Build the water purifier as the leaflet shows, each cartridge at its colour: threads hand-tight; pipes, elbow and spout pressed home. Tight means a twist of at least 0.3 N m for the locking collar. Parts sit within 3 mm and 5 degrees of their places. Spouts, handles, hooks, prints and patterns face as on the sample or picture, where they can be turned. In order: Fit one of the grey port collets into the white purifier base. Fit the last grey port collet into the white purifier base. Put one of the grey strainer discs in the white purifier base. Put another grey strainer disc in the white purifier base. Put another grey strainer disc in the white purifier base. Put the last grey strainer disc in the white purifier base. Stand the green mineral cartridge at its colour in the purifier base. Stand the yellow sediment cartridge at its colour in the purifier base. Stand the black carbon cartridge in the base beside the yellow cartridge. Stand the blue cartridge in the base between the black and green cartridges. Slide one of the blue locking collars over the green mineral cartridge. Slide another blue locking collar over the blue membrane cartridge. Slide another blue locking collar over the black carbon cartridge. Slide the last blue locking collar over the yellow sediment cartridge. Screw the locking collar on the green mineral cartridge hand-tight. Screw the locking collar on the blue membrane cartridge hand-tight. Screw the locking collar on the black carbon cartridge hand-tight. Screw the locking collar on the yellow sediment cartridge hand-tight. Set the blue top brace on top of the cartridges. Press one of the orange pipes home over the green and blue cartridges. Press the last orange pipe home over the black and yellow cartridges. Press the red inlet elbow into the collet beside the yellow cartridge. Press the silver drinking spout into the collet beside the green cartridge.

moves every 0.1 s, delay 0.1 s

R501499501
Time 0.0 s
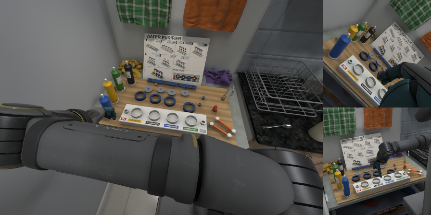C551 R460586296500600500519500598081t513490603i518589604m503590605e535548256

R501497501
R502490501e500491500
R502481501e500482500
R502472500e500475500
R501470500e500474500
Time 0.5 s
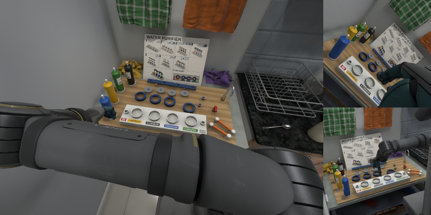C551 R460585296500600500520500598081t513490603i518589604m503590605e535548256

R501471501e500474500
R501474501e500474500
R502481501e501475500
hold
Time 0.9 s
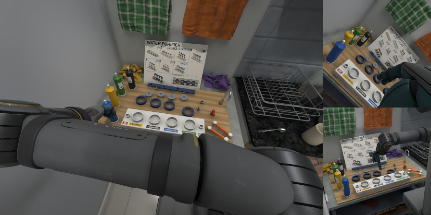C551 R460584296500600500519500598081t513490603i518589604m503590605e535548256

hold
R501499501
hold
hold
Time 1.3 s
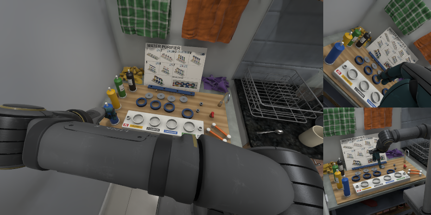C551 R460586296500600500519500598081t513490603i518589604m503590605e535548256

hold
R505502504t500504501i500497501m500496500
R510505508500501500500t500509501i500491501m500491500
R517510515500502500500t500511501i500489501m500488500
R524515521500503500500t500513500i500488500m500488500
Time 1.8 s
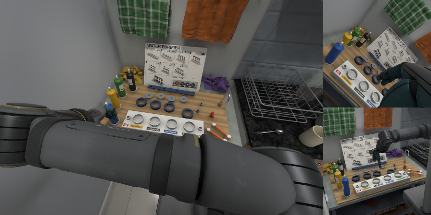C551 R461587297500600500520500598080t513493604i518585605m503586605e536548256

R533521529500504500500t500511500i500490500m500488500
R540526536500505500500t500511500i500489500m500488500
R545529540500506500500t500511500i500489500m500488500
R546531542501507500500t500505500i500496500m500495500
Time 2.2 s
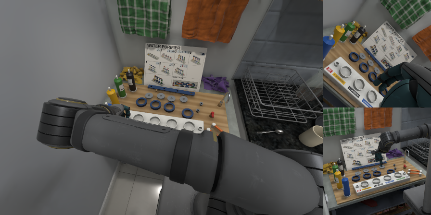C551 R471593306500600500524500597051t513508605i518571606m503571605e542547255

R547532543501507500500t500504500i500495500m500495500
R547532543501506500500t500499500i500499500m500499500
R548532543500506500500t500509499i500492499m500496499
R548532543500506500500t500501500i500498500m500499500
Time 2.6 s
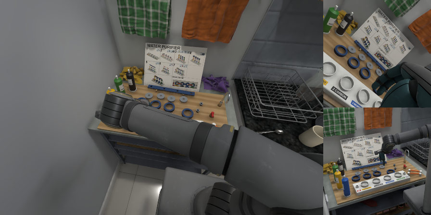C551 R486605321500600501532499595038t513514605i518564606m503563605e547547253

R548532543501507500500t500507499i500495499m500497499
R547532543501506500500t500499500i500502500m500501500
R547532543501506500500
R547533543501506500500
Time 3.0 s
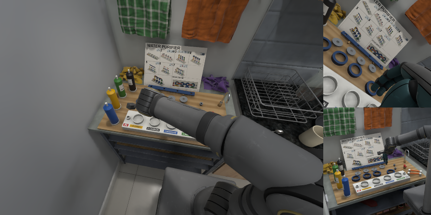C551 R502616336500600501539499592029t513519604i518560605m504561605e546547255

R547532543501506500500
R547532542501507500500
R547532543501507499500
R547532543501506499500
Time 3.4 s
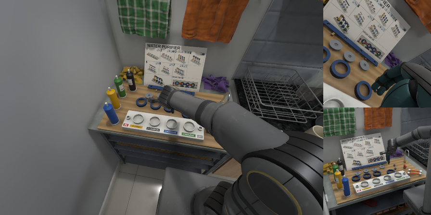C551 R518628351500600501545499589033t513517604i518562605m504563605e542548262

R547532543501506500500e479512538
R547532543501506500500e481516541
R547532543501506500500
R547532544501506499500
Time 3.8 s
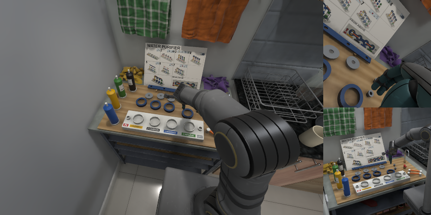C551 R534639365501600501552498585033t513517604i518562605m504563605e535552275

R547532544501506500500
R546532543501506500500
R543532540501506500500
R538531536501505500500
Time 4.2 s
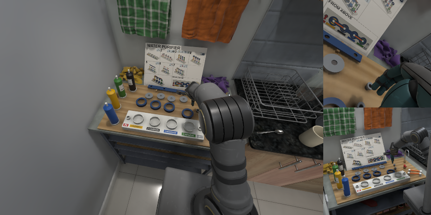C551 R551650380502600501558498581033t513517604i518562605m503563605e534561291

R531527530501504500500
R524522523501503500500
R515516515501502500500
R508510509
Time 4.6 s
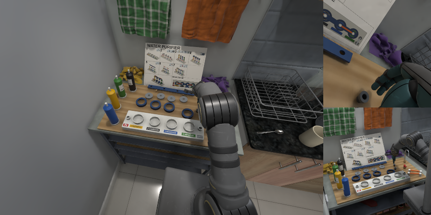C551 R563660391502600502563497578033t513517604i518562605m504563605e537571303

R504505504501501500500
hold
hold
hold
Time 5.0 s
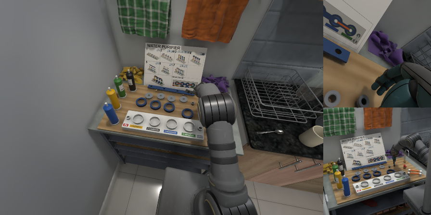C551 R565663394502600502564497577033t513517604i518562605m503563605e538574306

R501503502
R503507503
R505513504
R505517504
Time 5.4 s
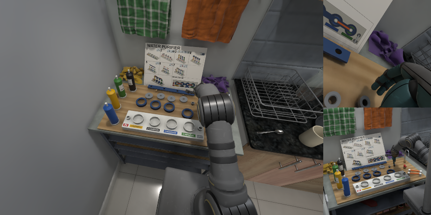C551 R565665394502600503564497577033t513517604i518562605m504563605e538575306

R504515503
R502511501
R501505500
hold
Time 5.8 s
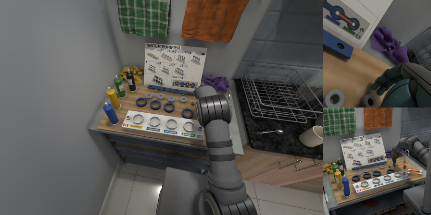C551 R566670395502600503564497577033t513517604i518562605m503563605e538579309

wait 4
R501499500
hold
hold
R501501500t500505500i500496500m500496500
hold
Ri500495500m500496500
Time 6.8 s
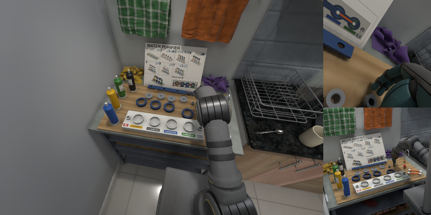C551 R566670395502600503564497577029t513519604i518560605m504561605e538579309

Rt500504500i500495500m500496500
R501500499t500503500i500496500m500496500
Rt500503500i500495500m500496500
Rt500503500i500495500m500496500
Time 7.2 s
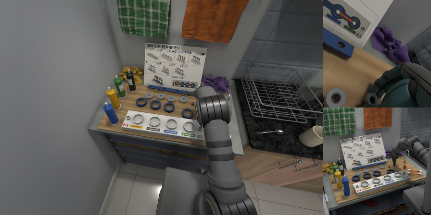C551 R566670395502600503564497577020t513523604i518555605m504556605e538579309

Rt500501500i500495500m500496500
Rt500499500i500501500m500498500
Rt500504499i500498499m500500499
R500500500t501509497i500495498m500500499
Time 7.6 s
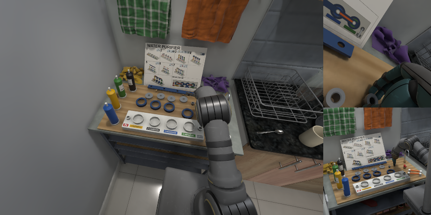C551 R566670395502600503564497577018t513522605i518553606m504554605e538579309

Rt501509498
Rm500498499
hold
hold
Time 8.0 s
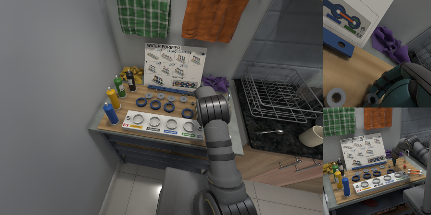C551 R566670395502600503564497577016t513525604i518552605m503555605e538579309

R501498499i499494498
R502495498500501500500t500508498
R501490494500503500500m500497500
R499485490500505500500
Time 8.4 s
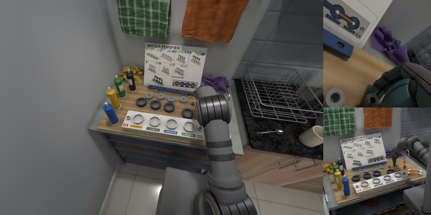C551 R567669395502600503564497576016t513525604i518552605m503554604e538579309

R496479483500509500500
R495474477500512500500
R493473469500516500500
R492474462500519500500
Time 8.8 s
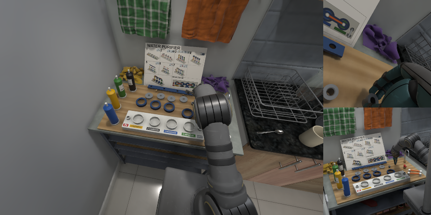C551 R565662389502600503572496569016t513525604i518552605m503554605e534574304

R490478456499521500500
R490483453499522500500
R489489450499522500500
R489494449499522500500e491483473
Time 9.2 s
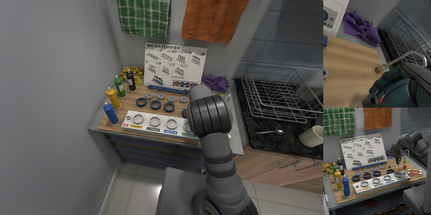C551 R562655374503600502587497549016t513525604i518552605m503554605e528565295

R488497448499522500500
R488500449499521500500
R490502453499519499500
R491504460499516500500
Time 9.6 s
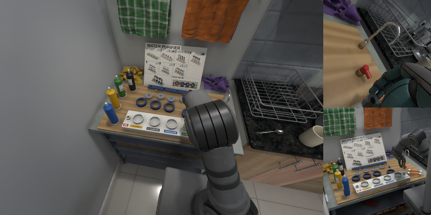C551 R558654356503600501597497525016t513525604i518552605m503554605e525560286

R494505469499513500500
R495506477500510500500
R497506486
R499505493500503500500
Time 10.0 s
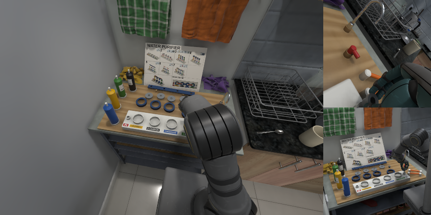C551 R555656345503600501599497510016t513525604i518552605m503554605e524558281

hold
R501502500
hold
hold
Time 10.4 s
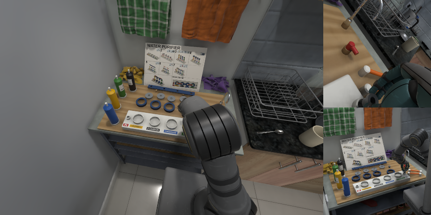C551 R555657344503600501600496509016t513525604i518552605m503554605e524558281

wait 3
R500500501
R500502501t501508498m500496498
R499503501
R500504501
R500505500
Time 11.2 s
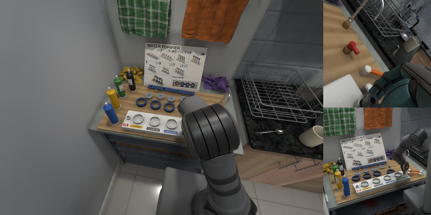C551 R555657344503600501600497509016t513525604i518552605m503554605e523558282

R500505500
R501505500
R501503500
R501502500
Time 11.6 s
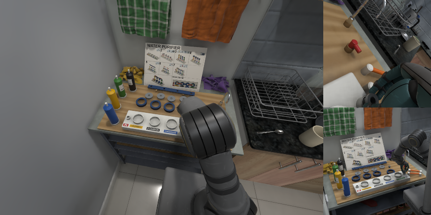C551 R554659344503600501600497509016t513525604i518552605m503553605e522559282

hold
hold
Rt500504499i500497499m500499499
Rt500499500i500499500m500499500
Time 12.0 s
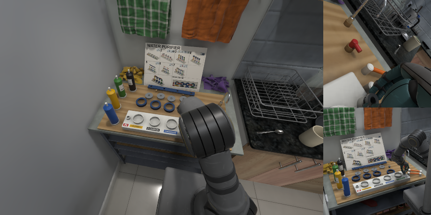C551 R554660344503600501600497509016t513525604i518552605m503553605e522559283

R501499500i500501500m500501500
Rt500498500i500502500m500502500
R501497500t500498500i500503500m500503500
R501495500t500498500
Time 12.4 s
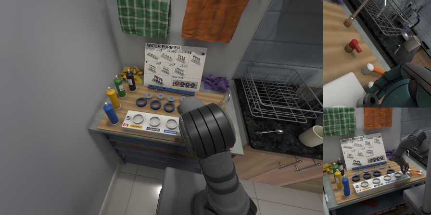C551 R554659344503600501600497509019t513523604i518553605m503555605e522559283

R501492500i500503500
R501492500m500501500
R500494501i500502500
hold
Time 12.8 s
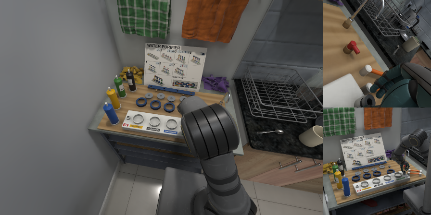C551 R554657344503600501600497509023t513521604i518557605m503557605e523558281

hold
Rm501501500
hold
Rt500503500i500498500m500498500
Rt500505500i500496500m500496500
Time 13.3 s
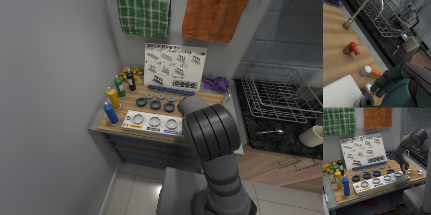C551 R554657345503600501600497509024t513521604i518558605m504558605e523558281

Ri500496500
Rt500504500i500496500m500496500
R501500500t500504500i500496500m500496500
Ri500496500
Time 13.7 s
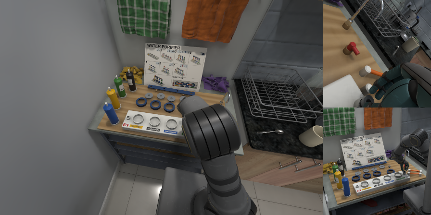C551 R554657345503600501600497509015t513526604i518553605m503553605e523558281

Rt500504500i500495500m500496500
Rt500504500i500495500m500496500
Ri500497500m500496500
Rt500503499i500498499m500499500
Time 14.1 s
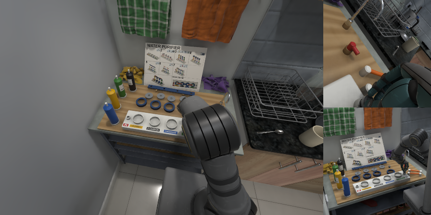C551 R554657345503600501600497509005t513530604i518548605m503549605e523558281

Rt499501500i500499500m500499500
Rt500502499i500498499
R501500500t500505499i500496499m500499500
R501500500500500501500t500500501i500501500
R502501499499500502500t500501500i499500500
R502503499t500498501i500502501
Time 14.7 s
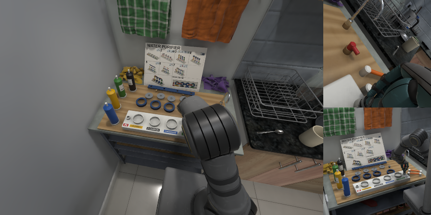C551 R554657344503600501600497509000t513534604i518545604m503547605e524558281

R502505499500500502500
R501507500
R501508500
R501509500t499498500
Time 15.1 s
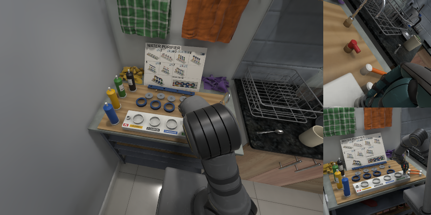C551 R554658344501600500600499509000t513533604i518546605m503547605e524558282

R501509501
R501508500t499497500i500501500
R501509500
Rt499497501
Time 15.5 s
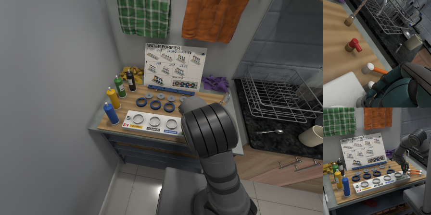C551 R555660345501600501600499509001t513533604i518546605m503547605e523559283

Rt500497501m500501500
Rt500502500i500498500m500499500
Rt501506498i500495498m500498499
Rt501507498
R501508501
R502504501t501500500i500502500m500503501
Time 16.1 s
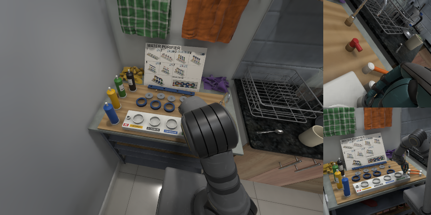C551 R554660345500600501600499509000t513535603i518543604m503545604e524559283

R503499500t500491501i500509501m500509501
R503495500t500485502i500514502m500513502
R502491500t500484502i500514501m500512501
hold
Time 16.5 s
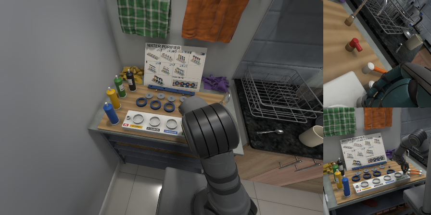C551 R554659344501600500600499509010t513529604i518551605m503552605e524558282

R501495500t500496500i500503500
hold
hold
Rm500499500
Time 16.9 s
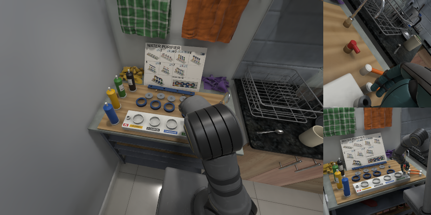C551 R555657344501600500600499509027t513520604i518559605m503559605e524558281

Rt500497500i500503500m500502500
R501499502500499500500t500496500i500504500m500503500
R501498504500498500500i500503500
R501498510500494500500m500502500
R502499516500490500500
R503500523500485500500
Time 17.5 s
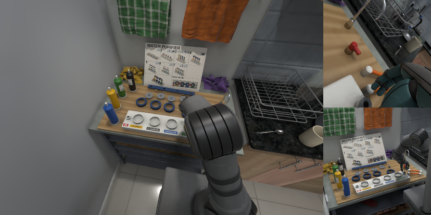C551 R555657345501600500599499512033t513516604i518562605m503562605e525558281

R504501530500481499500
R505503537500477499500
R505505542500473499500
R505507545501471500500
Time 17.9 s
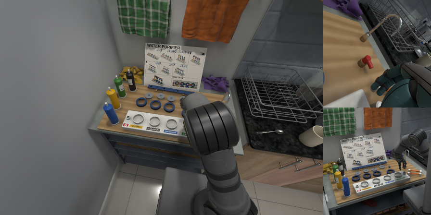C551 R556657355502600500595498532034t513516604i518562605m503562605e525559285

R505507545501471500500
R505508541501473500500
R504509536501477500500
R504509529502482500500
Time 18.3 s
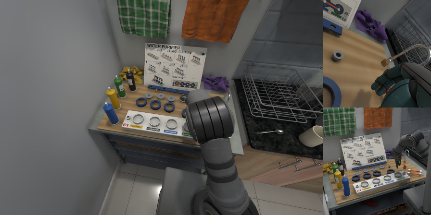C551 R557660370502600501579498562034t513516604i518562605m503562605e527563292

R503508522502486500500
R502506514501491500500
R502504507500495500500
R501503503
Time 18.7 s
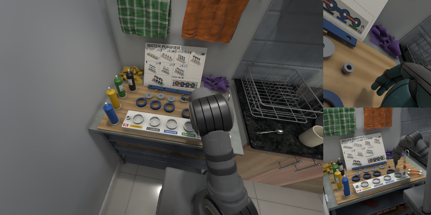C551 R558663379502600502566497575034t513516604i518562605m503562605e530567297

hold
hold
hold
R497498509
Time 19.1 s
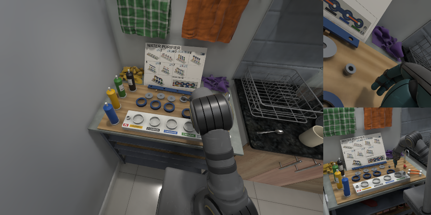C551 R558664380502600502564497577034t513516604i518562605m503562605e530567298

R493496520
R488495534
R485496541
R487500534
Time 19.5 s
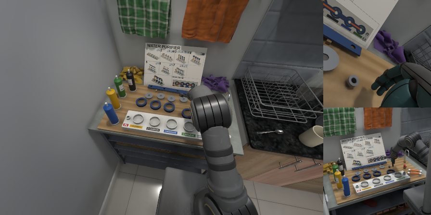C551 R555662387502600502564497577034t513516604i518562605m503562605e531569300

R492504522
hold
hold
hold
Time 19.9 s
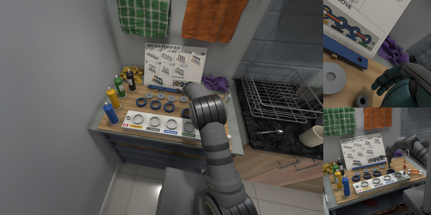C551 R552663395502600502564497577034t513516604i518562605m503562605e532575305

hold
R502503502
R502507503
R503513504
R503516504
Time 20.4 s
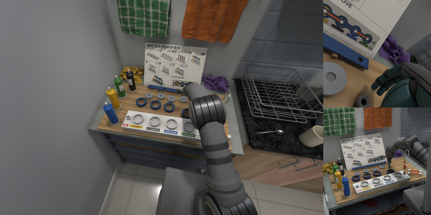C551 R552665395502600502564497577034t513516604i518562605m503562605e532576306

R503515503
R501511502
hold
hold
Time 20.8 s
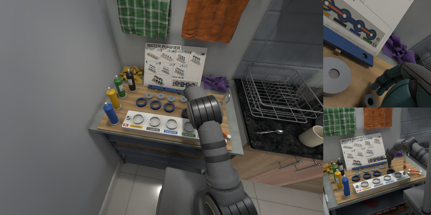C551 R553670396502600502564497577034t513516604i518562605m503562605e532580308

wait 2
R501501499t500505500i500495500m500495500
hold
R501501500t500505500i500495500m500495500
Rt500504500i500495500m500495500
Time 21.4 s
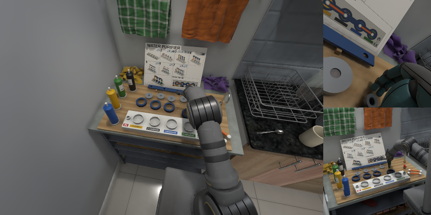C551 R553670396502600502564497577027t513519604i518559605m503559605e532580308

R501500500t500504500i500495500m500495500
Rt500504500i500495500m500495500
Rt500504500i500494500m500495500
Rt500501500i500498500m500499500
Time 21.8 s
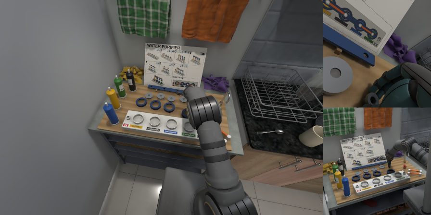C551 R553670396502600502564497577018t513523605i518554606m503554605e532580308

Rt500505499i500497499m500499499
Rt501510497i499495497m500498498
hold
Rt501511497i499493498m500496499
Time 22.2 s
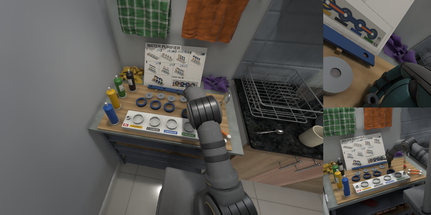C551 R553670396502600502564497577017t513524605i518552605m503553605e532580308

Rt500510498
Rt500509498
hold
hold
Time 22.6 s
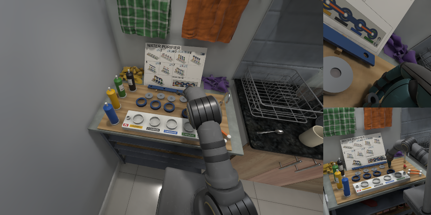C551 R553670396502600502564497577016t513524604i517552605m503553605e532580308

R501498500
R500496499
R495492497500499500500
R488488495
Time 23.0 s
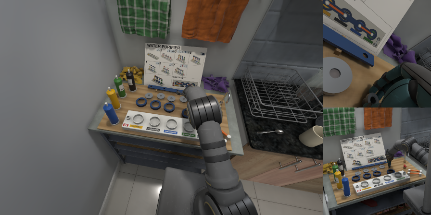C551 R553670396502600502564497577016t513524605i517552605m503553605e532580308

R479483493500498500500
R472481490500498500500
R463479488500497500500
R457478485500497500500
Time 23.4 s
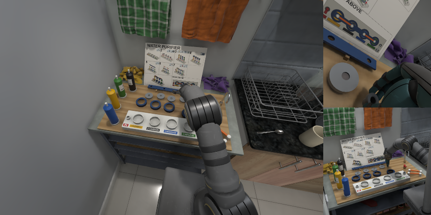C551 R545664393502600502562497578016t513524605i517552605m503553605e529576305

R453479484500496500500
R452480483500496500500
R451483483500496500500
R450486483500496501500
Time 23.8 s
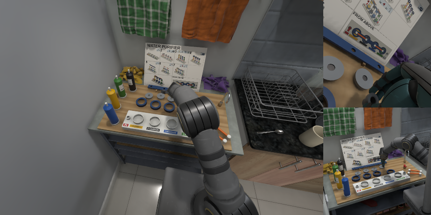C551 R529657388502600503559496581016t513524605i517552605m503553605e523571298

R449491483500496500500
R448494483500496500500
R447497483499496500500
R448499482499496500500e487502492
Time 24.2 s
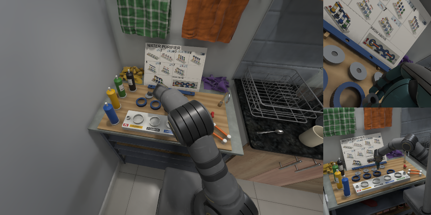C551 R510654382502600503555496584016t513524605i517552605m503553605e518569292

R448500482499496501500
R448500482500496501500t499510497
R447499483500496501500
R447499482500496500500
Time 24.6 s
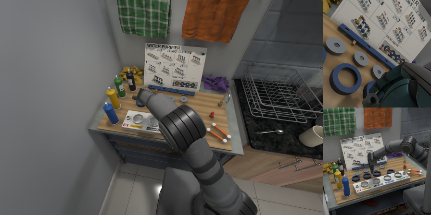C551 R492654376502600503551497586016t512524604i517552605m503553605e513570290

R448499482500496500500
R448500482500496500500
R448500483500496500500
R449500483500496500500
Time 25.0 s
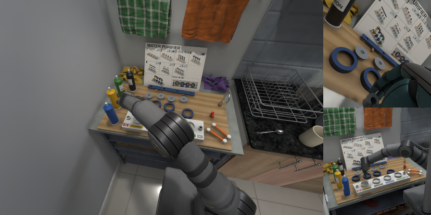C551 R473654369502600503546497588016t512524604i517552605m503553605e507573287

R454502485
R460504486500497501500
R469505489
R478505492500498501500
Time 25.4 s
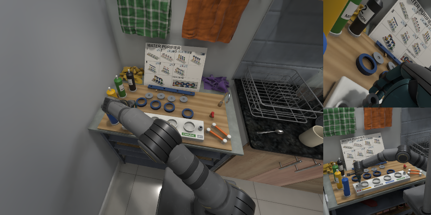C551 R457655364502600503543497590016t512524604i517552605m503553605e501580286

R487505495
R494504498
hold
hold
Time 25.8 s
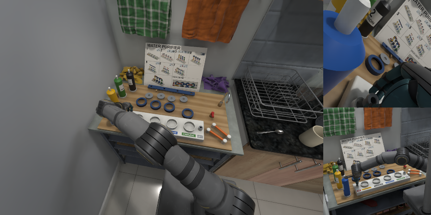C551 R452657362501600503542497591016t512524604i517552605m503553605e498583286

R501500501
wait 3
Rt502510497i500494498m501495498
hold
R502499500
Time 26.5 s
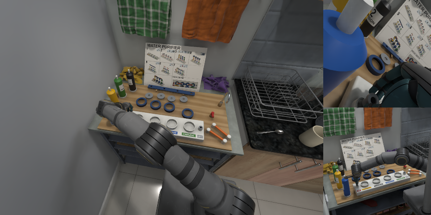C551 R452657362501600503542497591016t512524604i518552605m503553605e498584286

hold
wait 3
R501500500
R500501500
R499502499
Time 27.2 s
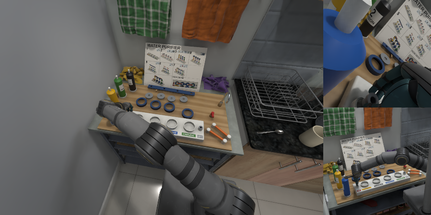C551 R452657362501600503542497591016t513524604i518552605m504553605e498583286

R499503499
R499504499
R500504499
R500505499
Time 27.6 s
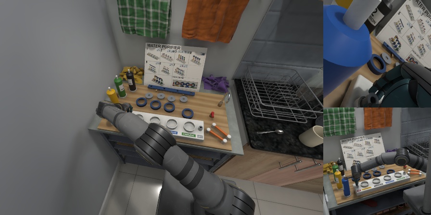C551 R451658362501600503542497591016t513524604i518552605m504553605e497584286

R501505500
R501504500
hold
R501501500
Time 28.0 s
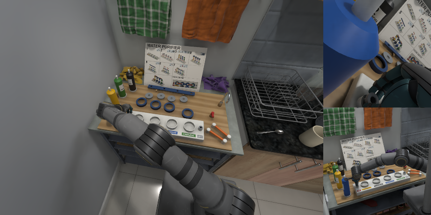C551 R451660362501600503542497591016t513524604i518552605m504552605e497585286

hold
hold
hold
Rt500507498i500496499m500497499
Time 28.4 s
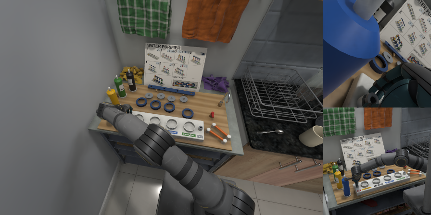C551 R451660362501600503542497591016t513524604i518552605m504552605e497585286

R501499500t500502500i500499500m500499500
R501498500t500499500i500501500m500501500
Rt500499500i500501500m500501500
R501496500t500498500i500502500m500502500
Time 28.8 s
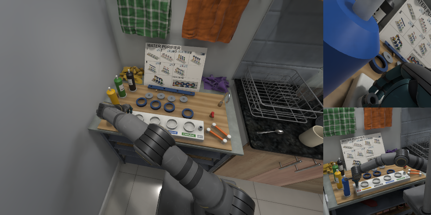C551 R451660362501600503542497591018t513522605i518553606m504553605e497585286

R501493500t500498500i500502500m500503500
R501490501i500502500
R501490500i500503500m500503500
R501493501t500501500
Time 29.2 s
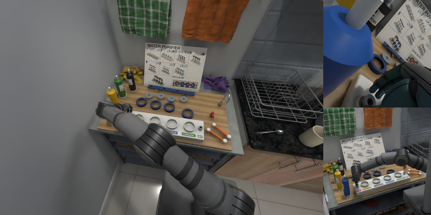C551 R451658362501600503542497591023t513521604i518555606m504556605e497584286

R501496500t500501500
hold
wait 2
Rt500505500i499494500m500494500
hold
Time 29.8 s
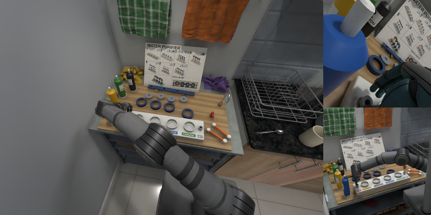C551 R451656362501600503542497591024t513521604i518557606m503558606e498583286

Rt500505500i500494500m500494500
Rt499504500i500494500m500494500
Rt499504500i500495500m500495500
Rt500504500
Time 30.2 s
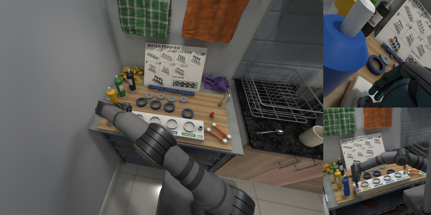C551 R451656362501600503542497591011t513527604i518550606m504551606e498583286

Rt500501499i500497499
Rt501505498i500495498m500497498
R501500500t500501500i500499500m500499500
R502501500499500500500t500504499i500498499m500498499
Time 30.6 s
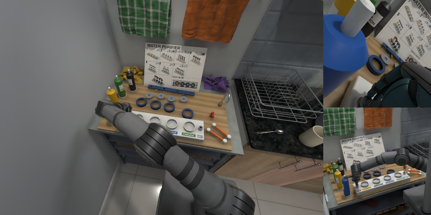C551 R451656362501600503542497591003t513530604i518545605m504547605e498583286

R502502500t500507498i500497498m500498499
R502504500498500501500t501507498i500496498
R501505500
R501507500t500498501i500501501m500501501
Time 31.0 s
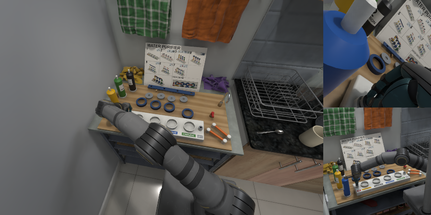C551 R451657362501600502542498591000t513535603i518543604m504544604e498584286

R501508500
R501509500t500502499i499498499m500500501
R501508500t501505498i499496498m500499499
R501507500i500497499
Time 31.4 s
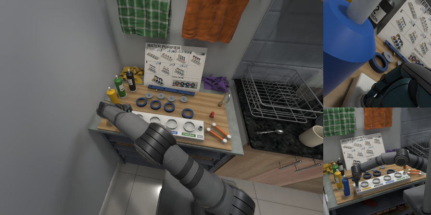C551 R451660362500600501542499591000t513534603i518544604m504545605e497585287

R502507500
Ri500497499
R502507500
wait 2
R502503500t501502500i500499500m500501501
R502498500t501495501i500506501m500507501
R502494500t500487502i500513502m500512502
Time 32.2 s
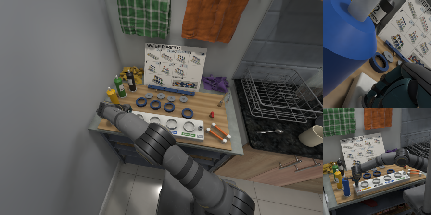C551 R451660362500600502542499591000t513536602i518543604m504544604e497585287

R502490500t500485502i500515501m500513501
Rt500488501
R501494500
hold
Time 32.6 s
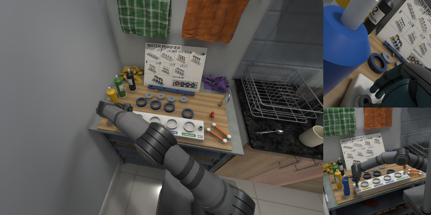C551 R452657361500600501542499591022t513523604i518557605m503557605e498583286

Rt500499500
hold
Rt500497500i500503500m500503500
R503499502500499500500t500492500i500508500m500509500
R506498504500498500500t500487500i500513500m500514500
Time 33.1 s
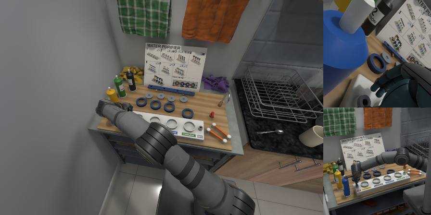C551 R452657361500600501542499591027t513519604i518559605m503559605e498583286

R514497509500494500500t500483500i500516500m500517500
R523497514500491500500i500513500
R534498521500486500500
R543500527499482500500t500496500m500503500
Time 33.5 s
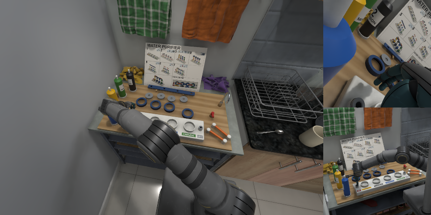C551 R455656364500600501537499593060t513504605i518576605m503576605e500580287

R550502532499478500500
R555504535500476500500
R558505536500474500500
R559506537500474500500
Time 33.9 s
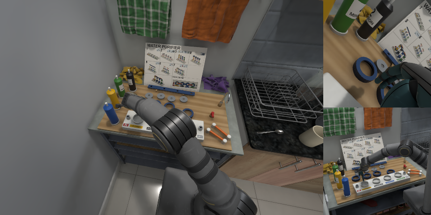C551 R471657374500600500513500599067t513500605i518578605m503579605e510573291

R560505538500474500500
R560505538500474501500
R559505538500474501500
R559505538500475500500
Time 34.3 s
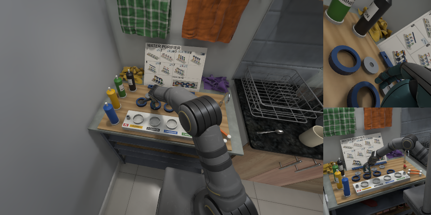C551 R491659387500600500482500598067t513499605i518578605m503579605e528572301

R556505536500476500500
R552506532500479500500
R543506526500482501500
R533506520500486501500
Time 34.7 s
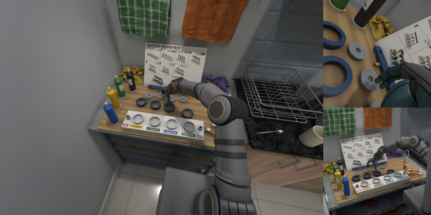C551 R509662400501600499454501589067t513499605i518578605m503579605e552583312

R521506512500491501500
R512505506501495500500
R505504502
hold
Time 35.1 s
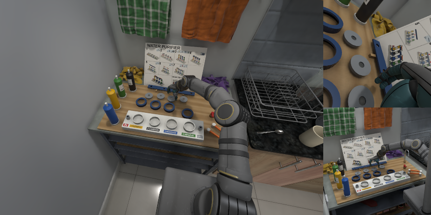C551 R518664405500600500443500582067t513499605i518578605m503579605e559593314

hold
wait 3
R500499499
R499499499
hold
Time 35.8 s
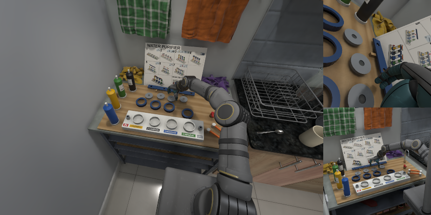C551 R519664405500600500443500582067t513499605i518578605m503579605e560594315

hold
hold
R499503501
R497507501
R495512502
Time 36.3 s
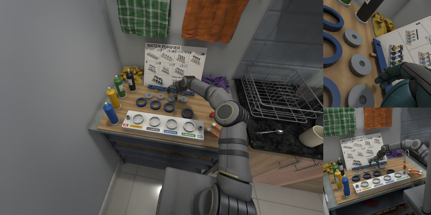C551 R518665406500600500443500582067t513499605i518578605m503579605e559594315

R495515502
R497514502
R499511501
hold
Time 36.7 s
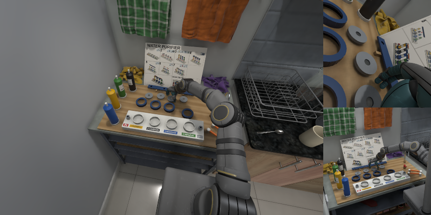C551 R516670406500600500443500582067t513499605i518578605m503579605e558597316

hold
hold
R501501499t500502500i500497500m500497500
R501502499t500505500i500495500m500495500
Ri500495500m500495500
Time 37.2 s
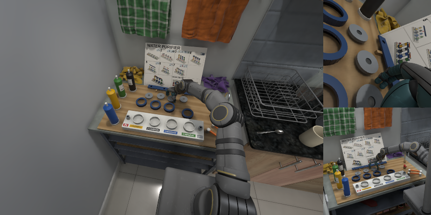C551 R516671406500600500443500582064t513500605i518577605m503577605e557598316

Rt500504500i500495500m500495500
Rt500504500i500495500m500495500
Rt500504500i500495500m500495500
Rt500504500i500495500m500495500
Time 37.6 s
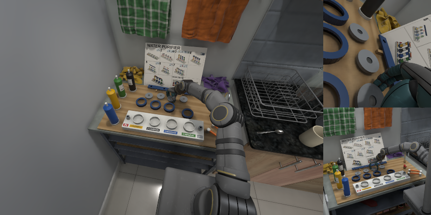C551 R516671406500600500443500582052t513506605i518570605m503571605e557598316

Rt500499500i500495500m500499500
Rt500501500i500499500
Rt500507500i500498500m500499500
Rt500511500i500497500m500497500
Ri500496500
Ri500494499m500496499
hold
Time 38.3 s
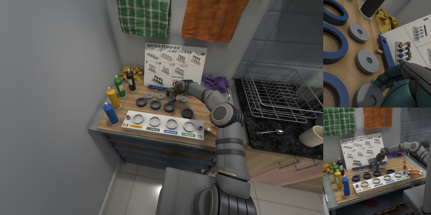C551 R516671406500600500443500582049t513507605i518569605m503570606e557598316

hold
R501497499
R501494498
R501489493500499500500
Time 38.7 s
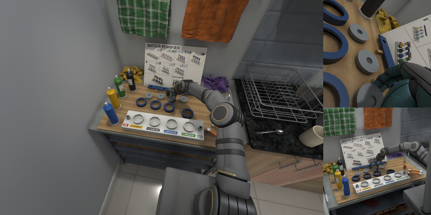C551 R517671406500600500443500582049t513507605i518568605m503569605e557598316

R501484486500498500500
R500476476500496500500
R500472467500495500500
R499471456499493500500
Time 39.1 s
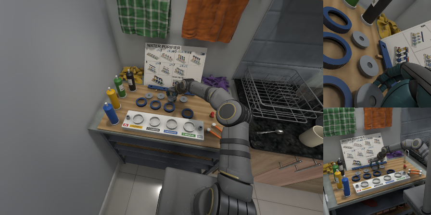C551 R516665401500600501440500580049t513507605i518568605m503569605e560592314

R499474447499492500500e524459470
R498480440499491500500
R498485436500491500500
R498492434499491500500
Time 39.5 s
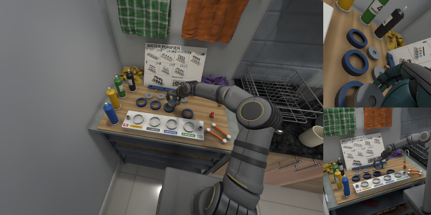C551 R516657383500600501433500574049t513507605i518568605m503569605e568577304

R498497434499492500500
R498501439499493501500
R498504447499493501500
R499505459
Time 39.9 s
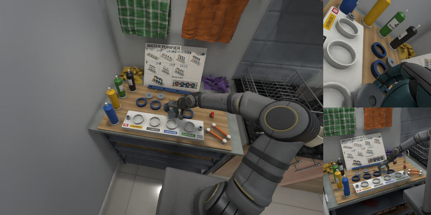C551 R515656361500600501427500568049t513507605i518568605m503569605e573567292

R499505470499496500500
R500505482
R500505491
hold
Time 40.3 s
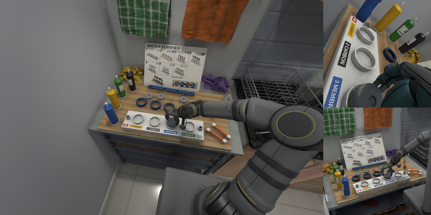C551 R515658351500600500424500565049t513507605i518568605m503569605e575564286

hold
hold
Rt501509500i499495500
hold
hold
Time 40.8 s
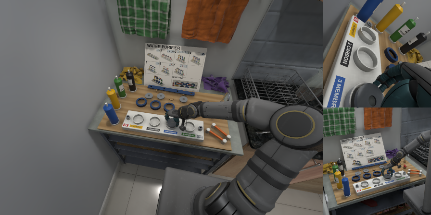C551 R515659350500600500424500565049t513507605i518568605m503569605e575564286

hold
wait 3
R500501501
R499503501
R499505501
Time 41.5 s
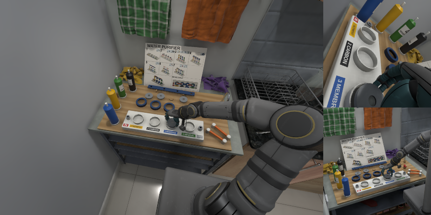C551 R515659350500600500424500565049t513507605i517568605m503569605e575564287

R500505500
hold
hold
R500501500500499500500
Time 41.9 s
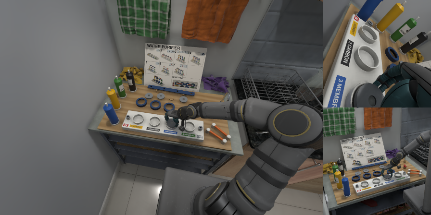C551 R514660350500600500424500565049t513507605i517568605m503569605e574564288

hold
hold
R501500500t500507500i500496500m501498501
Rt500502500i500499500m500499500
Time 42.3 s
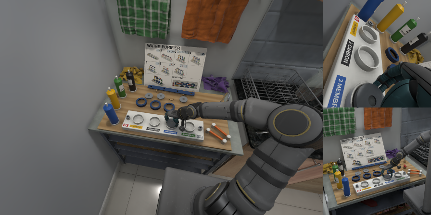C551 R514660351500600500423500564049t513507605i517568605m503569605e574565288

Rt500499500i500501500m500501500
R500500500t500499500i500501500m500501500
Rt500498500i500502500m500502500
Rt500498500i500503500m500503500
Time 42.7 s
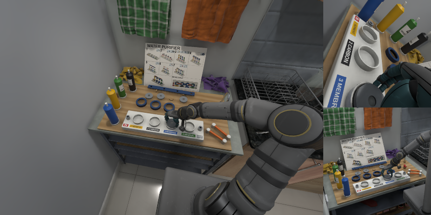C551 R515660350500600500423500564051t513505605i518569605m503569605e575565288

Rt500495500i500507500m500508500
Rt500496500i500507500m500508500
Rt500498500m500505500
R501499500t500499500i500504500m500503500
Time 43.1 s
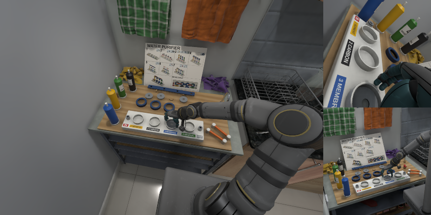C551 R514660350500600500423500564062t513501605i518575605m503576605e574565288

R501497501
R503495504500501500500
R505494511500502500500
R510495519500503500500
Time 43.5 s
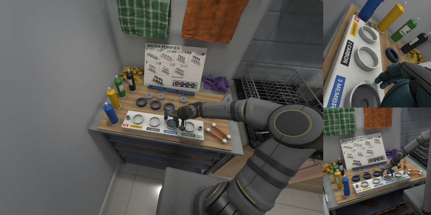C551 R515660351500600500423500564066t513500605i518579605m503579605e575564287

R514496529500504500500
R519498538500505500500
R522500547500506500500
R526503554500508500500
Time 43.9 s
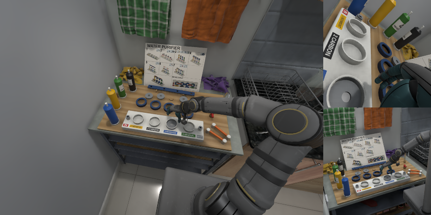C551 R519658360500600500426500567066t513500605i518579605m503579605e576567290

R528505558500508500500
R529506559501508500500
R528506559501508500500
R527506556501508500500
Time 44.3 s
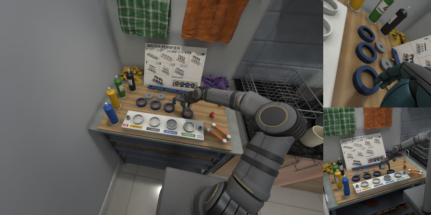C551 R528660379500600499433500574066t513500605i518579605m503579605e577577299

R524507551501508500500
R521508543501507500500
R517508534501505500500
R512507525500504499500
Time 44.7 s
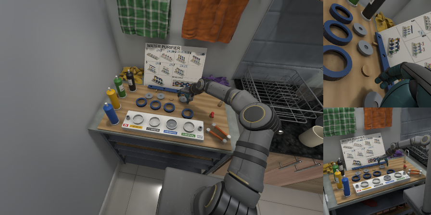C551 R536662397499600499440500580066t513500605i518579605m503579605e574588307

R508505515
R503503508
R502502503501500500500
hold
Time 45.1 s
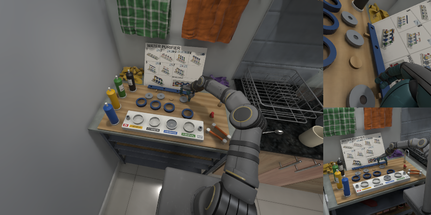C551 R539664404500600499442501582066t513500605i518579605m503579605e571594311

hold
R500499499
hold
hold
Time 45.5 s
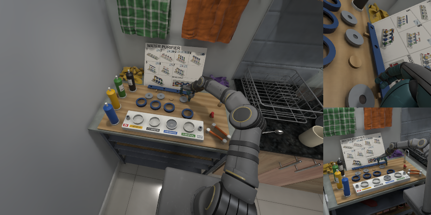C551 R539665404500600500442500582066t513500605i518579605m503579605e571595311

R498503501
R496506502
R495512502
R495515502
R497514501
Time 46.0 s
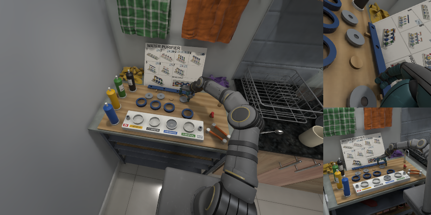C551 R538667405500600500442500582066t513500605i518579605m503579605e571596312

R499510501
R500506500
hold
hold
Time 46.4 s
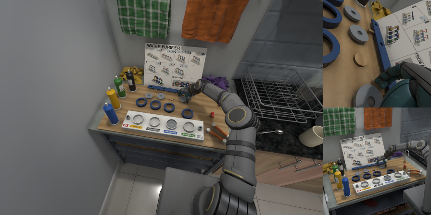C551 R537671405500600500442500582066t513500605i518579605m503579605e570598313

hold
Rt500501500i500498500m500497501
R501500500t500503500i500496500m500495501
Ri500496500m500495500
Rt500503500i500496500m500495500
R500500500t499503500i500496500m500495500
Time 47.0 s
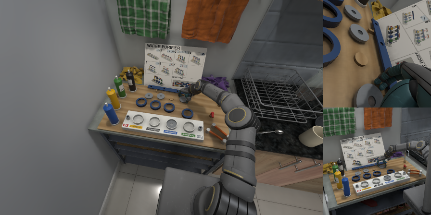C551 R537671405500600500442500582060t513502605i518576605m503575606e570599313

Ri500496500m500495500
Rt500503500i500496500m500495500
Ri500495500m500495500
Rt500502500i500495500m500495500
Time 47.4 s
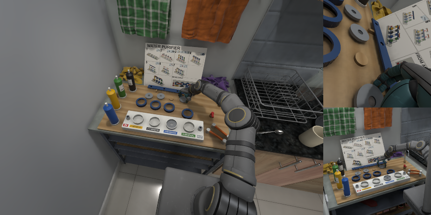C551 R537672405500600500442500582053t513505605i518571605m503569606e570599313

Rt500498500i500495500m500500499
Rt500499500i501500500m500499500
Rt500505500i500499500m500498500
Rt501510500i500497500m500496500
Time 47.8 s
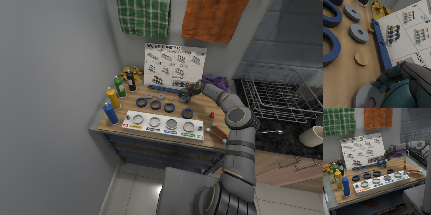C551 R537672405500600500442500582051t513503605i518567606m503567605e570599313

Rt500509500i500495499
Ri500494499m500496499
Rm500495499
R501499499t500508500
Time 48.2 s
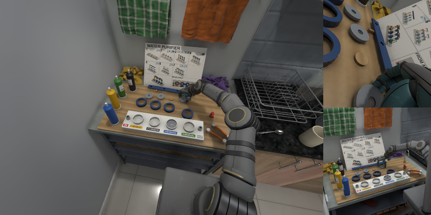C551 R537672405500600500442500582048t513506605i518566605m503566606e570599313

R501497499
R502493497
R501488492500498500500
R501482483500495500500e515484488
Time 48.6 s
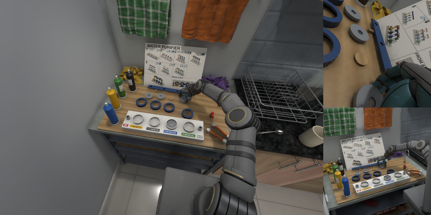C551 R538671405500600500442500582048t513505605i518566605m503566605e570598313

R501476472500492500500
R502471462500489500500
R502471451500486500500
R502475442499484500500
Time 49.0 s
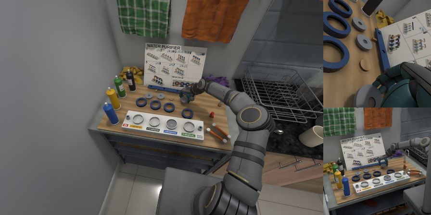C551 R538663397500600500436500577048t513505605i518566605m503566605e576590307

R502482436499483500500
R501488433499483501500
R501494431499483501500
R501498432499484501500
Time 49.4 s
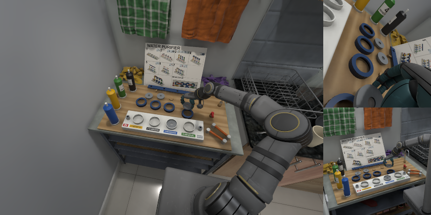C551 R538656376500600500423500563048t513505605i518566605m503566605e586580294

R501502437499485500500
R501504446499487500500
R501506459499489500500
R501506471499492500500e512504482
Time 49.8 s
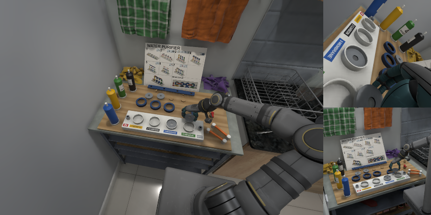C551 R539656354500600500413500549048t513505605i518566605m503566605e593576280

R501505483e508505490
R501504491e505504495
Re502501499
hold
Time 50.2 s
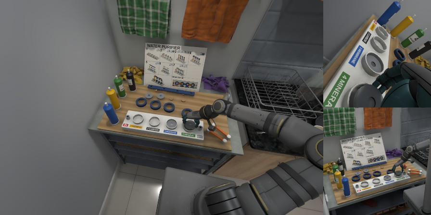C551 R539658346500600500409500542048t513505605i518566605m503566605e596577275

hold
hold
R499501501
R498502501
R497503501
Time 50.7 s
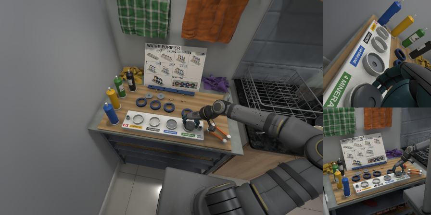C551 R539659346500600500409500542048t513505605i518566605m503566605e597577276

R497504501
R498504500
R499503500
R500502500
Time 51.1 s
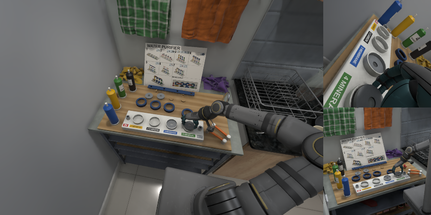C551 R538660346500600500409500542048t513505605i518566605m503566605e596578277

hold
hold
Rt499506500i499497500m501497500
R501500500t500502500i500499500m500499500
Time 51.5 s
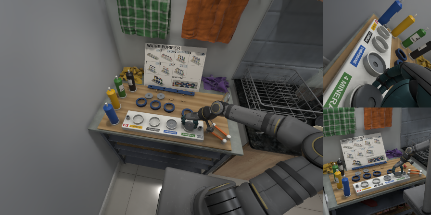C551 R538660346500600500409500542048t513505605i518566605m503565605e596578277

R501500500500500500500t500499500i500501500m500501500
Rt500499500i500501500m500502500
Rt500499500i500502500m500502500
Rt500498500i500503500m500503500
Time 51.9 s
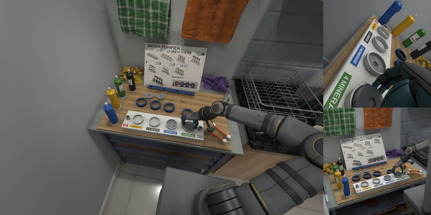C551 R538660346500600500409500542051t513503605i518567605m503566605e596578277

Rt500494500i500507500m500508500
Ri500509500m500513500
Rt500498500
Rt500502500m500504500
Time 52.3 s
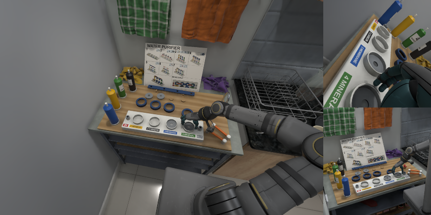C551 R538660346500600500409500542062t513499605i518573605m503574605e596578277

Rt500504500
hold
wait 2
R500496500t500498500i500502500m500501500
R501491502
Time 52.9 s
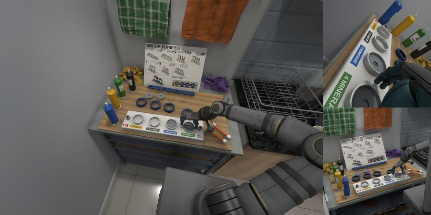C551 R538660346500600500409500542063t513502605i518577605m503578605e596578277

R507484507500504500500
R513479514500507500500
R516479517500509500500
R515484516500509500500
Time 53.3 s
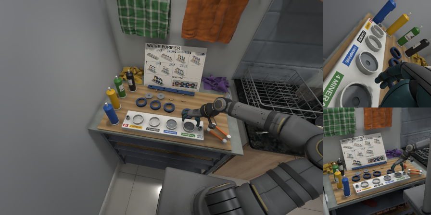C551 R541655349500600500412500547066t513500605i518579605m503579605e596576275

R510490511
hold
R502498502
hold
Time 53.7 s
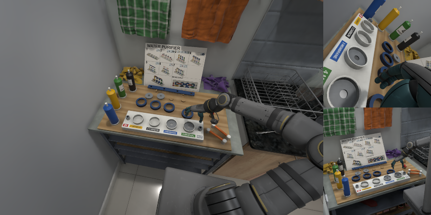C551 R544651353500600500415500552067t513500605i518579605m503579605e595574274

hold
B500502500
B500509500
B501520501
B502531502
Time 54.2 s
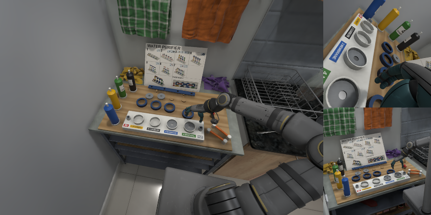C551 R543651353500600500415500552067t513500605i518579605m503579605e595575274

B502541502
B503549502
B503557502
B503563503
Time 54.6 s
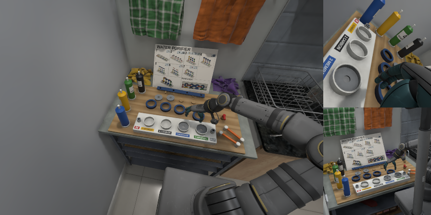C551 R544651353500600500415500552067t513500605i518579605m503579605e597575274

B503568503
B504570503
B504571503
B503571503
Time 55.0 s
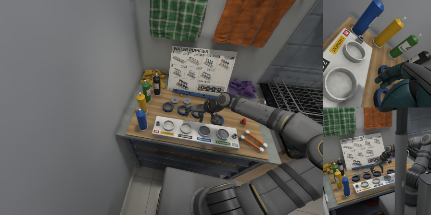C551 R544651353500600500415500552067t513500605i518579605m503579605e599574273

B503569503
B503565503
B503559503
B503553503
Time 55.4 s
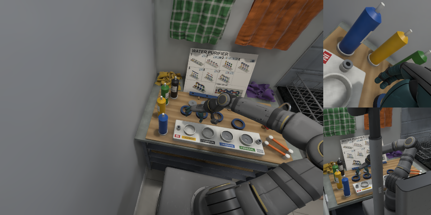C551 R544651352500600500415500552067t513500605i518579605m503579605e598574274

B502544502
B502535502
B501525501
B501514501
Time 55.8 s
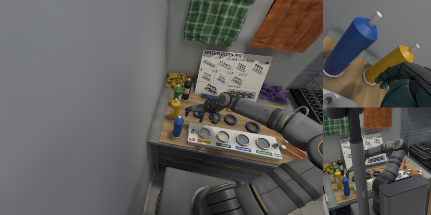C551 R544651353500600500415500552067t513500605i518579605m503579605e597574274

hold
hold
hold
hold
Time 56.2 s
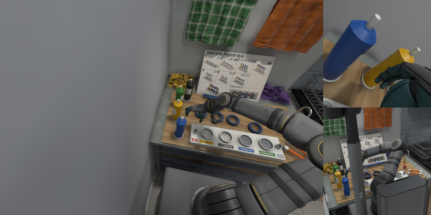C551 R544651353500600500415500552067t513500605i518579605m503579605e595575274

hold
hold
R504501504500501500500
R508502509500503500500
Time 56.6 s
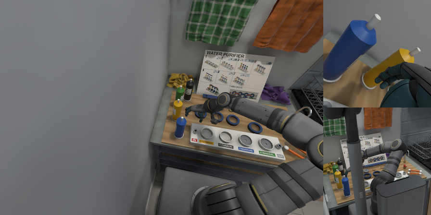C551 R544651353500600500415500552067t513500605i518579605m503579605e595574274

R516505518500506500500
R523507526500509500500
R532510535500512500500
R538512542500515500500
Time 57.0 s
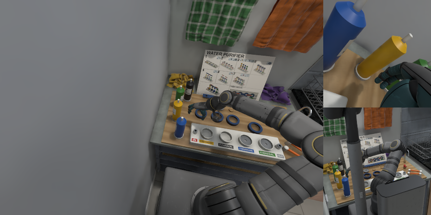C551 R549653359500600500419500559067t513500605i518579605m503579605e595576277

R543514548500516500500
R545515550500517500500
R543516548500516500500
R540516544501515500500
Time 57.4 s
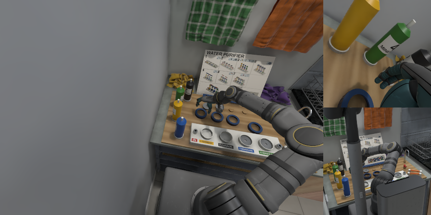C551 R564658375500600499432500573067t513500605i518579605m503579605e595583285

R532514535501513499500
R525513527501510499500
R516510518501507499500
R509507511
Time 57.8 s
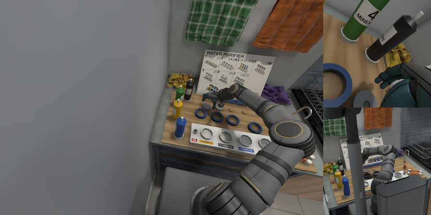C551 R575663387500600500443500582067t513500605i518579605m503579605e593590293

R505503505
R501501501
R500500500500500500500
hold
hold
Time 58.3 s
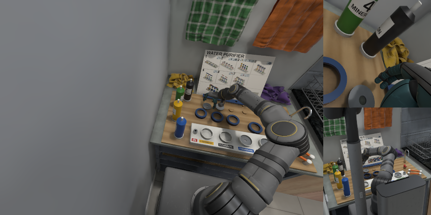C551 R576665389500600500445500583067t513500605i518579605m503579605e592592295

R499503501
R497507502
R496513502
R496516502
R498514501
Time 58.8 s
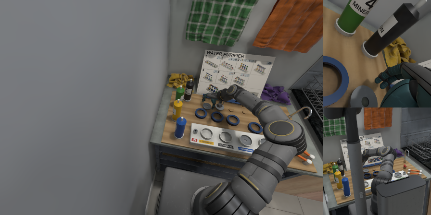C551 R575668390500600500445500583067t513500605i518579605m503579605e592594296

R499510501
R499505500
hold
R500500500
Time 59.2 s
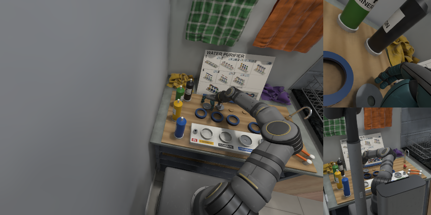C551 R575671390500600500445500583067t513500605i518579605m503579605e592596297

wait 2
R500500500t500501500i500497500m501497500
R500501500t500503500i500494500m501495500
Rm500495500
Rt500503500i500494500m500495500
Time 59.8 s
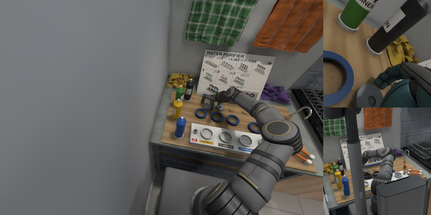C551 R575671390500600500445500583061t513501605i518575605m504575605e592596297

Rt500503500i500495500m500495500
Rt500503500i500494500m500495500
Rt500503500i500495500m500495500
Rt500503500i500495500m500495500
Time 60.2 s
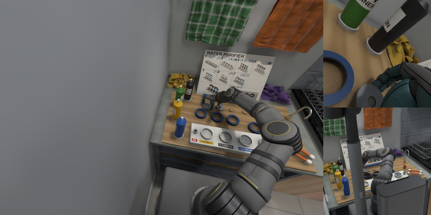C551 R575672390500600500445500583052t513504605i518569605m504570605e592596297

Rt500498500i499500500m500495500
Rt500501500i500499500m499500500
Rt500506500i500497500m500500499
Rt500510500i500495500m500499500
hold
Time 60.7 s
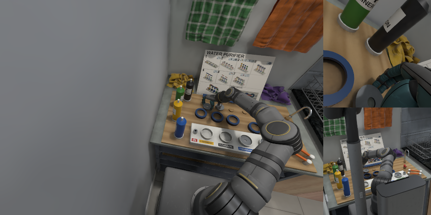C551 R575672390500600500445500583051t513504605i518567605m503568605e592596297

Ri500494500m500497500
Ri500494499m500496499
hold
hold
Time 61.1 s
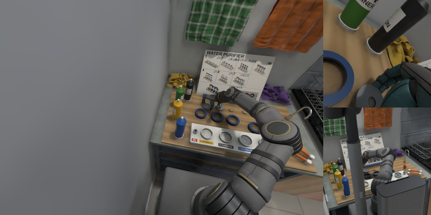C551 R575672390500600500445500583049t513506605i518567606m503567605e592596297

R500497499
R499494497
R498488492
R496482485
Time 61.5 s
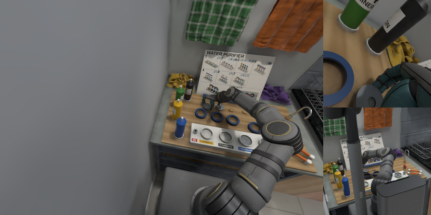C551 R575671390500600500445500583049t513505605i518566605m503567605e592595297

R495476476
R492472466
R490472456e507464461
R487475448
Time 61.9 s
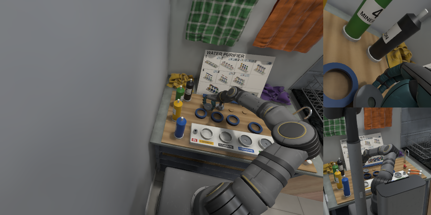C551 R573664383500600500445500583049t513505605i518566605m503567605e594587290

R486482441
R484488438
R483494436
R484498437
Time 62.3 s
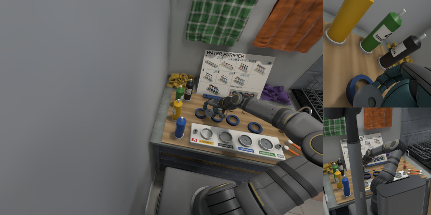C551 R568656364500600501445500583049t513505605i518566605m503567605e595574274

R486502442
R488504451
R491506463
R493506474
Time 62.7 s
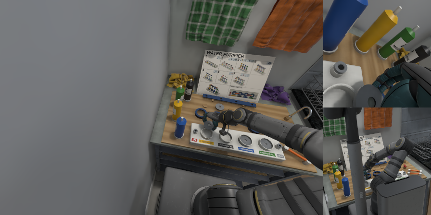C551 R563656343500600501445500583049t513505605i518566605m503567605e592566259

R496506486
R498504493
hold
R500501500
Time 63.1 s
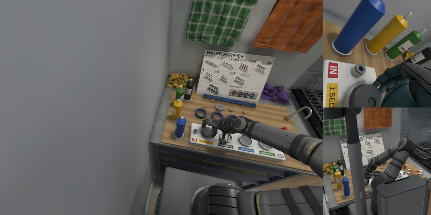C551 R561658336500600500445500583049t513505605i518566605m503567605e591565254

hold
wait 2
R500501501
R499503502
R499504502
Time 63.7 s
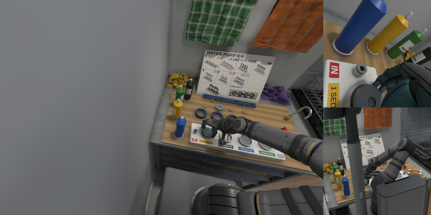C551 R561659336500600500445500583049t513505605i518566605m503567605e591566254

R499504501t501509500i499494500m501498500
hold
hold
hold
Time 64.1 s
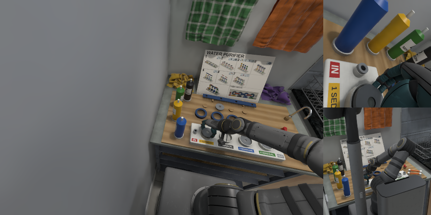C551 R561660336500600500445500583049t513505605i517566606m504567605e592566256

Rt500504500i500497500m500499500
Rt499500500i501500500m499500500
Rt500499500i500501500m500501500
Rt500499500i500502500m500502500
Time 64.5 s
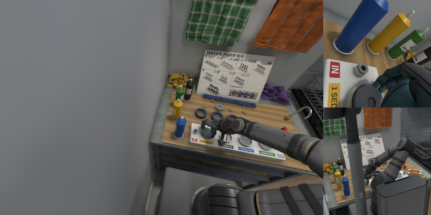C551 R561660336500600500445500583050t513505605i518567606m504567605e592566256

Rt500498500i500502500m500503500
R500499501t500497500i500503500m500504500
Rt500495500i500509500m500510500
Rt500497500
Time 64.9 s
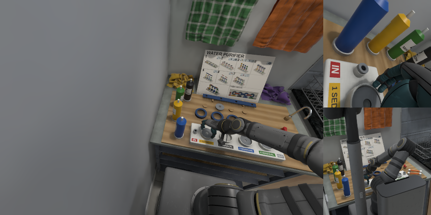C551 R561660336500600500445500583054t513502605i518569606m504570605e592566256

Rt500499500m500505500
R501493500t500502500
R501487500
R500487500
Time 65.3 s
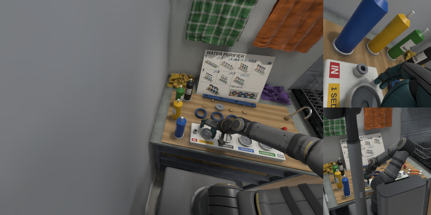C551 R561660336500600500445500583065t513500605i518577606m504577605e591566255

hold
hold
hold
R503500504500501500500t500499500i500502500m500501500
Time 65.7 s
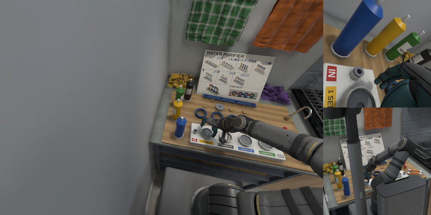C551 R561656336500600500445500583064t513501605i518577606m504577605e590565253

R506501509
R512502517500502500500
R517503523500503500500m500501500
R523503532500505500500
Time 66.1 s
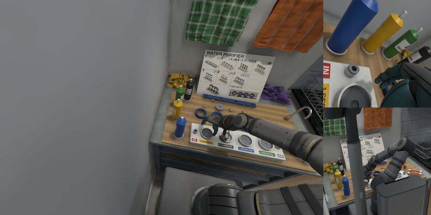C551 R563657340500600500446500584066t513500605i518579606m504578605e591565255

R527504539500506500500
R532505546500507500500
R535506549500507500500
R536506551500508500500
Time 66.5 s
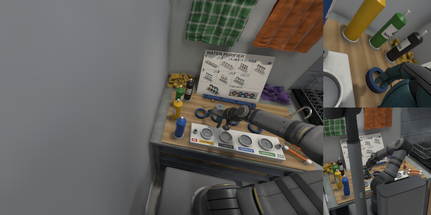C551 R573658354500600500452500588066t513500605i518579606m504579605e594569264

R536505552500508500500
R536505552501508499500
R535506550501507499500
R532507545501507499500
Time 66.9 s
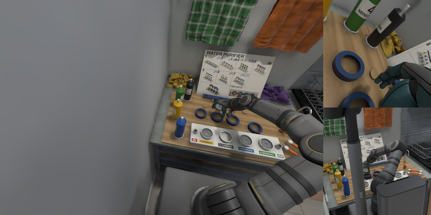C551 R585660372499600499460500592066t513500605i518579606m504579605e596578277

R528508539500506499500
R523507531501505499500
R518507524501504500500
R511505515501503500500
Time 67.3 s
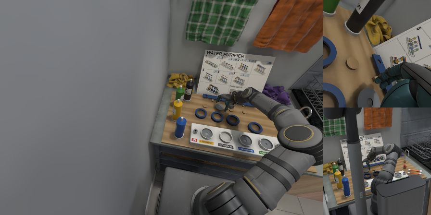C551 R594663385500600499466500594066t513500605i518579606m504579605e595587288

R506504509
R502502504
hold
R500500500
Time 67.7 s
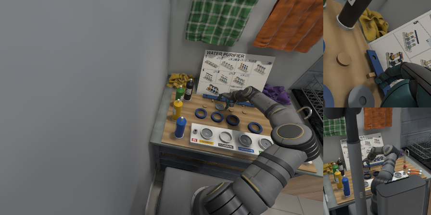C551 R597665388500600500468500595066t513500605i518579606m504579605e595591291

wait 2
R499503501
R498507502
R497513503
R497516503
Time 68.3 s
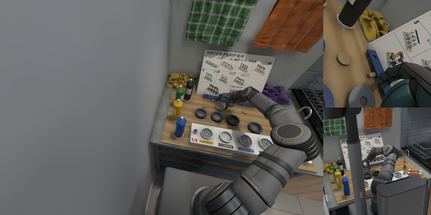C551 R596666388500600500468500595066t513500605i518579606m504579605e595592292

R498514502
R500510501
R500505500
R500502500
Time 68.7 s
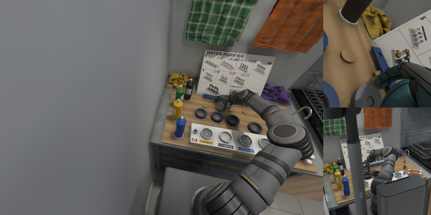C551 R595671389500600500468500595066t513500605i518579606m504579605e595594293

hold
hold
R500501500t500502500i500499500m500497500
Rt500504500i500497500m500495500
Rm500495500
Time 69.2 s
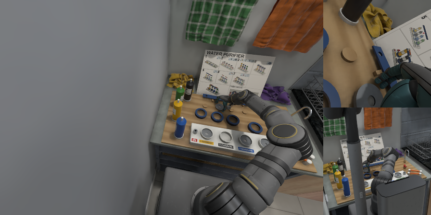C551 R595671389500600500468500595066t513500605i518579606m504578605e595595293

Rt500504500i500497500m500495500
R500500500t500504500i500497500m500495500
Rt500504500m500495500
Rt500504500i500497500m500495500
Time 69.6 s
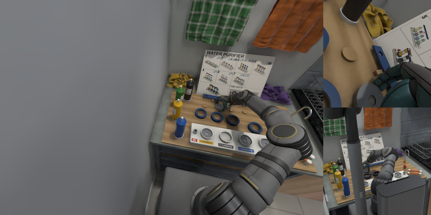C551 R595672389500600500468500595056t513505605i518575606m504572605e595595294

Rt500504500m500495500
Rt500499500i500497500m500501500
Ri500497500m500501500
hold
Ri500497500
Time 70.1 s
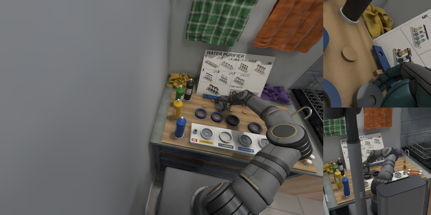C551 R595672389500600500468500595052t513506605i518570606m504570605e595595294

Ri500497500
Ri500496500
Rt500501500i500500499m500499500
Rt500506500i500498500m500498500
R500499500t500510500i500497500m500497500
R500497499t500509500i500496500
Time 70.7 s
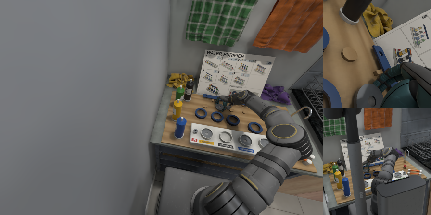C551 R595672389500600500468500595051t513506605i518569605m504569605e595595294

R499493496i500494499m500496499
R498488490
R497481483
R496475473t500508500e506472473
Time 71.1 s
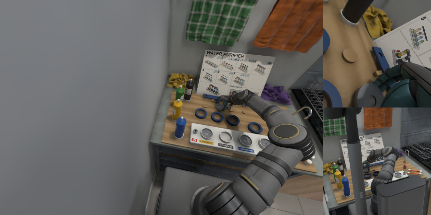C551 R595670388500600500468500595048t513507605i518568605m504569605e595593292

R494471463
R492472451
R490476443
R488483437
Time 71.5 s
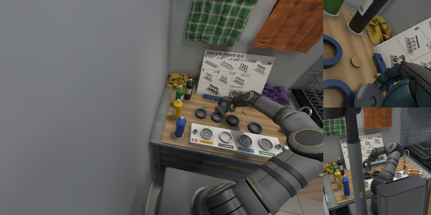C551 R593661376500600501468499595049t513507605i518568605m504568605e597582281

R488489434
R488495433
R488499435
R489502440
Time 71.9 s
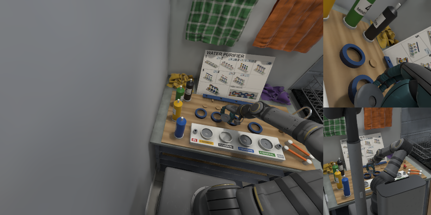C551 R589656354500600501469499595049t513507605i518568605m504568605e595570262

R490504449t501509499
R493505461
R495506473
R498506485
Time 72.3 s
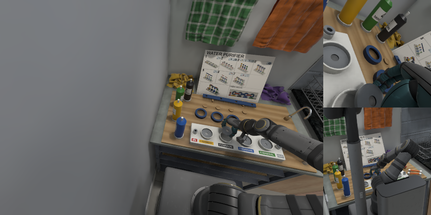C551 R586657335500600500469500595048t513507605i518568605m504568605e591566247

R499505494
hold
R500501500
hold
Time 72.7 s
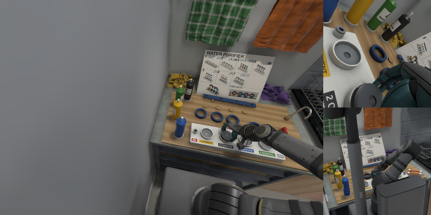C551 R585659331500600500468500595048t513507604i518568605m504568605e591566244

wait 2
R500501501
R499503501
R499504501
R500504500
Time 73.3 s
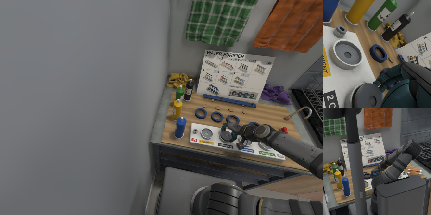C551 R585660331500600500468500595048t513507604i518568605m504568605e591566244

R500503500
hold
hold
R500500501t501506500i499496500m500498500
Rt500502500i500499500m500499500
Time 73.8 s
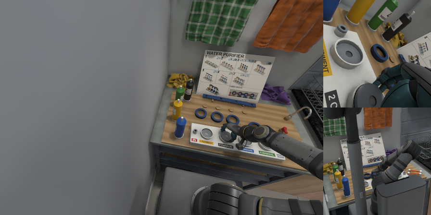C551 R585660331500600500468500595048t513507604i518568605m503568605e592567245

Rt500499500i500501500m500501500
Rt500499500i500501500m500502500
Rt500499500i500502500m500503500
Rt500498500i500503500m500504500
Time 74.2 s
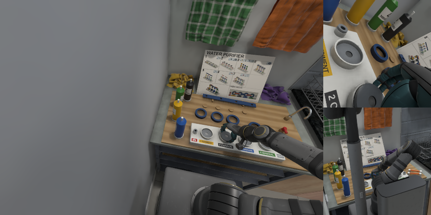C551 R585660331500600500468500595051t513505604i518569605m503568605e592567245

Rt500495500i500507500m500508500
Ri500507500m500509500
Rt500498500m500506500
Rm500502500
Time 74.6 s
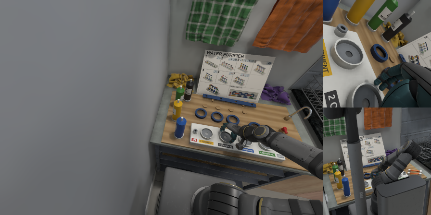C551 R585660331500600500468500595061t513502604i518575605m503576605e592567245

hold
Rm500499500
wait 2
R500497501
R500494503
R498490509
R496488516
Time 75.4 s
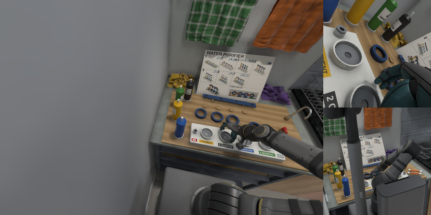C551 R585659332500600500468500595063t513501604i518577605m503577605e591566245

R493484527
R490481536
R486478546
R482478552
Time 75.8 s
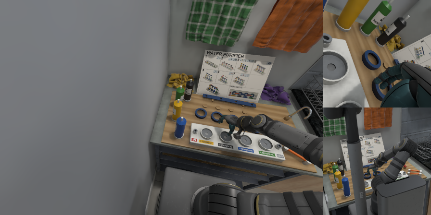C551 R582654341500600500468500595063t513501604i518577605m503577605e590564251

R477477556
R474477556
R469477554
R465477551
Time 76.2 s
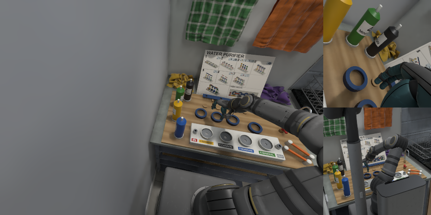C551 R574646360500600499468500595063t513501604i518577605m503577605e586562265

R461476548
R458476546
R455476543e478503533
R452477539e477505531
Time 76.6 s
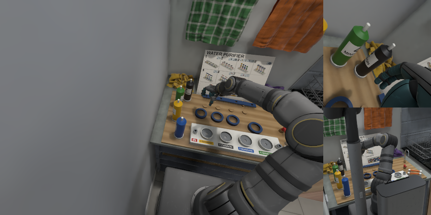C551 R561638377500600499468500595063t513501604i518577605m503577605e579562279

R449477535e475505529
R447478531e473505527
R449481526
R454485521
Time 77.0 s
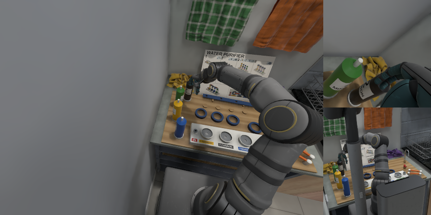C551 R543630389500600499468500595063t513501604i518577605m503577605e570564289

R463490516
R471494512
R482497507
R490500504
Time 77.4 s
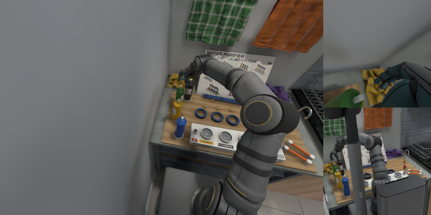C551 R530626394500600500468500595063t513501604i518577605m503577605e563565296

hold
hold
hold
hold
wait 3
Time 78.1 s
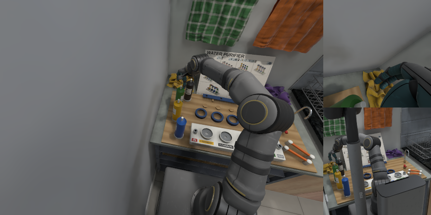C551 R528626395500600500468500595063t513501604i518577605m503577605e561566297

R502500499
hold
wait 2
R500502500
R500505499
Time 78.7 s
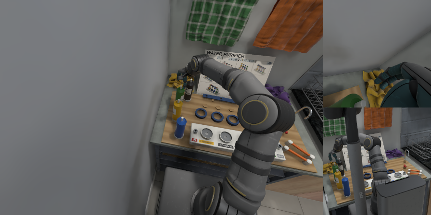C551 R528627395500600500468500595063t513501604i518577605m503577605e561566297

R499512498
R500518498
R500524498
R500527498
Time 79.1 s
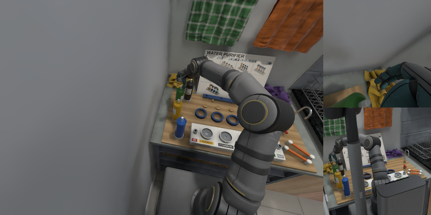C551 R528630394500600500468500595063t513501604i518577605m503577605e561566297

R500525499
R500521500
R500515500
R501509500
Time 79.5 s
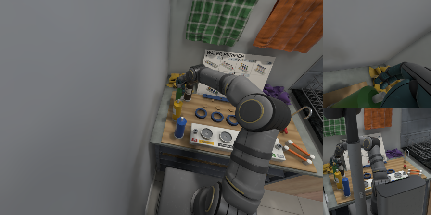C551 R528639394500600500468500595063t513501604i518577605m503577605e561568299

hold
hold
hold
hold
R500500500t499505500i500494500m500495500
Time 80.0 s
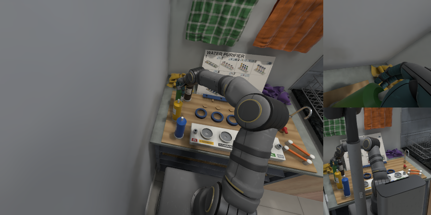C551 R528641394500600500468500595063t513501604i518577605m503577605e561569299

R500501500
Rt500505500m500495500
Rt500505500i500495500m500495500
R501500499t500505500i500495500m500495500
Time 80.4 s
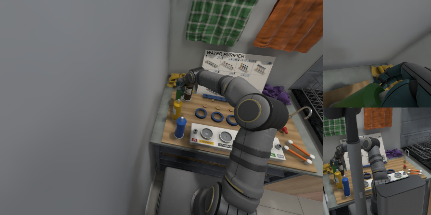C551 R528642394500600500468500595053t513506604i518571605m503572605e561569299

Rt500505500i500495500m500495500
Rt500505500i500495500m500495500
Rt500499500i500495500m500495500
Rt500501500i500499500m500500501
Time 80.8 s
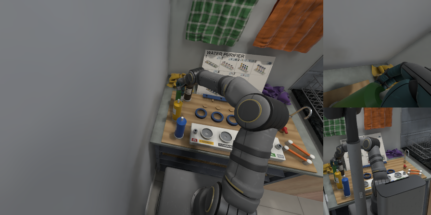C551 R528642394500600500468500595044t513510605i518566605m503567605e561569299

Rt501514498i500493499m500497499
Rt502526495i499487497m500494498
Rt502531492i499481496m500491497
hold
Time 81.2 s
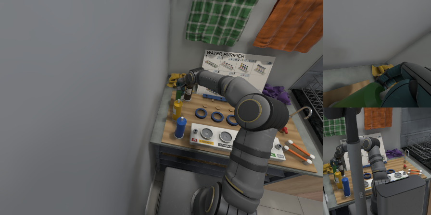C551 R528642394500600500468500595042t513512604i518565605m503566605e561569299

Rt502531492i499479495m501489497
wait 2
R501498500
R503496498500501500500
R508491494500504500500
R514487490500507500500
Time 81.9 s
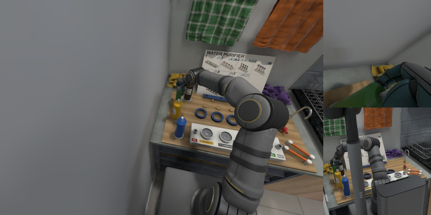C551 R528642394500600500469500595041t512512604i517565605m503566605e561568299

R523482484500512500500
R531478479500516500500
R540475473500521500500
R546475468500524500500
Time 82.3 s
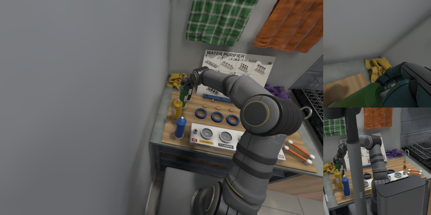C551 R535637389500600500481500598041t512512604i517565605m503566605e561562292

R551476465500527500500
R553478463499528500500
R554481463499528500500
R555484462499528500500
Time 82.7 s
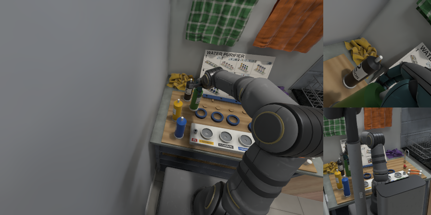C551 R551629378500600500511500599041t512512604i517565605m503566605e556553278

R556489462499528499500
R557493462500529499500
R557496462500529500500
R557498461500528500500
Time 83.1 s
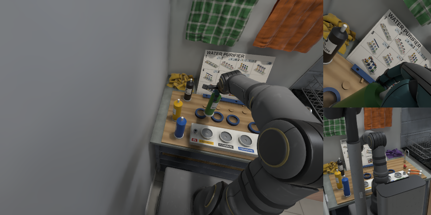C551 R571624365500600500544500590041t512512604i517565605m503566605e551549267

R557499461499528500500
R557499461499528500500
R556499462499528499500
R556499462499528499500
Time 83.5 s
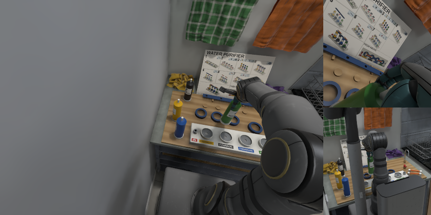C551 R590624351499600500571500570041t512512604i517565605m503566605e550548262

R557499462499528499500
R557499462500528500500
R556499461500528500500
R554500462500527500500
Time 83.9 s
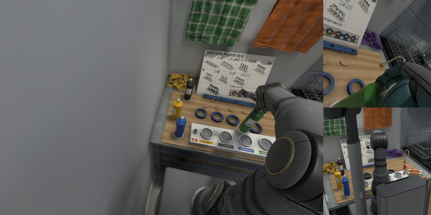C551 R610624338500600500591500542041t512512604i517565605m503566605e551548262

R549501466499525499500
R543503471499521499500
R533504478500517499500
R524505484500512500500
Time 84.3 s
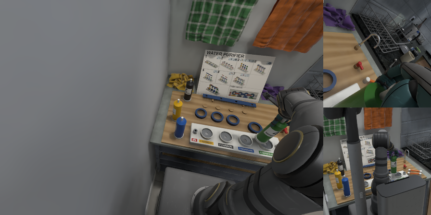C551 R628625326500600500599500513041t512512604i517565605m503566605e555549264

R514504491500507500500
R507504495
R503502499
R501501500
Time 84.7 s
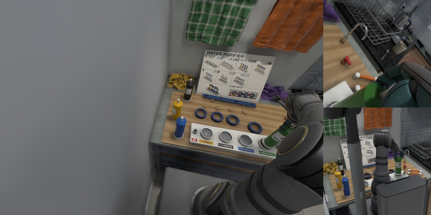C551 R634627321500600500600500501041t512512604i517565605m503566605e558550266

hold
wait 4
R499499501
hold
hold
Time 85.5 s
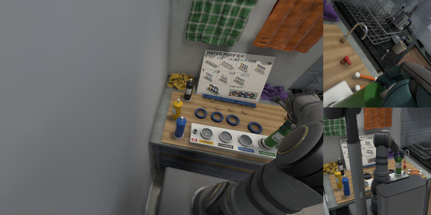C551 R635627321500600500600500501041t512512604i517565605m503566605e559550266

hold
hold
R500500501500501500500t504535489i500477494m500487497
R500501502t504537488i500476493
R500503503500502500500
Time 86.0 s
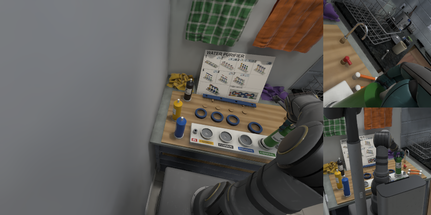C551 R634627322500600500600500501041t512512604i518565605m503566605e559550266

R500505503
R499508502
R499511501
R499513500
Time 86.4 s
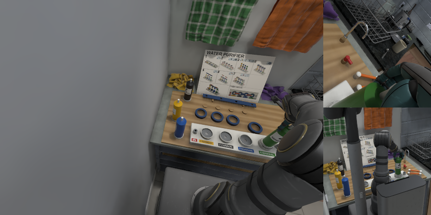C551 R634629322500600500600500499040t512512604i519565605m503565605e560550267

R500515500e507502502
R500514500
R501513500
hold
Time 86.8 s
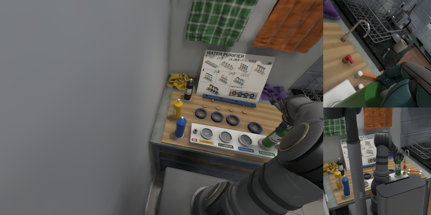C551 R634632323501600500600499499040t512512604i519564605m503565605e561551268

R500510501
R500504501
R500499501
R500498501
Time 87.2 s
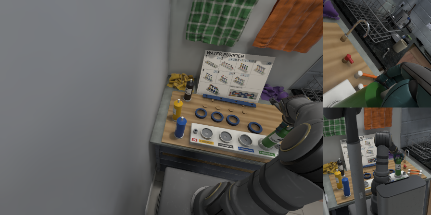C551 R635632323500600500600500499040t512512604i519564605m503565605e561551268

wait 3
Rt502520497i499488498m501493499
R500499501t499500500i500499500m500499500
Rt500499500i500501500m500501500
Rt500499500i500502500m500502500
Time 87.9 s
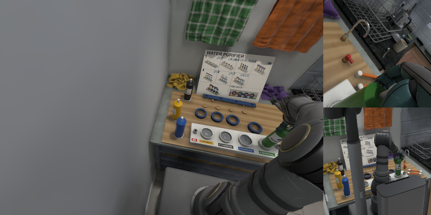C551 R634631322500600500600500499042t512511605i519565605m503566605e561550267

Rt500499500i500502500m500502500
R500499500t500498500i500502500m500503500
Rt501493499i500508500m500508500
Rt501493500i499509500m500509500
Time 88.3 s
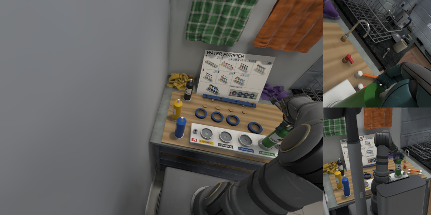C551 R634631322500600500600500500048t512508605i519568605m503569605e561550267

Rt501495500i499506500m501505500
hold
hold
Rt500501500
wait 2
R500497500t500499500i500502500m500501500
R500493501
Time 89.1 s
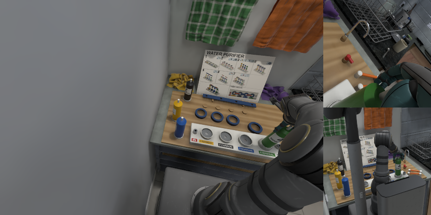C551 R634631322500600500600500500060t513503604i518575605m504576605e561550267

R499486501500499500500
R498480503500498500500m500501500
R492475508500495500500
R485473514500491500500
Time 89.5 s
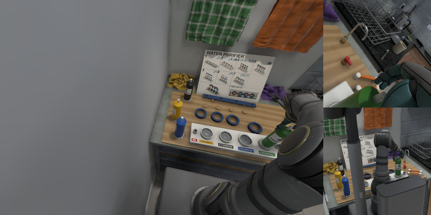C551 R634626323500600500600500501062t513502604i518577605m504577605e559550266

R476474522500485500500
R468477529500479500500
R460482537500474500500
R453486542500470500500
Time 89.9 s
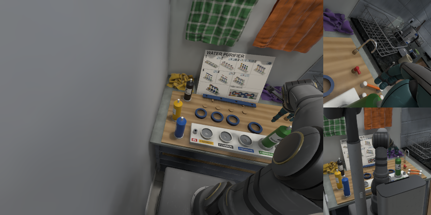C551 R625617330500600500598500520063t513502604i518577605m504577605e555549263

R449489543500468500500
R446491541500468500500
R444493538500468501500
R442495535500468501500
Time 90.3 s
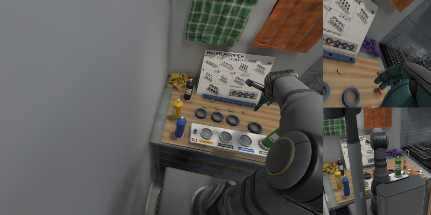C551 R607613345501600500584500555063t513502604i518577605m504577605e551548261

R439497532500467501500
R438499529500467500500
R436500528500467501500
R437501527500467501500
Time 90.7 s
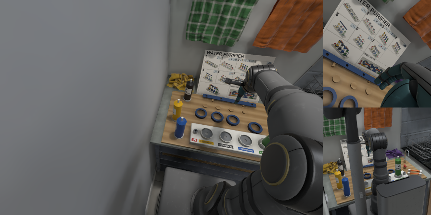C551 R585612356501600500556500583063t513502604i518577605m504577605e548548260

R436502525500467501500
R436505521501467500500
R435508517501468500500
R435512514500468501500
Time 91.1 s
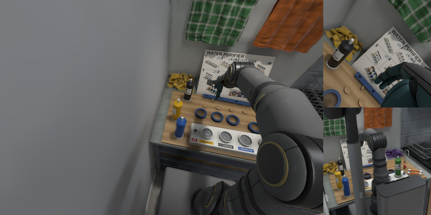C551 R563613364501600500519500598063t513502604i518577605m504577605e548548262

R435515510500468501500
R436518508500467501500
R440519505500469501500
R445520504500473501500
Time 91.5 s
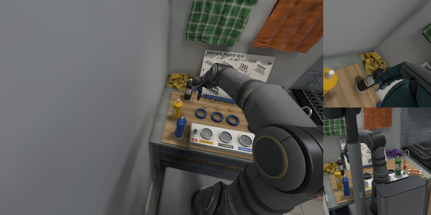C551 R540619367500600500480500598063t513502604i518577605m504577605e549549266

R456518503500478500500
R466515502500483500500e509506516
R479511502500489500500
R489507501500494501500
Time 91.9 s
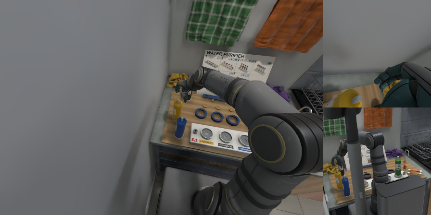C551 R524625368501600500456501590063t513502604i518577605m504577605e551550273

R496504501
R499502500
hold
hold
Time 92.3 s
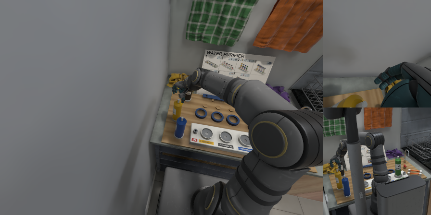C551 R522626368500600500452500588063t513502604i518577605m504577605e552551275

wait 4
R502499500
hold
hold
hold
R501503500
R501506500
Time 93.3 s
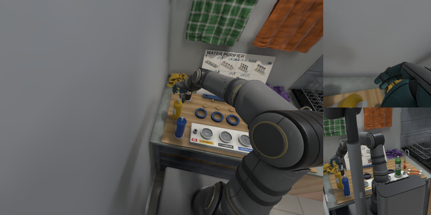C551 R523626368500600500453500588063t513502604i518577605m504577605e553551275

R501513500
R501518500
R501524500
R500527499
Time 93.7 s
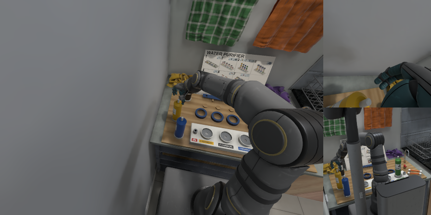C551 R523630368500600499453500588063t513502604i518577605m504577605e553552276

R500526500
R500522500
R501515500
R501509500
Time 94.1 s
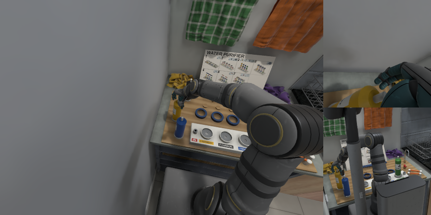C551 R522639368500600499452500588063t513502604i518577605m504577605e555554280

hold
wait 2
R501500500t500503500i500497500m500497500
Rt500505500i500495500m500495500
R501501500t500505500i500495500
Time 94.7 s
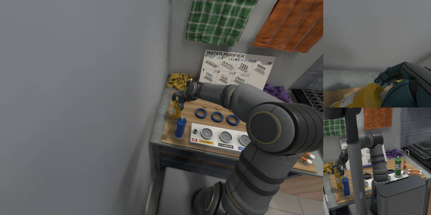C551 R523641368500600500453500588062t513502604i518577605m504577605e555554281

Rt500505500i500495500m500495500
Rt500505500i500495500m500495500
Ri500495500m500495500
Rt500504500i500495500m500495500
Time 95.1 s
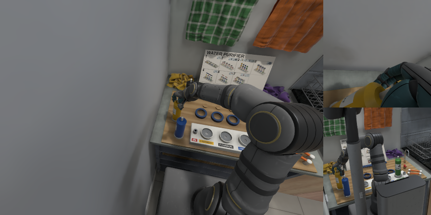C551 R523642368500600500453500588050t513508604i518570605m504570605e555554281

Rt500499500i500495500m500495500
Rt500499500i500495500m500495500
Rt500509499m500498499
Rt501522496i500490498m500496498
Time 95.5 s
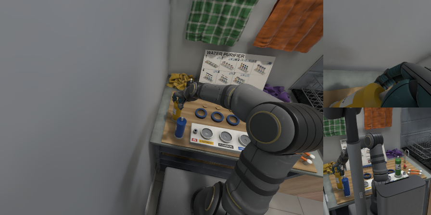C551 R523642368500600500453500588045t513508604i518565605m504565606e555554281

Rt503533492i499483496m500492497
Ri499482496m500490498
Rt503531492i499479495m500488497
hold
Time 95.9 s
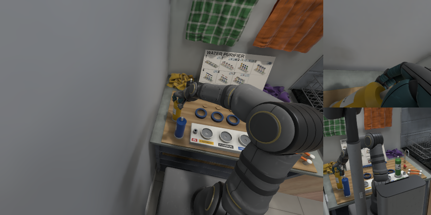C551 R523642368500600499453500588041t513512604i518565605m503566605e555554282

hold
R501497500
R502495499500499500500
R504491498500496500500
R506486496501492500500
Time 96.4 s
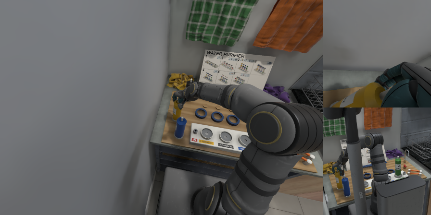C551 R523641367500600499452501588041t513511604i518565605m503565605e555554281

R508480494500487500500
R511474492500482500500
R514469489500476500500
R517467487500472500500
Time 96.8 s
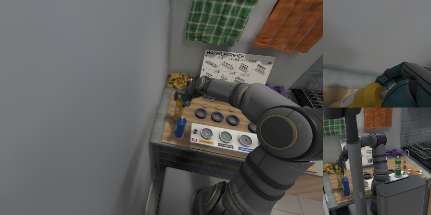C551 R526634365500600500438500579041t513511604i518565605m503565605e559554278

R519467485500469501500
R520469484500468501500
R522473483500467501500
R523478482500467500500
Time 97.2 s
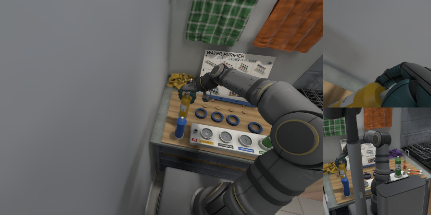C551 R532623360500600500414500551041t513511604i518565605m503565605e564554275

R526484480499467500500
R528488478499467500500
R530494476499468500500
R531498475500468500500
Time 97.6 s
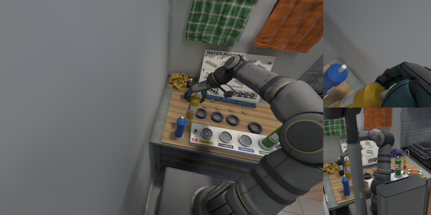C551 R541618353500600500401500514041t513511604i518565605m503565605e570556276

R531503475500467500500
R531505475499467500500
R530508476499468499500
R529511477499469499500
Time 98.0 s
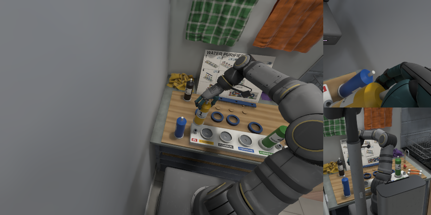C551 R551619345499600501403499475041t513511604i518565605m503565605e576559277

R525513479499472499500
R522514482499475500500
R517513486499481500500
R513512490500486500500
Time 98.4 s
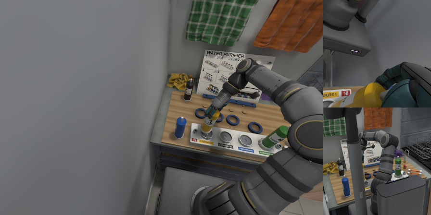C551 R560624338499600500416500445041t513511604i518565605m503565605e579562278

R508509494500492499500
R504506497
hold
hold
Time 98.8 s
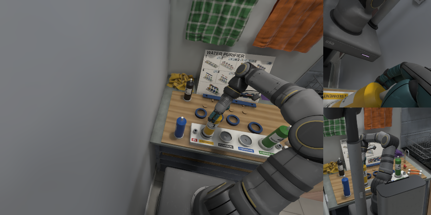C551 R562627336500600500422500437041t513511604i518565605m503565605e581563278

hold
hold
hold
R500499500
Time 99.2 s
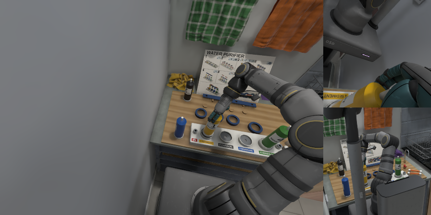C551 R562627336500600500422500437041t513511604i518565605m503565605e581563278

hold
hold
R499500499t502536489i499477494m501487497
R499501499t502537488i499476493
R498503498t503537488
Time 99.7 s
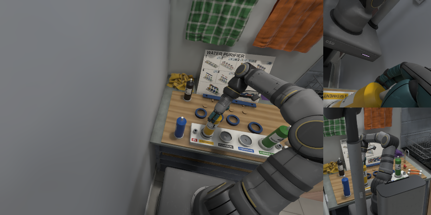C551 R562627336500600500422500437041t513511604i518564605m503565605e581563278

R499506499
R499509499
R500511500
R500512500
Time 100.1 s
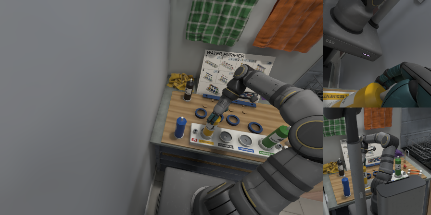C551 R562629335500600500422500437041t511512604i518564605m503565605e581563279

R500515500
R501515500
R501515500
R501513501
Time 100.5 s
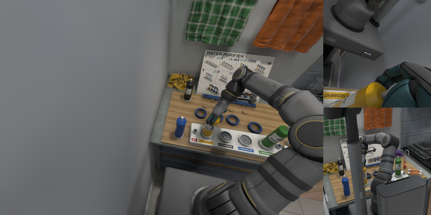C551 R561631336500600501422501437040t511511604i518564605m503565605e582564279

R501510501
R501504501
R501498501
R500497501
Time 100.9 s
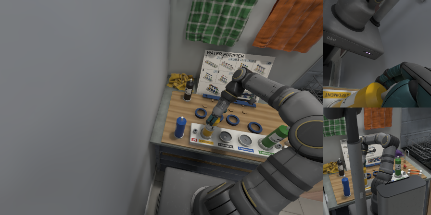C551 R561632336500600501422501437040t511511604i518563605m503564605e582564279

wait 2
R500499500t503529493i499482496m500490497
Rt501510499i500494499m500497499
Rt500499500i500501500m500501500
Rt500499500i500501500m500501500
Rt500499500i500502500m500502500
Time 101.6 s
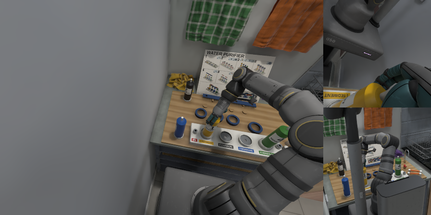C551 R561631335500600500422500437044t511509604i518565605m503566605e581564279

Rt500499500i500502500m500502500
Rt500495500i500506500m500505500
Rt501491500i500510500m500509500
Rt501494500i499507500m500507500
Rt501498500
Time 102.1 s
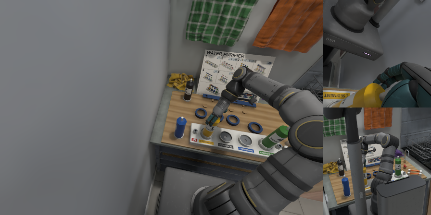C551 R561631335500600500422500437058t511503604i518573605m503573606e581564279

Rt501501500
Ri500501500
hold
Rm501500500
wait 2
R501496500t500499500i500501500m500502500
R501492500
R500486501i500501500
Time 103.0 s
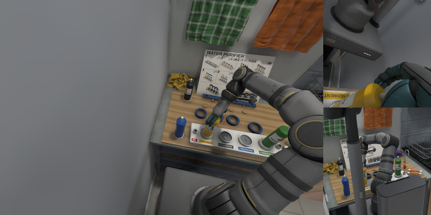C551 R561630335500600500422500437061t512502604i518576605m504576605e581564279

R500481502500501499500
R499478507500505499500
R498477512500509500500
R496481519500515500500
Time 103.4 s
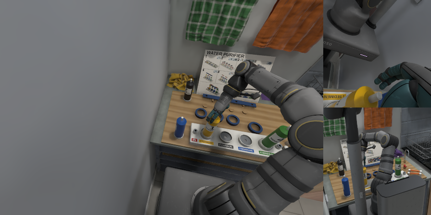C551 R561624336501600500420501440063t512502604i518577605m504577605e580562278

R495486526500520501500
R493493532500526500500
R492498537500530501500
R492501540500533500500
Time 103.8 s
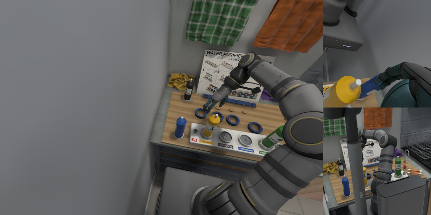C551 R559619346501600500408501462063t512502604i518577605m504577605e579563281

R492503542500534500500
R492503542501534500500
R491503542501533500500
R491502541501533500500
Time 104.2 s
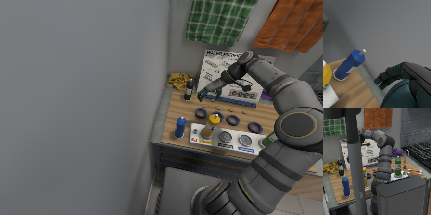C551 R556620360501600499400501501063t512502604i518577605m504577605e578565285

R491503541501534500500
R492503542501534500500
R492503542501534500500
R492502542501534500500
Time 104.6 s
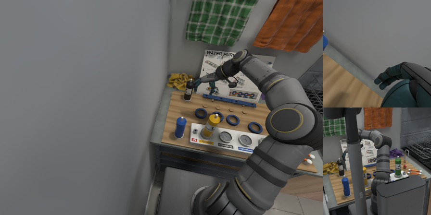C551 R553621374500600499408501540063t512502604i518577605m504577605e575566289

R491502542501534500500
R491502542501534500500
R491503541501533500500
R492503541501533500500
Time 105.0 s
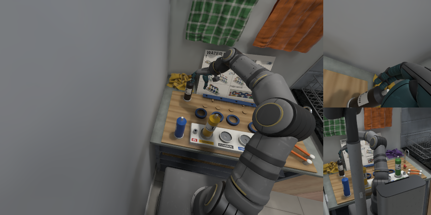C551 R549622389500600499432501573063t512502604i518577605m504577605e570567294

R492503541501533499500
R492504538501531499500
R492505535501528499500
R494506528501523499500
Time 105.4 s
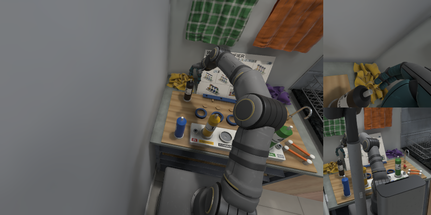C551 R546624402500600499464501593063t512502604i518577605m504577605e561570300

R496506521501518499500
R498506513501511500500
R500505507501506500500
hold
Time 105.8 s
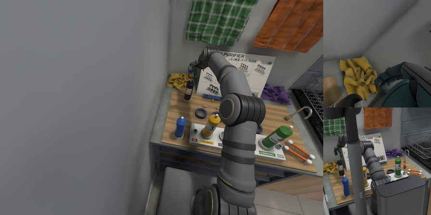C551 R545626409500600500484500599063t512502604i518577605m504577605e555574306

hold
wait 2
R500502499
R500506499
R499512498
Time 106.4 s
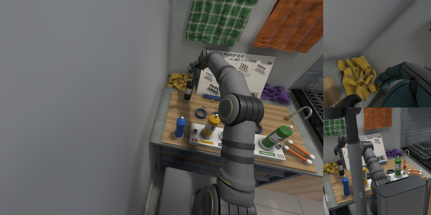C551 R545627410500600500485500599063t512502604i518577605m504577605e554575306

R500518498
R500524498
R500527499
R500526499
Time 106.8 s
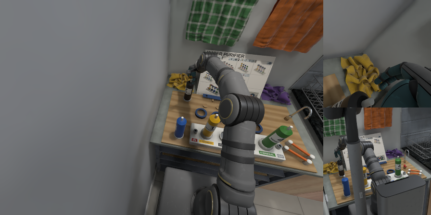C551 R544632409500600500485500599063t512502604i518577605m504577605e554575306

R500521500
R501514500
R501508500
hold
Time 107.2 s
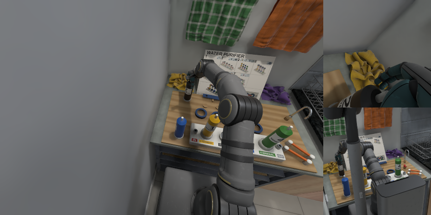C551 R544640409500600500485500599063t512502604i518577605m504577605e555576307

hold
hold
R500501499t500503500i500498500m500497500
R500502499t500506500i500495500m500495500
hold
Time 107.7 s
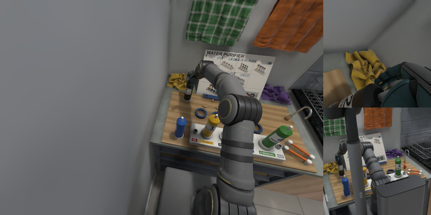C551 R544641409500600500485500599062t512502604i518576605m504577605e555577307

Rt500505500i500495500m500495500
R501500500t500505500i500495500m500495500
Rt500505500i500495500m500495500
Rt501500500i500495500m500495500
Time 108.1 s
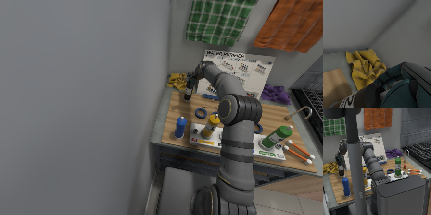C551 R544642409500600500485500599050t512508604i518570605m504570605e555577307

Rt500499500i500495500m500495500
Ri500495500m500495500
Rt500504500i500499500m500499500
Rt501517498i500493499m500497499
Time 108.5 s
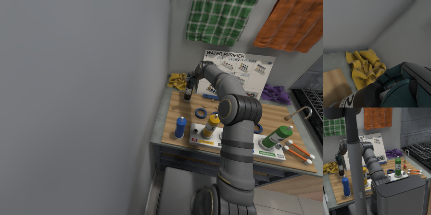C551 R544642409500600500485500599045t513508604i518565606m504565606e555577307

Rt502528495i500486497m500494498
Rt502531492i499481495m500490497
Rt502530493
Rt502531492i499479495m500488497
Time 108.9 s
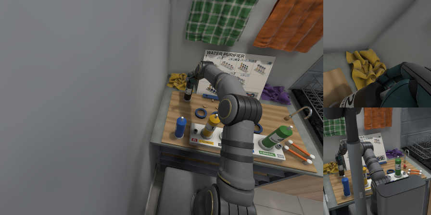C551 R544642409500600500485500599041t513511604i518565605m503566605e555577307

hold
R501499500i500480495
R501497499
R502494497
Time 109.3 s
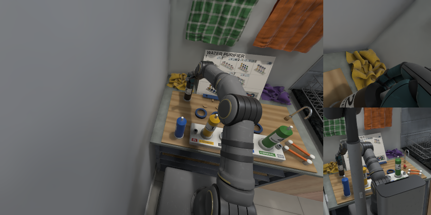C551 R544642409500600500485500599041t513511604i518564605m503565605e555577307

R504489491500498500500
R508484485500495500500
R512477476500492500500
R517473468500489500500
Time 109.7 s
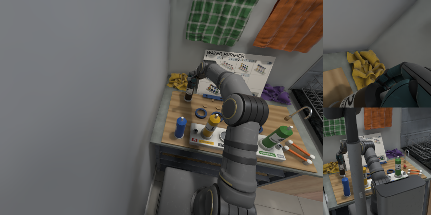C551 R546639406500600500482500598041t513511604i518564605m503565605e556574305

R521471459500486500500
R525472453499484500500
R528475448499483500500
R529479445499482500500e524479456
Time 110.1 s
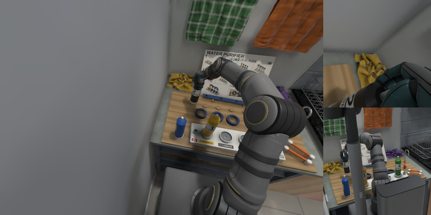C551 R553629392500600500466500594041t513511604i518564605m503565605e563565294

R530485443500482500500
R530490441500481500500
R530494440499481501500
R531497440499481501500
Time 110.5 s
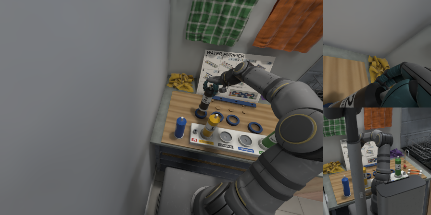C551 R563625373501600501447500584041t512511604i518564605m503565605e571558279

R531499440499482501500
R531499440499482500500
R530500441499482500500
R529500444499482500500
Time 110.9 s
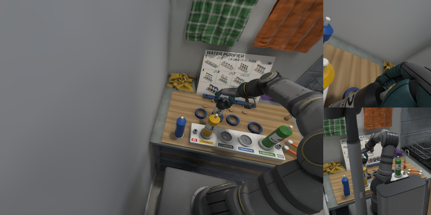C551 R574624352500600500430500571041t512511604i518564605m503565605e571554266

R526502450499484501500
R523503457499487501500
R517504467499490501500
R513505476500493500500
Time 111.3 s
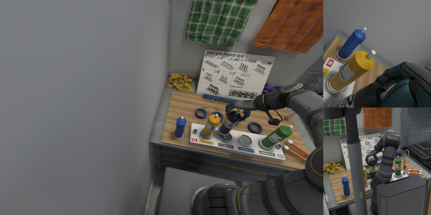C551 R583625335500600500418500557041t512511604i518564605m503565605e569552260

R507505487500496500500
R504504494500498500500
hold
hold
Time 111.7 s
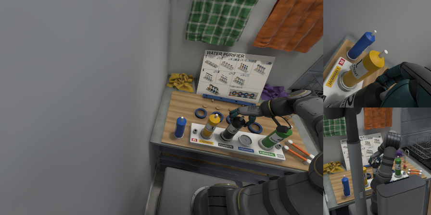C551 R585627330500600500415500553041t512511604i518564605m503565605e569552258

hold
R500500501
R499501501499501499500t504536488i499477493m501487496
R499504501t504537488i499476493m501486496
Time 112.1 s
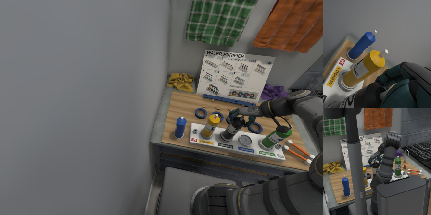C551 R585628330500600500415500553041t512511604i518564605m503565605e570552258

R499506501500501499500
R499509501500501500500
R500511501
R500512501
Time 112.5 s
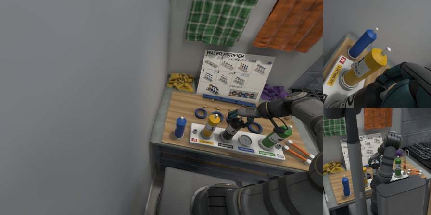C551 R585630331501600500416501554041t513512604i519564605m503565605e570552259

R501515501
R501515501
R501514500
hold
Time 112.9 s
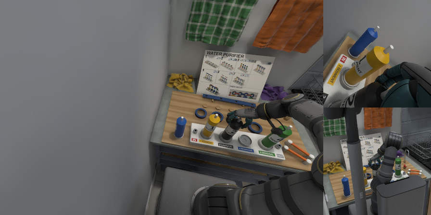C551 R585632331501600500416501554040t513511604i518564605m504565605e572553259

R501510500
R501504500
R501498500
R501497500
hold
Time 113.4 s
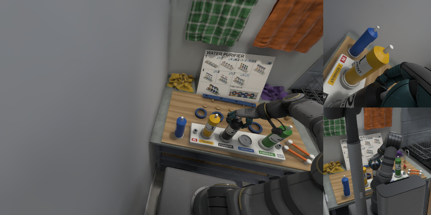C551 R585631331501600500416501554041t512511604i518564605m504565605e571553259

hold
R500499500
hold
Rt502529493i499482496m500490498
Rt501510499i500494499m500496499
Rt500499500i500501500m500501500
Rt500499500i500501500m500501500
Rt500499500i500502500m500502500
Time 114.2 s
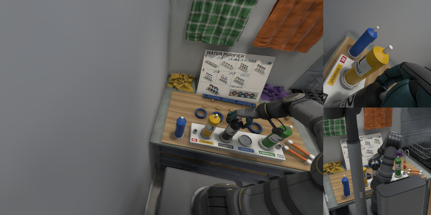C551 R585631331500600500416501554044t512509604i519565605m503566605e571552259

Rt500498500i500502500m500502500
Rt500495500i500505500m500506500
Rt501492500i500510500m500510500
Rt501495500i499508500m500507500
hold
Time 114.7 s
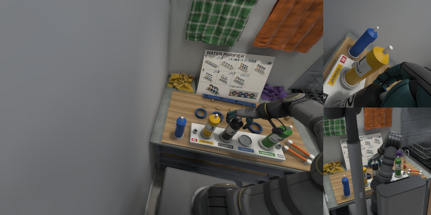C551 R585631331501600500416501554058t512503605i519573605m503574606e571552259

Rt500501500
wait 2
R500494500t500499500i500502500m500501500
R500488500
R501477501i500501500
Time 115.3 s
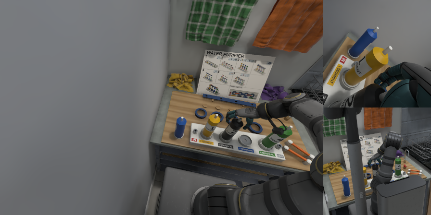C551 R585630331500600500416501554061t513502605i518576605m503576605e571552259

R501468501m500501500
R500459501
R500455500
R500460500
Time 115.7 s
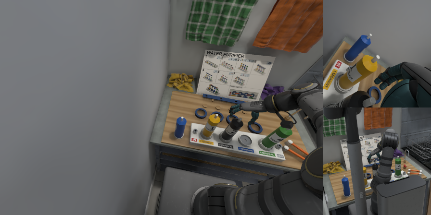C551 R585619331501600500416501554063t513502605i518577605m503577605e565550259

R501470500
R500483501
hold
hold
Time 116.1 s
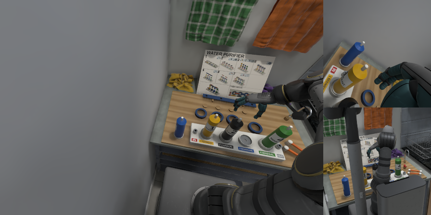C551 R585609331501600500416501554063t513502605i518577605m503577605e561549259

hold
R501500500
hold
B499496500
B495486500
B491471499
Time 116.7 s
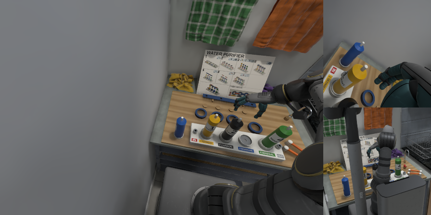C551 R585609331501600500416501554063t513502605i518577605m503577605e561549259

B486457499
B483447499
B482443499
B483445499
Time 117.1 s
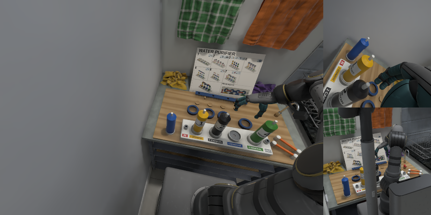C551 R585609330501600500416501554063t513502605i518577605m503577605e562549259

B485452499
B488464499
B493479499
R497500502
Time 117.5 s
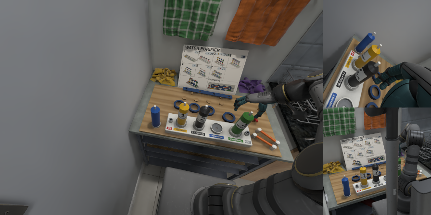C551 R585609331500600500416500554063t513502605i518577605m503577605e560549259

hold
hold
hold
hold
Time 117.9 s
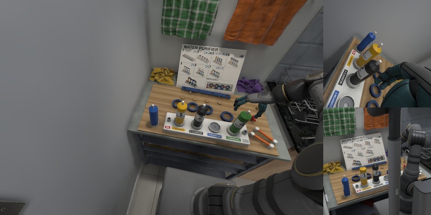C551 R585609331501600500416501554063t513502605i518577605m503577605e561549259

R496500502500498500500
R489500504500496500500
R479500506500493500500
R471500509500489500500
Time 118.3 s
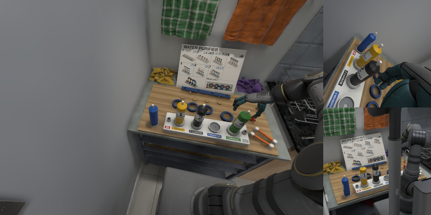C551 R584609331501600500415501552063t513502605i518577605m503577605e561549259

R460500512500485500500
R451499515500482500500
R443500517500479500500
R439500518500478501500
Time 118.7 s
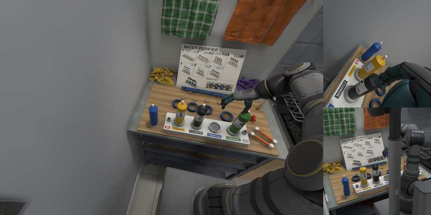C551 R571609335501600500408501538063t513502605i518577605m503577605e558549261

R437500519500477501500
R437499519500477501500
R436500519500477500500
R437500519501477500500
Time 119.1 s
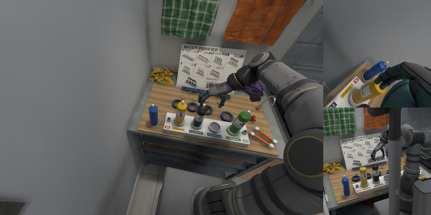C551 R549609341501600499401501512063t513502605i518577605m503577605e562550265

R437502519501477501500
R438505518500477501500
R439510518500477501500
R440514518500477500500
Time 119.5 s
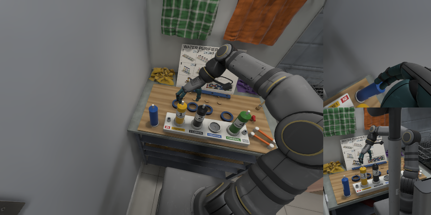C551 R527609347501600500401500483063t513502605i518577605m503577605e567556278

R441519517501477501500
R443523516501477501500
R448526515501479501500
R454526513500482500500
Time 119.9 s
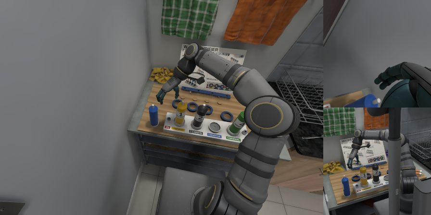C551 R506616353500600500410500457063t513502605i518577605m503577605e562566297

R464523510500486500500
R473519507500489500500
R483513504501493501500
R491509502501496500500
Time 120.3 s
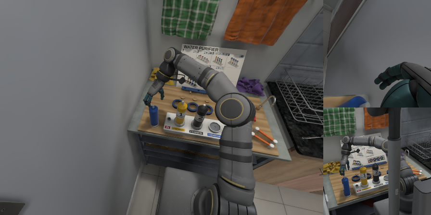C551 R492624357500600499420500440063t513502605i518577605m503577605e551577308

R497504501
hold
hold
hold
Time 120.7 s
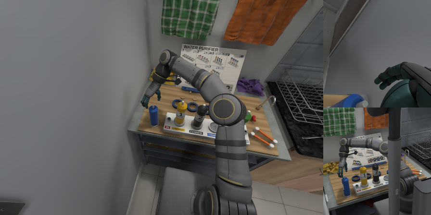C551 R490627357500600500422500437063t513502605i518577605m503577605e549579310

R501502500
R501505500
R502512500
R502518500
R502524499
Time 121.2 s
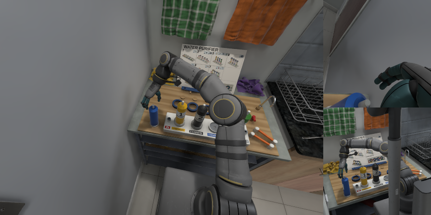C551 R490629358500600500422500437063t513502605i518577605m503577605e549580310

R502527499
R501525500
R501521500
R500514500
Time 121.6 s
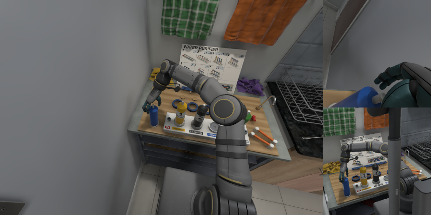C551 R490638358500600500422500437063t513502605i518577605m503577605e551582311

R501508500
hold
hold
hold
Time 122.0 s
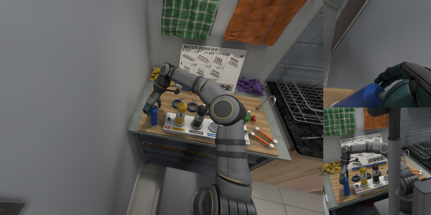C551 R490641358500600500422500437063t513502605i518577605m503577605e551583312

R501500499t500503500i500497500m500497500
R501501499t500505500i500495500m500495500
Ri500495500
Rt500505500i500495500m500495500
Rt500504500i500495500m500495500
Rt500504500i500495500m500495500
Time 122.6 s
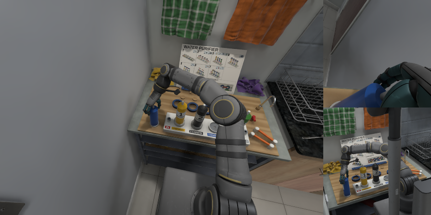C551 R490642357500600500422500437053t513507605i518572605m503572605e551583312

Rt500504500i500495500m500495500
Rt500504500i500495500m500495500
R500499500t500499500i500495500m500495500
Rt500507499m500498499
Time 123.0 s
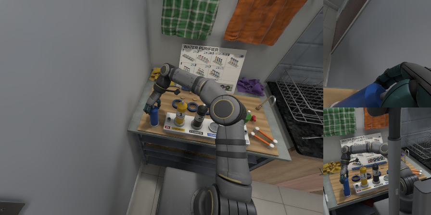C551 R490642357500600500422500437044t513509605i518566605m503566606e551583312

Rt501519497i500490498m500495498
Rt502531493i500484496m500492497
Rt502531493i499482496m501490498
Rt502531492i499480495m501488497
hold
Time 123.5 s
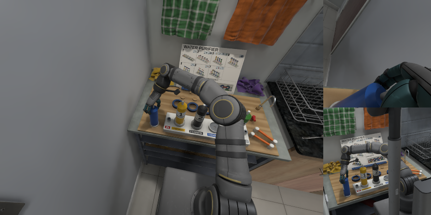C551 R490642357500600500422501437041t513512604i518564605m503566605e551583312

hold
R501496500
R502491500
R502479500
R501466499
R501452499
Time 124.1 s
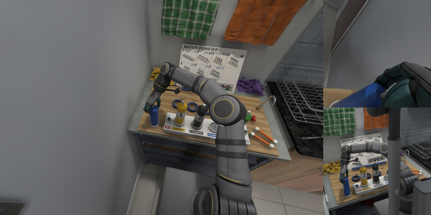C552 R490640357501600500422500437041t513512605i518564605m503566605e551582311

R500447499
R501453500
R501466500
R501480499
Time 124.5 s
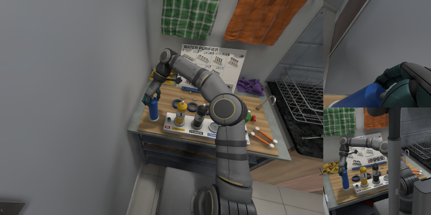C551 R490623358500600500422501437041t513512605i518564605m503566605e549578309

hold
hold
hold
hold
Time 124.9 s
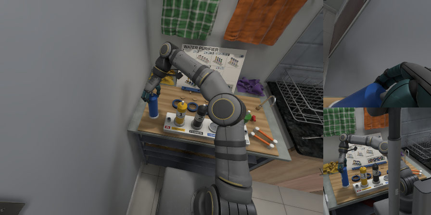C551 R490619357500600500422500437041t513512605i518564605m503566605e547577308

hold
hold
R502499500
hold
hold
R501498499
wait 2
B502496500
B509486500
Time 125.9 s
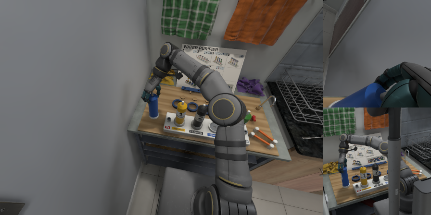C551 R490619357500600500422500437041t513512605i518564605m503566605e548577309

B517472499
B523460499
B524457499
B522462500
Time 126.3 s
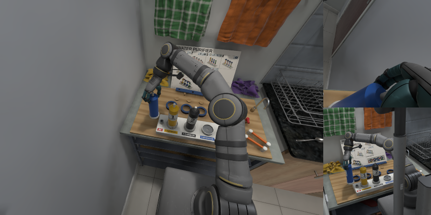C552 R491619357500600500422500437041t513512605i518564605m503566605e546577307

R498499499 B515475500
hold
hold
hold
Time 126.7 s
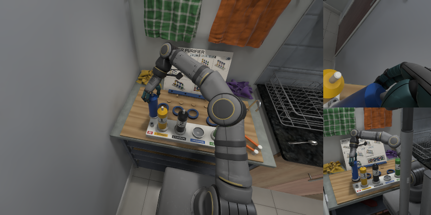C552 R490619357500600500422500437041t513512605i518564605m503566605e547578308

hold
hold
hold
hold
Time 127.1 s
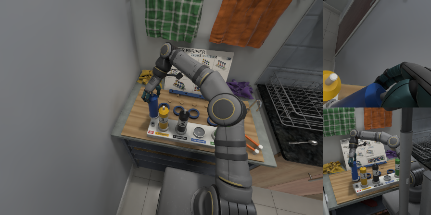C551 R490619357500600500422500437041t513512605i518564605m503566605e548577308

R502498501500502500500
R504497502500506501500
R508497505500511501500
R512498507500516501500
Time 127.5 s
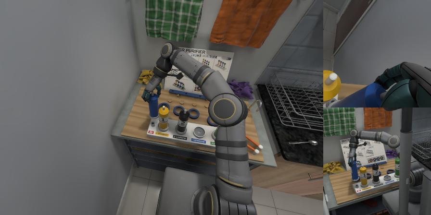C551 R491619358500600500420500441041t513512605i518564605m503566605e548577308

R516499510500522500500
R519499511500527500500
R522499513500531500500
R523499514500533500500
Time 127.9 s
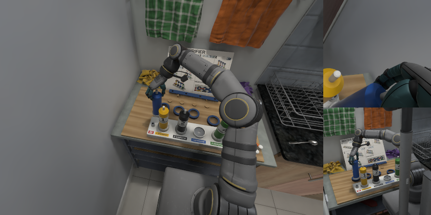C551 R496619361500600500407500464041t513512605i518564605m503566605e554573305

R524500515500534500500
R524500515500534500500
R524499515500534500500
R524499514501533500500
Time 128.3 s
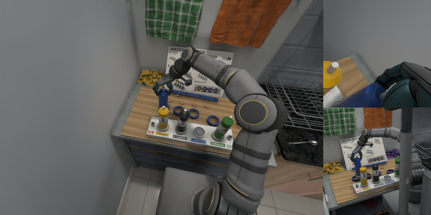C551 R504620367500600500400500505041t513512605i518564605m503566605e560567298

R523499514501533500500
R524500514501533500500
R524500512500534501500
R525500509500534500500
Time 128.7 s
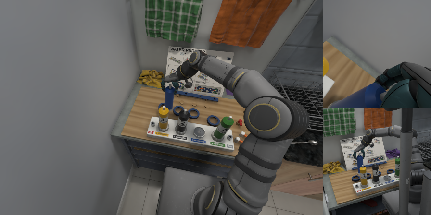C551 R512620372500600500410500544041t513512605i518564605m503566605e561561291

R524499504500534500500
R525499500500533500500
R526500496500533500500
R527501494500533500500
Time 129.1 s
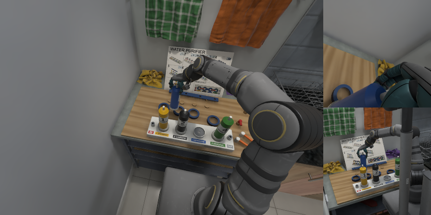C551 R520621374499600500435500576041t513512605i518564605m503566605e558555283

R526501492500534500500
R526500492500534500500
R526500491500534500500
R526500491500534499500
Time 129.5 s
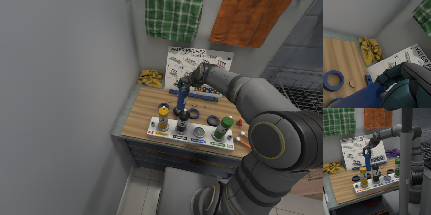C551 R529622371499600500471500596041t513512605i518564605m503566605e552551274

R525500490500534499500
R524500489500534500500
R522501487500534500500
R520501484500534500500
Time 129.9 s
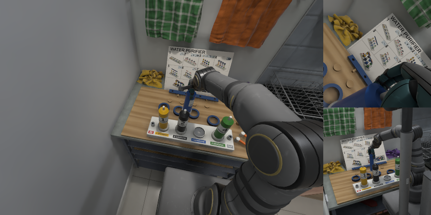C551 R538622368500600500511500599041t513512605i518564605m503566605e547549268

R516500482500534500500
R514499479500534500500
R512499477500534500500
R511500475500534500500
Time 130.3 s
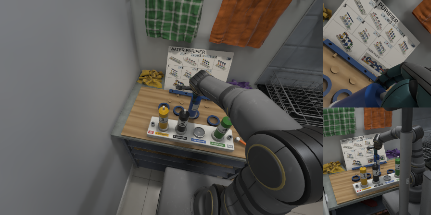C551 R543623361500600500549500587041t513512605i518564605m503566605e546548265

R510500474500534500500
R510500474500534500500
R510500475500534500500
R509500475499534500500
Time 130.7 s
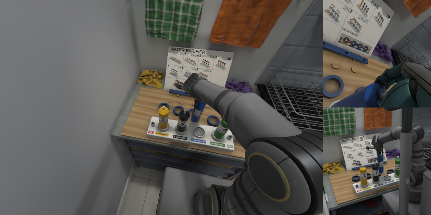C551 R547623352500600501580500560041t513512605i518564605m503566605e545548263

R509501475499534500500
R509501475499533500500
R509502477500530500500
R508504480500526500500
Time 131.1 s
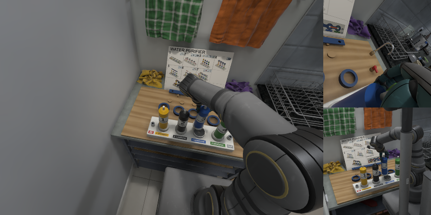C551 R550624343500600500597500524041t513512605i518564605m503566605e544548264

R507505485500521500500
R505506489499516500500
R503505494
R502504497499504501500
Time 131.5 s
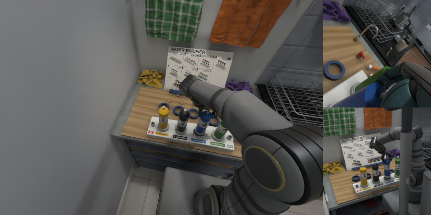C551 R552626338500600500600500499041t513512605i518564605m503566605e544548266

hold
R501500499500501500500
hold
R500499500500500500500
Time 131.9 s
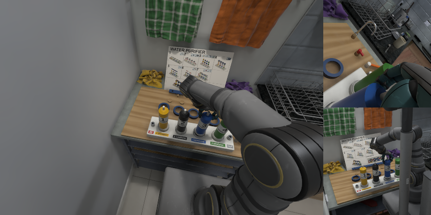C551 R552627338500600500600500497041t513512605i518564605m503566605e545549266

hold
Rt502534490i499478494m501487497
R501499501t503536488i499476493
R501500502t503537488m501486497
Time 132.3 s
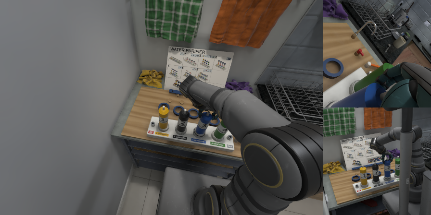C551 R552627338500600500600500497041t513512605i518564605m504566605e545549266

R502501502499500501500i498476493
R502503503
R501505502499499501500
R501508502499499501500
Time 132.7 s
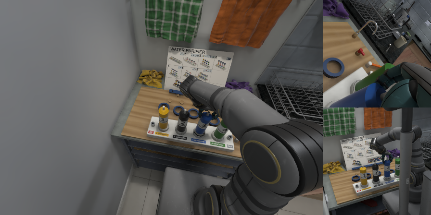C551 R552628338499600499600501497041t513512605i518564605m504566606e545549268

R501509501
R501511500
R500514500
R500513500
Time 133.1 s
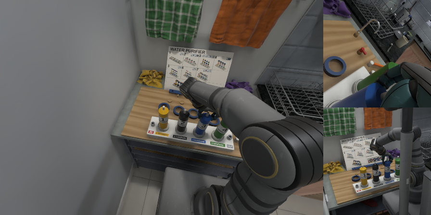C551 R552631339499600499600501498041t513512605i517564605m504566606e545549269

R500512500
R501511500
R501511500
R501510500
R500504500
R500499500
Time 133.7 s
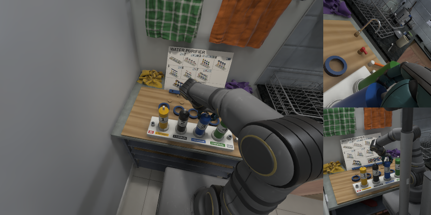C551 R552632339499600499600501498040t513511605i517564605m504565605e545549270

R500498500
hold
R501499500
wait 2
R501500500t501520496i500488497m500493498
Rt500501500i500500501m500499500
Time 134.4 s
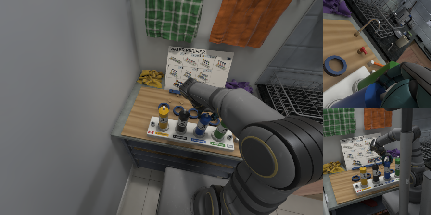C551 R552631339499600498600501498041t513511605i518564605m503566606e545549269

R501499500t500499500i500501500m500501500
Rt500499500i500502500m500502500
Rt500499500m500502500
Rt500498500i500502500m500503500
Rt500493500i500508500m500507500
Rt500492500i500510500m500508500
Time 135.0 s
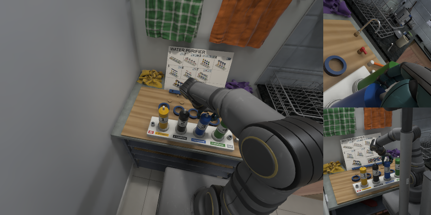C551 R552631339498600498600502498048t513508605i518567605m503569606e545549269

Rt500495500i500507500
Rt499499500
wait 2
R500497501t500496500i500505500m500505500
R501492501t500490500i500511500m500510500
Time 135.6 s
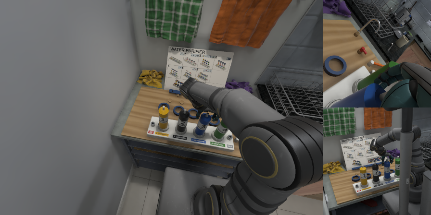C551 R552631339498600498600502498061t513502605i518576605m503576606e545549269

R501486501t500490499m500511499
R503481501501498500500i500506499
R507477504503495500500
R512476509505491500500m500501500
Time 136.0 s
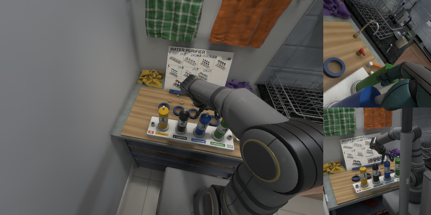C551 R552627339498600499600502498081t513493604i518586605m503587605e545549267

R518479514507486500500
R524485519509481501500
R531491523511476502500
R535496527513473503500
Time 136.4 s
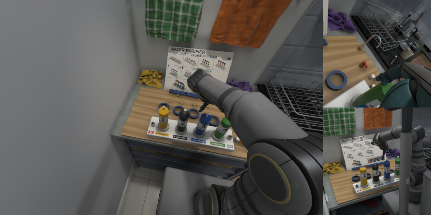C551 R557620343498600506599502513081t512492604i518585606m503588605e545548261

R537499529514471505500
R537501529514470506500
R534505525513471507500
R530508522512473507500
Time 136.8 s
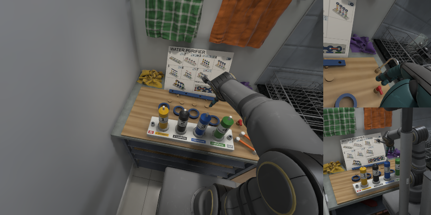C551 R569619353488598518589503546081t512492604i518585606m503588605e546547257

R524512517511476507500
R519514513509479507500
R515516509508481506500
R512520507507481506500
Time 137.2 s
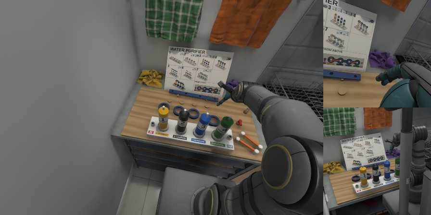C551 R577622360472593524571503571081t512492604i518585606m503588605e549548261

R509527506507479508500
R506534505508476510500
R505539505508473512500
R504543504508471513500
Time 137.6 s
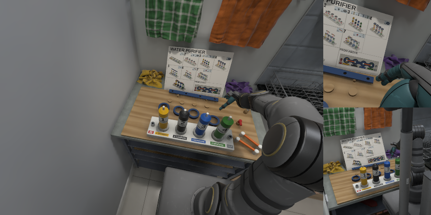C551 R580631362458588522551503586081t512492604i518585606m503588605e555550270

R504546504507470514500
R503548503506470514500
R502547502504472514500
R501545502502474513500
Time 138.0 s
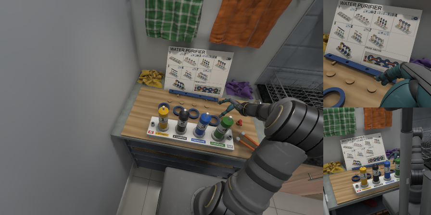C551 R580647363438578510518501598081t512492604i518585606m503588605e569561286

R501539501500479511500
R501532501500483508500
R500522500500489505500
R499514500500494503500
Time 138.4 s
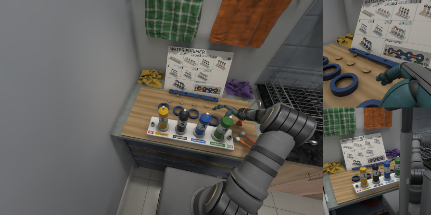C551 R580661363428569493490500599081t512492604i518585606m503588605e581578296

R500507500
R500503500
hold
hold
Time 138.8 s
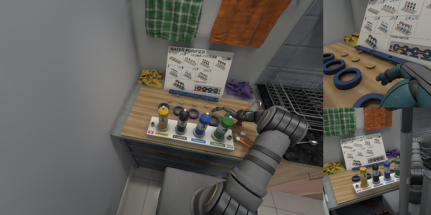C551 R580664362426567489485500599081t512492604i518585606m503588605e583583298

hold
hold
hold
R500499501
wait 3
R499504500
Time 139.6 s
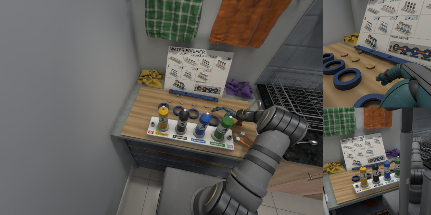C551 R580664363426567489485500599081t512492604i518585606m503588605e583583298

R499508500
R499514500
R499517500
R500516500
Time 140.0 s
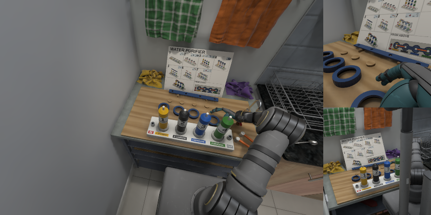C551 R580667363426567489485500599081t512492604i518585606m503588605e583584299

R500511500
hold
R500502500
hold
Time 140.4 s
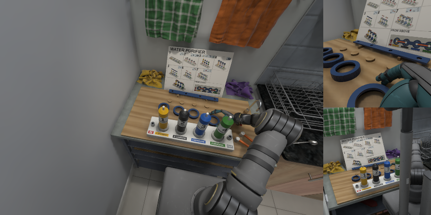C551 R579671363426567489485500599081t512492604i518585606m503588605e584587300

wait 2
R500500500t500505501i499500500m500497500
R500501500t500508501i500498500m500495500
Ri500498500m500495500
Rt500503500m500495500
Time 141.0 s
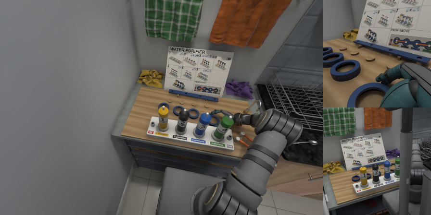C551 R579672363426567489485500599074t513497605i518583606m503584605e584587300

Rt500498500i500503499m500495500
Ri500506498m500495500
Rm500495500
Rt500501500m500499500
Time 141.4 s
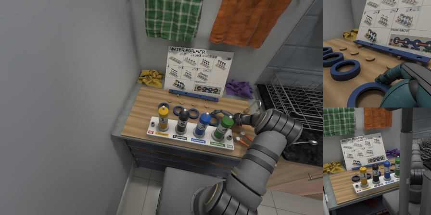C551 R579672363426567489485500599073t513495605i518582606m503579605e584587300

Rt500507501i500501500
Rt500512501i500497500m500498500
Rt500514501i500495501m500496500
Rt500511501m500494500
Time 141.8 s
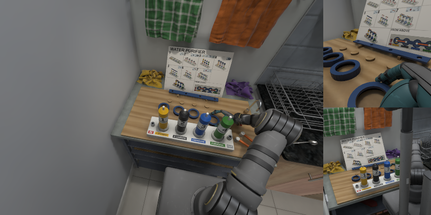C551 R579672363426567489485500599069t513499605i518581606m503580605e584587300

Rt499510501i500495501m500491500
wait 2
R500498500
R500494499
R499487498
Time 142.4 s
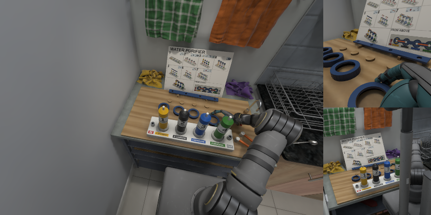C551 R579671363426567489485500599068t513499605i518580607m503579605e584587300

R499478497
R499467496
R500457495
R500447493
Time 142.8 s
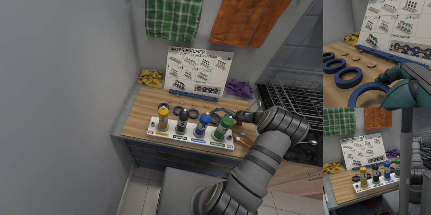C551 R579663362426567489485500599068t513499605i518580607m503579605e583582298

R500441492
R499436491
R499434491
R499434490
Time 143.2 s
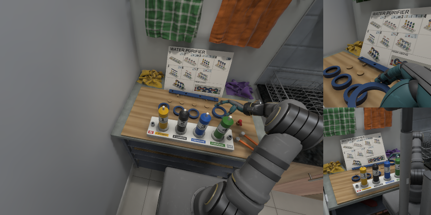C551 R579643359427567489485500599068t513499605i518580607m503579605e578570292

R499435490
R499439486
R498445482
R498458474
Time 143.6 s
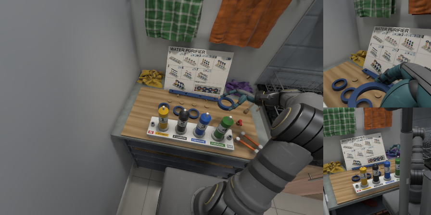C551 R579621355427567489485500599068t513499605i518580607m503579605e572560283

R497471467
R497487462
R497500461
R497512466
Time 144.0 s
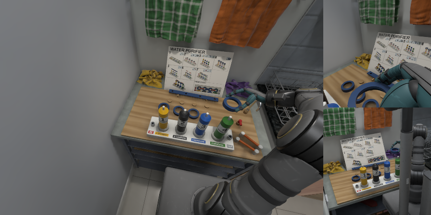C551 R578611343426567489485500599068t513499605i518580607m503579605e566554274

R498519473
R498520482
R499517490
R500512496
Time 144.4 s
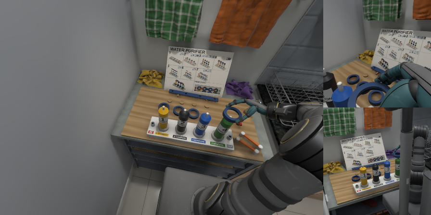C551 R577617334426567489485500599068t513499605i518580607m503579605e564552270

R500508499
R501504500
hold
hold
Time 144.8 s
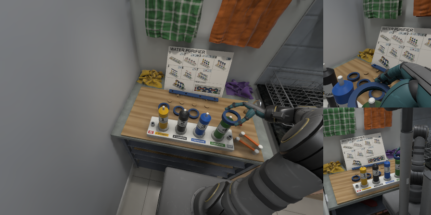C551 R577620333426567489485500599068t513499605i518580607m503579605e564552270

hold
R500502501
R499505501t501511501i499497501
R499511501
R499516500
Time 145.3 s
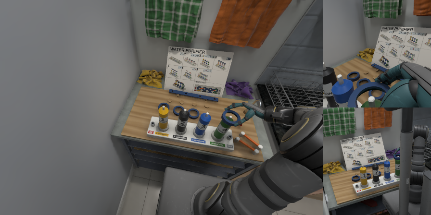C551 R577621333426567489485500599068t513499605i517581607m503579605e565552271

R499522500
R500526500
R500532501
R501537501
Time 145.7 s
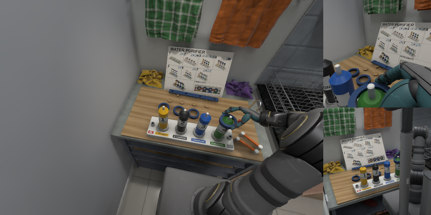C551 R576629333426567489485500599068t513499605i517580607m503579605e567554273

R500543500
R500546500t499511501i501497501m501493500
R500547500
R500545500
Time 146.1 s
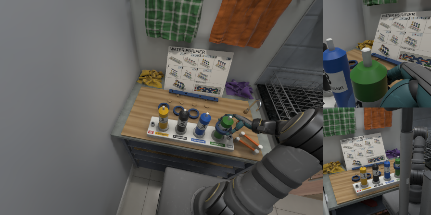C551 R576644333426566489485500599068t513499605i517580607m503579605e573559278

R500538500
R500531500
R500521500
R500515500
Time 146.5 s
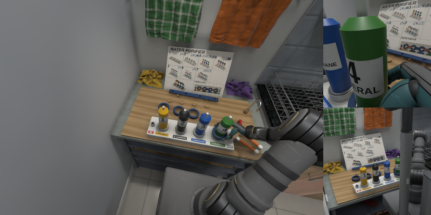C551 R576657333426566489485500599068t513499605i518580607m504580605e579565284

R500509500
R500506501
hold
hold
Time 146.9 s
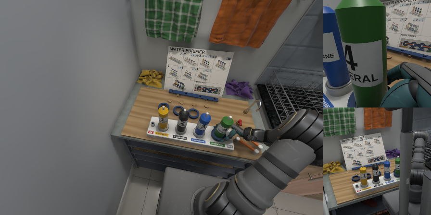C551 R576660334426567489485500599068t513499605i518580607m504579605e581567285

hold
Rt500506500i499499500m500496500
R499500500t499500500i500501500m499500500
Rt500499500m500501500
Rt500499501i500502500m500502500
R500500500
Re497500503
hold
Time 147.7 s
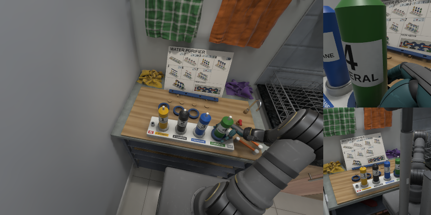C551 R576660334426567489485500599073t513496605i518581607m504581605e581567285

hold
hold
R500496500t500499500i500502500m500503500
R500491500
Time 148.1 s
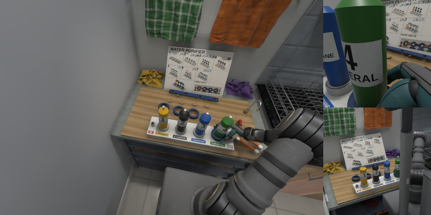C551 R576660333426567489485500599073t513496605i518581607m504581605e580567286

R500482500t500498500
R500473500t500497499i500503499m500504500
R500463500i500505499
R500455500t499497499
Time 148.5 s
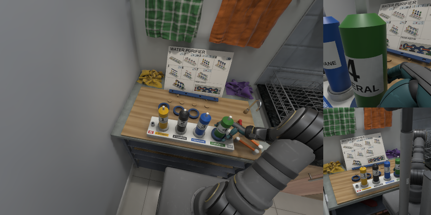C551 R576655333426567489485500599077t513494605i518583606m504585605e578565284

R500449501
R500445500
R500446500
R500448500
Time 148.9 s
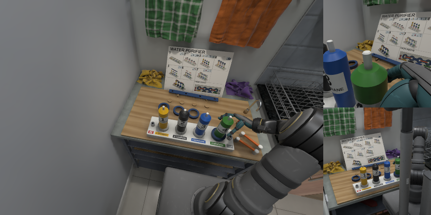C551 R576638334427567489485500599081t513492604i518586605m504587605e571557277

R500455500
R500463500
R501473500
R501482501
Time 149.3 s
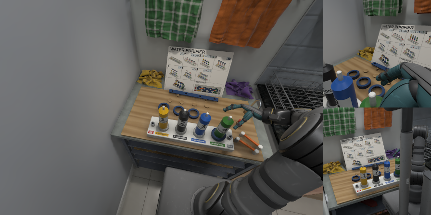C551 R576622333427567489485500599081t513492604i518586605m504587605e564552271

R501490501
R500496501
hold
hold
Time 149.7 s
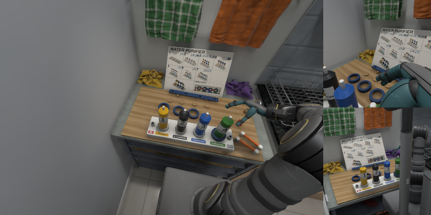C551 R576617333426567489485500599081t513492604i518586605m504587605e563552270

hold
B500499500
B505492500
B512479501
B520465501
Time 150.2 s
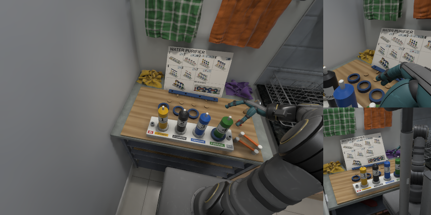C551 R577617334427567489485500599081t513492604i518586605m504587605e563552270

B523458501
B522460501
B517471501
B509486501
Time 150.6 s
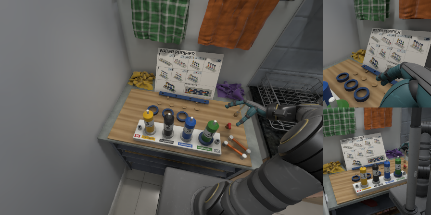C551 R576617333426566489485500599081t513492604i518586605m504587605e560552269

hold
hold
hold
hold
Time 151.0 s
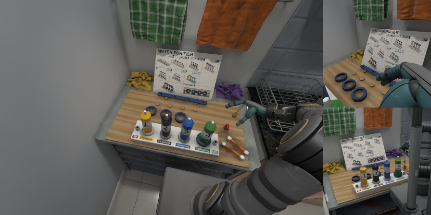C551 R576617334426567489485500599081t513492604i518586605m504587605e563552270

hold
hold
R497503503500499500500
R493507506500498500500
R486514512500495500500
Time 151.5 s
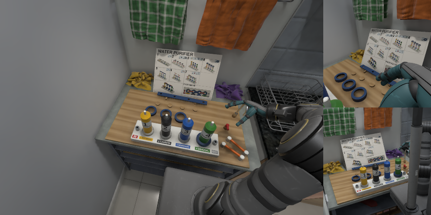C551 R576617334426567489485500599081t513492604i518586605m504587605e563552270

R479520518500493500500
R471528525500490500500
R465534530500489500500
R460539533500487500500
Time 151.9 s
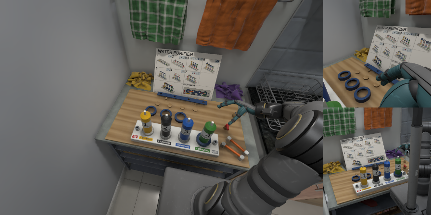C551 R569623339427567483477500597081t513492604i518586605m504587605e565554275

R458541534500487500500
R456542535500486500500
R456542535500486500500
R456542536501486500500
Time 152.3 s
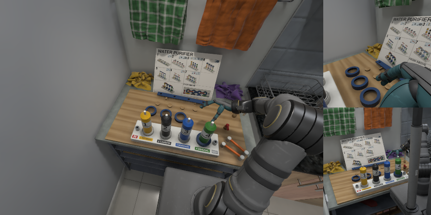C551 R555638350431566471461500592081t513492604i518586605m504587605e568561287

R457542535501487499500
R459541533501488499500
R464538529500489499500
R471533524500491500500
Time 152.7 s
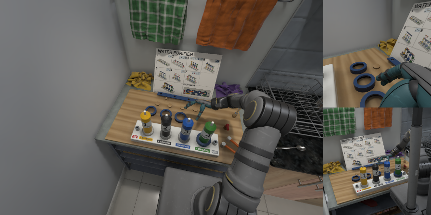C551 R540652362437567460446500584081t513492604i518586605m504587605e568574301

R478527518500493500500
R485518511501496500500
R492511506501498500500
R497505502
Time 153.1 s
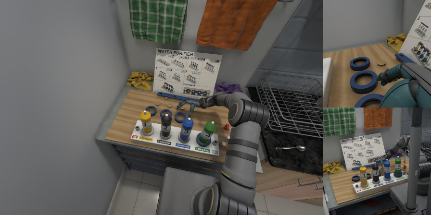C551 R531663368441567454438500579081t513492604i518586605m504587605e566586310

hold
hold
R501500500
hold
hold
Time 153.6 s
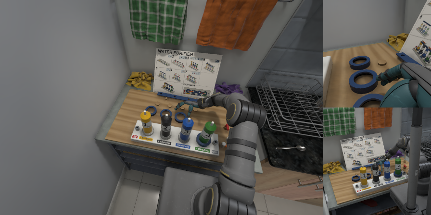C551 R530664369442567454438500578081t513492604i518586605m504587605e565587311

R501503500
R501508499
R500514499
R500517499
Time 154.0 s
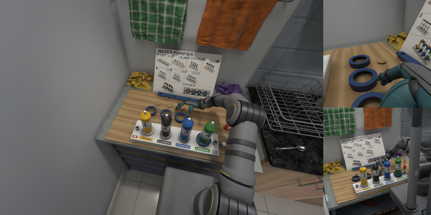C551 R530666369442567454438500578081t513492604i518586605m504587605e566588311

R500515499
R501511499
hold
hold
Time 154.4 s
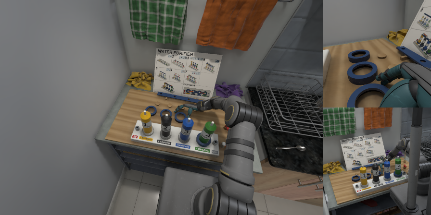C551 R530671369442567454438500578081t513492604i518586605m504587605e566591312

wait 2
R500500500t500508501i499497500m500496500
R500501500
Ri500498500m500496500
Rt500504500i500501499m500495500
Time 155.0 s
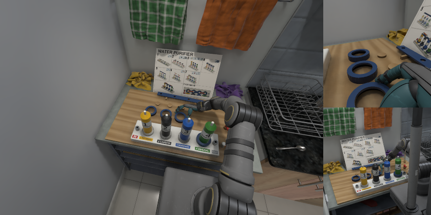C551 R530671369442567454438500578072t513498605i517581607m504584605e566592312

Rt500499500i500507498
Rm500495500
Rt500502500i500505499m499500500
Rt500509501i500499500m500499500
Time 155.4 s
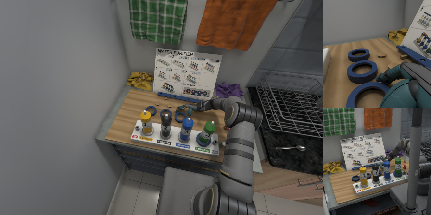C551 R530672369442567454438500578073t513497605i517585606m504580605e566592312

R500497500t500514501i500494502m500499500
R500493500500499500500t500514501i500493502m500496500
R500485499500497500500t500511500m500493500
R500476497500495500500m500492500
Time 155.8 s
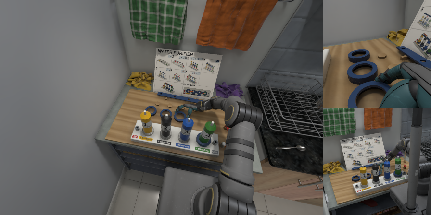C551 R530670369442567454437500578067t513502605i518582606m503582605e566591312

R500464495500492500500
R500454493500488500500t499510500
R500444492500485500500
R499437490500483500500
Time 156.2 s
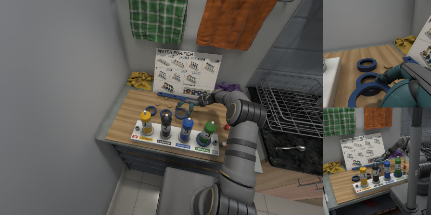C551 R530658367447567448430500571067t513502605i518582607m503582605e565586310

R499433489500481500500e488481493
R499432488499480500500
R499432488499480501500
R499433487499481501500
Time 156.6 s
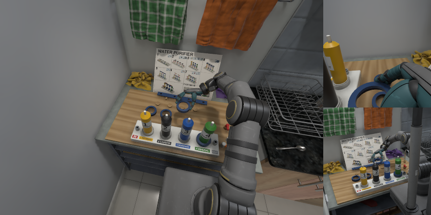C551 R530635363461567437416500553067t512502605i518581607m503582605e561579307

R499439481500481501500
R499447475500481500500
R498461466500480500500
R498475459499480500500
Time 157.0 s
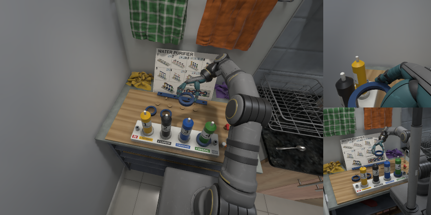C551 R530614356476567430406500533067t512502605i518581607m503582605e559575305

R499492453499481500500
R499504451499483500500
R499515457500486500500
R500520465500489500500
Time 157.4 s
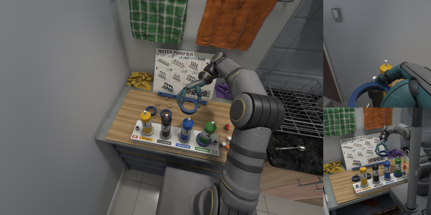C551 R530611340492567426401500511067t512502605i518581607m503582605e556566298

R500521477500493500500
R501518487
R500513494500498500500
R501509498
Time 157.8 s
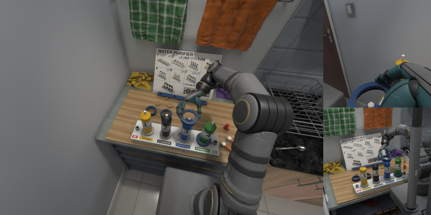C551 R530618332498567426400500503067t512502605i518581607m503582605e556562294

hold
hold
hold
hold
R501502500498500501500
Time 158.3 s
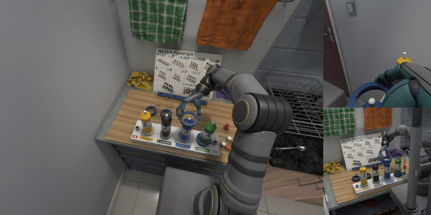C551 R531620331499567426400500502067t512502605i518581607m503582605e556563295

R501506501496500501500
R501512501494500501500t501510500i499497500m501493500
R502517501494500501500
R502522500495500501500
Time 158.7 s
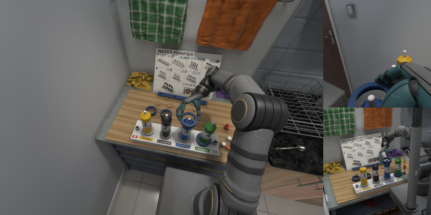C551 R531622332498563423400499502067t513502605i517581607m503581605e556564297

R501526500
R501531500
R500537500
R501542500
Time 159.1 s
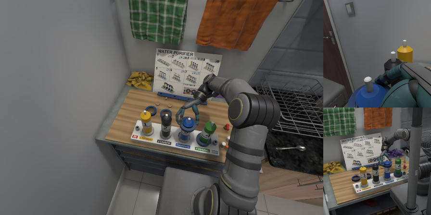C551 R531632331497561420400499502067t513501604i517580607m503581605e557569301

R501546500
R501546500e499521516
R500545500
R500538500
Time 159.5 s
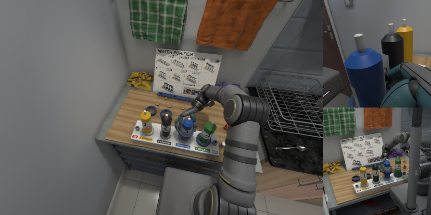C551 R531648331497560420400499502067t513501604i517580607m503581605e558576306

R501531500t500512501i499500500
R501521500
R501515500
R500509500
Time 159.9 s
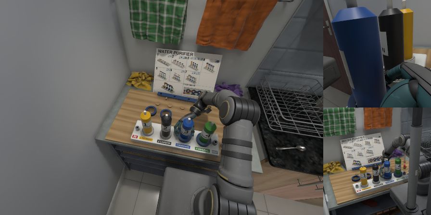C551 R531658331497560420400499502067t513501605i517581607m503581605e558582310

R500506500
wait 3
Rt499505500i500499500m500497500
R500500499t500501500i499500500m499500500
Rt500499500i500501500m500501500
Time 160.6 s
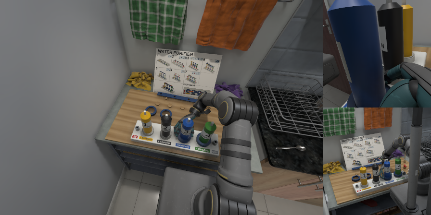C551 R531660332497561421400499502068t514501605i517581607m504581605e558584311

Ri500502499m500502500
Rt500499500m500502500
Rm500502500
hold
R501499499t499499500i499502499m500501500
R501495499t499497500i499503499m500503500
R501489500
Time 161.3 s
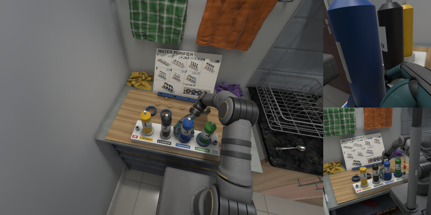C551 R531660332497561421400499502072t514498605i517581607m504584605e558583311

R501479500
R501469500t500498500i500504499m500502500
R501458500t500497500i501506499m500501500
R501449500t499497499i501506498
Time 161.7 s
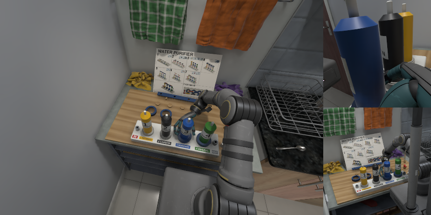C551 R531654332497561421400499502077t514495605i516581606m504587605e558580309

R501443500
R501441500t499499500
R502446504499503500500
R503455509500505500500
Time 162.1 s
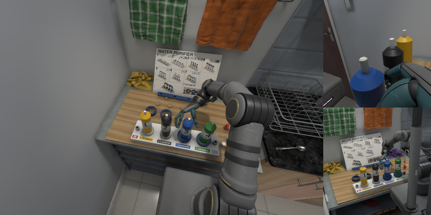C551 R531636332497561421400499502081t513492604i517584606m504587605e557571302

R506471518500510500500
R507488527500514500500
R508508537501519500500
R506523543501523500500
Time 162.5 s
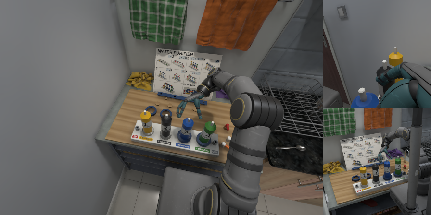C551 R532624337490561422401499512081t512492604i517584606m504587605e558568300

R502534547502526499500
R496541547502528499500
R488544546502529499500
R481545542502530499500
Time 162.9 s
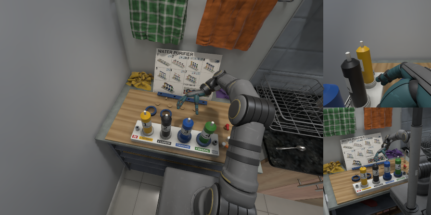C551 R532633353468563429408500540081t512492604i517584606m504587605e561577306

R473545538502530498500e493509507
R467544533502529498500
R463542527502527498500
R463539521502525498500
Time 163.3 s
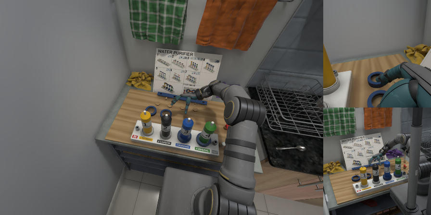C551 R523649367447564445428500569081t512492604i517584606m504587605e560581309

R467533514502520498500
R474527509501516498500
R483519505501510498500
R490512503500506499500
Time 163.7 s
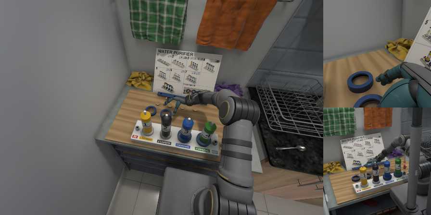C551 R511661374436566461448500585081t512492604i517584606m504587605e558582310

R496506502
hold
hold
hold
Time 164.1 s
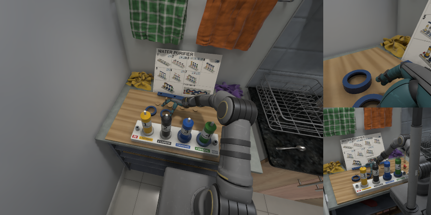C551 R508664375435567464452501588081t512492604i517584606m504587605e557583311

R500503499
R500508498
R500514498
R500517498
R500516499
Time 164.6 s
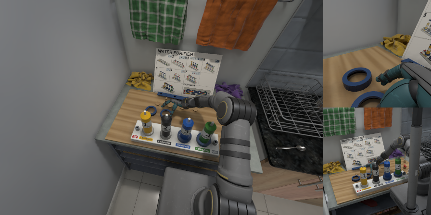C551 R508666374435567464452500588081t512492604i517584606m504587605e557585312

R501511499
hold
R501501500
hold
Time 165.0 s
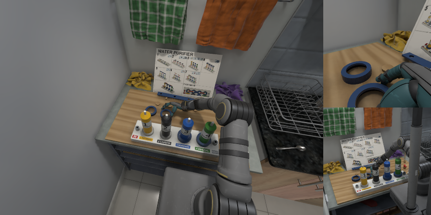C551 R508671374435567464452500588081t512492604i517584606m504587605e558588313

hold
R500501500t500504501i501499500m500495500
hold
Rm500495500
Rt500504500i500502499m500495500
R501500499t500498500m500495500
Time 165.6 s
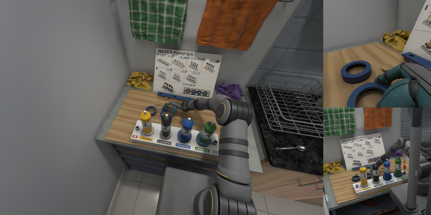C551 R508671374435567464452500588074t512495605i518580607m504583605e558588313

Ri500507498m500495500
R501500500t501500500m499500500
Rt500507501i500503499m500499500
Rt500512502i500497501m500498500
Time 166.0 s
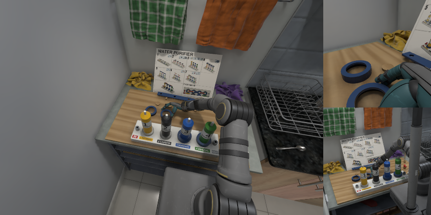C551 R508672374435567464452500588075t513494604i518583606m504578605e558588313

Rt500514502i500495501m500496500
Rt500511502m500495500
Rt500510501m500494500
Ri500497501m500493500
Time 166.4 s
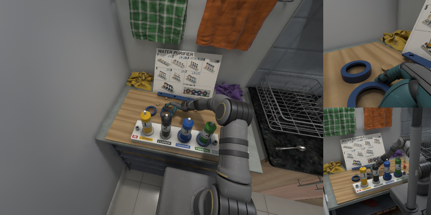C551 R508672374435567464452500588069t513499606i518580607m504580605e558588313

hold
hold
R500497500
R500493500500499500500
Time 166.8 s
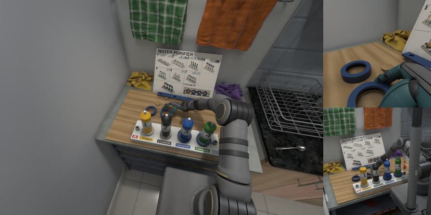C551 R508672374435567464452500588069t513499605i518580607m503580605e558588313

R500485499500497500500
R500476497500494500500
R500463495500490500500
R500453493500486500500
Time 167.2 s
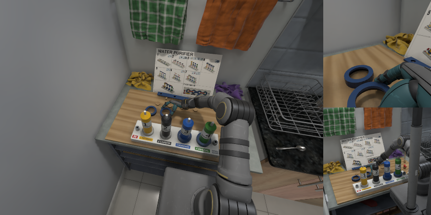C551 R508666374436567461448500586069t513499605i518580607m503580605e557586312

R499443491500482500500
R498437490500479500500
R498433489500478500500
R499431489500477501500
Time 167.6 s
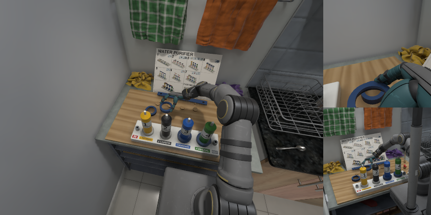C551 R507646370446567449431500573069t513499605i518580607m503580605e555579309

R499431488500477501500
R498433486499476500500
R498439481499477500500
R498448474499477500500
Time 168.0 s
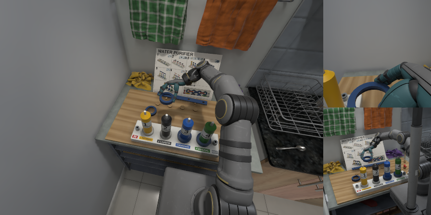C551 R507623366463567436414500551069t513499605i518580607m503580605e552576308

R497461465500477501500
R497475458500476501500
R496492452500478500500e491478483
R497505451499480500500e491477481
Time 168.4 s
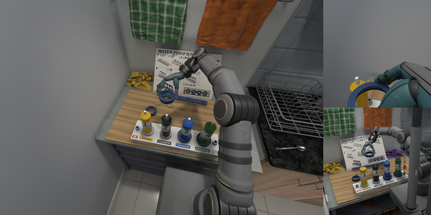C551 R507610353481567428403500525069t513499605i518580607m503580605e550573305

R497515456499483500500
R498520465499487500500
R499521477500491500500
R500518486500495500500t498509501i499498500
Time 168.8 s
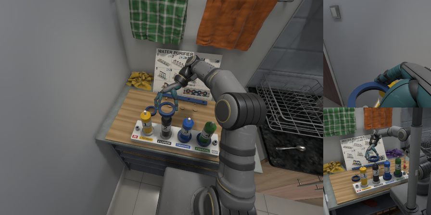C551 R506615339496567426400500506069t513499605i518580607m503580605e548566300

R501513493
R500509498
hold
hold
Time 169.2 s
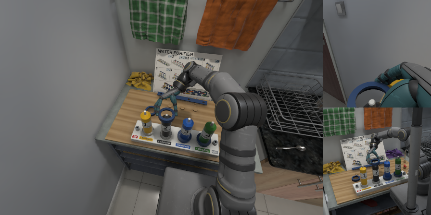C551 R506620336498567426400500503068t512499605i517580607m503580605e547566299

R501500500
hold
Rt501509501i500497501m501493500
hold
R501499500
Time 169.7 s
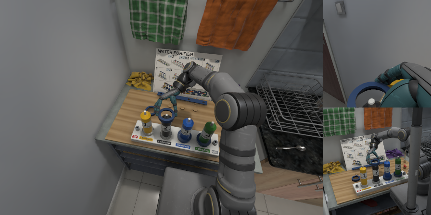C551 R506620336498567426400500503069t512499605i517580607m503580605e547566299

hold
R502499500
hold
hold
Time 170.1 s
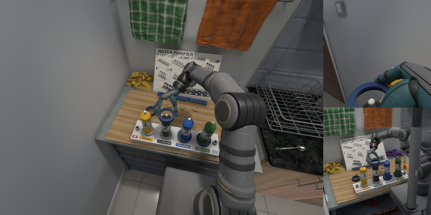C551 R506620336498567426400500503068t513498605i518580607m504579605e547566299

R501499500
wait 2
R501501500
R501504500
R501509499
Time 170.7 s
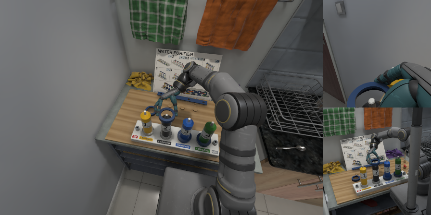C551 R506620336498567426400500503068t513498605i518580607m504579605e547566299

R501513499
R501517500
R501521500
R501526500
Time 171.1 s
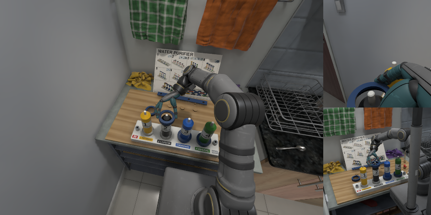C551 R506625336498567426400500503068t513498605i518580607m504579605e547567300

R500530500
R500535500
R500539500
R501542500
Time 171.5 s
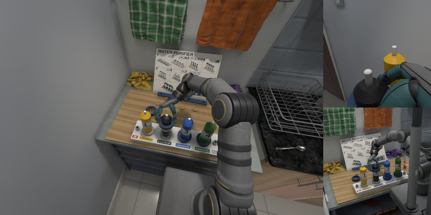C551 R506636336498567425400500503068t513498605i518580607m504579605e548571304

R501542500
R501540500
R501537500
R501530500
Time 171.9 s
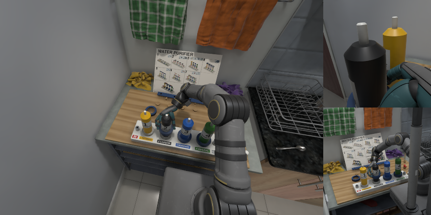C551 R506650336498567425400500503068t513498605i518580607m504579605e548577308

R501523500
R500516500
R500511500
R501507499
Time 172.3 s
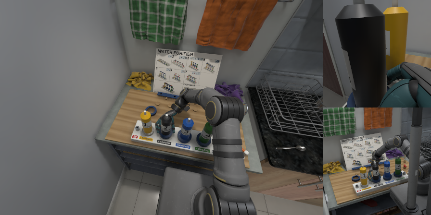C551 R506659336498567426400500503068t513498605i518580607m504579605e548582311

R501504499
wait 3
Rt500505500i500499500m500497500
Rt499500500i499500500m499500500
Rt500499500i500501500m500501500
R501500500m500501500
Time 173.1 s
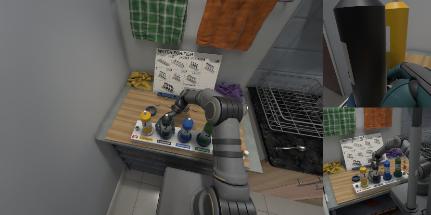C551 R506660336498567426400500503070t512497605i518579607m504579605e548583312

Ri500501500
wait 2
R501495500t500498500i500501500m500503500
R501488500
R501478500
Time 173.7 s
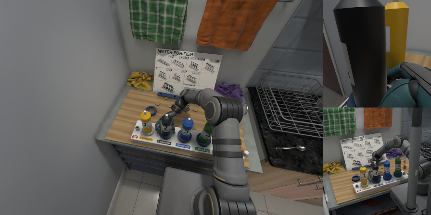C551 R506660336498567426400500503074t513495605i518581607m504582605e548583312

R500469499t500498500i500504499m500505500
R500457499t500498499i500505498
R501449500t500498499
R501442500i500503499
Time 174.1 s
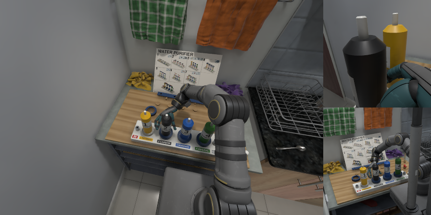C551 R506648336498567426400500503080t513492604i518584606m504587605e548578309

R501441501t500499500m499501500e497477482
R502446504500501501500i500504499
R504456510500504501500
R506472519499508500500
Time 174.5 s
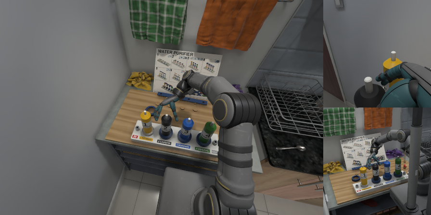C551 R506629337497567426400500504081t513492604i518585606m503588605e548569303

R509488528499512500500
R508508538499516500500
R507523545500520500500
R502535548500522500500
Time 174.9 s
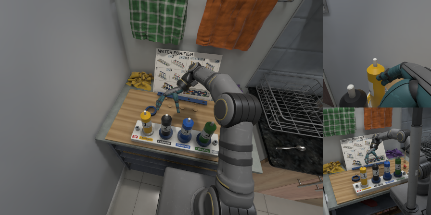C551 R508625347486567427402500519081t513491604i518587605m503588605e549571304

R497541549500523500500
R489544547500524500500
R481545545501524500500
R472545540501524500500
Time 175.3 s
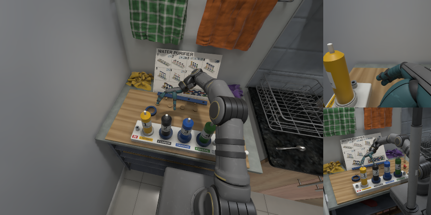C551 R506639364467566433410501544081t513491604i518587605m503588605e551583311

R466544536501524500500
R463541530501523500500
R463537524501521500500
R468532517501517500500
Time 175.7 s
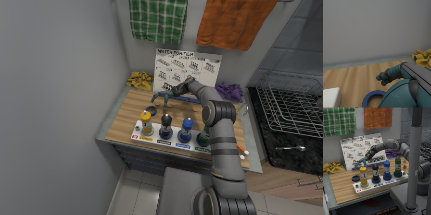C551 R494654377450567444426500567081t513491604i518587605m503588605e548592315

R474526512501513500500
R483519508500509500500
R490512504
R496506502500503500500
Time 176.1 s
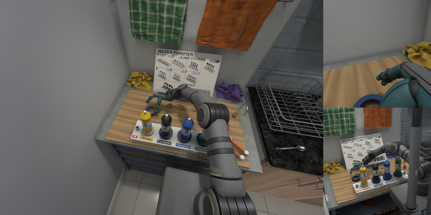C551 R485663381443567452437500577081t513491604i518587605m503588605e545596317

R499502500
hold
hold
hold
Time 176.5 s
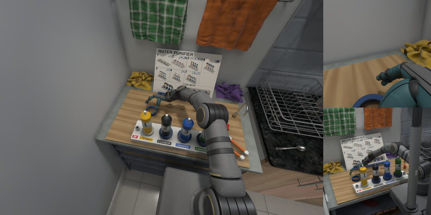C551 R484664381442567454438500578081t513491604i518587605m503588605e544597317

R501503499
R501508498
R500515498
R500518498
R500516498
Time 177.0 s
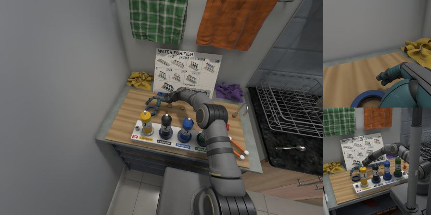C551 R484667381442567454438500578081t513491604i518587605m503588605e544598317

R501511499
hold
hold
hold
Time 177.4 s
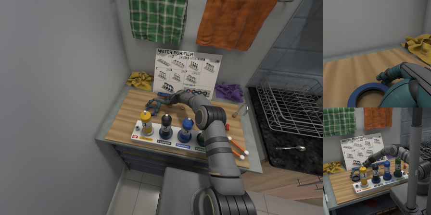C551 R484671381442567454438500578081t513491604i518587605m503588605e544601318

R501501500t500502501i500498501m500497500
Rt500504501i500496501m500495500
Rt500505501i500496500
R500500499i500497500m500495500
Rt500504500i500497499m500495500
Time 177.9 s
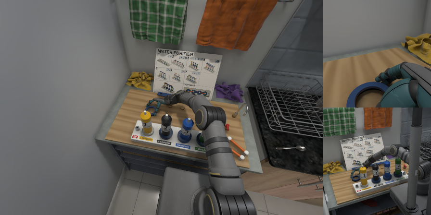C551 R484672381442567454438500578076t513495605i518582606m503583605e544602318

Ri500496500m500495500
R501500500i500496500m500495500
Rt500497499i500499500m500499500
Rt500503501i500497500m500499500
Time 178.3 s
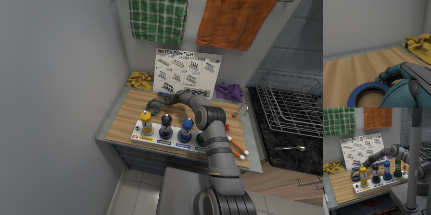C551 R484672381442567454438500578070t513497604i518579605m503580605e544602318

Rt500510502i500495501m500498500
Rt500513502i500492501m500496500
R501496500
R501491500i499491500m500494500
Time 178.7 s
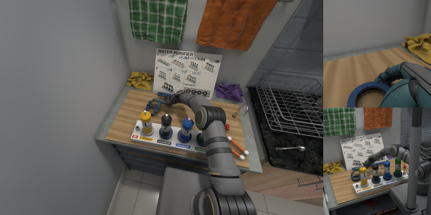C551 R484672381442567454438500578068t513498605i518578606m504580605e544602318

R501483500m500495500
R501476500
R500476500t501511501i500493501
R500484500
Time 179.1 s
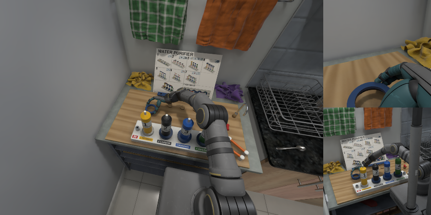C551 R484666381442567454438500578068t512498605i517577605m503579605e545599317

hold
hold
hold
B500499500
B500491500
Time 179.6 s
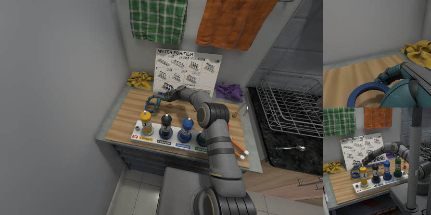C551 R484664381442567454438500578067t513498605i518577606m503579605e545596317

B500476499
B500460499
B500449499
R502499499 B500446499
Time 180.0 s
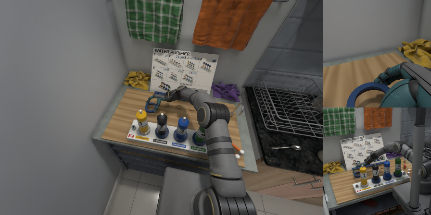C552 R485664381442567454438501578067t513498605i518577606m503579605e546596316

B500449499
B499459499
B499474499
hold
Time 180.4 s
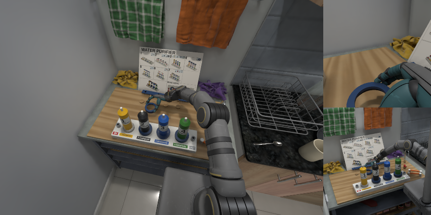C551 R484664381442567454438500578067t513498605i518577606m503579605e544596317

hold
hold
hold
hold
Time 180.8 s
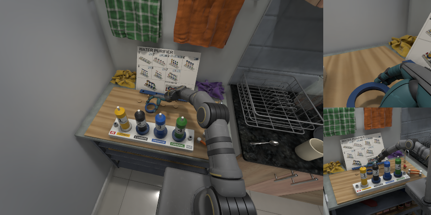C552 R484664381442567454438500578067t513498605i518577606m503578605e545596317

hold
hold
R502495498500502500500
R502489496500505500500
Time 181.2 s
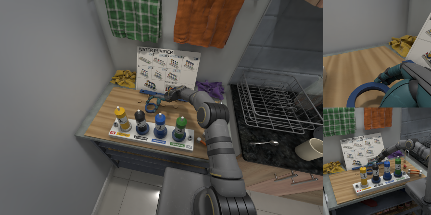C551 R484664381442567454438500578067t513498605i518577606m503578605e545596317

R500478494501510500500
R498468493501515500500
R495457490500521500500t499510501
R493448488500525501500
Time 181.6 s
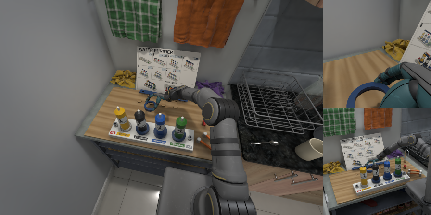C551 R483656379436567462449500586067t513498605i518577606m503578605e547587313

R491441486500528500500
R491437484500530500500
R490436483499532500500
R489437483499532500500
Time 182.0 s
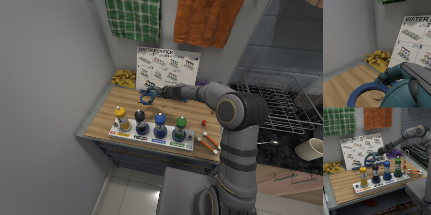C551 R480635376427567486481499598067t512498605i518577606m503578605e548566299

R486441481500532500500
R482448478500532499500t501511501e477473443
R477458472499532500500e475481449
R472467468500533500500e479489462
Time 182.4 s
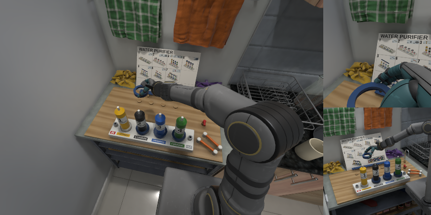C551 R475616370428567515520500598067t512498605i518577606m503578605e543553279

R465480463500533501500
R461493460501532500500
R460505459500530500500
R463512462500527500500
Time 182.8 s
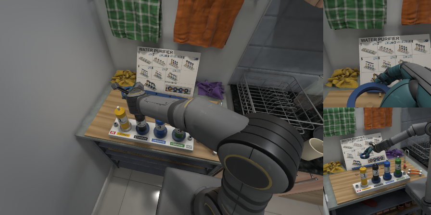C551 R463610358438567541556500583067t512498605i518577606m503578605e536550270

R470517469500522500500
R477520476501517500500
R486519485501511500500
R492516491500506500500
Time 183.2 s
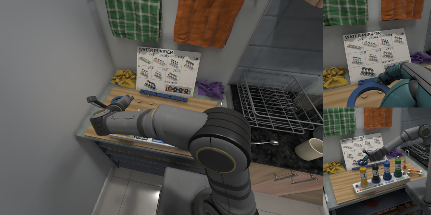C551 R453616347451567556575500566067t512498605i518577606m503578605e526555276

R498511497500503500500e490505502
R500507499
hold
hold
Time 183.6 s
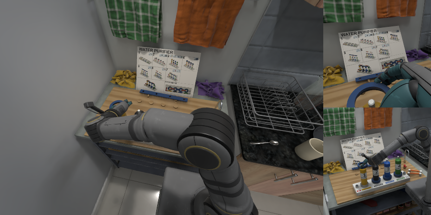C551 R452620346453567558578500563067t512498605i518577606m503578605e522557277

R502500501t502511501i499493500
hold
hold
hold
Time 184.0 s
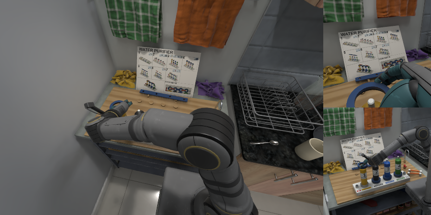C551 R452620346453567558578500563068t513498605i517577606m503578605e521557277

hold
R501501500
R501504501
R501509501t499511501
R501513501
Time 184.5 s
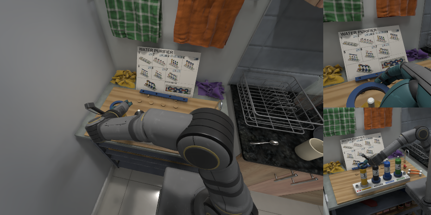C551 R452621346453567558578500563068t514498605i517577606m503578605e521557278

R501517501
R501521501
R501526500
R501530500
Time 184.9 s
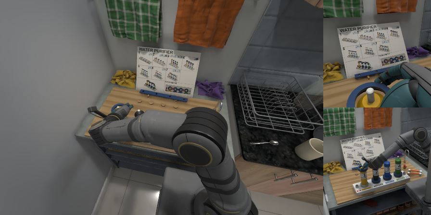C551 R452627346453567558578500563068t513498605i517577606m503578605e519559279

R501535500
R501539501
R501541500
R501542500
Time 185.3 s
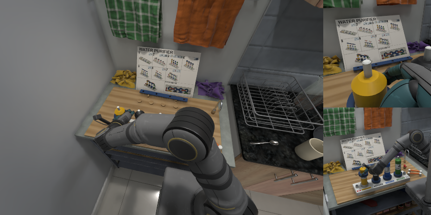C551 R452640346453567558578500563068t513498605i517577606m503578605e515563283

R502540500
R502537500
R502530500
R501523500
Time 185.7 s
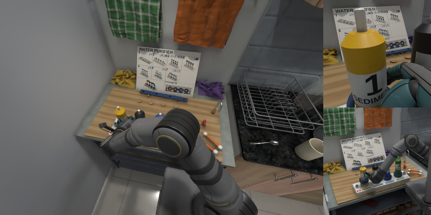C551 R452654346453567558578500563068t513498605i517577606m503578605e510570287

R500516500
R501511500
R501507500
R501504500
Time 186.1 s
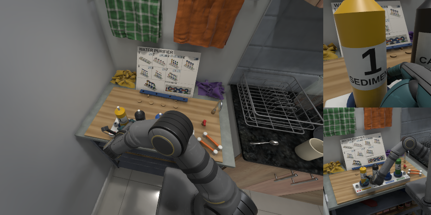C551 R452660346453567558578500563068t512498605i517577606m503578605e507574288

R501502500
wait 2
Rt498508501i500494500m500497500
R501500501t499503500i500498500m500499500
Rt500499500i500501500m500501500
Rt500499500i500501500m500501500
R501499500t500498500i500502500m500502500
Rt500498500i500502500m500503500
Rt500497500i500503500m500503500
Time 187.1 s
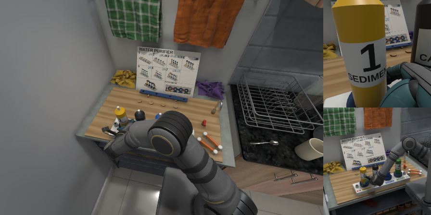C551 R452660346453567558578500563073t514495605i518580605m504581605e507574289

Rt500499500i500504500m500504500
R501498501t499500500i500504500
R501494501
R501488500
R501479500
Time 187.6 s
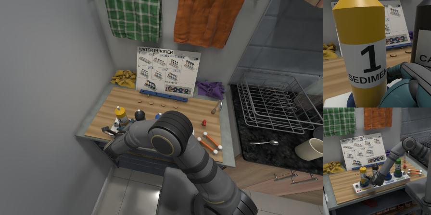C551 R452660346453567558578500563078t513494605i518585605m504585605e507574288

R501470500
R501460500
R501452500
R501445501
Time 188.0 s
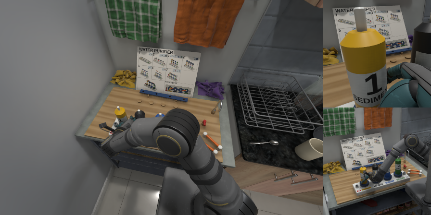C551 R452651346453567558578500563078t513494605i518585605m504585605e511569286

R502443500
R505443500
R511447498
R520453497
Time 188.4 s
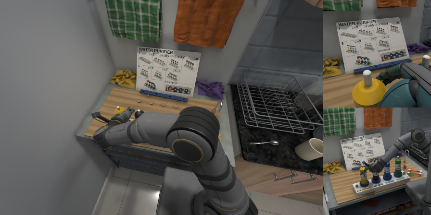C551 R452631346453567558578500563078t513494605i518585605m504585605e518560281

R529461495
R538470493
R543478492
R543485492
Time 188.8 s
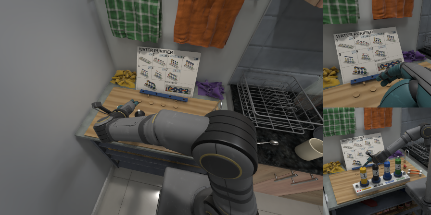C551 R461617344453567558578500563078t513494605i518585605m504585605e528553272

R538490493
R529494495
R520496497
hold
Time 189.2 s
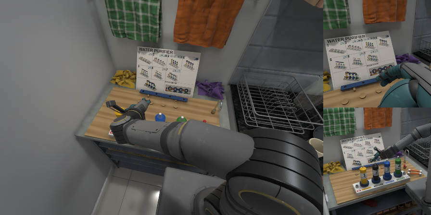C551 R474613341453567558578500563078t513494605i518585605m504585605e537548261

R505499500
hold
hold
hold
B498503500
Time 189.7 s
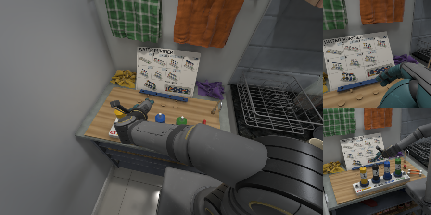C551 R476612341453567558578500563078t513494605i518585605m504585605e539548259

B493508500
B486516500
B479524501
B472531501
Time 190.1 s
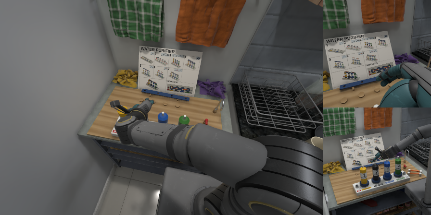C551 R476612341453567558578500563078t513494605i518585605m504585605e539548260

B467537501
B462543501
B459548501
B456551501
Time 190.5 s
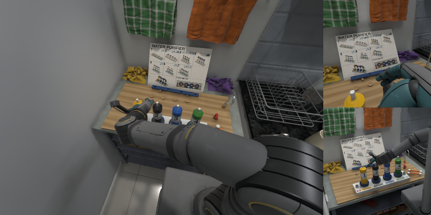C551 R476612341453567558578500563078t513494605i518585605m504585605e541548261

B454553501
B452554501
B452554501
B453553502
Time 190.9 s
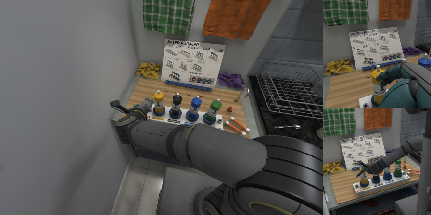C551 R476612341453567558578500563078t513494605i518585605m504585605e542548261

B456550502
B459546501
B463542500
B468536501
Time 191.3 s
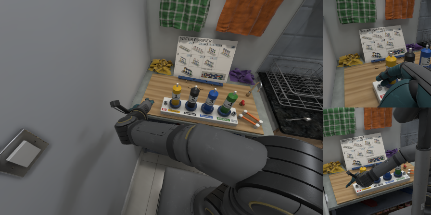C551 R476612341453567558578500563078t513494605i518585605m504585605e541548261

B474530501
B480523501
B487515500
B494507500
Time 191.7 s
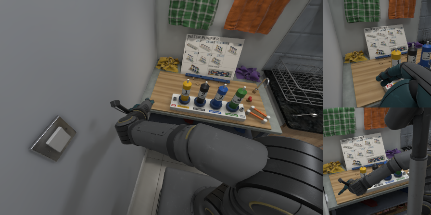C551 R477612341453567558578500563078t513494605i518585605m504585605e540548260

hold
hold
hold
hold
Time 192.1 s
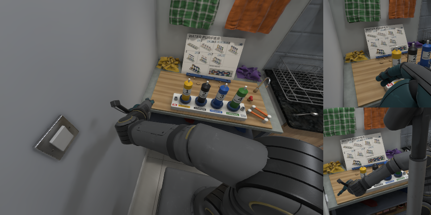C551 R476612341453567558578500563078t513494605i518585605m504585605e538548259

Rt502501500i500501500
Rt522514501i501510496m500506500
Rt544538492i502519491m500520497
Rt547561476i503526484m500534489
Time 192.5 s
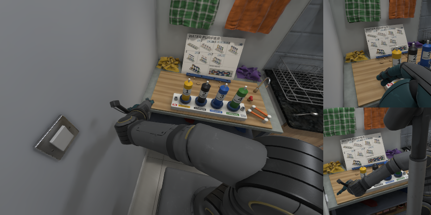C551 R476612341453567558578500563077t525500606i518590604m503588605e539548259

Rt523573462i503524483m500531486
Rt496561463m500523484
Rt483537477
Rt489513493i500501499m500505495
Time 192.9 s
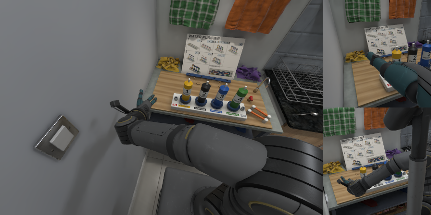C551 R476612341453567558578500563031t560577567i521617586m503624590e539548259

Rt494499503i496486511m500491508
Rt494486510i492459522m500451518
Rt485474510i493435519m501419498
Rt476464504i497437508m502425468
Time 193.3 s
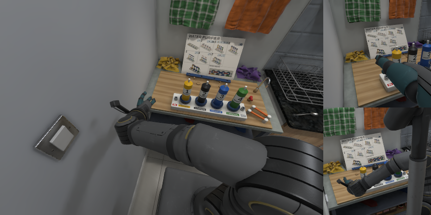C551 R476612341453567558578500563006t548577571i516594602m503598604e539548259

Rt473466495i500460499m501457461
Rt482476494
Ri500495499
Rt496496498i500497499m500499495
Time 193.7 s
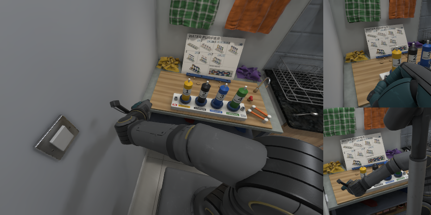C551 R476612341453567558578500563000t522540571i514543605m505537567e539548259

R503499502t498498499
R507499504501500499500t499499499
R514498508501501497500t498499498i500499500
R522497513502502495500
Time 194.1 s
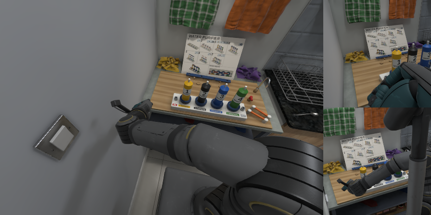C551 R477612342454567558578499563000t519537569i514540605m505536563e539548259

R531495519503503493500
R541494525504503491500
R548493529505504489500
R555493531506504488500
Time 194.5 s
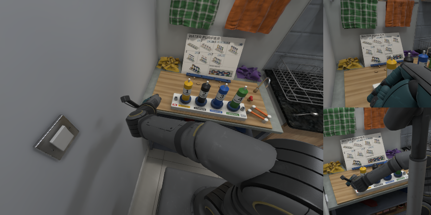C551 R488611349462568562579490560000t518537567i515539604m505536563e540548258

R558492530507504487500
R560492528507504486500
R561492526508505486500
R562493524508505486500
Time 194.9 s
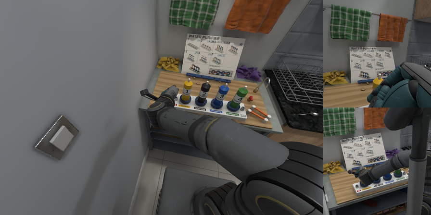C551 R508608359476568569579473555000t518537567i515539604m505536563e542548257

R563493522509504486500
R564493519509503485500
R565494517510503484500
R565495514511503484500
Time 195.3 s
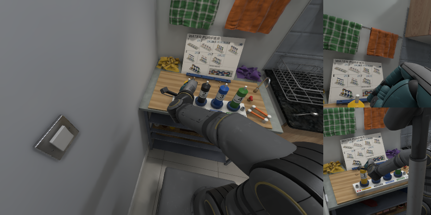C551 R531605367490563577575454548000t518537567i515539604m505536563e544547257

R566497513513503484500
R566499511514502483500
R566502509516502483500
R565505507517501483500
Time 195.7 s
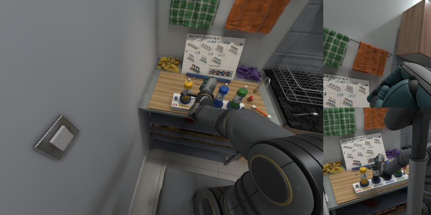C551 R554604372505551586565433536000t518537567i515539604m505536563e545548261

R562508505515499483500
R556510504510496483500
R549511503503493482500
R541511502496491482500
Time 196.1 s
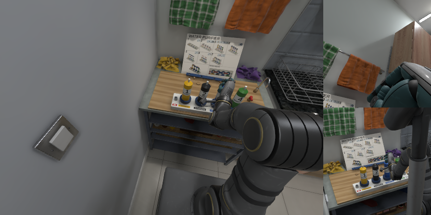C551 R575606374512535593549417525000t518537567i515539604m505536563e548551275

R534511501490490480500
R526510500486489476500
R521509499486489471500
R518510499490489467500
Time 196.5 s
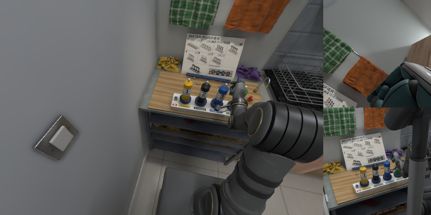C551 R587610374511542590522411539000t518537567i515539604m505536563e553553279

R518512499496489466500
R519514499503488468500
R521517498507488472500
R525523496508488477500
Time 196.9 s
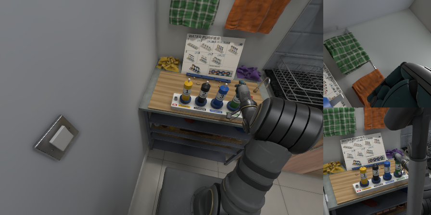C551 R593614374515540590481412543000t518537567i515539604m505536563e558556284

R530529493506487483500
R536535490501487488500
R539540488495487492500
R540544486490488495500
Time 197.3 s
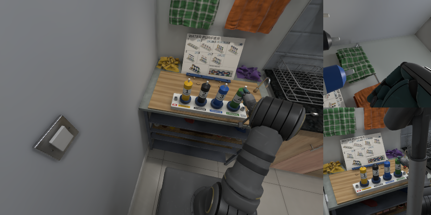C551 R604624371509532594457416533000t518537567i515539604m505536563e568568296

R538546487488489497500
R535545492488491499500
R529542500490492499500e523541509
R522537508492494499500
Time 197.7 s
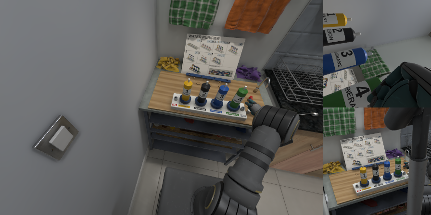C551 R616641368498545589449422537000t518537567i515539604m505536563e579582301

R515532515
R509525519497499500500
R505519519
R502513516
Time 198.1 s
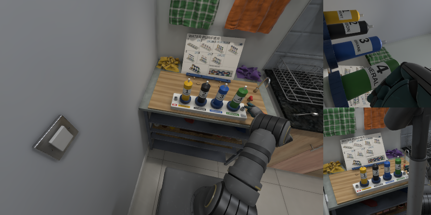C551 R621652373494550586447425539000t518537567i515539604m505536563e585594303

R501508511
hold
hold
hold
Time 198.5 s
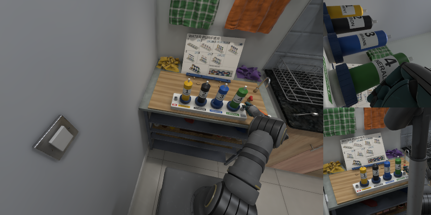C551 R622655376494550586447425540000t518537567i515539604m505536563e586599304

hold
hold
R500500501
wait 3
R497504502500499500500
R494508504500498500500
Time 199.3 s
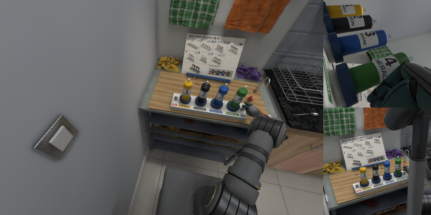C551 R622655376494550586447425540000t518537567i515539604m505536563e586599304

R494512506500497500500
R495513504
R494510496500504500500
R489505487500511500500
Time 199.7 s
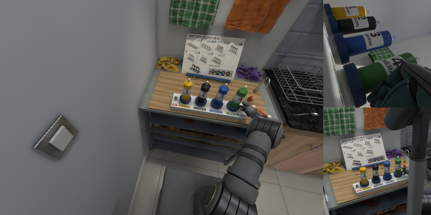C551 R620658378492550586446425539000t518537567i515540604m505536563e586602304

R481504484500517500500
R475503485500518500500
R471503492499518500500
R470503498499518500500i501497499
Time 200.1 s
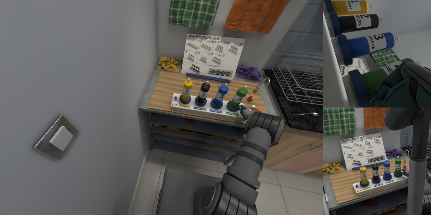C551 R616659373506549587453425546000t518537567i514542605m505536563e581594306

R471503506499518500500
R473503512499518500500
R478504519499518500500
R483503522499517500500i500498499
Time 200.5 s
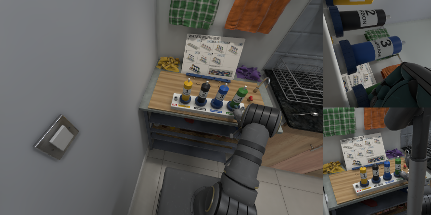C551 R607659374525549583464425555000t518537567i515541605m505536563e574585307

R489499516499511501500
R496495506499504501500
R504493490499494500500i500498499
R511493479500486500500i500498499
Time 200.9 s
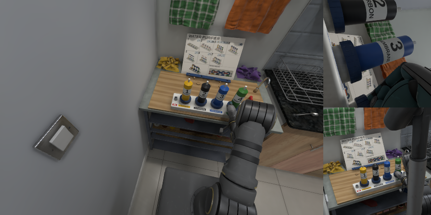C551 R603658379537550579473425560000t518537567i515539604m505536563e569582307

R521495476500480500500i500499500
R529498481500478500500
R535500492500478500500i500501501
R537500502500478500500
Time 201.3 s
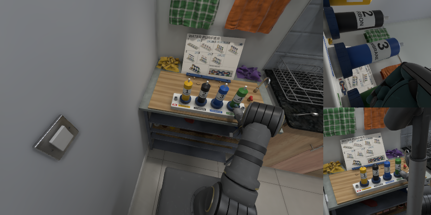C551 R608656372520550584461425554000t518537568i515537603m505536563e575584305

R531501514500478500500i500502501
R524503521500480500500i499503501
R514507519500485500500
R506510511500493500500
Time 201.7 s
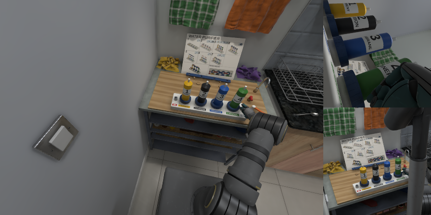C551 R618657375498550587449425542000t518537567i515539604m505536563e585597304

R497508497500503500500
R490505487500512500500
R481503484500517500500i500499500e480468506
R475502486500518500500e476467506
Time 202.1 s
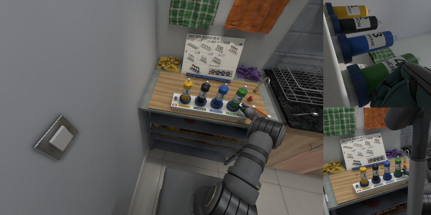C551 R619659376496550587448425541000t518537567i514543605m505536563e586600304

R471502492500518500500i501497499
R470502499499518500500i501496499
R470503506499519500500
R472503513499519500500
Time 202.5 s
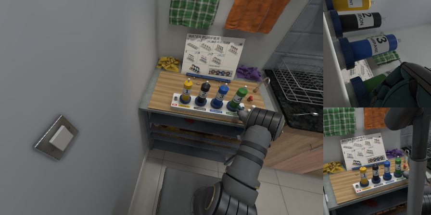C551 R611659372515549586458424551000t518537567i514542605m505536563e578589306

R477503519499518500500i501496499
R482502522499517500500i501495498
R489498515
R495494505499504500500
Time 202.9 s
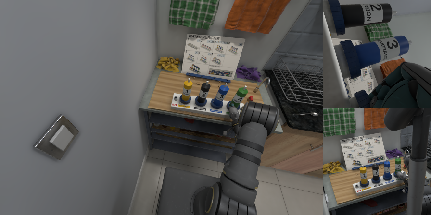C551 R604659377533549581470424558000t518537567i515541605m505536563e571584307

R502493490499494500500i500495498
R510493479500486500500
R521496476500481500500i500499500
R530498481500479500500i500502501
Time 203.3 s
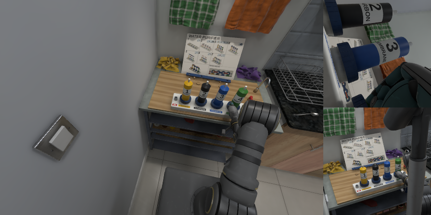C551 R604657376531550581469425558000t518537567i515536603m505536563e571582306

R535500492500478500500i499504501
R536500502500478500500
R531501514500478500500i500501500
R524503521500480500500
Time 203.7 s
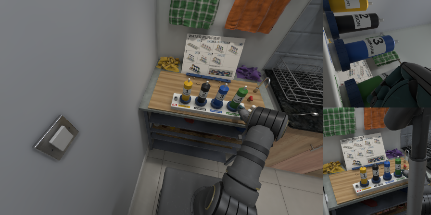C551 R614657372509550586455425548000t518537567i515538604m505536563e580589304

R513507519500485500500i500501500
R505510511i500501500
R497508497500503499500
R490505488500512500500
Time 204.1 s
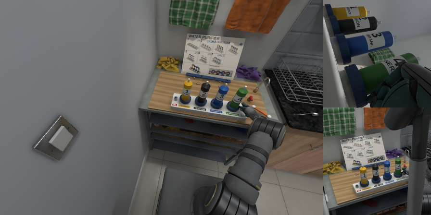C551 R619659378492550586446425538000t518537567i515538604m505536563e587602303

R482504485500517500500i499500500
R476504486500518500500i499500500
R471503492499518500500
R469503499499518500500i500499500
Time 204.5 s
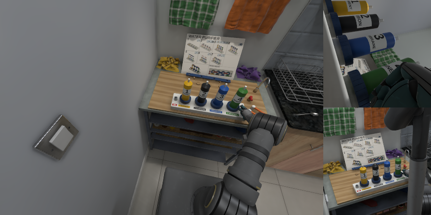C551 R616660373506549587453425546000t518537567i514542605m505536563e583594304

R470503507499519500500
R472503513499519500500i500498499
R477503519499519500500
R482502522499517500500
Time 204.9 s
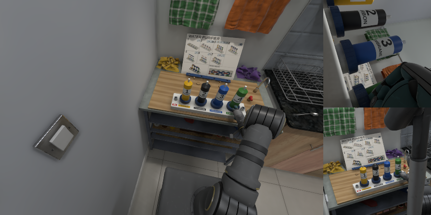C551 R607660374525549583464425555000t518537567i514542605m505536563e576585306

R489498516i500497499
R495494506499504500500
R503492491500494500500i501496499
R510492479500486500500i500499500
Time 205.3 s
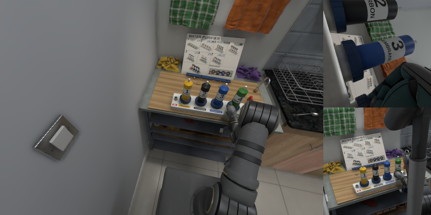C551 R603659379536550579473425560000t518537567i514541605m505536563e571583306

R521495476500481500500
R529498481500479500500
R535500492500478500500
R536500502500478500500
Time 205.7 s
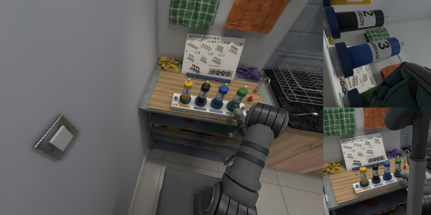C551 R608657372521550584462425554000t518537567i515540604m505536563e576584304

R531501514500478500500
R523502521500480500500
R513502518500486500500
hold
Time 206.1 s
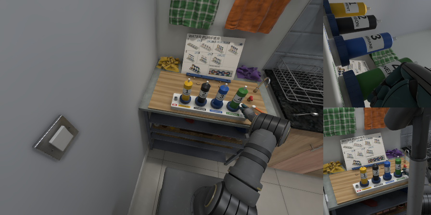C551 R618658375498550587449425542000t518537567i514540604m505536563e586596303

hold
hold
hold
R501504502500499500500
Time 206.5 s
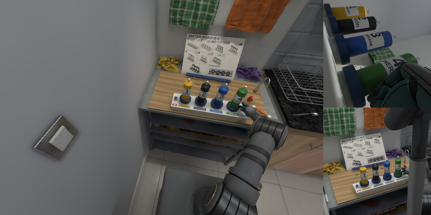C551 R619658378492550586447425539000t518537567i514540604m505536563e587601303

R501508501
R497509494500505500500
R491505486500512500500
R483503483500516500500e481468505
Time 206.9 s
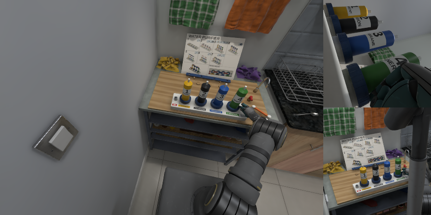C551 R619660377494550587448425540000t518537567i514543605m505536563e588602303

R476502485500518500500
R472502491499518500500i501496499
R470502498499518500500
R471502506499518500500i501495498
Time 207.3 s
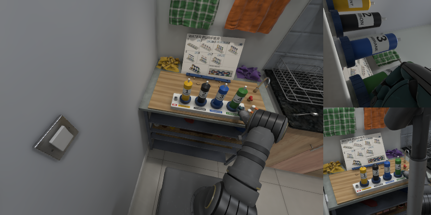C551 R612660372513549586457425550000t518537567i514542605m505536563e581591304

R473502512499518500500
R477503518499518500500
R482502521499517500500i501496499
R489498516i501495498
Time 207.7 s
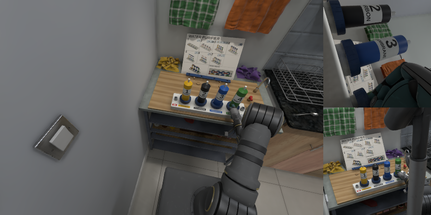C551 R605660376531549581469425558000t518537567i514541605m505536563e574584306

R495494505499504500500i501496499
R503492491500494500500i500496499
R510493479500486500500i500496499
R521496476500480500500i500502501
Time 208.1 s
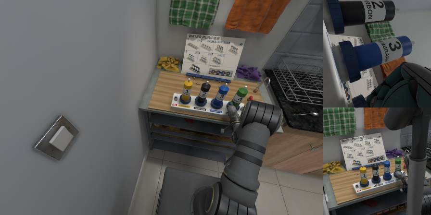C551 R604658377534550580470425559000t518537567i515537604m505536563e572582305

R530498481500478500500
R535500492500478500500i500501501
R536500502500478500500i499502501
R531501514500478500500
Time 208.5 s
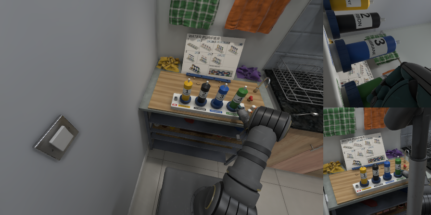C551 R613657372512550586456425549000t518537567i515538604m505536563e579586303

R524503521500480500500
R514507519500486500500
R506510510500493500500
R497508497500503500500
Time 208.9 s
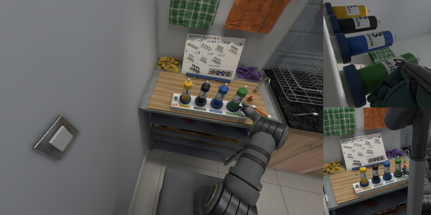C551 R620659378493550586446425539000t518537567i515539604m505536563e587600303

R490504487500511500500
R482502484500517500500
R475502486500518500500
R471502492500519500500i500497499
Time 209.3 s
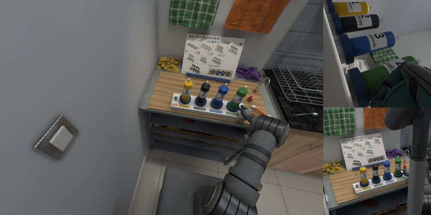C551 R617660374503549587452425545000t518537567i514542605m505536563e586597303

R470502498499518500500
R469502506499518500500
R470502512499518500500i501497499
R474503519499518500500
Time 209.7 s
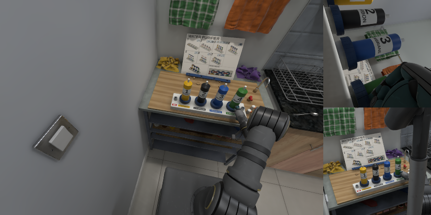C551 R609660373523549584463425554000t518537567i514541605m505536563e579587304

R478503522499517500500
R483500518i500499500
R486497511499503501500i499504501
R496495497499493501500i499505502
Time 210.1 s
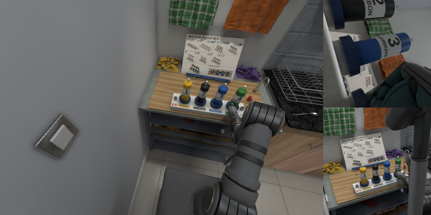C551 R604659378537549579473425560000t518537568i515536603m505536563e573583306

R508494482500486500500
R521495476500481500500
R530498480500479500500
R535500491500478500500
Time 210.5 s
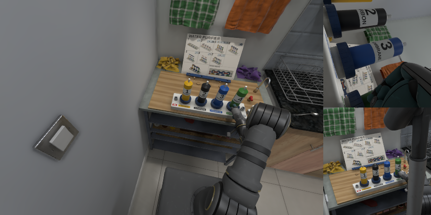C551 R607657373524550583464425555000t518537567i514540605m505536563e576582303

R536501501500478500500
R533501513500478500500
R527503519500480500500
R517506517500486500500
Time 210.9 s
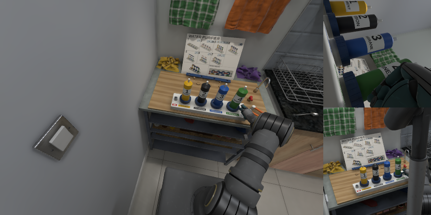C551 R618658374501550587450425543000t518537567i514540605m505536563e585592302

R507510508500494500500
R498510497500503500500
R492509488500509500500
R486508485500512500500
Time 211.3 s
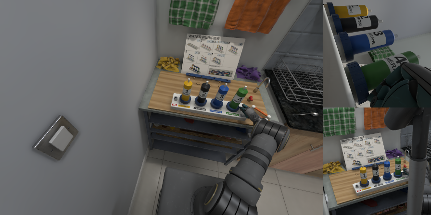C551 R620661376495550587448425540000t518537567i514543605m505536563e589602302

R481508485500512500500
R477506488499510500500i501495499
R476506493499509500500
R479506498498508500500i501493498
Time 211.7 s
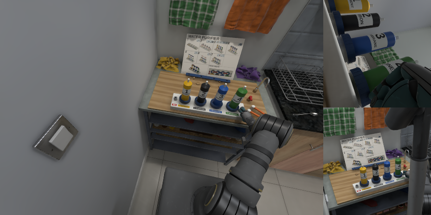C551 R617662371508549587454424547000t518537567i513547606m505536563e586595303

R480506501498506500500i501493498
R480506502498504500500i501492498
R483506503498503500500i502490497
Ri502489497
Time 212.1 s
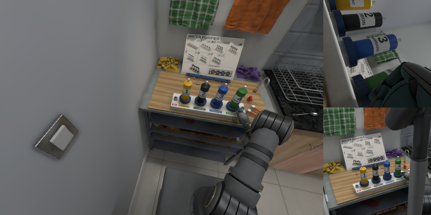C551 R612662370515549586458424550000t518537567i513546606m505536563e583590303

R492506504498500500500
Ri502489496
Ri502487495
Ri502487495
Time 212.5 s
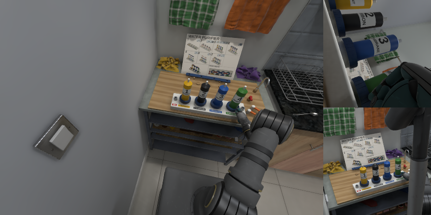C551 R612661371517548586459424551000t518537567i514544606m505536563e582589303

Ri502487495
R493508503498500500500
R491508504498501500500
R489507505498502500500i503486494
R489507505498502500500i503485494
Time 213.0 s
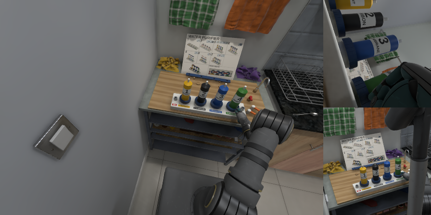C551 R611661371518548586459424551000t518537567i513545606m505536563e582589303

R490508505
R491509505
Ri503485494
hold
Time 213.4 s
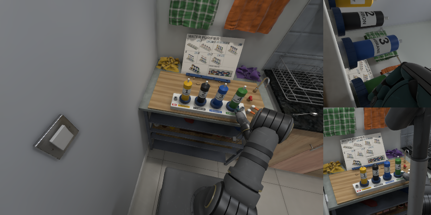C551 R610661371520548585461424552000t518537567i514543605m505536563e581588304

Ri503484493
R492508504i503484493
R494505503497498501500i503484493
R496500502497496501500i503483492e496499502
R495494502498493501500
R492489503499491500500
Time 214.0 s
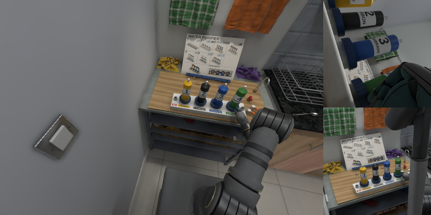C551 R610660371519549585460424552000t518537567i514541605m505536563e581587303

R479488508499489500500
R470489516500488499500i500500501
R465494523500486500500i499505503
R469497526500486500500t500501500i499507503
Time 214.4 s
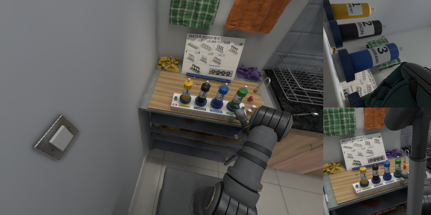C551 R605657373508550586454425548000t518536568i516530600m505536563e579585303

R480499524500487500500i499506503
R491502520500490500500i499505502
R498507513500493500500
R499511507i499502501
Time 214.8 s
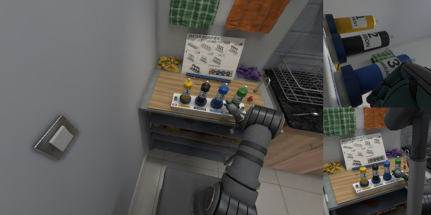C551 R596656381495550587447425540000t518537568i515538604m505536563e577588306

R495509496500504500500
R490505487500511500500
R482503483500516500500
R476502485500518500500
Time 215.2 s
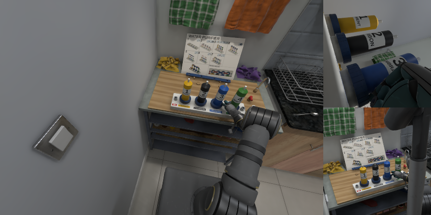C551 R595659381497550587448425541000t518537568i514542605m505536563e576589306

R472502491499519500500
R470503498499519500500i500498499
R470503506499518500500
R473503512499518500500
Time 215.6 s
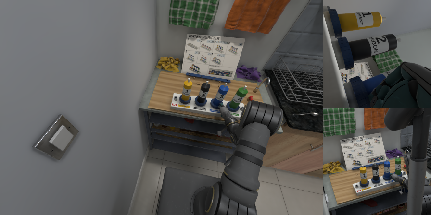C551 R587659378516549586459425551000t518537568i514541605m505536563e571582306

R478503519499518500500
R484503521499517500500
R490499516499512500500
R497494505499504500500i500501500
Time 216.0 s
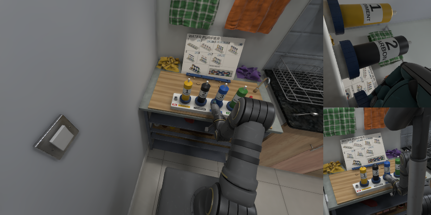C551 R580659383533549580470425559000t518537567i515540604m505536563e565580307

R504492490500494500500
R511493479500485500500i500501500
R521496476500480500500
R529498481500479500500
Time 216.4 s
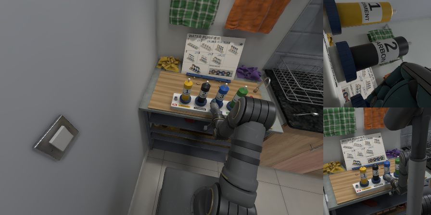C551 R580657381531550581469425558000t518537568i515538604m505536563e565577305

R535500491500478501500
R536501502500478501500
R532502514500478500500
R524503521500479500500
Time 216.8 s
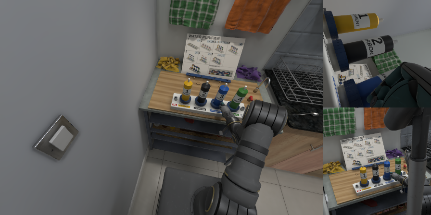C551 R590656377509549586455425548000t518537568i515538604m505536563e573581304

R514507518500485500500
R506510510
R497509497500503500500
R490505487500511500500
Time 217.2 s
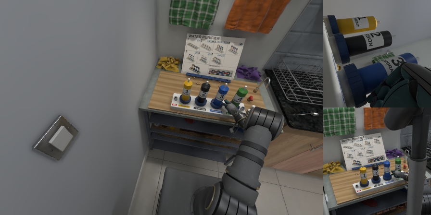C551 R596658383492550586446425538000t518537568i515538604m505536563e578591306

R481503483499517500500i500502501
R475503485499518500500i500502501
R471503492499519500500i500501500
R470502499500518500500i500498499
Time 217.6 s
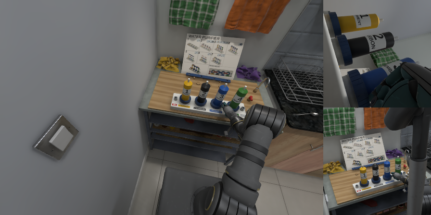C551 R592659378506550587453425546000t518537568i514542605m505536563e575585305

R470502506499519500500
R473502512499519500500i500497499
R478503519499519500500i500498500
R483502521499517500500
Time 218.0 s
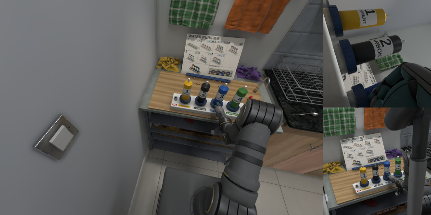C551 R583659379525549583465424555000t518537568i514541604m505536563e569580306

R490498516i500498499
R496494505499504500500
R503492490500494499500i500499500
R510493478500486499500i500499500
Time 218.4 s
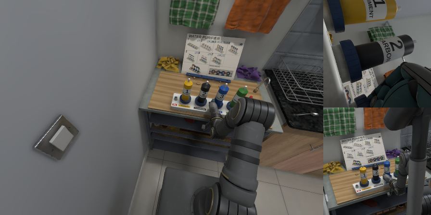C551 R579658384536550579473425560000t518537567i515538604m505536563e565579307

R521496476500481500500i500501500
R530498481500479500500i500502501
R535500492500478500500i500501500
R536500501500478500500
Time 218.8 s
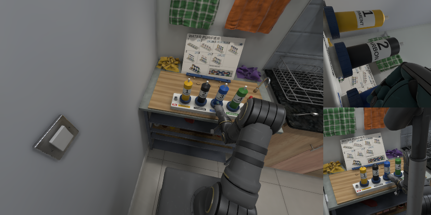C551 R584656377521549584462425554000t518537567i515538604m505536563e570578304

R531501513499478500500i500501500
R524503521499479500500
R515507519499485500500
R506511510
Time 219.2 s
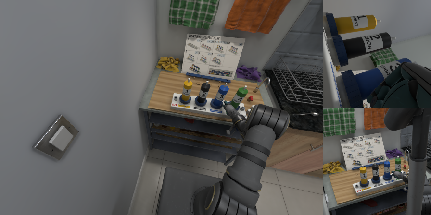C551 R594657380498550587449425542000t518537568i515538604m505536563e578586304

R497509496500503500500
R489505487501511500500
R481503484500516500500i499502501
R475503486500518500500
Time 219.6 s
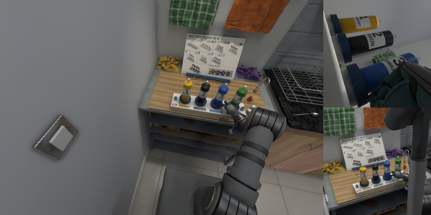C551 R595659381496550587448425541000t518537568i515540604m505536563e579589305

R471503492499519500500
R469502498499519500500
R470502506499519500500i500499500
R472502513499518500500
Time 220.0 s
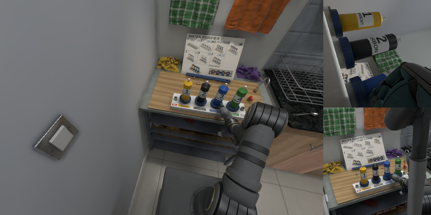C551 R587659377515549586459425551000t518537568i514541605m505536563e574582305

R478503519499518500500
R483502522499517500500
R490498516499512500500
R496493505500505500500
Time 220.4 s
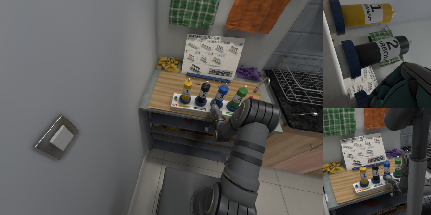C551 R580659382533550580470425559000t518537568i514541605m505536563e568580306

R504491489500494500500
R511492478500486500500
R521496476500480500500
R529498481500478500500
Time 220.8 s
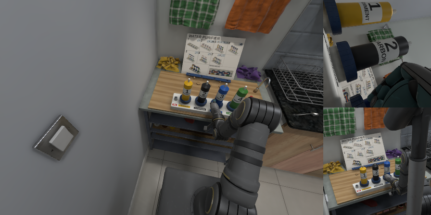C551 R580657381531550581469425558000t518537568i514541605m505536563e568578304

R535500492500478500500
R536501502500478500500
R531502514500478500500
R524502521500479500500
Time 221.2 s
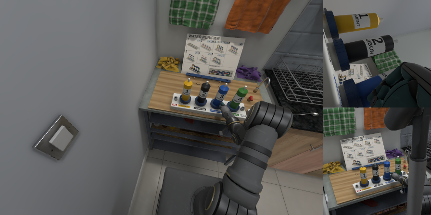C551 R590657377509549586455425548000t518537568i514541605m505536563e575581303

R514502517499486500500
R506501509499493500500
hold
hold
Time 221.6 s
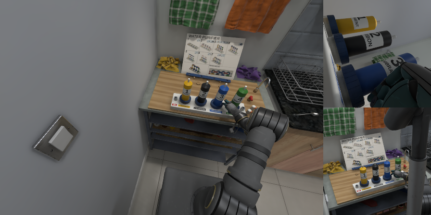C551 R595658382492550586447425539000t518537568i514541605m505536563e580589304

hold
R500505502501499500500
R499510502
R495510495500505500500
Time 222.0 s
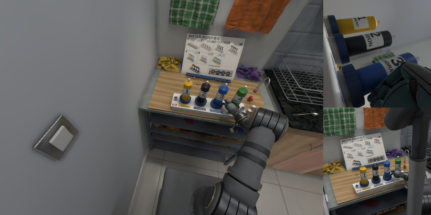C551 R596658383492550586446425538000t518537568i514541605m505536563e580590305

R489506487500512500500
R482503483500517500500
R475502485500518500500
R472502491499518500500
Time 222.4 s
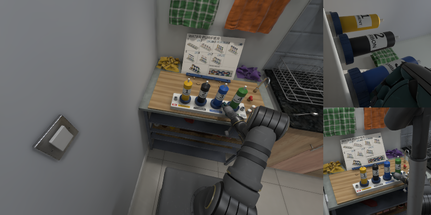C551 R592660379504549587452424545000t518537568i514543606m505536563e579587304

R469502498499518500500i501496499
R470502506499518500500
R472502513499518500500i501495499
R478502519499518500500
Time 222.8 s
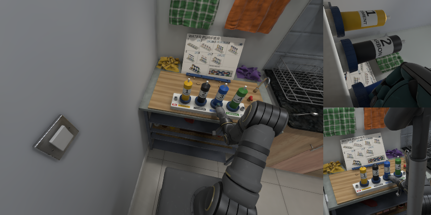C551 R584660379522549584463425554000t518537568i514542605m505536563e573581304

R483502521499517500500
R489498515i501495498
R495494505499504501500
R503492490500494500500i501495498
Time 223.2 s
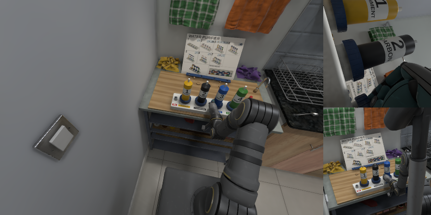C551 R579659384537550579473425560000t518537568i515539604m505536563e568581306

R510493479500486500500i500496499
R521496476500480500500i500501500
R529498481500478501500i499503501
R535499491500478500500i499504502
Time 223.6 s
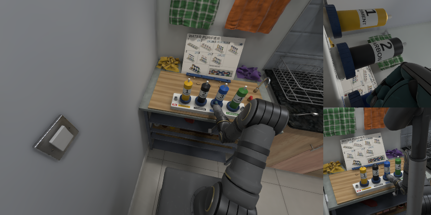C551 R582657378523550584463425555000t518537568i515536603m505536563e571578303

R537500502500478500500
R532502514500478500500
R524504521500479500500
R514508518500485500500
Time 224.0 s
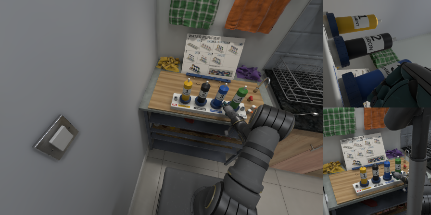C551 R593657380500550587450425543000t518537568i514540605m505536563e578584303

R505510510
R497508497500503500500
R490504487500511500500
R482503483500517500500
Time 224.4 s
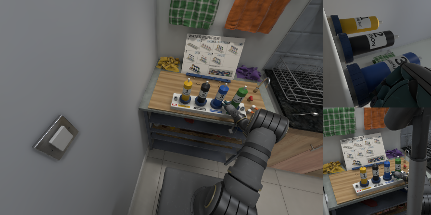C551 R595660382494549587447425539000t518537568i514543605m505536563e581591304

R475502485499518500500i500498499
R471502491499519500500e481481502
R469502498499518500500
R470502505499519500500
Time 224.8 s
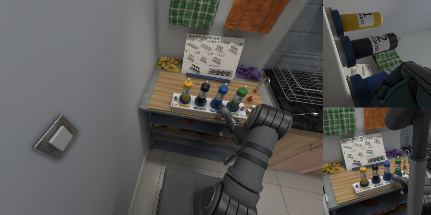C551 R588660378513549586457424550000t518537568i514543605m505536563e577584303

R471502511499518500500i501496499
R474502518499518500500i501496499
R477502522499517500500i501496499
R483500518i500498499
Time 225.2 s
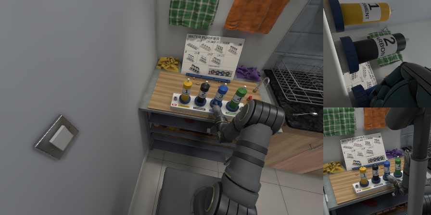C551 R582660381532549581469424558000t518537568i515536603m505536563e571581306

R488497509499503501500i500501501
R497496495499493500500
R507495481500485500500i499504502
R521496476500481500500
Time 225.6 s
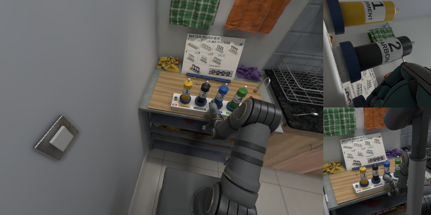C551 R579658382533550580470425559000t518537568i515536603m505536563e569579305

R530499480500479500500i499503501
R535500491500479500500
R536501501500478500500
R533501513500478500500
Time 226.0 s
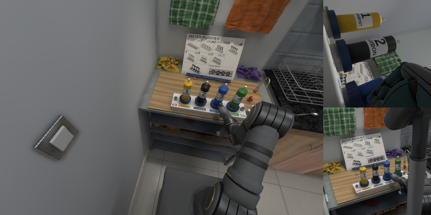C551 R588658377512549586457425549000t518537567i515539604m505536563e575580302

R527503519499479500500
R517507516499486500500
R507511508
R498511496500503500500
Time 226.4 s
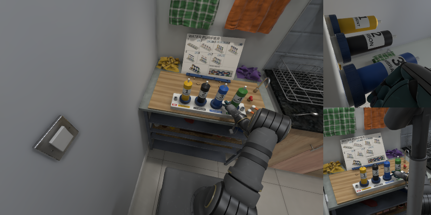C551 R596659382493550586447425539000t518537567i515539604m505536563e581589303

R491509487500509500500
R484509484500512500500i500499500
R479508485500513500500i500498499
R476507489499511500500i501496499
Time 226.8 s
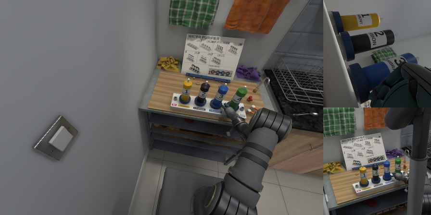C551 R595662379502549587451424544000t518537568i513546606m505536563e581589304

R473507492498510500500i501495499
R476506498498508500500i501493498
R478506501498507500500i501493498
R480506503498505500500i501492498
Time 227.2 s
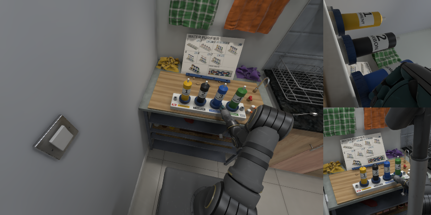C551 R590662376514549586458424550000t518537568i513546606m505536563e578585304

R479507503498502500500i502490497
R482507503498501500500
hold
R493507504i502489496
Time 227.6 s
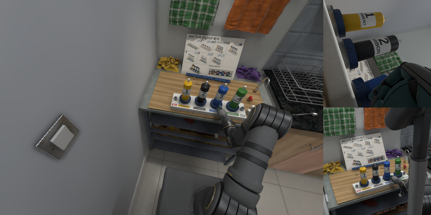C551 R587662376518548586460424551000t518537568i514545606m505536563e577583304

hold
Ri502488496
Ri503486495
R492507505
R490507505497501500500i502486495
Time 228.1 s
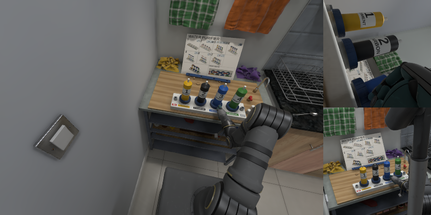C551 R586661376518548586460424551000t518537568i515544606m505536563e576583304

R488509505497502500500
R488510505497502500500i501487495
hold
R491509504
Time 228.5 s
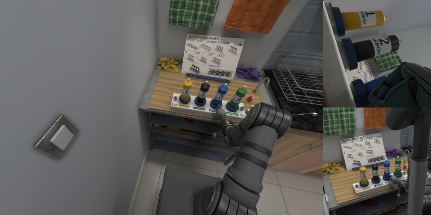C551 R585661376521548585462424552000t518537568i514542605m505536563e575583305

R491509504
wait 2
R494505503498498500500
R495501501498496500500i503487495
R495494501498493500500
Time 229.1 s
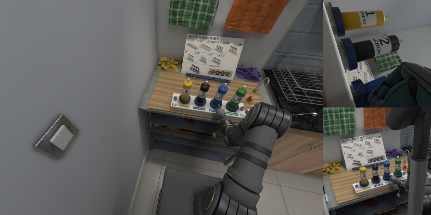C551 R585661376521548585462424552000t518537568i514541605m505536563e575582304

R492489502498491500500
R481488508498488500500i502489495
R473489516499486500500i500502501
R468493523500485500500i499505502
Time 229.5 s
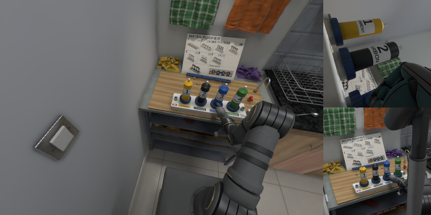C551 R581657377511550586456425549000t518536568i516533602m505536563e575580302

R471497526500485500500i499506502
R481500523500487500500i499502501
R491502519500489500500i500501500
R498507512500493500500
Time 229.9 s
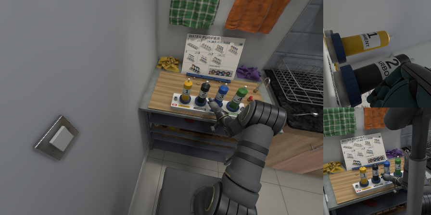C551 R572657386496550587448425541000t518537568i515538604m505536563e572581304

R500510506i500502501
R496509496500504500500i500501500
R490505487500511500500
R481503483500516500500i500499500
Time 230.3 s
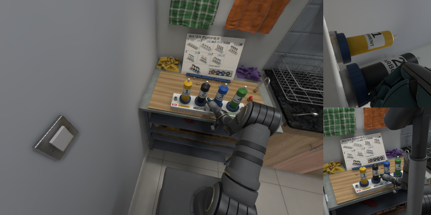C551 R571659387494550587447425540000t518537568i514542605m505536563e573585306

R475502485500518500500
R471502491500519500500
R470502498499519500500i500498499
R471503506499519500500i500498499
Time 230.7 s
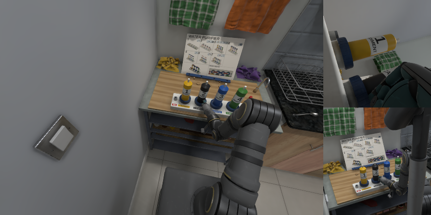C551 R564659383513549586457424549000t518537568i514541605m505536563e569580306

R474503512499519500500i500498499
R479503519499519500500i501496499
R484502521499518500500
R491498515i501495499
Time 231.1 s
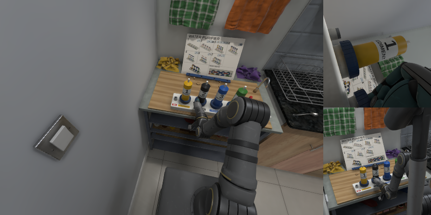C551 R556659387532549581469425558000t518537568i514541605m505536563e563581308

R497494505499504500500i500497499
R504492490500493500500
R510493479500485500500
R521495475500480500500i500501500
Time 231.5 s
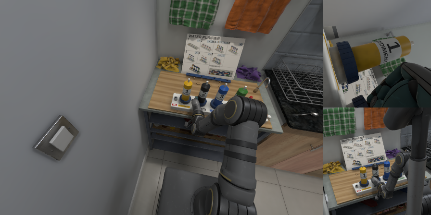C551 R555657387534550580471425559000t518537568i515539604m505536563e561580308

R530498480500479500500
R536500491500478500500
R537501502500478500500
R532502514500478500500i500501500
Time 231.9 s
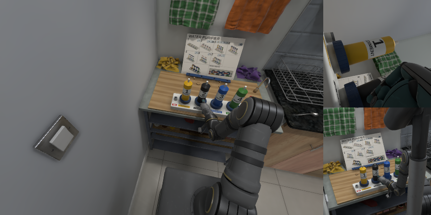C551 R564656382512549586457425549000t518537567i515538604m505536563e567577304

R525503521500479500500
R514507518499484500500i500501500
R506510510i500501500
R497509496500503500500
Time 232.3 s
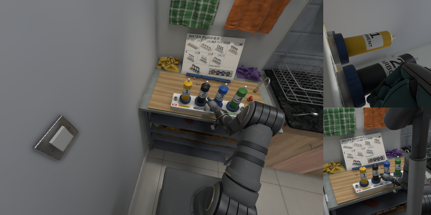C551 R571658388492550586447425539000t518537567i515538604m505536563e573584305

R489505487500511500500
R481504483500517500500i499500500
R475503485500518500500i499500500
R471503491500519500500i500501500
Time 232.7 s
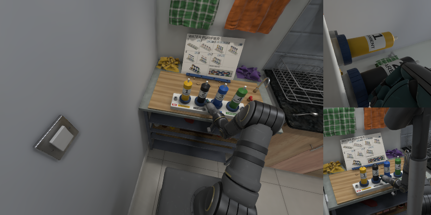C551 R568659384503549587452424544000t518537568i514540605m505536563e572583306

R470503498499519500500
R470503506499519500500
R473503513499519500500i500502501
R478503520499519500500
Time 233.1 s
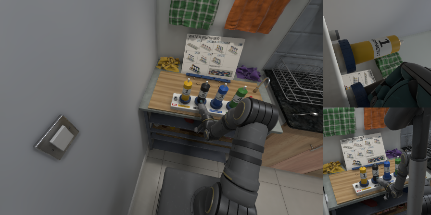C551 R559659384522549584463424554000t518537568i514540604m505536563e567580307

R484503522499518500500
R491498515499512500500i499500500
R497493505499504500500i500499500
R504491489499494500500
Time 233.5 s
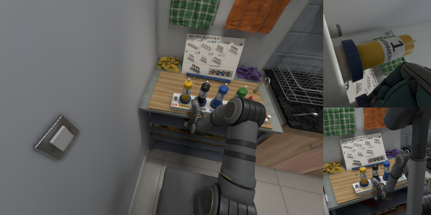C551 R555659389537550579474425560000t518537568i514542605m505536563e562582309

R510492478500485500500i500499500
R521496475500480500500
R529498480500478500500
R535500491500478500500
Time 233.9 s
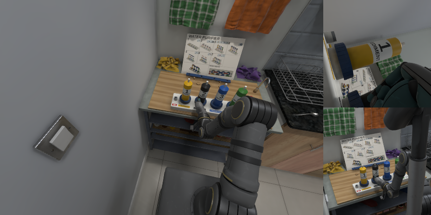C551 R558657383523550584464425555000t518537568i514540605m505536563e565578306

R536501502500478500500
R532502514500478500500
R525503521500479500500
R515507519500484500500
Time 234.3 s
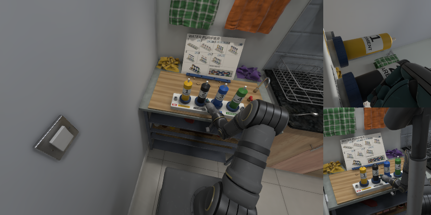C551 R569657384501549587451425543000t518537568i515540604m505536563e572580304

R506511510
R497509497500503500500
R489505486500512500500
R481502483499517500500
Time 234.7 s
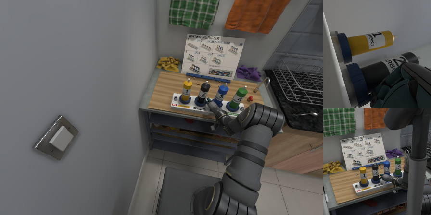C551 R571660387494549587448424539000t518537568i514542605m505536563e575586306

R475502484499518500500
R471502491499519500500i500497499
R470502498500519500500
R471502506500519500500i501497499
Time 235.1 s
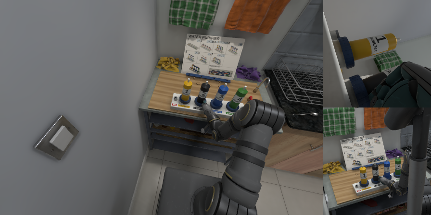C551 R564660383513549586458424550000t518537568i514541605m505536563e571581305

R473503512499518500500
R478503519499519500500
R483503521499518500500
R490499515499512500500i500499500
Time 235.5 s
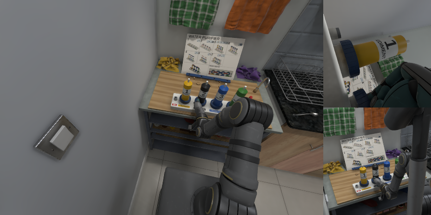C551 R556660387531549581470424558000t518537568i515540604m505536563e565582308

R496494505499504500500
R503492490499493499500
R510493479500485499500
R521496475500480500500i500501500
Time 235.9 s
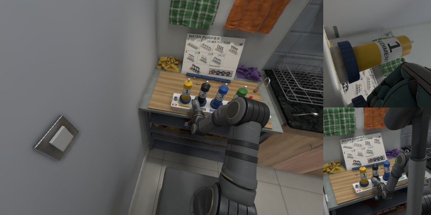C551 R555658387533550580471425559000t518537568i515539604m505536563e563581308

R529498480500479500500
R535500491500478500500
R537500501500478500500
R532501514500478500500
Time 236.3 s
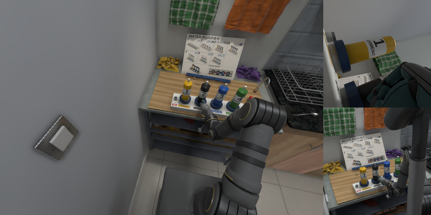C551 R564657382512549586457424549000t518537568i515540604m505536563e569578304

R525502521499479500500
R514502518499485500500
hold
R501500502
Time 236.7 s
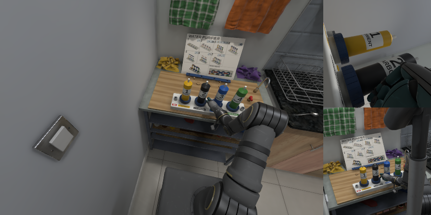C551 R571658387493550586447425539000t518537568i515540604m505536563e575584304

hold
hold
R500505501500499500500
R499510501
R495510495500505500500e503503500
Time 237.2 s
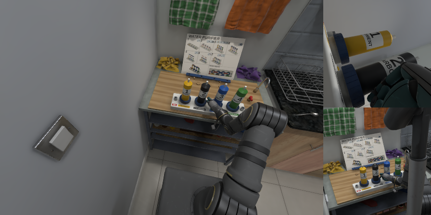C551 R571658388492550586447425539000t518537568i515540604m505536563e575584305

R489505487501512500500i499503501
R481503483500517500500i499502501
R475502485500518500500i500497499
R471502492499518500500i501495499
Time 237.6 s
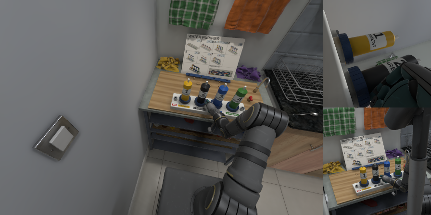C551 R569660385501549587451424543000t518537568i514544606m505536563e575584305

R470502498499518500500i501495498
R471502506499519500500i501494498
R473503513499519500500i501497499
R478503519499519500500i501495498
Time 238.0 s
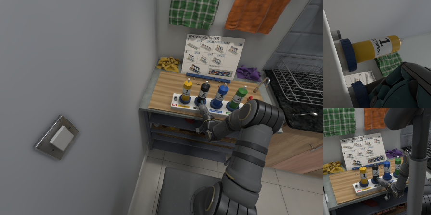C551 R560660383520549585462424553000t518537568i514542605m505536563e570581306

R484502522499517500500i501496499
R490498515499512500500
R496494505499504500500i501494498
R503492490500494500500i500496499
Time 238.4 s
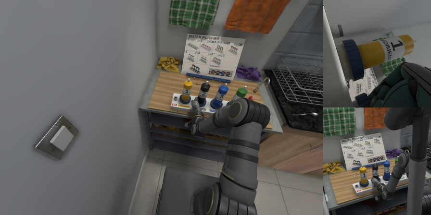C551 R555660389536549579473425560000t518537568i515541605m505536563e565584309

R510493479500485500500
R521496476500480500500i500501500
R530498480500478500500
R536500491500478500500
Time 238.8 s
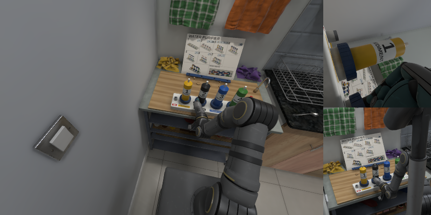C551 R557658384526549583465425556000t518537567i515537604m505536563e568579306

R537500501500478500500
R532501514500478500500
R524503521499479500500
R515508519499484500500
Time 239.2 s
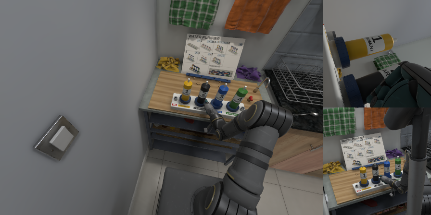C551 R568658383504549587452425545000t518537567i515537604m505536563e575581303

R506511510
R497509497500503500500
R489505487500511500500i500502501
R480504483500517500500i499502501
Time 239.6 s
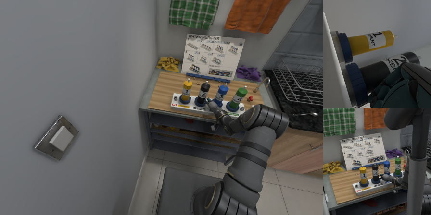C551 R571660388493550587447425539000t518537567i515539604m505536563e577586305

R474504485500518500500
R471503491500519500500i500499500
R468503498499519500500i500498499
R468502505499519500500
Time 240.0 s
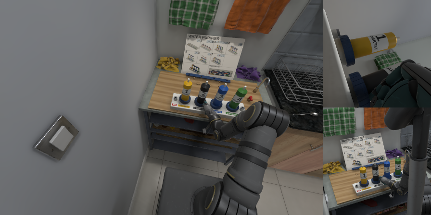C551 R565660383510549587456424548000t518537568i514543605m505536563e574582305

R470502512499518500500
R474503518499518500500i500500501
R479503522499517500500i500501501
R483501518498511500500i500501501
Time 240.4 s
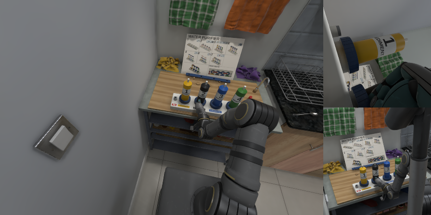C551 R558660386530549582468424557000t518537568i515537603m505536563e568583308

R489497510498503500500i499503501
R498495494499493500500
R508495481500486500500
R521496475500481500500i500502501
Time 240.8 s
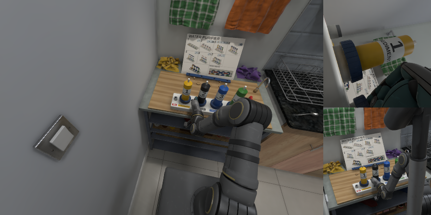C551 R554659388535550579472425560000t518537567i515538604m505536563e566582308

R529498479500479501500i500501501
R535500490500478500500
R537500501500478500500i500501500
R534501513500478500500
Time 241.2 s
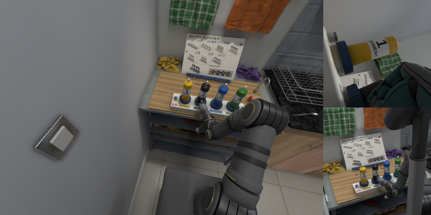C551 R562658382515549586459425551000t518537568i515539604m505536563e572579303

R528503519500479500500
R518508516500485500500
R508512507499493500500
R497512496499502500500
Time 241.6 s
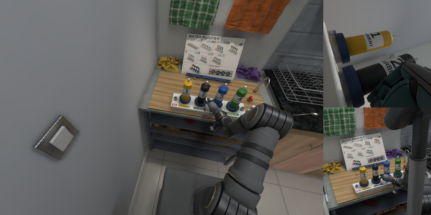C551 R572659387494549587448424539000t518537568i515540604m505536563e578585303

R490509487500509500500i499503501
R484509485500512500500i499502501
R480508485499513500500i500498500
R475507488499511500500i501495499e495496500
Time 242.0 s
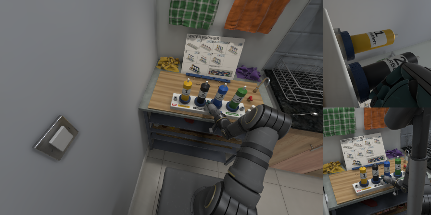C551 R571662384500549587451424543000t518537568i513548607m505536563e577585304

R474506493499510500500
R474506497499508500500i501493498
R474505500498506500500i501492498
R479506503498505499500i502491497
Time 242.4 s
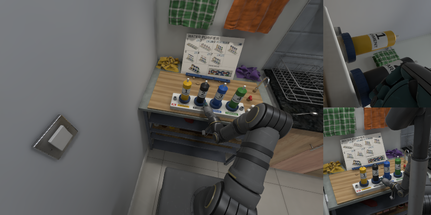C551 R566662381512548587458424548000t518537568i513547607m505536563e576584304

R484506504497503500500i502490497
R486507504497501500500i502490497
Ri502489496
Ri502488496
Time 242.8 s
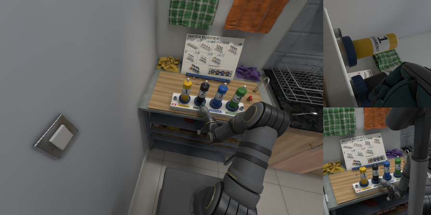C551 R563661381518548586461424551000t518537568i514545606m505536563e574583305

Ri502487495
hold
Ri503486495
R493504503498497500500
R495500502498495500500i502485494
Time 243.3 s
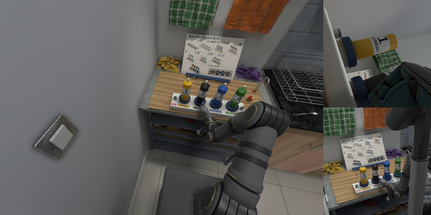C551 R563661381518548586461424551000t518537568i514544606m505536563e574583305

R491496501497492500500
R487493501497490500500i498489495
R476491507498489499500i499490495
R469490516499489499500i499499500
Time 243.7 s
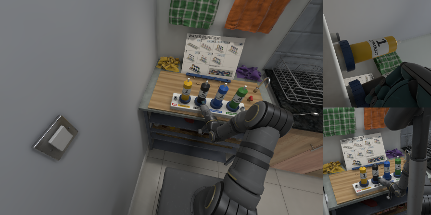C551 R562659381512549586457424549000t518537567i517534602m505536563e574580303

R463493522500488500500i499505502
R465496525500487500500i499507503
R477499523500488500500i499505502
R489502520500490500500i499504501
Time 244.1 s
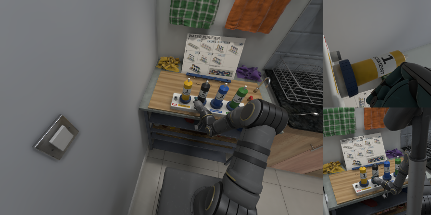C551 R550656387500550587450425543000t518537568i515537603m505536563e571580305

R498507513500493500500
R500511507
R496509496500504500500
R489505487500511500500i499504502
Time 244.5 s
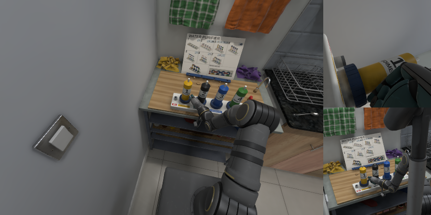C551 R547658393492550586446425538000t518537568i514540604m505536563e571584307

R482503483499517500500i500498500
R475502484499518500500
R471502491499519500500i501496499
R470502498500519500500i501496499
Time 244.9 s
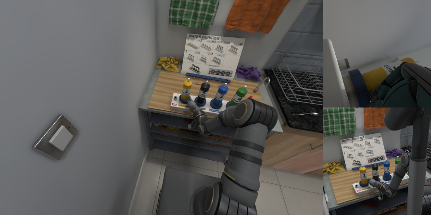C551 R543659389506549587453425546000t518537568i514543605m505536563e568583308

R472503506500519500500
R474503512499519500500
R479503518499519500500i500497499
R484502521499518500500
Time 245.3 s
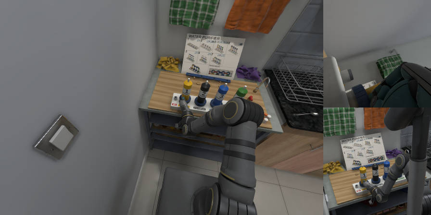C551 R534659389525549584465424555000t518537568i514541605m505536563e561585311

R491498515i501496499
R497494505499504500500
R504492490499493500500e510488493
R511493479500485500500i500498499e520480487
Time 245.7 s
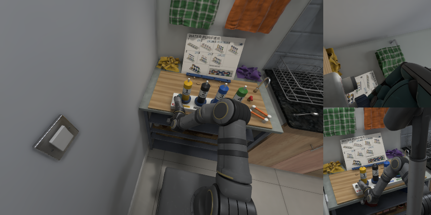C551 R530658394537550578474425560000t518537568i515539604m505536563e556588313

R522496475500480500500i499501500
R530498480500479500500i499502501
R536500491500478500500
R537500501500478500500
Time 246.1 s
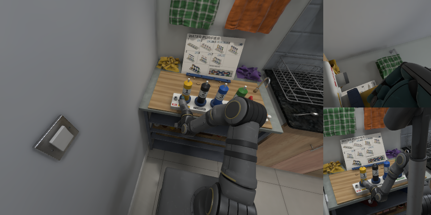C551 R535656387521550584462425554000t518537568i515539604m505536563e563582309

R532501514500478500500i500501500
R525503521500479500500
R515508519499484500500
R507511510
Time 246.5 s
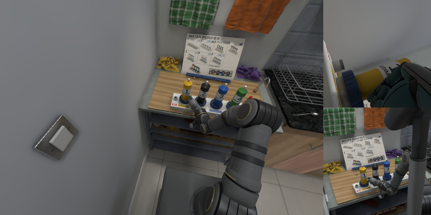C551 R546657390498549587450424542000t518537568i515540604m505536563e570582306

R497509496500503500500
R489505486501511500500i499503501
R481502483500517500500i500497500
R475501485500518500500
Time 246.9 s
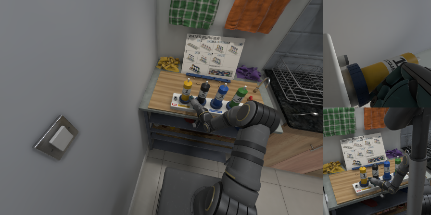C551 R546659391496549587449424541000t518537568i514544605m505536563e571585307

R471502491499519500500i501495499
R469502498499519500500
R471503506499519500500i501497499
R473503512499519500500
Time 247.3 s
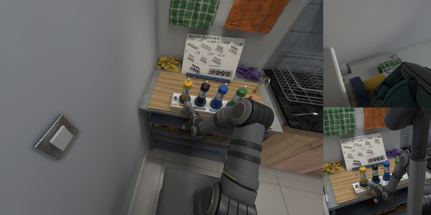C551 R538659388515549586459424551000t518537568i514541605m505536563e566584309

R479503518499519499500
R484503521499518499500i500497499
R491498515499512500500i500496499
R496494505499504500500e499500500
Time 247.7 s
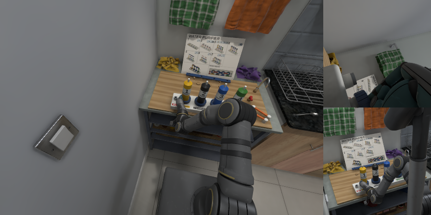C551 R531659393533549580471424558000t518537568i515541605m505536563e559589313

R503492490499494500500
R510493478500485500500
R522495475500480500500i500501501
R530498480500478500500
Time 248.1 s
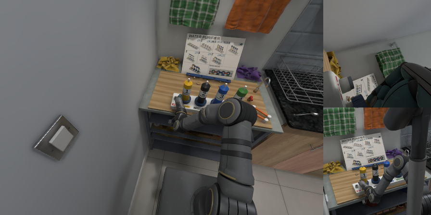C551 R531657391531550581469425558000t518537568i515538604m505536563e560586311

R536500491500478500500i500502501
R537501501500478500500
R532501514500478500500
R525503521500479500500
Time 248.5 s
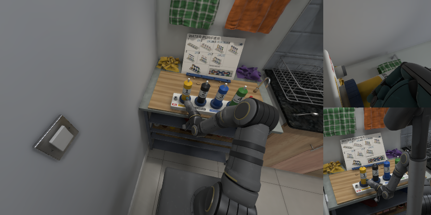C551 R541657387509549586455424548000t518537567i515539604m505536563e569581306

R515507519500485500500
R507511510
R497509497500503500500
R489505486500511500500
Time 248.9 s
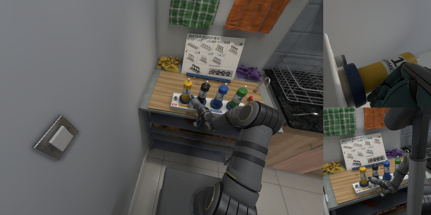C551 R547659393492550587447424538000t518537568i515540605m505536563e573585306

R481503483499516500500
R475502485499518500500i500497499
R471502491499519500500i500496499
R469502498499519499500
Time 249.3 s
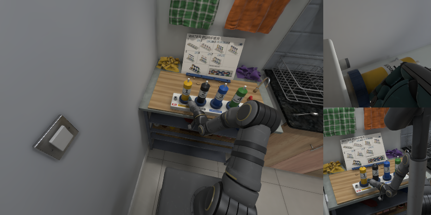C551 R543659389505549587454424546000t518537568i514542605m505536563e571584307

R470503506499519499500i500497499
R473503512499519499500i500497499
R478503519499519500500e481521515
R485502521499518500500e483520513
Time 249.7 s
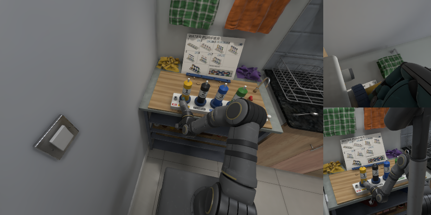C551 R534659389525549583465424555000t518537568i514541605m505536563e564586311

R491499515
R497494505499504500500
R504492490500493500500
R511493478500485500500
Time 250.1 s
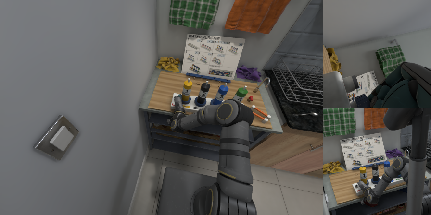C551 R530659394537550578474425560000t518537568i515539604m505536563e560591314

R521495475500480500500i500501500
R529498480500479500500
R535500491500478500500
R537501501500478500500
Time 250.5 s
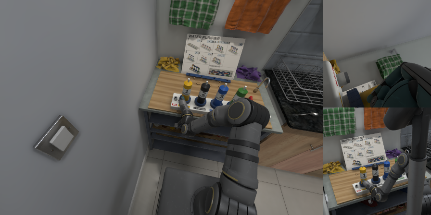C551 R535657387520550584462425554000t518537567i515538604m505536563e566583309

R532501514500478500500i500501500
R525502521500479500500
R514502518500485500500i500501500
R507501510i499503501
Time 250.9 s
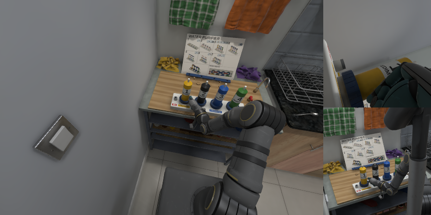C551 R546658390498550587450424542000t518537567i515538604m505536563e573583305

hold
Ri500501501
Ri500501500
R500500500i500501500
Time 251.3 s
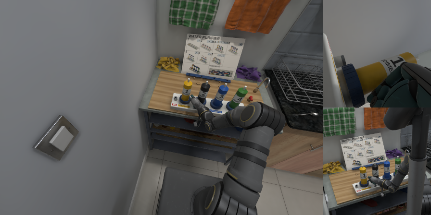C551 R547658393492550586447425538000t518537568i515539604m505536563e574585306

R500505501500499500500
R499509500
R495508494500505500500
R489505486500512500500i499503501
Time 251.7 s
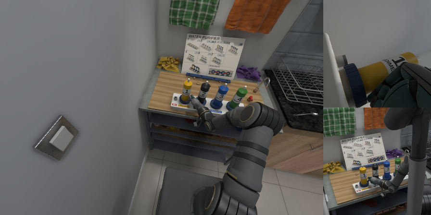C551 R547659393491550586446425538000t518537568i515540604m505536563e574586306

R481503482499517500500i499502501
R475502484499518500500
R471502491499518500500
R470501499500519500500i501497499
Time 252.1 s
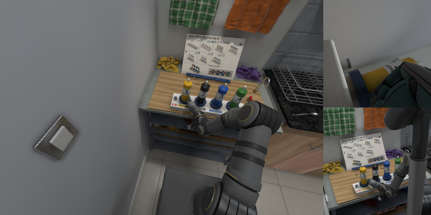C551 R543660388506550587454424546000t518537568i514544606m505536563e572585307

R472501506500519500500i501495499
R474502512499519500500
R479502518499519499500e480519514
R484502521499518500500i501495498
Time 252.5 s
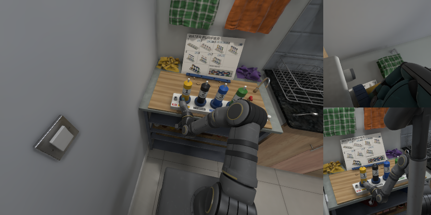C551 R534660389525549584465424555000t518537568i514542605m505536563e565588311

R490498515
R496494505499504500500
R503492490499493500500i500497499
R510493478500485500500i500497499
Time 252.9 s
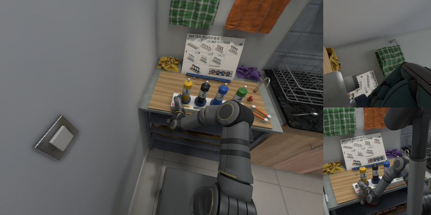C551 R530659394537550578474424560000t518537567i515538604m505536563e561592314

R521495475500480500500i500502501
R530498480500478500500i500501500
R536500491500478500500i500502501
R537501501500478500500i499502501
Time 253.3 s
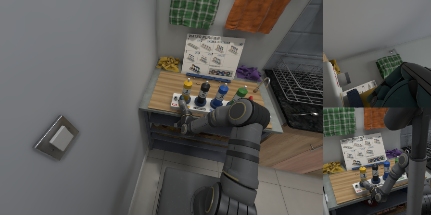C551 R535657387521549584462425554000t518537568i515538604m505536563e567584309

R532502514500478500500
R525503522500479500500
R515507519499484500500
R507511510i500501500
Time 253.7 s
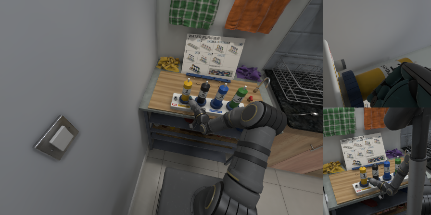C551 R546658390498549587450424542000t518537568i515539604m505536563e574584305

R497508496500502500500
R490505486500511500500
R481503483500517500500
R475503485500519500500
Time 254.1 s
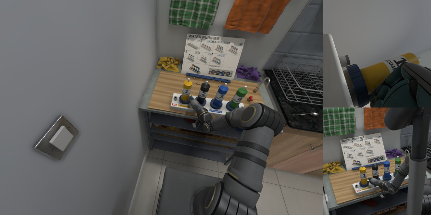C551 R546660391496549587449424540000t518537568i514541605m505536563e575586306

R471503491499519500500e487505509
R469503497499519500500
R468503504499518500500
R469503511499518499500
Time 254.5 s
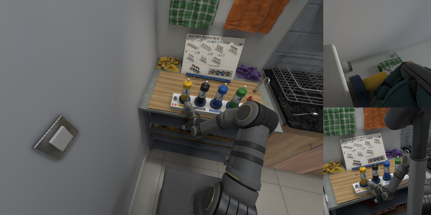C551 R539660388515549586459424551000t518537568i514541605m505536563e571587308

R474503518499518500500
R478503521498517500500i500501500
R484500517498512500500
R491497508499504500500i499506502
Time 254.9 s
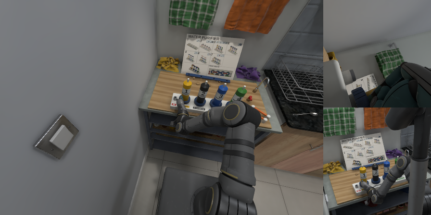C551 R532660393534549581471424558000t518537567i515536603m505536563e563592314

R500495493500494500500
R509494480500485500500i499505502
R521495475500480500500i500502501
R530498479500479500500i500501500e529482480
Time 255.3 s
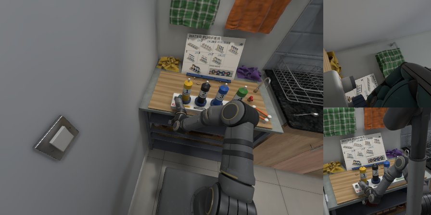C551 R531658391531549581469425558000t518537568i514540605m505536563e564589312

R535500490500478500500i500499500
R537500501500478500500
R534501513500478500500
R529503520499479500500
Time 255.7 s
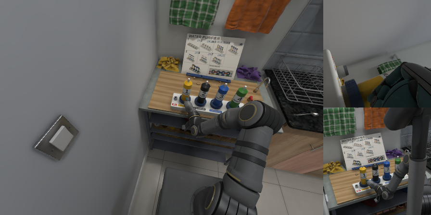C551 R541657387509549587455424548000t518537568i514540605m505536563e573584305

R518508517499485500500
R508511508500493500500
R497512495500503500500
R490509487500509500500
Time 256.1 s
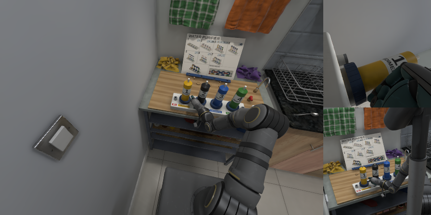C551 R548660392493550586447425539000t518537568i514541605m505536563e577587305

R485508484499512500500i500498499
R479508484499512500500i501497499
R476507488499511499500i501493498
R474506491499510499500i502490497
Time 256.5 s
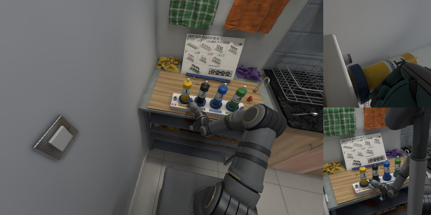C551 R546662388504549587453424545000t518537568i513547606m505536563e576587306

R473505494499508500500
R475506498498507500500i502489497
R481507502498505500500i502489497
R483507503497503500500i502489496
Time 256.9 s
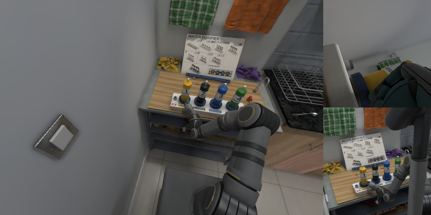C551 R541661386515548586459424550000t518537568i514546606m505536563e573588309

hold
hold
Ri502489496
Ri502488495
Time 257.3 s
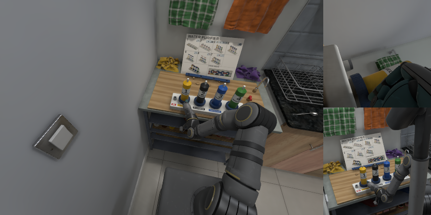C551 R539661386519548586461424552000t518537568i514544606m505536563e571589310

Ri502487495
hold
R488507502i503487495
R489504501498496500500i502488496
R492499498498495500500i502487495
R494495494497493500500
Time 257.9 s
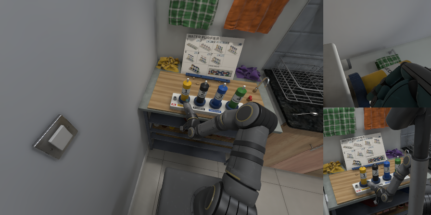C551 R539661386518548586461424551000t518537568i515541605m505536563e571588309

R502485488497494499500i502490496
R515474485496496499500i500498499
R522468484493499498500i500502501
R528464487489502497500
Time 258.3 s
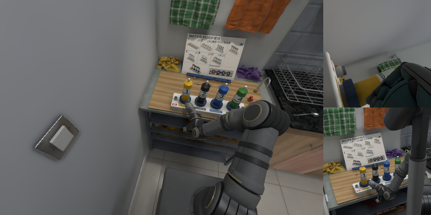C551 R541655382513552585457426552000t518536568i515535603m505536563e574581304

R535462492484506497500i500502501
R542460497479509497500i499502501
R548458501475513499500
R552457503473516502500i499502501
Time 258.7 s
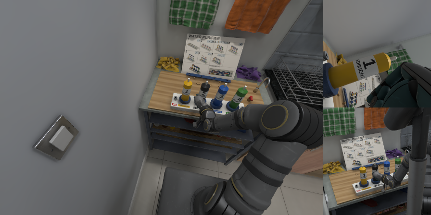C551 R554642379521567572459440568000t518537568i515538604m505536563e570563288

R552455502473519506500
R551455499474520509500
R548455494475522512500
R544457490476522515500
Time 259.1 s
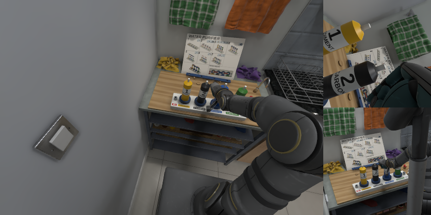C551 R572628379527587542480463591000t518537568i514540604m505536563e560552273

R538459486478522518500
R533462483481521520500
R526467483484519519500
R520473484488516517500
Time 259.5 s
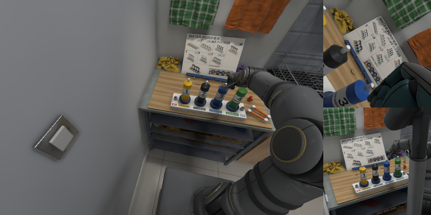C551 R585614373514598513510486598000t518537568i514540605m505536563e558550268

R513481488491512513500
R508488491494508509500
R504494495497505505500
hold
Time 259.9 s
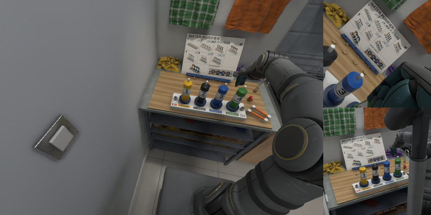C551 R589607369500600501525499597000t518537568i514540605m505536563e559550269

hold
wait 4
R501501501
hold
hold
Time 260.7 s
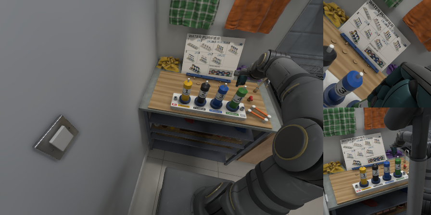C551 R589607368499600501527499596000t518537568i514540605m505536563e559550269

R501500500
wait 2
Rt500500502i500503501
Rt499498515i499515503m500501509
Rt497484532i500532503m499512528
Rt496464534i502538501m499531539
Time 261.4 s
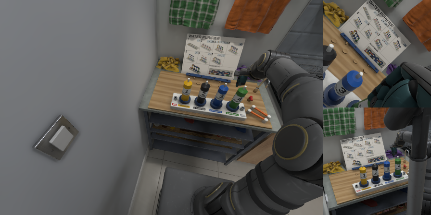C551 R589607368499600501527499596000t518537571i514544606m505536565e559550269

Rt496456522i504535497m499549532
Ri504521496m500538516
Rt499482499m500526503
Rt500493498m500512499
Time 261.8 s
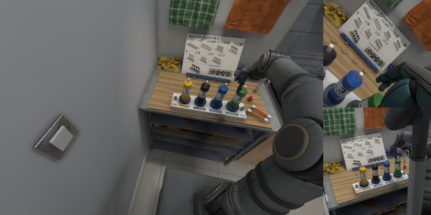C551 R589607368499600501527499596072t513497605i517585606m504578606e559550269

hold
hold
B504501500
Rt500499500 B514504500
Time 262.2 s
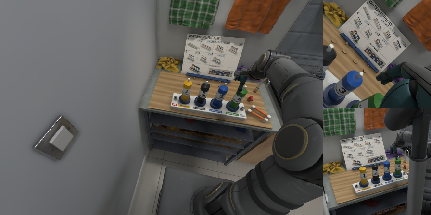C551 R589607368499600501527499596081t513490603i518587605m504590605e559550269

B528508500
B541512499
B551515499
B558517499
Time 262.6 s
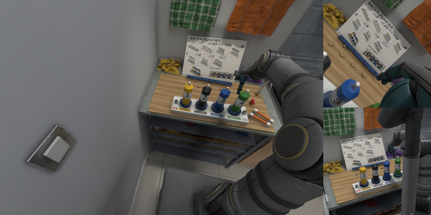C551 R589607369499600501527499596081t513489603i518587605m504590605e559551270

B562518499
B562518499
B560517499
B554516499
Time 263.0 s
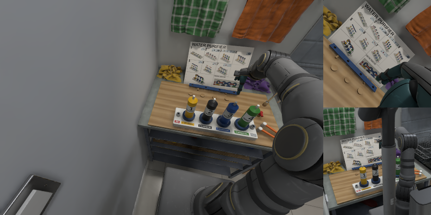C551 R589607368499600501526499596081t513489603i518587605m504590605e559550268

B545513499
B534510500
B521506500
hold
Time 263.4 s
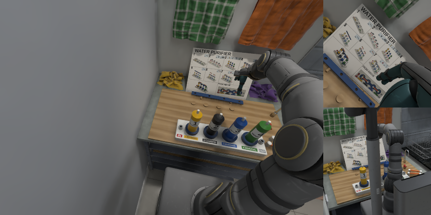C552 R589607368499600501527500596081t513489603i518587605m504590605e559550268

hold
hold
hold
hold
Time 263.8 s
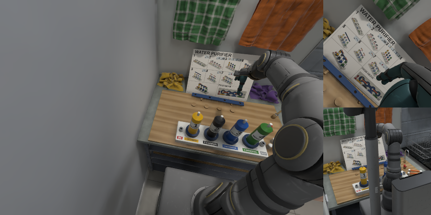C551 R589607368499600501527499596081t513489603i518587605m504590605e559550269

R501504503t500504501i500497500m500496500
R502509506t500509501i500491500m500490500
R503517512t500511501i500490500m500487500
R503525518t500513500i500492499m500488500
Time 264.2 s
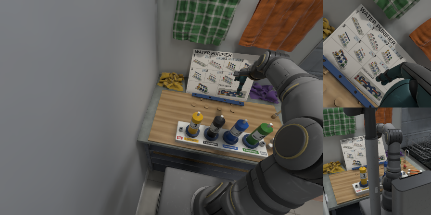C551 R589608369499600501527499596079t513493604i518583606m504586605e560551269

R504535525t500512500i500492499m500488500
R506543530t500502500i500500499m500499500
R507550535t500506500i500495500m500497500
R507553537t500503500i500497500m500498500
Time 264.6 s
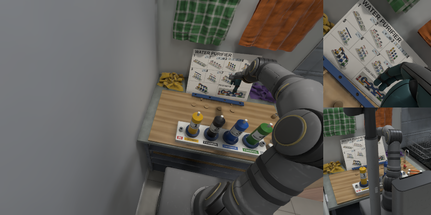C551 R591619377499600500527500596054t513506605i518572605m504572605e566555277

R507554538500500499500t500505500i500494500m500495500
R507554538t500503500m500495500
R507555537t500504500i500497500m500499500
R507554537t500501500i500499500m500498500
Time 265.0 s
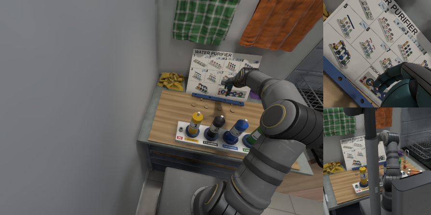C551 R593638389499600500526500596046t513510605i518568605m504569605e572566291

R506552534t500503500i500497500
R505547530t499500500i500500501
R505539524i500501500
R505531518t500499500
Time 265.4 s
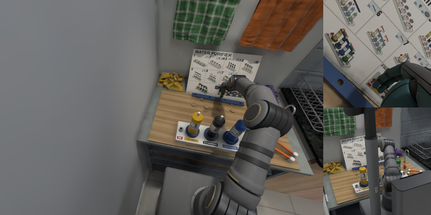C551 R594656401500600500526500596042t513512605i518566605m504568605e574582304

R503521512500500500500
R502514507
hold
hold
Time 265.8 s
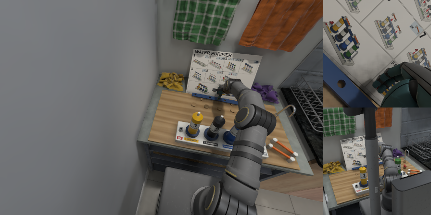C551 R596665407500600500526501596044t513511605i518568605m504568605e574592309

hold
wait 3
R500498499
hold
hold
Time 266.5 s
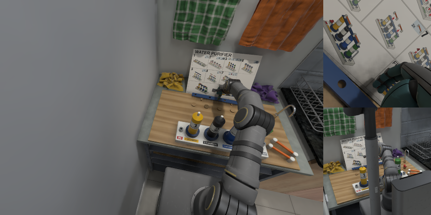C551 R596666407500600500526500596044t513511605i518568605m504568605e574592309

hold
R500503499
R500507499
R500512498
R499514499
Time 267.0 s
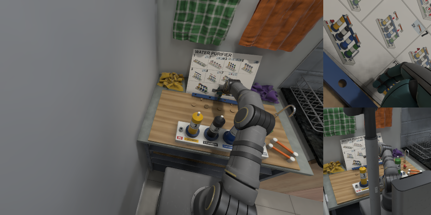C551 R596666406500600500526500596044t513511605i518568605m504568605e574592309

R499512499
R500509499
hold
hold
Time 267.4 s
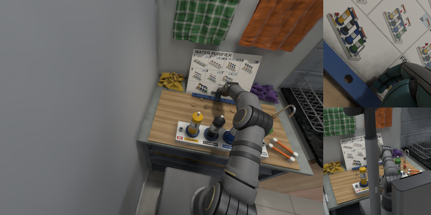C551 R595671406500600500526500596044t513511605i518568605m504568605e574594310

R500500500
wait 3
Rt500503500i500497500m500497500
Rt500505500i500495500m500495500
R500500500
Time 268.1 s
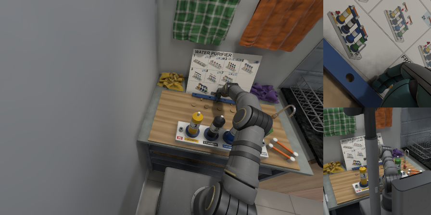C551 R595671406500600500526500596043t513512605i518567605m504567605e574594310

Rt500505500i500495500m500495500
Rt500504500i500496500m500495500
Rt500504500i500496500m500495500
Rt500504500i500496500m500495500
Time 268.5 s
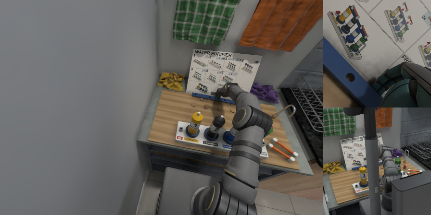C551 R595671406500600500526500596031t513517605i518561605m504561605e574594310

Rt500499500i500496500m500501500
Rt500503499i500499500m500499499
Rt500508498i500498499m500498499
Rt501512498i500496499m500496499
hold
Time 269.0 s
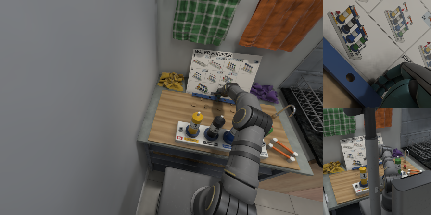C551 R595671406500600500526500596029t513518604i518559605m504559605e574594310

Ri500495499
Rt500509498i500494499
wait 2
R500498500
R500495500
R499489498
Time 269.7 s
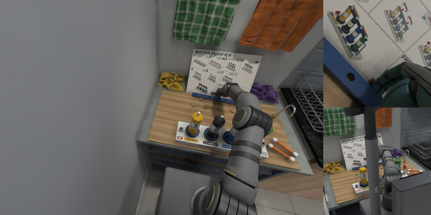C551 R595671406500600500526500596028t513519604i518559605m504559605e574594310

R499483496
R499475493
R498468490
R497462487500499500500
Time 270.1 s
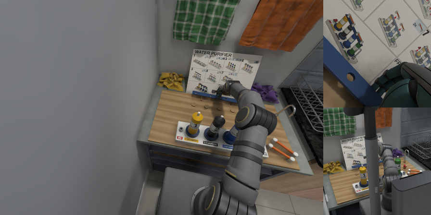C551 R595665405500600500527500596028t513519604i518559605m504559605e574590308

R496458484
R496455482
R496454481500499500500
R496454480
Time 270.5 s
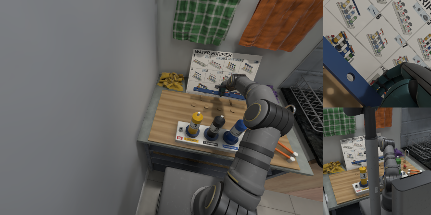C551 R593650399500600500526500597028t513519604i518559605m504559605e573579302

R496454481
R496454481499499500500e498475475
R496454481
R497455480499499500500
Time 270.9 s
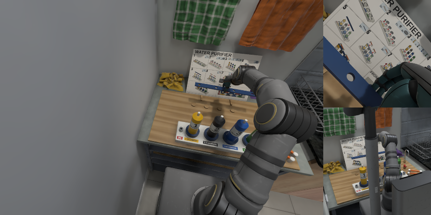C551 R592634393500600500525500597028t513519604i518559605m504559605e572568294

R496456479
R494461476500499500500
R494467472500499500500
R493475467
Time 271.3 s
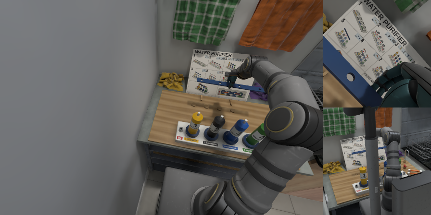C551 R590620385500600500523500597028t513519604i518559605m504559605e569560285

R492482463499499501500
R491489459
R490495455500499500500
R490499453500499500500
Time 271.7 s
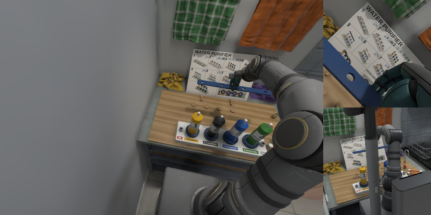C551 R588614372500600500523500597028t513519604i518559605m504559605e564553274

R489500452
R489500452499499501500
R489500452
R489500452499499500500t502509499m500495499
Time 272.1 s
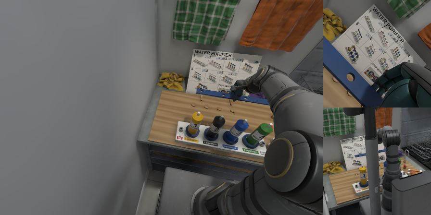C551 R584614355500600500521500598028t513519604i518559605m504559605e550548262

R490500453
R491502458500498500500
R492503464
R494505472
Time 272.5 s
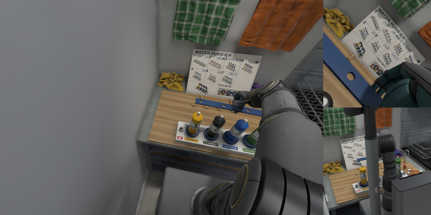C551 R580614339500600501520499598027t514519605i518559605m504558605e535548252

R496505480t499510498i499495499m500497499
R498506488
R500505494
hold
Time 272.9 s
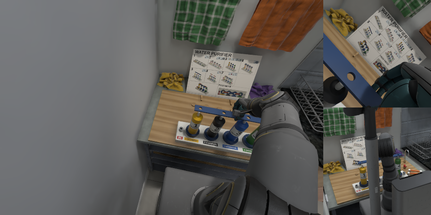C551 R579616332500600501520499598027t513519605i517559605m504559605e529550247

R501501500499500500500
hold
hold
hold
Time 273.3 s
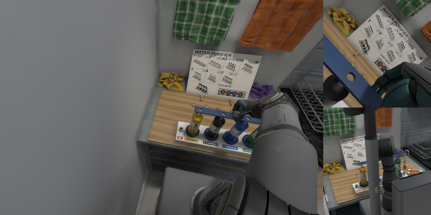C551 R579617332500600500520500598028t513519605i517559605m504559605e529550247

hold
hold
R501500502
Re498501503
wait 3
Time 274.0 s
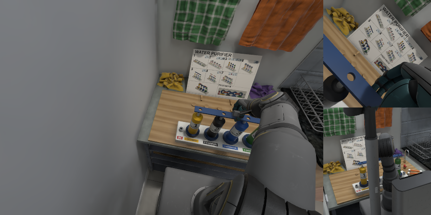C551 R579617332500600500520500598028t513519605i517559605m504559605e528550248

hold
R500502500500499500500
R500503501
R500506501500498500500
R500509501500498500500
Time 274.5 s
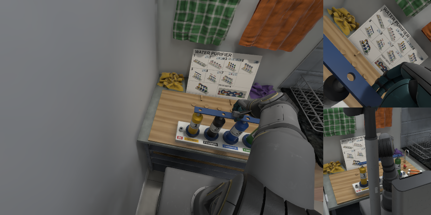C551 R579617332500600500519500598028t513519605i517559605m504559605e529550248

R500512500
R500514500
R500514500
R501513501
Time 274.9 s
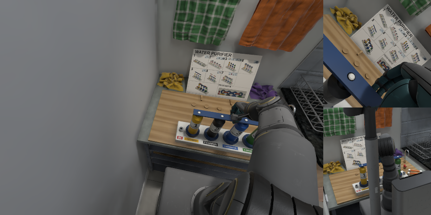C551 R578622332500600500517500599028t513519605i517559605m504559605e530550248

R501510501
R501506501
hold
hold
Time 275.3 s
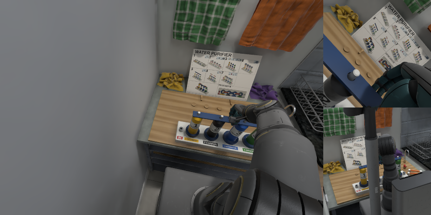C551 R578625332500600500517500599027t513519605i517559605m504559605e532549249

Rt500507498i500496499m500497499
Rt500502500i500499500m500499500
Rt500499500i500501500m500501500
Rt500499500i500501500
Rt500498500i500502500m500502500
Rt500498500i500503500m500503500
Rt500495500i500505500m500505500
Rt500496500
hold
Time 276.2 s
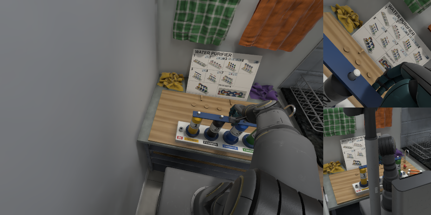C551 R578625332500600500517500599035t513515605i517563605m504563605e532549249

Rt500499500
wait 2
R501497500
R501494500t500501500
R503489500
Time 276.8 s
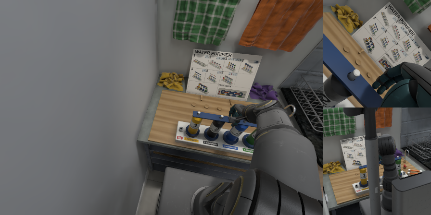C551 R578624332500600500517500599040t513513605i517565605m504565605e532549249

R507486500500501501500
R516482499499503501500
R525480498499505501500
R537480496498507500500
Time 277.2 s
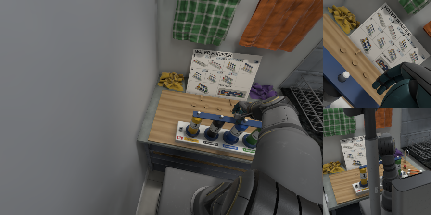C551 R581619332500600499519501598039t513513605i517565605m504565605e531549249

R547481494497509500500
R557485493497510501500
R564488492497512501500
R567492491497512501500
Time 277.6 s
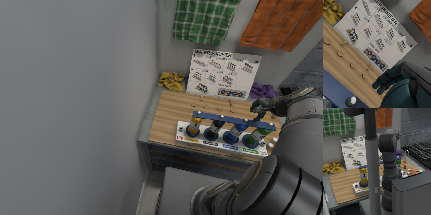C551 R598613330499600496529504596039t513513605i517565605m504565605e537548252

R568495491496513501500
R566500492496512501500
R565505492497513501500
R560513493497513501500
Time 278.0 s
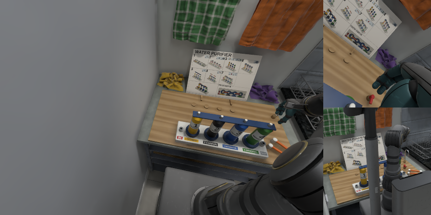C551 R621611327496600492543509590039t513513605i517565605m504565605e551548258

R554522493497513501500
R547534494497512501500
R542543495497512501500e538514510
R537552495497512501500
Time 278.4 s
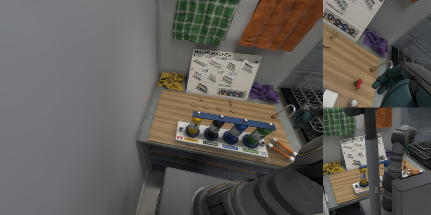C551 R639620324492599489556513582039t513513605i517565605m504565605e566551263

R534557496497513502500
R531560496498513502500
R530560497498512502500
R527557497498511501500
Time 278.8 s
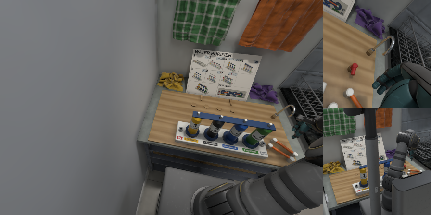C551 R651640322488598488567518572039t513513605i517565605m504565605e579558268

R525552497498510501500
R520544498498509501500
R515535498499507501500
R509524499
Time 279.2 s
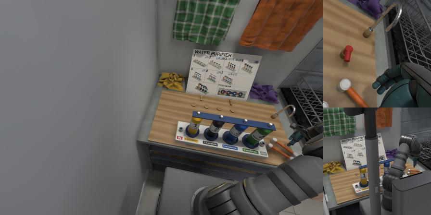C551 R660657321484598487575521563039t513513605i517565605m504565605e589568273

R505515500500502500500
R502508500
hold
hold
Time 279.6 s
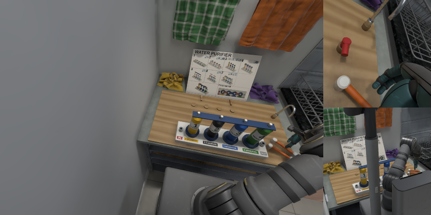C551 R662663321483598487577521561039t513513605i517565605m504565605e592572275

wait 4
R499499500
hold
hold
hold
R500503501t500503500i500497500m500497500
R500507501t500506500i500495500m500495500
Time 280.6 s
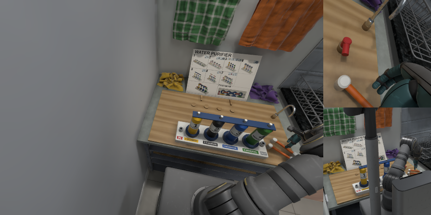C551 R661663321483598487577521561039t513513605i517565605m504565605e592572275

R500512500m500495500
R499515500t500505500i500495500m500495500
R499513500t500504499i500498500m500498500
R500509501t500508498i500495499m500497499
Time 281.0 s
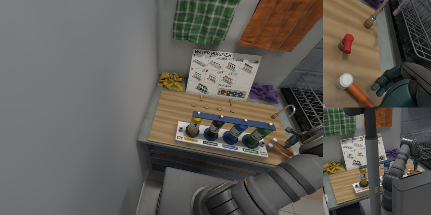C551 R661666321483598487577521561029t513519605i517560605m504560605e593573276

R500505500t500501500i501499500m500499500
hold
hold
Rt500498500
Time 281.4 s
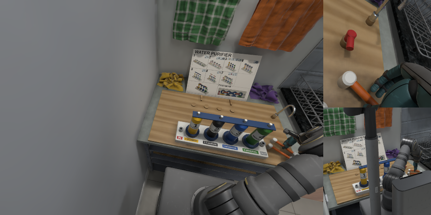C551 R661669321483598487577521561023t513522604i518558605m504558605e594574276

hold
Rt500503500i500498500m500497500
R500500501t500505500i500495500m500495500
R500501501m500495500
Rt500505500i500495500m500495500
Rt500504500i500495500m500495500
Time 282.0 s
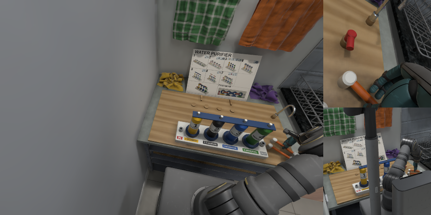C551 R661669321483598487577521561017t513525605i518554605m504554605e594575276

R500500500t500502500i500495500m500495500
Rt500499500i500495500m500494500
Ri500495500m500499500
Rt500505499i499498499m500499499
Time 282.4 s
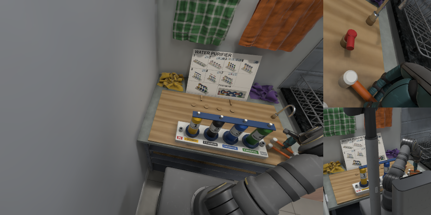C551 R661669321483598487577521561010t513526605i518549606m504549606e594575276

Rt501513496i499496498m500498498
Rt502519494i499493496m500495497
Ri499491496m500494497
hold
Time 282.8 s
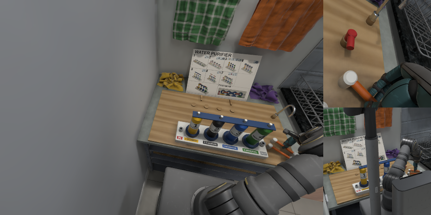C551 R661669321483598487577521561008t513528604i518548605m503548605e594575276

hold
R499497500
R499493500
R497485501500498500500
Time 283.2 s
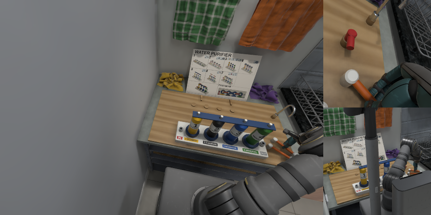C551 R661669321483598487577521561007t513529604i517548605m503548605e594575276

R494476501500496500500
R490464502500493500500
R487453502500491500500
R483443503500489500500t500515495
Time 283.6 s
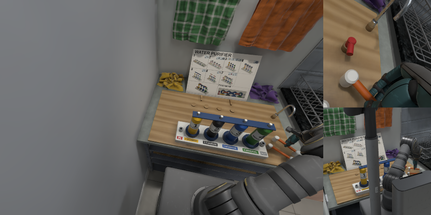C551 R660662321484598486574521564007t513529604i517548605m503548605e591570274

R481437503500487500500
R479433503500486501500
R479432504500486501500
R478433504499486501500
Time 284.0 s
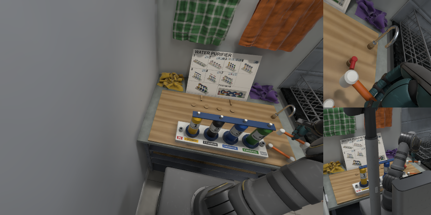C551 R653641322487598485564520574007t513528604i517548605m503548605e583561269

R476436504499485500500
R470444505500485500500
R463454505500485500500
R453467506500486501500
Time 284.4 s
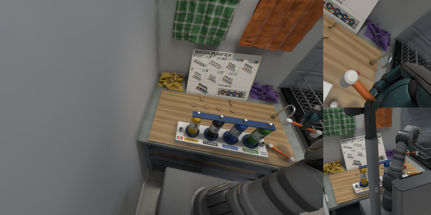C551 R645619323490598482550521584007t512528604i517548605m503548605e575555265

R446477507500486501500
R438488508500486501500
R435495509500486501500
R438501508499487501500
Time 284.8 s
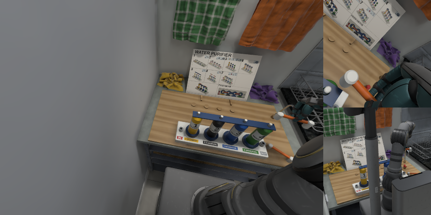C551 R627609325493598481535521591007t512528604i517548605m503548605e562550262

R445504507499488501500
R457506506500491500500
R468506505500493500500
R482506503
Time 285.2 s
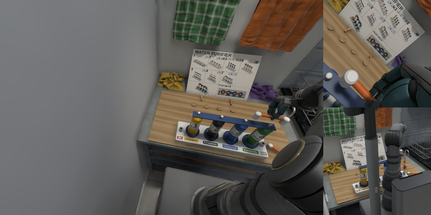C551 R607610327496598479521521595007t512528604i517548605m503548605e550548259

R491505502500498501500
hold
hold
hold
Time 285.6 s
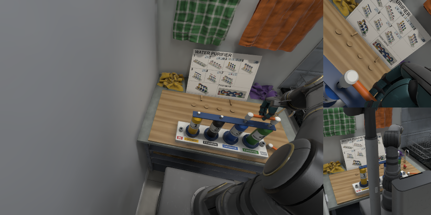C551 R602612328496598479518521596007t512528604i517548605m503548605e548548258

hold
hold
hold
R501500500
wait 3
R501501501500499500500
R501502500
R501504500500498501500
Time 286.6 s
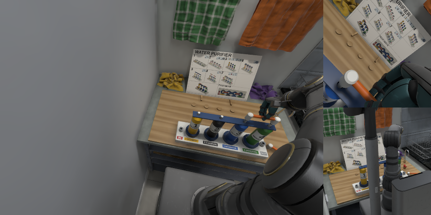C551 R603612328496598479518521596007t512528604i517548605m503548605e548548258

R500505500
R500505500
R501506500500499501500
R501506500
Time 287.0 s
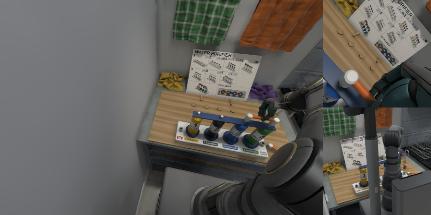C551 R603614328496598479516521596007t512528604i517548605m503548605e549548258

R501506501t499515495
R500506501
R500506500
R501506500
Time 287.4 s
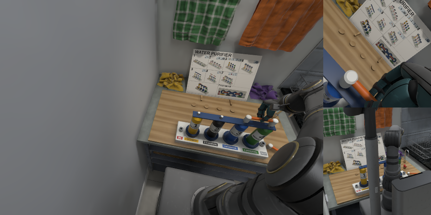C551 R603616328495598479515521597007t512528604i517548605m503548605e549548258

R502505500
R501503501
hold
R500501501
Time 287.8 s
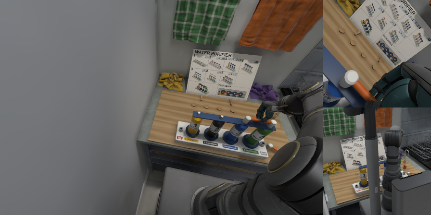C551 R603617328495598479515521597007t512528604i517548605m503548605e550548259

hold
hold
R501500500
hold
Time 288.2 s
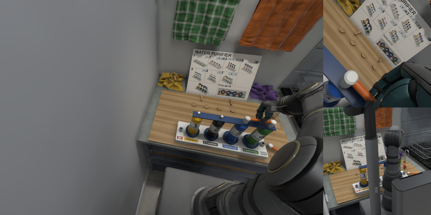C551 R603618328495598479515521597007t512528604i517548605m503548605e550548259

Rt500508498i500495499m500497499
R501499500t500499500i500499500m500499500
R501498500503500499500i500501500m500501500
R500496499508501498500t500499500i500502500m500502500
R500494499513502497500t500499500i500502500m500503500
R500493498516503496500t500498500i500502500
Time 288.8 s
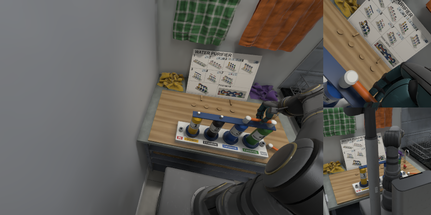C551 R603617328496599485516516597011t512526605i517550605m503550605e548548258

R501495499514503496500
R501497499t500499500i500502500m500502500
hold
R500500501501500500500i501501500
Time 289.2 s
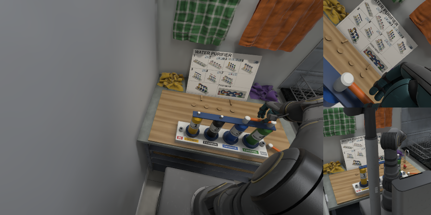C551 R603615328500600499519501598015t512525605i517552605m503552605e542547255

Rt501500500i501501500
hold
hold
Rt500506500i500495500m500494500
hold
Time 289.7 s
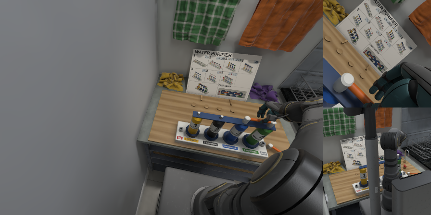C551 R603615328500600500519500598016t513525605i518553605m503553605e542547254

Rt500506500i500495500
Rt500505499i500497499m501498499
Rt501514495i499491497m501495498
Rt501510497i499494498m500497499
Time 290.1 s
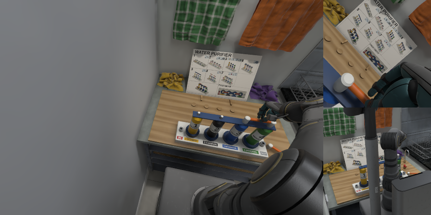C551 R603615328500600500519500598004t513531605i518547605m503547605e542547254

R501501500t501505498i500498499
hold
R501502501
hold
Ri500499500
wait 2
R500502501
R500503501
R500506501
R500508500500501501500
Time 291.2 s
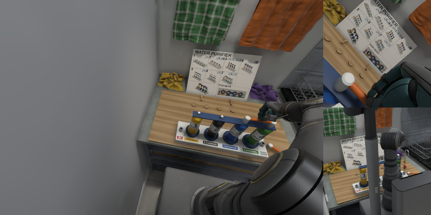C551 R603615328500600500519500598000t513535603i518544604m503545605e542547255

R501510500
R501512501
R501513501
R500514501
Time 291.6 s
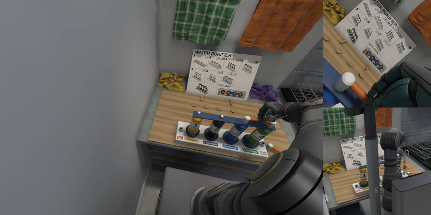C551 R603616328500600501520499598000t513534603i518544604m503546605e542547255

hold
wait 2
R501509501
R501506501499500501500
R501503501
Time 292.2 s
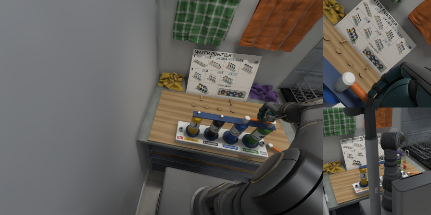C551 R603616328500600501520499598000t513533603i518545604m503546605e543547255

R501500501
hold
hold
hold
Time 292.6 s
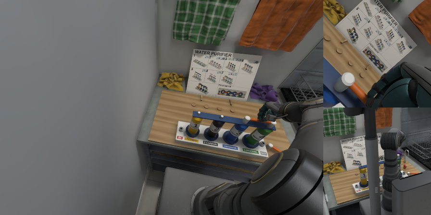C551 R603616328500600500520500598000t513534603i518544604m503546605e542548255

R501499501t500502499i500501500m500500499
R503496500t500496501i500506501m500505500
R508492499499502500500t500489501i500511501m500510500
R516488497498503500500t500487501i500512501m500512501
R525485494497505501500t500490501
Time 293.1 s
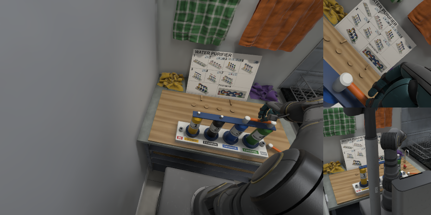C551 R604615327500600500520500598007t513531604i518550605m503550605e542547254

R535483492496506501500
R545484489495508502500
R553487487494510502500
R556495486493511502500
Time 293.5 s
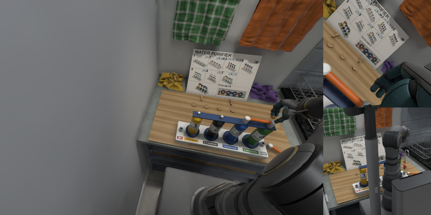C551 R614609325498600495527505596025t513521605i518558605m503558605e548547257

R555505486493512502500
R548518488493511502500e539509508
R542530490494511502500
R534541492494511502500
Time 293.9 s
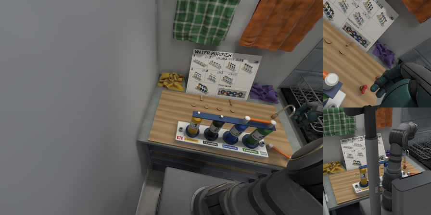C551 R633610320494599488539514591025t513521605i518558605m503558605e561550261

R528550494494512503500
R522557495494512503500
R520561496494512503500
R518563496494511503500
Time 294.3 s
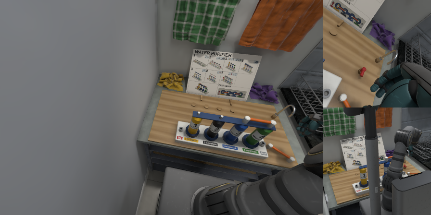C551 R643626317488598482551522583025t513521605i518558605m503558605e573554264

R517563496495511503500
R516559496495510503500
R514553497496509503500
R512544498497507503500
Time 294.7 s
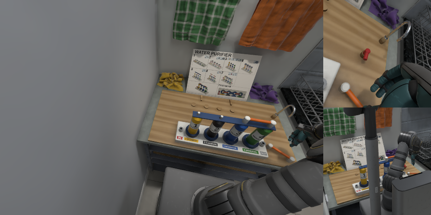C551 R649647315481595477560530574025t513521605i518558605m503558605e583561269

R508535498497505502500
R506524498498504501500
R503515500
hold
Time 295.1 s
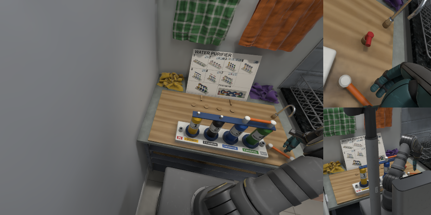C551 R652661314476594475565535568025t513521605i518558605m503558605e590568273

hold
R500500500
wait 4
R499500500
hold
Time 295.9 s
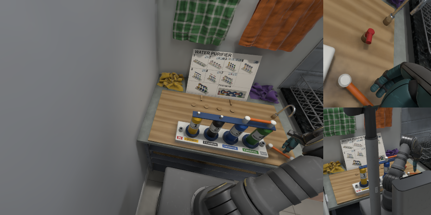C551 R653663314476594475565534568025t513521605i518558605m503558605e591569273

hold
hold
R500503501
R499507501
R499512501
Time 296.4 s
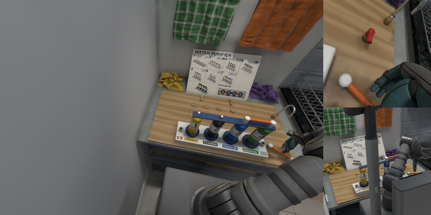C551 R653663314476594475565534568025t513521605i518558605m503558605e591569273

R499515500
R500513500
R500509500
hold
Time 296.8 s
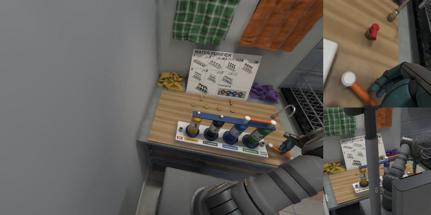C551 R652668314476594475565535568025t513521605i518558605m503558605e592571274

hold
hold
R500502500t500504500i500498500m500497500
R500503501t500506500i500496500m500495500
Rt500506500i500496500m500495500
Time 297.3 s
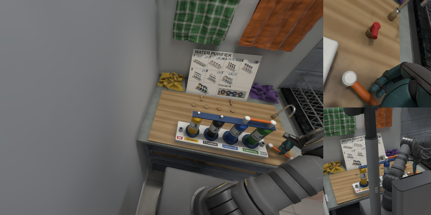C551 R652669314476594475565535568022t513522605i518557605m503557605e592571274

Rt500505500i500496500m500495500
R500500500t500505500i500495500m500495500
Rt500500499m500495500
Rt500499500i500495500m500494500
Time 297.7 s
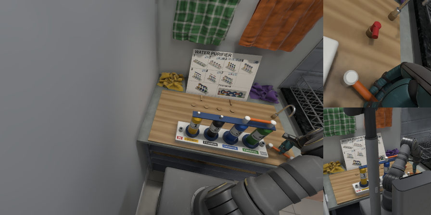C551 R652669314476594475565535568011t513527605i518552605m503551605e593572274

Ri500495500m500499500
Ri500495500
Rt500502500i500497500m500499500
Rt501509498i500497499m501496499
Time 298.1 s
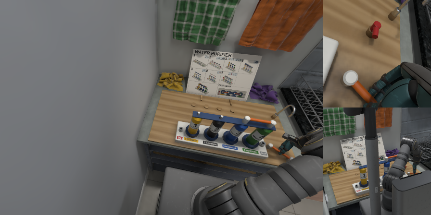C551 R652670314476594475565534568011t513525605i518547606m503549606e593572274

Rt501515495i499493497m501494498
Rt502519493i499490495m501493497
Rt501517494
Ri499488495m500493497
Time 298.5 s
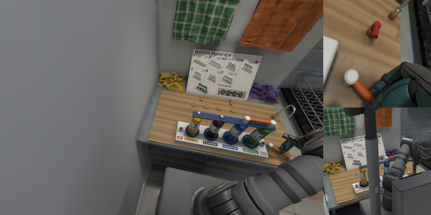C551 R652670314476594475565534568007t513528604i517548605m504547606e593572274

hold
R500497501m500493497
R499494501
R497486503
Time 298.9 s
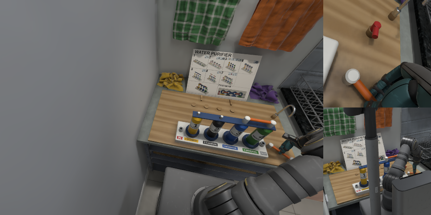C551 R652669314476594475565535568007t513528604i516547605m504547605e593572274

R493479505
R489468508
R485459511
R481449515
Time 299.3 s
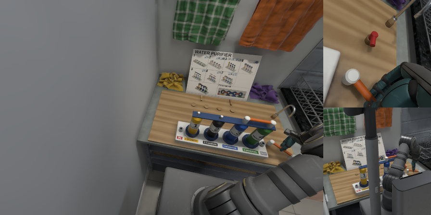C551 R650661316476594475565534568007t513528604i516547605m504547605e589568274

R477443517
R475440519
R475439519
R475439519
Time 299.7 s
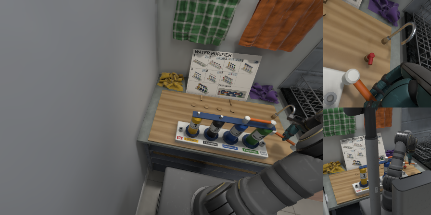C551 R642642322477594475565534568007t513528604i516547605m504547605e580560273

R475439519
R473440519
R472442519
R468448519500498501500
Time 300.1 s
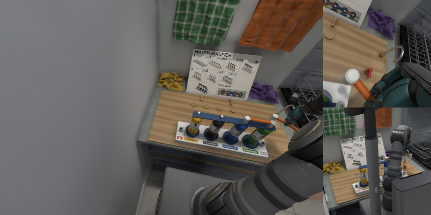C551 R633621328476594475565534568007t513528604i516547605m504547605e571555271

R464456519500495501500
R456466519500492500500
R450475518500490500500
R442486518500487500500
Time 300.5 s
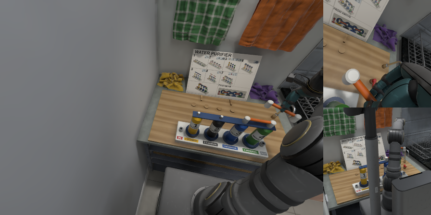C551 R620606335478594474561534572007t513528604i516547605m504547605e564552269

R437494517500486501500
R434499515500484501500
R434502512500484501500t500517494
R433504508500484500500
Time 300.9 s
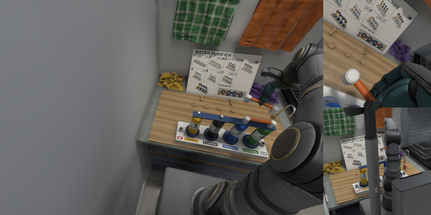C551 R598603340483594471548534581007t513528604i516547605m504547605e555549265

R433506505500484500500
R434508500499484500500
R436510496499484501500
R442512494500485501500
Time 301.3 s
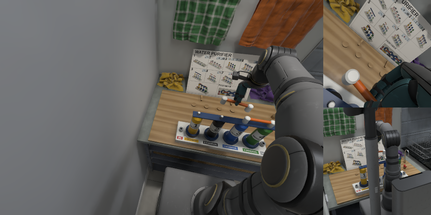C551 R575606341489594467531534589007t513528604i516547605m504547606e548548260

R449513493500487501500
R461513494500490501500
R471512496500493500500
R483509498
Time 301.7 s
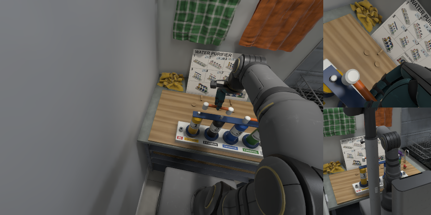C551 R558610338494594466517534592007t513528604i516547605m504547606e543547254

R492506499500498500500
R498503500
hold
hold
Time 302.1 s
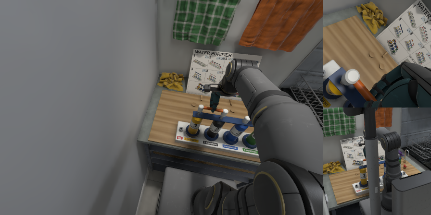C551 R554612338495594466515534593007t513528604i516547605m504547606e542547253

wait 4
R502500501
hold
hold
hold
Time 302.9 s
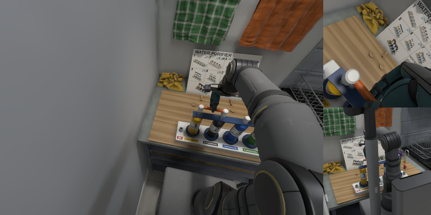C551 R555612338495594466515534593007t513528604i516547605m504547606e542547253

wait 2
R501501500
R500502500500499500500
R500503499500498500500
R500504499500497500500t499516494i501489496
R500505500
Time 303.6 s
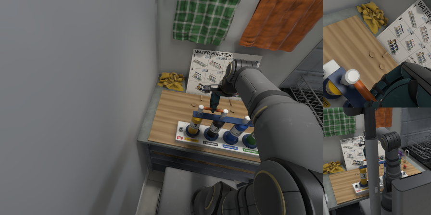C551 R554613338495594466514534593007t513528604i516547605m504547606e542547253

R500506500
R500506500i499491496
R501506500
R501506501
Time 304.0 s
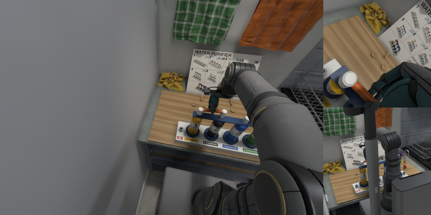C551 R554615338496594466512534593007t512527604i519546605m504547606e542547253

R501507501t501517494i499492497
R501499501
hold
hold
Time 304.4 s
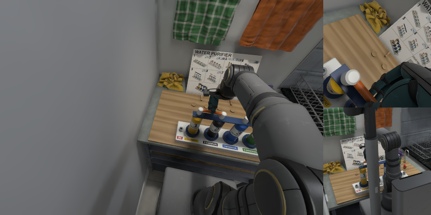C551 R554617338496594466512534593007t512527604i518546605m504547606e543547253

R500499500
hold
Rt502517495
hold
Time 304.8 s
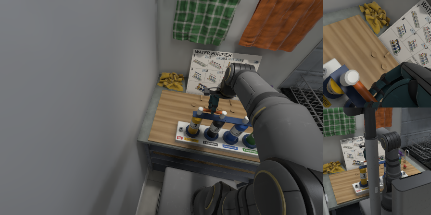C551 R554615338496594466512534593007t512527604i519547605m504547606e542547253

R501498501
R501496501
R501494501
R501494500
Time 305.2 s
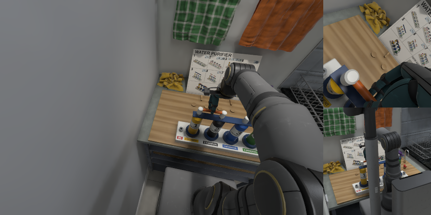C551 R554615338496594466512534593007t513527605i519547605m504547606e542547253

hold
hold
hold
hold
R500500501
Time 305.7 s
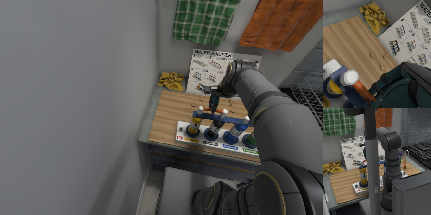C551 R554613337496594466512534593007t513527605i519547605m504547606e542547253

R500501501500501499500
R500502501500503498500
R501503501500504498500
R501504501500503498500
R501506501
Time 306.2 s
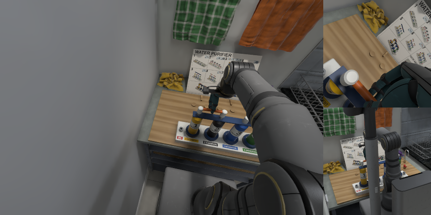C551 R554614338497594466515534593007t513527605i519547605m504547606e542547253

R501506500
R500506500t502517494
R501506500
R501506501
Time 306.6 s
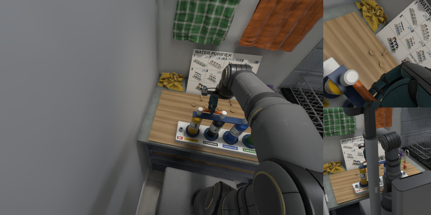C551 R554616338497594466517534593007t513527605i519547605m504547606e542547253

R501505501
hold
R500502500
hold
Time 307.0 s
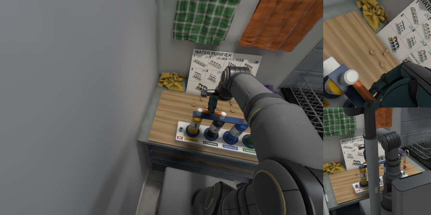C551 R554618338497594466517534593007t513528605i519547605m504547606e542547253

hold
hold
R501499501t502512496i499493497m500495497
Rt500504499i500498499m500498499
R501497500504501500500t500499500i500501500m500501500
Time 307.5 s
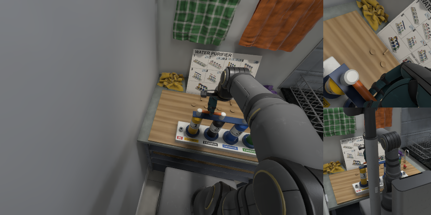C551 R554618338497594466517534593007t513527605i519547605m504547606e542547253

R501496499510501499500t500499500i500501500m500502500
R500494497518502498500t500498500i500502500m500502500
R500493496523502498500t500498500i500502500m500502500
R500493497523502498500t500496500i500504500m500503500
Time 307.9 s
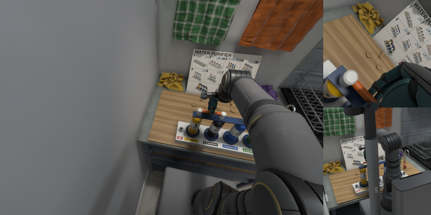C551 R554617338498597476518524595011t513525605i519549605m504549606e540548248

R501494498518501498500t500498500i500504500m500504500
R501497499510501499500t500501500m500504500
Ri499502500
R501500501501500500500
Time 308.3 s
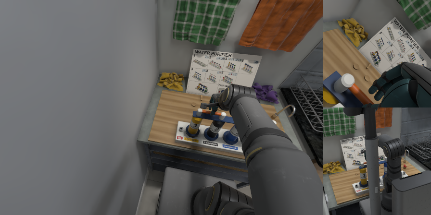C551 R554615337500600499520501598018t513523605i519553605m504553606e535550238

R501500501
hold
Rt500505500i500497500m500496500
Rt500507500i500495500m500494500
R501501500i500495500m500494500
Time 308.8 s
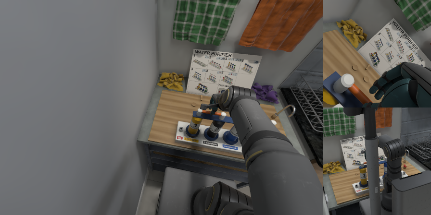C551 R554615337500600500520500598016t513525605i518553605m504554606e535550237

R501502500t500503499i500498499m500498499
Rt500510497i500494498m500496498
Rt499502500i500498500m500498500
Rt499501500m500499500
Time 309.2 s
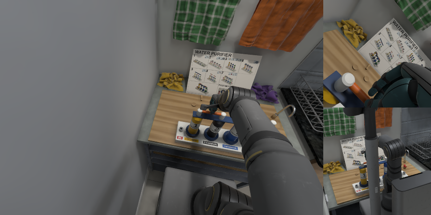C551 R554616337500600500520500598004t513532604i518548605m504548605e535551237

Rt500505498i500499499m500499499
hold
Rt501508498i500497499m500497499
hold
R501501501
R501503501
R501505501
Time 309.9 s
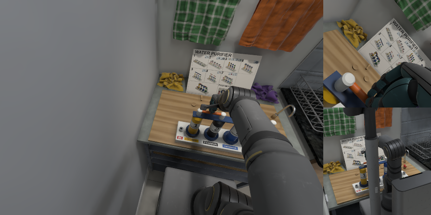C551 R554615337500600500520500598000t513534604i518545604m503547605e535551237

R501508501i500499500
R501510501
R501512501t500505498i499500500
R501513501t500503499m500498500
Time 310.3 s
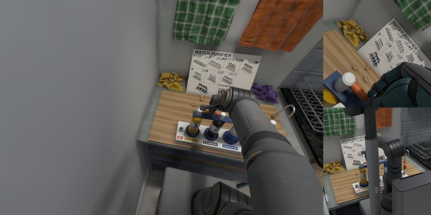C551 R554616338500600500520500598000t513533604i518545605m503547605e535551238

R501514501t500503499i500501500
Rt500503499
Rt500504499
Rt501507498i500499500m500498499
Rt501508498i500498500
hold
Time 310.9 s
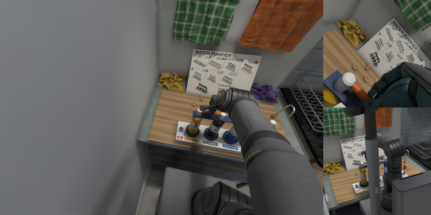C551 R554616338500600501520499598001t513532604i518545604m503547605e535550238

Rm500497499
R501509501
R501506501
R501503501
R501501501
R501501501
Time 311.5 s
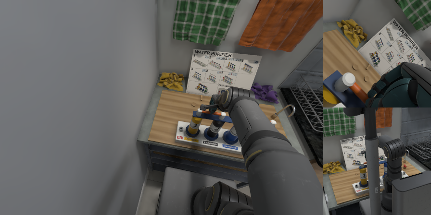C551 R554616338500600500520500598001t513533604i518545605m503547605e535550238

R501501501t500505498i500500499m500498499
Rt500504499
Rt500503499i500501500
Rt500504499
Ri500499500
R502499502t500502500m500499500
R504496503t500499500i500500499m500501500
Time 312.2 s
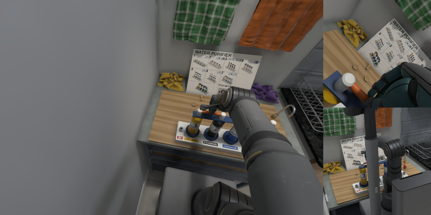C551 R554616337500600500520500598001t513533604i518546604m503547605e535550237

R509492508t500498500i500502500m500502500
R514488514500500499500i500503500m500503500
R522483522t500494500i500507501m500506500
R530480530t500489500i500513501m500511500
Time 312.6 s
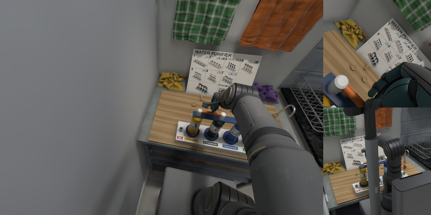C551 R556613339500600499520501598004t513531604i518547604m503548605e536550239

R538479537500500499500t500484500i500518501m500515500
R544479543500500498500t500482500i500519501m500517500
R549481543500500497500i500512500
R552483541i500505500
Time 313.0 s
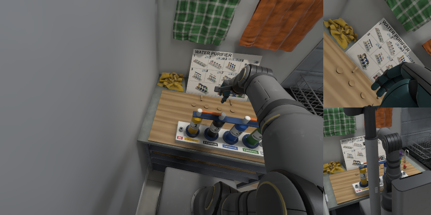C551 R568606351501600499520501598034t513517605i518565605m503563605e543547251

R556487534500500498500
R559490527500500498500
R563493520500500497500t500499500
R566496514
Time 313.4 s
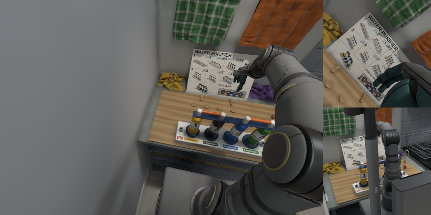C551 R587601364504600498520501598048t513509605i518570605m503570605e552549266

R567501508500500498500
R566506504500500498500
R562514500500500497500
R556522496
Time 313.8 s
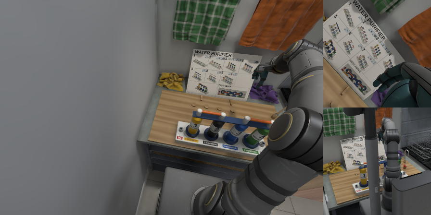C551 R609601367506600498520501598048t512509605i518570605m503570605e563554276

R548533490500500497500
R543542485
R537550481500500498500
R534555479500500498500
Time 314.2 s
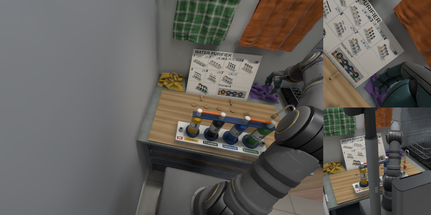C551 R628611365509600498519501598048t512509605i518570605m503570605e571558280

R533557478500500497500
R532558478
R532558478499500498500
R532557478499500498500
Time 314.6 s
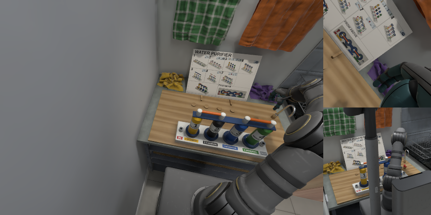C551 R640631358512599498519500598048t512509605i518570605m503570605e579562279

R530555480
R527551481500500498500
R521543485500500498500
R517534488
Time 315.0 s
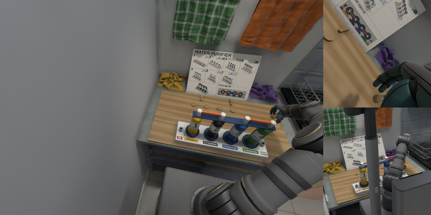C551 R650650350513599497519501598048t512509605i518570605m503570605e589570278

R511524493
R506515496
R502508499
hold
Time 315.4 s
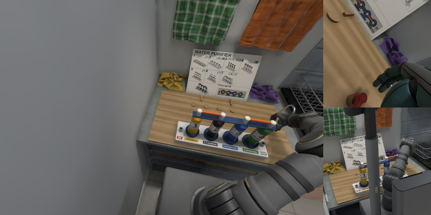C551 R655660347515599497519500598048t512509605i518570605m503570605e594575278

hold
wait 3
R499499500
hold
hold
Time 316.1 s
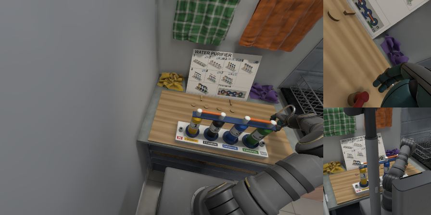C551 R655661347515599497519500598048t513509605i518570605m503570605e594576278

hold
R499503501
R499507501
R498512500
R499514500
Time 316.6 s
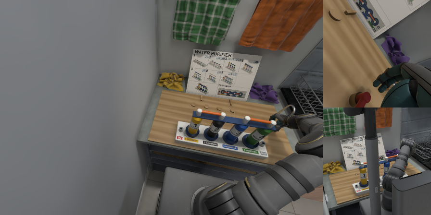C551 R655662347515599497519500598048t513509605i518570605m503570605e595576278

R499513500
R500509500
R500504500
hold
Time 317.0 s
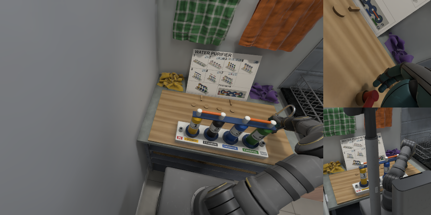C551 R655666347515599497519500598048t513509605i518570605m503570605e596578278

hold
R500501501t500503500i500497500m500497500
R500502501t500505500i500495500m500495500
Rt500505500i500495500
Rt500505500i500495500m500495500
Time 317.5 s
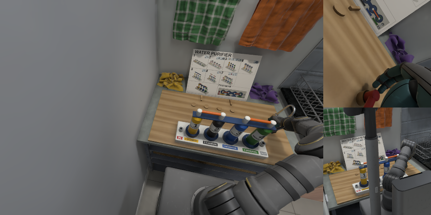C551 R655667347515599497519500598042t513512605i518566605m503566605e596578278

Rt500504500i500495500m500495500
Rt500504500i500495500m500495500
Rt500499500i500495500m500495500
Rt500500499i500499500m501500500
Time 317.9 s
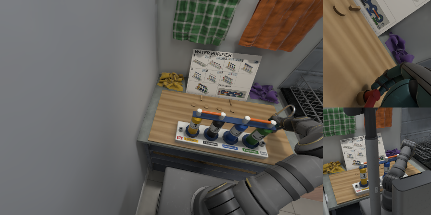C551 R655667347515599497519500598034t513514605i518561606m503561605e596579278

Rt500507499i500496499m500499500
Rt501515497i500494498m500498499
Rt501519497i499490498m500495499
Rt501516497i499490498m500495498
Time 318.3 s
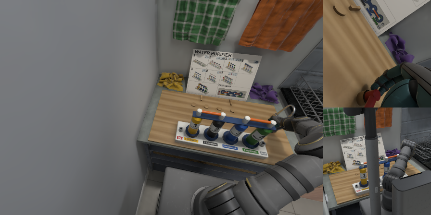C551 R655667347515599497519500598032t513516604i518560605m503561605e596579278

R500500500t501511499i499493499
Rt501511498
R500500500m501496499
hold
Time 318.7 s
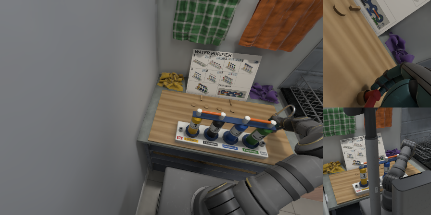C551 R655667347515599497519500598032t513516605i518560605m503560605e596579278

R500498500
R500495501
R500490501
R500485501
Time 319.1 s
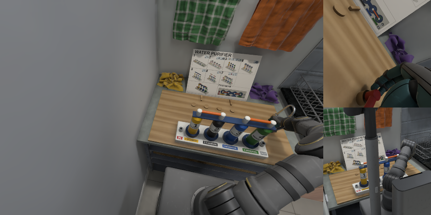C551 R655666347515599497519500598032t513516604i518560605m503561605e596578278

R500482500
R500481500
R500485500
R501489500
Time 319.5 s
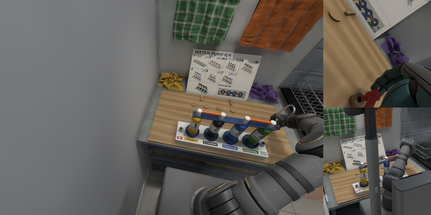C551 R655660347515599497519500598032t513516604i518560605m503561605e594576277

R500494500
hold
hold
hold
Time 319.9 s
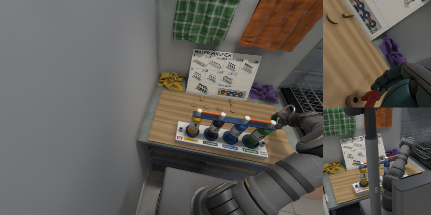C551 R655658347515599497519500598032t513516604i518560605m503561605e593574277

B499499500
B494492500
B486480500
B477467499
B473460499
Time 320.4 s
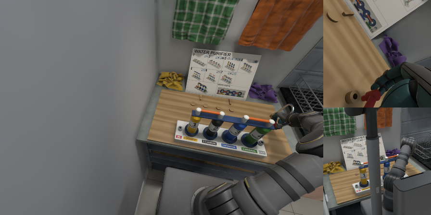C552 R655658346515599496519501598032t513516604i518560605m503561605e594574276

B473461499
B479470500
B488484500
hold
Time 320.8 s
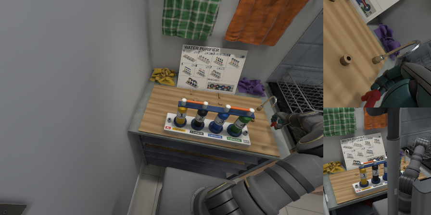C551 R654658347515599497519500598032t513516604i518560605m503561605e592574278

hold
hold
hold
hold
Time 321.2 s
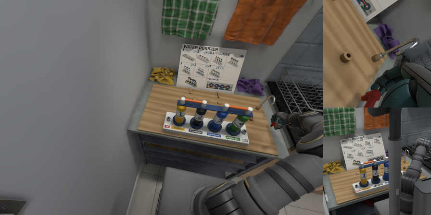C551 R655658347515599497519500598032t513516604i518560605m503561605e594574277

hold
R497497503
R494493506
R487486511
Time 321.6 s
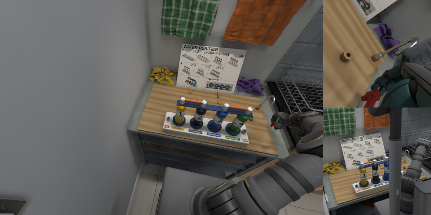C551 R654658347515599497519500598032t513516604i518560605m503561605e593574277

R479481516t499511498i500492498
R470474521
R462470526
R457465529
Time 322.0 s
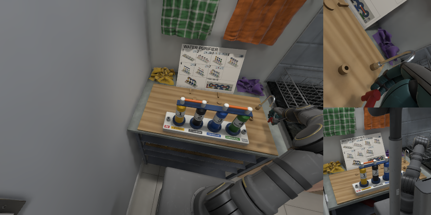C551 R648652352515599497519500598032t512516604i518560605m503561605e588570279

R455463531
R453462531t501511498i499493499
R453462532
R452464530t502511498
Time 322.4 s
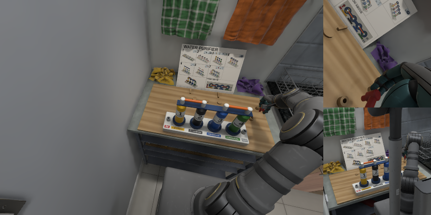C551 R633640362515599497519500598032t512516604i518559605m503561605e577563282

R451467528
R447472524
R444478520
R441485515
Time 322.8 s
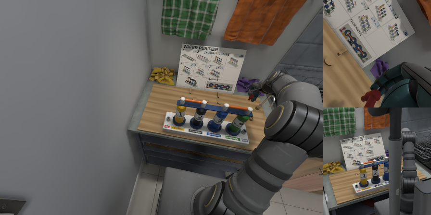C551 R616628372515599497519500598032t513516604i518560606m503561605e566558284

R438490512t501512498i500492498m500495499
R435495509t501514497i500491497
R433498507499500500500t501516497i499490497m500494498
R433500505
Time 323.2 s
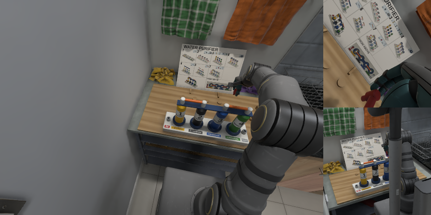C551 R594624377515599497519500598031t513516604i518559605m503560605e556555282

R433500505
R433500505
R433500505
R433500505
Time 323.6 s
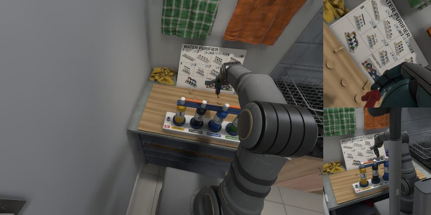C551 R570624378515599496519501598031t513516604i518559605m503560605e548553280

R433500505
R433500505t501515497i500491498m501495499
R433500505t501513498i500493499m501496499
R433500505t501512498i500494499
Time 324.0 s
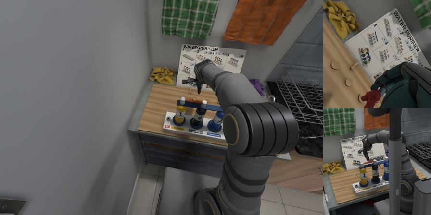C551 R547624380516599496519501598031t513516604i518559605m503560605e541553281

R435501504i499493499
R441506499t501514497i499491498m500495498
R449511492t501516496i499490497m500494498
R459519483
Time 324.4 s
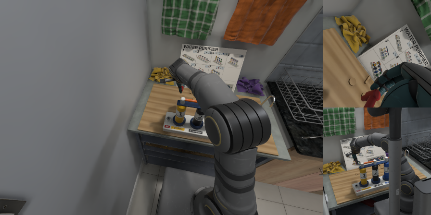C551 R524625381515599496520501598031t513516605i518560605m503561605e534556283

R469526475
R481535467499500501500t500511498i499493499m501496499
R489540461
R495542460
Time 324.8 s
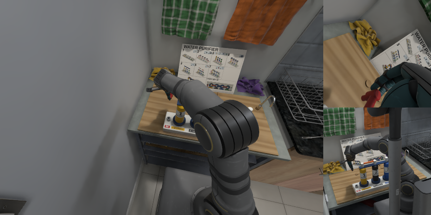C551 R511633373515599496519501598031t513516604i518559605m503560605e530556281

R498539464
R499532472
R500526480
R500517488
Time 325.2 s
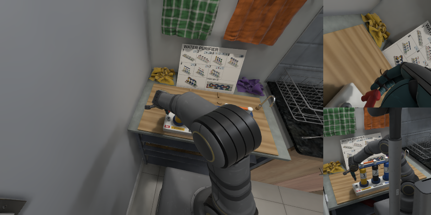C551 R510647360515599495520502598032t513516604i518560605m503561605e528555278

R501511494
R501505498
hold
hold
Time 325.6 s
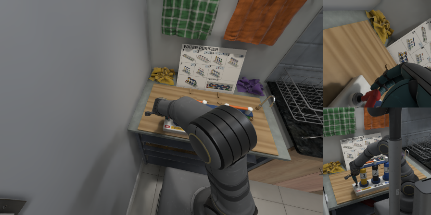C551 R510652357515599495520502598032t513516604i518560605m503561605e526555278

hold
hold
hold
R502499500
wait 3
R501500501
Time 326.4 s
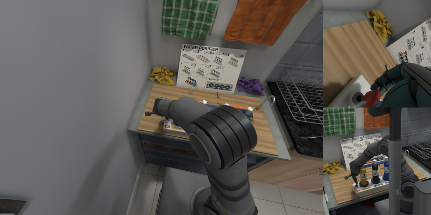C551 R510652357515599495520502598032t513516604i518560605m503561605e526555278

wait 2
R501500500
R501501500501499501500
R502503500502498501500
R502504500502497502500
R502505499502497502500
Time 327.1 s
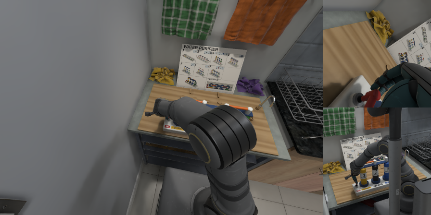C551 R510652357514599496519501598032t513516604i518560605m503561605e526555278

R501505499
R501506500501499501500
R501506500
R501506501
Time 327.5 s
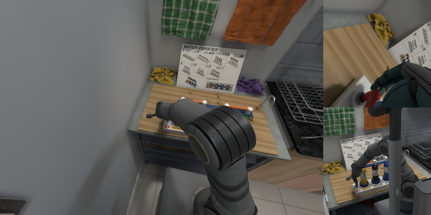C551 R510654357513599498516500599032t513516604i518560605m503561605e526555278

R502507500t501512498m500495499
R501506501t501511498i500493498
R501505500
R501504501
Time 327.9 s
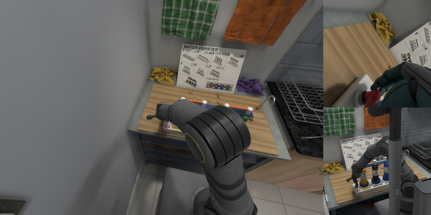C551 R510657357512599498516500599032t513516604i518559605m503560605e525556278

hold
hold
R501501500t500513498
Rt500515497i499493498
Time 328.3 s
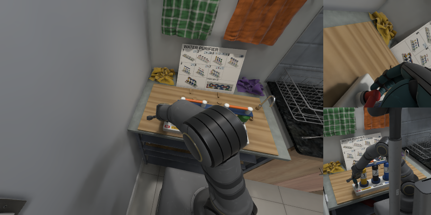C551 R510658357512599499516499599031t513515604i518559605m503560605e524557279

Rt500517497i499492498m500495498
Ri499491498
Rt501513498i499493499m500496499
R502500501t500504500i500498500m500499500
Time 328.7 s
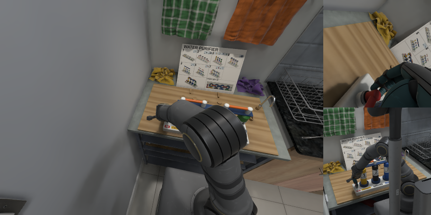C551 R510658357512599499516499599031t513516604i518559605m503560605e524557279

R502499501t500499500i500501500m500501500
R502495501t500499500i500501500
R501491500t500498500i500502500m500502500
R501488500t500498500i500502500m500503500
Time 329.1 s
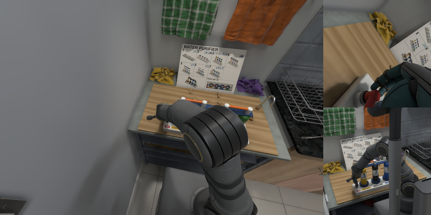C551 R510657357512599498516500599035t513513605i518560605m503561605e524557279

R501488500t500497499i500504499m500504500
R501492500t500498500i500504500m500504500
R501495500t500500499m501503500
Rt500501500i500502500
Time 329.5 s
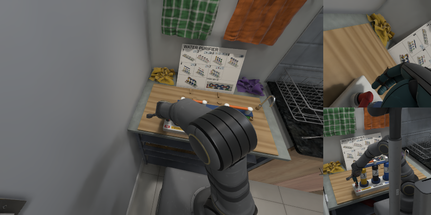C551 R510653357512599499516499599041t513511604i518564605m503565605e526555277

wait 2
R501501501500499500500t500498500i499504500m500503500
R502502500500498500500t500497500m500504500
R502504500500497500500m500503500
R502506500
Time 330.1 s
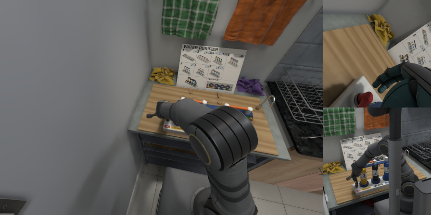C551 R510654357512599499515499599045t513511604i518568605m503568605e526555277

R501508500
R501508500
R501506500
R501504500
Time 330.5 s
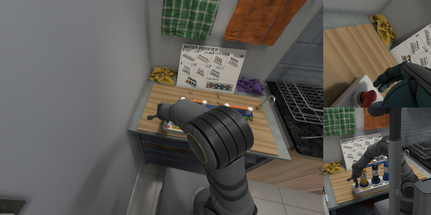C551 R510656357513599499513499599048t513509604i517569605m503570605e525556278

R501503500
hold
hold
hold
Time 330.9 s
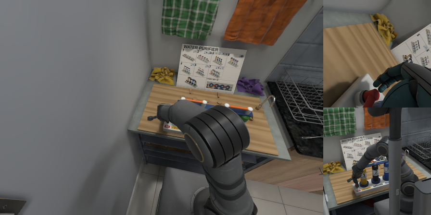C551 R510657357513599499513499599048t513509604i517569605m503570605e524556278

Rt500504500i500497500m500497500
R501500501t500506500i500495500m500495500
hold
Rt500505500i500496500m500495500
Rt500499500i500496500m500495500
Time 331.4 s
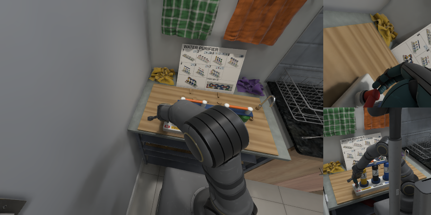C551 R510658357513599499513499599039t513514604i517565605m503565605e524556279

Ri500496500m500495500
Ri500496500m500495500
R501500500i500496500m500495500
Ri500496500m500495500
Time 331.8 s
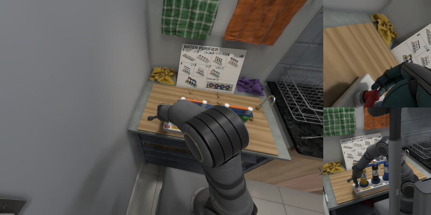C551 R510658357513599499513499599035t512512604i517561605m504559605e524556279

Rt500502500i500501500m500501500
Rt500506500i500499500m500500499
Rt501511499i500496499m500498499
Rt501512499i500493499m500496499
hold
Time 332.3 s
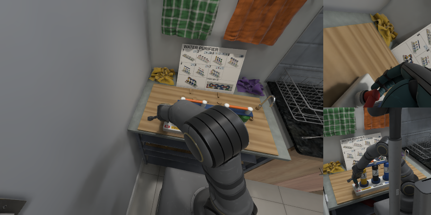C551 R510658357513599499513499599033t513514604i518560605m503559605e524556279

Ri500492499m500494499
Rt501511498
R501500500500504500500
R500500500500507500500m501496499
R500500501500507500500
hold
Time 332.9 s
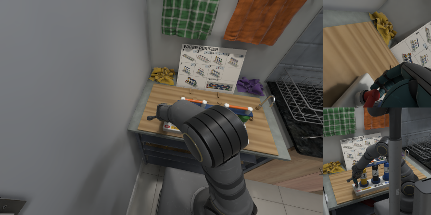C551 R510658357512599499517499599032t513514604i518559606m503558605e524557279

R501500500
hold
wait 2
R501499500t500509499i499495499m500497499
R501498500t500503500i500498500m500499500
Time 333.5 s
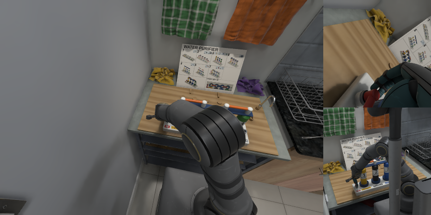C551 R510658357512599498520499598032t513514604i518559606m504558606e523557279

R501495500t500499500i500501500m500501500
R501491500t500499500i500501500m500501500
R501488500t500498500i500502500m500502500
R501488500t500498500i500502500m500502500
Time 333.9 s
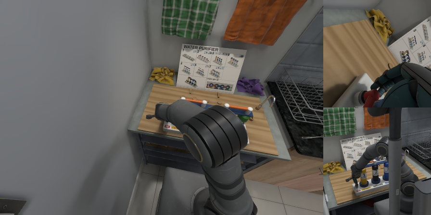C551 R510656357513599498520499598035t513513605i518561606m504559606e524556278

R501492501t500496500i500506500m500506500
R501496501t500498500m500507500
Rt500501500i500503500m500505500
R501499500
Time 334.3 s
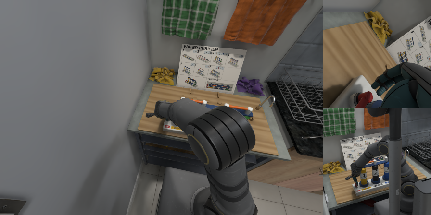C551 R510653357512599498520499598043t513510605i518566606m504564606e526555277

hold
Rt500499500i500502500m500502500
R501500500500502500500t500497500i500504500m500503500
R501501500500505500500
R500503500500507500500
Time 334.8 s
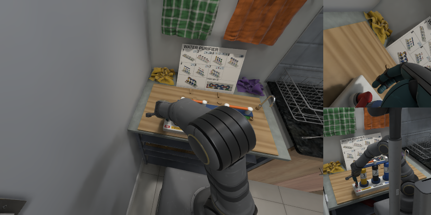C551 R510653357512599498520499598045t513510605i518568606m503568606e526555277

R500505500500507501500
R500508500
R501509500
R501507500
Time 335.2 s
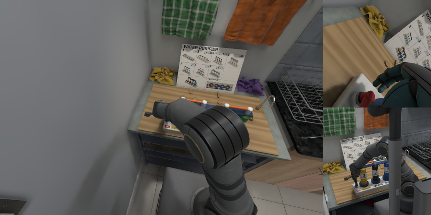C551 R510655357512599497528500596049t513509605i518570606m503569606e524556278

R502505500
hold
hold
hold
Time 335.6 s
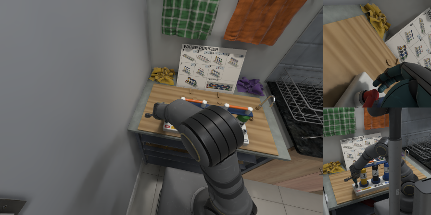C551 R510657357512599497528500596049t513509605i518570606m503569606e523557279

R501500501t500504500i500498500m500496500
R501501501t500506500i500496500m500494500
hold
R501500500t500504500i500495500m500494500
Rt500504500i500494500m500494500
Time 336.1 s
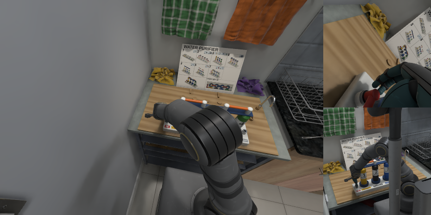C551 R510657357512599497528500596039t513513605i518567606m503564606e523557279

Rt500499500i500494500m500494500
Ri500493500m500494500
Ri500493499m500499499
Rt500502500i500498500m500498499
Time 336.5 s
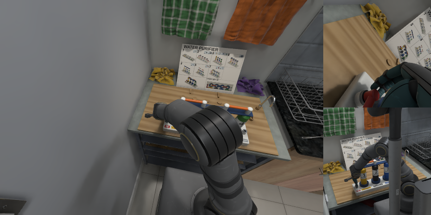C551 R510657357512599497528499596034t513512605i518560606m503558606e523557279

Rt500508499i499497499m500497499
Rt501512498i499495498m500496498
Rt501510499m500496499
Rt500508499i500494499
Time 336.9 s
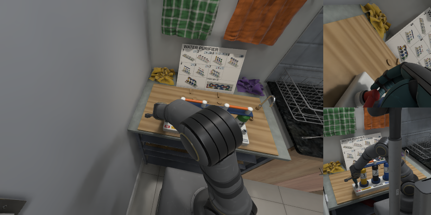C551 R510657357512599497528500596032t513514604i518560605m503558605e523557279

hold
hold
R501500500500495500500
R501500499500490500500
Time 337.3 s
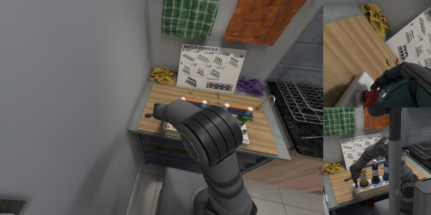C551 R510657357512599497528500596032t513514605i518559606m503558606e523557279

R502500499500490500500
hold
hold
hold
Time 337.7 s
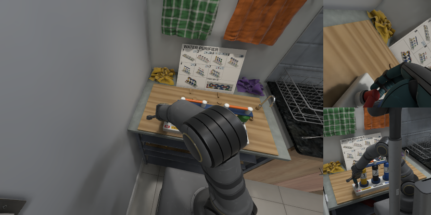C551 R510657357512599498518499598032t513514605i518559606m503558606e524557279

R501499500t500506499i499496499m500497499
R501498500t500502500i500499500m500499500
R501494500t500499500i500501500m500501500
R501491500t500499500i500501500
R501489500t500498500i500502500m500502500
R501489500t500498500i500502500m500503500
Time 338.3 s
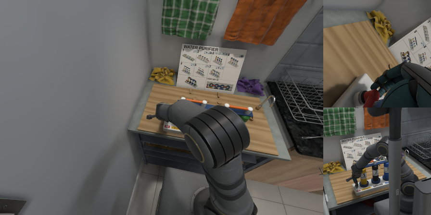C551 R510656357512599498518499598035t513513605i518561606m503559606e525556278

R501492500t500496500i500506500m500506500
Rt500498500m500506500
Rt500501500i500503500
hold
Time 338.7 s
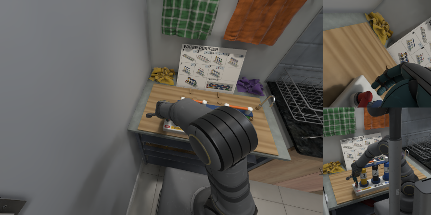C551 R510653357512599498518499598043t513510605i518566606m503564606e526555277

hold
R501500501t500504500i500497500m501496500
R501500502t500506500i500494500m501494500
R501500503m500494500
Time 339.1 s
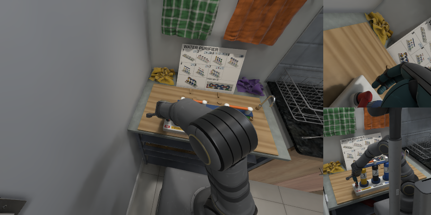C551 R510653357512599498518499598039t513513605i518565606m503565606e526555277

R501499503t500505500i500493500m500494500
R501499503t500505500i500493500m500494500
R501499503t500505500i500493500m500494500
Rt500505500i500493500m500493500
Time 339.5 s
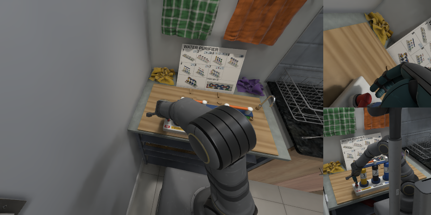C551 R510653358512599498518500598025t513519605i518557606m504557606e526555278

R501499503t500505499i500493499m500493499
R501499503t500505499i500493499m500493499
R501500503t500505500
Rm500497500
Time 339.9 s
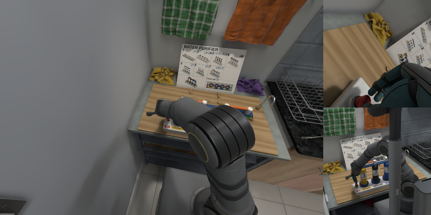C551 R510653359512599498518499598011t513525604i518548605m504549605e526556278

R501501501t500503500
R501501500t500505500
R501502500t500502500
R501502500t500505498i499497499m500498499
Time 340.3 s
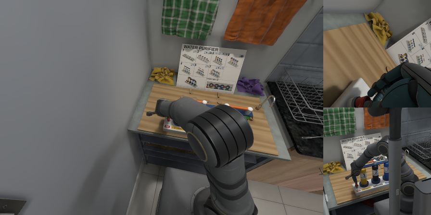C551 R510653359512599498518499598005t513529604i518547605m504547605e526556278

R501502500t500501500i500501500m500499500
Rt500504499i500499499m500499499
R501501500t500506498i500497499m500498499
R501502500t501509497i499495499m500497499
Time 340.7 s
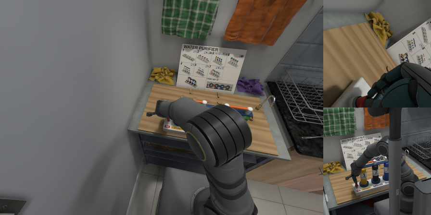C551 R510654359512599498518499598001t513532604i518546604m504546605e525556279

Ri499496499m500498499
hold
Ri500496499
hold
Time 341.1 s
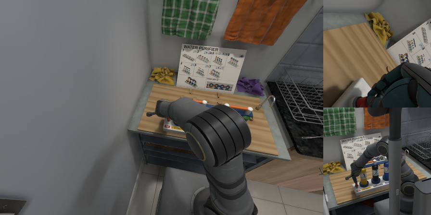C551 R510654360512599499518499598000t513536602i517544604m504543604e525556279

Rt500503499i500497499
Rt500500501i500498499m500500501
hold
R502502500500501500500
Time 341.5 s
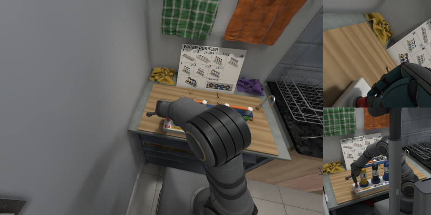C551 R510654359512599499518499598000t513537603i518545605m504544604e525556279

R502502500500502500500t500495502i500502501m500503501
R502502500500503500500t499494502
R502502500500504500500t499493502
Rt499493502
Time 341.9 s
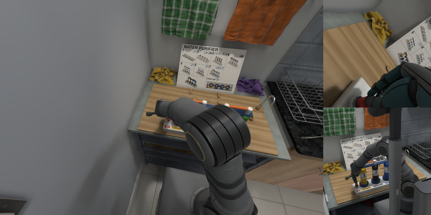C551 R510654360512599499520499598000t513536604i518547605m504546605e525556279

Rt500495501
Rm500502501
R501500500t500496501m500503501
hold
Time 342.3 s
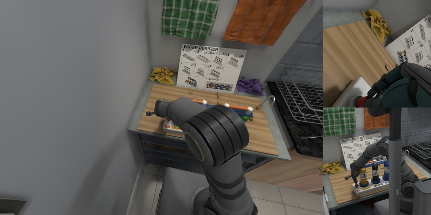C551 R510654359512599498522499597002t513532604i518547605m504545604e525557279

hold
hold
Rt500501500m500502502
Rt500502500
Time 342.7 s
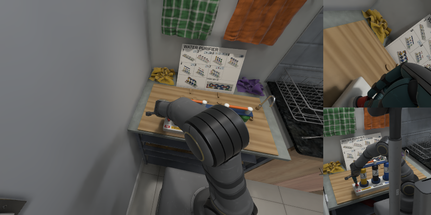C551 R510654359512599498522499597005t512529605i518547606m504547605e525556279

Rt500502499
Rt500502499m499503501
hold
hold
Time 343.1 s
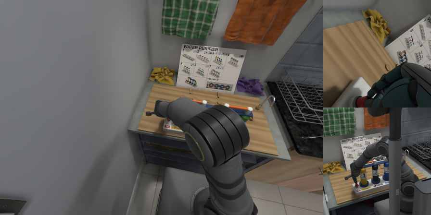C551 R510654359512599498522499597003t513532604i518547606m503547605e525556279

hold
hold
hold
Rm500501501
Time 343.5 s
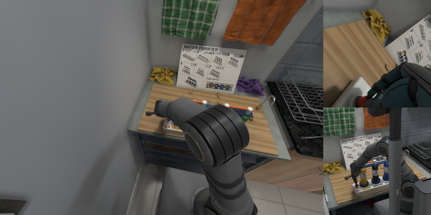C551 R510654359512599498522499597003t513532604i518547606m503547605e525556279

hold
Rm501501501
hold
hold
hold
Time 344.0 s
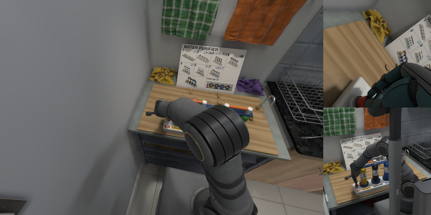C551 R510654359512599498522499597002t513532604i518547606m504547605e525556279

R501500501
R501499501
R501497501
R501496500
Rm499500500
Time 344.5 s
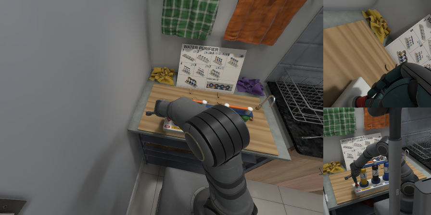C551 R510654359512599498523499597003t513532604i518547606m504548606e525556279

Rm500499499
Rm500499499
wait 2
R501500500500499499500t500494500i500506500m500506500
R502500500t500488500i500511500m500511500
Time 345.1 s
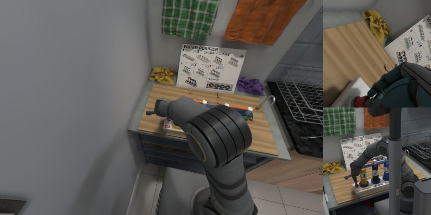C551 R510653359512599498522499597003t513532604i518547606m504547605e525556278

R504500500499498497500t500485500i500515500m500515500
R506500500498497495500
R506500500498496494500m500506500
R506500500498496493500
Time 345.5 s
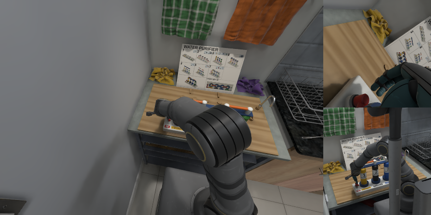C551 R512653359516599497520499598031t512518604i518561606m504562605e525556279

R506500500499496493500
R507500500499496493500
R507500500499496494500
R506500500498496494500
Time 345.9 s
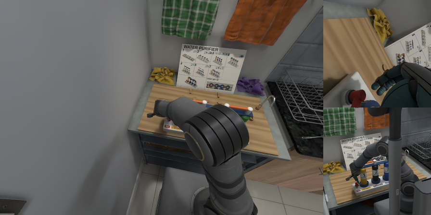C551 R514653359525597497515499599034t512516604i518563606m504563605e525557279

R505500500499497495500
R504500500499498496500
hold
hold
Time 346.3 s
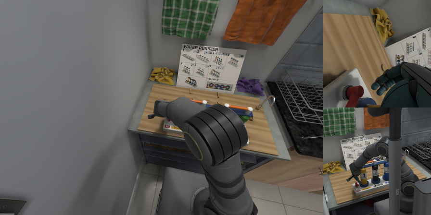C551 R515653359530595497511500599034t512516604i518563606m504563605e524557279

hold
R501500499
R501502499
R501504498
R502506498
R502507499
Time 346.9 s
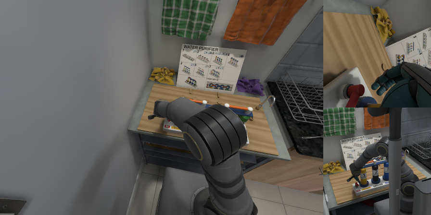C551 R515654359531595496511500599034t512516604i518563606m504563605e524557279

R502508499
R500507500
hold
R499502501
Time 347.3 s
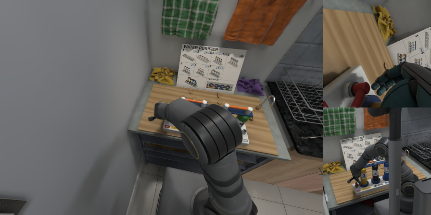C551 R516657358531595496511500599034t512516604i518563606m504563605e523558280

R498501501
R498500501
R498500501
R498499501
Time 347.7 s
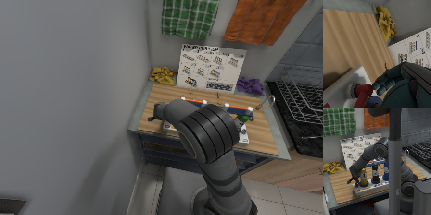C551 R515657358531595496511500599034t512516604i518563606m504563605e522558281

R498500501
hold
R500500500
R500499500
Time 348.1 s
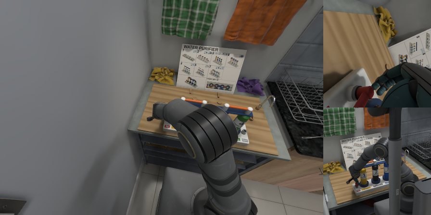C551 R514657359531595496511500599034t512516604i518563606m504563605e522559281

hold
hold
hold
hold
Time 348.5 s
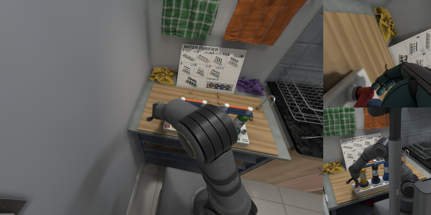C551 R514657359531595496511500599034t512516604i518563606m504563605e522559281

R500500500
hold
hold
hold
hold
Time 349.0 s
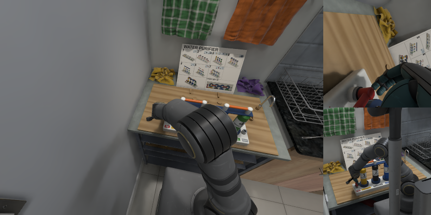C551 R513657359531595496511500599034t512516604i518563606m504563605e522559281

hold
hold
R502499500
R503498500
R504497500
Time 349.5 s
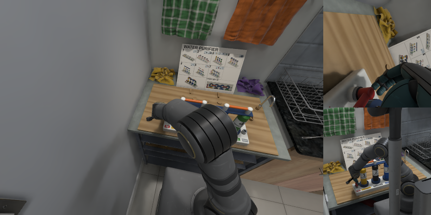C551 R513657359531595496511500599034t512516604i518563606m504563605e522559281

R503494500
R503491500
R501489500500500501500
R500489500501501503500
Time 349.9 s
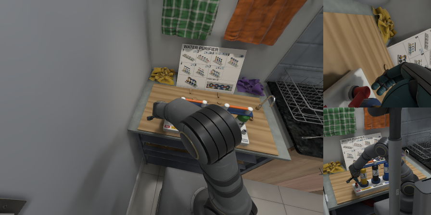C551 R514655359531595496511500599034t512516604i518563606m504563605e523558280

R498491501501502505500
R497494501501503507500
R497496502501503506500
R498498501500502505500
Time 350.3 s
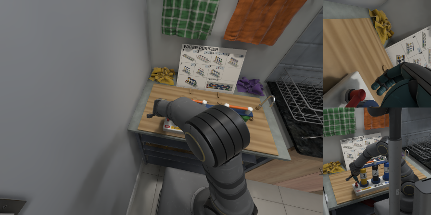C551 R513652359525597497514500599034t512516604i518563606m504563605e525556279

hold
R501499500500501501500
hold
hold
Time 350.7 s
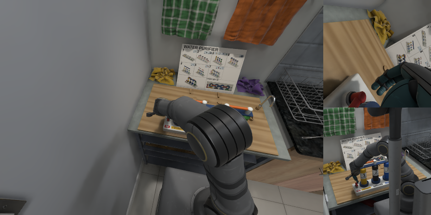C551 R512652359522598496515500599034t512516604i518563606m504563605e526556279

R501500500
R500500500500500501500t500503500i500496500m500497500
R500500501500501502500t500505500i500494500m500495500
R499500501501501504500i500494500
R498500501501502505500t500504500i500494500m500495500
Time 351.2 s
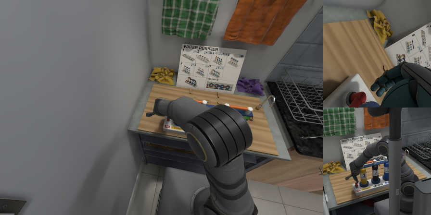C551 R512652359521598497516500599027t512519604i518559606m504559605e526556279

R498500501501502505500t500504500i500494500m500495500
R498500501501503505500i500494500m500495500
R498501501501502505500t500504500i500494500m500495500
Rt500504500i500494500m500495500
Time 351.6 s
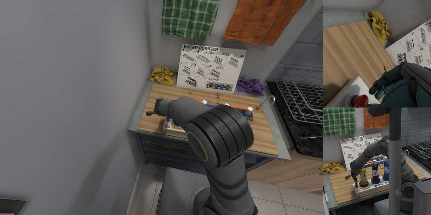C551 R511652359515599497519500598017t513523604i518552606m504554605e526556278

R500501500t500504500m500495500
Rt500504500m500495500
Rt500504500
Rt500504500
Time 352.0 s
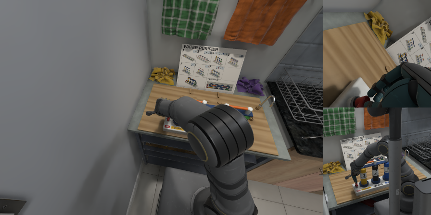C551 R510653359513599498519500598007t513528604i518547606m504548605e526556279

Rt500502499i500498499
Rt501506498i500495498m500498499
Rt500501500i500501500m499500500
R501501500m500501500
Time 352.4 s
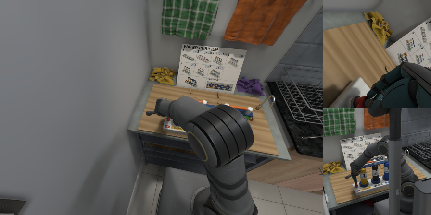C551 R510653359513599498519500598000t513533603i518544604m504546605e526556279

Ri500503501
R501502500
hold
R501502501
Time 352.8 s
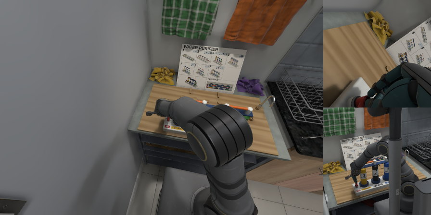C551 R510653359513599498519500598003t513531604i518547605m504547605e526556279

hold
R501502500
R501502500
R501504500
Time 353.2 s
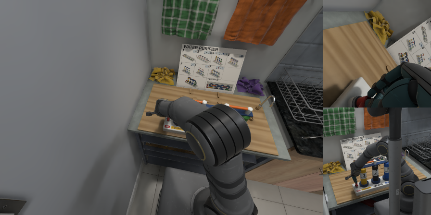C551 R510654359513599498519500598003t513531604i518547606m504547605e525556279

R501506500
R501508500
R501510500m500500501
R501511500
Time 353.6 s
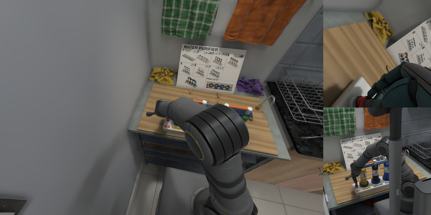C551 R510655360513599498519499598003t513531604i518547605m504547605e525557280

R501512500i500499500m500501501
R501512500t501505499i500497499m500500501
Rt501507498i500496499m500499500
R502511501499501500500t502508498i500495498
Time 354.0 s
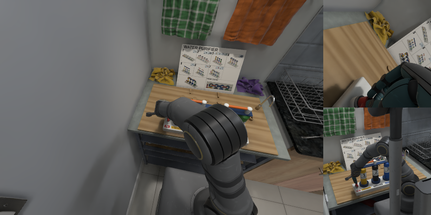C551 R510655360512599498519499598003t511531604i518546605m503549606e524557280

Rt502508498m500497498
Rt503509497i499494498m500496498
hold
R503510500t503510497
R503507500
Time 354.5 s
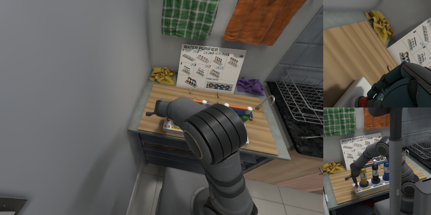C551 R510655360512599498520500598003t510532603i518546605m503549606e524557281

R503504500
R503501500
R503498500
Rt503507498
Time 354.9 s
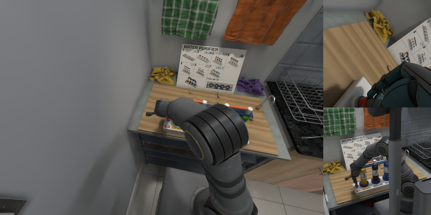C551 R510655359512599497520500598002t511534603i518546606m503549606e525557280

Rt503505498i500495497m501496498
Rt502503499i500496498
Rm500498499
hold
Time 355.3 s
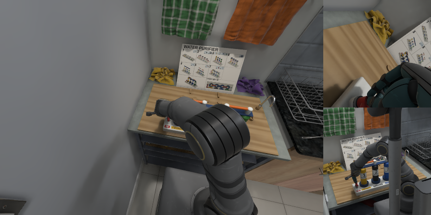C551 R510654359512599497520500598000t513536603i518545605m503546604e525557279

hold
R502499500t500496501i500502500m500504501
R502497500t500487502i500511501m500511502
R501494500t500481502i501516501m500516501
R501491500t500484501i500515500
R501490500t500490500
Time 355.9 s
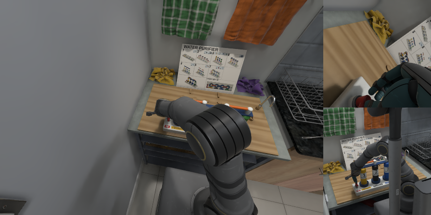C551 R510654359513599497520500598016t513526604i518554606m503555606e526556279

R501490501
R501493501
hold
hold
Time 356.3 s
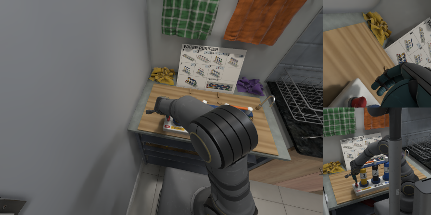C551 R510650359512599497520500598033t513516604i518563605m503562605e527555278

hold
R502501500500499498500
R503501499499498497500
R505502499499497494500
R507503499498496491500
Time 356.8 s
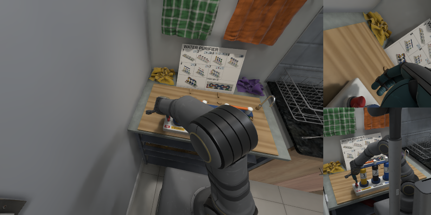C551 R511651359515599497518500598034t513516604i518563605m503562605e527555278

R508505499498495489500
R508506499498495490500
R507508498499496492500
R505510499500497494500
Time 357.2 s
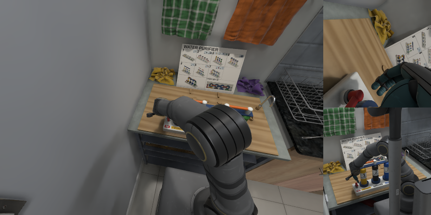C551 R514652359527596496513500599034t513516604i518563605m503562605e525556279

R503511499
R502511500
R501509500
R500506500
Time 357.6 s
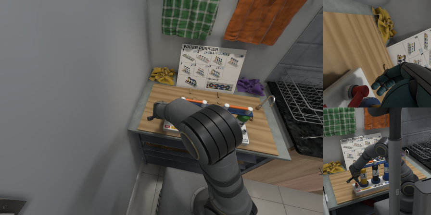C551 R515656359531595497511500599034t513516604i518563605m503562605e523558280

R499503501
R498501501
R498500501
R498500501
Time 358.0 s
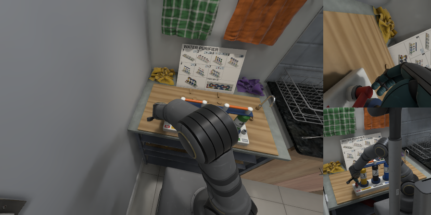C551 R514657359531595497511500599034t513516604i518563605m503562605e522558281

hold
R499500500
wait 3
R500499501t502500500
R499499501
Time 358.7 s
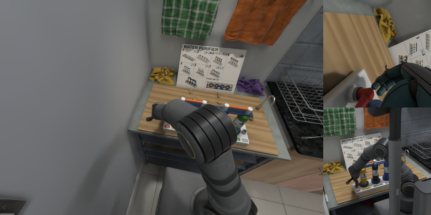C551 R513657359531595497511500599034t511516604i518563605m503562605e522559281

hold
R499500500t503500500
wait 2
R499500501t504500500
R498499501
hold
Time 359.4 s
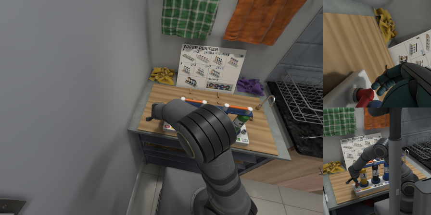C551 R513657359531595497511500599034t511516604i518563605m503562605e521559281

Rt505501500
Rt506501501
hold
hold
R498500500t507501500
R497500501
hold
Rt508501500
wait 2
R496500500t509502499
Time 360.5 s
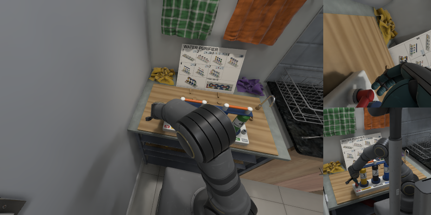C551 R512657359531595497511500599034t511516604i518563605m503562605e521559281

hold
R496500501t510502499
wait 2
Rt511502500
hold
Rt512503500
hold
R497500500t513503500
R499500500
R501499500t513503500
R503499500
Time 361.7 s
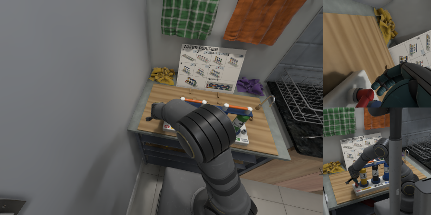C551 R512657359531595497511500599034t512516604i518563605m503562605e521559281

R504498499
R503495499
R502491500
R501488500t505502499
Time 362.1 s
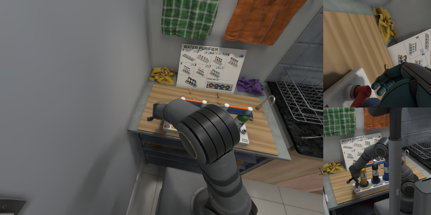C551 R514656359531595497511500599033t518517605i518563605m503562605e522558280

R500485500t503501499
R501487500
R502490501t494498500
R502494501t492498501
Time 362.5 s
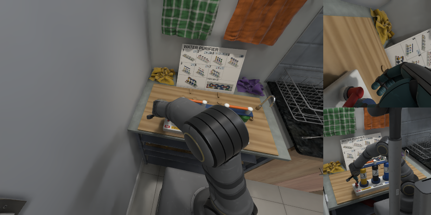C551 R514652359531595497511500599032t522518604i518563605m503562605e524556279

Rt492498501
hold
Rt498500500
R501500500
hold
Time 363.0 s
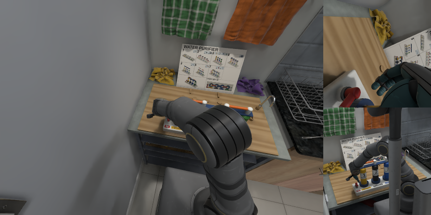C551 R514651359531595497511500599034t513516605i518563605m503562605e525556278

hold
hold
R501500500
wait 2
R501496500t500505500i500496500m500495500
R501491500
R501482500i500496500
R501473500t500503499i500499500
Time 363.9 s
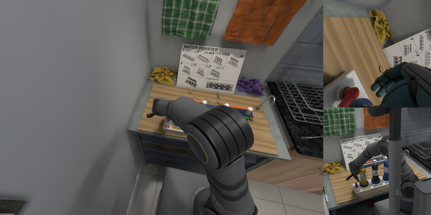C551 R514649359531595497511500599026t513520605i518559605m503558605e526556278

R501462500t500507498i499497499m500498499
R501453500t499500500i500499500m501500500
R501445500
R502441500m500501501
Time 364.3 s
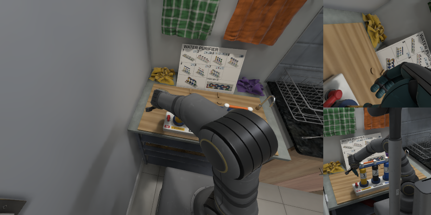C551 R514636359531595497511499599021t513524604i518557605m504557605e530553274

R501440500t500498500
R501443500
R501450500
R501459500
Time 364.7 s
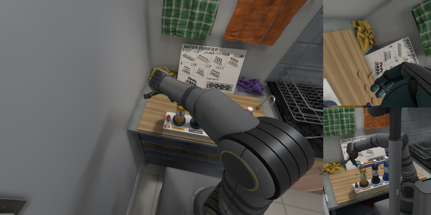C551 R514616359530595497511499599024t512521604i518558605m503558606e536550268

R501470500
R501480501
R501489501
hold
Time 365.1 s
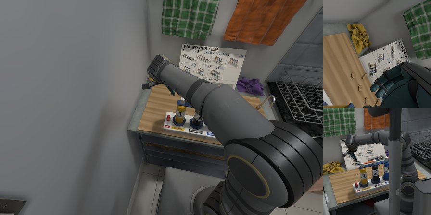C551 R514606358531595497511500599024t512521604i518558605m503558606e538549266

hold
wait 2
B501495500
B504486500
B507475500
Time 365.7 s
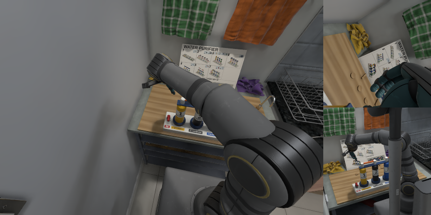C551 R514605359531595497511500599024t512521604i518558605m503558606e539549266

B509465499
B511456499
B514448499
B516442499
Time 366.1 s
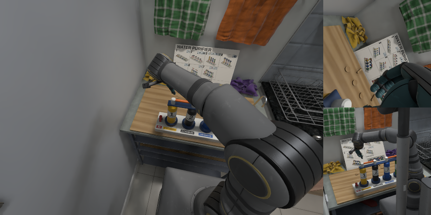C551 R515605358531595497511500599024t512521604i518558605m503558606e539549266

R502500501 B517436499
B518433499
B518431500
B518431499
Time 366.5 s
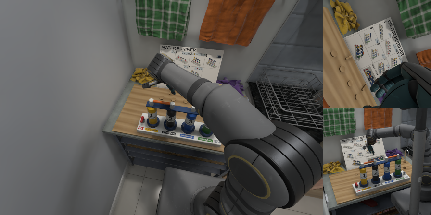C551 R514605359531595497511500599024t512521604i518558605m503558606e538549266

B518433499
B517436499
B516441500
B514448499
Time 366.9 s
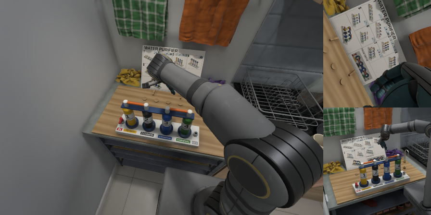C551 R514605358531595497511500599024t512521604i518558605m503558606e538549266

B512456499
B509464499
B507473500
B504484500
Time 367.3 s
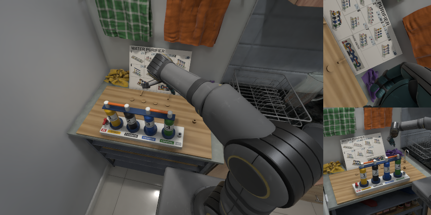C551 R514605358531595497511500599024t512521604i518558605m503558606e537549266

hold
hold
hold
hold
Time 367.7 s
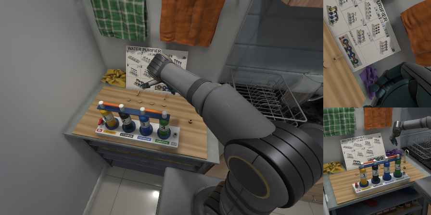C551 R514605359531595497511500599024t512521604i518558605m503558606e538549266

hold
R504501501500498501500
R507502502500494501500
R513505503500489502500
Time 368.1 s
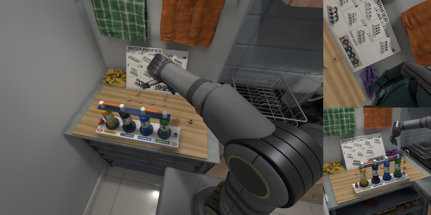C551 R514605359531595497511500599024t512521604i518558605m503558606e538549266

R519507504500485503500
R525511506499479505500
R530513507499474506500
R534515508499470506500
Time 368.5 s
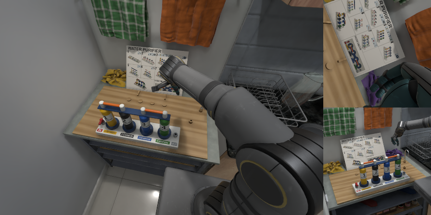C551 R520608360528596501494500600024t512521604i518558605m503558606e542548263

R537515509498469506500
R537515510498468506500
R537515510498468506500
R536515511498468506500
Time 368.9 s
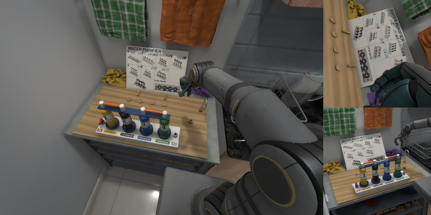C551 R531613363519598507459501591024t512521604i518558605m503558606e545548262

R536515511497467505500
R535515512497466505500
R535515512496466505500
R535515511496467505500
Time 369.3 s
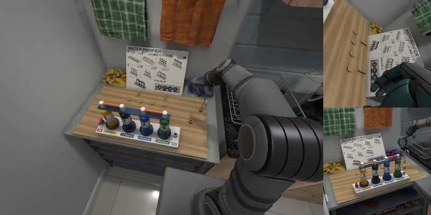C551 R543619367510599508427501569024t512521604i518558605m503558606e544550273

R536516511495467504500
R534517509495469503500
R531517508495472502500
R524516506496478501500
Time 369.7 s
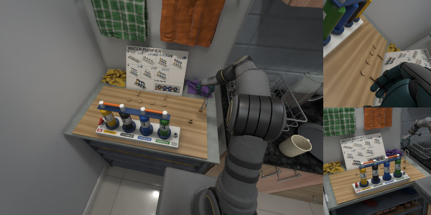C551 R555624370502600505406500535024t512521604i518558605m503558606e549560292

R519513505496483501500
R512510503498489500500
R507507502499494500500
R503504501
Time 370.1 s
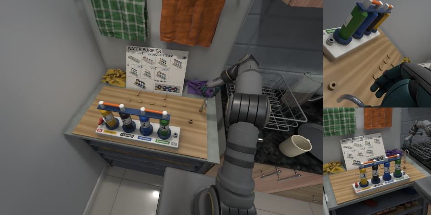C551 R562629372500600500401500513024t512521604i518558605m503558606e555570302

hold
hold
hold
R498503499
R497507498
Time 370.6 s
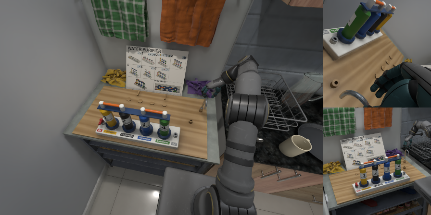C551 R563630373500600500401500511024t512521604i518558605m503558606e556572303

R496512498
R496514498e495501502
R498513499e495502503
R499509499
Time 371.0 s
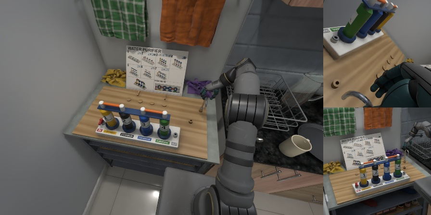C551 R562634372500600500401500511024t512521604i518558605m503558606e555571303

R501505499
hold
hold
hold
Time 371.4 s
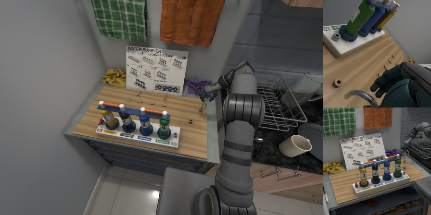C551 R562636372500600500401500511024t512521604i518558605m503558606e554572304

hold
hold
R500499500
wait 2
R500500500t500504500i500496500m500494499
R500501500
Rt500504500m500494499
R500501500t500504500i500496500m500495500
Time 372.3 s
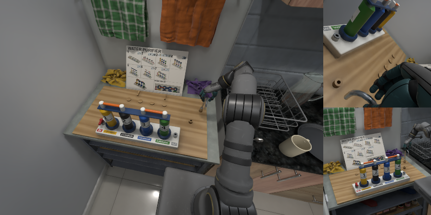C551 R561637372500600500401500511017t513524604i518554605m503553605e554572304

Ri500496500m500496500
Rt500503500i500496500m500496500
Rt500504500i500496500m500495500
Ri500496500
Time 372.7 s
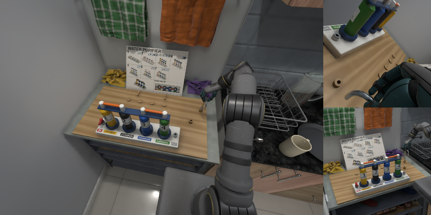C551 R561637372500600500401500511009t513527604i518550605m503548605e554572304

Rt500502500i500496500m500495500
Ri499500500m500499500
Rt500507498i499497499m500498499
Rt501513496i499495498m500497498
Rt501514495i500492497m500496497
hold
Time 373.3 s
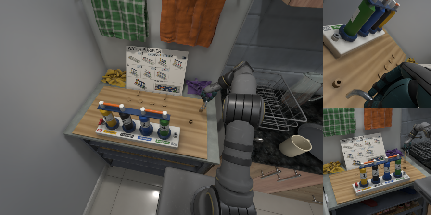C551 R561637372500600500401500511006t513529604i517548605m503546606e554572304

Rt501513496i500491497m501494498
Rm501494498
R501499500i499492497
R501497500
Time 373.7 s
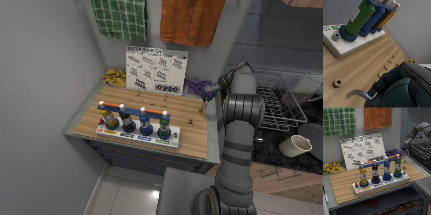C551 R561637372500600500401500511005t513529604i518547605m504546606e554572304

R501494500
R501490500
R500486499
R498482497
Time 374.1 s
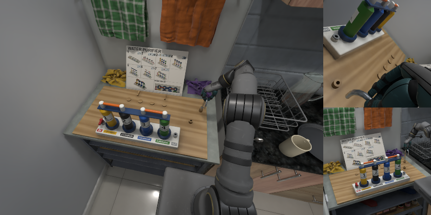C551 R561635372500600500401500511005t513529604i518547605m504546606e554572304

R495480494499500500500
R489480488
R483483482499499500500
R476485474499498501500
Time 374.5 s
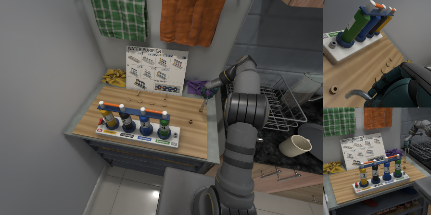C551 R559628369500600500401500511005t513529604i518547605m504546606e553568301

R471488468498498501500
R466490463498498501500
R463491461498498500500
R462492460498498500500
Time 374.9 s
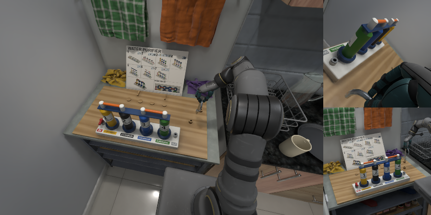C551 R549624358499600498400500509005t513529604i518547605m504546606e548559291

R462492459497497500500
R463492459
R463492460497497500500
R463492460
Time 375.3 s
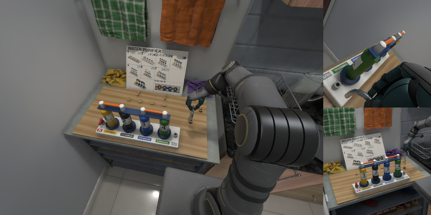C551 R535622344500600496400500506005t513529604i518547605m504546606e546552277

R464494462497498501500
R468496466498498501500
R473499471498498501500
R479501478
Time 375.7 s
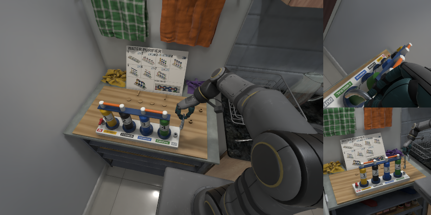C551 R523620331500600493400500504005t513529604i518547605m504546606e546548264

R486502485499499500500
R492503492499499500500
R497503497
R500502499
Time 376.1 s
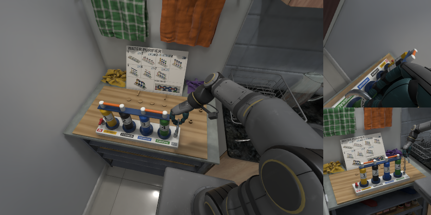C551 R518621325500600492400500502005t513529604i518547605m504546606e547548258

hold
hold
hold
hold
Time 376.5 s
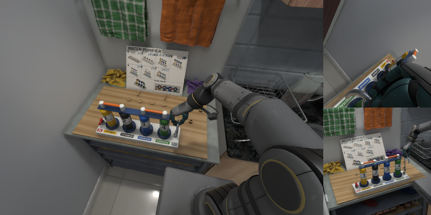C551 R518621325500600492400500502005t513529604i518547605m504546606e547548258

hold
R501500501
Rt500513495i500493497m500494496
hold
R501499501
hold
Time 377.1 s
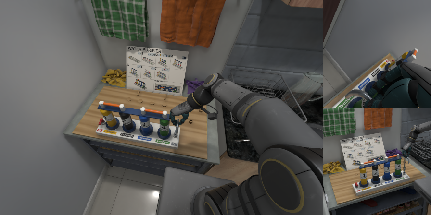C551 R518621325500600492400500502004t513529604i518547605m503546605e547548258

hold
hold
R500500501
R500501501
R500502501
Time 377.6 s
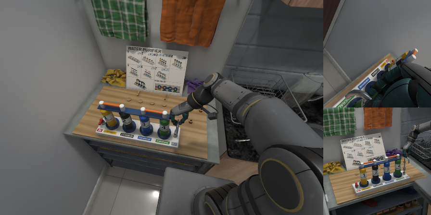C551 R518621325500600492400500502004t513529604i518547605m503546605e547548259

R500503501
R500504501
R500505501
R500506501
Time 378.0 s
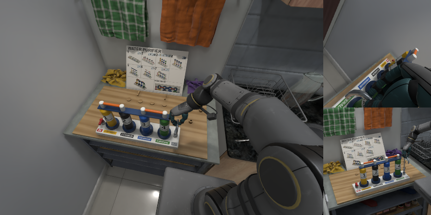C551 R517623326500600492400500502004t513529604i518547605m503546605e547548259

R500506501
R500506500500501500500
R501505500
R501505500501502501500
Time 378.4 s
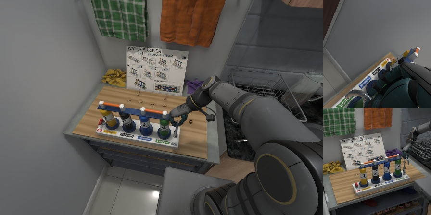C551 R517625326500600492400500503004t513529604i518547605m503546605e547548260

R501505500501502501500
R501504500
R501502500500501500500
R501501500
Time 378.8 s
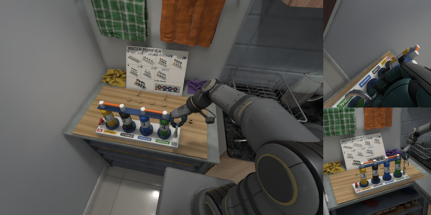C551 R517627326499600493400499505004t513529604i518547605m503546605e547548260

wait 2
Rt500508498i499496499m501496499
R501499500500501500500t500501500i500499500m500499500
R501497498502503500500t500499500i500501500m500501500
R501496496504505500500t500499500i500501500m500502500
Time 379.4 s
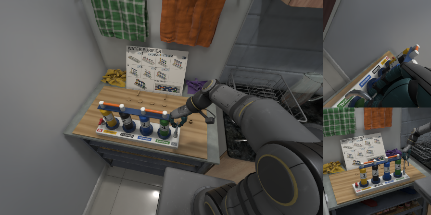C551 R517627326499600493400499506006t513528605i518548605m503546606e547548260

R500495495506507500500t500498499i500502499m500502499
R500495495506507500500t500498500i500503500m500503500
R500496497504505500500t500497500i500503500m500504500
Rt500499500i500503500m500505500
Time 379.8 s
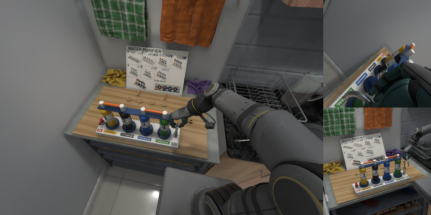C551 R517625324499600499401499513011t513526604i518550605m503549605e549547253

Rt500499500i500502500
Ri500502500
hold
R501500500t500503500i500499500m500498500
R501500500500501500500t500505500i500496500m500495500
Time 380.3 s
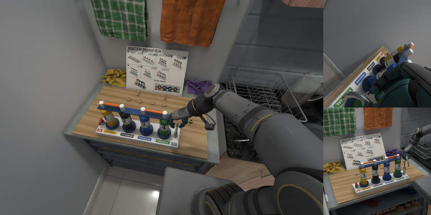C551 R517625324499600500401499514016t513525604i518553605m503553605e549547252

R501501500500502500500
Rt500504500i500496500m500495500
R501501501t500501500i499500500m501500500
R502501502t501510497i499494498m501497499
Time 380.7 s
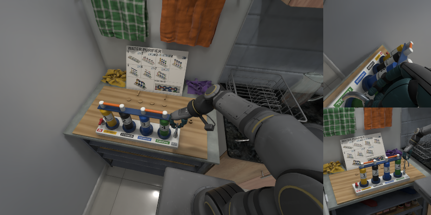C551 R517625324499600500401499516006t513530604i518549605m503548605e549547251

R502501504500499500500t500501500i500499500m500499500
R502501505t501506498i500496499m500498499
R502500505t500502499i500499500
R502500504t500504499
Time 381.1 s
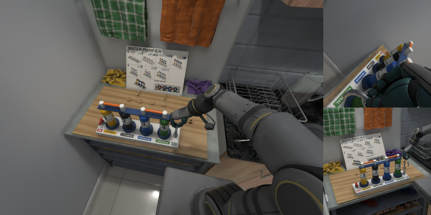C551 R518625325499600500401499515000t513534603i518546604m504547605e549547252

Rt500503499m500499500
Ri500498499
hold
hold
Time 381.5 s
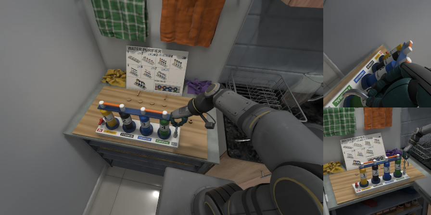C551 R518625326499600500401499515000t513535603i518546604m504547605e549547253

R500501501500498500500
R500501501500497500500
R501501501500496500500
R501501501500496500500
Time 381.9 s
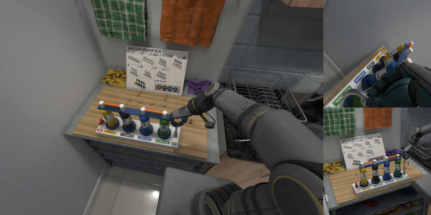C551 R518625326499600500401499513000t513535603i518546604m504547605e549547254

hold
hold
hold
R501502501
R501504501500499500500
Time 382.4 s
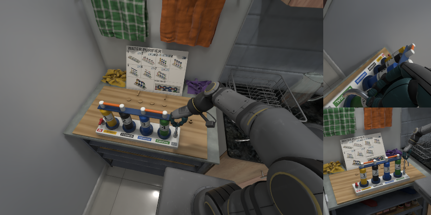C551 R518625326499600500401499510000t513535603i518546604m504547605e548547255

R501505502
R501506502
hold
hold
R501507502
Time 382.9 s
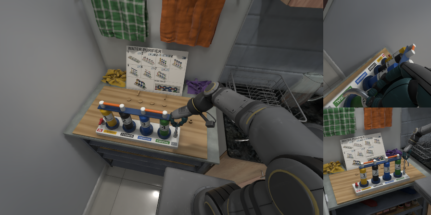C551 R518626326499600501400499509000t514535603i518547604m504546605e548547256

R501508503t499502500m500499500
R502509503
R502510503t500503499
hold
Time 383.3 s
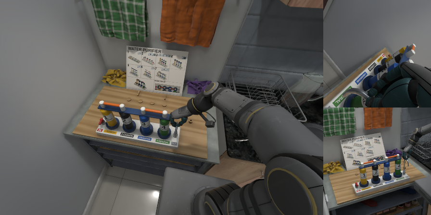C551 R518626327499600501400498509000t513533604i518546604m504546604e548547256

hold
R500510501
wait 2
R500506500
R500503500
R500501499
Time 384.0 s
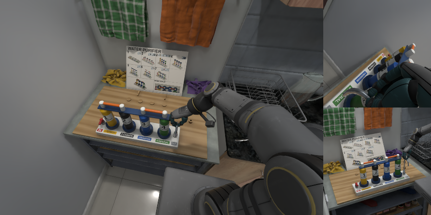C551 R518626327499600501400498509001t514533603i518546604m504546604e548547256

R500498499
Rt500504499i500499500
hold
Rm500499499
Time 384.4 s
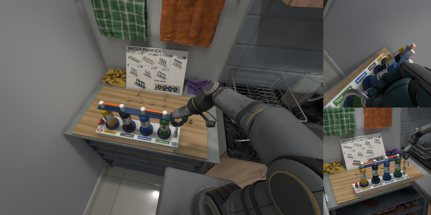C551 R518625326499600500400499509000t513534603i518546604m504546605e548547255

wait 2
R500497500t500502500
R501492499t501500500i500501500m500500501
R501484496t500499500m500501501
R501476492t500495500i500505500m500506500
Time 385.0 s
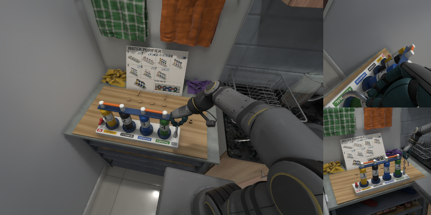C551 R518624325499600500400499509000t513534603i518546604m504546605e548547254

R502466484t500488501i500511501m500511500e511503473
R502459476t500486501i500513501m500513500
R503457470m500510501
R503460469
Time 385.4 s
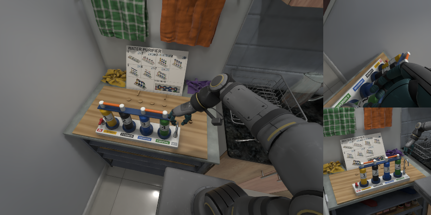C551 R518612319499600501400499509022t513523604i518557605m504557605e552548246

R502469475t500497500
R502478482
R501488491
hold
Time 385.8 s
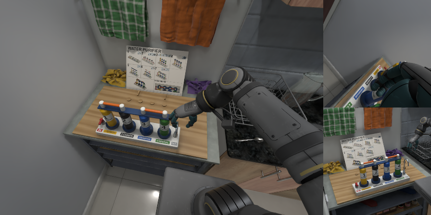C551 R519601311499600501400499509029t513519604i518560605m504560605e555551234

hold
hold
hold
hold
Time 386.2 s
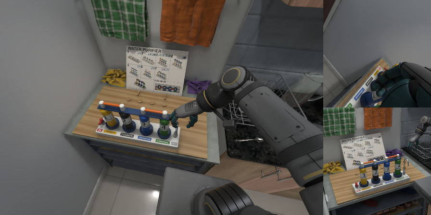C551 R519601310499600500400499509029t513518604i518560605m504560605e555551233

hold
hold
hold
hold
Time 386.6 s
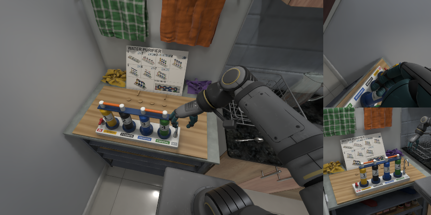C551 R519601310499600500400499509029t513518604i518560605m504560605e555551233

done
